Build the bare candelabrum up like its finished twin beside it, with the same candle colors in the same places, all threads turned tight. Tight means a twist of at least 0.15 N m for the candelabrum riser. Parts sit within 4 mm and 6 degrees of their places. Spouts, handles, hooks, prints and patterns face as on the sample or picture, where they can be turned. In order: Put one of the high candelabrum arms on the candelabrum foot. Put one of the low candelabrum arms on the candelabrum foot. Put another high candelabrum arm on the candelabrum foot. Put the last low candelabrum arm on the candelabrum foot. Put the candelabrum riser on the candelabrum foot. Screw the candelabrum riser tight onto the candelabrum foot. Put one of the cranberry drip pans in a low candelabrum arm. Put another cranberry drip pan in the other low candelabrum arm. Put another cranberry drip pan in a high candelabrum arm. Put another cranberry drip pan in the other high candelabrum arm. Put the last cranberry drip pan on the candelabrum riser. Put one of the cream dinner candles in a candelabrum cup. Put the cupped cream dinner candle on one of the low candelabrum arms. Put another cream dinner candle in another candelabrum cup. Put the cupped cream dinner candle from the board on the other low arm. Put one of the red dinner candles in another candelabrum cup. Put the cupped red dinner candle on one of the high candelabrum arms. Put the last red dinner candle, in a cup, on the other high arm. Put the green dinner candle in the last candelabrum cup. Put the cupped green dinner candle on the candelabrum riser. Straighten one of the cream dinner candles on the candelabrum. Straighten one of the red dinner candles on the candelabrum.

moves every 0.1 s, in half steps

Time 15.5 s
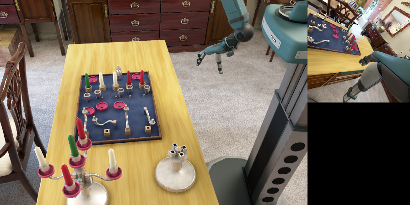C541 R574679521500600500419500559096t515488623i521606624m504606625e565548532

hold
R490492501500496498500
R474480505502490496500
R458464504504482496500
R444450502505476493500
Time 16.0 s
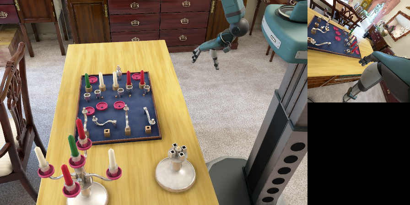C541 R567673521503600502414502551096t515488623i521606624m504606625e566540528

R439440494505472489500
R440434486505468489500
R445432477507466489500
R451434471507466491500
R458438464507466491500
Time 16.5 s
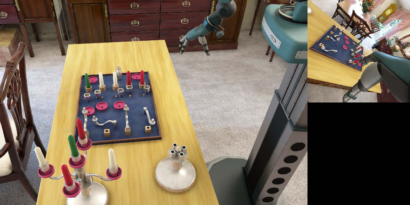C541 R553655517511599511403508522096t515488623i521606624m504606625e574514510

R464442459507466491500
R469442455507466491500
R477444452505468491500
R483448449505468491500
R485452447507466493500
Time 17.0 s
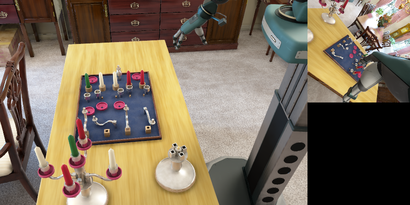C541 R546640505514597522402516491096t515488623i521606624m504606625e587499496

R475454448507466493500
R457456450507466493500
R439456452507466493500
R432460449507466493500
R426462445507466493500
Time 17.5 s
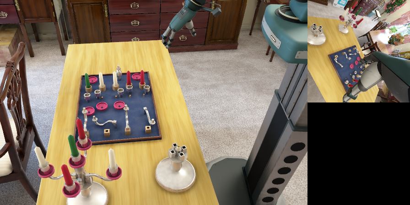C541 R532628492511594533411524461096t515488623i521606624m504606625e595494487

R422464442507466493500
R420466440508468495500
R417470438508468495500
R420474440508470495500
R424476443508472497500
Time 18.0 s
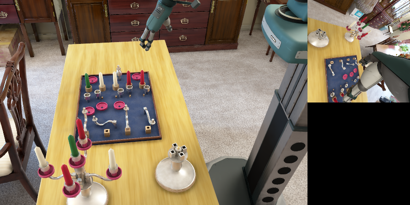C541 R509619477504590543428533438096t515488623i521606624m504606625e588498481

R435478450506476497500
R445482457504482498500
R457486468504486500500
R467490475502488500500
R480494484502494500500
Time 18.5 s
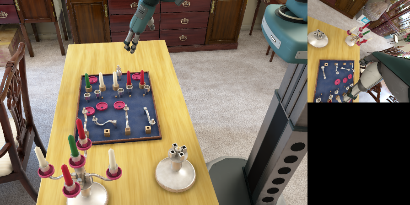C541 R497615468500589546439537430096t515488623i521606624m504606625e581503476

R493496495500498500500
hold
hold
hold
B495500500
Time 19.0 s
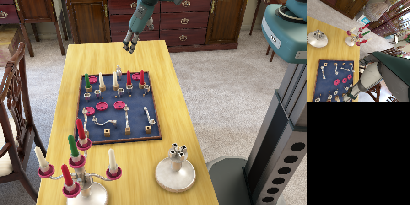C541 R496615468499589546439537429096t515488623i521606624m504606625e581503476

B485500500
B477500500
B479500500
R504498500
hold
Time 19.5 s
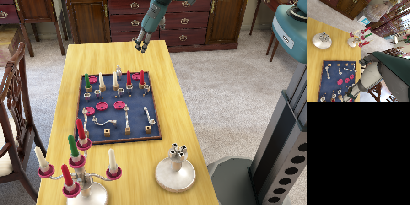C541 R506614467499589546439536429096t515488623i521606624m504606625e589503476

hold
hold
hold
hold
hold
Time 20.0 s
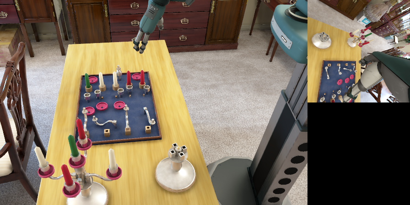C541 R505614467499589546439536429096t515488623i521606624m504606625e589503476

hold
hold
hold
hold
R498506500
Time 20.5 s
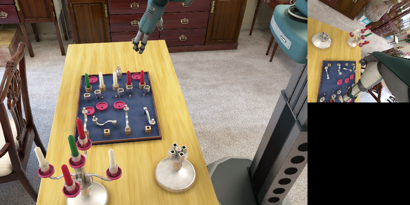C541 R504615468499589546439536429096t515488623i521606624m504606625e589503476

R498514500e500512500
R500520500e502522500
R502526500e502530500
R500534500e502536500
R500542500e500542500
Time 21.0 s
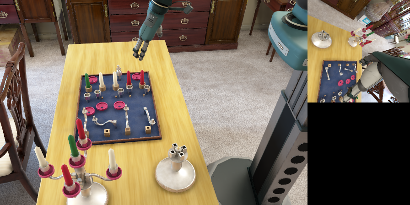C541 R504623467499589546439537429096t515488623i521606624m504606625e589510476

R500550500e498544500
R500552500e494546499
R500546500e498542500
R500540502e500540500
R500538502e502538500
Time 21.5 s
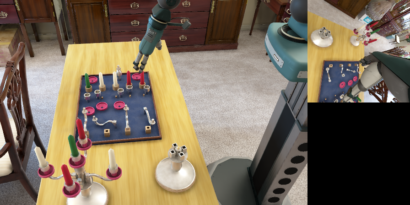C541 R504636468499589546439537429096t515488623i521606624m504606625e588522476

R500540500e500540500
R500542500e500540500
R500540500e500540500
R500536500e502538500
R500538500e500540500
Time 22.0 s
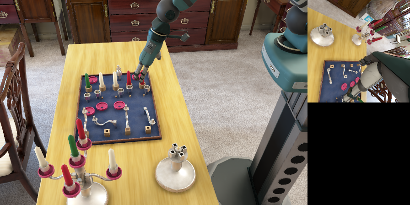C541 R504647468499589546439537429096t515488623i521606624m504606625e588533476

R500540500e500540500
R500538500e502540500
R500540500e502540500
R502540500e500540500
R500540500e500540500
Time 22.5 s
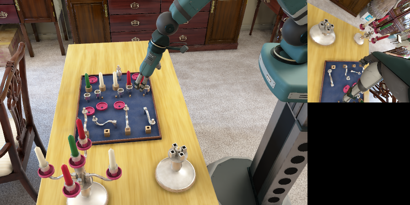C541 R504658467499589546439537429096t515488623i521606624m504606625e588544476

R500540500e500540500
R500540500e500540500
R500540500e500540500
R500540500e500540500
R500540500e500540500
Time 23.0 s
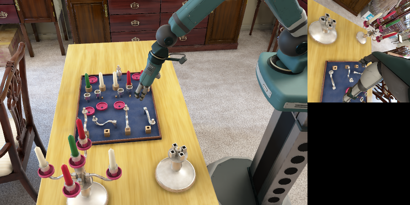C541 R504669467499589546439537429096t515488623i521606624m504606625e588555476

R500540502e500540500
R500538502e502540500
R500540500e500542500
R500542500e500542500
R500542500e500542500
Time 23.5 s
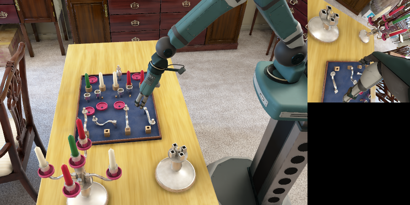C541 R504680468499589546439537429096t515488623i521606624m504606625e588567476

R500540500e500542500
R500538500e502540500
R500532500e504538500
R500526500e506532501
R500518500e502522500
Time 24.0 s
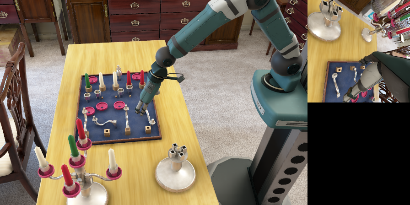C541 R504689468499589546439537429096t515488623i521606624m504606625e589577476

R500510500e500510500
hold
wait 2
Rm500499500
Ri498500500m500485500
Ri496500500m500453485
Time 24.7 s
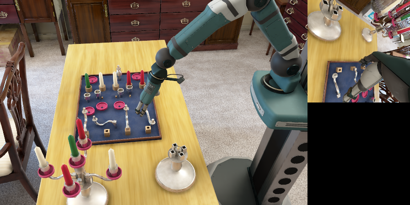C541 R504690467499589546439537429096t515488623i520606624m504598625e589578476

Ri495500500m501444465
Ri496500500m502456453
Rm502480463
hold
Rm501498493
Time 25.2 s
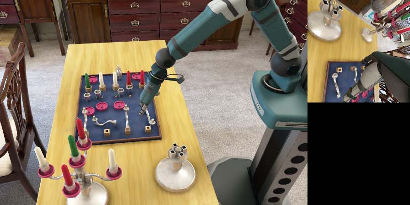C541 R504690467499589546439537429072t515488623i516605624m506543576e589578476

Rm500500498
R498500500498504498500t500511501i500484501m500500499
R494504503498510498500
R490508505496516496500t500513501i500485501
R484510506493522495500t500512500i500487500
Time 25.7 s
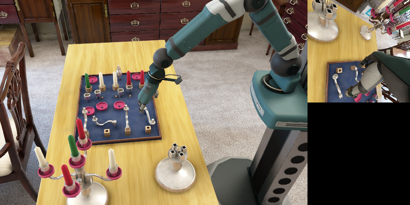C541 R503691468506590544434536434051t515500624i516588625m506543575e587580476

R481512506491528493500t500513500i500487500
R481514506491532491500t500513500i500488500
R479514506491534493500t500512500i500488500
R479514506491534493500t500511500i500490500
R481514508491534493500t500509500i500495500
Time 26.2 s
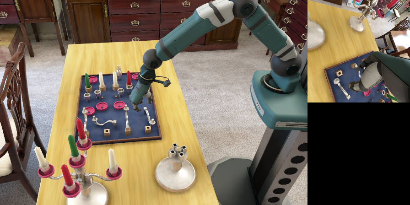C541 R498695469525592531419537454024t515518624i516570625m506543574e580586477

R479514508491534493500t500509500i500496500
R479514508491532493500t500502499i500494499m500500499
R481516508493532493500t501514496i502481495m500500497
R481516508493534493500t500503499i500496499m500501500
R479514508493534493500t501516496i501488496m500500499
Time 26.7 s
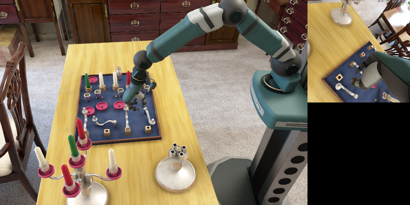C541 R493699470539591514411541479007t516530622i517558623m506544573e574593478

R479514508493534493500t499496502i498511503m500500502
R481516508493534495500i499509502
R483516508493534495500
R483516508495534492500
R481516508495534492500
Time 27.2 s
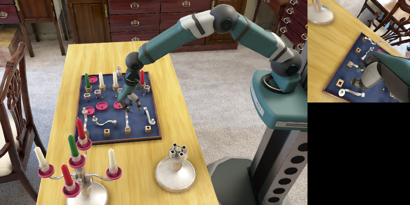C541 R488703472547588494412547507014t515526624i516567625m506543574e568601480

R481516508495534494500
R481516510495534494500
R483516510495534492500
R483518508497536492500
R481518506497536494500
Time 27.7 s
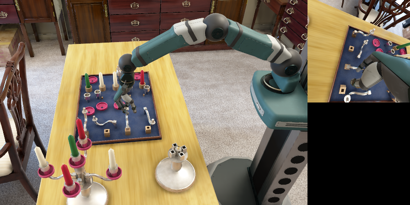C541 R483708473547585475422553533015t515526624i515567625m506543574e563610482

R483518508497534494500
R483518508497534492500
R483520508497534492500
R485520508499532494500
R486518505500528496500
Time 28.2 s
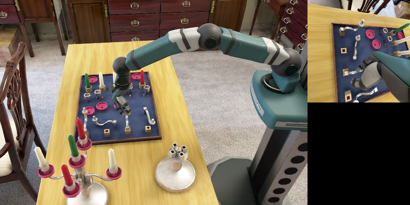C541 R478713475542581459440559554015t515526624i515567625m506543574e559620483

R488516503500522496500
R490516503500518496500
R492518503500514498500
R496514502500508498500
hold
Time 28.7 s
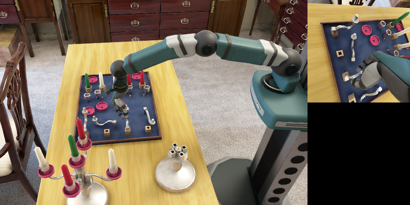C541 R476717475539580454449560562015t515526624i515567625m506543574e557627484

hold
hold
R504510496500496500500
R505522489500492500500
R509526487500492500500
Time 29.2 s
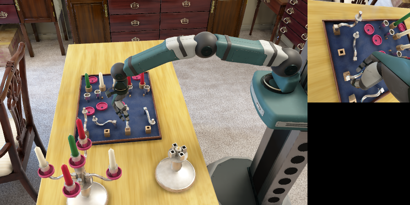C541 R477720474540580455447560560015t515526624i515567625m506543574e556628483

R513524487
R511520489
R507516493500498500500
R504508496
hold
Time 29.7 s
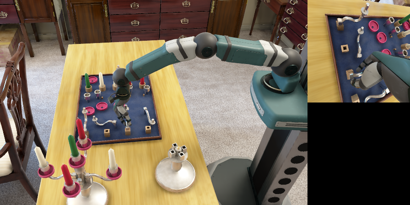C541 R479724471541580456446560559015t515526624i515567625m506543574e556628482

hold
Rt501505500i500496500
hold
hold
Rt500504500i500496500
Rt500504500i500496500
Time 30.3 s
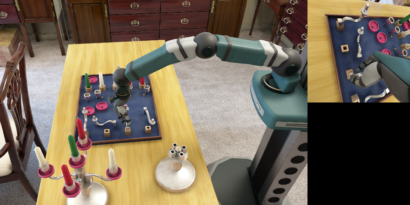C541 R479724471541580456446560559007t515531624i516562625m506543574e556628482

Ri500496500
Rt499504500i500496500
Rt499504500i500496500
Rt500504500i501496500
Rt500501500i500499500
Rt501505498i501495498m500500499
Rt501509497i501491497m500500497
Rt501512496i502488496
Ri502489496m500500497
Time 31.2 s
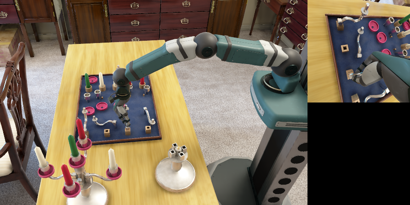C541 R479724471541580456446560559000t515536624i516557625m506544572e556628482

Rt501512496i502488496m500500497
Rm500500497
Ri502489496m500500497
Rm500500497
hold
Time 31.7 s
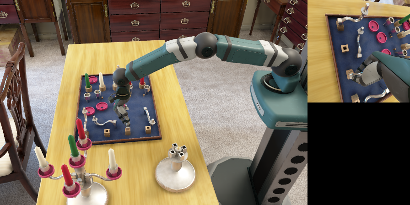C541 R479724471541580456446560559000t515537624i516557625m506544568e556628482

Rm500500497
R500492500
R500482500m500500497
R500472500
R500466502
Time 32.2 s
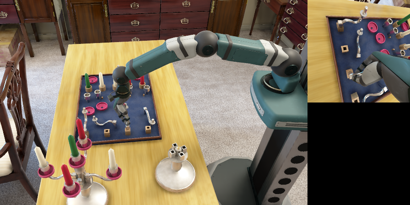C541 R479721471541580456446560559000t515537624i516557625m507544564e557626482

R500468502m500501498
R500474500
hold
R500496500
hold
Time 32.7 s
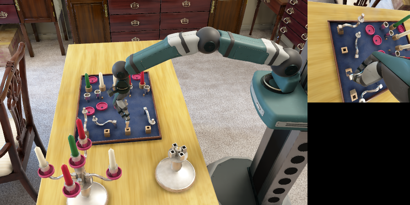C541 R479716472541580456446560559000t514537624i517557625m507545562e558623482

hold
R509488493500508500500
R520476484500514500500
R534468474500522498500t503511497
R541466468500528498500
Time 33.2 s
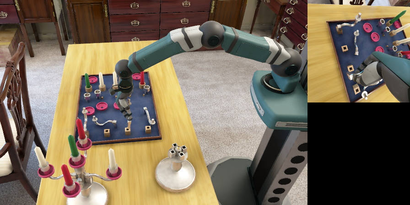C541 R483711468537580452453561564000t514537624i517557625m507545562e561615480

R549464463502532498500
R552464461502534496500
R554464458502536496500
R556464456502536496500t504511496
R558462456502536496500
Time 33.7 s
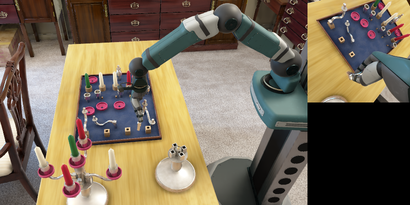C541 R496702456521579443478561576000t515537624i517557625m507545562e571597475

R558462456504536496500
R558462454504536496500
R559462452504534496500
R561462450504534496500
R563460449504536496500
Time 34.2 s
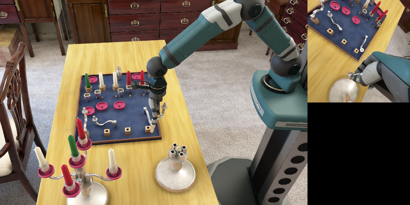C541 R512691443503581441507559581000t515537624i517557625m507545562e584583469

R563460449506536497500
R565460447506536497500
R565460445506534497500
R567462445508534497500
R565470447508532497500
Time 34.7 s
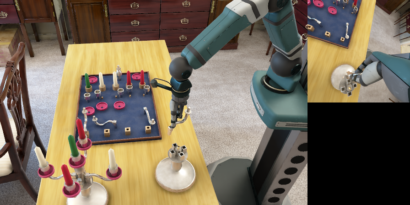C541 R530681428485584448535554576000t515537624i517557625m507545562e599574464

R559480450508530497500
R550498457506526499500
R539514466504520500500
R524524479504512500500
R509528493
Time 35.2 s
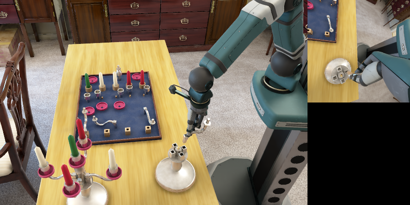C541 R542681418474586457552550570000t515537624i517557625m507545562e605572460

R502518500
R500504502500500500500
hold
hold
R498508500
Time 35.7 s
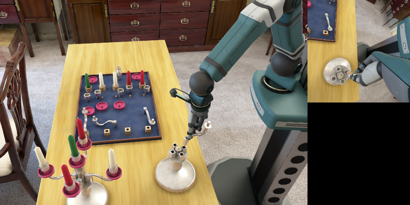C541 R543684418474587457552550569000t515537624i517557625m507545562e604573459

R498516500
R498514500
R498508500
R500506500
R500506500
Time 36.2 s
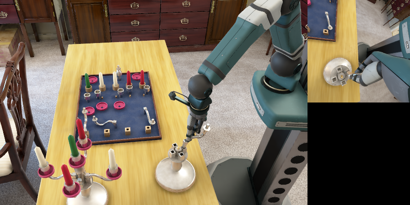C541 R542687417475587457552550569000t515537624i517557625m507545562e603574458

R500504500
hold
hold
R496502504500510502500
R495502507500518502500
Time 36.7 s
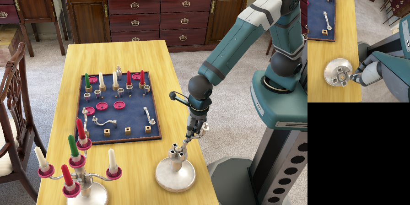C541 R542688418471586458555550567000t515537624i517557625m507545562e602574458

R495506507502514500500
R496510502502508500500
Rt506512496
R498506500500502500500t505509497i501492497
R498500500t502503499i500497499
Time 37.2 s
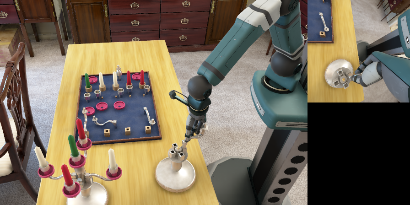C541 R541688419469586460558550564000t513536624i516556625m507545562e602574458

R500496500t500499500i500501500
R498498504500502500500t500497500i500503500
R499502510500504500500t500496500i500503500
R501510508i500503500
R500516504t501498500m500500502
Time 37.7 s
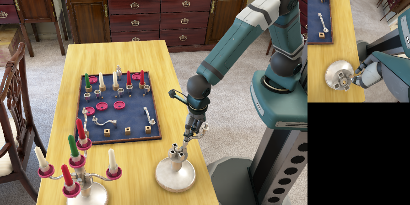C541 R541689420468586461559550563007t513531624i516560625m507545562e602574458

R500518500m500499503
R502520500
R502520500t501502500
R500518500t501503500m500500501
R500518500t500504500
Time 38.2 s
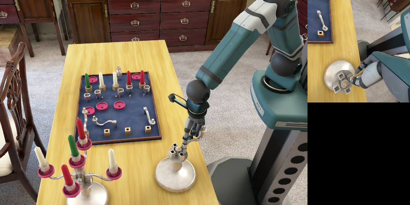C541 R541694420468586461559550563008t514530625i516561625m507544565e600576457

R500518500
R502508498t500505499
R500500496
Rt500507498
Rt499507498
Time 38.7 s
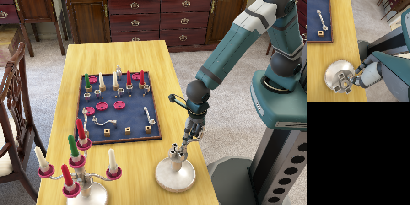C541 R541694420468586461559551563007t515530624i516561625m507544566e600576457

hold
hold
R507484505t499506499
R509466513t499501499i499506500m500500502
R501452528500504500500t500496500m500501504
R490454543500508500500t501492501m500500504
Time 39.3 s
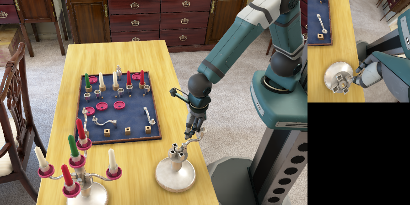C541 R541687423468586461560551562007t514533623i516565625m507544567e603573460

R476478563498510500500m500501504
R464508580496512502500t501496501m500500502
R459526587496514504500m500500502
R460534584498514504500m500500502
R462540582498514502500
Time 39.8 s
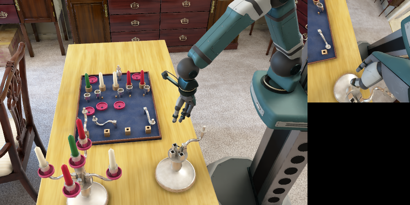C541 R532689445461585463565553554014t515526625i515567625m507544572e600572469

R460542582498512504500m499500502
R460542580498512504500
R462540582498512504500
R462540582498512504500m500499501
R460542580498512504500
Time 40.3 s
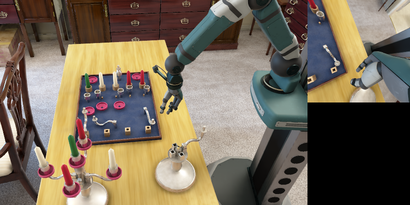C541 R521700468455583466569556546014t515526625i515567625m506544574e589578477

R460542580499510506500
R462542580499510506500
R465540574500508504500
R468540566500506504500
R474536557500506504500
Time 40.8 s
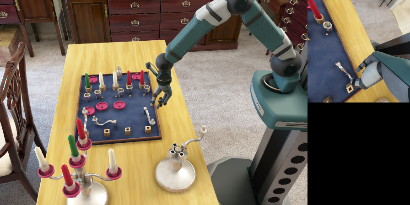C541 R510712489449581470570559540014t515526625i515567625m506543574e578587487

R478532544500506502500
R485526530500504502500
R490522519
R497512510
R500504504
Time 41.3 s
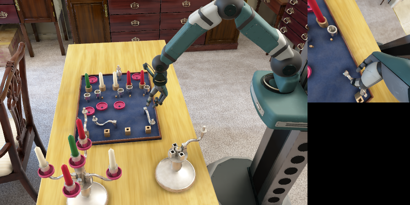C541 R507718497447580471571560538014t515526625i515567625m506543574e574593491

R500500500
hold
R498502498
R493512495
R487522491500498500500
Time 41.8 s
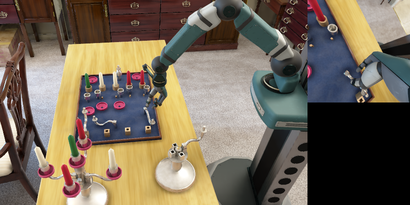C541 R506720497447580471570560538014t515526625i515567625m506543574e573594491

R483524490
R485522491
R489520493500498500500
R489514495
hold
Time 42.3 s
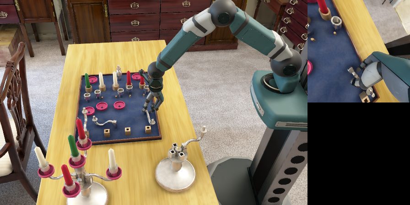C541 R502726495448580470570560539014t515526625i515567625m506543574e569599490

hold
Rt500506500i500495500
R500500500
Rt500506500i500495500
Rt500505500i500495500
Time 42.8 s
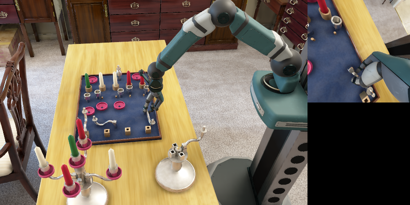C541 R502726495448580470570560539006t515532625i516562625m506543574e569599490

Rt500505500i500495500
Rt500505500i500495500
Rt500505500i501495500
Rt500503499i500497499
Rt501507497i501493497m500500498
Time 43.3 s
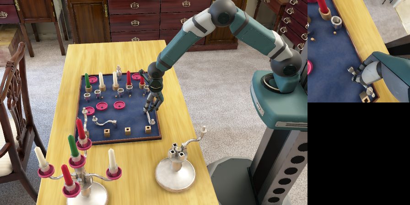C541 R502725495448580470570560539000t515536625i516558626m506543574e569599490

Rt502512495i502489495m500500497
Rt501513495i502488495
Rm500500497
Rm500500497
Rm500500497
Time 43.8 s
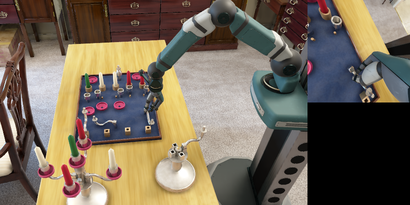C541 R502726495448580470570560539000t515537624i516558625m506544570e569599490

Ri502488496m500500497
hold
Rt501511497m500500497
R500498500
R500490500m500500497
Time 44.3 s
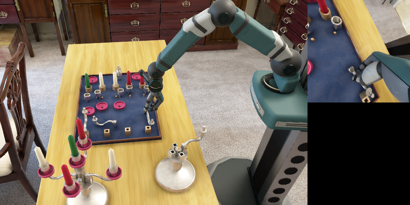C541 R502725495448580470570560539000t515537624i516558625m506544566e569599490

R500482500
R500474500
R502468500t502511496m500501498
R502470500
R500476500
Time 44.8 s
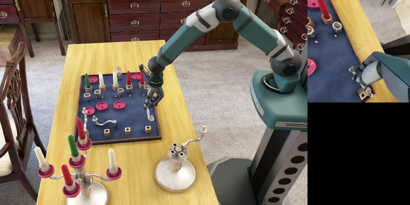C541 R502718495448580471570560539000t515537624i516558625m506545563e572595490

R500486500
hold
hold
hold
R502492496500492500500
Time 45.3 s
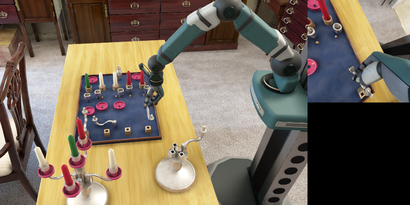C541 R502717494448580470570560540000t515537624i516558625m506545563e573594490

R503486490500486502500
R505482485500478502500
R506482481500472500500
R508482477500468500500
R508482475500466500500
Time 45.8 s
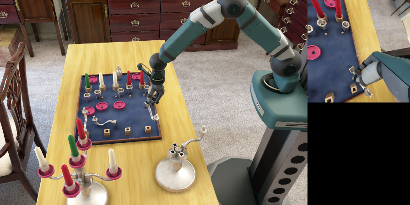C541 R504712489456580458557560556000t515537624i516558625m506545563e575591488

R508482475500464500500
R508484475500464500500
R508484475500464502500
R508484475500464502500
R508484475500466500500
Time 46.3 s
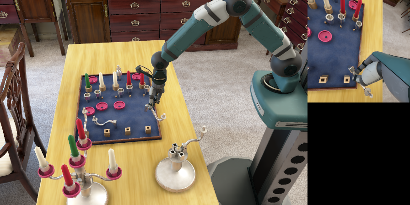C541 R507708481472580446534561572000t515537624i516558625m506545563e578587486

R506484475500466500500
R506486475500464500500
R508486475500464500500
R507486473500464502500
R505486473500464502500
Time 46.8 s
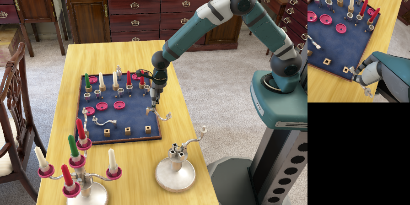C541 R509704474492580440507560579000t515537624i516558625m506545563e580585483

R505484473500464500500
R505484473500464500500
R507486473500464502500
R507486473500464502500
R506486475500466500500
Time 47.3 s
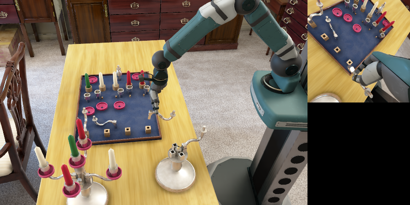C541 R512700467512580441479560578000t515537624i516558625m506545563e582583480

R505486473500466500500
R505486473500464500500
R505486473500464500500
R505486473500464502500
R507486473500464502500
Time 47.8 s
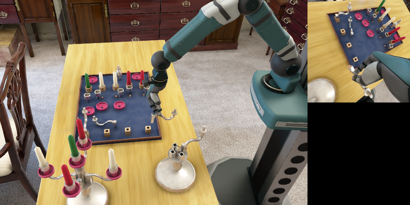C541 R514696460530581449454559566000t515537624i516558625m506545563e584582477

R507486473500466500500
R507486471500466500500
R505486473500464500500
R507486473500464500500
R507486471500464502500
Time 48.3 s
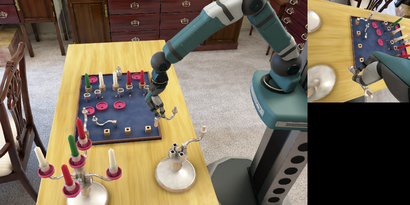C541 R517693452545581463434558548000t515537624i516558625m506545563e585582474

R507486471500466502500
R507486473500466500500
R507488473500464500500
R507488473500464500500
R507486471500464500500
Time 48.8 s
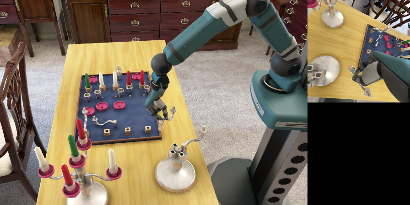C541 R519689445554582481421557523000t515537624i516558625m506545563e587581470

R507486471500466502500
R509488473500466502500
R509490473500464500500
R509490473502464500500
R509490473500464500500
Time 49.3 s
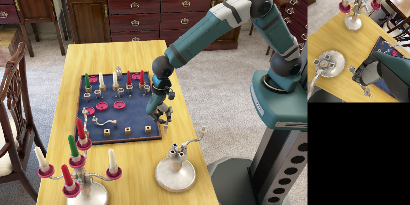C541 R521686439556583501417556496000t515537624i516558625m506545563e588581467

R509488473500466502500
R509490473500466502500
R509490471500464500500
R509492473502464500500
R509494473500466500500
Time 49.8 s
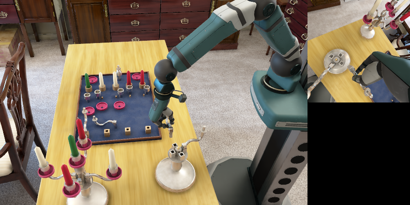C541 R524684432551583521423555469000t515537624i516558625m506545563e589581463

R510496475500468502500
R510498477500470502500
R508500481500474500500
R506502483500478500500
R505508487500484500500
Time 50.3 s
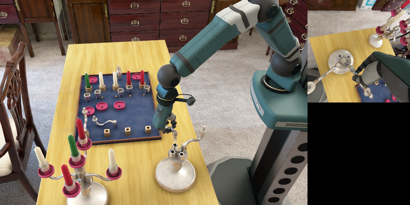C541 R526684426543584534432555451000t515537624i516558625m506545563e590581460

R503510492500490500500
R502506496500494500500
hold
hold
R500508502500498500500
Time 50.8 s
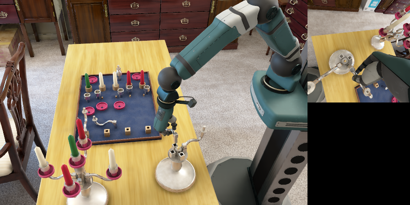C541 R526685426542584535434555448000t515537624i516558625m506545563e590582459

R500516500500496500500
R500514500
R500510500
R500508500
R500508500
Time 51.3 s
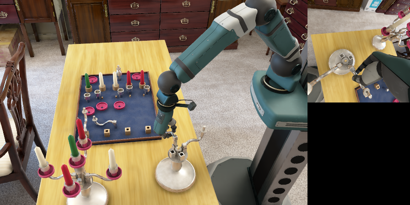C541 R526689426541584536435555447000t515537624i516558625m506545563e589583458

hold
hold
hold
R502498498500504500500
R502496498500508500500
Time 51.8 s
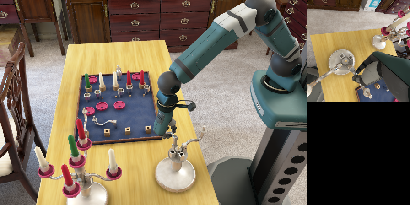C541 R526689425542584535434555448000t515537624i516557625m506545563e588583458

R502496496500510500500
R503496494500510500500
R503494492500510500500
R505494491500508500500
R502500498
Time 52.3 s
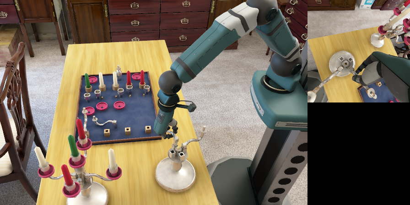C541 R527688424545584531430555454000t516537624i516557625m506545563e589582458

R497506506500502500500
R498504502
R503498494
R503498494
R500502500
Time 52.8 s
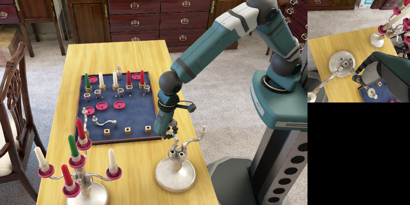C541 R527688424545584531430555454000t515537624i516557625m506545563e589583458

R498504502
hold
hold
R504500496
R503498494
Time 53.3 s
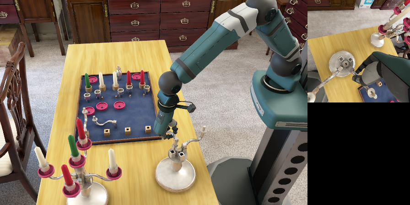C541 R527688424545584531430555454000t515537624i516557625m506545563e589583458

R503498494
hold
R498504504
R495506511
R497506508
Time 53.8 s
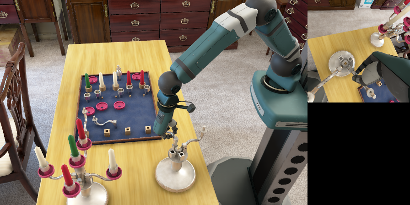C541 R526689424545584531430555454000t515537624i516557625m506545563e589583458

hold
R501498494
R505494489
R505496491
hold
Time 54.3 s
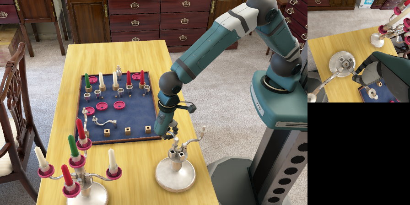C541 R527688423545584531430555454000t516537624i516557625m506545563e589583458

R498502502
R495506509
R497506508
hold
R504498496
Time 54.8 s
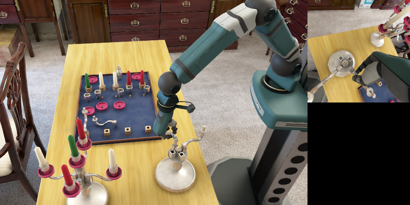C541 R526689424545584531430555454000t515537624i516557625m506545563e589583458

R505496489
R501498494
R500502500
R500502502
hold
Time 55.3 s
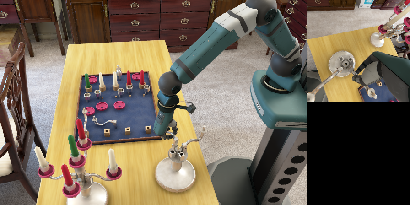C541 R527689424545584531430555454000t515537624i516557625m506545563e589583458

R500500500
hold
Rt501508498i502491497
Rt500503499i500497499
Rt500499500i500501500
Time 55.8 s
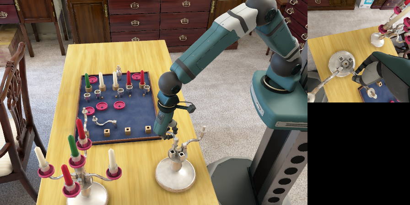C541 R527689424545584531430555454000t515536624i516558625m506545563e589583458

Rt500497500i499503500
Rt500495500i499505500
Rt500490500i499509500m500498503
Rt500492500m500499507
Rt500495500i500504500m500499505
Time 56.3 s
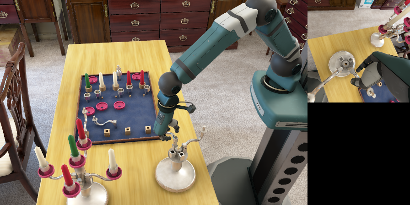C541 R527689424545584531430555454013t515527624i515567625m506543567e589583458

Ri500501500m500500504
Rm500500502
R498498500m500500502
R491486495m500500502
R487474489500504500500m500500502
R489480489500510498500m500500502
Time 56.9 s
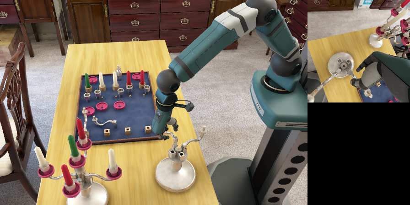C541 R525685422546584530429555456014t515526624i515568625m506543571e589583458

R495492490502514496500m500500502
R497498492502514496500m500500502
R499500494500516498500m500500502
R499500494500516498500m500501502
R501500494502516496500
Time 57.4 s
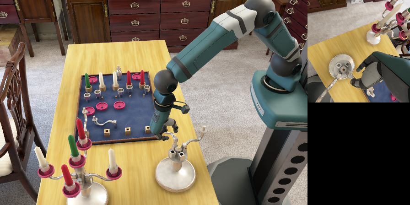C541 R525685420553582523425557467014t515526624i515568625m507543574e587584457

R501500494502516496500
R499500494502516498500
R500506496502516498500
R498514496502514498500
R498520498502508498500
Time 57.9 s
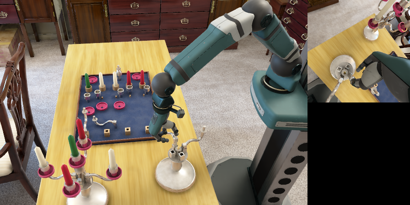C541 R525687418558580516423560478015t515526624i515568625m507544574e586586456

R500524500
R500520500
R500518500
R498518498
R500520500
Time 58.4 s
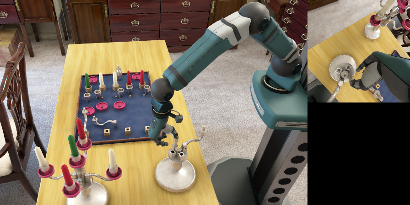C541 R524692418558580516423561479019t515522625i515568625m507544574e584589455

R500524500t501504500
R502526502t501506500
R504528502t500508499
R504524502t499509499
R504510502
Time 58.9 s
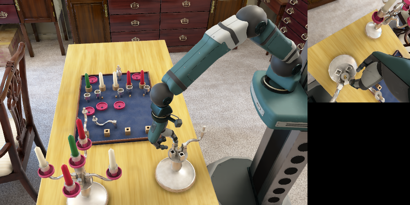C541 R524695418559579516423561479017t516523625i515568625m507544574e582591454

R504498504t498508499
R502498504t498508499
hold
hold
hold
R500484502t497505499
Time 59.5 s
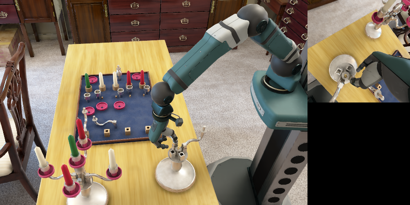C541 R525695418558580516423561479014t516527625i515568625m507544574e583590454

R500462504i500499500
R501438508498500502500t499501500
R500424516498502504500t501497500
R496426541497504506500t501496501
R491442569495506511500
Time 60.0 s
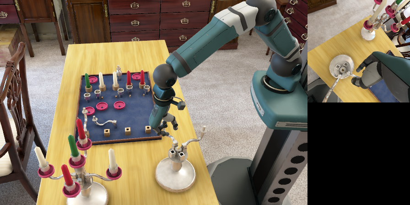C541 R524679422556582514421558479011t514529624i515567625m507544574e590582459

R489472590495508513500
R490502600495510515500
R488524600496510517500
R488534598498510516500
R488540596498510516500
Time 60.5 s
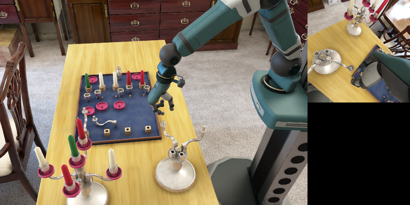C541 R521680448544589506412545485013t514527625i515567625m507544574e596574472

R490542596500510516500
R490542596500510516500
R488542598502512518500
R488542598502512518500
R490542598504510518500
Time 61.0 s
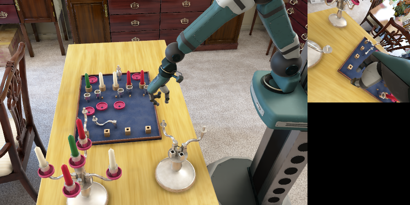C541 R517692473530595502405530495013t514527625i515567625m507544574e594574481

R490544598506510518500
R490544596506510516500
R490544598506510516500
R492544597508510515500
R490546596508510517500
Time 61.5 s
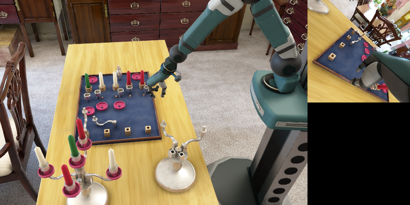C541 R514704499516599504401515506013t514527625i515567625m507544574e589579491

R489546592508510515500
R491548585509508513500
R492548575509506513500
R494544561507506509500
R497540547505504508500
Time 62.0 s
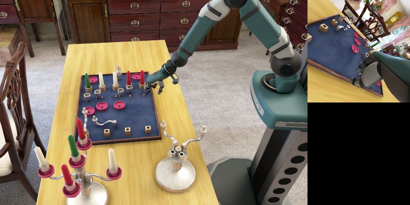C541 R511717520504599511401503514013t514527625i515567625m507544574e581588501

R497536530505502506500
R498530518
R501516508
hold
hold
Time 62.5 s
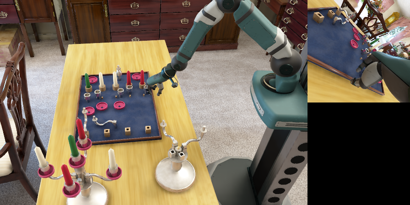C541 R510723525502599513401500515013t514527625i515567625m507544574e577592504

R500500500
R500504500
R500516498
R500530498
R500536498
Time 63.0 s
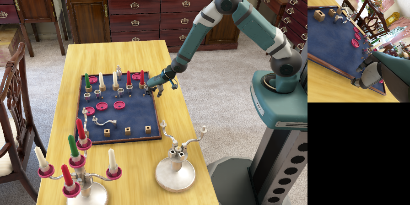C541 R510727524502599513401500515013t514527625i515567625m507544574e575595505

R500534500
R502526500
R502518500
R500512500
hold
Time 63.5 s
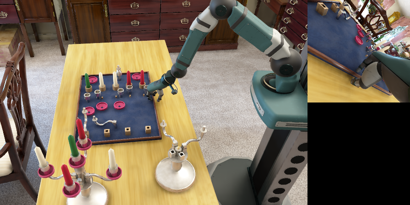C541 R510733524502599513401500515013t514527625i515567625m507544574e572600506

hold
hold
R502500500
R504498502
R506498501
R508500501500500500500
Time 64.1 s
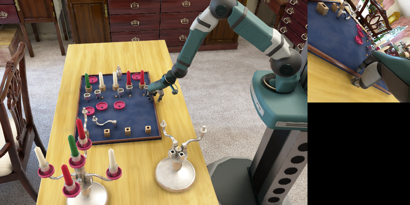C541 R511733525502599513401500515013t514527625i515567625m507544574e572599506

R508500501
R510500501
R512500503502500500500
R514500503i500497500
R518502502502500500500i500494499
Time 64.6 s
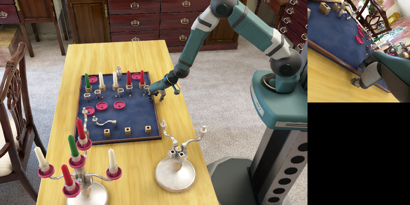C541 R514733525502599514401500514016t514527625i515573627m507544574e573599506

R522502504i500492499
R525502506i501489498
R524502504502500498500i501488498
R526502503i501486497
R529502505502500500500i501486497
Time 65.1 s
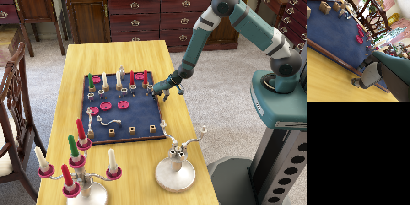C541 R519733525502599516401499514015t514527625i515572626m507544574e574597507

R531502505502500500500i501485497
R531500505i502486497
R531500505502500498500i502487497
R533500505
R535500505502500500500i501489497
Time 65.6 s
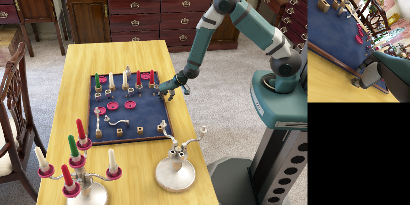C541 R526733527502598518401500514012t514527625i516565625m507544574e576596508

R537500504504500500500
R539500504
R541500504i501491498
R541500506504500500500i501492498
R541500506
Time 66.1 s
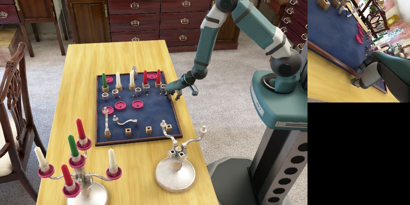C541 R536733528502598521401499514012t514528625i515564625m507544574e578594510

R541500506502502498500
R541500506502502498500i501493498
R539500504504500500500
R539500504504500500500
R537500504i500493498
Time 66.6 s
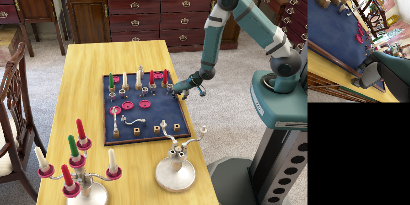C541 R545733529503597524401499514012t514528625i515565625m507544574e579594512

R533500505502502498500i500493498
R531500505
R529500505502502500500
R526500503i501493499
R524500504502500498500
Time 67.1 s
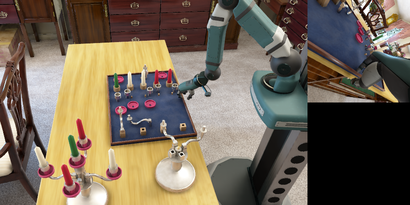C541 R551733530503597526401499516013t514528625i515566626m507544574e581593514

R522500502502500498500i501493499
R520500502i501492498
R518500502
R516500502
R514502503500502500500
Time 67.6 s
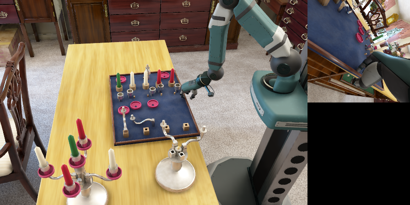C541 R555733530504596527401500516013t515528625i515567626m507544574e581593515

R512500503i501491497
R510500501
hold
hold
R500480498500498498500
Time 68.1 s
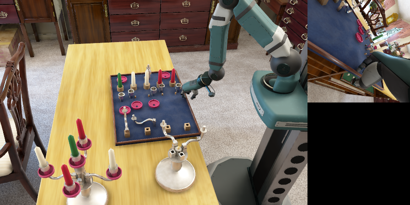C541 R556733530504596527401500516013t515528625i515566625m507544574e581593516

R491462495t500499499i500493498
R472450481492500499500i500496499
R448450467481504496500i499505502
R429454455475506492500i499507502
R418458446473510489500
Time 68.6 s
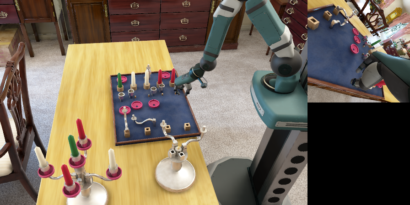C541 R544720522509599513402507519013t514527624i515565625m507544574e589582506

R414462440473512489500i500504501
R411464439475514487500
R411464439476516484500i500501500
R413466438478516484500
R415468438480518484500
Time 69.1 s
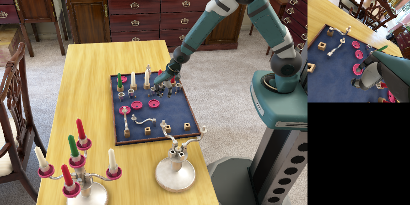C541 R520710505523597488408526529014t514527624i515567625m507544574e587581496

R413468438482520484500t501500501
R415468438484522482500
R415468438486524481500
R413470438488524481500
R413474438490526481500
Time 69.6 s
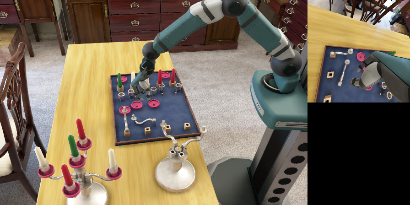C541 R497701488535588469423546543014t515527625i515567625m507544574e576590489

R413484438492526481500
R413498438494526481500
R424526447496524482500
R439548458499520486500
R459558472499514492500
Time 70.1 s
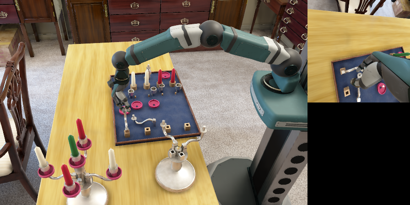C541 R477707473542580457443560556014t515527625i515567625m507544574e560617483

R478558486500508496500
R489548495
R496536498
R498520500
hold
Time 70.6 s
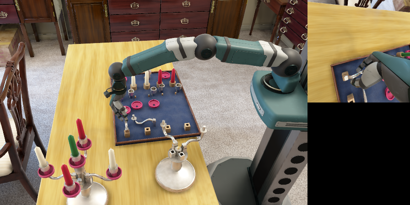C541 R475717472542580457445560558014t515527625i515567625m507544574e556630482

hold
hold
R503510492
R507522485500498500500
R511526485
R511522489500498500500
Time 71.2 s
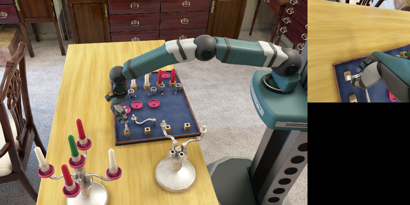C541 R476721469542580457444560557014t515527625i515567625m507544574e556630481

R509516491
R507512493500498500500
R504508496
hold
hold
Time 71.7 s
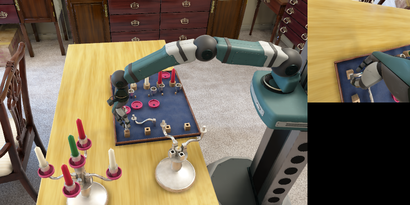C541 R478724468543580458444560556014t515527625i515567625m507544574e556630480

Rt500506500i500496500
hold
Rt500506499i500496500
Rt500506499i500495500
hold
Rt500503500i501495500
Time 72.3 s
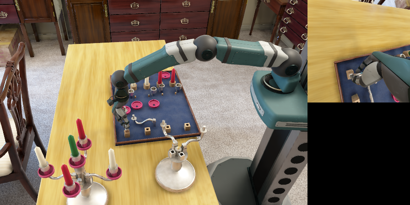C541 R478724468543580457444560556003t515535624i515561625m507544574e556630480

Rt500503500i501495500
Rt500498500i501495500
Rt500501499i500498499
Rt500506498i500494498m500500498
Rt501512496i501491496m500500497
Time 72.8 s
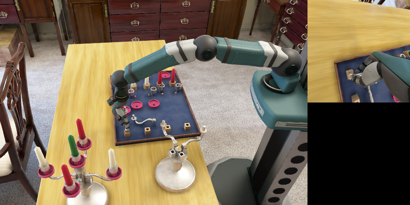C541 R478724468543580457444560556000t515535624i516558625m507544574e556630480

Rt501512496i502489496m500500497
Rm500500497
Rm500500497
Rm500500497
Rm500500497
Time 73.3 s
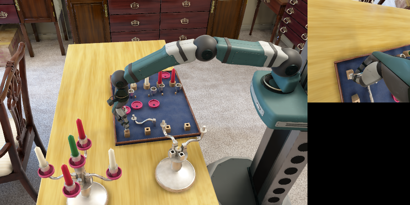C541 R478724468543580457444560556000t516537623i516557625m507544569e556630480

hold
Rm500500497
hold
R500498500
R500490500m500500497
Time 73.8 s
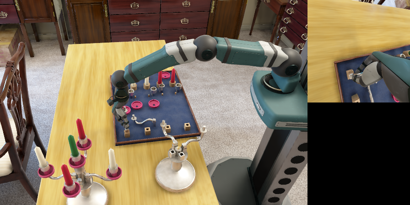C541 R478724468543580457444560556000t516537623i516557625m507544566e556630480

R500482502
R500472502
R500466500
R500468500
R500474500
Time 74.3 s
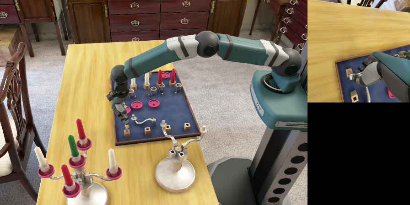C541 R478717468543580457444560556000t515537623i516557625m507544563e557625480

R500486500
hold
hold
R505488491500494500500
R512478483500486502500
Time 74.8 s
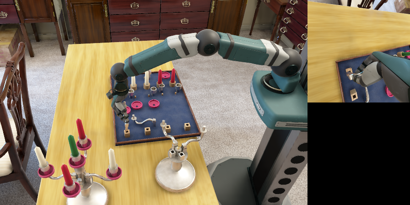C541 R478714467544580458443560555000t515537623i516557625m507544563e558623480

R519470472500478502500
R525468465500472502500
R528468459500468502500
R532466457500466502500
R532466457500466502500t503510497m500501499
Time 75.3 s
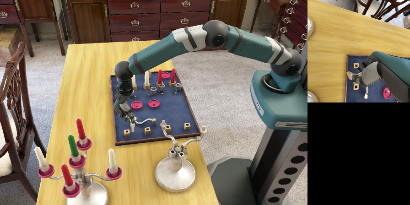C541 R485706458551581471429559538000t515537623i516557625m507544563e562612475

R532466457500466502500
R532468457500466502500
R532470457500464502500
R532470455500464502500
R532468455500466502500
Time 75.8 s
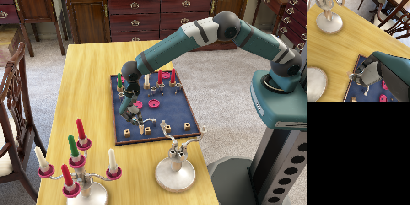C541 R494697446556582490418557512000t515537623i516557625m507545563e569602469

R530470457500466502500
R530470459500464502500
R532470459500466502500
R532470457500466502500
R532470457500464502500
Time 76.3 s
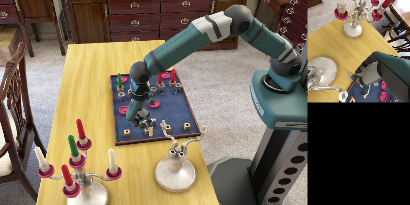C541 R503689435554584509418554485000t515537623i516557625m507545563e576594463

R532472459500466502500
R532472459500466502500
R532474459502466502500
R532474459500466502500
R532478459500464504500
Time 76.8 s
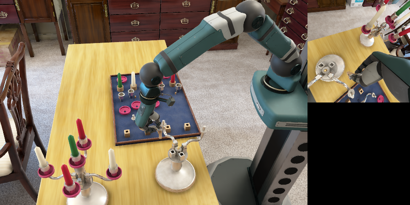C541 R512682424546585527426553459000t515537623i516557625m507545563e583588458

R532480459500464504500
R532484461502466502500
R530490463502468502500
R529496465500470502500
R525504469500476502500
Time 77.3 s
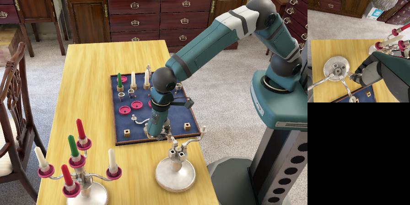C541 R520679414532586541442552437000t515537623i516557625m507545563e588585454

R520514476500480502500
R513522485500486502500
R507524491500494500500
R504516496500498500500
hold
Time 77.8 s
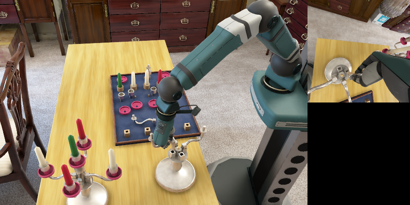C541 R522684411527586544448551431000t515537623i516557625m507545563e589586452

Rt504510497
hold
R500500502
R500508502
R500514500
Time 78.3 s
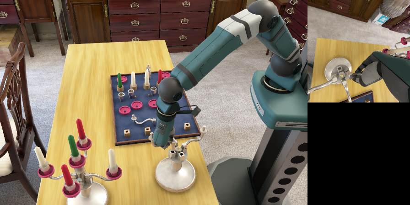C541 R523684411526586544448551431000t517537624i516557625m507545563e589586452

R500512500
R500508500500498502500
R500506500
R500506500
hold
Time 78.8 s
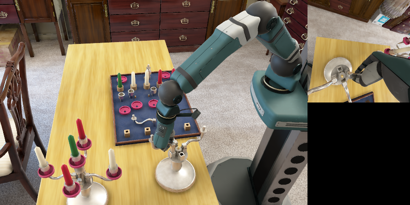C541 R523687411526586544449551431000t517537624i516557625m507545563e588587451

hold
hold
R504502498498508500500
R506502495498516498500
R506506497498514498500
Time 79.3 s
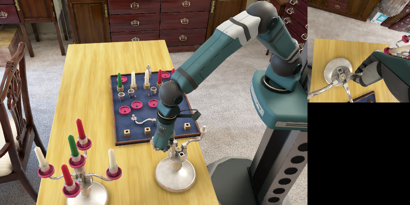C541 R523687410528586542445550434000t516537624i516557625m507545563e588587451

R502510500
R502508500500502500500
Rt502508498i501492497
R502500500t501503499i500497499
R502496500t500499500i500501500
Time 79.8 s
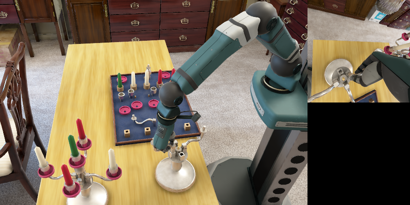C541 R523688410530586541443550435000t515536624i516557625m507545563e588587451

R503498494500500500500t501497500i500503500
R503502488500498500500t501497500
R503508490
R502514496i500501500
R500518500
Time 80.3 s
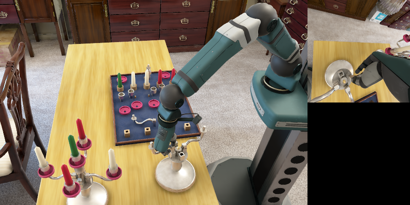C541 R524689408529586541444550434006t515531624i516560625m507545563e588588450

R500522502t501502499
R500522500t500504499
R500522500t500505499
R498520502t500506499
R498518502
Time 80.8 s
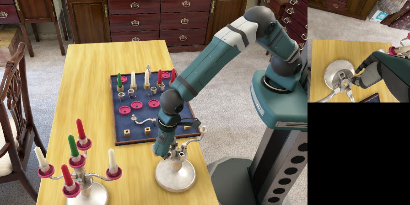C541 R524694408530586541444550435008t516530624i516560625m507545563e586589449

R500508502t499508498
R500502504t499509498
R500500504t499509498
Rt499509498
hold
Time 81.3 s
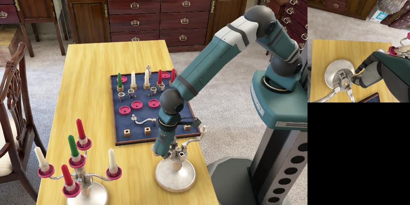C541 R524693408530586541444551435005t516533624i516560625m507545563e587589449

Rt499508498
R498500498
R493484493
R489464489500498500500t499501498i500506500m500500502
R490440497500494500500t499495500i499506500
R491424513502492500500t500490501i499506500m500499507
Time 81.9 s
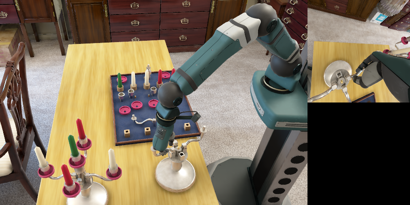C541 R522684407528586542446551433005t515535622i516565625m507545564e588588450

R488432541504482500500t500490502
R485452566506470499500m500499504
R482478578506466499500m499498504
R482498584506466497500m499499504
R481510586506464497500
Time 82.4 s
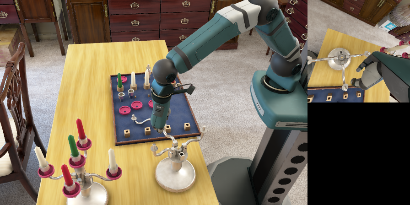C541 R517676427515583553467555423013t515527624i515567625m506542572e590582458

R481518586506464497500
R481522586506464497500m500501502
R481526588506464495500
R481528590504464496500
R479532591504464496500
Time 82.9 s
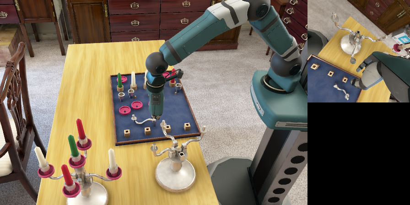C541 R511682451498581559496559419014t515527624i515568625m506543574e586582466

R479542589504466496500
R481554586502468496500
R484566578502470498500
R487576566502474498500
R491584547500482498500
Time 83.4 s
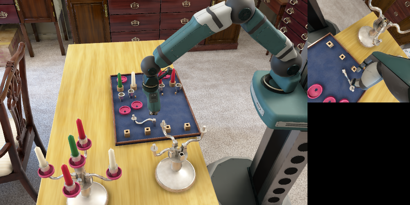C541 R506700472485580558520560423014t515527624i515568625m506543574e578589473

R493586531500488500500
R497576514500494500500
R499562506500498500500
R500548500
R500536500
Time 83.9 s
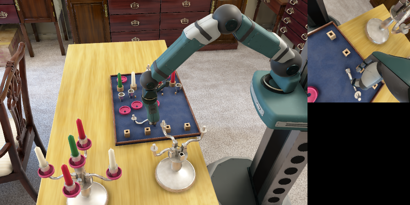C541 R506718475483580558523560424014t515527624i515568625m506543574e570598474

R500518500
hold
R502500500
hold
Rt501503500i500497500
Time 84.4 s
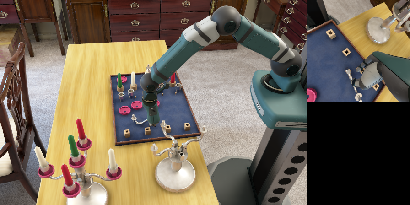C541 R506719475482580558523560424014t515527624i515568625m506543574e569600474

R498498500500506500500
R496496498500514500500
R496494498500524500500t500503499i500497499
R494492499500530500500t500499500i500501500
R492492499500534500500t500503499i500496499m500500499
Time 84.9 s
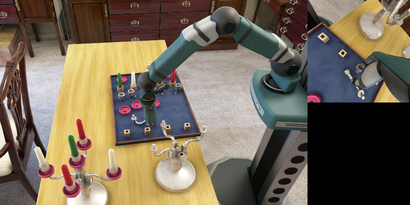C541 R505718475494580560508560421009t515530624i516565625m506543574e568600474

R494492499500536500500t501507498i501492498m500500497
R494492499500534500500t501511497i502489497
R494496501500532500500i501492498m500500497
R494500501500528500500t499493502i499507502m500500503
R494504501500522500500m500500502
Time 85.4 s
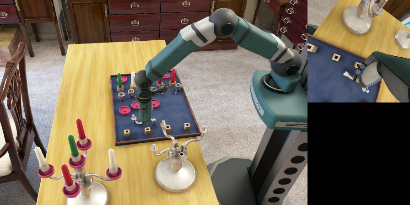C541 R504717475512580559484560422000t516536622i516559624m506543572e567602475

R496510500500516500500t499491503
R498514500500512500500i499503501m500500501
R500510500
hold
hold
hold
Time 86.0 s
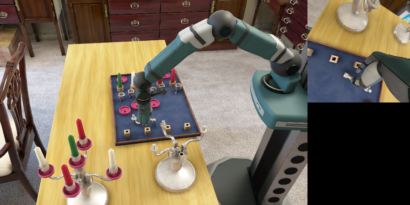C541 R504719475517580558478560423010t515529624i515564626m506543574e566604475

R501512510
R504522518
R506526519500502500500
R506524518
R503518514500502500500
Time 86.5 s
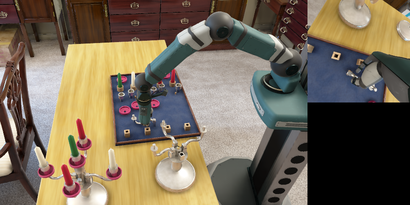C541 R505724479517580558478560423010t515529624i515564626m506543574e565606477

R503512510
R501508506500502502500
hold
hold
Rt500506500i501495500
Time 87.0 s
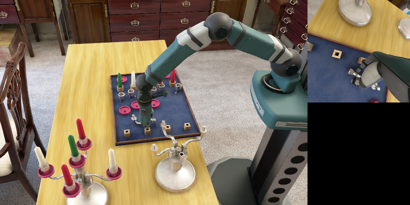C541 R505726480517580558476560424010t515529624i515564626m506543574e564607478

hold
Rt500506500i501494500
Rt500505500i500494500
Rt500505500i500495500
Rt500502499i500498499
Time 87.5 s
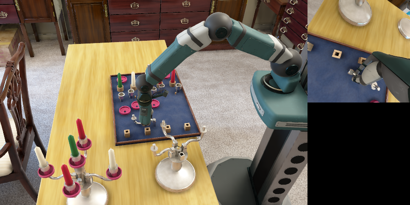C541 R505726480517580558476560424000t515536625i516558626m506543574e564607478

Rt501507497i501494497m500500499
Rt501511496i502489496m500500497
Rt501512496i502488496
Ri502488496m500500497
Rm500500497
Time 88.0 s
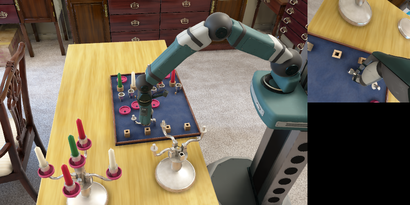C541 R505726480517580558476560424000t515537624i516557625m506544571e564607478

Rm500500497
Rm500500497
hold
Rm500500497
R500498500
R500490500
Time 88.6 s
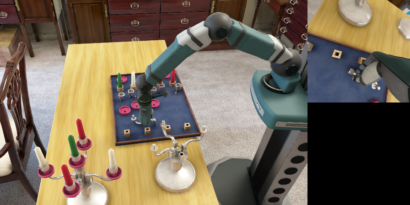C541 R505726480517580558476560424000t515537624i516557625m506544566e564607478

R502482500m500500497
R502474500
R500468500
R500468500m500501498
R500474500
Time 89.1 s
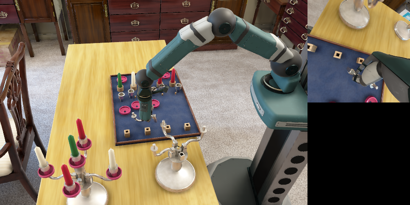C541 R505719480517580558476560424000t515537624i516557625m506544563e567603478

R500486500
hold
hold
hold
R500480500
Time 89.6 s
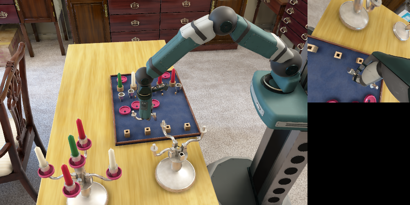C541 R505717480518580558476560424000t515537624i516557625m506545562e567602478

R500456500
R500434500
R502418500
R504406496500496498500
R507400487500490498500
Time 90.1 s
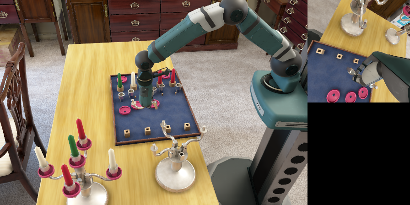C541 R505696479516580558478560423000t514537624i516557625m506545562e574592478

R513408473500478500500
R520424462500470500500
R522444458500466500500
R522460458500464500500
R522472458500464500500
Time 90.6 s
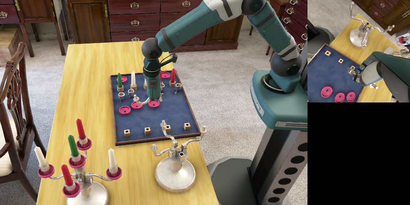C541 R510679469497580560502560420000t514537624i516557625m507545562e585581474

R522480456500466500500t503511497
R522486458500466500500
R522488460500466502500
R522492458500464502500
R522494458500464500500
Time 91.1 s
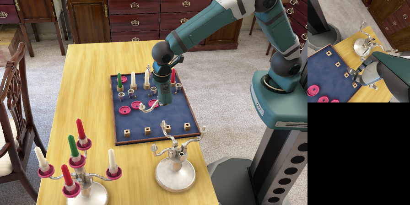C541 R515676457476580556528560425000t515537624i516557625m507545562e592577470

R522496458500464500500
R522496460500466500500
R522498460500466500500
R522500460500464502500
R520498460500464502500
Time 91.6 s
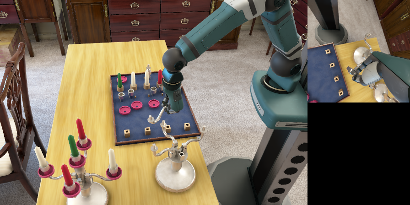C541 R521675445458579544551561439000t515537624i516557625m506545562e597574466

R522498460500466500500
R522498460500466500500
R522498460500464502500
R520498460500464502500
R520498460500464500500
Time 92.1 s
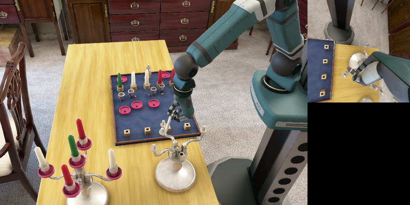C541 R526675433445579528568562460000t515537624i516557625m507545562e602573463

R520500458500464500500
R520500458500466502500
R522500460500466502500
R522500460500464502500
R520502460500464502500
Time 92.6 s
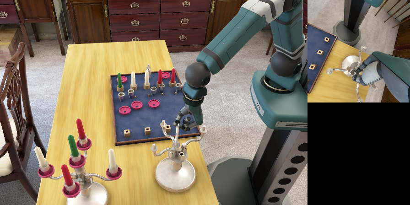C541 R531675420438578508576563485000t515537624i516557625m506545562e605572460

R520504460500464500500
R520508458500464500500
R520510458500464502500
R518514462500468502500
R516518464500470502500
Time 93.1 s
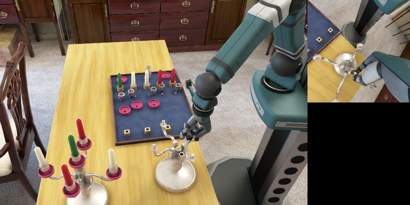C541 R537678409438577488576564511000t515537624i516557625m506545562e606573456

R513524469500474502500
R512530475500478500500
R509530485500486500500
R505528491498492500500
R502516498
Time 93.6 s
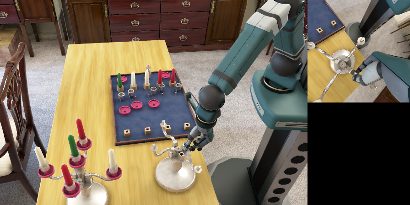C541 R539686403439577479573564522000t515537624i516557625m506545562e605575452

R500504500
hold
hold
R502504500498500502500
R504510500496498504500
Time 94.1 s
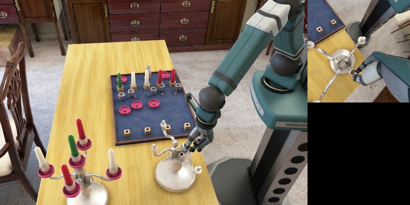C541 R539687403439576478573565522000t515537624i516557625m506545562e605575452

R502510500494498505500
R502510500496500504500
R502508500498500502500
R500506498
R500508500
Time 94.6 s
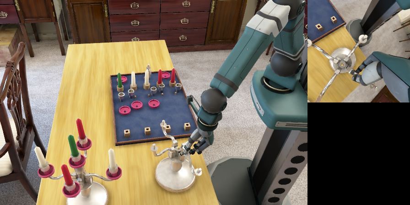C541 R539689403437574476571567521000t515537624i516557625m507545562e605575452

R500508500
hold
hold
hold
R500498502498508500500
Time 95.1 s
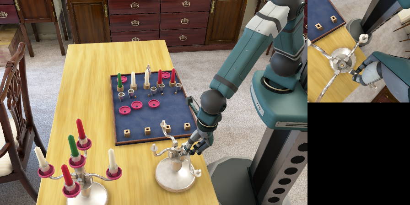C541 R539690403437574476571568520000t515537624i516557625m506545562e604576452

R498496504498516500500
R497494506498518498500
R495494507498518498500
R493494507498520498500
R493496509498518498500
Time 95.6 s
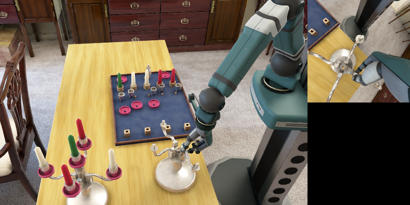C541 R537688405434574486574567506000t515537624i516557625m507545562e604576452

R498500502500510498500
R504504496
R500504500
R497500506
hold
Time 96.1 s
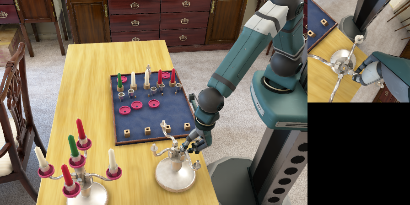C541 R537689405434574488574567504000t515538624i516557625m507545562e604576452

R500502500
hold
hold
hold
R498500504500498500500
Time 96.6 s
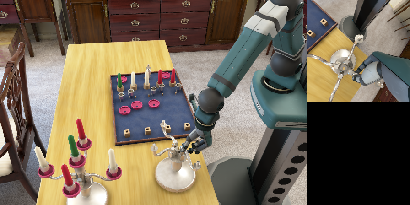C541 R537689405434574488574567504000t515538624i516557625m507545562e603576452

R498500504500496500500
R500502498
R501504494
R500502500
R497500506
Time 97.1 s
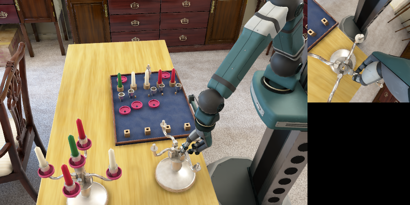C541 R537689405434574487574567506000t515538624i516557625m507545562e603576452

R498500504
R500502500
hold
R500500500
hold
hold
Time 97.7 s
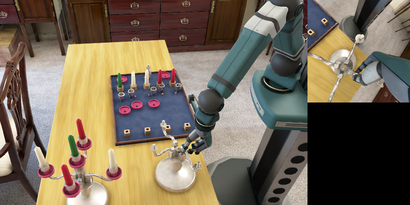C541 R537690405434574487574567506000t515538624i516557625m507545562e603576452

Rt501505498i501494498
Rt499500500i500499500
Rt500498500i500502500
Rt500496500i499504500
Rt501490500i500510500m500500502
Ri499511500m500499507
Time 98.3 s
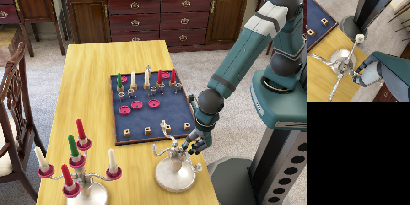C541 R537690405434574487574567505005t515533624i515562625m507545563e603576452

Ri499510499m500499505
Rt500497500i500503500m500499508
Ri500499500
Rm500500505
R506494503500498500500i500498500
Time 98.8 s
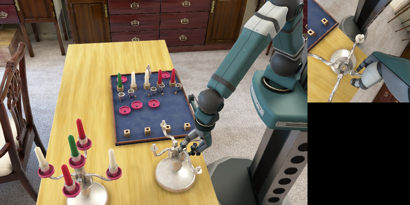C541 R537690405434574487574567505015t515526624i515569625m507543572e603576452

R519480506500496500500m500500502
R521476510504492498500i500499500
R510486515506490495500
R498498518507488493500
R496500519509486491500
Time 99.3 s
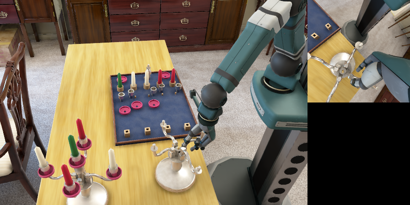C541 R540686408438577485575564514014t515526624i515568625m507543574e606574454

R497504514507488491500
R499516508504492496500
R500522504502496498500
R500520504
R500518502
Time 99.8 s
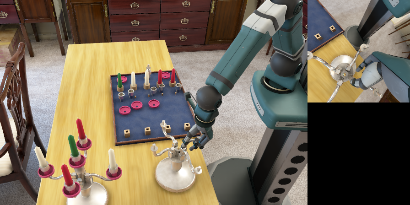C541 R540690410442580484577560521015t515526624i515568625m507543574e603576453

R502518502
R502520500
R500522500t500503500
R500522500t499505499
R500522500
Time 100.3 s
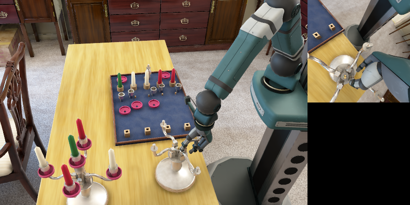C541 R541695410442580484577560521018t516523625i515568625m507543574e601577452

Rt498506499
R500500498t498507499
R498496498t498508499
Rt498508499
hold
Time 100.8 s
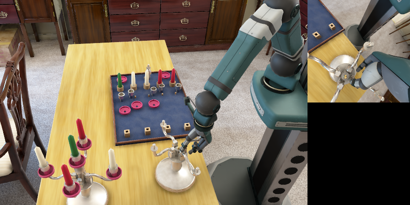C541 R540695410442580484577560521015t516526625i515568625m507543574e601577451

R502500500t498506499
hold
R502490498t499505499i500498500
R500470498t499503500i500499500
R498444504500504500500t500499500
R495424515498510502500
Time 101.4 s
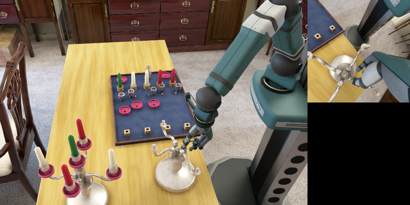C541 R540688410442580485577560520011t515529624i515567625m507543574e604575454

R495424529498520502500
R492440541496528502500
R487462548496534504500
R487478552496538504500
R487488552496538504500
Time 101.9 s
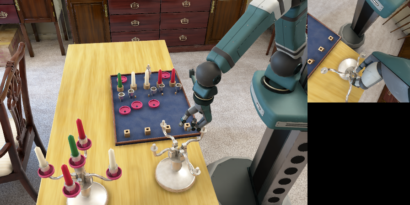C541 R538674422437577499577563497013t515528624i515567625m507543574e610569463

R487494550496536504500
R489500549496536504500
R489504549494536505500
R487506550494536505500
R487508550494536503500
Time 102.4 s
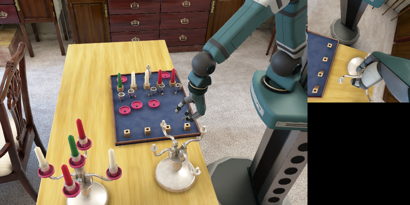C541 R534674436436575517569566468013t515528624i515567625m507543574e612567468

R487510550496536502500
R487510550494536503500
R487510550494536505500
R487510548494536505500
R485510548494536505500
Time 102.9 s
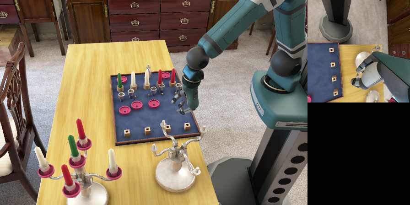C541 R531677450443574535551565444013t515528624i515567625m507543574e611567472

R485510550494536503500
R487510550494536503500
R487508550494536505500
R487508550494536505500
R487510550494536505500
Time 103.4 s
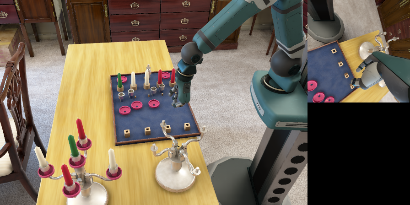C541 R528679464455575549526563427013t515528624i515567625m507543574e608567475

R485510550494536505500
R485508550492536505500
R485508550492536505500
R485508550492536505500
R485510552492536505500
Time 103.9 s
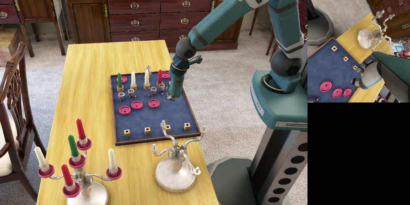C541 R524682478471577557495558419013t515528624i515567625m507543574e605568479

R485510552493534507500
R487508552493534507500
R487508552492536505500
R485510552492536505500
R485510552493534507500
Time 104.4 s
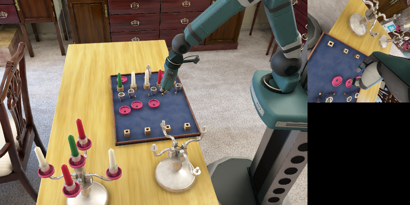C541 R521685491487580559465552422013t515528624i515567625m507543574e602570484

R487508552493534507500
R487508554493534507500
R485508554493534507500
R485508554493536507500
R486508556493536507500
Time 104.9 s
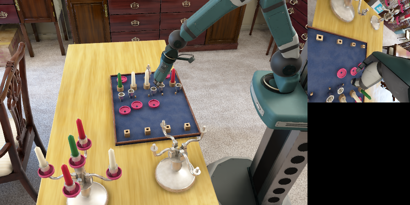C541 R517688505501584555437543435013t515528624i515567625m507543574e598572489

R488510556493534507500
R488510556493534509500
R488510556493534509500
R488508556491534509500
R486508556491536509500
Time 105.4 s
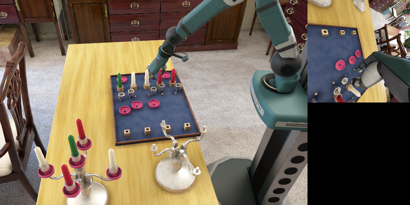C541 R514690520512588545416534457013t515528624i515567625m507543574e594575495

R488510558491534509500
R488510558493534509500
R488508558491534511500
R488510560491534511500
R488510560491534511500
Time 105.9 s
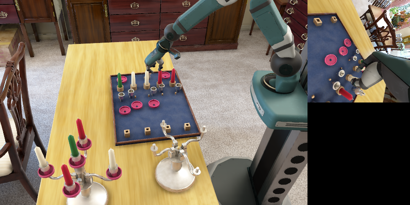C541 R511693535517593532404523485013t515528624i515567625m507543574e591579502

R488510560491532511500
R488510560491532511500
R488510560491534511500
R488510562491534513500
R490510561491532513500
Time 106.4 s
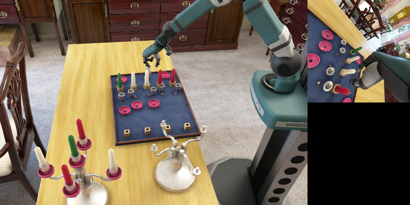C541 R507696551516597518402513516013t515528624i515567625m507543574e588584510

R490510561491532513500
R488512562491532513500
R490512561491532513500
R492512559491530515500
R491510551493526513500
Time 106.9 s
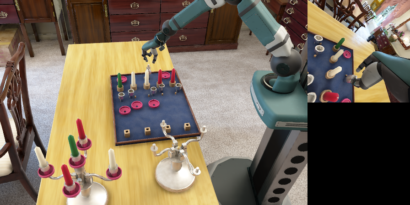C541 R503700566507600505410504544013t515528624i515567625m507543574e585590518

R492510543493522511500
R495508531495516509500
hold
hold
hold
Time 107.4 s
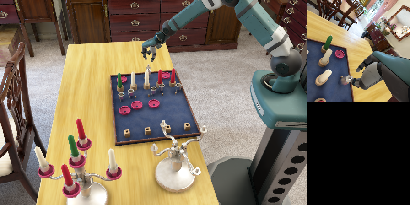C541 R502701573502600501416501554013t515528624i515567625m507543574e585593521

hold
R499504510498504502500
R498506516498508504500
hold
R500502502
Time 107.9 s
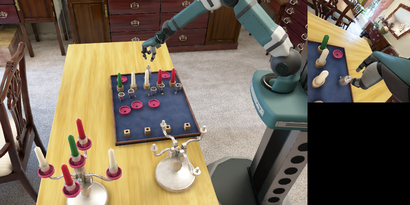C541 R502702575500600500418500557013t515528624i515567625m507543574e584594522

R500500500
hold
R500504500
R500516500
R500530502
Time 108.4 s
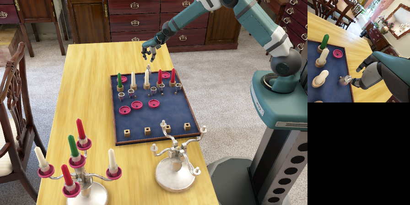C541 R502704575500600500418500557013t515528624i515567625m507543574e584595522

R500536502
R500536500
R500528500
R500520500
R500510500
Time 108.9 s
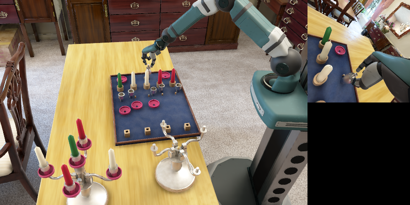C541 R502712575500600500418500557013t515528624i515567625m507543574e581600524

hold
hold
Rt501505500i500495500
hold
Ri500495500
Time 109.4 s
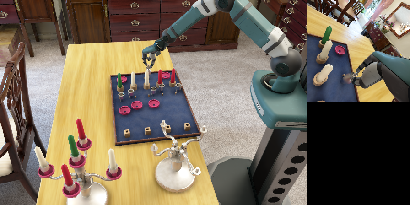C541 R502712575500600500418500557007t515531624i515563626m507543574e581600524

Rt500504500i500495500
Rt500503500i501495500
Rt500503500i501495500
Rt500504500i501494500
Rt500504500i500499500
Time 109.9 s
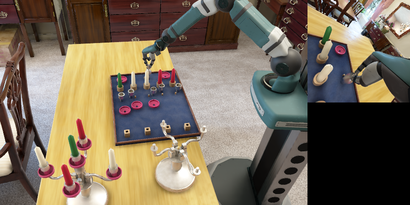C541 R502712575500600501418499557000t515535625i516557626m507543574e581600524

Rt500502499i500497498
Rt501506498i501493497m500500497
R500498500i501491497
R500488500t500507498m500500497
R500474500m500500497
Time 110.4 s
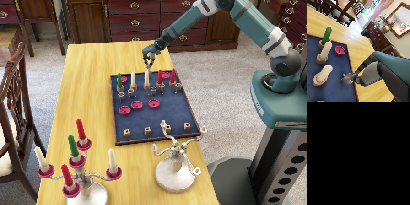C541 R502711575500600500418500557000t515535624i516556625m507543571e581600524

R500458500m500500497
R500444498t501507498m500500497
R501430492
R504420483m500500497
R507414467500496498500
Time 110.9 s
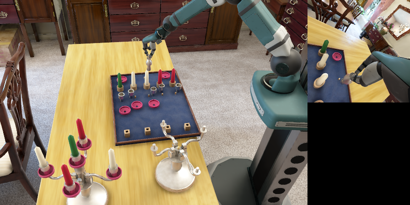C541 R502693573499600500417499556000t515535624i516556625m507544567e587590520

R511416447500492498500
R513428428500490500500m500500497
R515442414500490500500
R517458406498488498500
R518470400500486498500m500501498
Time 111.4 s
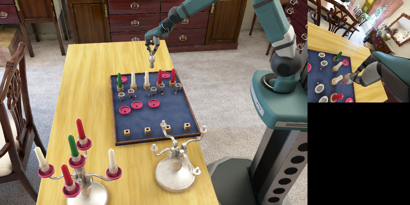C541 R506677551500600500412500547000t515535624i516556625m507544564e597576507

R518478396500484500500
R517484394500482500500
R517486392500482498500
R517486392498482498500
R519488392498482498500
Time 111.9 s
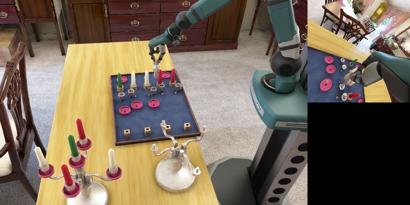C541 R512672523500600500405500532000t515535624i516556625m507545562e607568495

R519488392500480500500
R517486392500478500500
R517486392498478500500
R517486390498478498500
R517486390498476498500
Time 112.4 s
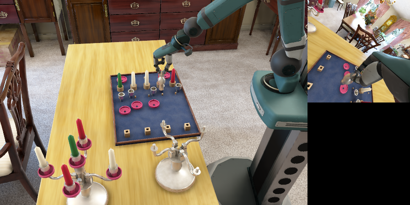C541 R517669494500600501401500511000t515535624i516556625m507545562e617564487

R519488390500476500500
R519486390498476500500
R519486388498476498500
R517486388498474500500
R517486390500474500500
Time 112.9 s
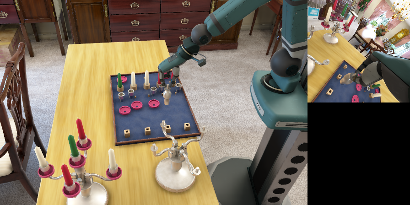C541 R523665466500600501401500488000t515535624i516556625m507545562e623563482

R519486390500474500500
R521486387498474500500
R521486385498474500500
R521488387498474498500
R521494389498476498500
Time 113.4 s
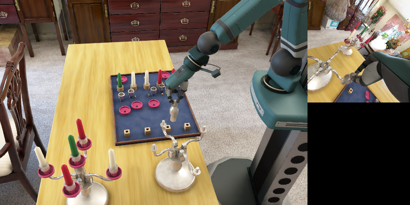C541 R528662438500600501407500464000t515535624i516556625m507545562e624563478

R519498394498478500500
R518502402498478500500
R514512418500482500500
R511520435498488500500
R507524455498492500500
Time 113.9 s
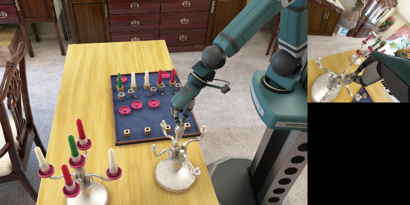C541 R532665416500600500414500450000t515535624i516556625m507545562e620564472

R506524475
R505516489
hold
hold
R500498500500500500500
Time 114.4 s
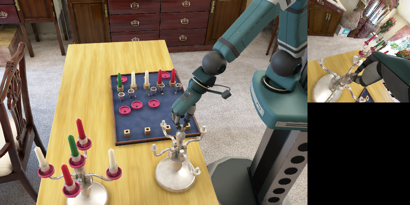C541 R532668414500600500414500449000t515535624i516556625m507545562e618565470

R500500500
R498508498
R496514496
R496512496
R500510500
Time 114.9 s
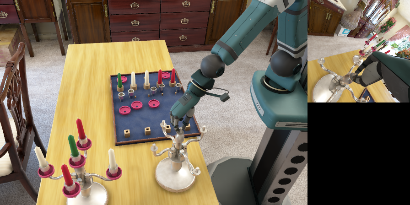C541 R532670414500600500414500449000t515535624i516556625m507545562e616566469

R502508502
R502508502
R502508502
R502506502
hold
hold
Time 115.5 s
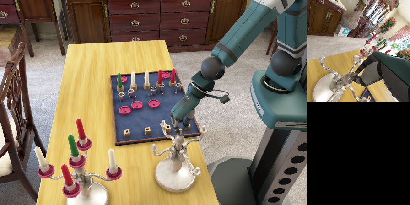C541 R532672414500600500414500449000t515536624i516557626m507545562e615566469

Rt501503499i501496499m500500501
Rt500496500i500504500m500500502
Rt498495500i501504500m500500503
Rt495497500i504503500
Rt491501500i508499500m500500503
Rt490504500i509496500
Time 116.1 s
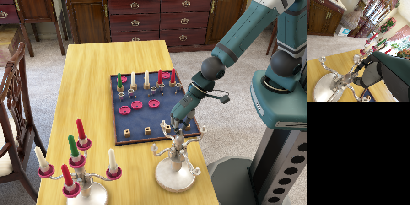C541 R532672414500600500414500449004t509533624i522560626m507545566e615566469

Rt494506500i507494500
Rt499507500i501493499m500500501
Rt505509499i497491498
Rt508509498i495491497m500499501
R500500500t508505499i496494498
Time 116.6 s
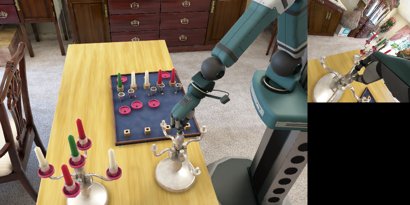C541 R532672414500600500414500449000t507541624i524553625m507544568e615566468

Rm500500501
Rt507503499i497495498
Rt508504499
Ri497494497
Rt509506498i497493497
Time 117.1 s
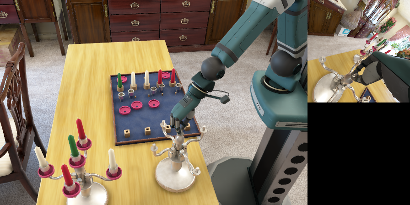C541 R532672414500600500414500449000t510538624i520555626m507544569e615566468

Ri497492497
Rt508507497m500500501
hold
Rt504498500i498501500
Rt503495500i498504499
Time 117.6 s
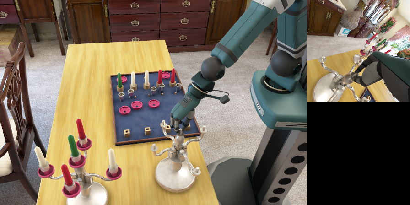C541 R532672414500600500414500449001t514535624i516558626m507544570e615566468

Rt503495500i499505499
Rt498497500i502503500
Rt493500500i507500500
Rt489503500i510496500
Rt490505500i509495500
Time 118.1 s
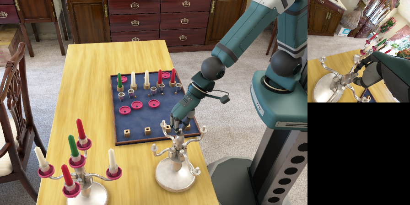C541 R532672414500600500414500449003t507533624i524559625m507544570e615566468

Rt496507500i504494500
Rt503508500i498492499
Rt508510499i495490498
Rt509506499
Ri497494498
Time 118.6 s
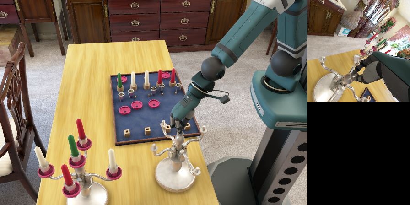C541 R532672414500600500414500449000t508540624i523553626m507544570e615566468

Ri497495498
Rt507505498i497494497
Rt508505498i497494497
Rt509506498i497494497
Ri496493497
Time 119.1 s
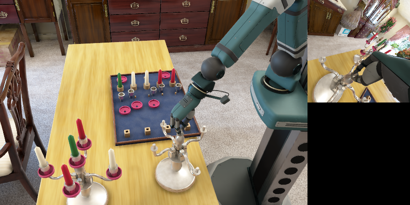C541 R532672414500600500414500449000t510538624i520556626m507544570e615566468

Rt509507498
hold
Rt504499500i499500500
Rt503497500i499503500
Rt502495500i499504500
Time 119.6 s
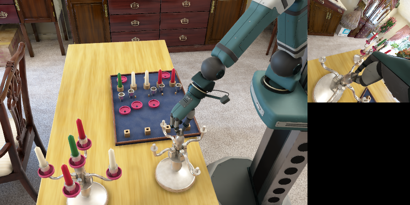C541 R532672414500600500414500449002t515535624i516559626m507544570e615566468

Rt500496499i501503499
Rt495498500i505501500
Rt490502500i509498500
Rt489505500i510496500
Rt493506500i506494500
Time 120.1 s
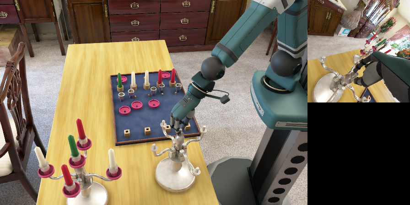C541 R532672414500600500414500449002t505535624i525558626m507544570e615566468

Rt500508500i500493499
Rt506509499i496491498
Rt508509498i495490497
Rt508504499i497494498
Ri497495498
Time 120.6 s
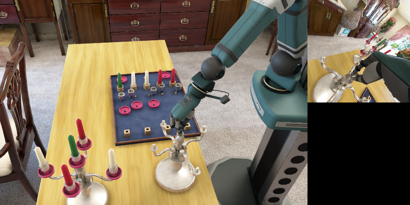C541 R532672414500600500414500449000t508541624i523553626m507544570e615566468

Rt507503499
Rt508504498i497494497
Rt508505498i496494497
Rt509506498
Ri497492497
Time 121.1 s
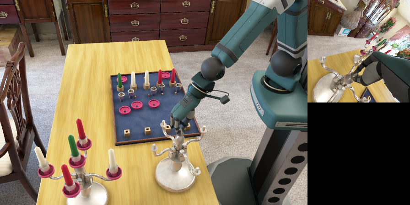C541 R532672414500600500414500449000t511537624i518556626m507544570e615566468

Rt508508497
hold
Rt503498500i499501500
Rt503495500i499504500
Rt502495500
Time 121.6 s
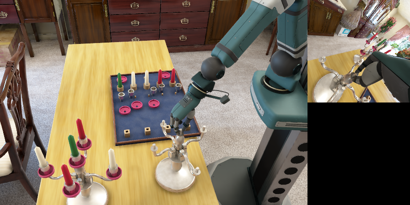C541 R532672414500600500414500449003t515534624i516559626m507544570e615566468

Rt497497500i503503500
Rt492500500i508499500
Rt489504500i510496500
Rt492506500i508494499
Rt498507500i503494499
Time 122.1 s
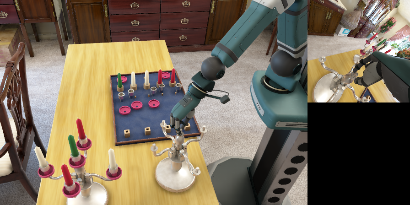C541 R532672414500600500414500449000t505536624i526556626m507544570e615566468

Rt504509499i498492498
Rt507509499i495491498
Rt508505499i496494498
hold
Rt507504499i497495498
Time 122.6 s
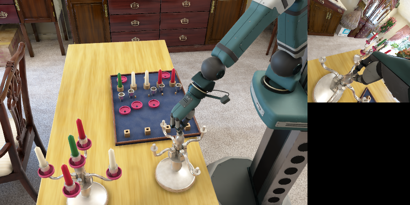C541 R532672414500600500414500449000t508540624i523553625m507544570e615566468

Rt507505499
Rt508505498i497494497
Ri497493497
Rt509507497i497493497
Ri497492497
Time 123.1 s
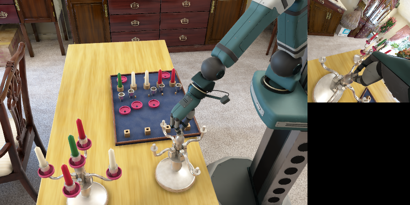C541 R532672414500600500414500449000t511537624i518556626m507544570e615566468

hold
Rt504499500i498501500
Rt503496500i499504500
Rt503495500i500505500
Rt500496500i502503500
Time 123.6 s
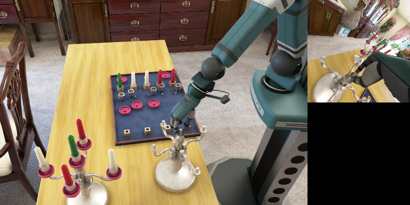C541 R532672414500600500414500449005t516533624i516560626m507544570e615566468

Rt494499500i506500500
Rt489503500i509497500
Rt489505500i509495500
Rt495506500i505494499
Rt502508500i500493499
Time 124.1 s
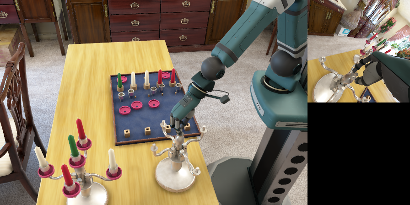C541 R532672414500600500414500449000t505537624i526556625m507544570e615566468

Rt507510499i496491498
Rt508509499i495491498
Rt507504499i496494498
hold
Rt507504498i497495497
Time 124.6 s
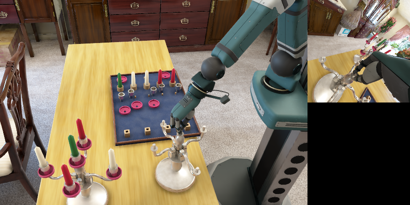C541 R532672414500600500414500449000t508540624i522554626m507544570e615566468

Rt508505498
Ri497494497
Rt509506498i497493497
Ri497492497
Rt508508497
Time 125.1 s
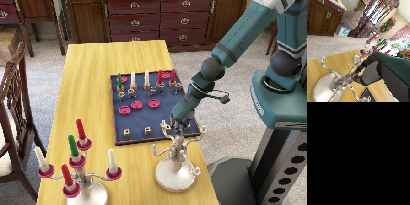C541 R532672414500600500414500449000t512537624i517556626m507544570e615566468

hold
Rt504497500i499502500
Rt503495500i499505500
Rt501495500i500504500
Rt496497500i504502500
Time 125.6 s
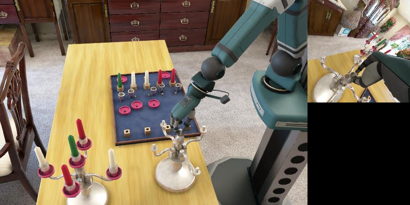C541 R532672414500600500414500449006t515532624i516561626m507544570e615566468

Rt491501500i508499500
Rt489505500i510496500
Rt492506500i507494500
Rt499507500i502493499
Rt505509499i497491498
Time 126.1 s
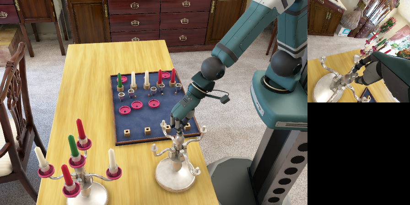C541 R532672414500600500414500449000t505538624i526554625m507544570e615566468

Rt508510498i495490497
Rt508505499i496494498
hold
Ri497495498
Rt507505499
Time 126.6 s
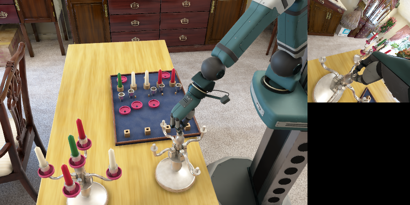C541 R532672414500600500414500449000t508539624i522554626m507544570e615566468

Rt508505498i496494497
Rt509506498
Rt509507497i497493497
Rt508508497i498492497
hold
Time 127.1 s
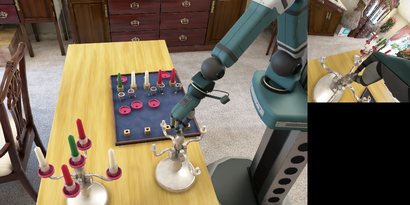C541 R532672414500600500414500449000t513537624i517557626m507544570e615566468

Rt504498500i499501500
Rt503495500i499504500
Ri499504500
Rt498497500i502503500
Rt493500500i507500500
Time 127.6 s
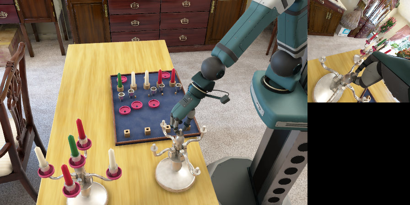C541 R532672414500600500414500449006t514532624i517561626m507544570e615566468

Rt489503500i510497500
Rt490505500i509495500
Rt496506500i504494499
Rt503508499i499492498
Rt507510499i495490498
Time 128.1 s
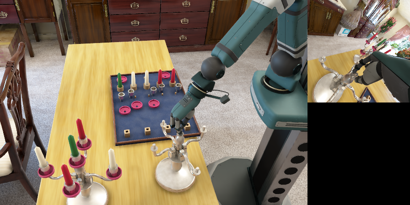C541 R532672414500600500414500449000t506539624i525553625m507544570e615566468

Rt509506499i496493498
Ri496494498
Ri497495498
Rt507505499
Rt508505498i497494497
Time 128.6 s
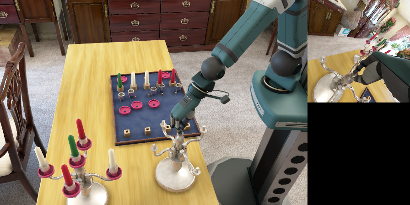C541 R532672414500600500414500449000t509539624i522554626m507544570e615566468

Ri497494497
Rt509507498i497493497
Rt508508497i497492497
hold
Rt504499500i498500500
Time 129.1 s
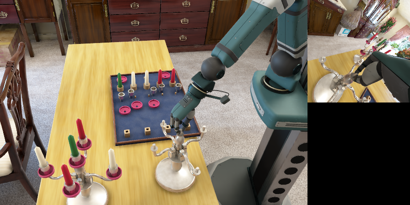C541 R532672414500600500414500449000t513537624i516557626m507544570e615566468

Rt503497500i499503500
Rt503495500i500505500
Rt500496500i501503499
Rt495498500i505501500
Rt490502500i509498500
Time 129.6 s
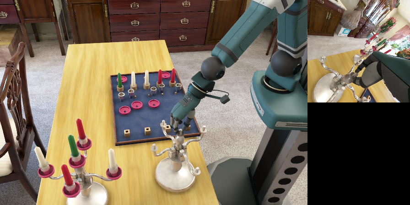C541 R532672414500600500414500449006t513532624i519561626m507544570e615566468

Rt490505500i510495500
Rt493506500i506494500
Rt500508500i500493499
Rt506509499i496491498
Rt508509498i495491497
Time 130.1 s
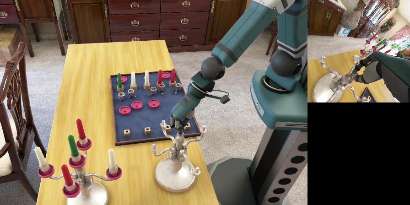C541 R532672414500600500414500449000t507540624i524553626m507544570e615566468

Rt508504499i497494498
Ri497495498
hold
Rt508505498i497494497
Ri496494497
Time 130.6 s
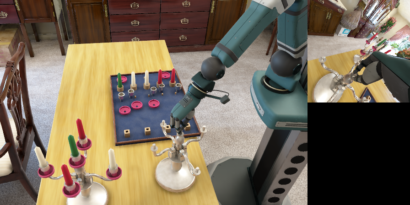C541 R532672414500600500414500449000t509539624i521555626m507544570e615566468

Rt509506498
Ri497492497
Rt508508497
hold
Rt504498500i499501500
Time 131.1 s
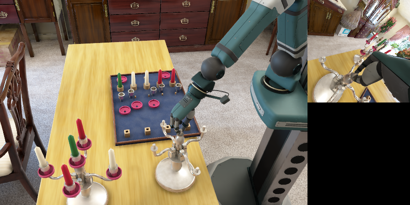C541 R532672414500600500414500449000t513537624i517557626m507544570e615566468

Rt503495500i499504500
Rt502495500i499504500
Rt497497500i503503500
Rt492500500i507499500
Rt489504500i510496500
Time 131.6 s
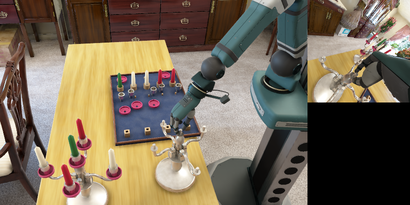C541 R532672414500600500414500449005t510532624i521560626m507544570e615566468

Rt492506500i508494500
Rt498507500i503494499
Rt504509499i498492498
Rt507509498i495491497
Rt508505499i496493498
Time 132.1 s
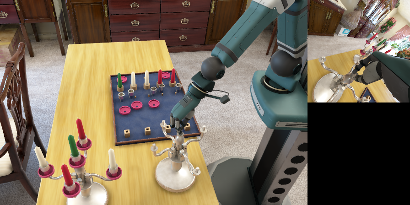C541 R532672414500600500414500449000t507541624i524553625m507544570e615566468

Ri497495498
Rt507504499i497495498
Rt507505499
Rt508505498i497494497
Rt509506498i497493497
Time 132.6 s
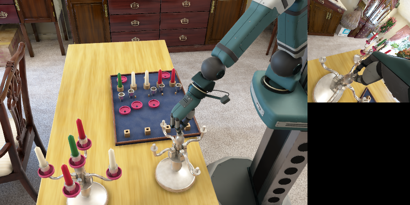C541 R532672414500600500414500449000t509538624i521555626m507544570e615566468

Ri497493497
Ri497492497
Rt507508497
Rt504499500i498501500
Rt504496500i499503500
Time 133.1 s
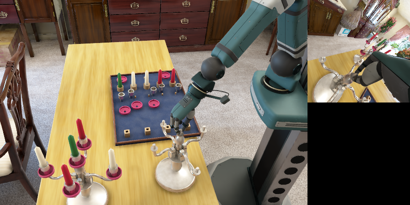C541 R532672414500600500414500449000t513536624i516558626m507544570e615566468

Rt503495500i499504500
Rt500496500i502503500
Rt493499500i506501500
Rt489503500i509498500
Rt489505500i509495500
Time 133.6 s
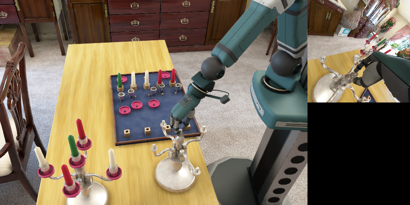C541 R532672414500600500414500449004t508533624i523560626m507544570e615566468

Rt495506499i505494499
Rt502508499i500492498
Rt507509499i496491498
Rt508509499i495491498
Rt507504500i496494499
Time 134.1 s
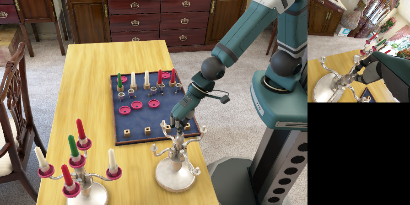C541 R532672414500600500414500449000t508541624i523553626m507544570e615566468

Ri497495498
Rt507504499
Rt507505498i497494497
Rt509506498i497494497
Ri497493497
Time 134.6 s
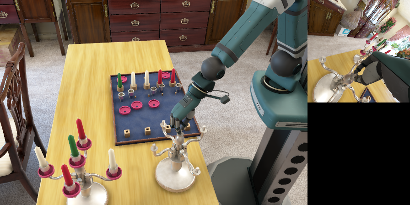C541 R532672414500600500414500449000t510538624i520556626m507544570e615566468

Rt509507497i498492497
Ri498492497
hold
Rt503497500i498502500
Rt503495500i499505500
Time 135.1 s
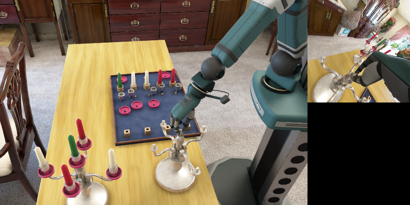C541 R532672414500600500414500449001t514535624i516558626m507544570e615566468

Rt501495500i500504500
Rt496497500i504502500
Rt491501500i508499500
Rt489505500i510496500
Rt492506500i507495499
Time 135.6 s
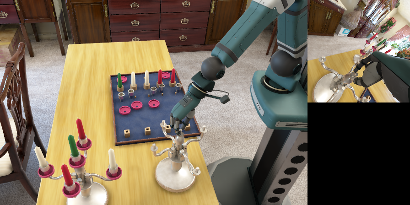C541 R532672414500600500414500449003t506534624i525558626m507544570e615566468

Rt499507500i502493499
Rt505509499i497491498
Rt508510499i495490498
Rt508505499i496494498
hold
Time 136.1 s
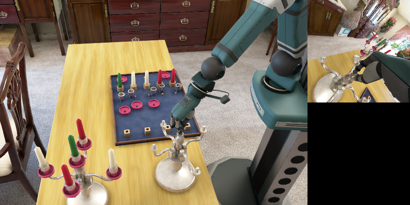C541 R532672414500600500414500449000t508541624i523553626m507544570e615566468

Rt507503499
Rt507504498i497494497
Rt508505498
Ri496493497
Rt509507498
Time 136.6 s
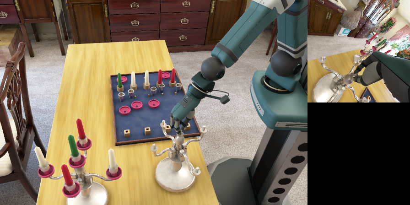C541 R532672414500600500414500449000t510538624i519556626m507544570e615566468

Ri498492497
hold
Rt504498500i498501500
Rt504495500i499504500
Rt503495500i499504500
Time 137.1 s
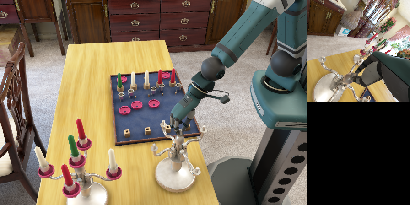C541 R532672414500600500414500449003t515534624i516559626m507544570e615566468

Rt498497500i502503500
Rt493500500i507500500
Rt489503500i510497500
Rt490505500i509495500
Rt496507499i504494499
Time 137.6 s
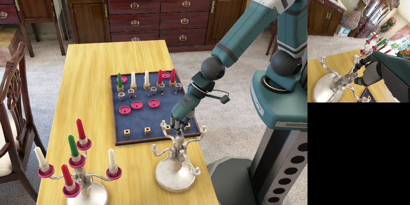C541 R532672414500600500414500449001t505535625i526557626m507544570e615566468

Rt503508499i498492498
Rt507510499i495490498
Rt509506500i496493499
Ri497494498
Rt507504499
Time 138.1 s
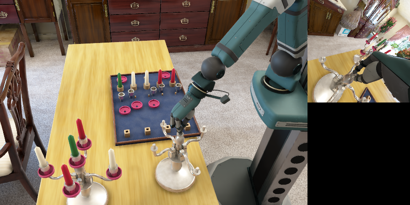C541 R532672414500600500414500449000t509540625i523553626m507544570e615566468

Ri497495497
Rt507505498i496494497
Rt509506497
Ri496493497
Rt509507497
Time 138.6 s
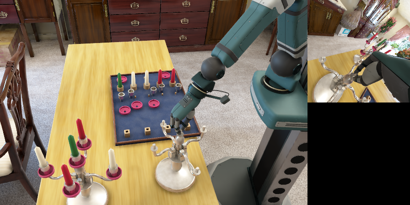C541 R532672414500600500414500449000t512537624i518556626m507544570e615566468

hold
Rt504508497
Rt503504498i500496498
Rt503497500i500502500
Rt503495500i499505500
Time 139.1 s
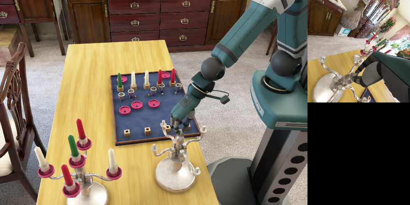C541 R532672414500600500414500449002t514535624i516558626m507544570e615566468

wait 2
Rt499499500i500501500
Ri501500500
R500500500t500500501i500501500
Rt500500501m500500502
Rm499500502
Rt499498500i499502500m499500502
Rt500492500i500508500m499500502
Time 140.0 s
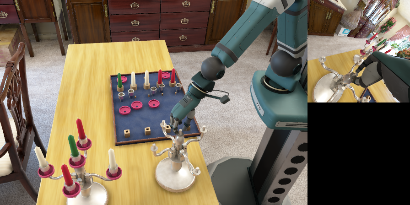C541 R532672414500600500414500449007t516531625i515562626m506544571e615566468

Rm500500502
Rt500494500
Rm500499501
Rm500499501
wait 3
R500504500
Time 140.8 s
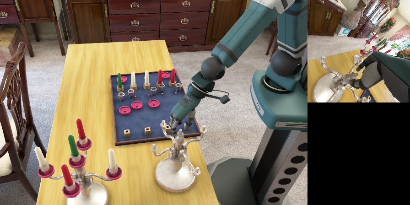C541 R532672414500600500414500449018t515523625i516570626m506544574e615566468

R500510500
R500512502
R500512502
R500512500
R500512500
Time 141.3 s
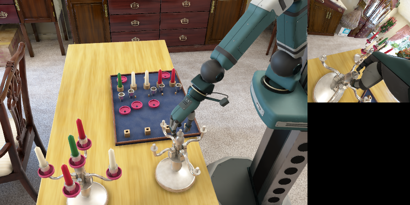C541 R532675414500600500414500449018t515523625i516570626m506544574e613567467

R500508500
hold
hold
Rt500503500i500497500
Rt500506500i500494500
hold
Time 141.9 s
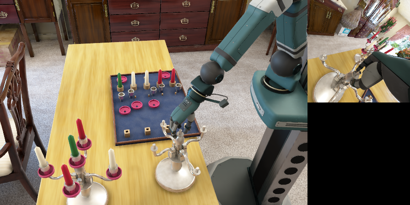C541 R532676414500600500414500449015t515526625i516568626m506543574e613567467

Rt500505500i500494500
Rt500502500i500499500
Rt500504499i500495499m500500499
Rt501508498i501491497m500500497
hold
Rt500509498i501489497m500500497
Ri501490498m500500497
Rm500500497
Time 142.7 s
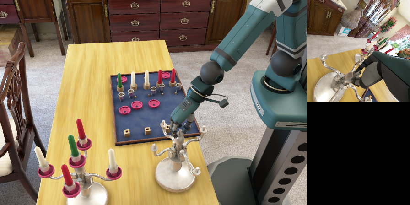C541 R532676414500600500414500449010t515529625i515565626m506544570e613567467

R500500502m500500497
hold
Rm500500497
hold
hold
Rm500500497
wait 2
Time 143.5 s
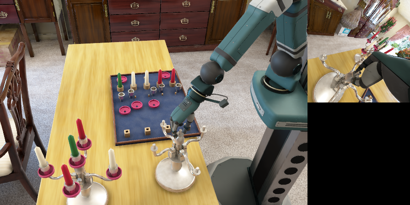C541 R532676414500600500414500449010t515529625i515565626m506544564e613567467

Rm500501499
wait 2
Rt501506499i501494499m500500501
Rt500497500i500503500m500499502
Rt499495500i501505500m500499503
Rt495496500i505503500m500499503
Rt489500500i511499500m500500503
Rt485505500i514495500
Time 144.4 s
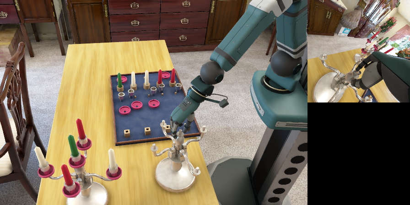C541 R532677414500600500414500449016t511525625i520568626m506543567e613567467

Rt487508500i512493500m500500502
Rt495509500i505492500
Rt503510499i498491498
Rt508511499i494489497m500500501
Rt508506500i494492498
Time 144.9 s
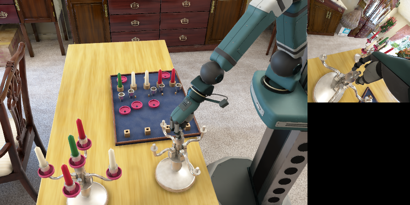C541 R532677414500600500414500449000t502537625i530559626m506543569e613567467

Rt507504500
Rt508503499i495494498
Rt509504499i494494498m500500501
Rt510504498i493494497
Rt511505498i493494497
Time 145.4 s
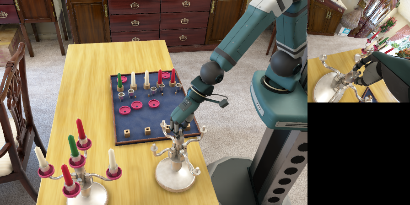C541 R532677414500600500414500449005t505533625i524562627m506543570e613567467

Rt511506498i493493497
Rt510508498i494492498
Rt509509498
Rt505499500i498500500
Rt503496500i499503500
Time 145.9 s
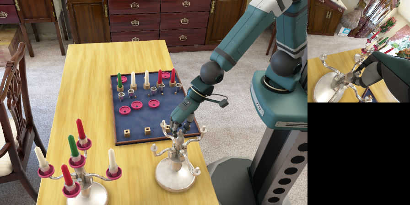C541 R532677414500600500414500449010t515530625i515565627m506544570e613567467

Rt501495500i499504500
Rt498496499i502503499
Rt491499499i508501499
Rt485504500i514497500
Rt484508500i514493500
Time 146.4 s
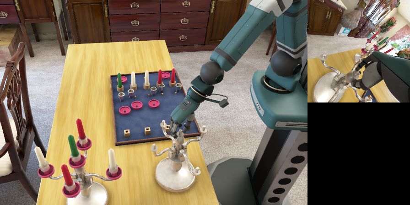C541 R532676414500600500414500449015t508526625i522568626m506544570e613567467

Rt491509500i509492500
Rt499510500i501491499
Rt506510499i495490498
Rt508510499i494490498
Rt508505499i495493498
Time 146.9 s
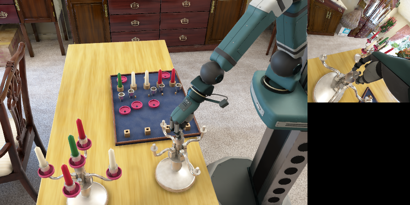C541 R532677414500600500414500449000t501537625i529559626m506544570e613567467

Rt508504500i495494498
Rt509503499i494494497
Rt510504499i494494497
Rt511505498i494494497
Rt511506498i494493498
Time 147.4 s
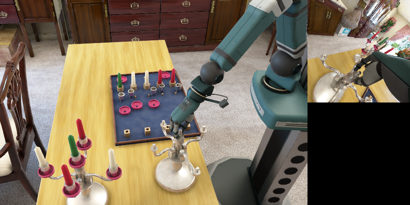C541 R532677414500600500414500449006t507532625i523563626m506544570e613567467

Rt511507498i494492498
Ri495491498
Rt507509497
Rt504498500i498502500
Rt503495500i499505500
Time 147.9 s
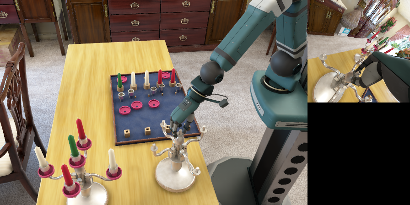C541 R532677414500600500414500449010t515529625i515565626m506544570e613567467

Rt501495500
Rt494497500i505502500
R500500500t487502500i512498500
Rt483507500i515494500
Rt488509499i512492499
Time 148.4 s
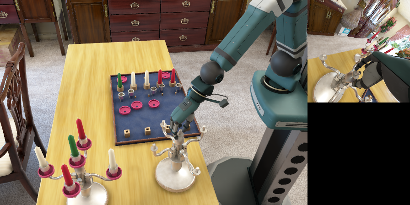C541 R532677414500600500414500449014t505527625i525567627m506544570e613567467

Rt496509499i504492499
Rt504510499i497490498
Rt507510499i494490498
Rt508506500i495493498
Rt508504500
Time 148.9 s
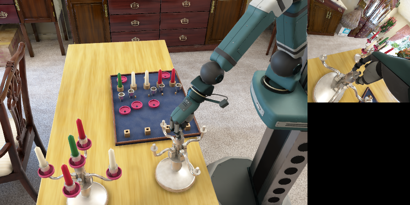C541 R532677414500600500414500449000t502536625i528560626m506544570e613567467

Rt508504500i495494498
Rt509504499i494494498
Rt510504498i493494497
Rt511505498i493493497
Rt512506498i494492497
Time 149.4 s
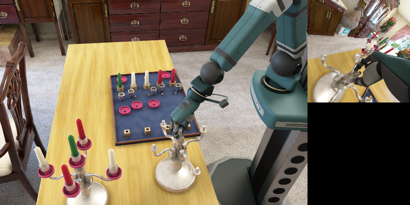C541 R532677414500600500414500449007t507532625i522564626m506544570e613567467

Rt511508498i495492498
hold
Rt504499500i497501500
Rt502496500i498503500
Rt502495500i499504500
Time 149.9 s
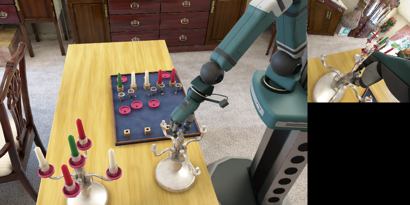C541 R532677414500600500414500449012t515528625i515566627m506544570e613567467

Rt497496499i503503499
Rt490500499i510500499
Rt484505500i514496500
Rt485508500i514493500
Rt492509500i507492500
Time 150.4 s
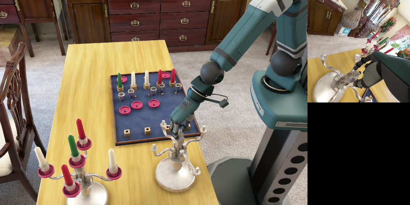C541 R532677414500600500414500449011t502529625i528565626m506544570e613567467

Rt501510500i500491499
Rt507510499i494490498
Rt509507500
hold
Rt508504499i495494498
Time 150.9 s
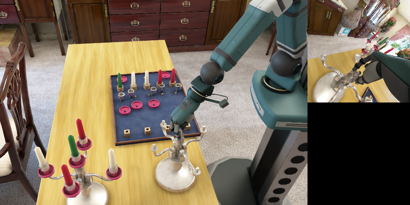C541 R532677414500600500414500449001t502536625i528560626m506544570e613567467

Rt509504499i495494498
Rt510504498i493494497
Rt511505498i493494497
Rt511506498i493493497
Rt511507498i494492498
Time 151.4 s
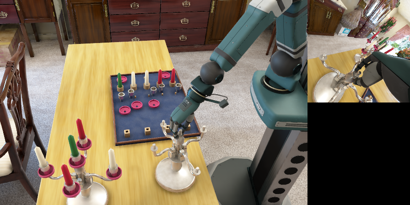C541 R532677414500600500414500449008t509531625i520564626m506544570e613567467

Rt509508498
Rt505499500i497500500
Rt503497500i499502500
Rt502495500i499504500
Rt500496500i501503500
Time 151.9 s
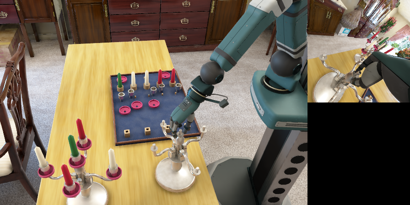C541 R532677414500600500414500449013t516527625i515567626m506544570e613567467

Rt493498500i507502500
Rt486503500i513497500
Rt484507499i515494499
Rt489509499i510492499
Rt498509500i503492499
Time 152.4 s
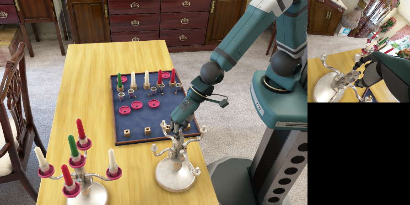C541 R532677414500600500414500449008t500530625i530563626m506544570e613567467

Rt505510500i496490499
Rt508510499i494490498
Rt508505499i495493498
hold
Rt509504500i495494498
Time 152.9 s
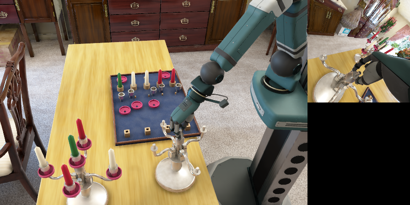C541 R532677414500600500414500449002t503535625i528560626m506544570e613567467

Rt509504499i494495498
Rt511505498i493495497
Rt511505498i493494497
Rt511507498i493493497
Rt510508498
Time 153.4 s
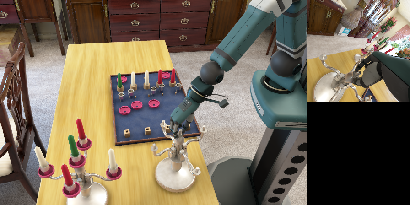C541 R532677414500600500414500449009t511530625i519564626m506544570e613567467

Ri497491498
Rt504499499i498501500
Rt503495499i499504500
Rt501495500i499504500
Rt495497500i504503500
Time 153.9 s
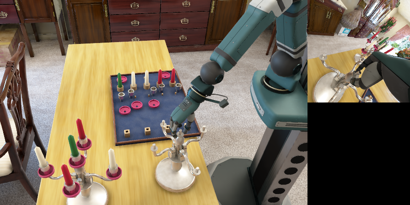C541 R532677414500600500414500449015t517526624i515568626m506544570e613567467

Rt488501500i511499500
Rt484506500i515495500
Rt486508500i513493500
Rt494509500i506492499
Rt502510500i498490499
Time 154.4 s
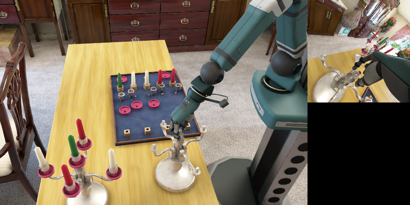C541 R532677414500600500414500449007t499531625i531562626m506544570e613567467

Rt508511499i494489498
Rt509506500i495492499
Ri495494498
Rt508504499
Rt509504499i494494497
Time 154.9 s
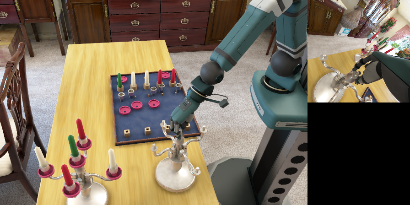C541 R532676414500600500414500449002t503535625i527560627m506544570e613567467

Rt510504498i493494497
Rt511505498i493494497
Rt511506497i493493497
Rt510508498i494492498
Rt509509498
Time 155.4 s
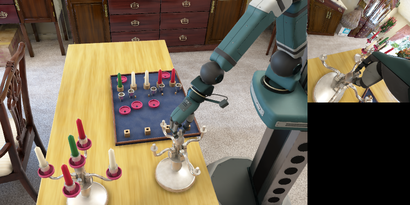C541 R532677414500600500414500449009t512530625i517565626m506544570e613567467

Rt505499500i498500500
Rt503497500i499503500
Rt502495500i500504500
Rt498497500i502503500
Rt491499500i508501500
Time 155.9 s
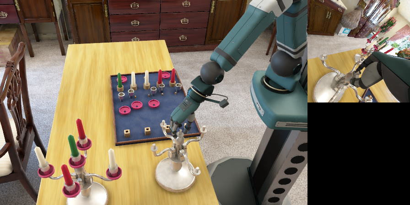C541 R532677414500600500414500449015t516526625i515568626m506544570e613567467

Rt484504500i513497500
Rt484507500i514493500
Rt491509499i509492499
Rt500510499i502491498
Rt506511499i495490498
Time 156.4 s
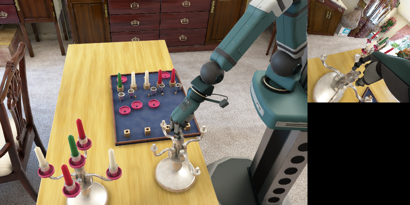C541 R532677414500600500414500449003t499534625i531560626m506544570e613567467

Rt508509499i494490498
Rt508505500i495493499
Rt508504500i495494498
Rt509504499i495494497
Rt510504499i494494497
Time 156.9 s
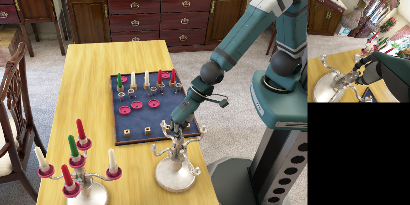C541 R532676414500600500414500449003t503535625i526561626m506544570e613567467

Rt511505498i493494497
Rt512505498i493493497
Rt511507498i493492498
Rt510508498
hold
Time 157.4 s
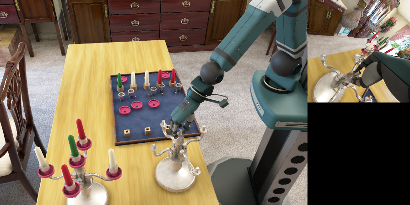C541 R532677414500600500414500449009t514530625i516565626m506544570e613567467

Rt503498500i499502500
Rt502495500i499504500
Rt500495499i500504499
Rt494497499i505502499
Rt487502500i512498500
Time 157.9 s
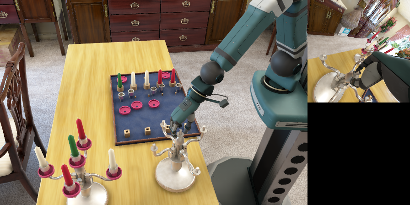C541 R532677414500600500414500449016t515525624i516568626m506544570e613567467

Rt484506500i515494500
Rt487509500i511492500
Rt496509500i504492499
Rt503510500i497491499
Rt508510499i494490498
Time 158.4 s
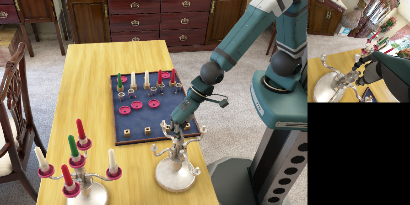C541 R532677414500600500414500449002t500535625i530560626m506544570e613567467

Rt508506500i495493499
Rt508504500
Rt508504499i495494497
Rt509504499i494494497
Rt510504498i493494497
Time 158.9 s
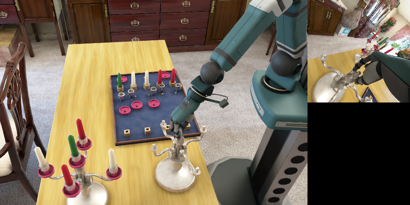C541 R532677414500600500414500449004t504534625i526561626m506544570e613567467

Rt511505498i493494497
Rt511506498i493493498
Rt511508498
Ri497491498
Rt505499500i498500500
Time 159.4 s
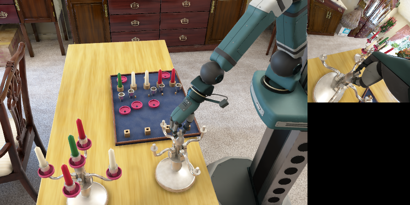C541 R532677414500600500414500449009t514530625i516565627m506544570e613567467

Rt503496500i499503500
Rt501495499i499504499
Rt497497499i503503499
Rt489500500i509500500
Rt484505500i514496500
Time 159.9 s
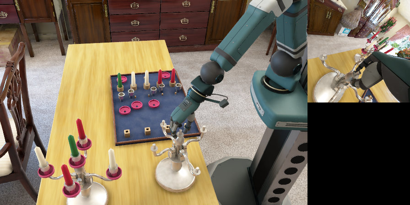C541 R532677414500600500414500449016t512525625i518569626m506544570e613567467

Rt485507500i514493500
Rt492509500i507492500
Rt501510500i500491499
Rt508511499i495490498
Rt510507500i495492498
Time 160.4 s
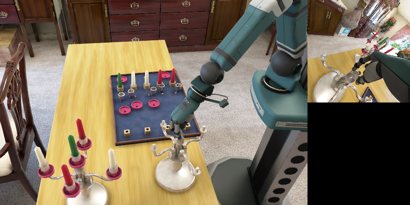C541 R532677414500600500414500449000t501537625i530559626m506544570e613567467

Ri495493498
Rt508504500i495494498
Rt508504499i494494498
Rt510504498i494494497
Rt511505498i493494497
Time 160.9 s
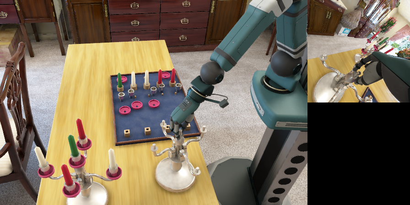C541 R532677414500600500414500449005t505533625i525562627m506544570e613567467

Rt511506498i493493497
Rt511507498i494492498
Rt510508498i496491498
Rt505499500i497500500
Rt503497500i498502500
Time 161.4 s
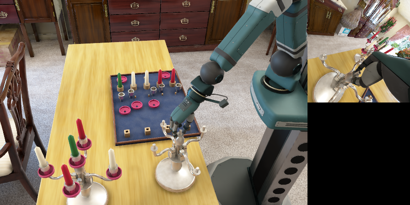C541 R532677414500600500414500449010t514529625i515565627m506544570e613567467

Rt502495500i499504500
Rt500496499i501503499
Rt493498499i507502499
Rt486503500i513498500
Rt484507500i515494500
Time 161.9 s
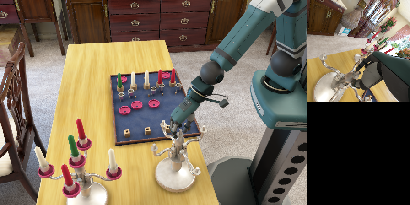C541 R532677414500600500414500449016t509525625i521568626m506544570e613567467

Rt489509500i510492500
Rt498510499i503491499
Rt505510499i496490498
Rt508510499i494490498
Rt508505500i495493498
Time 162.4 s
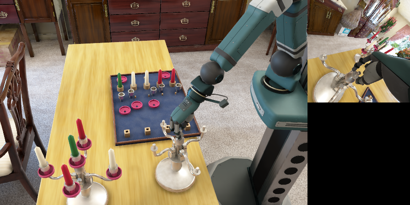C541 R532677414500600500414500449000t501537624i529559626m506544570e613567467

Rt508504500i495494498
Rt509503500i495494498
Rt510504499i494494498
Rt510504498i493494497
Rt511505498i493494497
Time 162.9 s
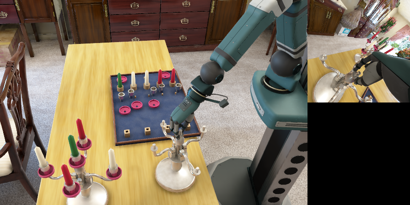C541 R532676414500600500414500449006t506533625i524563627m506544570e613567467

Rt511507498i493493497
Rt510508498
Ri497491498
Rt505498500i498501500
Rt504495500i498504500
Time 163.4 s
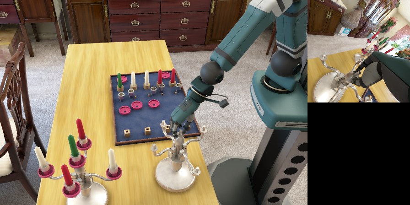C541 R532677414500600500414500448010t513529625i516565626m506544570e613567467

Ri499504500
Rt497497500i504503500
Rt488501500i510499500
Rt484505500i515495500
Rt485508500i513493500
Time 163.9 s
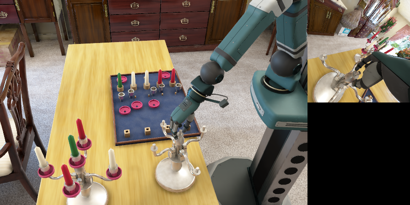C541 R532677414500600500414500449014t506526625i524567626m506544570e613567467

Rt494509499i506492499
Rt502510499i498491498
Rt508511499i494489498
Rt509506500i495492499
Ri496493498
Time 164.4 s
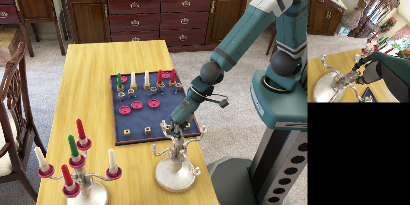C541 R532676414500600500414500449000t502537625i528559626m506544570e613567467

Rt508504500i495494498
Rt509503499i494494497
Rt511503498i493495497
Rt513504498i493494497
Rt514504499i493494498
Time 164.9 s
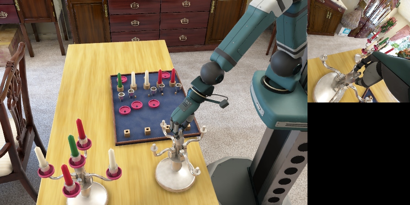C541 R532677414500600500414500448005t504533623i522563626m506544570e613567467

Rt514506499i493493498
Rt514506499
Rt511497501i496501500
Rt511495501i498504500
Rt511494501i499505500
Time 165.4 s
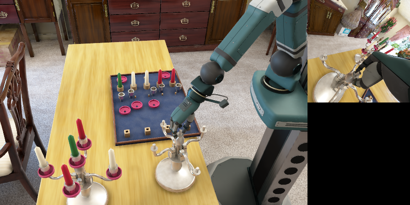C541 R532677414500600500414500448012t513528625i515567626m506544570e613567467

R500500504500500500500t503496500i501504499
R498500502t492499500i508501500
Rt485503500i513497500
Rt485507500i515493500
Rt491508500i509492500
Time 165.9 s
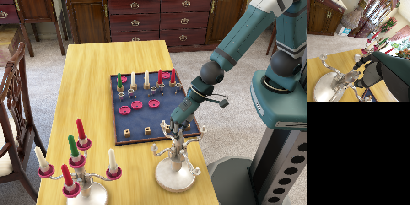C541 R532677414500600500414500448010t501529625i529565626m506544570e613567467

Rt499510500i501491499
Rt506511499i495490498
Rt508510499i494490498
Rt508505499i496493498
Rt508504500i495494498
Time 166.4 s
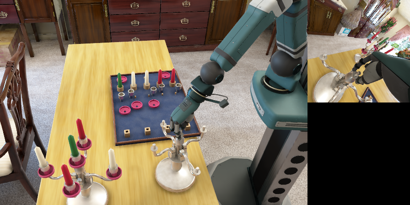C541 R532677414500600500414500448000t502536625i528559626m506544570e613567467

Rt509503499i495494497
Rt510503499i493495497
Rt512504499i493495498
Rt514504499i493494498
Rt515504499i493494498
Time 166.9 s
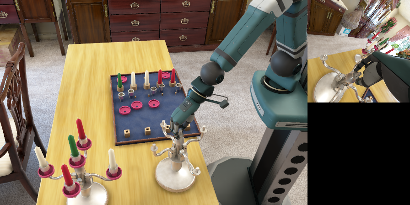C541 R532677414500600500415500448004t502534623i521562626m506544570e613567467

Rt516505499
hold
Rt515503500i498496499
Rt515497501i497503500
Rt515493502i497507500
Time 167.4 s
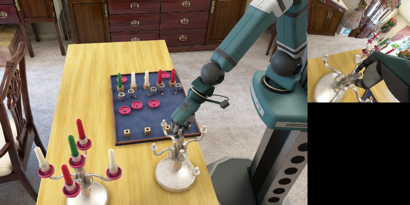C541 R533677413500600500415500448010t507529623i516564626m506544570e613567467

Ri497507500
hold
Rt501498500i500502500
Rt499499500
Rt500501500
Rt499500500m500500502
Rm500499503
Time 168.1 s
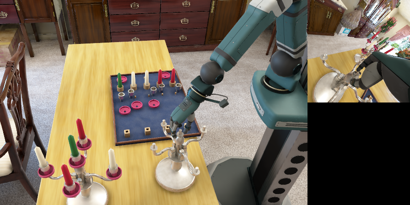C541 R532677414500600500414500448016t516525625i515570626m506543570e613567467

Rt499499500
Rt500498500i500501500m500500502
Rt500492501i500509501m499501510
Rt500480502i502519502m498508530
Rt500474500i503526500m497534547
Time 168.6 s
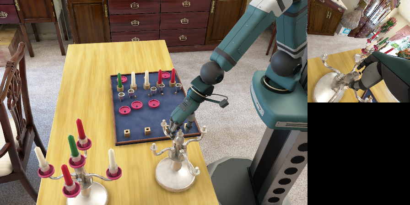C541 R532677414500600500414500448036t515513626i516583628m506545592e613567467

Rt500472498i504523498m497555542
Ri505517497m499550524
Rt500489498m501530506
Rt500495498i502505498m501515499
Rm501509499
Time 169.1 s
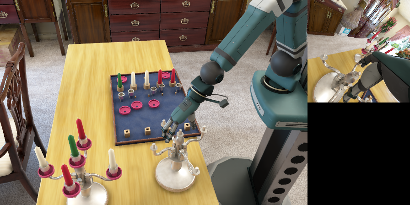C541 R532677414500600500414500448096t515489623i521604625m504602625e613567467

hold
R500500500502498500500t500514501i500491500m500488500
R500500500502496502500t500518502i500491500m500487500
R502500500504492504500t500517501i500491499m500488500
R502502500507488505500t500513500i500491499m500488500
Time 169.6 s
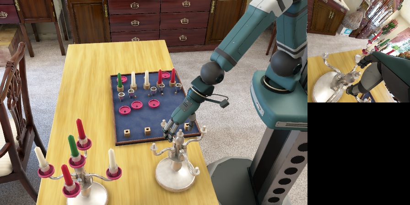C541 R532677414498600503417500444072t515505624i521592625m504592625e613567467

R502502500507484507500t500513500i500489500m500488500
R502502498509482509500t500507500i500487500m500488500
R502502498509480511500t500505500i500494500m500495500
R502504498509480511500t500503500i500495500m500496500
R504504498511480511500t500503500m500499500
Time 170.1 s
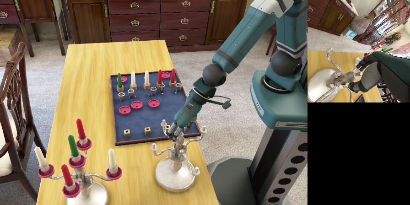C541 R532678414487599510428498430049t515515624i521579625m504579625e613567467

R504504498511480511500t500501500m500498500
R504502498511480511500t500506500i500495500m500497500
R504502500511482509500t499500500i500499500m500499500
R502504500509484509500t500499500
R502504500509486509500
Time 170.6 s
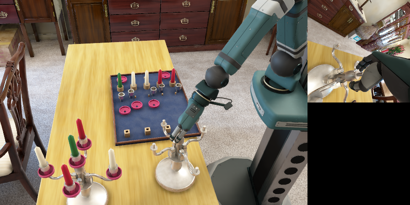C541 R533678414475595517442499419045t515517624i521577625m504577625e614567466

R502510500507488507500
R502520500505492506500
R500528500502496502500
R500526500502498500500
R500518500
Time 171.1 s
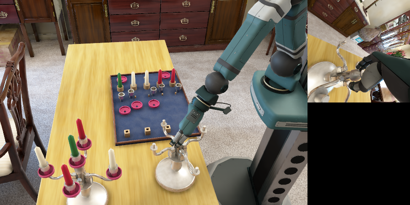C541 R533684414472594519447501415046t515516624i521577625m504578625e611569464

hold
hold
Rt500505500i500495500m500495500
hold
Ri500495500m500495500
Rt500504500i500495500m500495500
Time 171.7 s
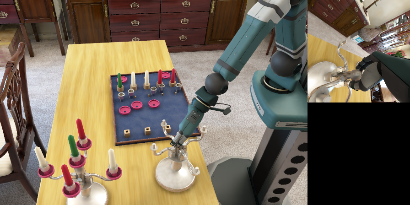C541 R533684414472594518447500416037t515520624i521572625m504573625e610569464

Rt500504500i500495500m500495500
Rt500504500i500495500m500495500
Rt500504500i501500500m500495500
Rt500504500m500495500
Rt500503499i500496499m500499499
Rt501511497i499490497m500497498
Rt501516496i499488497m500495498
Rt501515496
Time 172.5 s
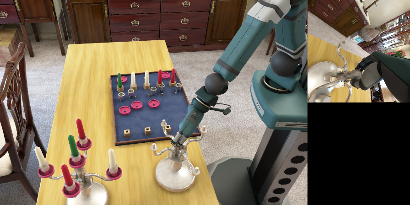C541 R533685414472594518447500415027t515526624i521568625m504567625e610569464

hold
Rm500495498
hold
R498502500496508496500
R498504500493516491500
R496502502491518487500t502516496i500489498
R496502502491520487500t503518495i500488497m500494498
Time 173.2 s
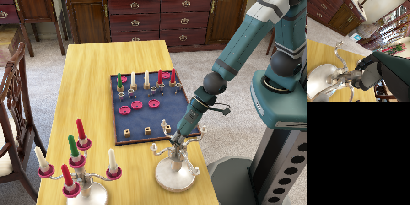C541 R533685414480597516438500422027t513525624i521567625m504567625e609569464

R496502504491520489500t505521494i499487497m500493498
R496502504491518489500t506522494i499487496
R496502504491520489500
R496502504491520489500t508522494
R496502504491520491500
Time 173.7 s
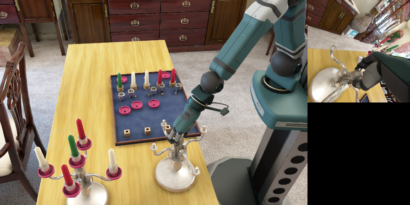C541 R533685414492599509425500434026t510526624i522566625m504567624e609569464

R497502506489520491500
R497502506489520491500t511522494
R497502506489520491500
R497502506489520493500t514522494
R497502508489520493500
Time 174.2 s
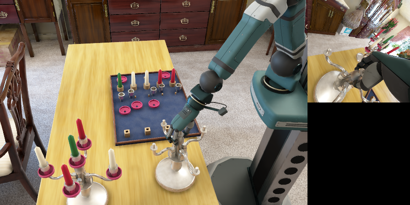C541 R533685414500600500415500448025t508526623i522565625m504567624e608569464

R497502508487522493500t516522494
R497502508487522493500
R497502508487522493500t519522494m500492498
R495504511487522493500
R497504510487522493500
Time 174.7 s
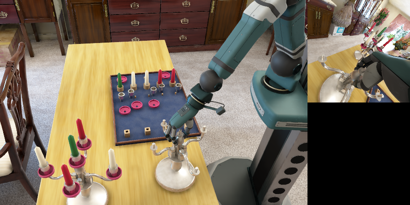C541 R533685414504599488407500464024t506527623i523565625m504568625e608569465

R497504510485522493500
R497504510485524495500
R497504510483524496500i496488496m500490497
R497504510483524496500
R497504510483522496500
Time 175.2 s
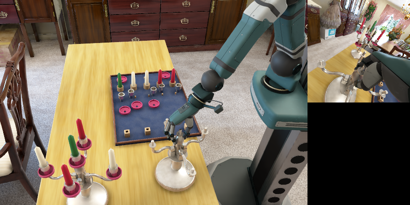C541 R533685414504597474402500481024t504528623i522566625m504569625e609569465

R497504508490516497500
hold
hold
hold
R500500500500500500500
hold
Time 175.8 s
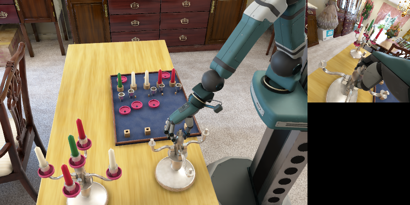C541 R533685414505596473401500483024t504528623i522566625m503569625e609569466

hold
hold
R500500500500500500500
hold
hold
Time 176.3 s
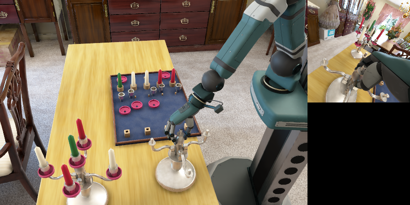C541 R533685414505596474402500482024t505528623i522566625m503569625e609569466

hold
Rt514515496i499490496m500493498
R497502506496506498500t506505500i499497499m500497500
R495504509494510499500t500499500i500501500m500501500
R495504509t500497500i499504500m500504500
Rt501495500i499505500m500506500
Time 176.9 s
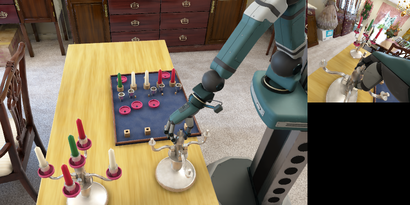C541 R533685414504596471401500485028t504526623i522568626m503570625e609569466

Rt506486501i499514500m500513501
Rt509486501i500512500m501508501
Rt508491501i500508500
Rt505498501m501501500
hold
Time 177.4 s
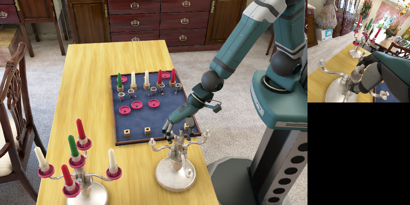C541 R532685415504596471401500486053t514513624i521581626m504580625e608569466

hold
hold
R500480500t501500500
R500456502
R500432504500502500500
R497428514
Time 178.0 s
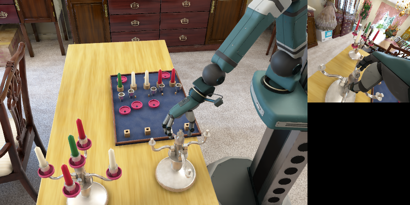C541 R532676415504596471401500487052t515513625i521581626m504580625e614566469

R491466547504506502500
R482510578506510501500
R477536593508512501500
R478546597508512501500
R478550597510512501500
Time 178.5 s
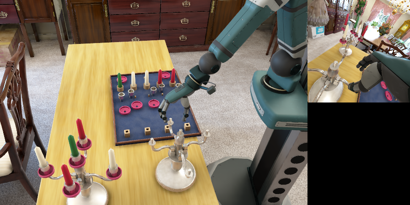C541 R528678435501597476400499495052t515513625i521581626m504580625e614565474

R478550597510512501500
R478550599508512501500
R478550599508512501500
R478550599510512501500
R478550599510512499500
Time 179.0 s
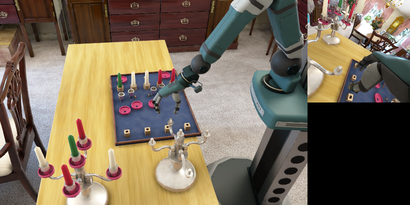C541 R522692460498599484400499507052t515513625i521581626m504580625e603569478

R478548599508512499500
R478548599508512499500
R480550599508512499500
R478550599508510499500
R480550599508510499500
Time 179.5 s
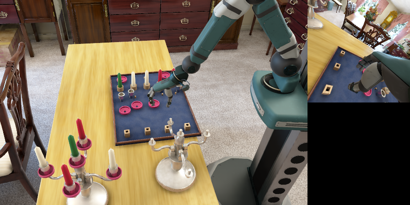C541 R516706486498600492402499518052t515513625i521581626m504580625e590577487

R480548597508510499500
R481546592508508499500
R482544584508508497500
R485538572506506497500
R488532560506504499500t500494500i500506500m500506500
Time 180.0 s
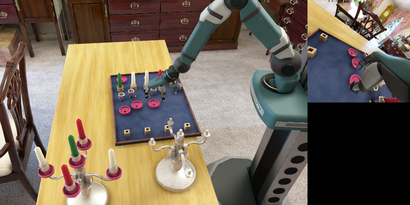C541 R511718509500600498403500525052t515513625i521581626m504580625e580587497

R491526545504504500500t500492500i500508500m500508500
R495520531
R498510516
hold
hold
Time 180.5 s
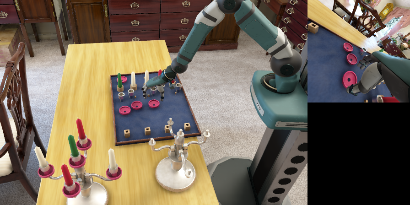C541 R509723516500600500404500527068t515506625i521589626m504588625e577592501

hold
R500516502500500500500
R500532502
R500538500
R500534500
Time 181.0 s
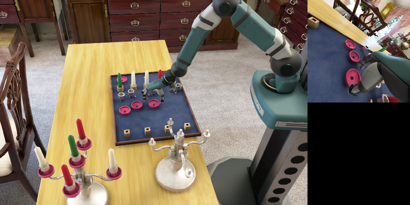C541 R509729517500600500404500527068t515506625i521589626m504588625e574596502

R502526500
R502520500
R500510500
R500504500
hold
Rt500504500i500496500m500495500
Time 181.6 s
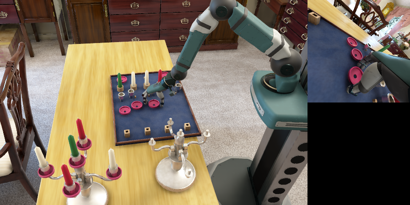C541 R510733516500600500404500527068t515506625i521589626m504588625e572599503

hold
Ri500496500m500495500
Rt500503500i500496500m500495500
Rt500503500i500496500m500495500
Rt500503500i500496500m500495500
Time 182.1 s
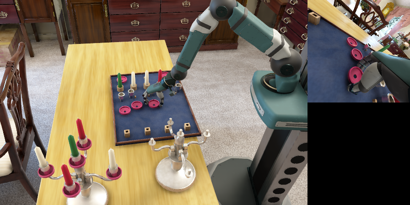C541 R510733516500600500404500527057t515510625i521583626m504581625e572599503

Rt500503500i500495500m500495500
Rt500499500i500495500m500499500
Ri500495500
Ri500498500
Rt500505499i500498499m500498499
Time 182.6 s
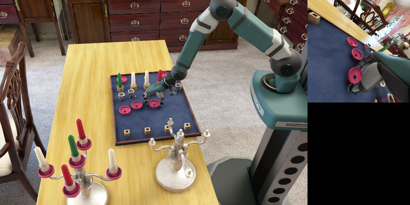C541 R510733516500600500404500527054t515509625i521577626m504579626e572599503

Rt501511499i500496499m500496499
Rt501514499i500493499m500495499
hold
R500492500t500513499i499492499m500494499
R500480500
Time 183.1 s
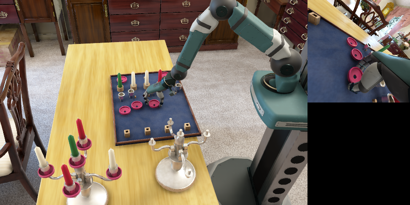C541 R509732516500600500404500527050t515512624i521577625m504578625e572598503

R502466496
R503452490500498500500
R504440479500496500500
R507428469500494500500
R511424453500490500500
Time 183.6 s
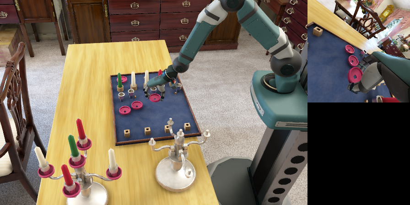C541 R510718512500600500403500525050t515512624i521577625m504578625e580588499

R515422434500486500500
R518428422500484498500
R519436414500482498500
R519442408500480500500
R520448401500480500500
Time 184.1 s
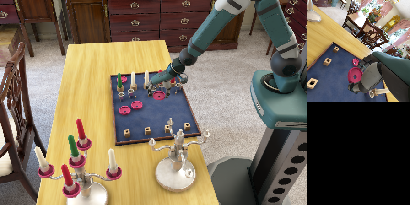C541 R515699492500600501400499509050t515512624i521577625m504577625e595574488

R522452399498478498500
R522454399500478498500
R520452399500476500500
R522452397498476500500
R522454397498478498500
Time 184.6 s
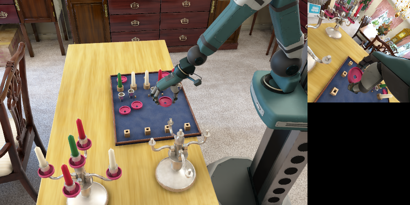C541 R521686465500600501401500487050t515512624i521577625m504577625e608567480

R522454397498476498500
R522452395498476500500
R522452395498476500500
R522452397500476498500
R524452397500476498500
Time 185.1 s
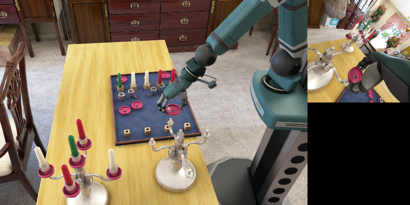C541 R527672439500600501406500465050t515512624i521577625m504577625e618564475

R524452395498478500500
R524452397498478500500
R524452397498478500500
R524454395498478500500
R523460393500478500500
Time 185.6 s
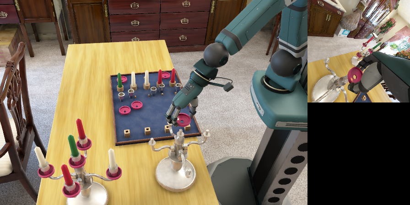C541 R533659412500600500416500446050t515512624i521577625m504577625e621564472

R525470393500480498500
R526494395498482498500
R524526403498482500500
R518558424498486500500
R511580455498492500500
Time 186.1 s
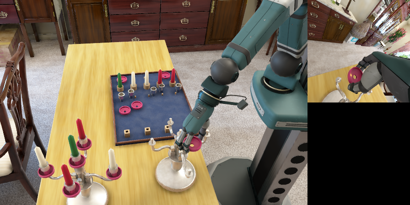C541 R539662387500600501426501433050t515512624i521577625m504577625e615568461

R506584479
R503574494
R502560498t499512499i500492499
R502546500
R502528502
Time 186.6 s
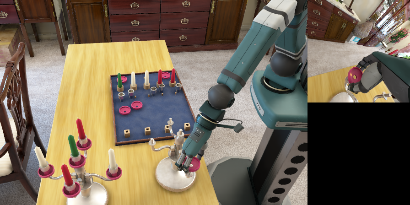C541 R540681384500600500427500432050t515512624i521577625m504577625e608573454

R500510502
hold
hold
R498504498502500498500
R498510498
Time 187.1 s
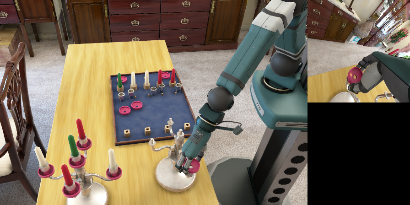C541 R540682384501600500427501432050t514512624i521577625m504577625e608573453

R498510498
R500508500
R502508502
R500508502
R500504500
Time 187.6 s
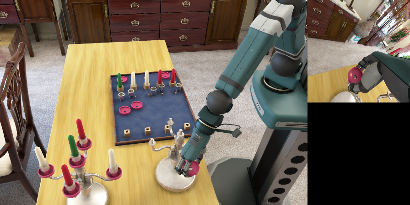C541 R540685384501600501427501432050t514512624i521577625m504577625e606574452

hold
Rt501513499
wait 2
R500506500502500500500
R500514500
R500518500
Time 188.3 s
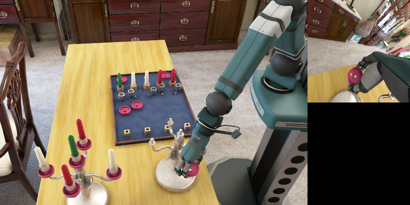C541 R540687384501600501427502432050t514512624i521577625m504577625e606575451

R500516500500500500500
R500512502
R500510502
hold
hold
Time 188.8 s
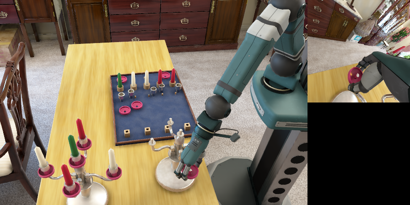C541 R540690384501600501427502432050t515512624i521577625m504577625e604576450

hold
R500500500t501506500i500496500m500497500
Rt500499500i500499500m500499500
Rt500498500i500502500m500502500
Rt500496500i500504500m500504500
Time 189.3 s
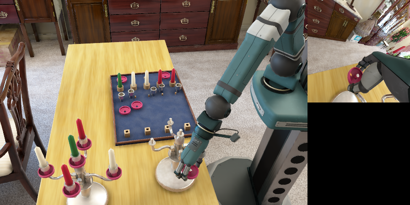C541 R540690384501600501427502432053t515510625i521577625m504578625e604576450

Rt500493500i500511500m500511500
Rt500494500m500509500
Rt500498500
Ri500502500
R500488500
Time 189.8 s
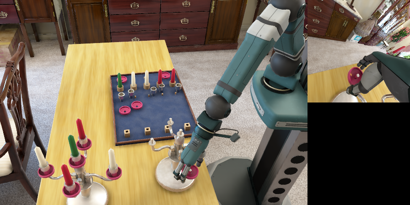C541 R540690384501600501427502432069t515505625i521588625m504588625e604576450

R500468500
R500446502i500501500
R500426502
R495414513500502500500
R487410531500506500500
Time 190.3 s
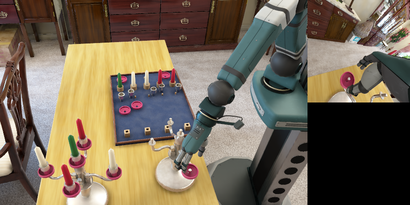C541 R539674385501600501427502432068t515505625i521589626m504588625e611571456

R478424557500512500500
R468456580500518500500
R461488592500520500500
R460514599500520500500
R460528599500522500500
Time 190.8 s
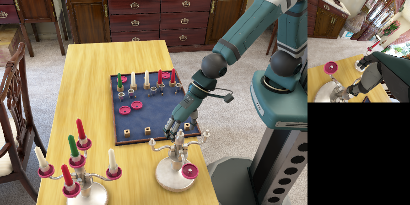C541 R531664406501600500417501445068t515505625i521589626m504588625e615566467

R458534599500522500500
R458538599502522500500
R460540597502522500500
R462540596500522502500
R462542598500522502500
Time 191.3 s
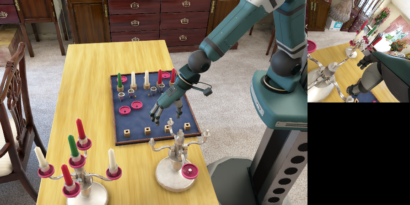C541 R521675431501600500407501464068t515505625i521589626m504588625e610567471

R460540599502522502500
R460540599502520500500
R462540598502522500500
R462538598500522502500
R462538598500520502500
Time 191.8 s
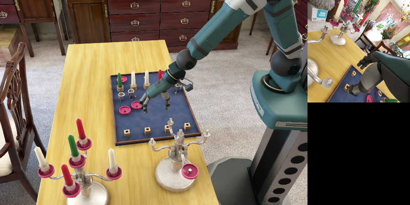C541 R510686457501600500401501484068t515505625i521589626m504588625e600571476

R462538598500520502500
R462538598500520502500
R462540598500520500500
R462540598500518500500
R462540596502518502500
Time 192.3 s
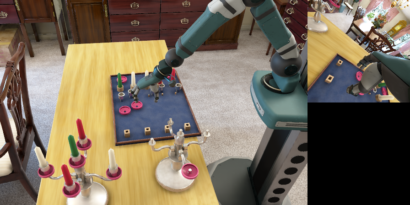C541 R500697483501600500400501503068t515505625i521589626m504588625e588579484

R463542594500518502500
R465548594500516502500
R467552588502514502500
R472556577500512500500
R478556563500510500500
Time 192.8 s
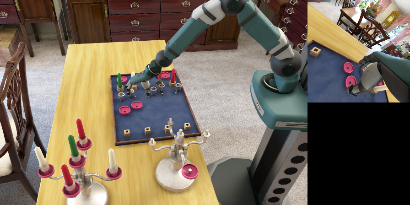C541 R490710506501600500402501518068t515505625i521589626m504588625e576591495

R484554544500508502500
R491548527
R495540515
R499526508
R500510504500500500500
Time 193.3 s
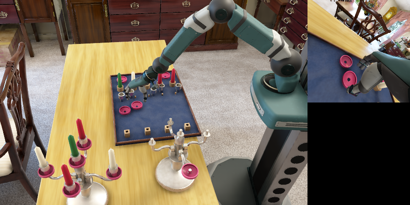C541 R488722513500600500402500521068t515505625i521589626m504588625e570600499

hold
R500500500
hold
R500508500
R500524500
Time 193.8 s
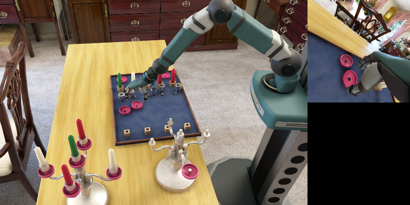C541 R488724513500600500402500521068t515505625i521589626m504588625e569601499

R498534500
R498536500
R500532500
R500524500
R500514500
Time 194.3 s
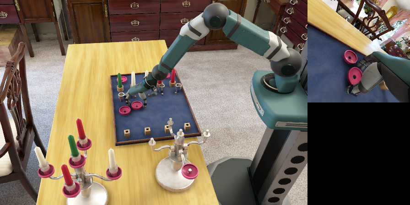C541 R487732513500600500402500521068t515505625i521589626m504588625e566607500

R500506500
hold
hold
Rt500504500i500496500m500495500
hold
Ri500496500m500495500
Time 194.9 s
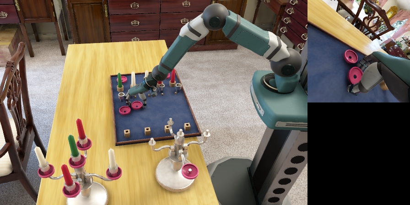C541 R487733513500600500402500521062t515508625i521586626m504584625e566608500

Rt500504500i500495500m500495500
Rt500504500i500495500m500495500
Rt500504500i500495500m500495500
Rt500504500i500495500m500495500
Rt500499500i500495500m501500500
Ri500495500
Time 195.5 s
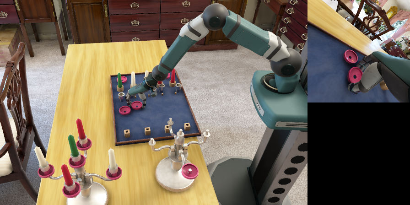C541 R487733513500600500402500521053t515511625i521579626m504579626e566608500

Rt500503500i500499500m500498500
Rt501509499i500497499m500496499
Rt501514499i500495499m500495499
R502494498i500494499
R504482496t500513499i499492499m500494499
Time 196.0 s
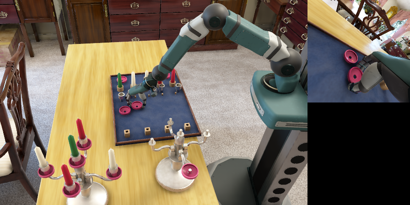C541 R488732513500600500402500521051t515512624i521578625m504578625e566607500

R505468489500498500500
R510458481500496500500
R519452468500494500500
R525446453500492500500
R532442440500490500500
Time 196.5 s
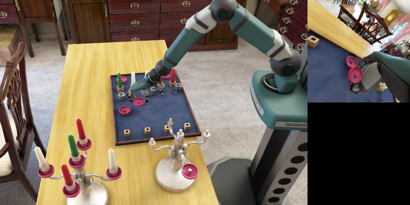C541 R491721506500600500401500517051t515512624i521577625m504578625e572597495

R539440432500488498500
R542440423500486498500
R542442419500486500500
R544444417500484500500
R544444415500484498500
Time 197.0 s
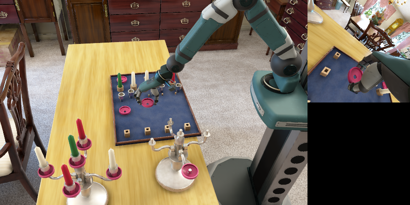C541 R503704486499600501400499504051t515512624i521577625m504578625e585581486

R544446415498484498500
R544446415500482498500
R544446415500482498500
R544446415498482500500
R544448417500480500500
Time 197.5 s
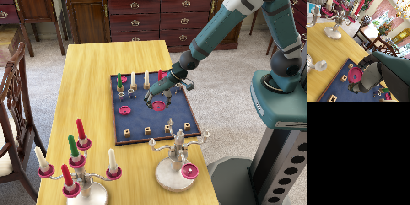C541 R515689464499600500401500487051t515512624i521577625m504578625e601571478

R542454419500480498500
R537464426498484498500
R532474436498486500500
R525486449500488500500
R518502464500490498500
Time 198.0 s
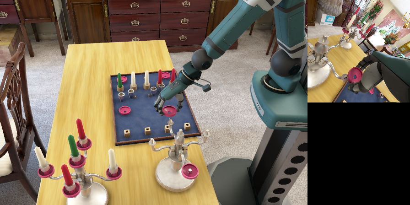C541 R525681446499600500404500472051t515512624i521577625m504578625e612566475

R510508477
R503506490
R502500496
hold
hold
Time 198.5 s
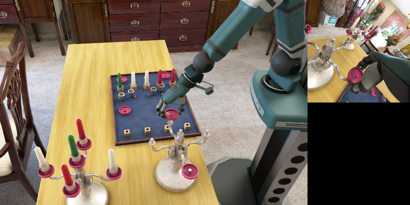C541 R526682443500600500405500470051t515512624i521577625m504578625e611566474

R500506498502496500500
R500510498504494500500
R498510500
R500510500
R500508500t499513499
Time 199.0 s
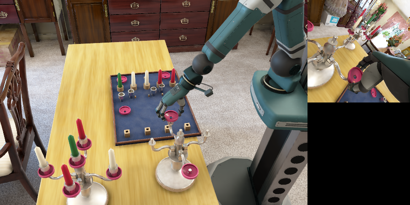C541 R526684443501600502405501467051t515512624i521577625m504578625e610567474

R500506500
R500504500
hold
hold
hold
R500506502
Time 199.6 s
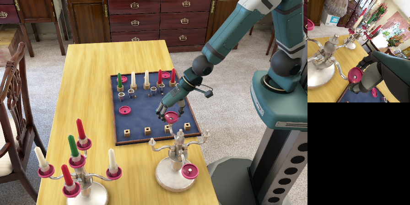C541 R526685443500600502405501467051t514512625i521577625m504578625e609567473

R500514502
R500516500
R500516500
R500514500
R500510500
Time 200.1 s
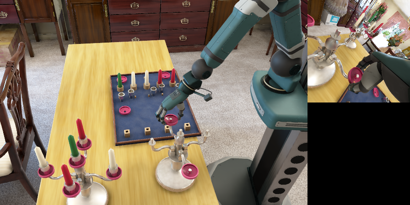C541 R526689443500600502405501468051t514512625i521577625m504578625e606569473

hold
R500502500
hold
Rt502513499
Rt501510499i500495499m500496499
Rt500503500i500498500m500499500
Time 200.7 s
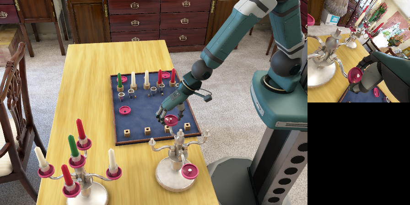C541 R526690443500600502405501468051t514512625i521577625m504578625e605569472

Rt499499500i500501500m500501500
Rt499497500i500503500m500503500
Rt500495500i500505500m500505500
Rt501492500i500511500m500510500
Rt501496500i500508500m500507500
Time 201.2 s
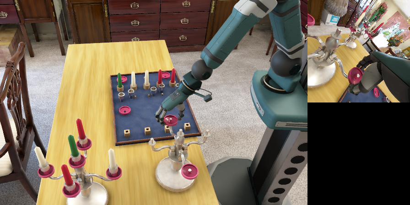C541 R526690443500600502405501468062t514507625i521583625m504584626e605569472

hold
R500496500t501501500
R500480502
R497466508500502500500i500501500m500501500
R483468534500508500500
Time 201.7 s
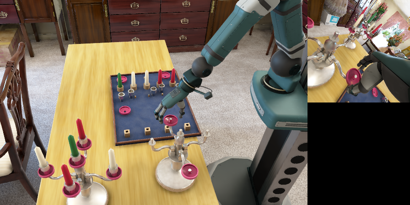C541 R526686444500600502405501468068t515505625i521588625m504588626e608568473

R470480561500516500500
R458494581500520500500
R455504591500522500500
R453508595500524500500
R452510597500524500500
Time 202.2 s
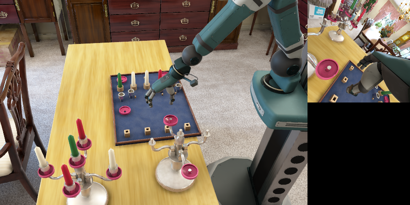C541 R515684464501600501401501486068t515505625i521589625m504589626e604569479

R452510599500522502500
R454512597500520502500
R454512597500520500500
R454512599500520500500
R454512599500518502500
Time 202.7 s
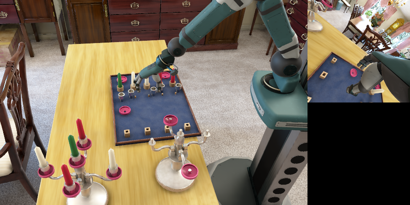C541 R502687490501600501400501507068t515505625i521589625m504589626e594574487

R454512597500518502500
R454512597500518502500
R453512595500516502500
R456512597500514502500
R456512597500514500500
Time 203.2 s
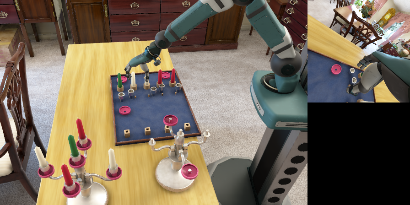C541 R489691516501600500403501523068t515505625i521589625m504589626e584583497

R453512595500514500500
R453512595500514502500
R455512595500512502500
R455514595500512502500
R455520593500512502500
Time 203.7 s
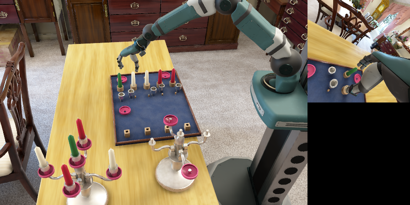C541 R476694541501600500406501535068t515505625i521589625m504589626e575597508

R457530589500510502500
R460542584502510502500
R464554578502508502500
R470566561502506502500
R478572544500504502500
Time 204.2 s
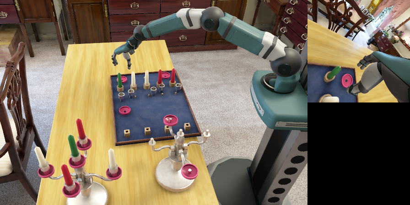C541 R465707563501600500410501543068t515505625i521589625m504589626e566621519

R487568525500504502500
R491560515
R497546508
R498534502
R500516500
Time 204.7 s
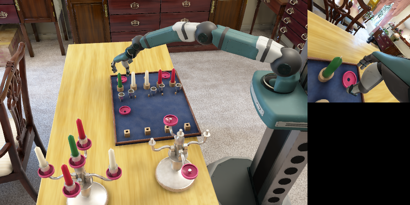C541 R463722567500600500411500545068t515505625i521589625m504589626e564636521

hold
hold
R500500500
R500502500
R498516502
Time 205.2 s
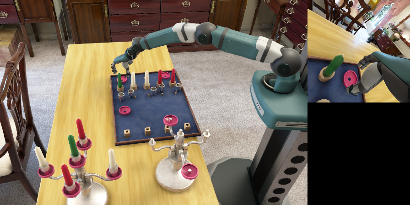C541 R463723567500600500411500545068t515505625i521589625m504589626e564636521

R498530504
R498536502
R498534500
R500528500
R500520500
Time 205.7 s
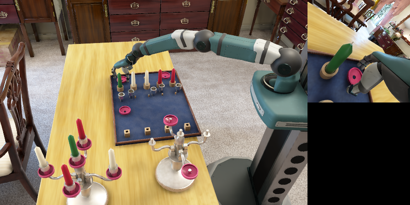C541 R463732568500600500411500545068t515505625i521589625m504589626e563645521

R500510500
hold
hold
Rt500504500i500494500m500495500
hold
Rm500495500
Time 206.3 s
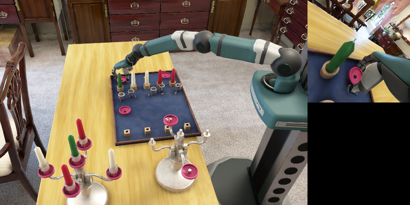C541 R463733567500600500411500545061t515508625i521584625m504584626e563646521

Rt500504500i500495500m500495500
Rt500504500i500495500m500495500
Ri500495500m500495500
Rt500504500i500495500m500494500
Rt500499500i500499500m500499500
Rt500505500i500498500m500499500
Rt500510499i500496500m500498499
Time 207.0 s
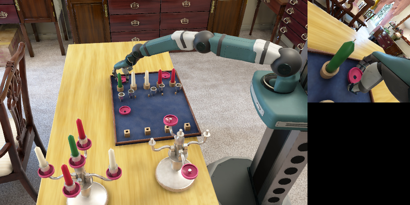C541 R463733567500600500411500545054t515510625i521579625m504579626e563646521

Rt500514499i500494500m501497499
Rt500512499i500493499m501496499
R500494500t500513499i500491499m501493499
R500482500
R500466500
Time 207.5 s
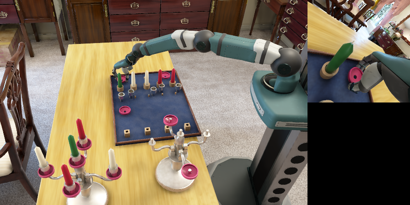C541 R463731567500600500411500545051t515513625i522578626m504579626e563645521

R500450500t501513499i499492499
R502436498
R504424496
R511414485500498500500
R519408470
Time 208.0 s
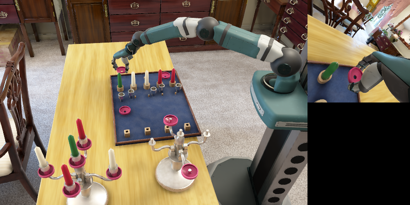C541 R464713566500600500410500544051t515512625i521577626m504578626e565627520

R530412455500496500500
R540424438500494498500
R547442425500492498500
R550456419500492498500
R554468414500490498500
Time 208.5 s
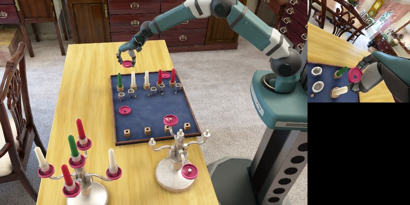C541 R475694549499600500408499539051t515512625i521577626m504578626e575599511

R555478410500490498500
R555482408498490498500
R555484408500488498500
R555484406500486498500t502513499m500495499
R557484406498486498500
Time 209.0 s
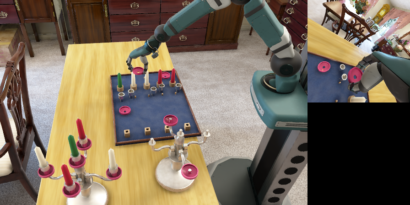C541 R491688525499600501404499528051t516512625i521577626m504578626e587582499

R557484408498488498500
R555484408498486498500
R553486406500484498500
R555486406500482500500
R555484406500482500500
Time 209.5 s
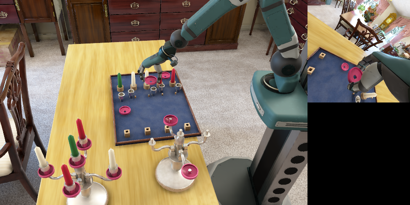C541 R507684500499600501401499514051t517512625i521577626m504578626e600571489

R555482406498482498500
R555484404498482498500
R555484404500480498500
R555484404500478498500
R557484404500478500500
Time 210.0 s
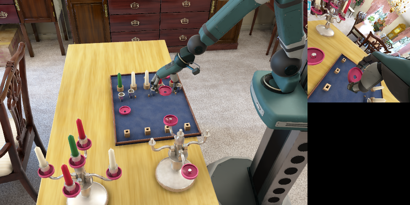C541 R522679476500600501400500496051t517512625i521577626m504578626e614565482

R557484404498476500500
R557482404500476498500t500513498
R554482402500474498500
R554484402498474498500
R558484402498472498500
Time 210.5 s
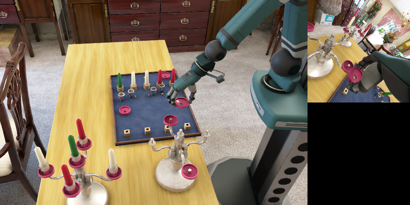C541 R538675451500600501404500473051t516512624i521577626m504578626e627562480

R558484402498472500500
R557484404498472500500
R553488408500472498500
R546490419500476498500
R541494429498480498500
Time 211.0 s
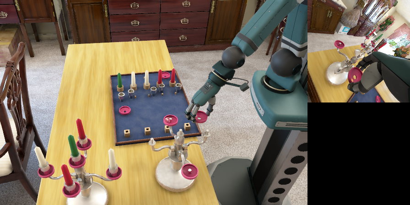C541 R552671429500600501414500449051t516512624i521577626m504578626e633561480

R532498442498484500500
R524504457498488500500
R515506472500492498500
hold
R503502494
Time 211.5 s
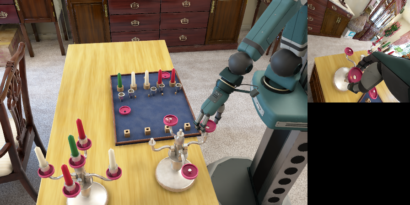C541 R557672419500600501419501441051t516512624i521577626m504578626e633561478

R502500498498500500500
Rt499513499
hold
R500502500
R500508500
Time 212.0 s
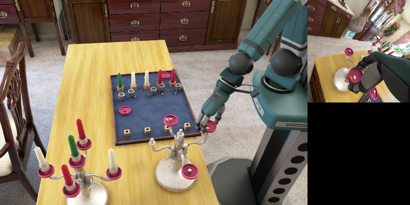C541 R558672419500600500419500441051t515512624i521577626m504578626e633562478

R500510500498502498500
R500508500
R500508500500500500500
R500508500
hold
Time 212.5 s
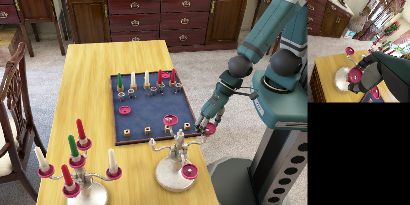C541 R558674419500600500419500442051t515512624i521577626m504578626e631562477

R500502500
hold
hold
hold
R500506500
R500514500
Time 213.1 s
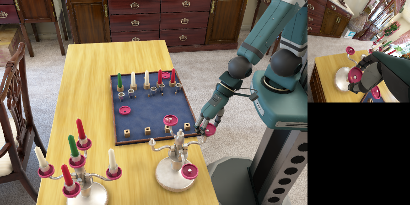C541 R558676419500600500419500442051t515512624i521577626m504578626e630562476

R500516500t502513499
R500514500
R500514502
R500512502
hold
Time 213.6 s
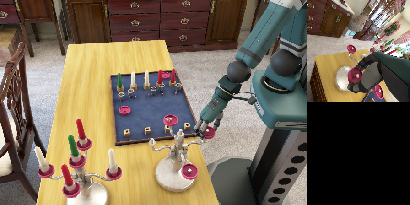C541 R557679419500600500419500442051t516512624i521577626m504578626e627562474

hold
hold
Rt500507499i500496499m500497499
Rt499500500i500499500m500499500
Rt500498500i500502500m500502500
Rt500496500i500504500m500505500
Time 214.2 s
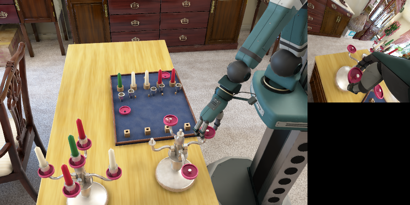C541 R558679419500600500419500442053t516510624i522578625m504579626e627562474

Rt500493500i500511500m500511500
Rt500493500m500509500
Rt499497500i500506500m500505500
Rt499501500
R500490500
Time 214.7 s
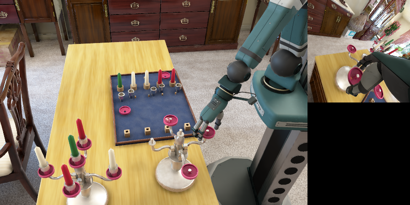C541 R558679419500600500419500442069t515504624i522588626m504588626e627562474

R498470502
R484466516500506500500
R462482540500514500500
R440502558500522500500
R429516570500526500500
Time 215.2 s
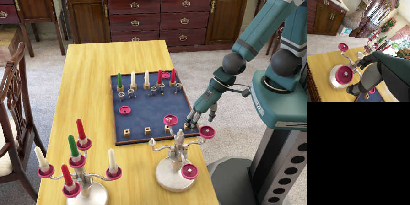C541 R550675426500600499413500450068t515506624i522588626m504588626e629562477

R425522574500526500500
R423526578500524502500
R424528580500524502500
R424528580500524500500
R424528580502522500500
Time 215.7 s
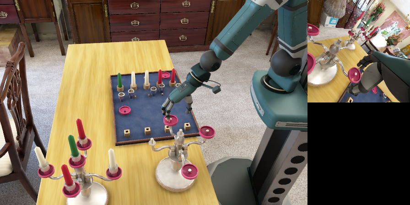C541 R530682446501600499404500472068t515506624i522588626m504588626e615565476

R426528580502520502500
R426528580500520502500
R426530580500520502500
R423530578500518502500
R423528578500516502500
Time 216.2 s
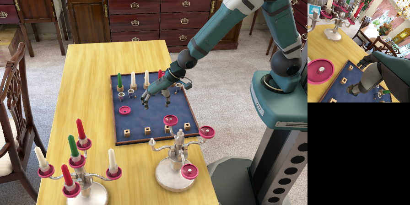C541 R510689466500600499400500490068t515506624i522588626m504588626e598572479

R427528578502516500500
R428528580500516500500
R425530578500514502500
R427534576500512502500
R431540573500512502500
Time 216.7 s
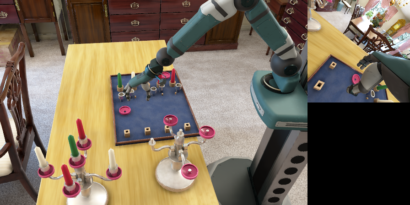C541 R490697486501600500400501504068t515506624i522588626m504588626e582584486

R433548571500512502500
R440558564500510502500
R449566553500508502500
R464566538
R476562525502502502500
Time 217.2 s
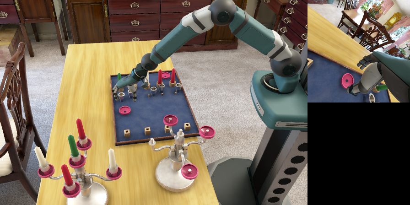C541 R475713501501600500401501513068t515506624i522588626m504588626e568601493

R487552515t500499500i499501500
R495542509
R498528502
hold
hold
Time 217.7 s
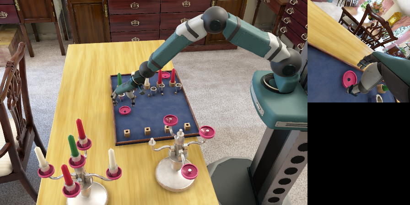C541 R473723503500600500401500513069t515505624i521589626m504588626e564608494

hold
hold
R500516500
R500532500
R500538500
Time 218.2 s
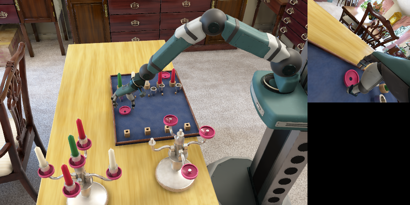C541 R473727503500600500401500513069t515505624i521589626m504588626e563610494

R502534500
R500526500
R500520500
R500510500
hold
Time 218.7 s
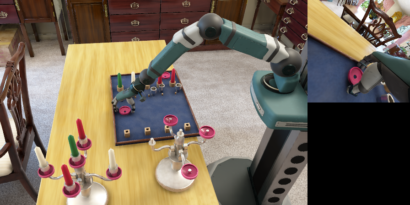C541 R473733503500600500401500513069t515505624i521589626m504588626e561615494

hold
Rt500504500i500496500m500495500
hold
Rt500504500i500496500m500495500
Rt500504500i500496500m500495500
Rt500504500i500496500m500494500
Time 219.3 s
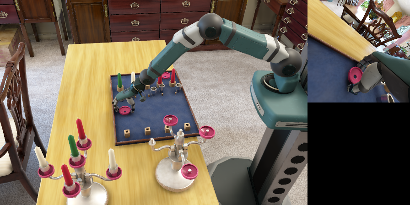C541 R473733503500600500401500513059t515509625i521584626m504583626e561615494

Rt500504500i500496500m500494500
Rt500504500i500495500m500494500
Rt500499500i500495500m500499499
Ri501495500
Ri501495500
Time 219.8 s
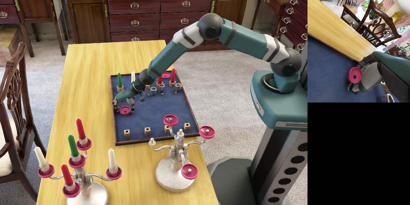C541 R473733503500600500401500513053t515510625i521578626m504579625e561615494

Rt500503500i500499500m500498500
Rt500509500i500497500m500497500
Rt501514499i499495499m500496499
Ri500493499m500496499
R500494500t501513499i499492499m500494499
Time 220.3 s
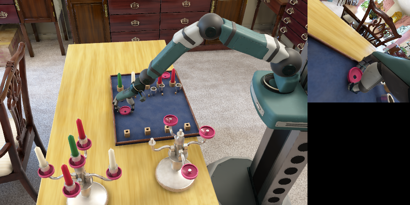C541 R473733503500600500401500513051t516512625i521577626m504578625e561615494

R502482496i500491499
R505470487
R508460479500498500500
R514452464500494498500
R519444450500492500500
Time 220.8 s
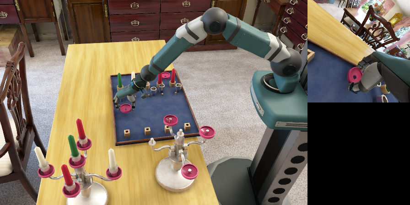C541 R475724498500600500401500511050t516512625i521576626m504577625e564607492

R524442435500490500500
R527442425500486500500
R530442419500486498500
R531442412500484498500
R531446410500484500500
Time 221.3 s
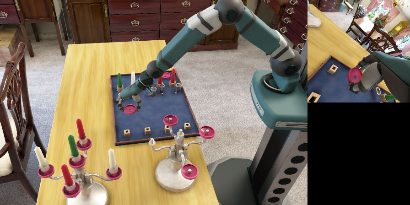C541 R483708478500600500400500498050t516512625i521576626m504577625e574593482

R531448410500484500500
R533448410500484498500
R533448410500484498500
R533448410500484500500
R531448410500484500500
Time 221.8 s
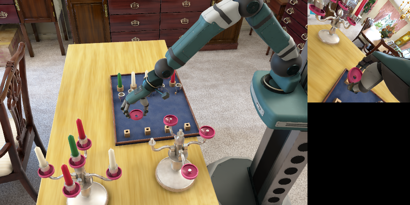C541 R491693454500600500402500482050t516512625i521576626m504577625e584582474

R533446408500482498500
R533446410500482498500
R533448408500482500500
R533448408498482500500
R531452410498484500500
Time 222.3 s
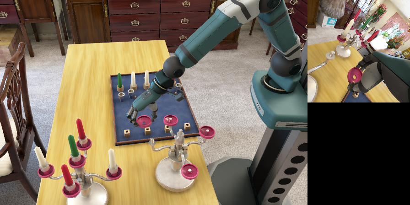C541 R500679430500600500406500466050t516512625i521576626m504577625e595576467

R532456416500484500500
R529466425500484498500
R525474433500488498500
R521488448498490500500
R512504463498494500500
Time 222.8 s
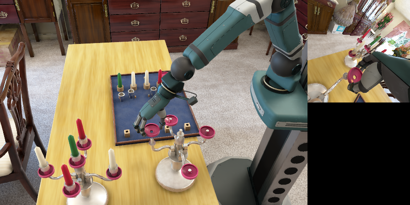C541 R507671411500600500411500454050t516512625i521576626m504577625e599574463

R508510477500496500500
R503506490500498500500
hold
hold
hold
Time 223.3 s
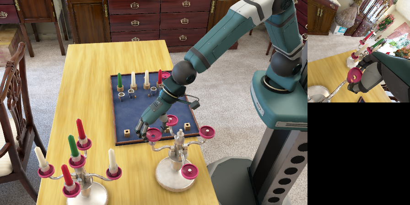C541 R508672408500600500412500452050t516512625i521576626m504577625e599575461

R500504500
R500508500502498500500
R498508500
R498508500
R500508500
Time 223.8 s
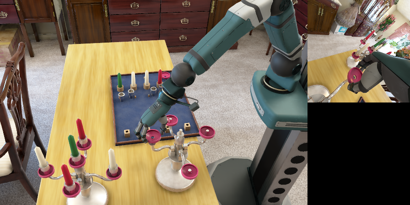C541 R508674408500600501412501452050t516512625i521576626m504577625e598576461

R502508500
hold
hold
hold
R500508500
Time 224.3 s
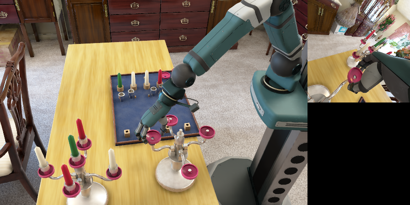C541 R508675408500600501412500452050t516512625i521576626m504577625e598576461

R500514500
R502518502
R500516500
R500512500
R500510500t500513499i499492499m501494499
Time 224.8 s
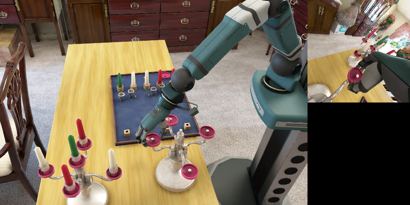C541 R508679408500600501412501452050t516512625i521576626m504577625e596577460

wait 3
Rt500507499i499496499m500497499
Rt501500500i501500500m499500500
Rt500498500i500502500m500502500
Rt500496500i500504500m500504500
Rt500492500i500512500m501511500
hold
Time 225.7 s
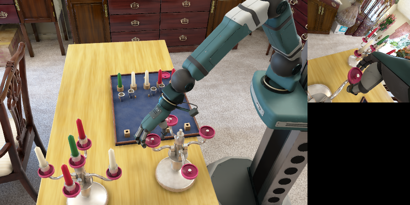C541 R508679408500600501412501452064t516506625i521585626m504585626e596577460

Rt500498500i500507500m500506500
Ri500501500
R500490502
R500470504
R503464526500504500500t499500500i500500499
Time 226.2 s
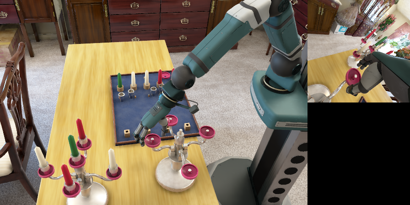C541 R508675409500600501412500452068t516505625i521588626m504588626e597576460

R506476560500508500500
R509492588502512502500i500501500
R510504603502514502500m500501500
R511512609504516500500
R511516611504516500500
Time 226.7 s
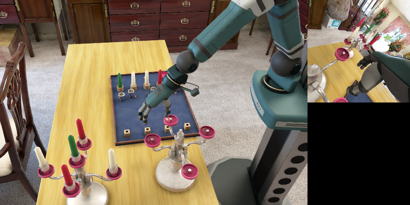C541 R511675434499600502407500463069t515505625i521589626m504589626e603570470

R509516612504516502500
R510516614504518502500
R510516614504518502500
R510516614504518500500
R510518614504520500500
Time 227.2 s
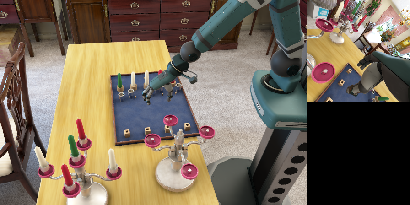C541 R514680464499600505402500480069t515505625i521589626m504589626e607568478

R510518616504520500500
R510516616504520502500
R510516616504520502500
R510516616504522500500
R510516616504522500500
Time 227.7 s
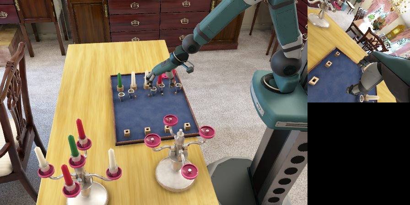C541 R517684494500600508400500500069t515505625i521589626m504589626e607568486

R510516614504520500500
R512518615504520500500
R512516615504520500500
R510516616504520500500
R510516616504520500500
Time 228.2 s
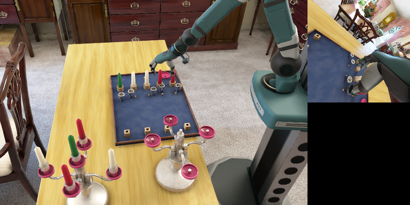C541 R520689524502599511402500519069t515505625i521589626m504589626e603570495

R512516615504520500500
R512516615504518500500
R512518615504518500500
R512522613504518500500
R513526611504516500500
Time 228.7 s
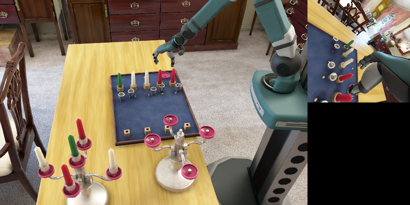C541 R523694554505599513407500536069t515505625i521589626m504589626e599575508

R513536607504514500500
R510548601504514500500
R509562588504512500500
R507574570502508500500
R505576550502506500500
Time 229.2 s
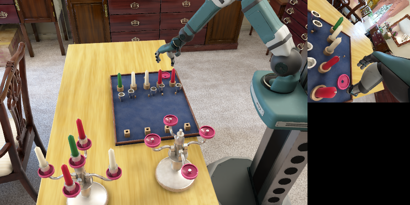C541 R525710577508599514411500546069t515505625i521589626m504589626e592588522

R503570530
R504558516
R501542506
R500528502
R500512500500500500500
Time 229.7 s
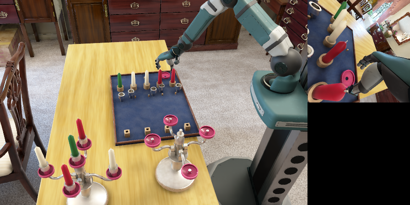C541 R525723580508599515412500547069t515505625i521589626m504589626e587598529

hold
hold
R502516498
R504532498
R502538500
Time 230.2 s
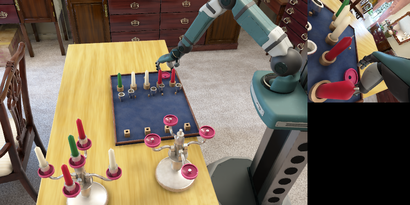C541 R526727579508599515412500547069t515505625i521589626m504589626e586600530

R500534500
R500526500
R500518500
R500510500
R500504500
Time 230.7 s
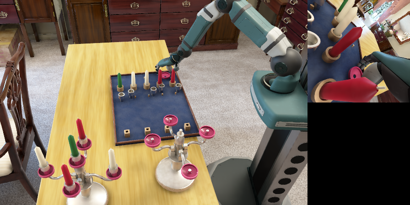C541 R526733580508599515412500547069t515505625i521589626m504589626e583605532

hold
Rt500504500i500496500m500495500
hold
Rt500504500i500496500m500495500
Rt500504500i500496500m500495500
Ri500496500m500495500
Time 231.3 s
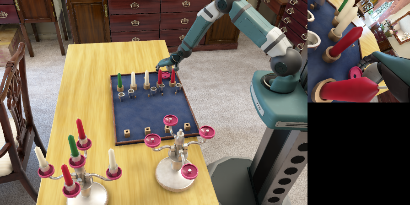C541 R526733580508599515412500547060t515509625i521584626m504583626e583605532

Rt500504500i500496500m500495500
Rt500504500i500495500m500495500
Rt500504500i500495500m500494500
Rt500499500i500495500m500500499
Rt500501500i500499500m500499500
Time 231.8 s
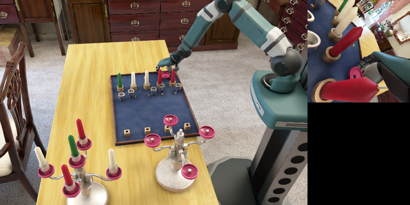C541 R526733580508599515412500547053t515510625i521578626m504579626e583605532

Rt500506499i500498499m500498499
Rt501512499i500495499m500496499
R500498500t501513499i500493499m500495499
R500486500
R500474500t500513499i499492499m500494499
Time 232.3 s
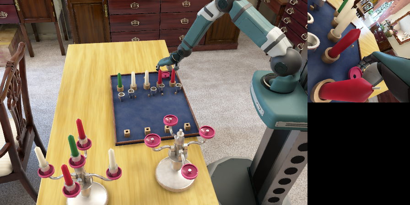C541 R526731580508599515412500547051t516513624i521578625m504578625e584604532

R500458498
R502444498
R501428492500498500500
R500418484
R501414466500496500500
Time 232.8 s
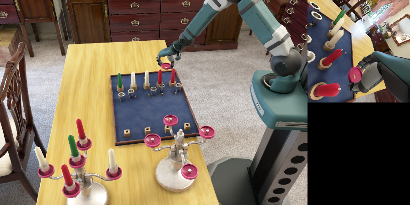C541 R526713577507599515411500546051t515512624i521578625m503578625e590592526

R503414447500492500500
R503424429500488500500
R503436415500486498500
R504450405500484498500
R504462397498484500500
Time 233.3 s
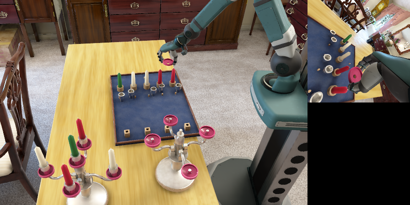C541 R527695555505598516406499534051t515512624i521578625m503578625e600576510

R503470395498482500500
R503476393500480498500
R503478391500478498500
R501478389498478500500
R501478387498478500500
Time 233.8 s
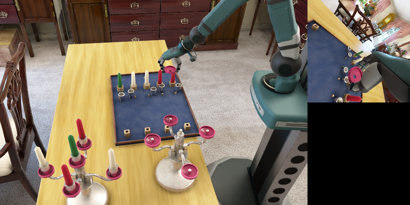C541 R529688527502598517401500516051t515512624i521578625m503578625e608568497

R503478389498476500500
R503478389498476500500
R503478387498474498500
R503478387500474498500
R503478387500472500500
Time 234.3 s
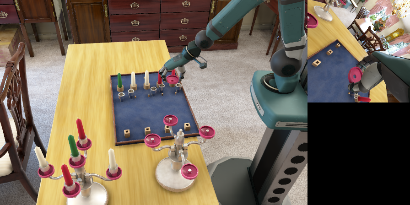C541 R530681498499598517400500491051t515512624i521578625m503578625e617564487

R505478387498472500500
R505478387498474500500
R502476385498472500500
R502478385498472498500
R504478385498472498500
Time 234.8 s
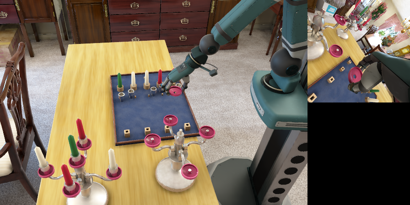C541 R531675469495599516406500466051t515512624i521578625m503578625e624563482

R505478387498472500500t499513499m501494499
R505476387498472500500
R506476385498474500500
R506478385498474500500
R507480387498474500500
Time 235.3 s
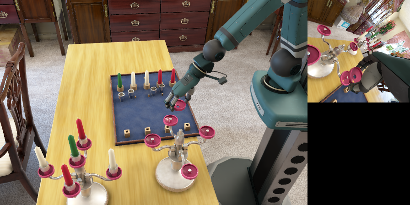C541 R532669440490598514417500444051t514512625i521577625m504578625e625563478

R505482391498476500500
R506484401500480498500
R505488413500484498500
R505494427498486500500
R504502445498490500500
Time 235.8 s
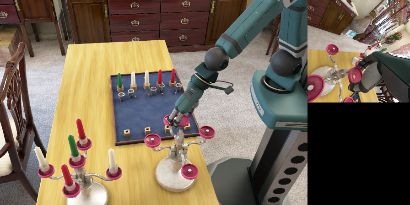C541 R533665418489599513428501431051t514512625i521577625m504578625e621564472

R504506461498492500500
R502504480
hold
Rt501513499
hold
R500500498
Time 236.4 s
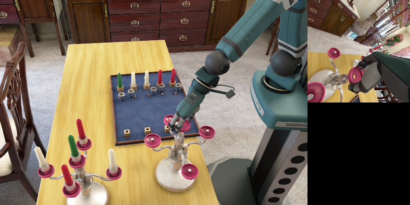C541 R533666414488599512429500429051t514512625i521577625m504578625e619565470

R500506498
R502512498502498500500
R500512500
R500508500500500500500
R500506500
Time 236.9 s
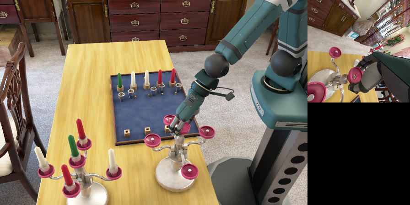C541 R533668413488599512430501429051t514512625i521577625m504578625e618565469

R500506500
hold
R500502502
Rt502513499
hold
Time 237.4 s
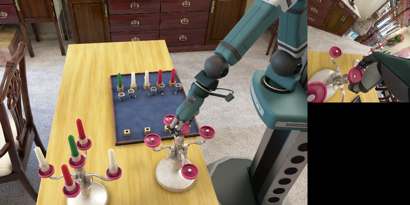C541 R533669413488599512430501429050t514512625i521578625m504578625e617565469

hold
R502506500
R502512500
R500516500
R500514500
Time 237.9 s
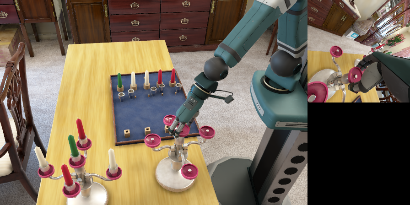C541 R533672413488599512430501429050t515512625i521578625m504578625e616566468

R502512500
R502510500
hold
hold
hold
Rt500506500i500496500m500497500
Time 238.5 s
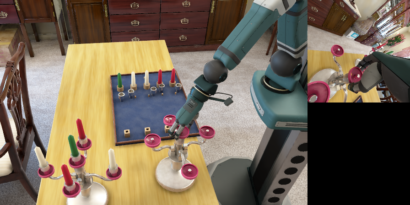C541 R533674413488599512430501429050t515513625i521578625m504578625e615566467

Rt501500500i500499500m500499500
Rt500498500i500502500m500502500
R500502502t500496500i500504500m500504500
Rt500492500i500509500m500510500
R500500500t500494500i500509500
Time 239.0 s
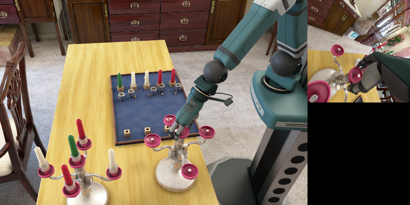C541 R533674414488599512430501429059t515508625i521582625m504583626e615566467

Rt500497500i500506500m500506500
Ri500502500m500501500
R500488500t500501500
R500468502
R496460521500506500500t500511500i500489500m500488500
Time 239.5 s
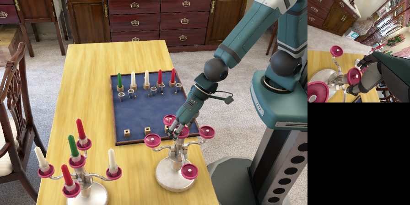C541 R533671413488599512430501429068t515505625i521588625m504588626e617566469

R489468549498514498500
R482484576498520498500t500510500i500489500m500488500
R476502597498526498500t500509500
R472516605498530498500t500508500i500495500m500494500
R473524607498530498500t500503500i500495500
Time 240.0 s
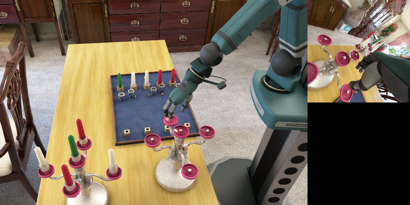C541 R529668434492599512417500444040t515520625i521575626m504574626e620564475

R473528607498530498500i500499499m500498499
R473528607498530498500t500504499i500496499m500497499
R473528609498530500500t500502500i500499500m501500500
R475528611498530500500
R475528611498530500500m500501500
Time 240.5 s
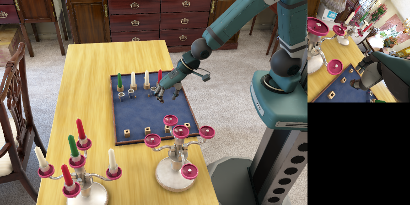C541 R522676461497599510405500470033t515523625i521571625m504571625e616565479

R473528611498530500500
R473528609498530500500
R475530609498530500500
R475530611498528500500
R475528611498528500500
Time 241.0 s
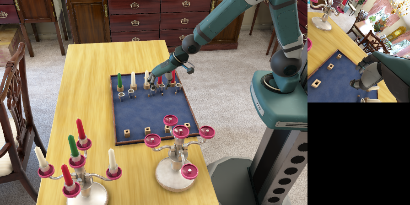C541 R515683490500600507400500498034t515522625i521571625m504571625e606568486

R475528611498528500500
R475528609498526502500
R477528609498526502500
R477528609498526500500
R477528609498524500500
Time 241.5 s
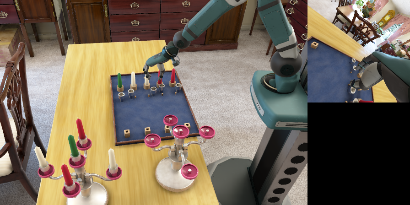C541 R509691518501600504403500523034t515522625i521571625m504571625e596574496

R477530609498524502500
R478528605498522502500
R480526599498520502500
R483524586498518502500
R485522572498514502500
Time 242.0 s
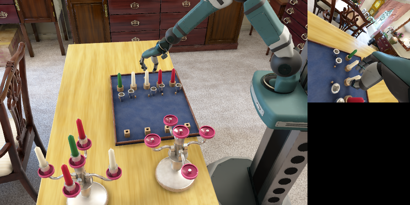C541 R503698544501600501409500542034t515522625i521571625m504571625e587584508

R490518557500510502500
R492516543500508502500
R497512526
hold
R500500504500500500500
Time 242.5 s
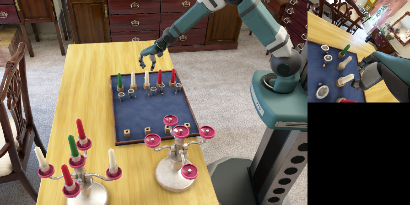C541 R501702554500600500412500547034t515522625i521571625m504571625e584589513

hold
hold
R494518501
R490536501
R492548501
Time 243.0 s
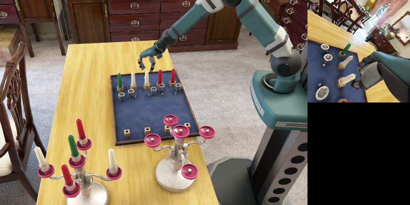C541 R500706554500600500412500547034t515522625i521571625m504571625e582591514

R498550500
R500546500
R500538500
R500530500
R500520500
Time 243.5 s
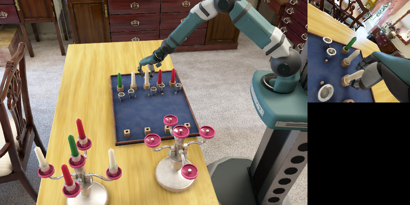C541 R499717554500600500412500547034t515522625i521571625m504571625e578598516

R502510500
hold
R500500500
Rt500507499i500495500m500495500
hold
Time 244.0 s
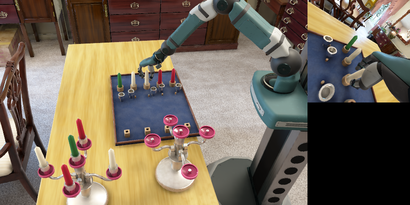C541 R499719554500600500412500547029t515525625i521569625m504569625e577599517

Rt500506500i500495500m500495500
Rt500504500i500495500m500495500
Rt500503500i500495500m500495500
Rt500504500i500495500m500495500
Rt500504500i500495500m500495500
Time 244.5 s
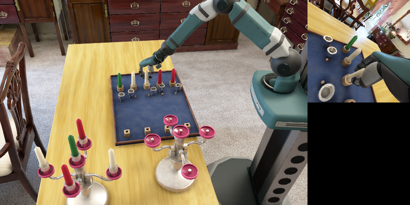C541 R499719554500600500412500547016t515531624i521562626m504561625e577599517

Rt500504500i500495500m500495500
Rt500499500i500499500m500495500
Rt500505499i500497499m500499500
Rt501511497i500494498m500499499
Rt501515495i500492497m500498498
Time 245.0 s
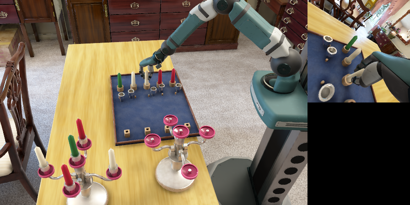C541 R499719554500600500412500547013t515532625i521560626m504560626e577599517

R500498500t501511497i500494498
R500490500t501511497i499492498m501495498
R500478500
R500466500t501511497
R502456498t501512496i499492497
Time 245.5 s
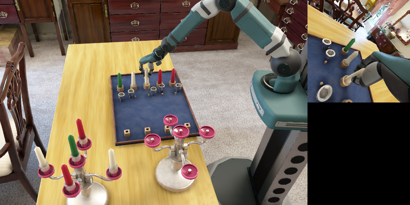C541 R499713554500600500412500547012t515533624i521560626m504559625e579596516

R507448489500498500500t501513496
R515444474500496500500
R526458457500494500500i500491497
R531476445500494500500
R529490447500494498500t501514496
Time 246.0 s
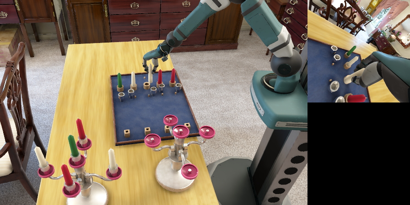C541 R505702544499600500410499543012t515533624i522559626m504559625e586586510

R526500455500494498500i499491497m500495498
R519508466
R512514479500498500500
R505510489t502515496
Rt502515495
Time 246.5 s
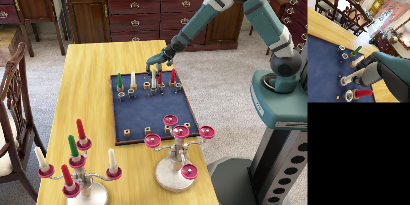C541 R509704538500600500409500541011t515533625i521560626m504559625e588583507

Ri499490496m500494497
hold
R500500498500500500500
R502506498502500502500
R504514498503498506500
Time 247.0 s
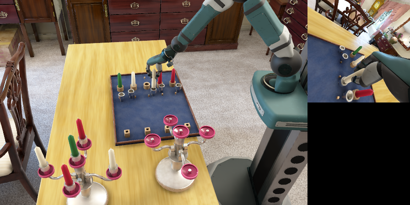C541 R509705537498600501408498540011t515533624i521559625m504559625e587583507

R502518498
R500520498500500502500
R500522500
R500520500t501511497i499493498m501496499
Rt500504499i500498499m500499499
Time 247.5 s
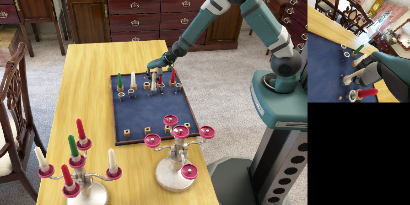C541 R509710537497600502408496540012t515533624i521560625m504559625e585586508

Rt500499500i500501500m500501500
R500514500t500497500i500503500m500503500
R498524502t500495500i500505500m500505500
R496534502t500485500i500515500m500514500
R494534503t500487500m500514500
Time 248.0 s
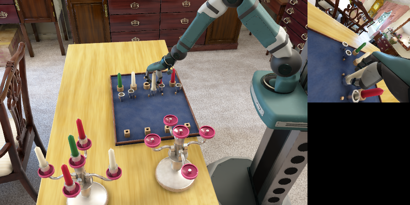C541 R509716537497600502408497540031t515524625i521570625m504569625e582589509

R496532500t500492500i500509500m500510500
R498530500i500502500m500503500
R500528500
R502526498
R502528496500500498500
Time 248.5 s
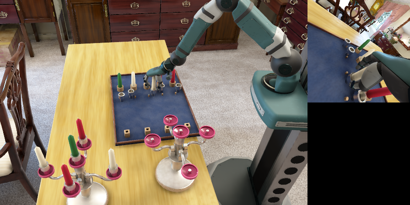C541 R508723537497600502408497540041t515519625i521575625m504575625e578594511

R502532496
R502530498
R504532496
R504534498
hold
R506532497
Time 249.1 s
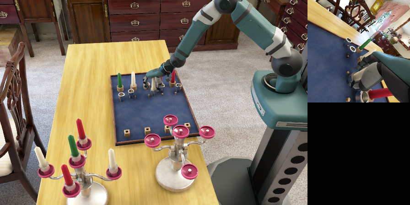C541 R507724537496600502408496540041t515519625i521575625m504575625e576596511

hold
hold
R506522499
R506514499
R504504502
R504494504
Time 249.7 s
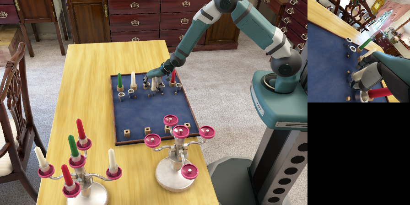C541 R508724537498600501408497540041t515519625i521575625m504575625e577596511

R502488502500500498500
R502482500
R502480500498500498500
R502484500498500496500
R502490500
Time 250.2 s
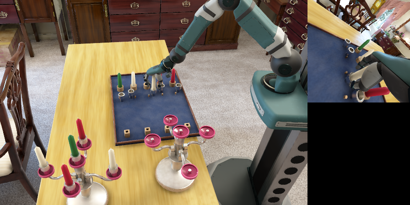C541 R509720537500600500408500540041t515519625i521575625m504575625e579593510

hold
hold
Rt500506500i500495500m500495500
hold
Rt500506500i500495500
Rt500505500i500495500m500495500
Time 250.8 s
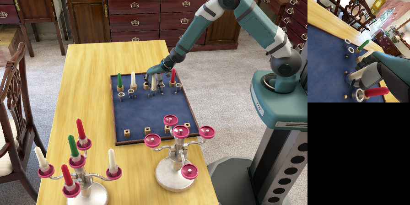C541 R509719537500600500408500540031t515524625i521570625m504570625e580592510

Rt500505500i500495500m500495500
Rt500504500i500495500m500495500
Rt500505500i500495500m500495500
Rt500504500i500495500m500495500
Rt500504500i500494500m500495500
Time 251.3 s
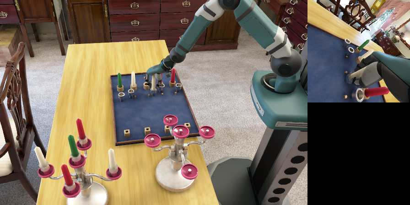C541 R509720537500600500408500540017t516531625i521563626m504563625e580592510

Rt500505500i500494500m500495500
Rt499500500i500499500m500495500
Rt500505498i499497498m500499499
Rt500511496i499494497m501498498
Rt501515495i499492497
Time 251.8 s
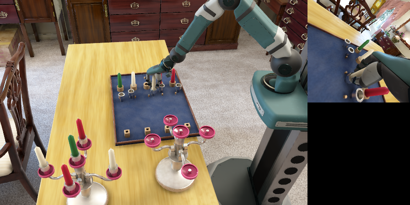C541 R509720537500600500408500540014t515531624i521560625m504560625e580592510

R500498500t501511497i500493498
R500488498m500497499
R501474492m500496499
R504462479500496500500t501511497
R507454467500494500500m500496498
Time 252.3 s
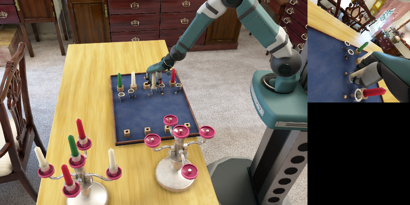C541 R509715535500600500408500539013t515532624i522560625m504561625e582589508

R511448451500492500500t501513496i499492497
R513444434500488500500t502514496i499491497m500495498
R516442418500484500500i499490497
R517444408500484500500
R518448404500482498500
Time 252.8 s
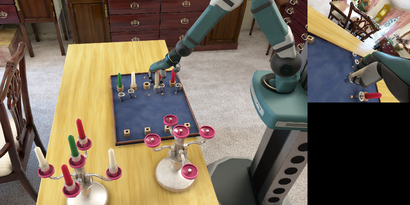C541 R513700516499600501404499528013t516533624i521560625m504560625e593576497

R518450402500480498500
R518450400500480500500
R518452400498480500500
R518452400498478498500
R518450398500478498500
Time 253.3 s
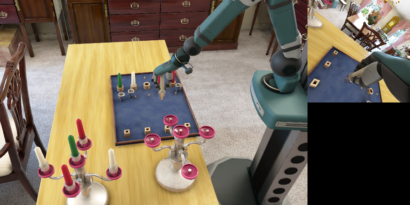C541 R519686490500600501400500508012t516533624i521560625m504560625e606568486

R518450396498476500500
R520452397498476500500
R520452397498476498500
R518450396498476498500
R518450396498476500500
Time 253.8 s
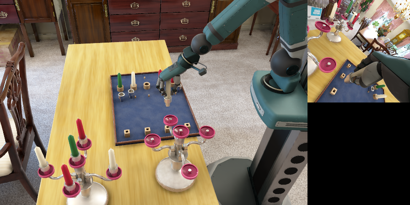C541 R524673464500600500401500486012t516533624i521560625m504560625e619564481

R520450397498476500500
R520450397498476500500
R520450395500476498500
R520450395500476498500
R522450395498476500500
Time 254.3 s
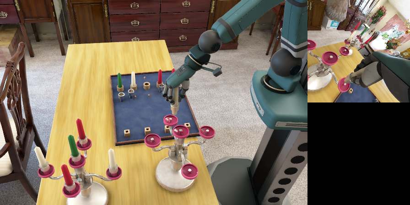C541 R529659437500600501407500464012t516533624i521560625m504560625e626562478

R522450395498478500500
R522450395498478500500
R519450394498478500500
R521452393500478498500
R523460393500480498500
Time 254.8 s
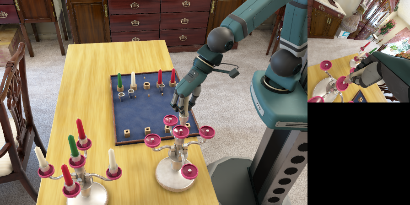C541 R534646410500600501416500445012t516533624i521560625m504560625e626563474

R523474391498480500500
R522506395498480500500
R519540408498484500500
R514568436498490500500
R509584465498494500500
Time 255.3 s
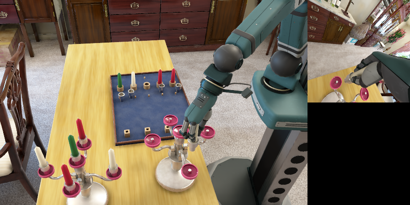C541 R539651386500600500426501433012t516533624i521560625m504560625e619566464

R505580485
R504568496
R502552500
R500538500
R500520500
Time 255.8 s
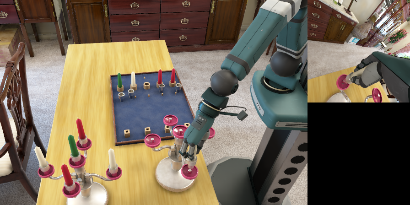C541 R540668384500600500427500432012t516533624i521560625m504560625e613569458

hold
hold
hold
hold
R500504502498500504500
R502508504495500507500
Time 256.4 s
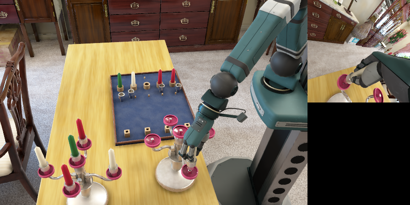C541 R540669385499600499427499432012t516533624i521560625m504560625e613569458

R502514502
R500518500498500502500
R500520500
R500516502t501510497i499493498m500496498
Rt500503499i500498499m500499499
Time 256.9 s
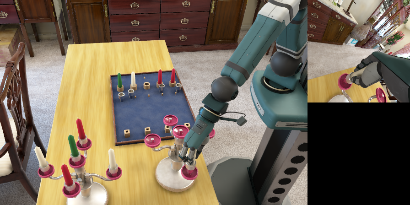C541 R540673385496600497427495432012t516533624i521560625m504560625e612570457

Rt500499500i500501500m500501500
Rt500497500i500504500m500504500
Rt500495500i500506500m500506500
Rt500486500i500516500m500514501
Rt500488500i500512500
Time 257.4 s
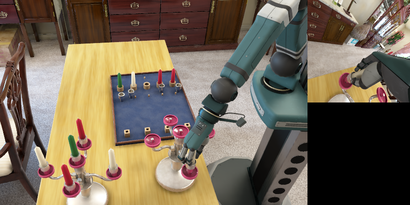C541 R540674385497600497427496432026t515526624i521567625m504567625e612570457

Rt500492500
Rt500498500m501502500
hold
R500500498
R496502496502500498500
R494506497
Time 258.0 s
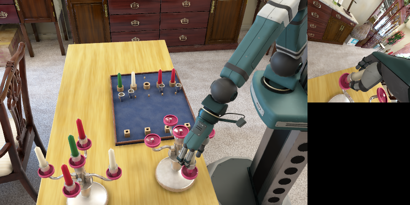C541 R539674384497600497427496432041t515519624i521575625m505575626e611570457

R496510498
R498508498
R500510500
R500512500
R502516498502498500500
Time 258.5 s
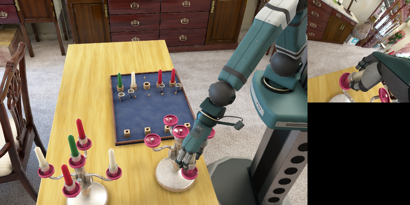C541 R539677384498600498427497432041t515519624i521575625m505575626e610572455

R504520496
R503526494
R503530494
R503532494
R503536494502500498500
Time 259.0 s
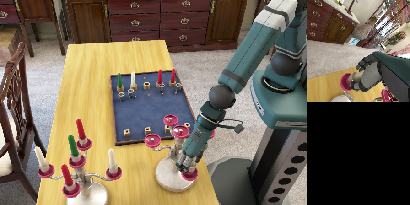C541 R539679383497600498428497431041t515518624i521575625m505575626e608573454

hold
Rt500501500
R504528500
hold
Rt500502500
R506532495500498498500
R508536495
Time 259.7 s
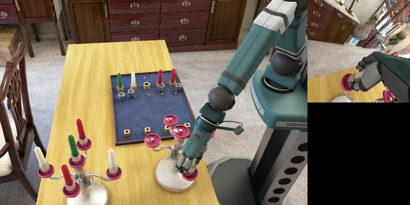C541 R539680382497600498428497430042t515518625i521575625m505575626e608573453

R504536500500500498500
R498534504500502498500
R504532500
R509532493502498498500t500503500
R508534495
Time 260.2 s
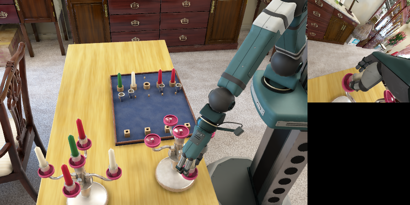C541 R539681382497600498429496430042t515518625i521575625m505575626e608574452

R504536500
R504536502500502498500t501503499
R504536500
Rt500503499
hold
Rt499504500
R506530499
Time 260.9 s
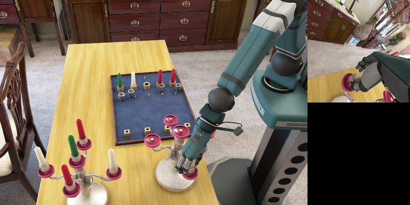C541 R539681382497600498428497430042t516518624i521575625m505575626e607574452

R506526501
R506522499500502498500
R506516499
R504512502
R502506502t498503499
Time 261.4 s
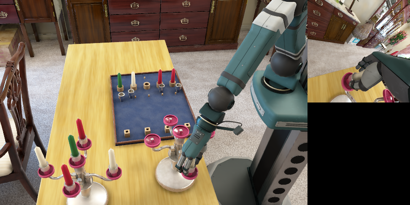C541 R539681383498600499428498431040t516520624i521575625m505575626e608573453

R501500506
R499496508498502500500
R501496506t498501500
hold
Rt500498501
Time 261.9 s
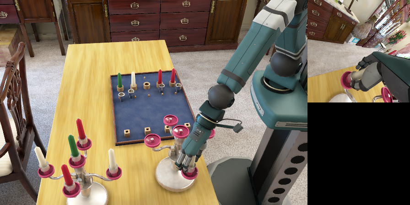C541 R539680384498600498427497432038t514521624i521575625m505575626e609572454

R500500500
Rt501498500
hold
R500498500
R500486500502500498500
R500474502
R502468502
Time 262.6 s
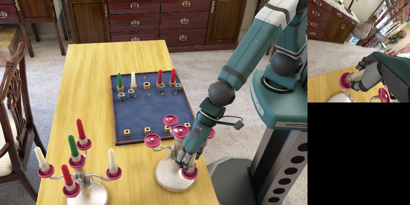C541 R539676384498600499427498432041t515519624i521575625m505575626e610572455

R502468502502500498500
R500470500
R500476500502500498500
hold
R500496500
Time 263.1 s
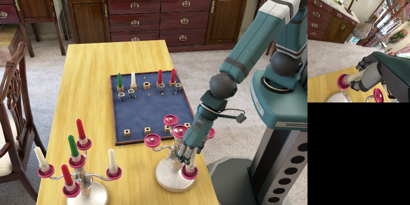C541 R539670384500600500427500432041t515519624i521575625m505575626e612570458

hold
Rt500505500i500495500m500494500
hold
Ri500495500m500494500
Rt500504500i500495500m500494500
Rt500503500i500495500m500494500
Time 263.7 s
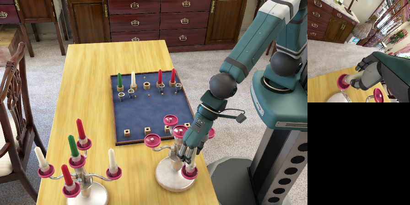C541 R539670384500600500427500432028t515525624i521568625m505567626e612570458

Rt500504500i500495500m500494500
Rt500504500i500495500m500494500
Rt500504500i500495500m500494500
Rt500504500i500495500m500494500
Rt500499500i500495500m500494500
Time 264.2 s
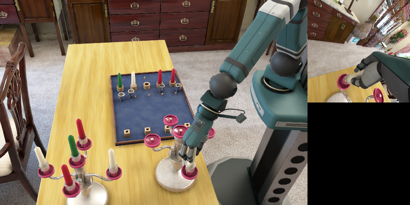C541 R539670384500600500427500432016t515529625i521561626m505558626e612570458

Ri500495500m500499499
Ri500494500
Ri500494500
Rt500502500i500498500m500499500
Rt500507499i500497499m500498500
Rt501509498i499497498m500497499
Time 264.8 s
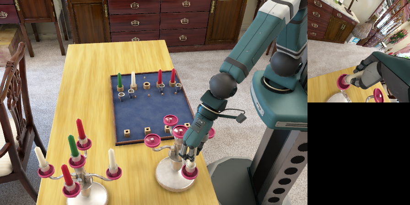C541 R539670384500600500427500432013t515529624i521556626m505557625e612570458

Ri499496498
Rt501510498i499494498m500496499
Ri500493498m500496499
hold
Rt500509498
R500500500
R500500496
R499500494
hold
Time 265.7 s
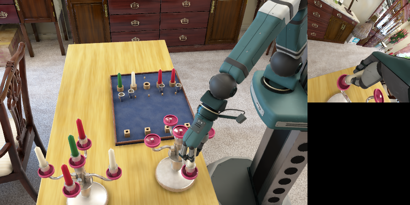C541 R539670384500600500427500432012t515529625i522555626m504556626e612570457

R500500500
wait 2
Rt500507498i499496498m500497498
Rt500502500i500498500m500499500
Rt500499500i500501500m500501500
Rt500497500i500503500m500503500
Rt500495500i500505500m500505500
Rt500489499i500517499m500516499
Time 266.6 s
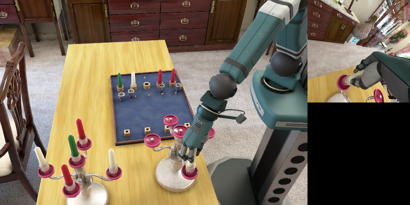C541 R539670384500600500427500432018t515526625i522558626m504559626e612570457

Rt500493500i500514500m500513500
Rt500499500i500509500m500509500
Rm500502500
hold
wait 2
R500496500
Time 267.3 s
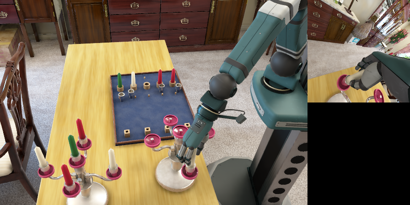C541 R539670384500600500427500432035t515522625i522571626m504571625e612570457

R500480500
R500458502
R500434502
R499424506
R488446537500508500500
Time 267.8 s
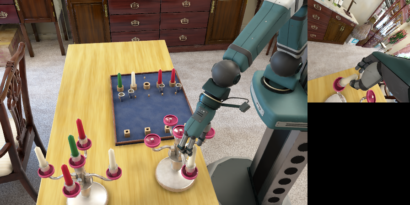C541 R539657384500600500427500432034t515522625i522571626m504571625e616567461

R475478573500514500500
R467504592500518500500
R464518598500520500500
R464526600500522500500
R464530602500522500500
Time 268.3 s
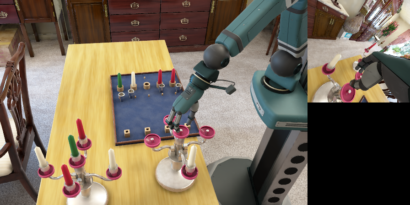C541 R531657407500600500416500445034t515522625i522571626m504571625e619565470

R464528602502522500500
R462528602502522500500
R462530600502522500500
R462530602500522500500
R464530602500524500500
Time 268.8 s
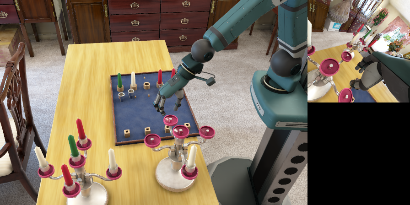C541 R522665434500600500407500465034t515522625i522571626m504571625e616565474

R464528604500524500500
R464530604502522500500
R464530604502522500500
R464528602500522502500
R464530604500522502500
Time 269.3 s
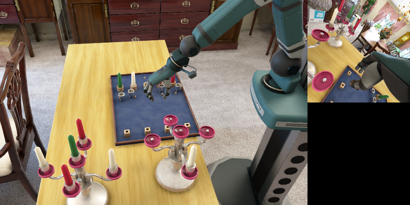C541 R512673461500600500401500486034t515522625i522571626m504571625e609567479

R464530604502522500500
R464530602502520500500
R466528602500520502500
R466528604500520502500
R466530604500520500500
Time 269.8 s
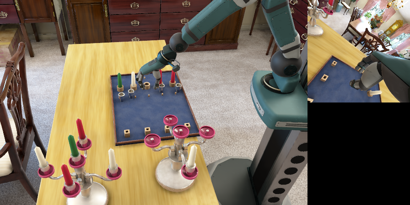C541 R503681487500600500400500506034t515522625i522571626m504571625e599572486

R464530602500520500500
R464528602502518502500
R466528602502516502500
R468528602500516500500
R468530602500518500500
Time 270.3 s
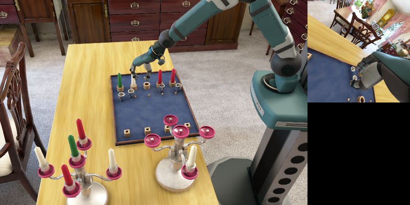C541 R493689514500600500403500523034t515522625i522571626m504571625e588580496

R466530602500516502500
R468528600502514502500
R469528594502512502500
R472526585500512500500
R477522573500510500500
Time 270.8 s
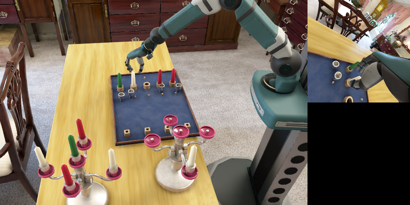C541 R484697540501600500407501536034t515522625i522571626m504571625e578592507

R480520560500508502500t500501500
R485518546500506502500
R491514533
R496506517
R500502504500500500500
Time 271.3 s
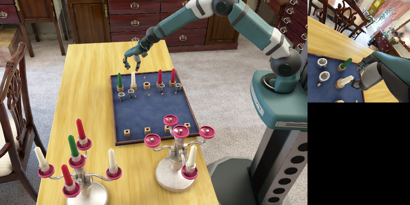C541 R481702551500600500409500541034t515523625i522571626m504571625e575599513

hold
hold
R502518500
R502540498
R502550498
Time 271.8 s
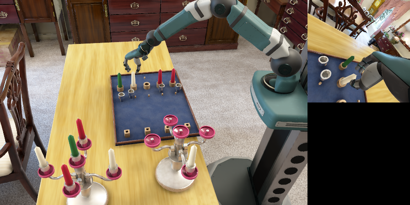C541 R481707551500600500409500541034t515523625i522571626m504571625e574601513

R500550500
R500544500
R500538500
R500530500
R500520500
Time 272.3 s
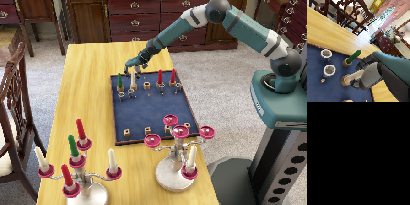C541 R481718551500600500409500541034t515523625i522571626m504571625e570608515

R502512500
hold
hold
Rt500506500i499493499m500495500
hold
Ri500493500m500495500
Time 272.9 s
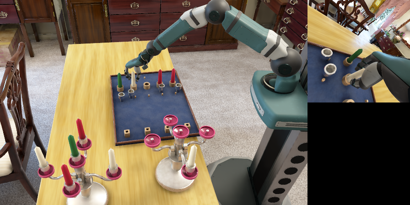C541 R481719551500600500409500541026t515527625i521566625m504568625e570609515

Rt500505500i500495500m500495500
Rt500505500i500495500m500495500
Ri500494500m500495500
Rt500505500i500494500m500495500
Rt500500499i500500499m500495500
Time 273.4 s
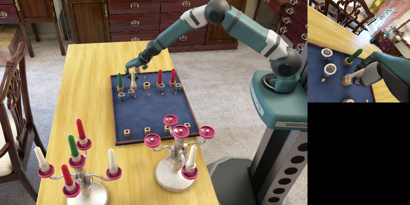C541 R481719551500600500409500541015t515531625i521560626m504561625e570609515

Ri500501499m500495500
Rt500505499i500495499m500499500
Rt501512498i500491499m500499499
Rt501513497
R500498500t501513496i499492497m500497498
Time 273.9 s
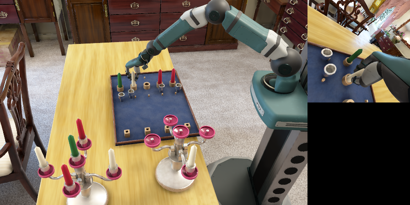C541 R481719551500600500409500541012t515532625i522559626m504560626e570609515

R500490500i499491497
R500480500
R500466500t501512497i499491497
R500456498
R499446488500498500500t501513496
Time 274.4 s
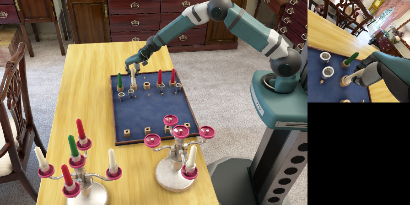C541 R481712551500600500409500541012t515533625i521559626m504559625e572604514

R497446472500496500500
R495458450500492500500t502514496i499490496
R494476436500490500500m500496498
R494490440500490500500
R495498448500492500500
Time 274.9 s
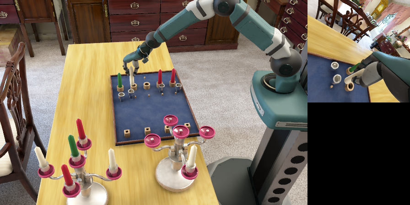C541 R480702538500600500406500534011t515533625i521558626m504559625e575597507

R496508460500494500500t502515496
R498514476500496500500i499489496
R499510488
Rt503515495
Rt503516495
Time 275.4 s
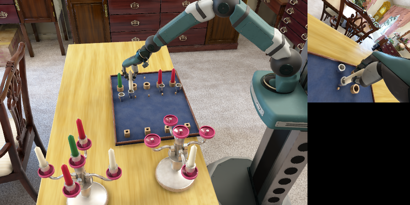C541 R479704532500600500405500531011t515533625i521558626m504559625e574597505

Rm501496498
R498500498
R500506498498502502500
R502514496
R502518498
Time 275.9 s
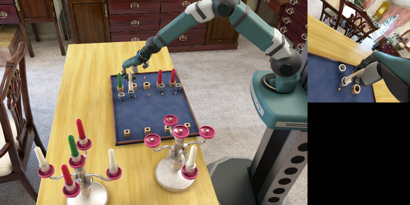C541 R479706531499600500405499532011t515533625i521558626m504560625e573598505

R500520500500500502500
R500520500
R500520500t502512497i499491497m500497499
Rt501504499i500497499m500499500
Rt500499500i500501500m500501500
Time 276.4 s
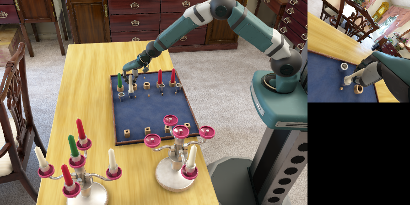C541 R479710531498600500405498532012t515533625i521559626m504560625e572600505

R500512500t500497500i500503500m500503500
R498524502t500495500i500505500m500505500
R496534502502498500500t500485499i500517499m500514500
R496536502m500514500
R498532500t500492499i500510499m500509500
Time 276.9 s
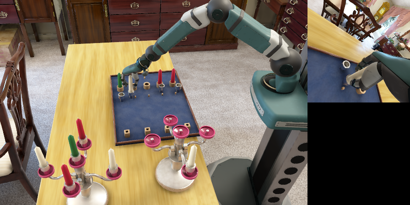C541 R479717532498600500405498531037t515521624i521573625m504572625e569604506

R498528500i500502500
R500528500
R502528498
R502528498
R502530498500498500500
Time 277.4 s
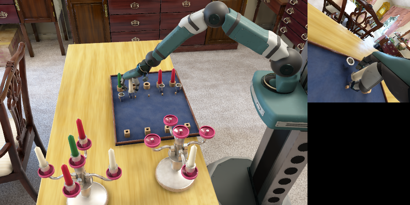C541 R479724531498600501405498531041t515519624i521575625m504575625e567609507

R500528498
R504532496
R504534498500500498500
hold
hold
hold
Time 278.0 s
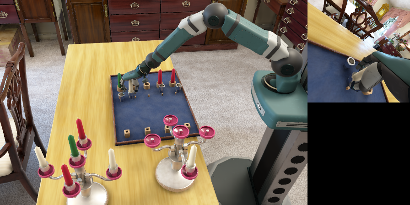C541 R478724531496600501405496530041t515519624i521575625m504575625e566610507

R506524499
R506514501
R504504504
R502496504
R502488502
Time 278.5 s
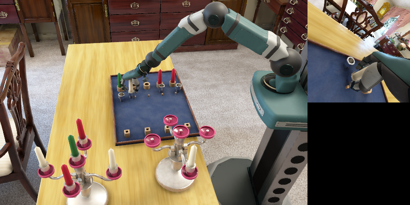C541 R478724532498600501405498530041t515519624i521575625m504575625e567609507

R502482500500500498500
R502480500498500496500
R502482500
hold
R502496500500500500500
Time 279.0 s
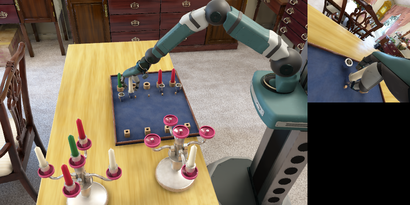C541 R479720531500600500405500531041t515519624i521575625m504575625e568606506

Rt500505500i500496500m500495500
hold
Ri500496500
Rt500503500i500496500m500495500
Rt500503500i500496500
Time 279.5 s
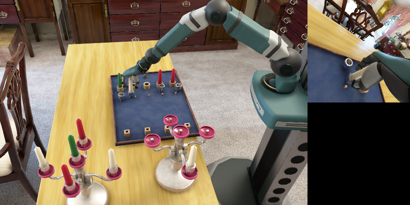C541 R479720531500600500405500531030t515524624i521569625m504568625e568606506

Ri500496500m500495500
Rt500503500i500496500m500495500
Rt500503500i500496500m500495500
Rt500503500i500496500m500495500
Rt500498500i500496500m500495500
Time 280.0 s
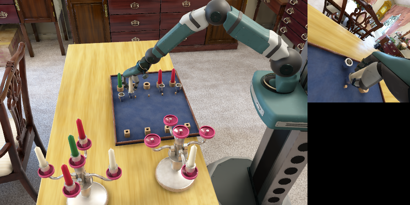C541 R479720531500600500405500531020t515528624i521563625m504561625e568606506

Ri500495500m500495500
Ri500495500m500495500
Ri500495500m500495500
Ri500495500m500495500
Ri500495500m500500499
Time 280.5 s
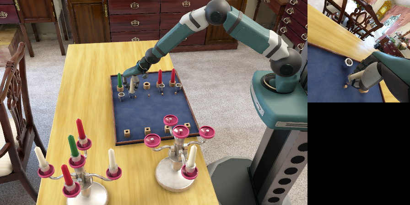C541 R479719531500600500405500531017t515524624i521556625m504554626e568606506

Ri500495500m500501500
Rt500502500i500496500m500499500
Rt501507499i500497498m500497499
Rt501510499i499496498m500496499
Ri499497498
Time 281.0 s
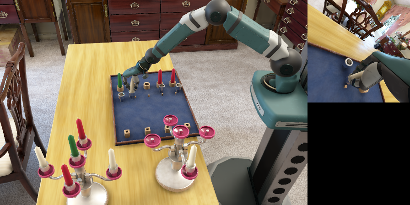C541 R479720531500600500405500531014t515525624i521554625m504554625e568606506

R500498500t501509498i499496498
R500488498t501510497i500494497m501496498
R503476494t500510498
R510462481500498500500t500511498i500492498m500494498
R517454468500496500500
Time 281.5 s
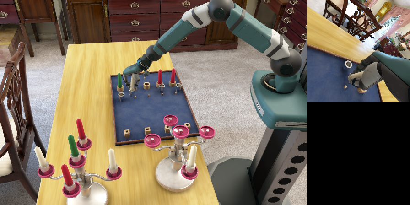C541 R481713529499600500404499530013t515526624i522554625m504554626e570602505

R525450453500492498500t500513497i499492497m500493497
R532448438500490498500t501514497i499491497
R539446426500488500500t501516496i499490496m501493497
R546446415500488500500
R547450411500486500500
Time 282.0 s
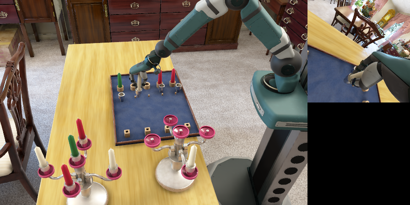C541 R491699510499600501402499519012t515526624i522553625m504554626e581586496

R545454409500486498500i498491496
R545456409500484498500
R547454407500484498500
R547454407498484498500
R547454407500482498500
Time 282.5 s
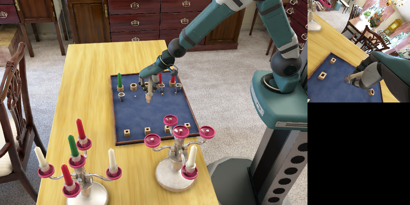C541 R504687486500600500400500504012t515526624i521553625m504554626e595574486

R547454405500480500500
R547454405500480500500
R547456405500480498500
R547456405498480498500
R545458409498480498500
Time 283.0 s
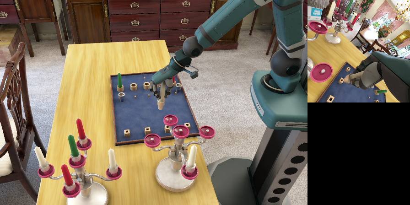C541 R517674461500600500401500485012t515526624i521553625m504554626e611566480

R543462413500480500500
R537470424500482500500
R530476437500486498500
R523488449500488498500
R516496462498492500500
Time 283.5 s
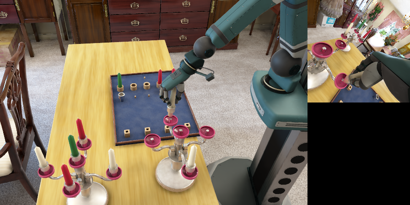C541 R525668445500600500404500471012t515526624i521553625m504554626e620564478

R510500479498496500500
hold
hold
hold
hold
R496506498502496500500
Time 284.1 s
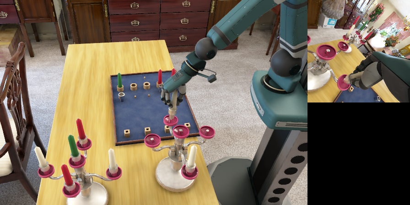C541 R526669443500600500405500470012t515526624i521553625m504554626e620564477

R492514497506492499500
R492518497
R496518500i499492497m501492496
R500518502
R502520502t500512497i500494498m500494497
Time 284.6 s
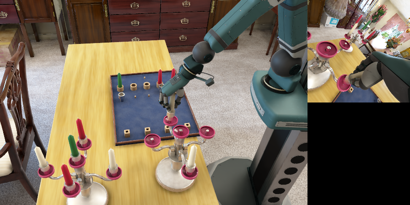C541 R524672443499600502406500467012t515526624i521553625m504554626e616565476

Rt500504499i500498499m500498499
Rt500499500i500501500m500501500
Rt500496500i500503500m500504500
Rt500495500i500505500m500506500
Rt500486500i500522500m500522500
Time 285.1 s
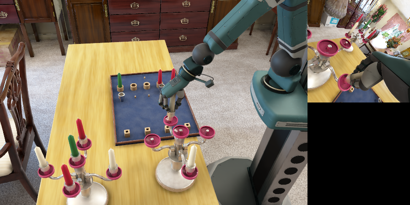C541 R525674443500600503406501467019t515523624i521556625m504557625e616565476

R502502500t500489500i500523499m500521499
Rt500497500i499522498m501521499
Rt500504500i500506500m500506500
Ri500498501m500499501
Rm500495501
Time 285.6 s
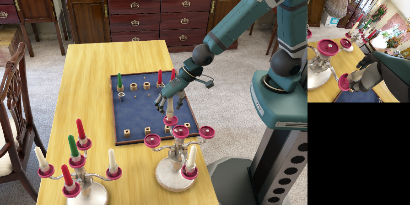C541 R525674443500600503406501467046t515518624i521578625m504578625e615565476

hold
Rt500501500
R504502502496504502500i500499500
R506506501492506505500
R504508502494504505500
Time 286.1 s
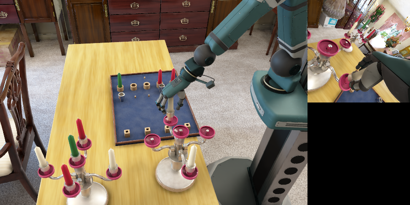C541 R525675443498600500405498469041t515519624i521575625m504575626e616565476

R502512500
R500516500
R500522500
R502528502
R502536504
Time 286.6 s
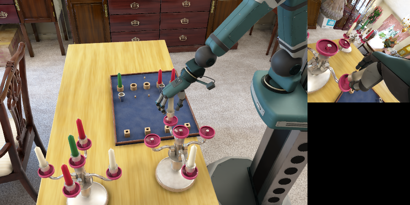C541 R525675443496600499405496470041t515519624i521574625m504575626e615565476

R503542506500502496500
R504550504
R506556501
R510562499
R509568505501502494500
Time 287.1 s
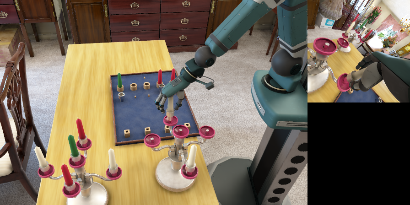C541 R524676445495600499405494471041t515519624i521574625m504575626e614565476

R494504497500500500500
hold
R495498492
hold
hold
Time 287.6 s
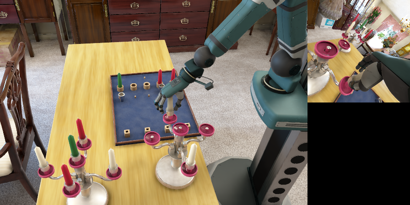C541 R523676444495600499405494471041t516519624i521574625m504574626e615565476

hold
hold
R508530503500500496500
R513554505501502494500
R510542503t499501500
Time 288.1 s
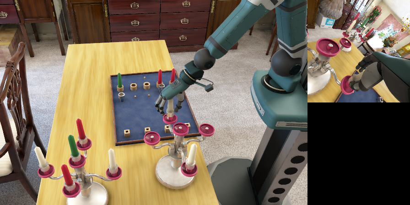C541 R524679445496600499404496471041t515519624i521574625m504574626e613566475

R508526497502500496500
R507514491500498496500t499500500
R507508489t500499500
R503508492
Rt501500500
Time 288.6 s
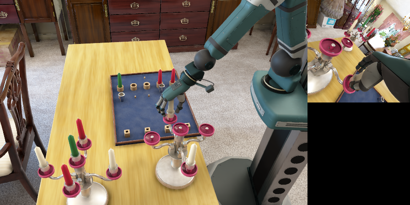C541 R525679444497600499405497470041t515519624i521574625m504574626e613566475

hold
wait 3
R502510502
R502510504
R501508506500502498500
R501508508
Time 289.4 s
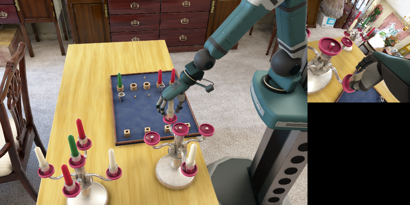C541 R525679445497600499404497471041t515519624i521574625m504574626e613566475

R501508508500502500500
R503508508500502500500
R503512506
R501518506500502498500
R501522506
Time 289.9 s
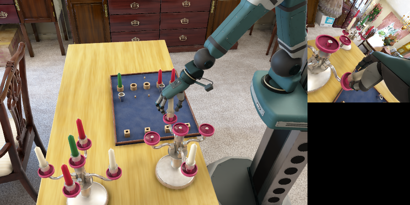C541 R525679447497600500404497472041t515519624i521574625m504574626e613566476

R503526506500502498500
R503530506500502498500
R503532506
hold
R504528502
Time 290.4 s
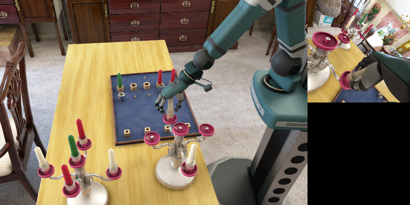C541 R524681448496600499404496474041t515519624i521574625m504574626e612566476

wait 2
R504526500
hold
R504524498
R504520498
R504516498
R504514496
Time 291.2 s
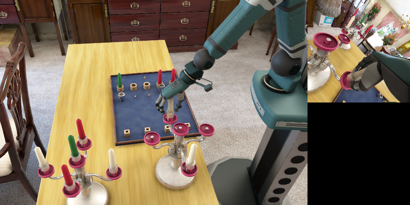C541 R525680448497600499404497473041t515519624i521574625m504574626e613566476

R503508494500498498500
R503502492
R503502494
hold
hold
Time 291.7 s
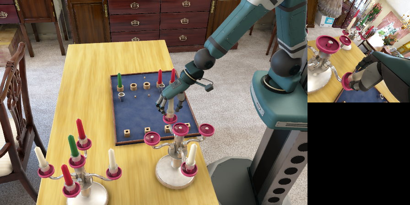C541 R525679446497600499404497473041t515519624i521574625m504574626e613566476

R500506500
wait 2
R500504500
R502492502502498498500
R502480502
R502470502502500498500
R502466502
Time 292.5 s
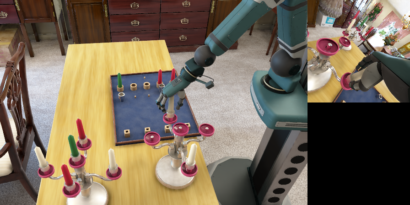C541 R526676446499600500404499472041t515519624i521574625m504574626e616565476

R500468500500500498500
R500476500
R500488500500500498500
hold
R500500500
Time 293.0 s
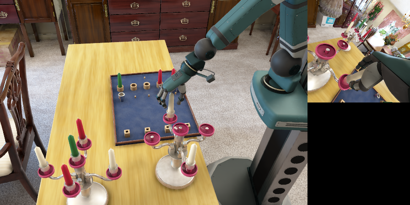C541 R526670446500600500404500472041t515519624i521574625m504574626e619564477

Rt500505500i500495500m500494500
hold
Rt500505500i500495500
Rt500504500i500495500m500494500
Rt500504500i500495500m500494500
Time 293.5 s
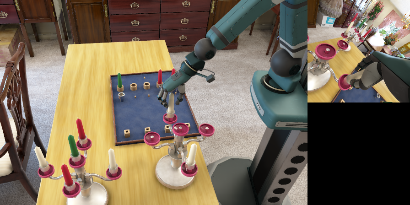C541 R526670446500600500404500472028t515525624i521568625m504567626e620564477

Rt500504500i500495500m500494500
Rt500505500i500495500m500494500
Rt500505500i500495500m500494500
Rt500505500i500494500m500499500
Rt499505500i500494500m500501499
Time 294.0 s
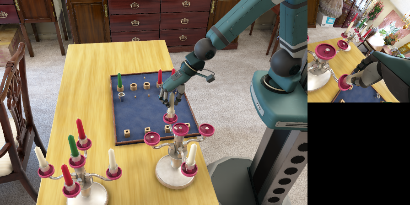C541 R526670446500600500404500472015t516531625i521560626m504561626e620564477

Rt499500500i500494500
Ri500494500
Rt500504499i500498499m500498500
Rt501510497i500496498m500497499
hold
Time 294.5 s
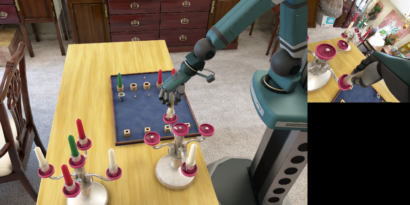C541 R526670446500600500404500472012t515532624i521557626m504561625e620564477

Rt501508498
Rm500497499
Rt500508498i499495498
Rt500509498m500496499
hold
R502500498
R502500496500498500500t501510497
Ri500494498
hold
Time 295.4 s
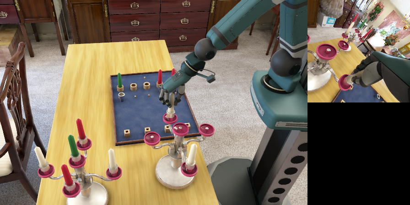C541 R526670446500600500404500471011t515533624i521557625m504561625e620564477

hold
Rt501505499i499497499m500498499
Rt499500500i499500500m500499500
Rt500498500i500503500m500502500
Rt500496500i500504500m500504500
Rt500490500i500514500m500511500
Rt500489500m500511500
Rt500493500m500506500
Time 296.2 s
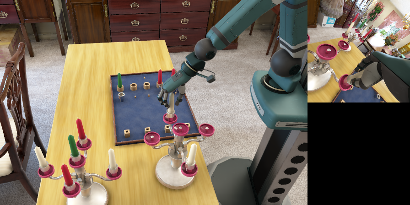C541 R526670446500600500404500472030t515524625i521568625m504571626e620564477

Rm500501500
hold
Rt500501500
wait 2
R500490502
R500470502
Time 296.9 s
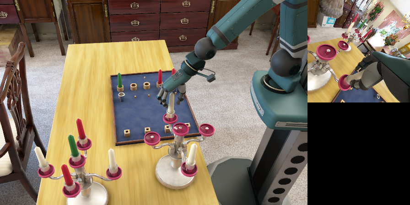C541 R526669446500600500404500472034t515522625i521571625m504572625e620564478

R500448500
R500428500
R498436520500506500500
R496468557500514500500
R492502583500520500500
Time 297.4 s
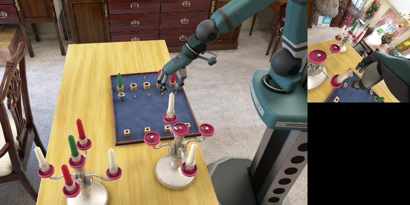C541 R525656454500600500402500478034t515522625i521571625m504572625e629562481

R492524595500522500500
R492538599502524500500
R492544601502524500500
R492544601502524500500
R492544603502524500500
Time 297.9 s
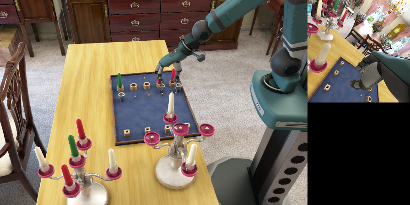C541 R523666479500600500400500501034t515522625i521571625m504572625e625562483

R492544603502524500500
R492544601502522500500
R492544603502522500500
R492544603500524500500
R494544603500522502500
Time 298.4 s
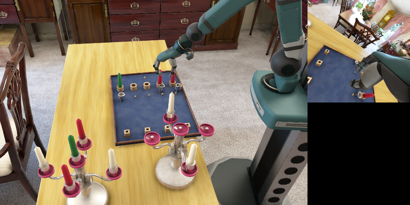C541 R521678506501600499403501522034t515522625i521571625m504572625e614565488

R494544603502520502500
R494544603502520500500
R494544603500520500500
R494544601500520500500
R494544601502518502500
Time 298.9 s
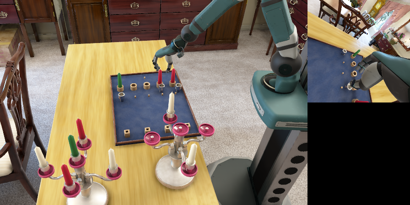C541 R519690532501600499409501541034t515522625i521571625m504572625e602571499

R494542597502518502500
R495540591500516500500
R496536581502514500500
R499532566502510500500
R499526550502508502500i500499500m500499500
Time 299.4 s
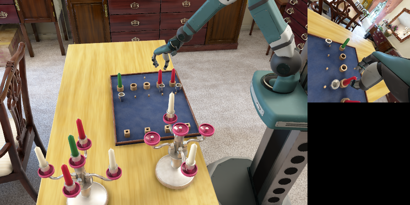C541 R518700553501600500415501552034t515522625i521571625m504572625e594580511

R500520538502506502500
R500514524500504500500
R499506512
hold
hold
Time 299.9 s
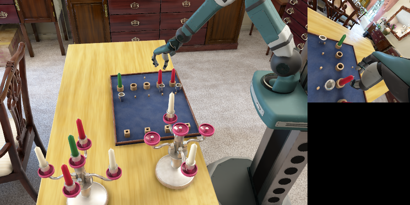C541 R517702557500600500416500554033t515522625i521571625m504571625e592583514

R502518498
R502538498
R500548498
R500550498
R502544500
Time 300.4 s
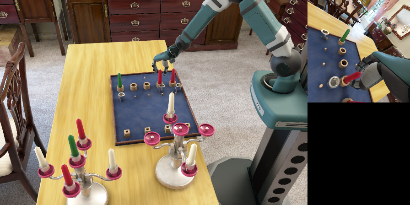C541 R518713557500600500416501554033t515522625i521571625m504571625e587588517

R500536500
R500528500
R500520500
R500510500
hold
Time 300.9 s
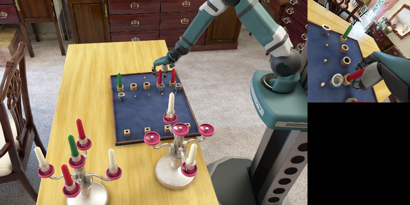C541 R518719557500600500416500554033t515522625i521571625m504571625e584592519

hold
Rt500506500i500495500m500495500
hold
Ri500495500m500495500
Rt500505500i500495500m500494500
Rt500505500i500495500m500495500
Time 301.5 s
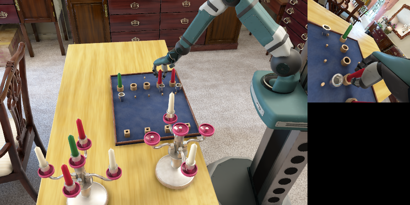C541 R518719557500600500416500554020t515529625i521564626m504564626e584592519

Ri500494500m500494500
Rt500505500i500494500m500494500
Rt500500499i500499500m500494500
Rt500503499i500497499m500499499
Rt501510497i500494498m500498498
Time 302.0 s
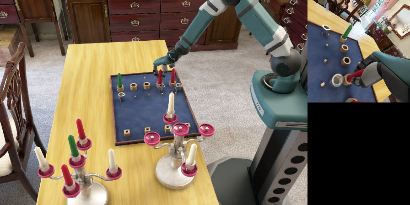C541 R518719557500600500416500554014t515530625i521560626m504559626e584592519

Rt501514496i500493497
Rt501512497
R500498500m501497499
R500488500i499493498m501496498
R500476500t501511497
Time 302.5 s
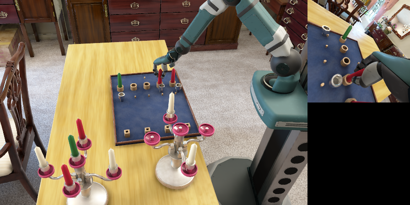C541 R518717557500600500416500554012t515533624i521560625m504560625e585591519

R500462500i499492498
R502450498t501512497
R503444486500498500500
R505444469500494500500
R508462457500492500500t502513496
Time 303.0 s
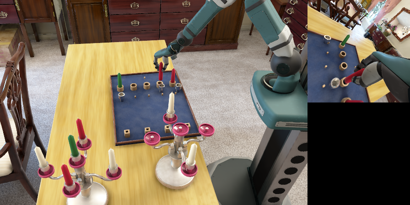C541 R518704552500600500414500552012t515533625i521560626m504560625e591583513

R509484451500492500500i500491497m500495498
R506502459500494500500
R503512474500496498500
R501510488t501513496
hold
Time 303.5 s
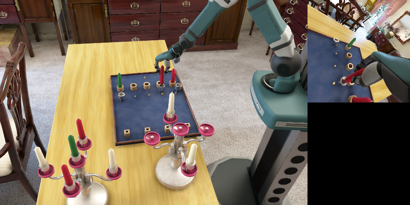C541 R520704545500600500412500548012t515533624i522560626m504560625e592580509

Rt501514495
R500500500500500500500i499490496
R500502500
R500508498498504502500
R502514498496506502500
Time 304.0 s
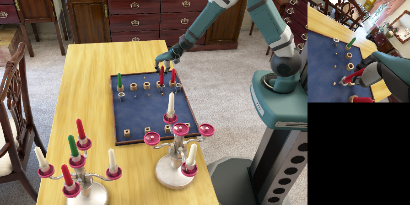C541 R520706545499600499413500549011t515533624i522559625m504560625e592581510

R502518498
R500520500498502500500
R500520500
R500518500t502511497i499493498m500496499
Rt501504499i500498499m500499499
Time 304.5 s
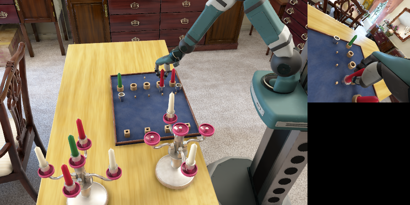C541 R520710545499600498414500551012t515533624i522559625m504560625e589583511

R500506500t500499500i500501500m500501500
R500514500502498502500t500497500i500503500m500504500
R498524500504496502500t500495500i500505500m500505500
R496532500t500486500i500515500m500514500
R496532502502498502500t500488500
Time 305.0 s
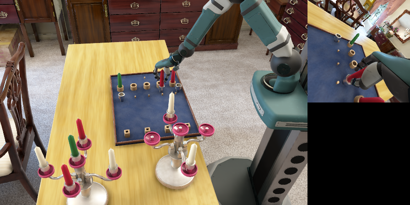C541 R519716545499600500413499549030t515524624i522569625m504569625e587586512

R498532500502498502500t500492500i499509500
R498530500502498502500
R500528500
R502526498
R502524498
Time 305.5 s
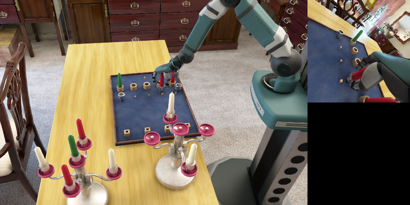C541 R519723545497600501412497548041t515519624i521575625m504575625e582592515

R502526498
R502526498
R504528496
R502528498
R504528498
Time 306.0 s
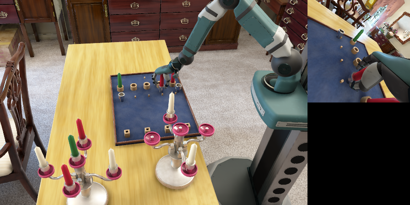C541 R519724545496600502412496548041t515519624i521575625m504575625e581594515

hold
hold
R504520500
R504512500
R504504502
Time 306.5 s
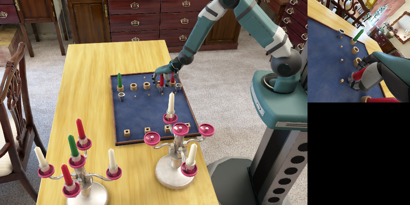C541 R519724545497600501412497548041t515519624i521575625m504575625e581593515

R502496502500500498500
R502490502500500498500
R502484500500500498500
R504480500498500496500
R502482500
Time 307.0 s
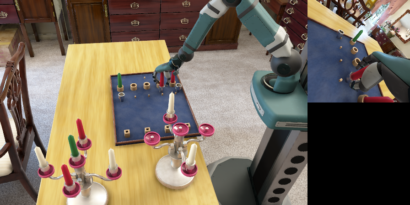C541 R520720545500600500412500548041t515519624i521575625m504575625e583591514

R500490500
hold
hold
Rt501506500i500495500m500495500
hold
hold
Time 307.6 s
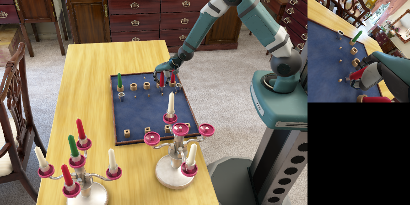C541 R520720545500600500412500548032t515523624i521571625m504571625e584590514

Rt500504500i500495500m500495500
Rt500504500
Ri500496500m500496500
Rt500504500i500495500m500495500
Rt500504500
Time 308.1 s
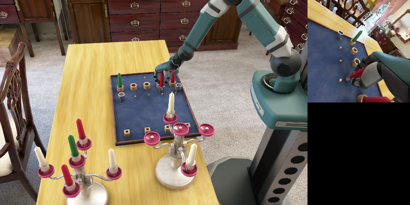C541 R520720545500600500412500548021t516528624i521564625m504565625e584590514

Rt500504500i500495500m500495500
Rt500504500i500495500m500495500
Rt500504500i500495500m500495500
Rt500499500i500500499m500495500
Rt500504499i500497499m500500499
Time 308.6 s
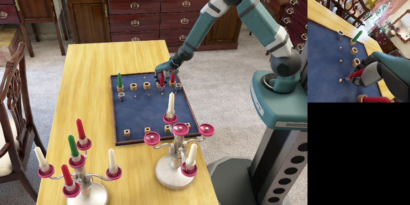C541 R520720545500600500412500548016t515529625i521561625m504559626e584590514

Rt500510497i500494498m500499499
Rt501513496
Rt501511497m501497499
R502492498i499493498m501496498
R502482496
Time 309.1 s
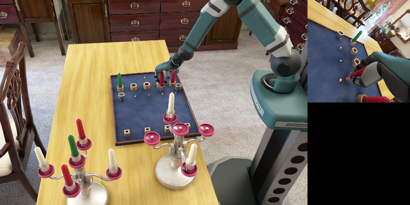C541 R520719544500600500412500548013t516532624i521560625m504560625e584589514

R503470488500498500500t501510497
R508458475500496500500t501511497
R512452459500492500500t501512496i499492497m500496498
R516450442500490500500t501514496i499491497m500495498
R521448428500488500500
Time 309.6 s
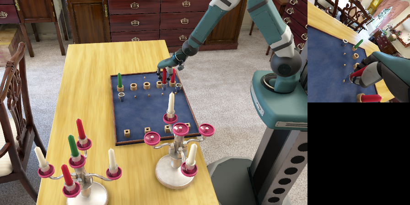C541 R523707534500600500409500542013t516532624i521560625m504560625e591580507

R524448417500486498500
R527450409500482498500
R527454405500482500500
R526454403498480500500
R526456401498480498500
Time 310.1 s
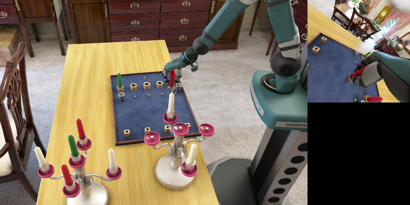C541 R531693509500600500403500526013t516532624i521560625m504560625e606569493

R528456401498478498500
R528456401500476500500
R528456399500476500500
R526456399498476498500
R526454399498474498500
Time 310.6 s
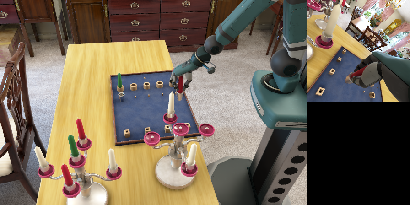C541 R539681484500600500400500503013t516532624i521560625m504560625e624563484

R528454397498472500500
R528456399498472500500
R528456399498472498500
R528454397498470498500
R530454396498470500500
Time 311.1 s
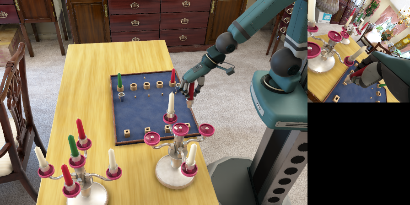C541 R546669458500600501403500476013t516532624i521560625m504560625e639561483

R530456396498470500500
R528456395498470498500
R528458399498472498500
R528462403498474498500
R527470411498476500500
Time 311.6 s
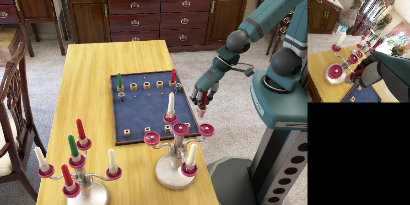C541 R554658433500600500412500452013t516532624i521560625m504560625e644561486

R524482423498480500500
R518494440498484500500
R512506457500490498500
R507508473500494498500
R505506487
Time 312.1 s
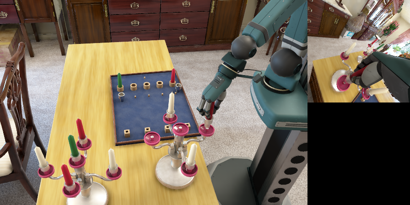C541 R557658421501600501418501443013t516532624i521560625m504560625e641561484

hold
R502498500498500500500
hold
R500502502498502502500
R503508508494504503500
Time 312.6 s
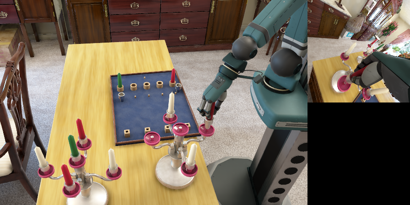C541 R557659421500600499417499444013t516532624i521560625m504560625e641561484

R503514510494504503500
R503518508
R500520502
R500518500500500500500
R500514500t501507498i500495498m500497499
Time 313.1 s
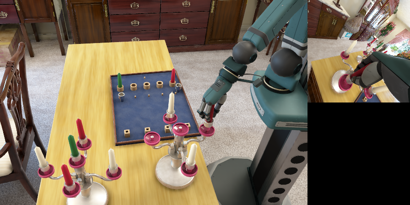C541 R558663422498600497416497445013t516532624i521560625m504560625e640561484

R500510502t500499500i500499500m500500501
Rt500498500i500502500m500502500
Rt500496500i500504500m500505500
Rt500490500i500512500m500512500
Rt500487500i500516500m500515500
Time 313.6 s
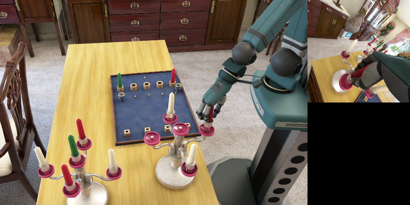C541 R558664422498600497416497445027t515526624i521568625m504568625e640561483

Rt500491500i500512500m500511500
Ri500504500m500504500
hold
hold
R498502498
R494504497502498500500
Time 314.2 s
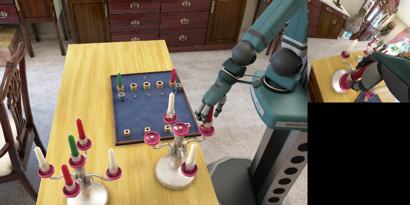C541 R557664422499600497417497445041t515519624i521575626m504575625e640561483

R494506497504496502500
R496508498
R500510500
R502512500500500500500
R502516500
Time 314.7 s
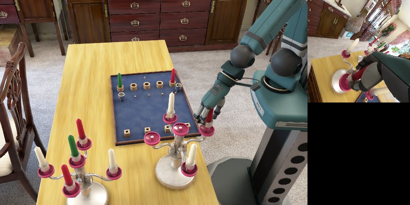C541 R557666421498600498418497443041t515519624i521575626m504575625e637561482

R504520502
R508524503
R510528503
R512530503
R514530503502498498500
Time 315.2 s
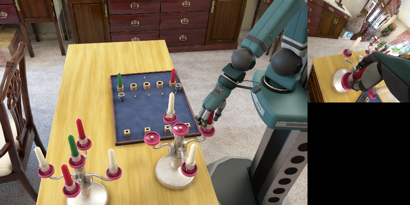C541 R558670422497600498418497443041t515519624i521575626m504575625e636561481

R512528503
hold
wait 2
R504522500
R506524499
R506524499
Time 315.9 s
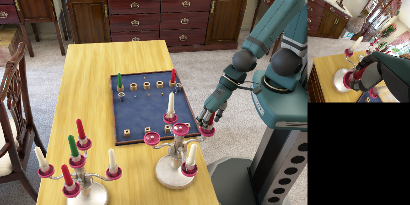C541 R559670422497600498418496442041t515519624i521575626m504575625e636561481

hold
hold
R492508499
R480486498502502496500
R475454494502504496500
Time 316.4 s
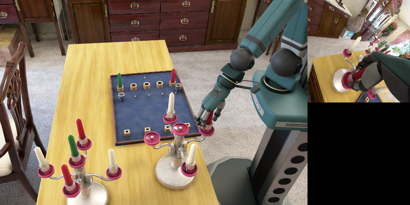C541 R557668422499600499418498443041t515519624i521575626m504575625e636561481

R479422494502502496500
R492400497
R496398504502502498500
R494432537500510500500
R489474569500518500500
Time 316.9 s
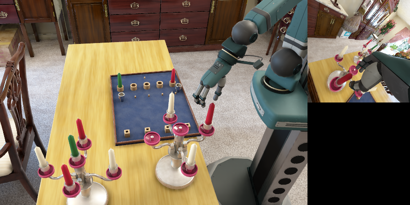C541 R554646426500600500414500448041t515519624i521575626m504575625e646561487

R487508592500524500500
R486530602502526500500
R484542604502528500500
R483544606502530500500
R483546608502530500500
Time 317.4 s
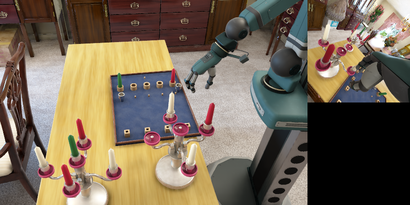C541 R551655452501600500404501472041t515519624i521575626m504575625e652562488

R485546608502532500500
R485546610502532500500
R485546610502532502500
R485546610502532502500
R485546610502532500500
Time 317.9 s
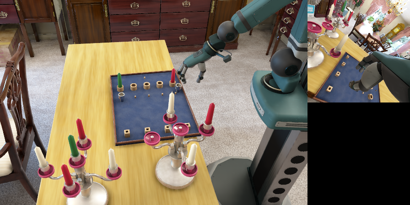C541 R547667480500600499400500501041t515519624i521575626m504575625e647561484

R485546610502530500500
R485546612502530500500
R487546612502530502500
R487544610502528502500
R489544610502526500500
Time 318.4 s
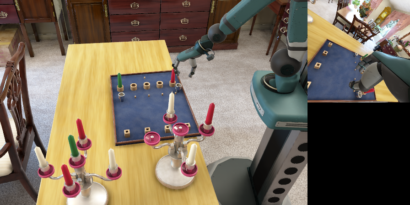C541 R542678508501600499404501529041t515519624i521575626m504575625e631562486

R489546610502526500500
R489546612502526502500
R489546612502524502500
R489546608502522500500
R489546606502520500500
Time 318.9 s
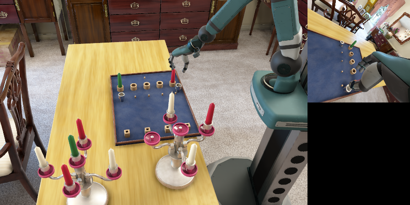C541 R538691536501600499413501549041t515519624i521575626m504575625e613567498

R490544602502518500500
R492542595502516500500
R494536581502514502500
R495532567502512502500t500504500i500496500m500496500
R497526551502508500500i500497500m500499500
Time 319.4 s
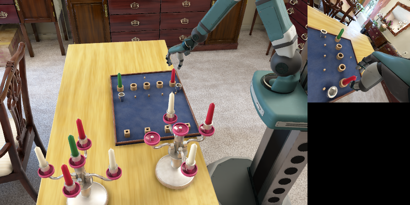C541 R536700557500600500420501560038t515520624i521573626m504573625e602575511

R499520534500504500500i500497500m500497500
R500512518t500504500i500497500
Rt500499500i500499500m501500500
R502500502500500500500t500505499i500496499m500498499
Rt500499500i500501500m500499500
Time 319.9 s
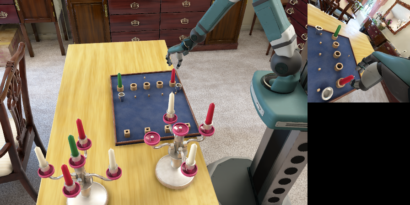C541 R536702560501600500421501561031t516524624i521569625m504571625e600577514

R500504500
R500520500
R502536500
R500546500
R500550500
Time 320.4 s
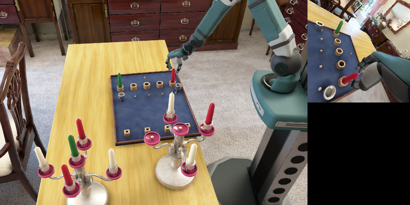C541 R536711560501600500421501561033t515523624i521571625m504571625e597581517

R500544500
R500536500
R500528500
R500520500
R500512500
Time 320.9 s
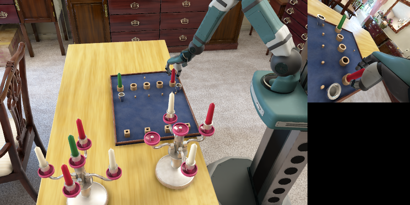C541 R536719560501600500421501561033t515523624i521571625m504571625e592587521

hold
hold
Rt500504500i500495500m500495500
hold
Rt500504500i500494500m500495500
Rt500504500i500494500m500495500
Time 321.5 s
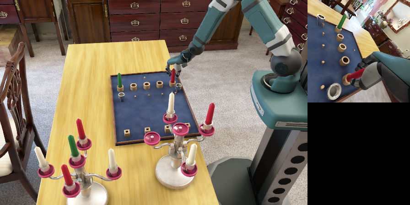C541 R536719560501600500421501561025t516526624i521566626m504566625e591587521

Ri500494500m500495500
Rt499504500i500494500m500495500
Rt499504500i500494500m500495500
Rt500504500i500494500m500495500
Rt500499500i500499499m500495500
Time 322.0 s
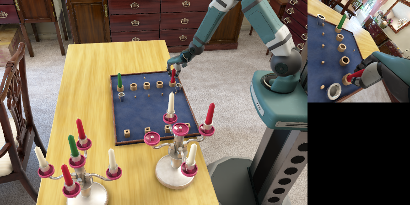C541 R536719560501600500421501561014t515530625i521559626m504559626e591587521

Rt500501500i500497499m500499500
Rt501508498i500494498m500499499
Rt501514496i500491497m500498498
R502498500t501512497i500492498
R500488500t501512497m500497499
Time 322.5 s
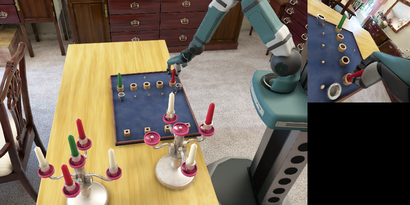C541 R536719560501600500421501561012t515531624i522557626m504558625e592587521

R500474500
R500456498i499492497
R504444496i499491497m500496498
R512442479500498500500t501512497
R520448460500496500500
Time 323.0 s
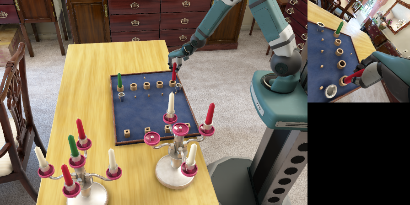C541 R537707558500600500421500561012t515531624i522557626m504558625e598579515

R525466449500494500500
R527488449500494500500t502514496i499491496
R520504460i499490496m501496498
R512512475498498500500t502515495
R505510487500498498500
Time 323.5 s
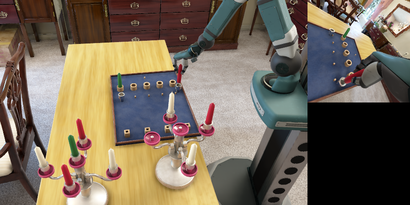C541 R543704547500600500418500558011t515531624i522557626m504558625e603574509

Ri498490496
R500502498500500500500
hold
hold
R498506500498502500500
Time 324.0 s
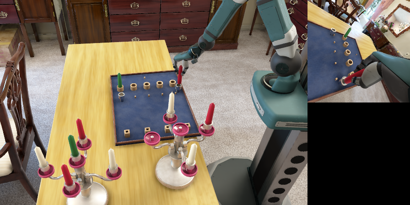C541 R543705546500600500418500557011t515531624i521557626m504558625e603574509

R496512498
R496518498498502500500
R500520500
R500520500
R500518500t502511497i500492497m500497499
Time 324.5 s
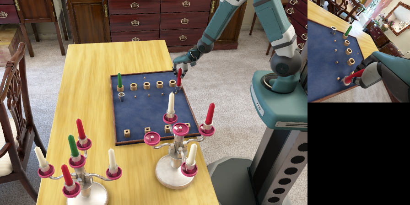C541 R542709546500600498419501558011t515531624i521557626m504558625e599577512

Rt501504499i500497499m500499500
Rt500499500i500501500m500501500
R500512500502500502500t500497500i499503500m500503500
R500524500502498502500t500495500i499505500m500506500
R500532500502498502500t500485500i500518500m500513500
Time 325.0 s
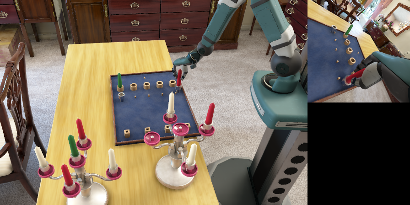C541 R542713546499600500419500558017t515528624i521560626m504561625e597579513

R498534500504498502500t500488500i500517499m500516500
R498532500t500494500i501511499m500511500
R500530500i500503500
R500528500
R500524498i500499500
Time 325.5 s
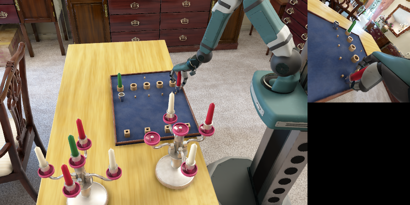C541 R542721546498600501418498557042t515519624i521576625m504575625e591585517

R500524498500498500500i500499500
R502526498
R502524498500500500500
R502526496
R502526496
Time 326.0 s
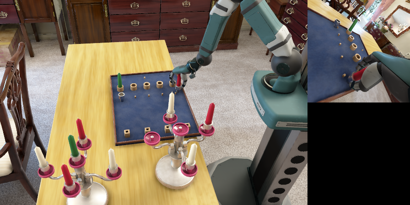C541 R542724546497600502418497557041t515519624i521575625m504575625e588588519

R504526498
hold
hold
R504518498
R504510500
R504502502
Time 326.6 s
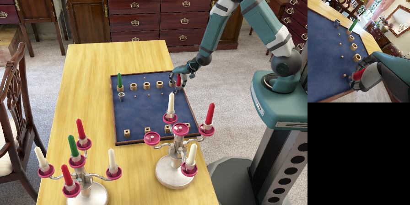C541 R542724546498600501418497557041t515519624i521575625m504575625e589588518

R504496502
R502488502
R502482500498500498500
R504480498
R502482500498500498500
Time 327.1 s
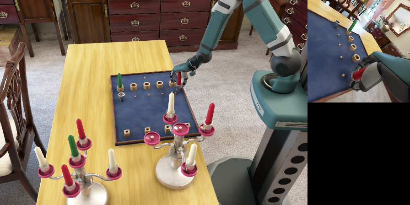C541 R543721546499600501418499557041t515519624i521575625m504575625e591585517

R500490500
hold
hold
Rt500505500i500495500m500495500
hold
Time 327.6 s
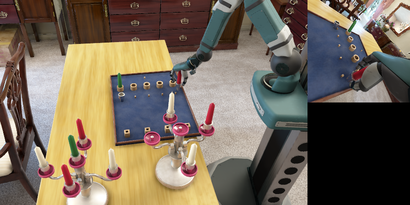C541 R543720546500600500418500557040t515519624i521574625m504574625e592584516

Rt500505500i500495500
Rt500504500i500495500m500495500
Rt500504500i500495500
Rt500504500i500495500m500496500
Rt501500500i500497500m500495500
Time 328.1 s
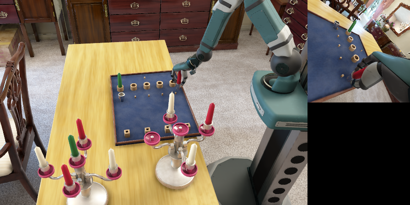C541 R543720546500600500418500557027t515525625i521567626m504567625e592584516

Rt500499500i500500499
Rt500504499i500497499m500500499
Rt500511497i500494498m500500499
Rt501513498i500493499m500499499
Rt501510498i500494499m500498500
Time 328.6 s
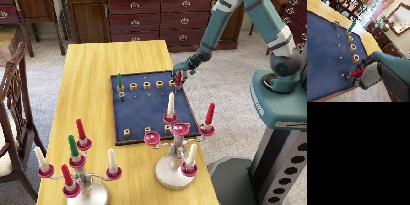C541 R543720546500600500418500557017t515532623i521562624m504565625e592584516

Rt501505499i500496499
Rt500501500i500496499
R502494500m500499500
R502482500t500502500
R500466500t501503499m500499500
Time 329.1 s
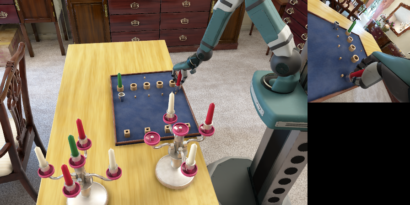C541 R543718546500600500418500557016t515531624i521561625m504563625e593582515

R500452500t501504499
R500438500t501505499m500499500
R498424496t501506499i499495499
R497416486500496498500t501507498i499494498m500498499
R493408475500492498500t501508498i499493498
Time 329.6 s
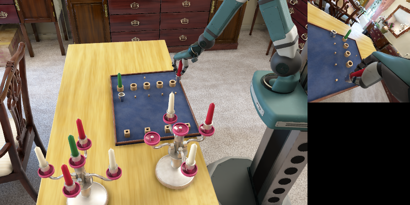C541 R542700545500600500417500556015t515532624i521561625m504563625e606572506

R488406459500490500500t501510497i500492498m500497499
R484414445500488500500t501511496i500491497
R481422434500484500500
R480432422500480500500t502511497i499491497m500496499
R477442412498478500500
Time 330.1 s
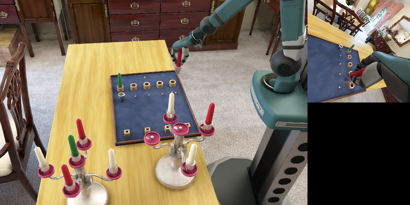C541 R538677529500600501410500544013t515533623i521560625m504562625e623563492

R475450408498478500500
R472454404498476500500
R472456400500474500500
R474458400500474500500
R474460400498476500500
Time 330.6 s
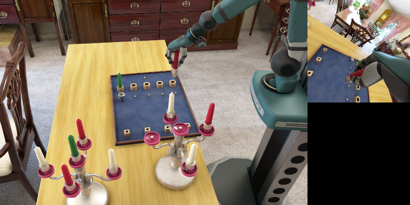C541 R532664505500600501402500522013t515533624i521560625m504561625e632561485

R472458398498476500500
R472458398498474500500
R474458398500474500500
R474458400498476500500
R474458398498478500500
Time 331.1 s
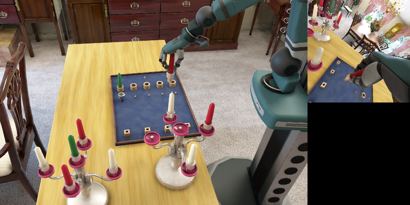C541 R525652479500600501400500499013t515533624i521560625m504561625e634561483

R474460398498478500500
R474460398498478500500
R474458398498478500500
R476458398500478500500
R476460398498480500500
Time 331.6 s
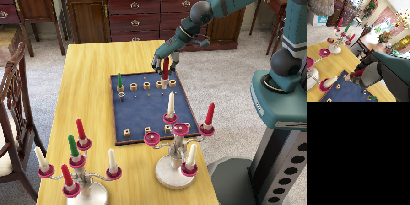C541 R518641453501600501402501478013t515533624i521560625m504561625e628562481

R476460398498482500500
R476462398498482500500
R476470398498482500500t501512496m500498499
R473480396498482500500
R476506400498484500500
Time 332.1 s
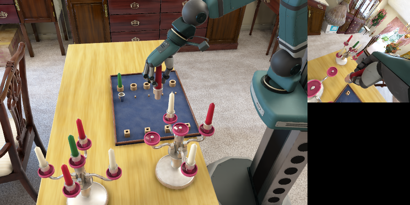C541 R511631426501600500408501462013t515533623i521560625m504562625e617565474

R479540412498486500500
R485566435498490502500
R492580465
R498580484498498500500
R501570494
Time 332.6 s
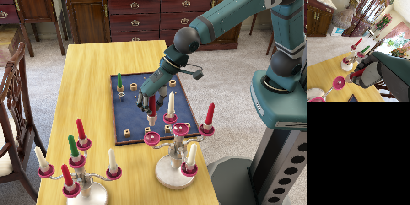C541 R508648411501600500411500455013t515533623i521560625m504562625e607570466

R502558500t501509498i500492498
R500542502t501507498i500493498m501499500
R500526502
R500510500
hold
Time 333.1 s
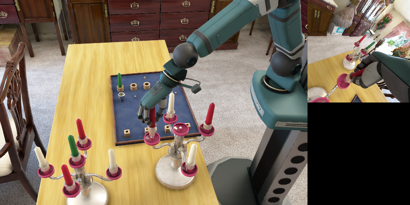C541 R508659411500600500411500455014t515533624i521560625m505562625e604571465

hold
hold
hold
R502506500504492504500
R502512498507488505500
R502516498504492504500
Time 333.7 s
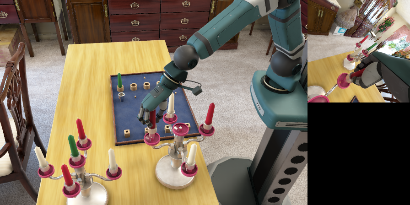C541 R508660411498600503413500450014t515533624i521560625m505562625e604571465

R500518498t502509497i499493497m500498499
R500518500t502511497i499492497m500497499
R502516500t502508498i499493498m500498499
Rt500503500i500498500m500499500
Rt500499500i500501500m500502500
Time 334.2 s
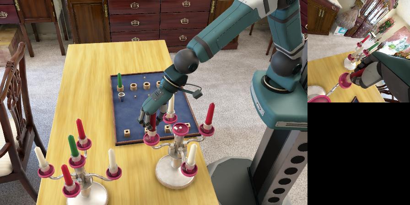C541 R508663411497600503414499449014t515532624i521560625m504562625e603572464

Rt500497500i500504500m500504500
Rt500495500i500506500m500506500
Rt500487500i500515500m500512500
Rt500487500i500512500
Rt501492500i500508500m500506500
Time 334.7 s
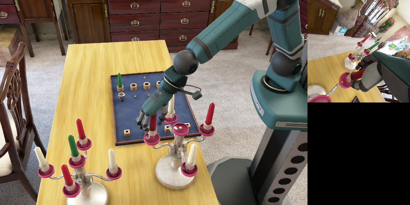C541 R508664411498600503414499449040t515520624i521574625m504574625e603572464

hold
hold
R498500500
R496502502496506500500
R496506504492512499500
R498508502
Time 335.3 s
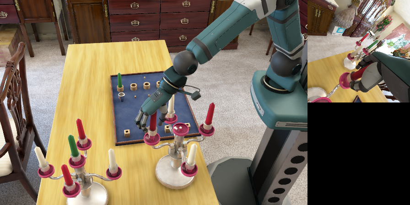C541 R508665411498600499411498454041t515519624i521575625m504574625e602572464

R500510500498502500500
R500512500
R500512500
R498518500
R496524498
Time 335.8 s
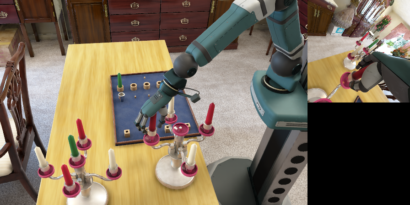C541 R507667411498600499411497454041t515519624i521575625m504574625e601573464

R494528499
R494530499
R492532499
R492534499
hold
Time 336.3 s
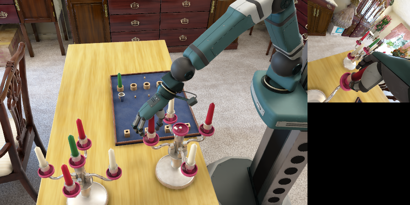C541 R505670410497600499411497454042t515518624i521575625m504574625e599575462

R498526500
hold
Rt499502501
Rt499503501
R502526500
R500530500
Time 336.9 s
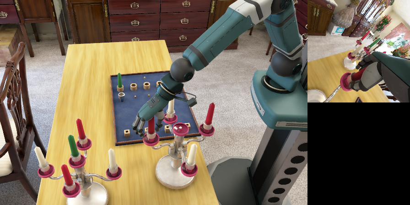C541 R505670410498600499411497454042t515518625i521575625m504574625e598575462

Rt500503500
R500526502t500504499
hold
hold
R506512503t500505499
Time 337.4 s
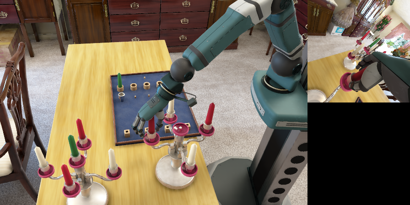C541 R505670410498600499411498454042t515517625i521575625m504574625e598575462

R513492507t500506499
R504460504502500498500
R492426501502500496500t500502500
R492406499t500498500
R494404505500502500500
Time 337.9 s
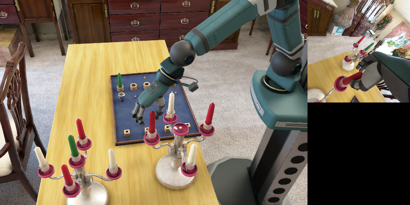C541 R505654411500600500411500455038t515521624i521575625m504574625e603572465

R491426527500506500500t500497500
R483458554500510500500
R476496577500514500500
R471524591500518500500
R469536596500518500500
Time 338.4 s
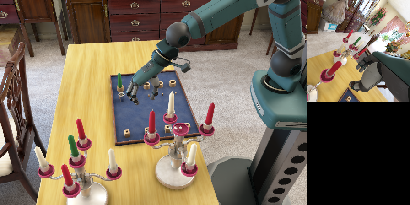C541 R500649429500600500406500466041t515519624i521575625m504574625e605570470

R469540596500518500500
R471540595500518500500
R472542597500518500500
R470542598500518500500
R470542598500518500500
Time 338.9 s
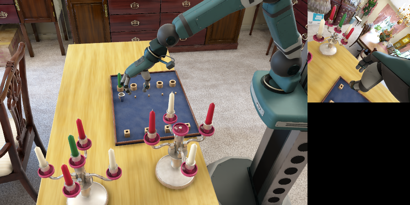C541 R492660454500600500401500484041t515519624i521575625m504574625e600571476

R472540597502518500500
R472540597502518500500
R472540597500518500500
R472540597500518502500
R472540597502516502500
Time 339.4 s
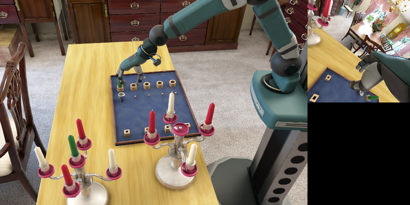C541 R484672480500600500400500500041t515519624i521575625m504574625e591576483

R471540595502516500500
R471540595500516500500
R471540595500516500500
R474540597500516502500
R473540595500514502500
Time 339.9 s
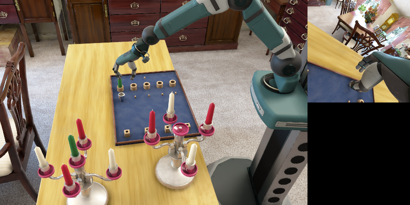C541 R476683505501600500401501516041t515519624i521575625m504574625e581585492

R471540595500514500500
R471542595500514500500
R473542595500514502500
R475540595502512502500
R477538589502512502500
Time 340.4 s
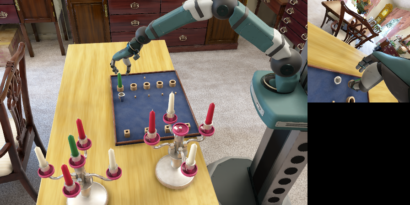C541 R469694531501600500404501528041t515519624i521575625m504574625e572598503

R476534579500510502500
R481530568500508500500
R486526556500508500500t500503500i500496500m500497500
R488522541500506502500i500498500m500499500
R491518529i500497500m500497500
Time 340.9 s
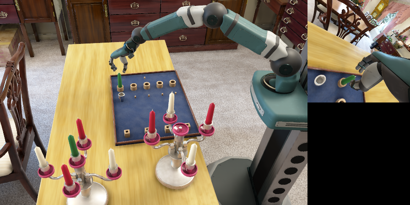C541 R464702546501600500406501535036t515521624i521573625m504573625e567611511

R496510517t500504500i500498500m500499500
R501502506t500501500
Rt500504500i500497500
R500498500500500500500t500498500i500501500m500501500
R500500500t500504500i500497500m500499500
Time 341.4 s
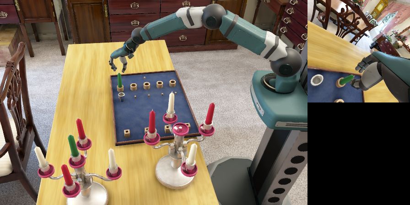C541 R463702547500600500406500535033t515524624i521570625m504572625e567613512

R500504500t500498500i500501500
R498520502
R496536502
R496546502
R500550500
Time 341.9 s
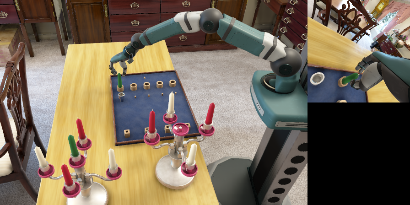C541 R463711548501600500407501535033t515522624i521571625m504571625e565617512

R500544500
R500536500
R500530500
R500520500
R500512500
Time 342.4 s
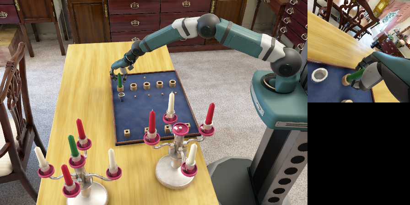C541 R463719548501600500407500535034t515522624i521571625m504571625e563623513

hold
hold
Rt500504500i500496500m500496500
hold
Ri500496500
Rt500503500i500496500m500496500
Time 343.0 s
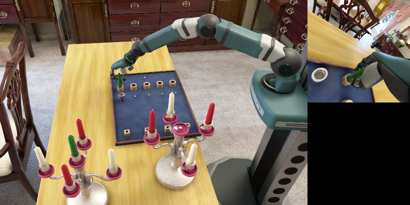C541 R463719548500600500407500535026t515526624i521567625m504567625e563624513

Rt500503500i500496500
Ri500496500m500496500
Rt500503500i500496500m500496500
Rt500503500i500496500
Rt500503500i500495500m500496500
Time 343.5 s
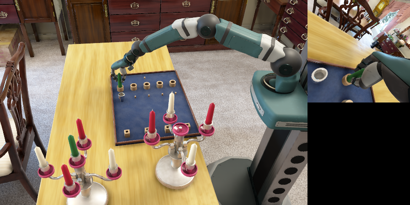C541 R463719548500600500407500535017t516529624i521561625m505562625e563624513

Rt500503500i500495500m500496500
Rt500499500i500501500
Rm500496500
Rt500504499i500496499m499500500
Rt500511498i500492498m500499499
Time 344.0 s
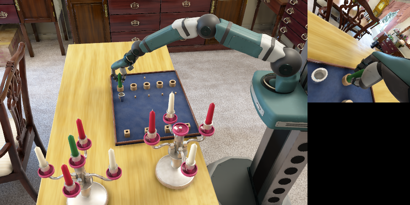C541 R463719548500600500407500535016t515529624i521560625m504558625e563624513

R502498500t500510498m500500499
R500488500t501510498m500498499
R500476500i499493498
R500462500m500497499
R502450496
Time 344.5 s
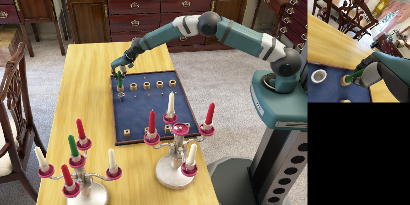C541 R463714548500600500407500535013t515531624i521559626m504559625e564620513

R504444479500498500500
R508446459500496500500
R512462436500492500500
R512480424500490500500
R511494431500490498500
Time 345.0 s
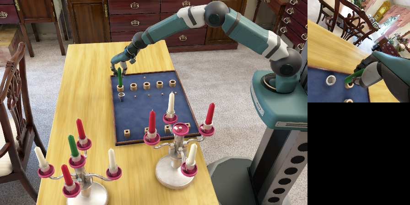C541 R465703535500600500405500530013t515531624i521559626m504559625e568607506

R510502441500492498500
R508508457500494500500
R505512471500496500500
R501508486
hold
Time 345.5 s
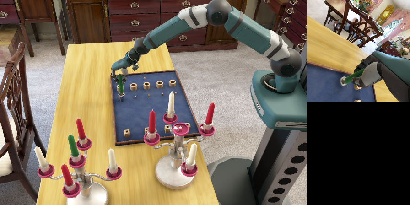C541 R467704525500600500403500525013t515531624i521559626m504559625e568604502

R500500498
hold
R500502500
R502506498498502500500
R502512498496504502500
R500518498
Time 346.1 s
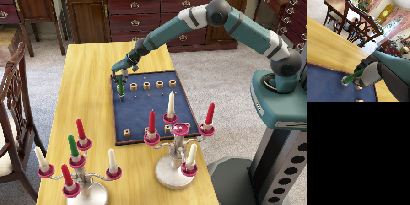C541 R467706524500600499404500527013t515531624i521559626m504559625e568605502

R500520500
R500522500
R500518500500500500500t501507498i499494498m500498499
Rt500502500i500498500m500499500
R500508500t500499500i500501500m500501500
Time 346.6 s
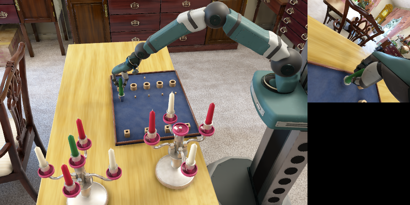C541 R467710524499600499404499527013t515531624i521559626m504559625e566607502

R500516500t500497500i500503500m500504500
R500528500502498500500t500495500i500506500m500506500
R498536500502496502500t500486499i500518499m500517500
R496534500502498502500t500490500i500515500m500513501
R498530500502498502500t500494500i500510500
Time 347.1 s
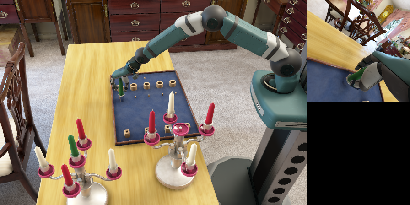C541 R467717524498600500403498526038t515520624i521573625m504573625e564611503

R500530500i500502500m500502500
R500528500i500499500
R500524500
R502528498
R502532498
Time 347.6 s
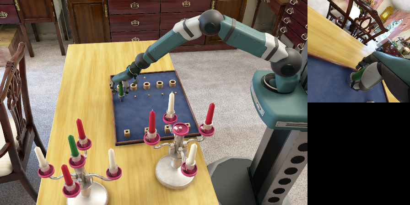C541 R466723524498600501403498525041t515519624i521575626m504574625e563616503

R502528498
R504528498
hold
R506528499
R506528499
hold
R504526500
R504520500
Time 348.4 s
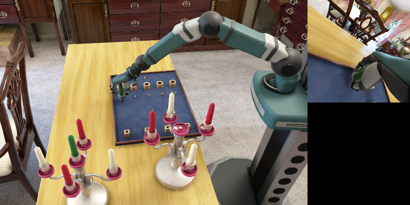C541 R466724524497600501403497525041t515519624i521575626m504574625e562617503

R504512502
R504504502
R502496502
R502490502
R502484502500500498500
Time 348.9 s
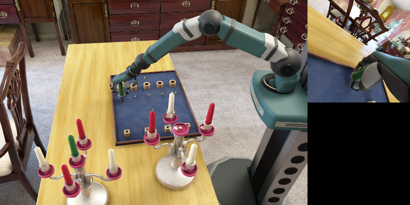C541 R467723524498600501403498525041t515519624i521575626m504574625e563615503

R502480502500500496500
R502482500
R502490500500500498500
R502496500
hold
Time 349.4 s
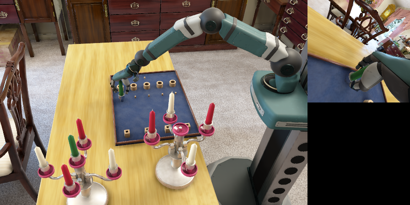C541 R467720524500600500403500525041t515519624i521575626m504574625e564613503

Rt500505500i500494500m500495500
hold
Rt500505500i500494500
Rt500505500i500494500m500495500
Rt500504500i500494500m500495500
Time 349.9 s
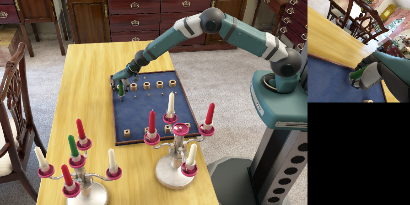C541 R467720524500600500403500525027t515525624i521567626m504568625e564613503

Rt500504500i500494500
Rt500505500i500494500m500495500
Rt500505500i500494500m500495500
Rt500505500i500494500m500495500
Rt500500499i500498499m500495500
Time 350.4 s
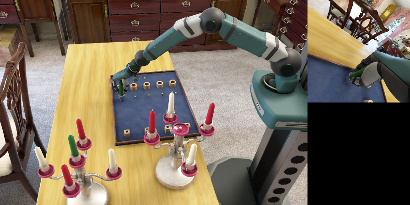C541 R467720524500600500403500525016t515530625i521560626m504561625e564613503

Rt500499500m500495500
Rm500495500
Rt501505499i500496499m500500499
Rt501512497i499493498m500500499
R500498500
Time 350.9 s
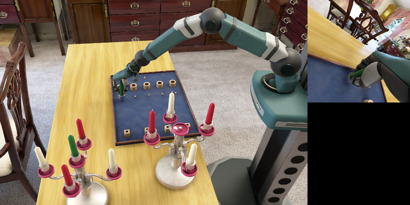C541 R467720524500600500403500525014t515530624i521559625m504559625e564613503

R500488500t501511497i499493498m500498499
R500474498t501511497i500492498
R500458498
R504444496i500491497m501497499
R509430487t501512497i499490497
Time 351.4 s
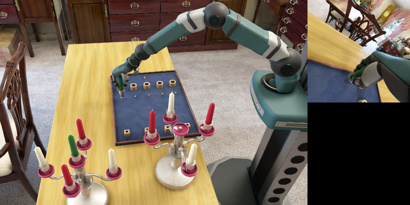C541 R468709523500600500403500525013t515530624i522558626m504559625e566607502

R514420476500498500500t501514496i499490496m501496498
R520416464500494500500i499489496
R527414453500494500500t502514496
R536420442500492498500i499490496
R541428433500490498500
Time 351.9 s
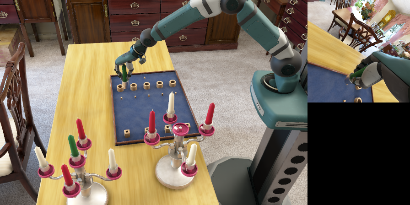C541 R475687511500600500402500519013t515530624i522558625m504559625e577590496

R543436425500488498500
R546442421500488498500
R548448417500488500500
R550450417500486500500
R550452417500486498500
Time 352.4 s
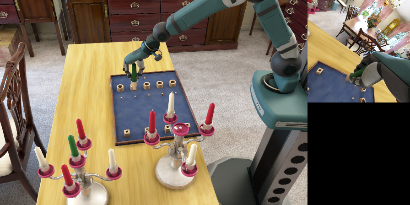C541 R489671490499600500400499506013t515530624i522558625m504559625e592576487

R548452415500486498500
R548452415500484498500
R549450413500484498500
R549450413500484498500
R548450415500482500500
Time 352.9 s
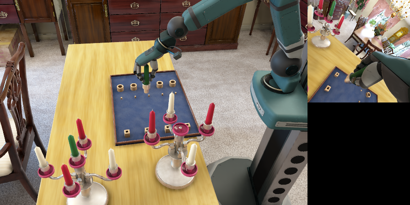C541 R502658468500600500400500491013t515530624i522558625m504559625e608567481

R547452413500482500500
R549452413500482498500
R549450413500482498500
R549450413500480500500
R551452412500480500500
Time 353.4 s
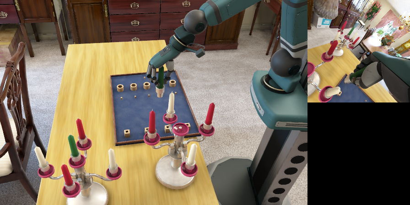C541 R516645445500600500404500473013t515530624i522558625m504559625e622563479

R551456410498480498500
R553464408498478498500t503515496i499489496
R553476408500478500500
R550504415500478500500
R543532425500482498500
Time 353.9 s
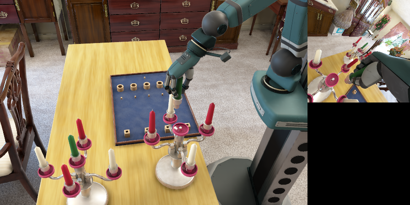C541 R529640423500600501411500454013t515531624i522558625m504559625e629562478

R527550447498488498500
R515554470498494500500
R509546485
R503534494
R502520498
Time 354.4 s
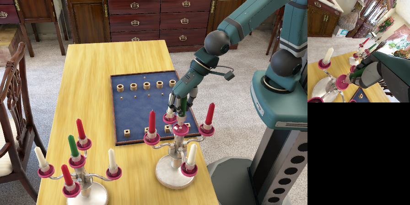C541 R532652417500600500413500450013t515531624i522558625m504559625e625563475

hold
hold
hold
hold
R500506500498502500500
R500512500496504498500
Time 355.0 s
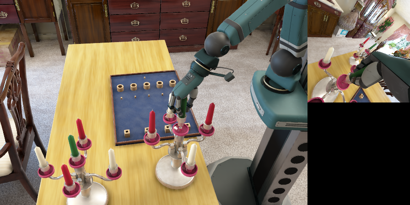C541 R532653417500600499413500451013t515531624i522558625m504559625e625563475

R500518500498504498500
R498520500
R500518500
R500516500t502511497i499491497m500498499
Rt501504499i500497499m500499500
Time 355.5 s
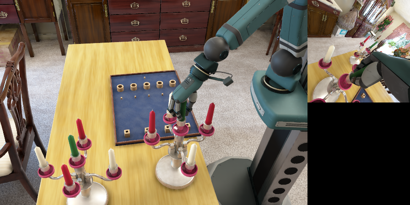C541 R532657417501600498412500453013t515531624i522558625m504559624e623563474

Rt500499500i500501500m500501500
Rt500497500i500504500m500504500
Rt500495500i500505500m500506500
Rt500486500i500517500m500516501
Rt500490500i499515500
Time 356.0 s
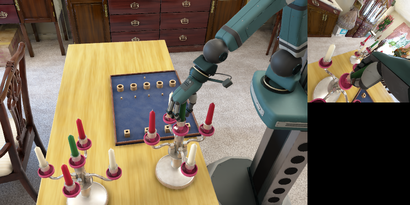C541 R532658417501600498412500453026t515524624i522565626m504566625e623563473

Rt500494500i499510500m500509501
hold
Rt500501500
hold
R500502500500496504500
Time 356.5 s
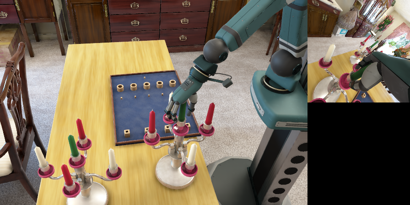C541 R532658417501600498412500452041t515519624i521575626m504575626e623563473

R500506498501494506500
R500506498500496504500
R500508498
R500512500
R500512500
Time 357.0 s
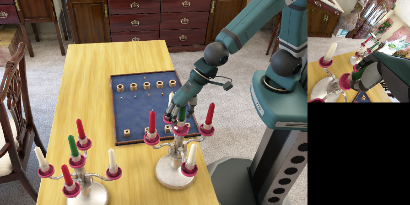C541 R532660416498600499413497450041t515519624i521575626m504575626e622564473

R502514500
R502520500
R502524500
R502528500
R502530500
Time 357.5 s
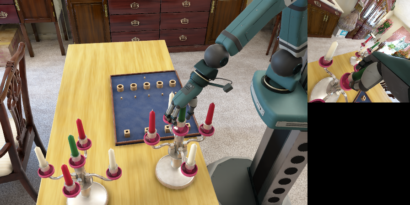C541 R532662416497600498414496450041t515519624i521575626m504575626e621564472

R502532500
hold
R504528502
hold
R502526500
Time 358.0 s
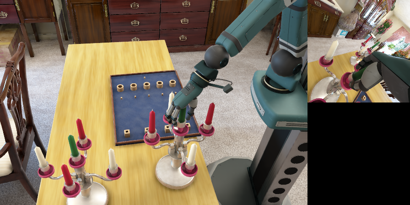C541 R532662416497600498414496450041t515519624i521575626m504575626e621564472

hold
R504530498
R508534495502498498500
R504534502502500498500
R499534506
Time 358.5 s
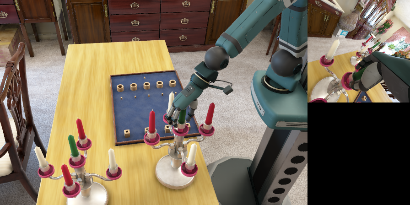C541 R532664416497600498414496450041t515519624i521575626m504575626e620564472

R500530502
R505528493
hold
R502526502
hold
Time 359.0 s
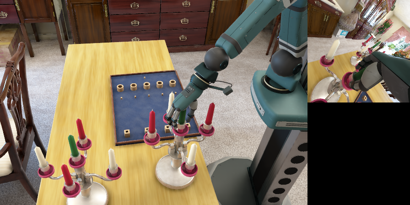C541 R532664416497600498414496450041t515519624i521575626m504575626e620564472

hold
hold
R504528498
R504530496502498498500
R502532502502500498500
R499532508
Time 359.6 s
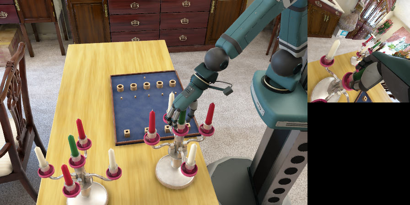C541 R532664416497600498414496450041t515519624i521575626m504575626e620564472

R502532504
R506532495
R504532498
R500532504
hold
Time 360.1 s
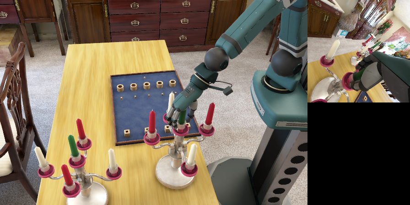C541 R532664416497600498414496450041t515519624i521575626m504575626e620564472

hold
hold
R500514504
R496492504
R490464499502502496500
R486432497502502496500
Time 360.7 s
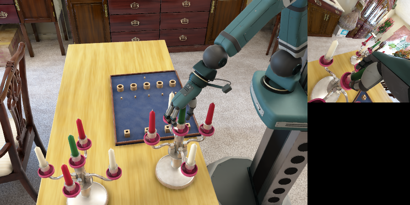C541 R531661416499600499413499450041t515519624i521575626m504575626e621564473

R490412499
R496408496
R504422479500496500500
R514446458502490500500
R520490436502486500500
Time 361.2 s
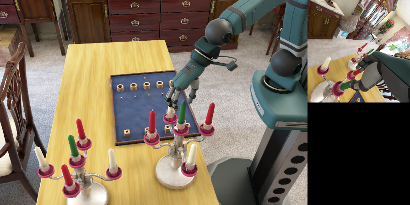C541 R531640412500600500415500447041t515519624i521575626m504575626e626563475

R524526421500484500500
R526538421500484500500
R527538427500486500500
R524534439498488500500
R517530450498490500500i500499500m500499500
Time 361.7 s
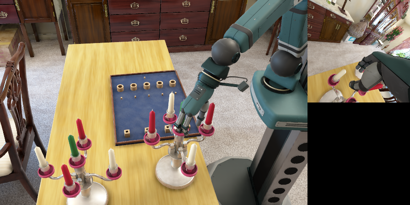C541 R537648392500600500423500436041t515519624i521575626m504575626e621565467

R514524462500492500500t500505499i500497499m500498499
R509518473t500503500i500497500m500497500
R507510485498498500500t500505499i500497499m500498499
R504504496t500509499i500494499m500496499
R502500500500500500500t500502500i500499500m500499500
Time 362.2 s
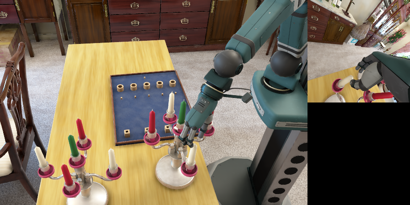C541 R540652386500600500426500433032t515524624i521570625m504571625e619566464

R500500500t500505500i500497500m500497500
R500504500t500495501i500503501m500501501
R500518502
R500532502
R500540500
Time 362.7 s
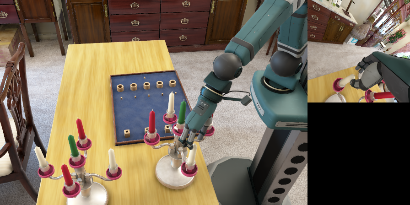C541 R540656386500600500426500433033t515523624i521571625m504571626e618567463

R500544500
R502544500
R500542500
R500538502
R500532502
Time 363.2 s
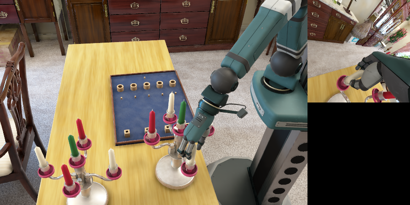C541 R540667386500600500426500433034t515522624i521571625m504571626e614569460

R500518500
hold
hold
Rt500505500i500495500m500494500
hold
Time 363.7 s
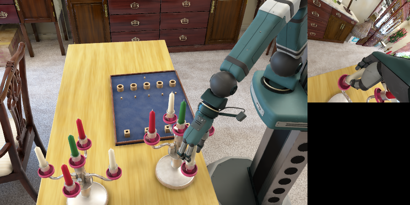C541 R540670386500600500426500433030t515524624i521569625m504569626e613569459

Rt500505500i500495500m500494500
Rt500504500i500495500m500494500
Rt500504500i500495500m500494500
Rt500504500i500495500m500494500
Rt500504500i500495500m500494500
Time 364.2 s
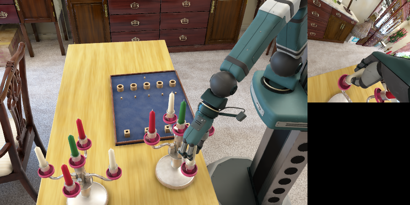C541 R540670386500600500426500433016t516530624i521562625m504560626e613569459

Rt500499500i500495500m500494500
Ri500495500m500499499
Ri500494500
R502502502t500502500i500497500m500498499
Rt500507499i500497499m500496499
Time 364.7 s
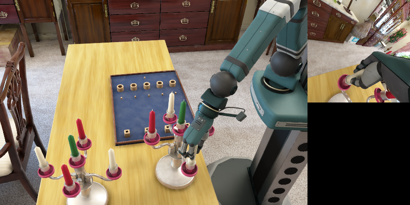C541 R540670386500600500426500433014t515528625i521557626m504558626e613569459

Rt500510498i499497498m500495499
Ri499496498
Rt500510498i499495498
Ri500495498
hold
Rt501509497m500495498
hold
R498500500
R496500502
R496500504
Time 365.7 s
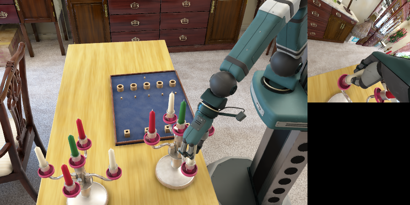C541 R539670387500600500426500433012t516530624i521557625m504557626e613569459

R495500507500502500500
R495500509t500507499i500497499m500497499
R496500504t500502500i500499500m500499500
R500500500t500499500i500501500m500501500
R502502498t500497500i500503500m500503500
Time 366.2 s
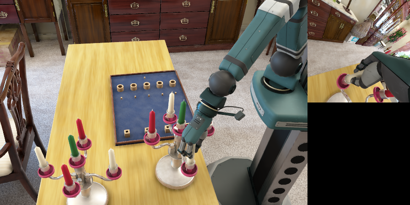C541 R539670387500600500426500433015t516528625i521558625m504558626e613569459

R502502498t500495500i500505500m500505500
Rt500489500i500514500m500513499
Rt500493500i500512500m500513499
Rt500498500i500508500m500509500
hold
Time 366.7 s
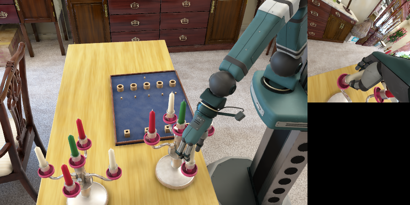C541 R539670387500600500426500433036t516521625i522571625m504571625e613569459

R500496500
R500478500
R500456500
R500430500
R500412502t499495500i500505500m501505500
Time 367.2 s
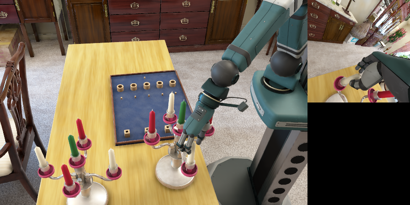C541 R539658387500600500426500433035t516522625i522571625m504572626e616567462

R497400508502498502500t499494500i500506500m501506500
R492398521504498504500
R484410544509496505500
R477428567513492509500
R468454586517490510500
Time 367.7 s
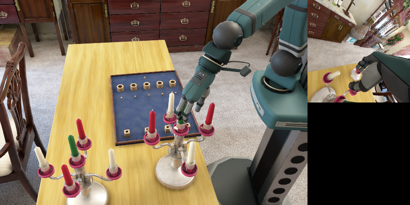C541 R535635399494600507429501430046t515516625i522577625m505578626e624564470

R464478596519488512500
R462498600521488512500
R462508602521488512500
R460514605521488510500
R461516607523490510500
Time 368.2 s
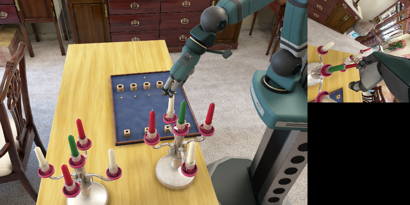C541 R524635426482595525437508423046t515516625i522577625m505578626e626562476

R460518605523490508500
R462518602523490508500
R462518600521490506500
R465518594521492506500
R470518581517492504500
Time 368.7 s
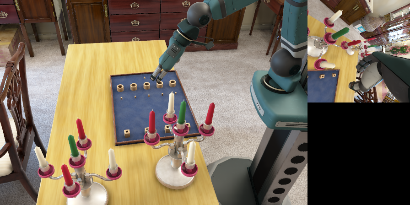C541 R515640453473587541443520420046t515516625i522577625m505578626e625563479

R477518567514494503500
R483518550510494503500
R487516533508496501500
R494510519
hold
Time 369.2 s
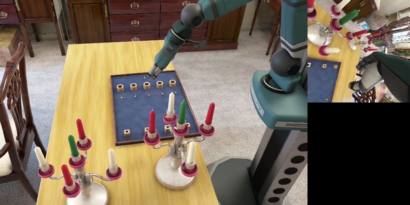C541 R511643462471584546446525420046t515516625i522577625m505578626e622563480

hold
hold
R499498486494504501500t500506500i500495500m500494500
R497498470490510499500
R495498452484514498500i500495500
R494496438479518496500t500505499m500499499
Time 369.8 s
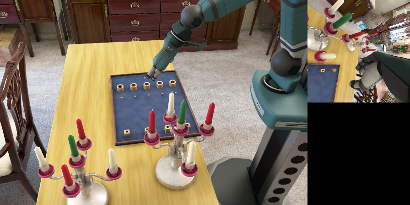C541 R511643456475587542441520422036t515521625i522572625m505572626e620563479

R493494430477520494500t500501500m500499500
R492494424475522494500
R494496422475524494500t500499500
R494496422475524492500
R494496424475524492500
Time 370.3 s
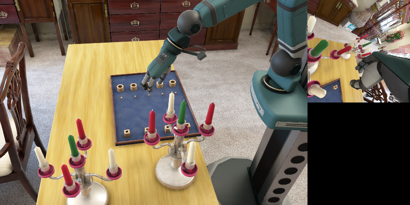C541 R509642436488596525426508434034t515522624i522571625m505571626e615565474

R495498426475524492500
R495496430477522494500
R496498436479520494500
R496500444481518494500
R497500454485514495500
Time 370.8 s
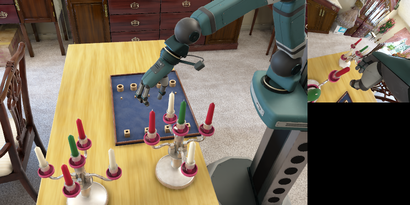C541 R508642417498600506414501449034t515522624i522571625m505571626e610568469

R499502466490510497500
R500504476492508497500
hold
R500500496
hold
hold
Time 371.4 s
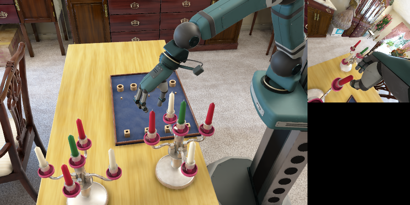C541 R507642411500600500411500454034t515522624i522571625m505571626e608569467

R500518500
R500534500
R500542500
R500544500
R502544500
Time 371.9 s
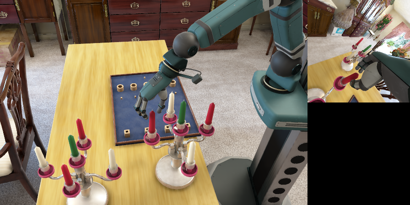C541 R507651411500600500411500454034t515522624i522571625m505571626e606570466

R500542500
R500538500
R500530500
R500518500
hold
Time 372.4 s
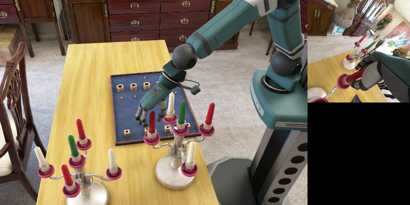C541 R507660411500600500411500454034t515522624i522571625m505571626e603572465

hold
Rt500505500i500495500m499494500
hold
Rt500505500i500495500m500494499
Rt500504500i500495500m500494499
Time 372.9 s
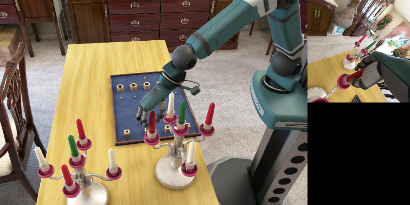C541 R507660411500600500411500454025t515527624i521567625m504566626e603572465

Rt500504500i500495500m500494500
Rt500504500i500495500m500495500
Rt500504500i500494500m500495500
Rt500502500i500494500m500495500
Rt500499500i500494500m500499500
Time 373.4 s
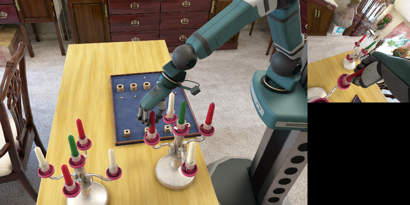C541 R507660411500600500411500454014t515530625i522560626m504559626e603572465

Rt500504499i499498499m500499499
Rt501510497i499497498m500498498
Rt501513496i499496497
Rt501510497i500496498
Ri500495498m501497499
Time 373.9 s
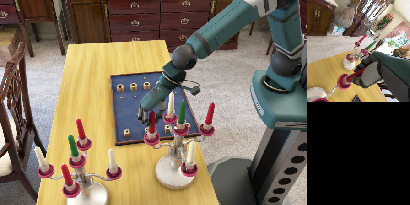C541 R507660411500600500411500454012t515532624i521560625m504559625e603572465

hold
hold
R502498500
R506498501
R506500501
R506500501t500507499i499495499m500497499
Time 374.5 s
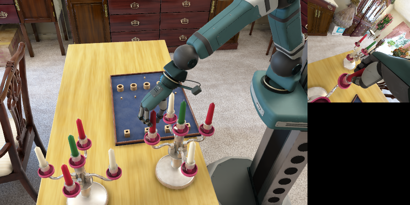C541 R508660411500600500411500454012t515532624i521559625m504559625e604571465

Rt500502500i500498500m500499500
R500500500t500499500i500501500m500501500
Rt500497500i500503500m500503500
R498500500t500495500i500505500m500505500
R498500500t500490500i500512500m500513500
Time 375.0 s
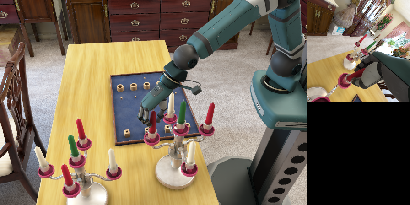C541 R508660411500600500411500454020t515528624i521563625m504563625e604571465

Rt500493500i500510500m500512500
Rt500496500i500506500m500507500
Rm500501500
R500496500
R500480500
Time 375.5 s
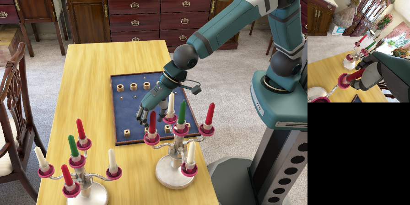C541 R508659411500600500411500454034t515522624i521571625m504572625e604571465

R500458500
R500434500
R503422506t500495500i500505500m500505500
R508436535504498502500t500494500i500506500m500506500
R515464567511494505500
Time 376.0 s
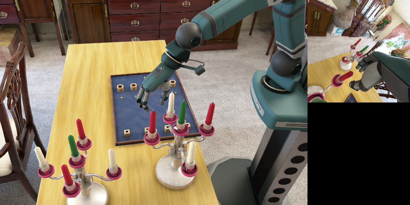C541 R509643416499600503412500453043t515518624i521576626m504576625e610568468

R521496586513494507500
R522520596515494507500
R520532600515494507500
R520536598515496507500
R519536593515496505500
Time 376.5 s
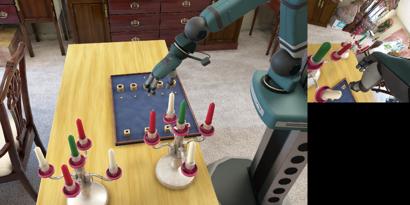C541 R515649442492598515414501449046t515516624i521577625m504577625e620564477

R519534587515496505500
R514532575512498503500
R512530559510500501500
R506526544506500501500
R505522530504500502500
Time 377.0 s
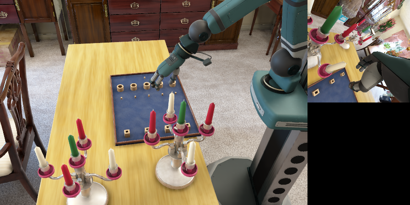C541 R518657458489596524415503448046t515516624i521577625m504577625e623563480

R504512516
hold
R498500502
hold
hold
hold
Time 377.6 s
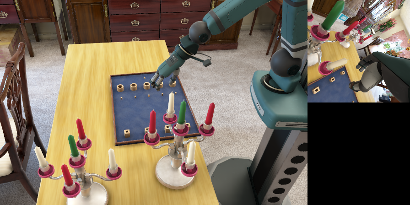C541 R519658460489596524415503448046t515516624i521577625m504577625e623563480

R507512513500502500500
R513526529500504502500
R520538542500508504500
R526548554498512504500
R531558563501514506500
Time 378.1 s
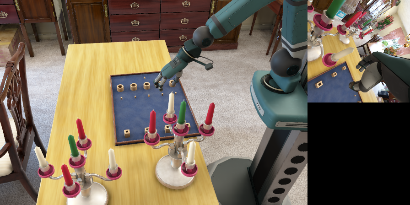C541 R523666468488596525412501453046t515516624i521577625m504577625e624563481

R533564569501514506500
R533566571501516506500
R534566573501518506500
R534566575501518506500
R534564573503518506500
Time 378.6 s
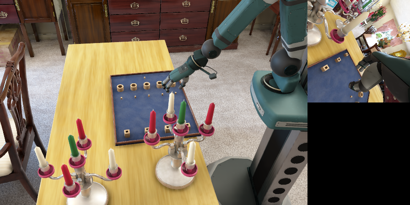C541 R532684487486595527405495468046t515516624i521577625m504577625e618564484

R534564573503518506500
R532566575503520506500
R524566576503520506500
R516564577503520506500
R518566579502520504500
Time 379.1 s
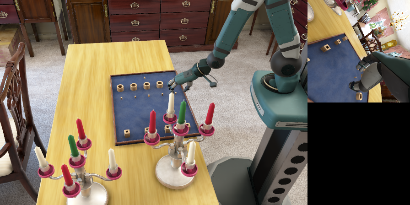C541 R539702506486594531402490485046t515516624i521577625m504577625e601571492

R524564576502520504500
R531560569505518506500
R534554559505516506500
R533546547502514504500
R530538537502512502500
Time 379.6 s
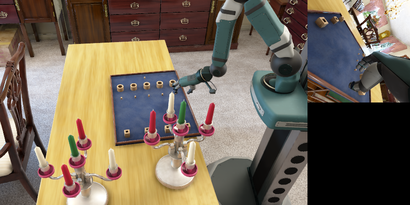C541 R547718523488593535401486502046t515516624i521577625m504577625e587584506

R525528526502508502500
R518520516500506502500
R511510509
R504504504
hold
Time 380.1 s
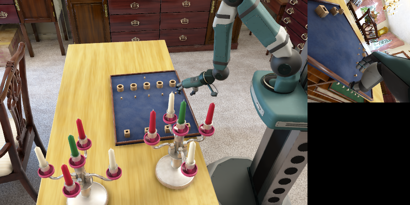C541 R551723527489592536401485507046t515516624i521577625m504577625e583589511

R500500500500500500500
R500502500
R498516500
R498530502
R498536500
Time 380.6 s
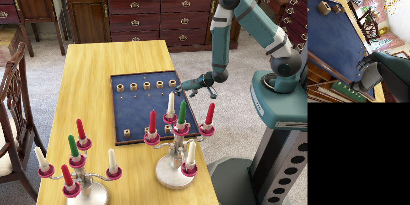C541 R551727527489592536401485507046t515516624i521577625m504577625e580592512

R498534500
R502528500
R500520500
R500512500
hold
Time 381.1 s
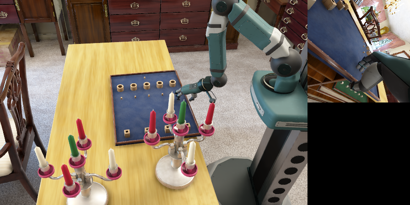C541 R551733527489592536401485507046t515516624i521577625m504577625e576600514

hold
hold
R492498499
R484498500498500500500
R478500498498500500500
R470500497498498500500
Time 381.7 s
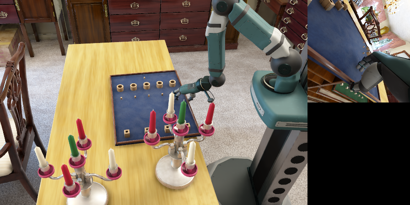C541 R548733527489593535401485507050t514513625i521577625m504577625e576599513

R459500496496498500500t501504500
R449500497494500501500t502508500
R443500496494500501500t503509500
R435500495494498501500t503511500
R429500495492500501500t504512499
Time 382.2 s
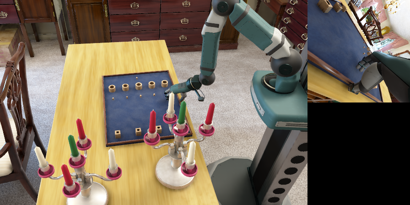C541 R535733526488595530401486506052t514511625i521577625m504577625e575598510

R427500493492500501500t504512499
R429500493492500501500t504512499
R433500495492500501500
R439498496494502501500t502509499
R447498495494502501500t501508499
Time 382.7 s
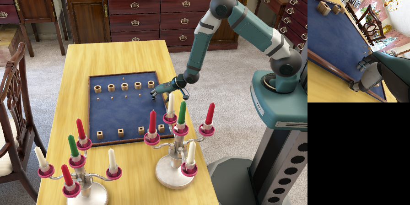C541 R517733524489597524401487508045t516517624i521577625m504577625e572600507

R453500495
R457498496496500500500t500506499
R464498498496502500500
R470498499t500504500
R478498498498500500500
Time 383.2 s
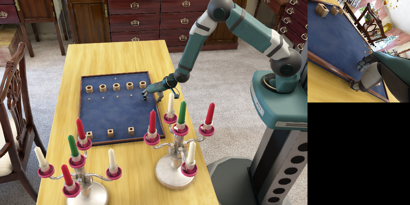C541 R507733524489597520401487509044t516518624i521577625m504577625e570602505

R484500498t500504500
R490500499t500504500
hold
Rt500504499
hold
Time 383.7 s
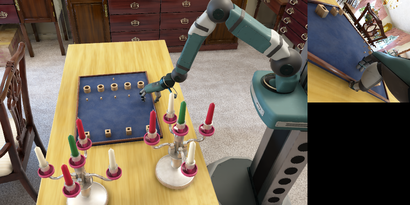C541 R505733523489598519401487509044t515518625i521577625m504577625e570603505

hold
Rt500502500
Rt500501500
hold
R504494502
R510480501500502500500t500499500
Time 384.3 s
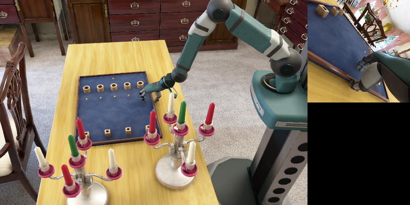C541 R505733523489597520401487509043t515519624i521577625m504577625e570602505

R512460501t500498500
R510440501t500497500
R514426501t500488500i500510500m500510500
R522418500500502500500t500487500i500512500m500512500
R528416499t500489500
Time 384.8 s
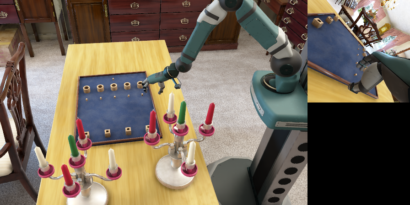C541 R509716523489597520401487510060t515510624i521585626m504585626e580588502

R528422499
R524432500500502498500
R520442500
R516454500
R512466501500502500500
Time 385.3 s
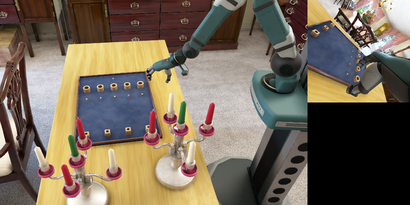C541 R515698523490598520401487511070t515505624i521589626m504589625e595575498

R508478501
R504490500
hold
hold
hold
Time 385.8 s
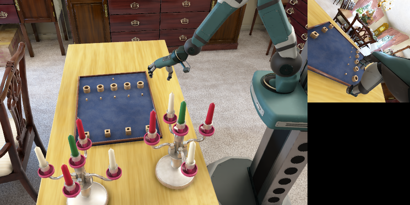C541 R516695523490598519402487512070t515505624i521589626m504589625e598574498

hold
hold
hold
hold
hold
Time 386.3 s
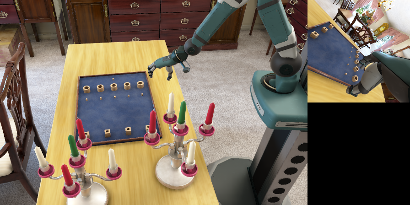C541 R516695523490598519402487512070t515505624i521589626m504589625e597574498

done
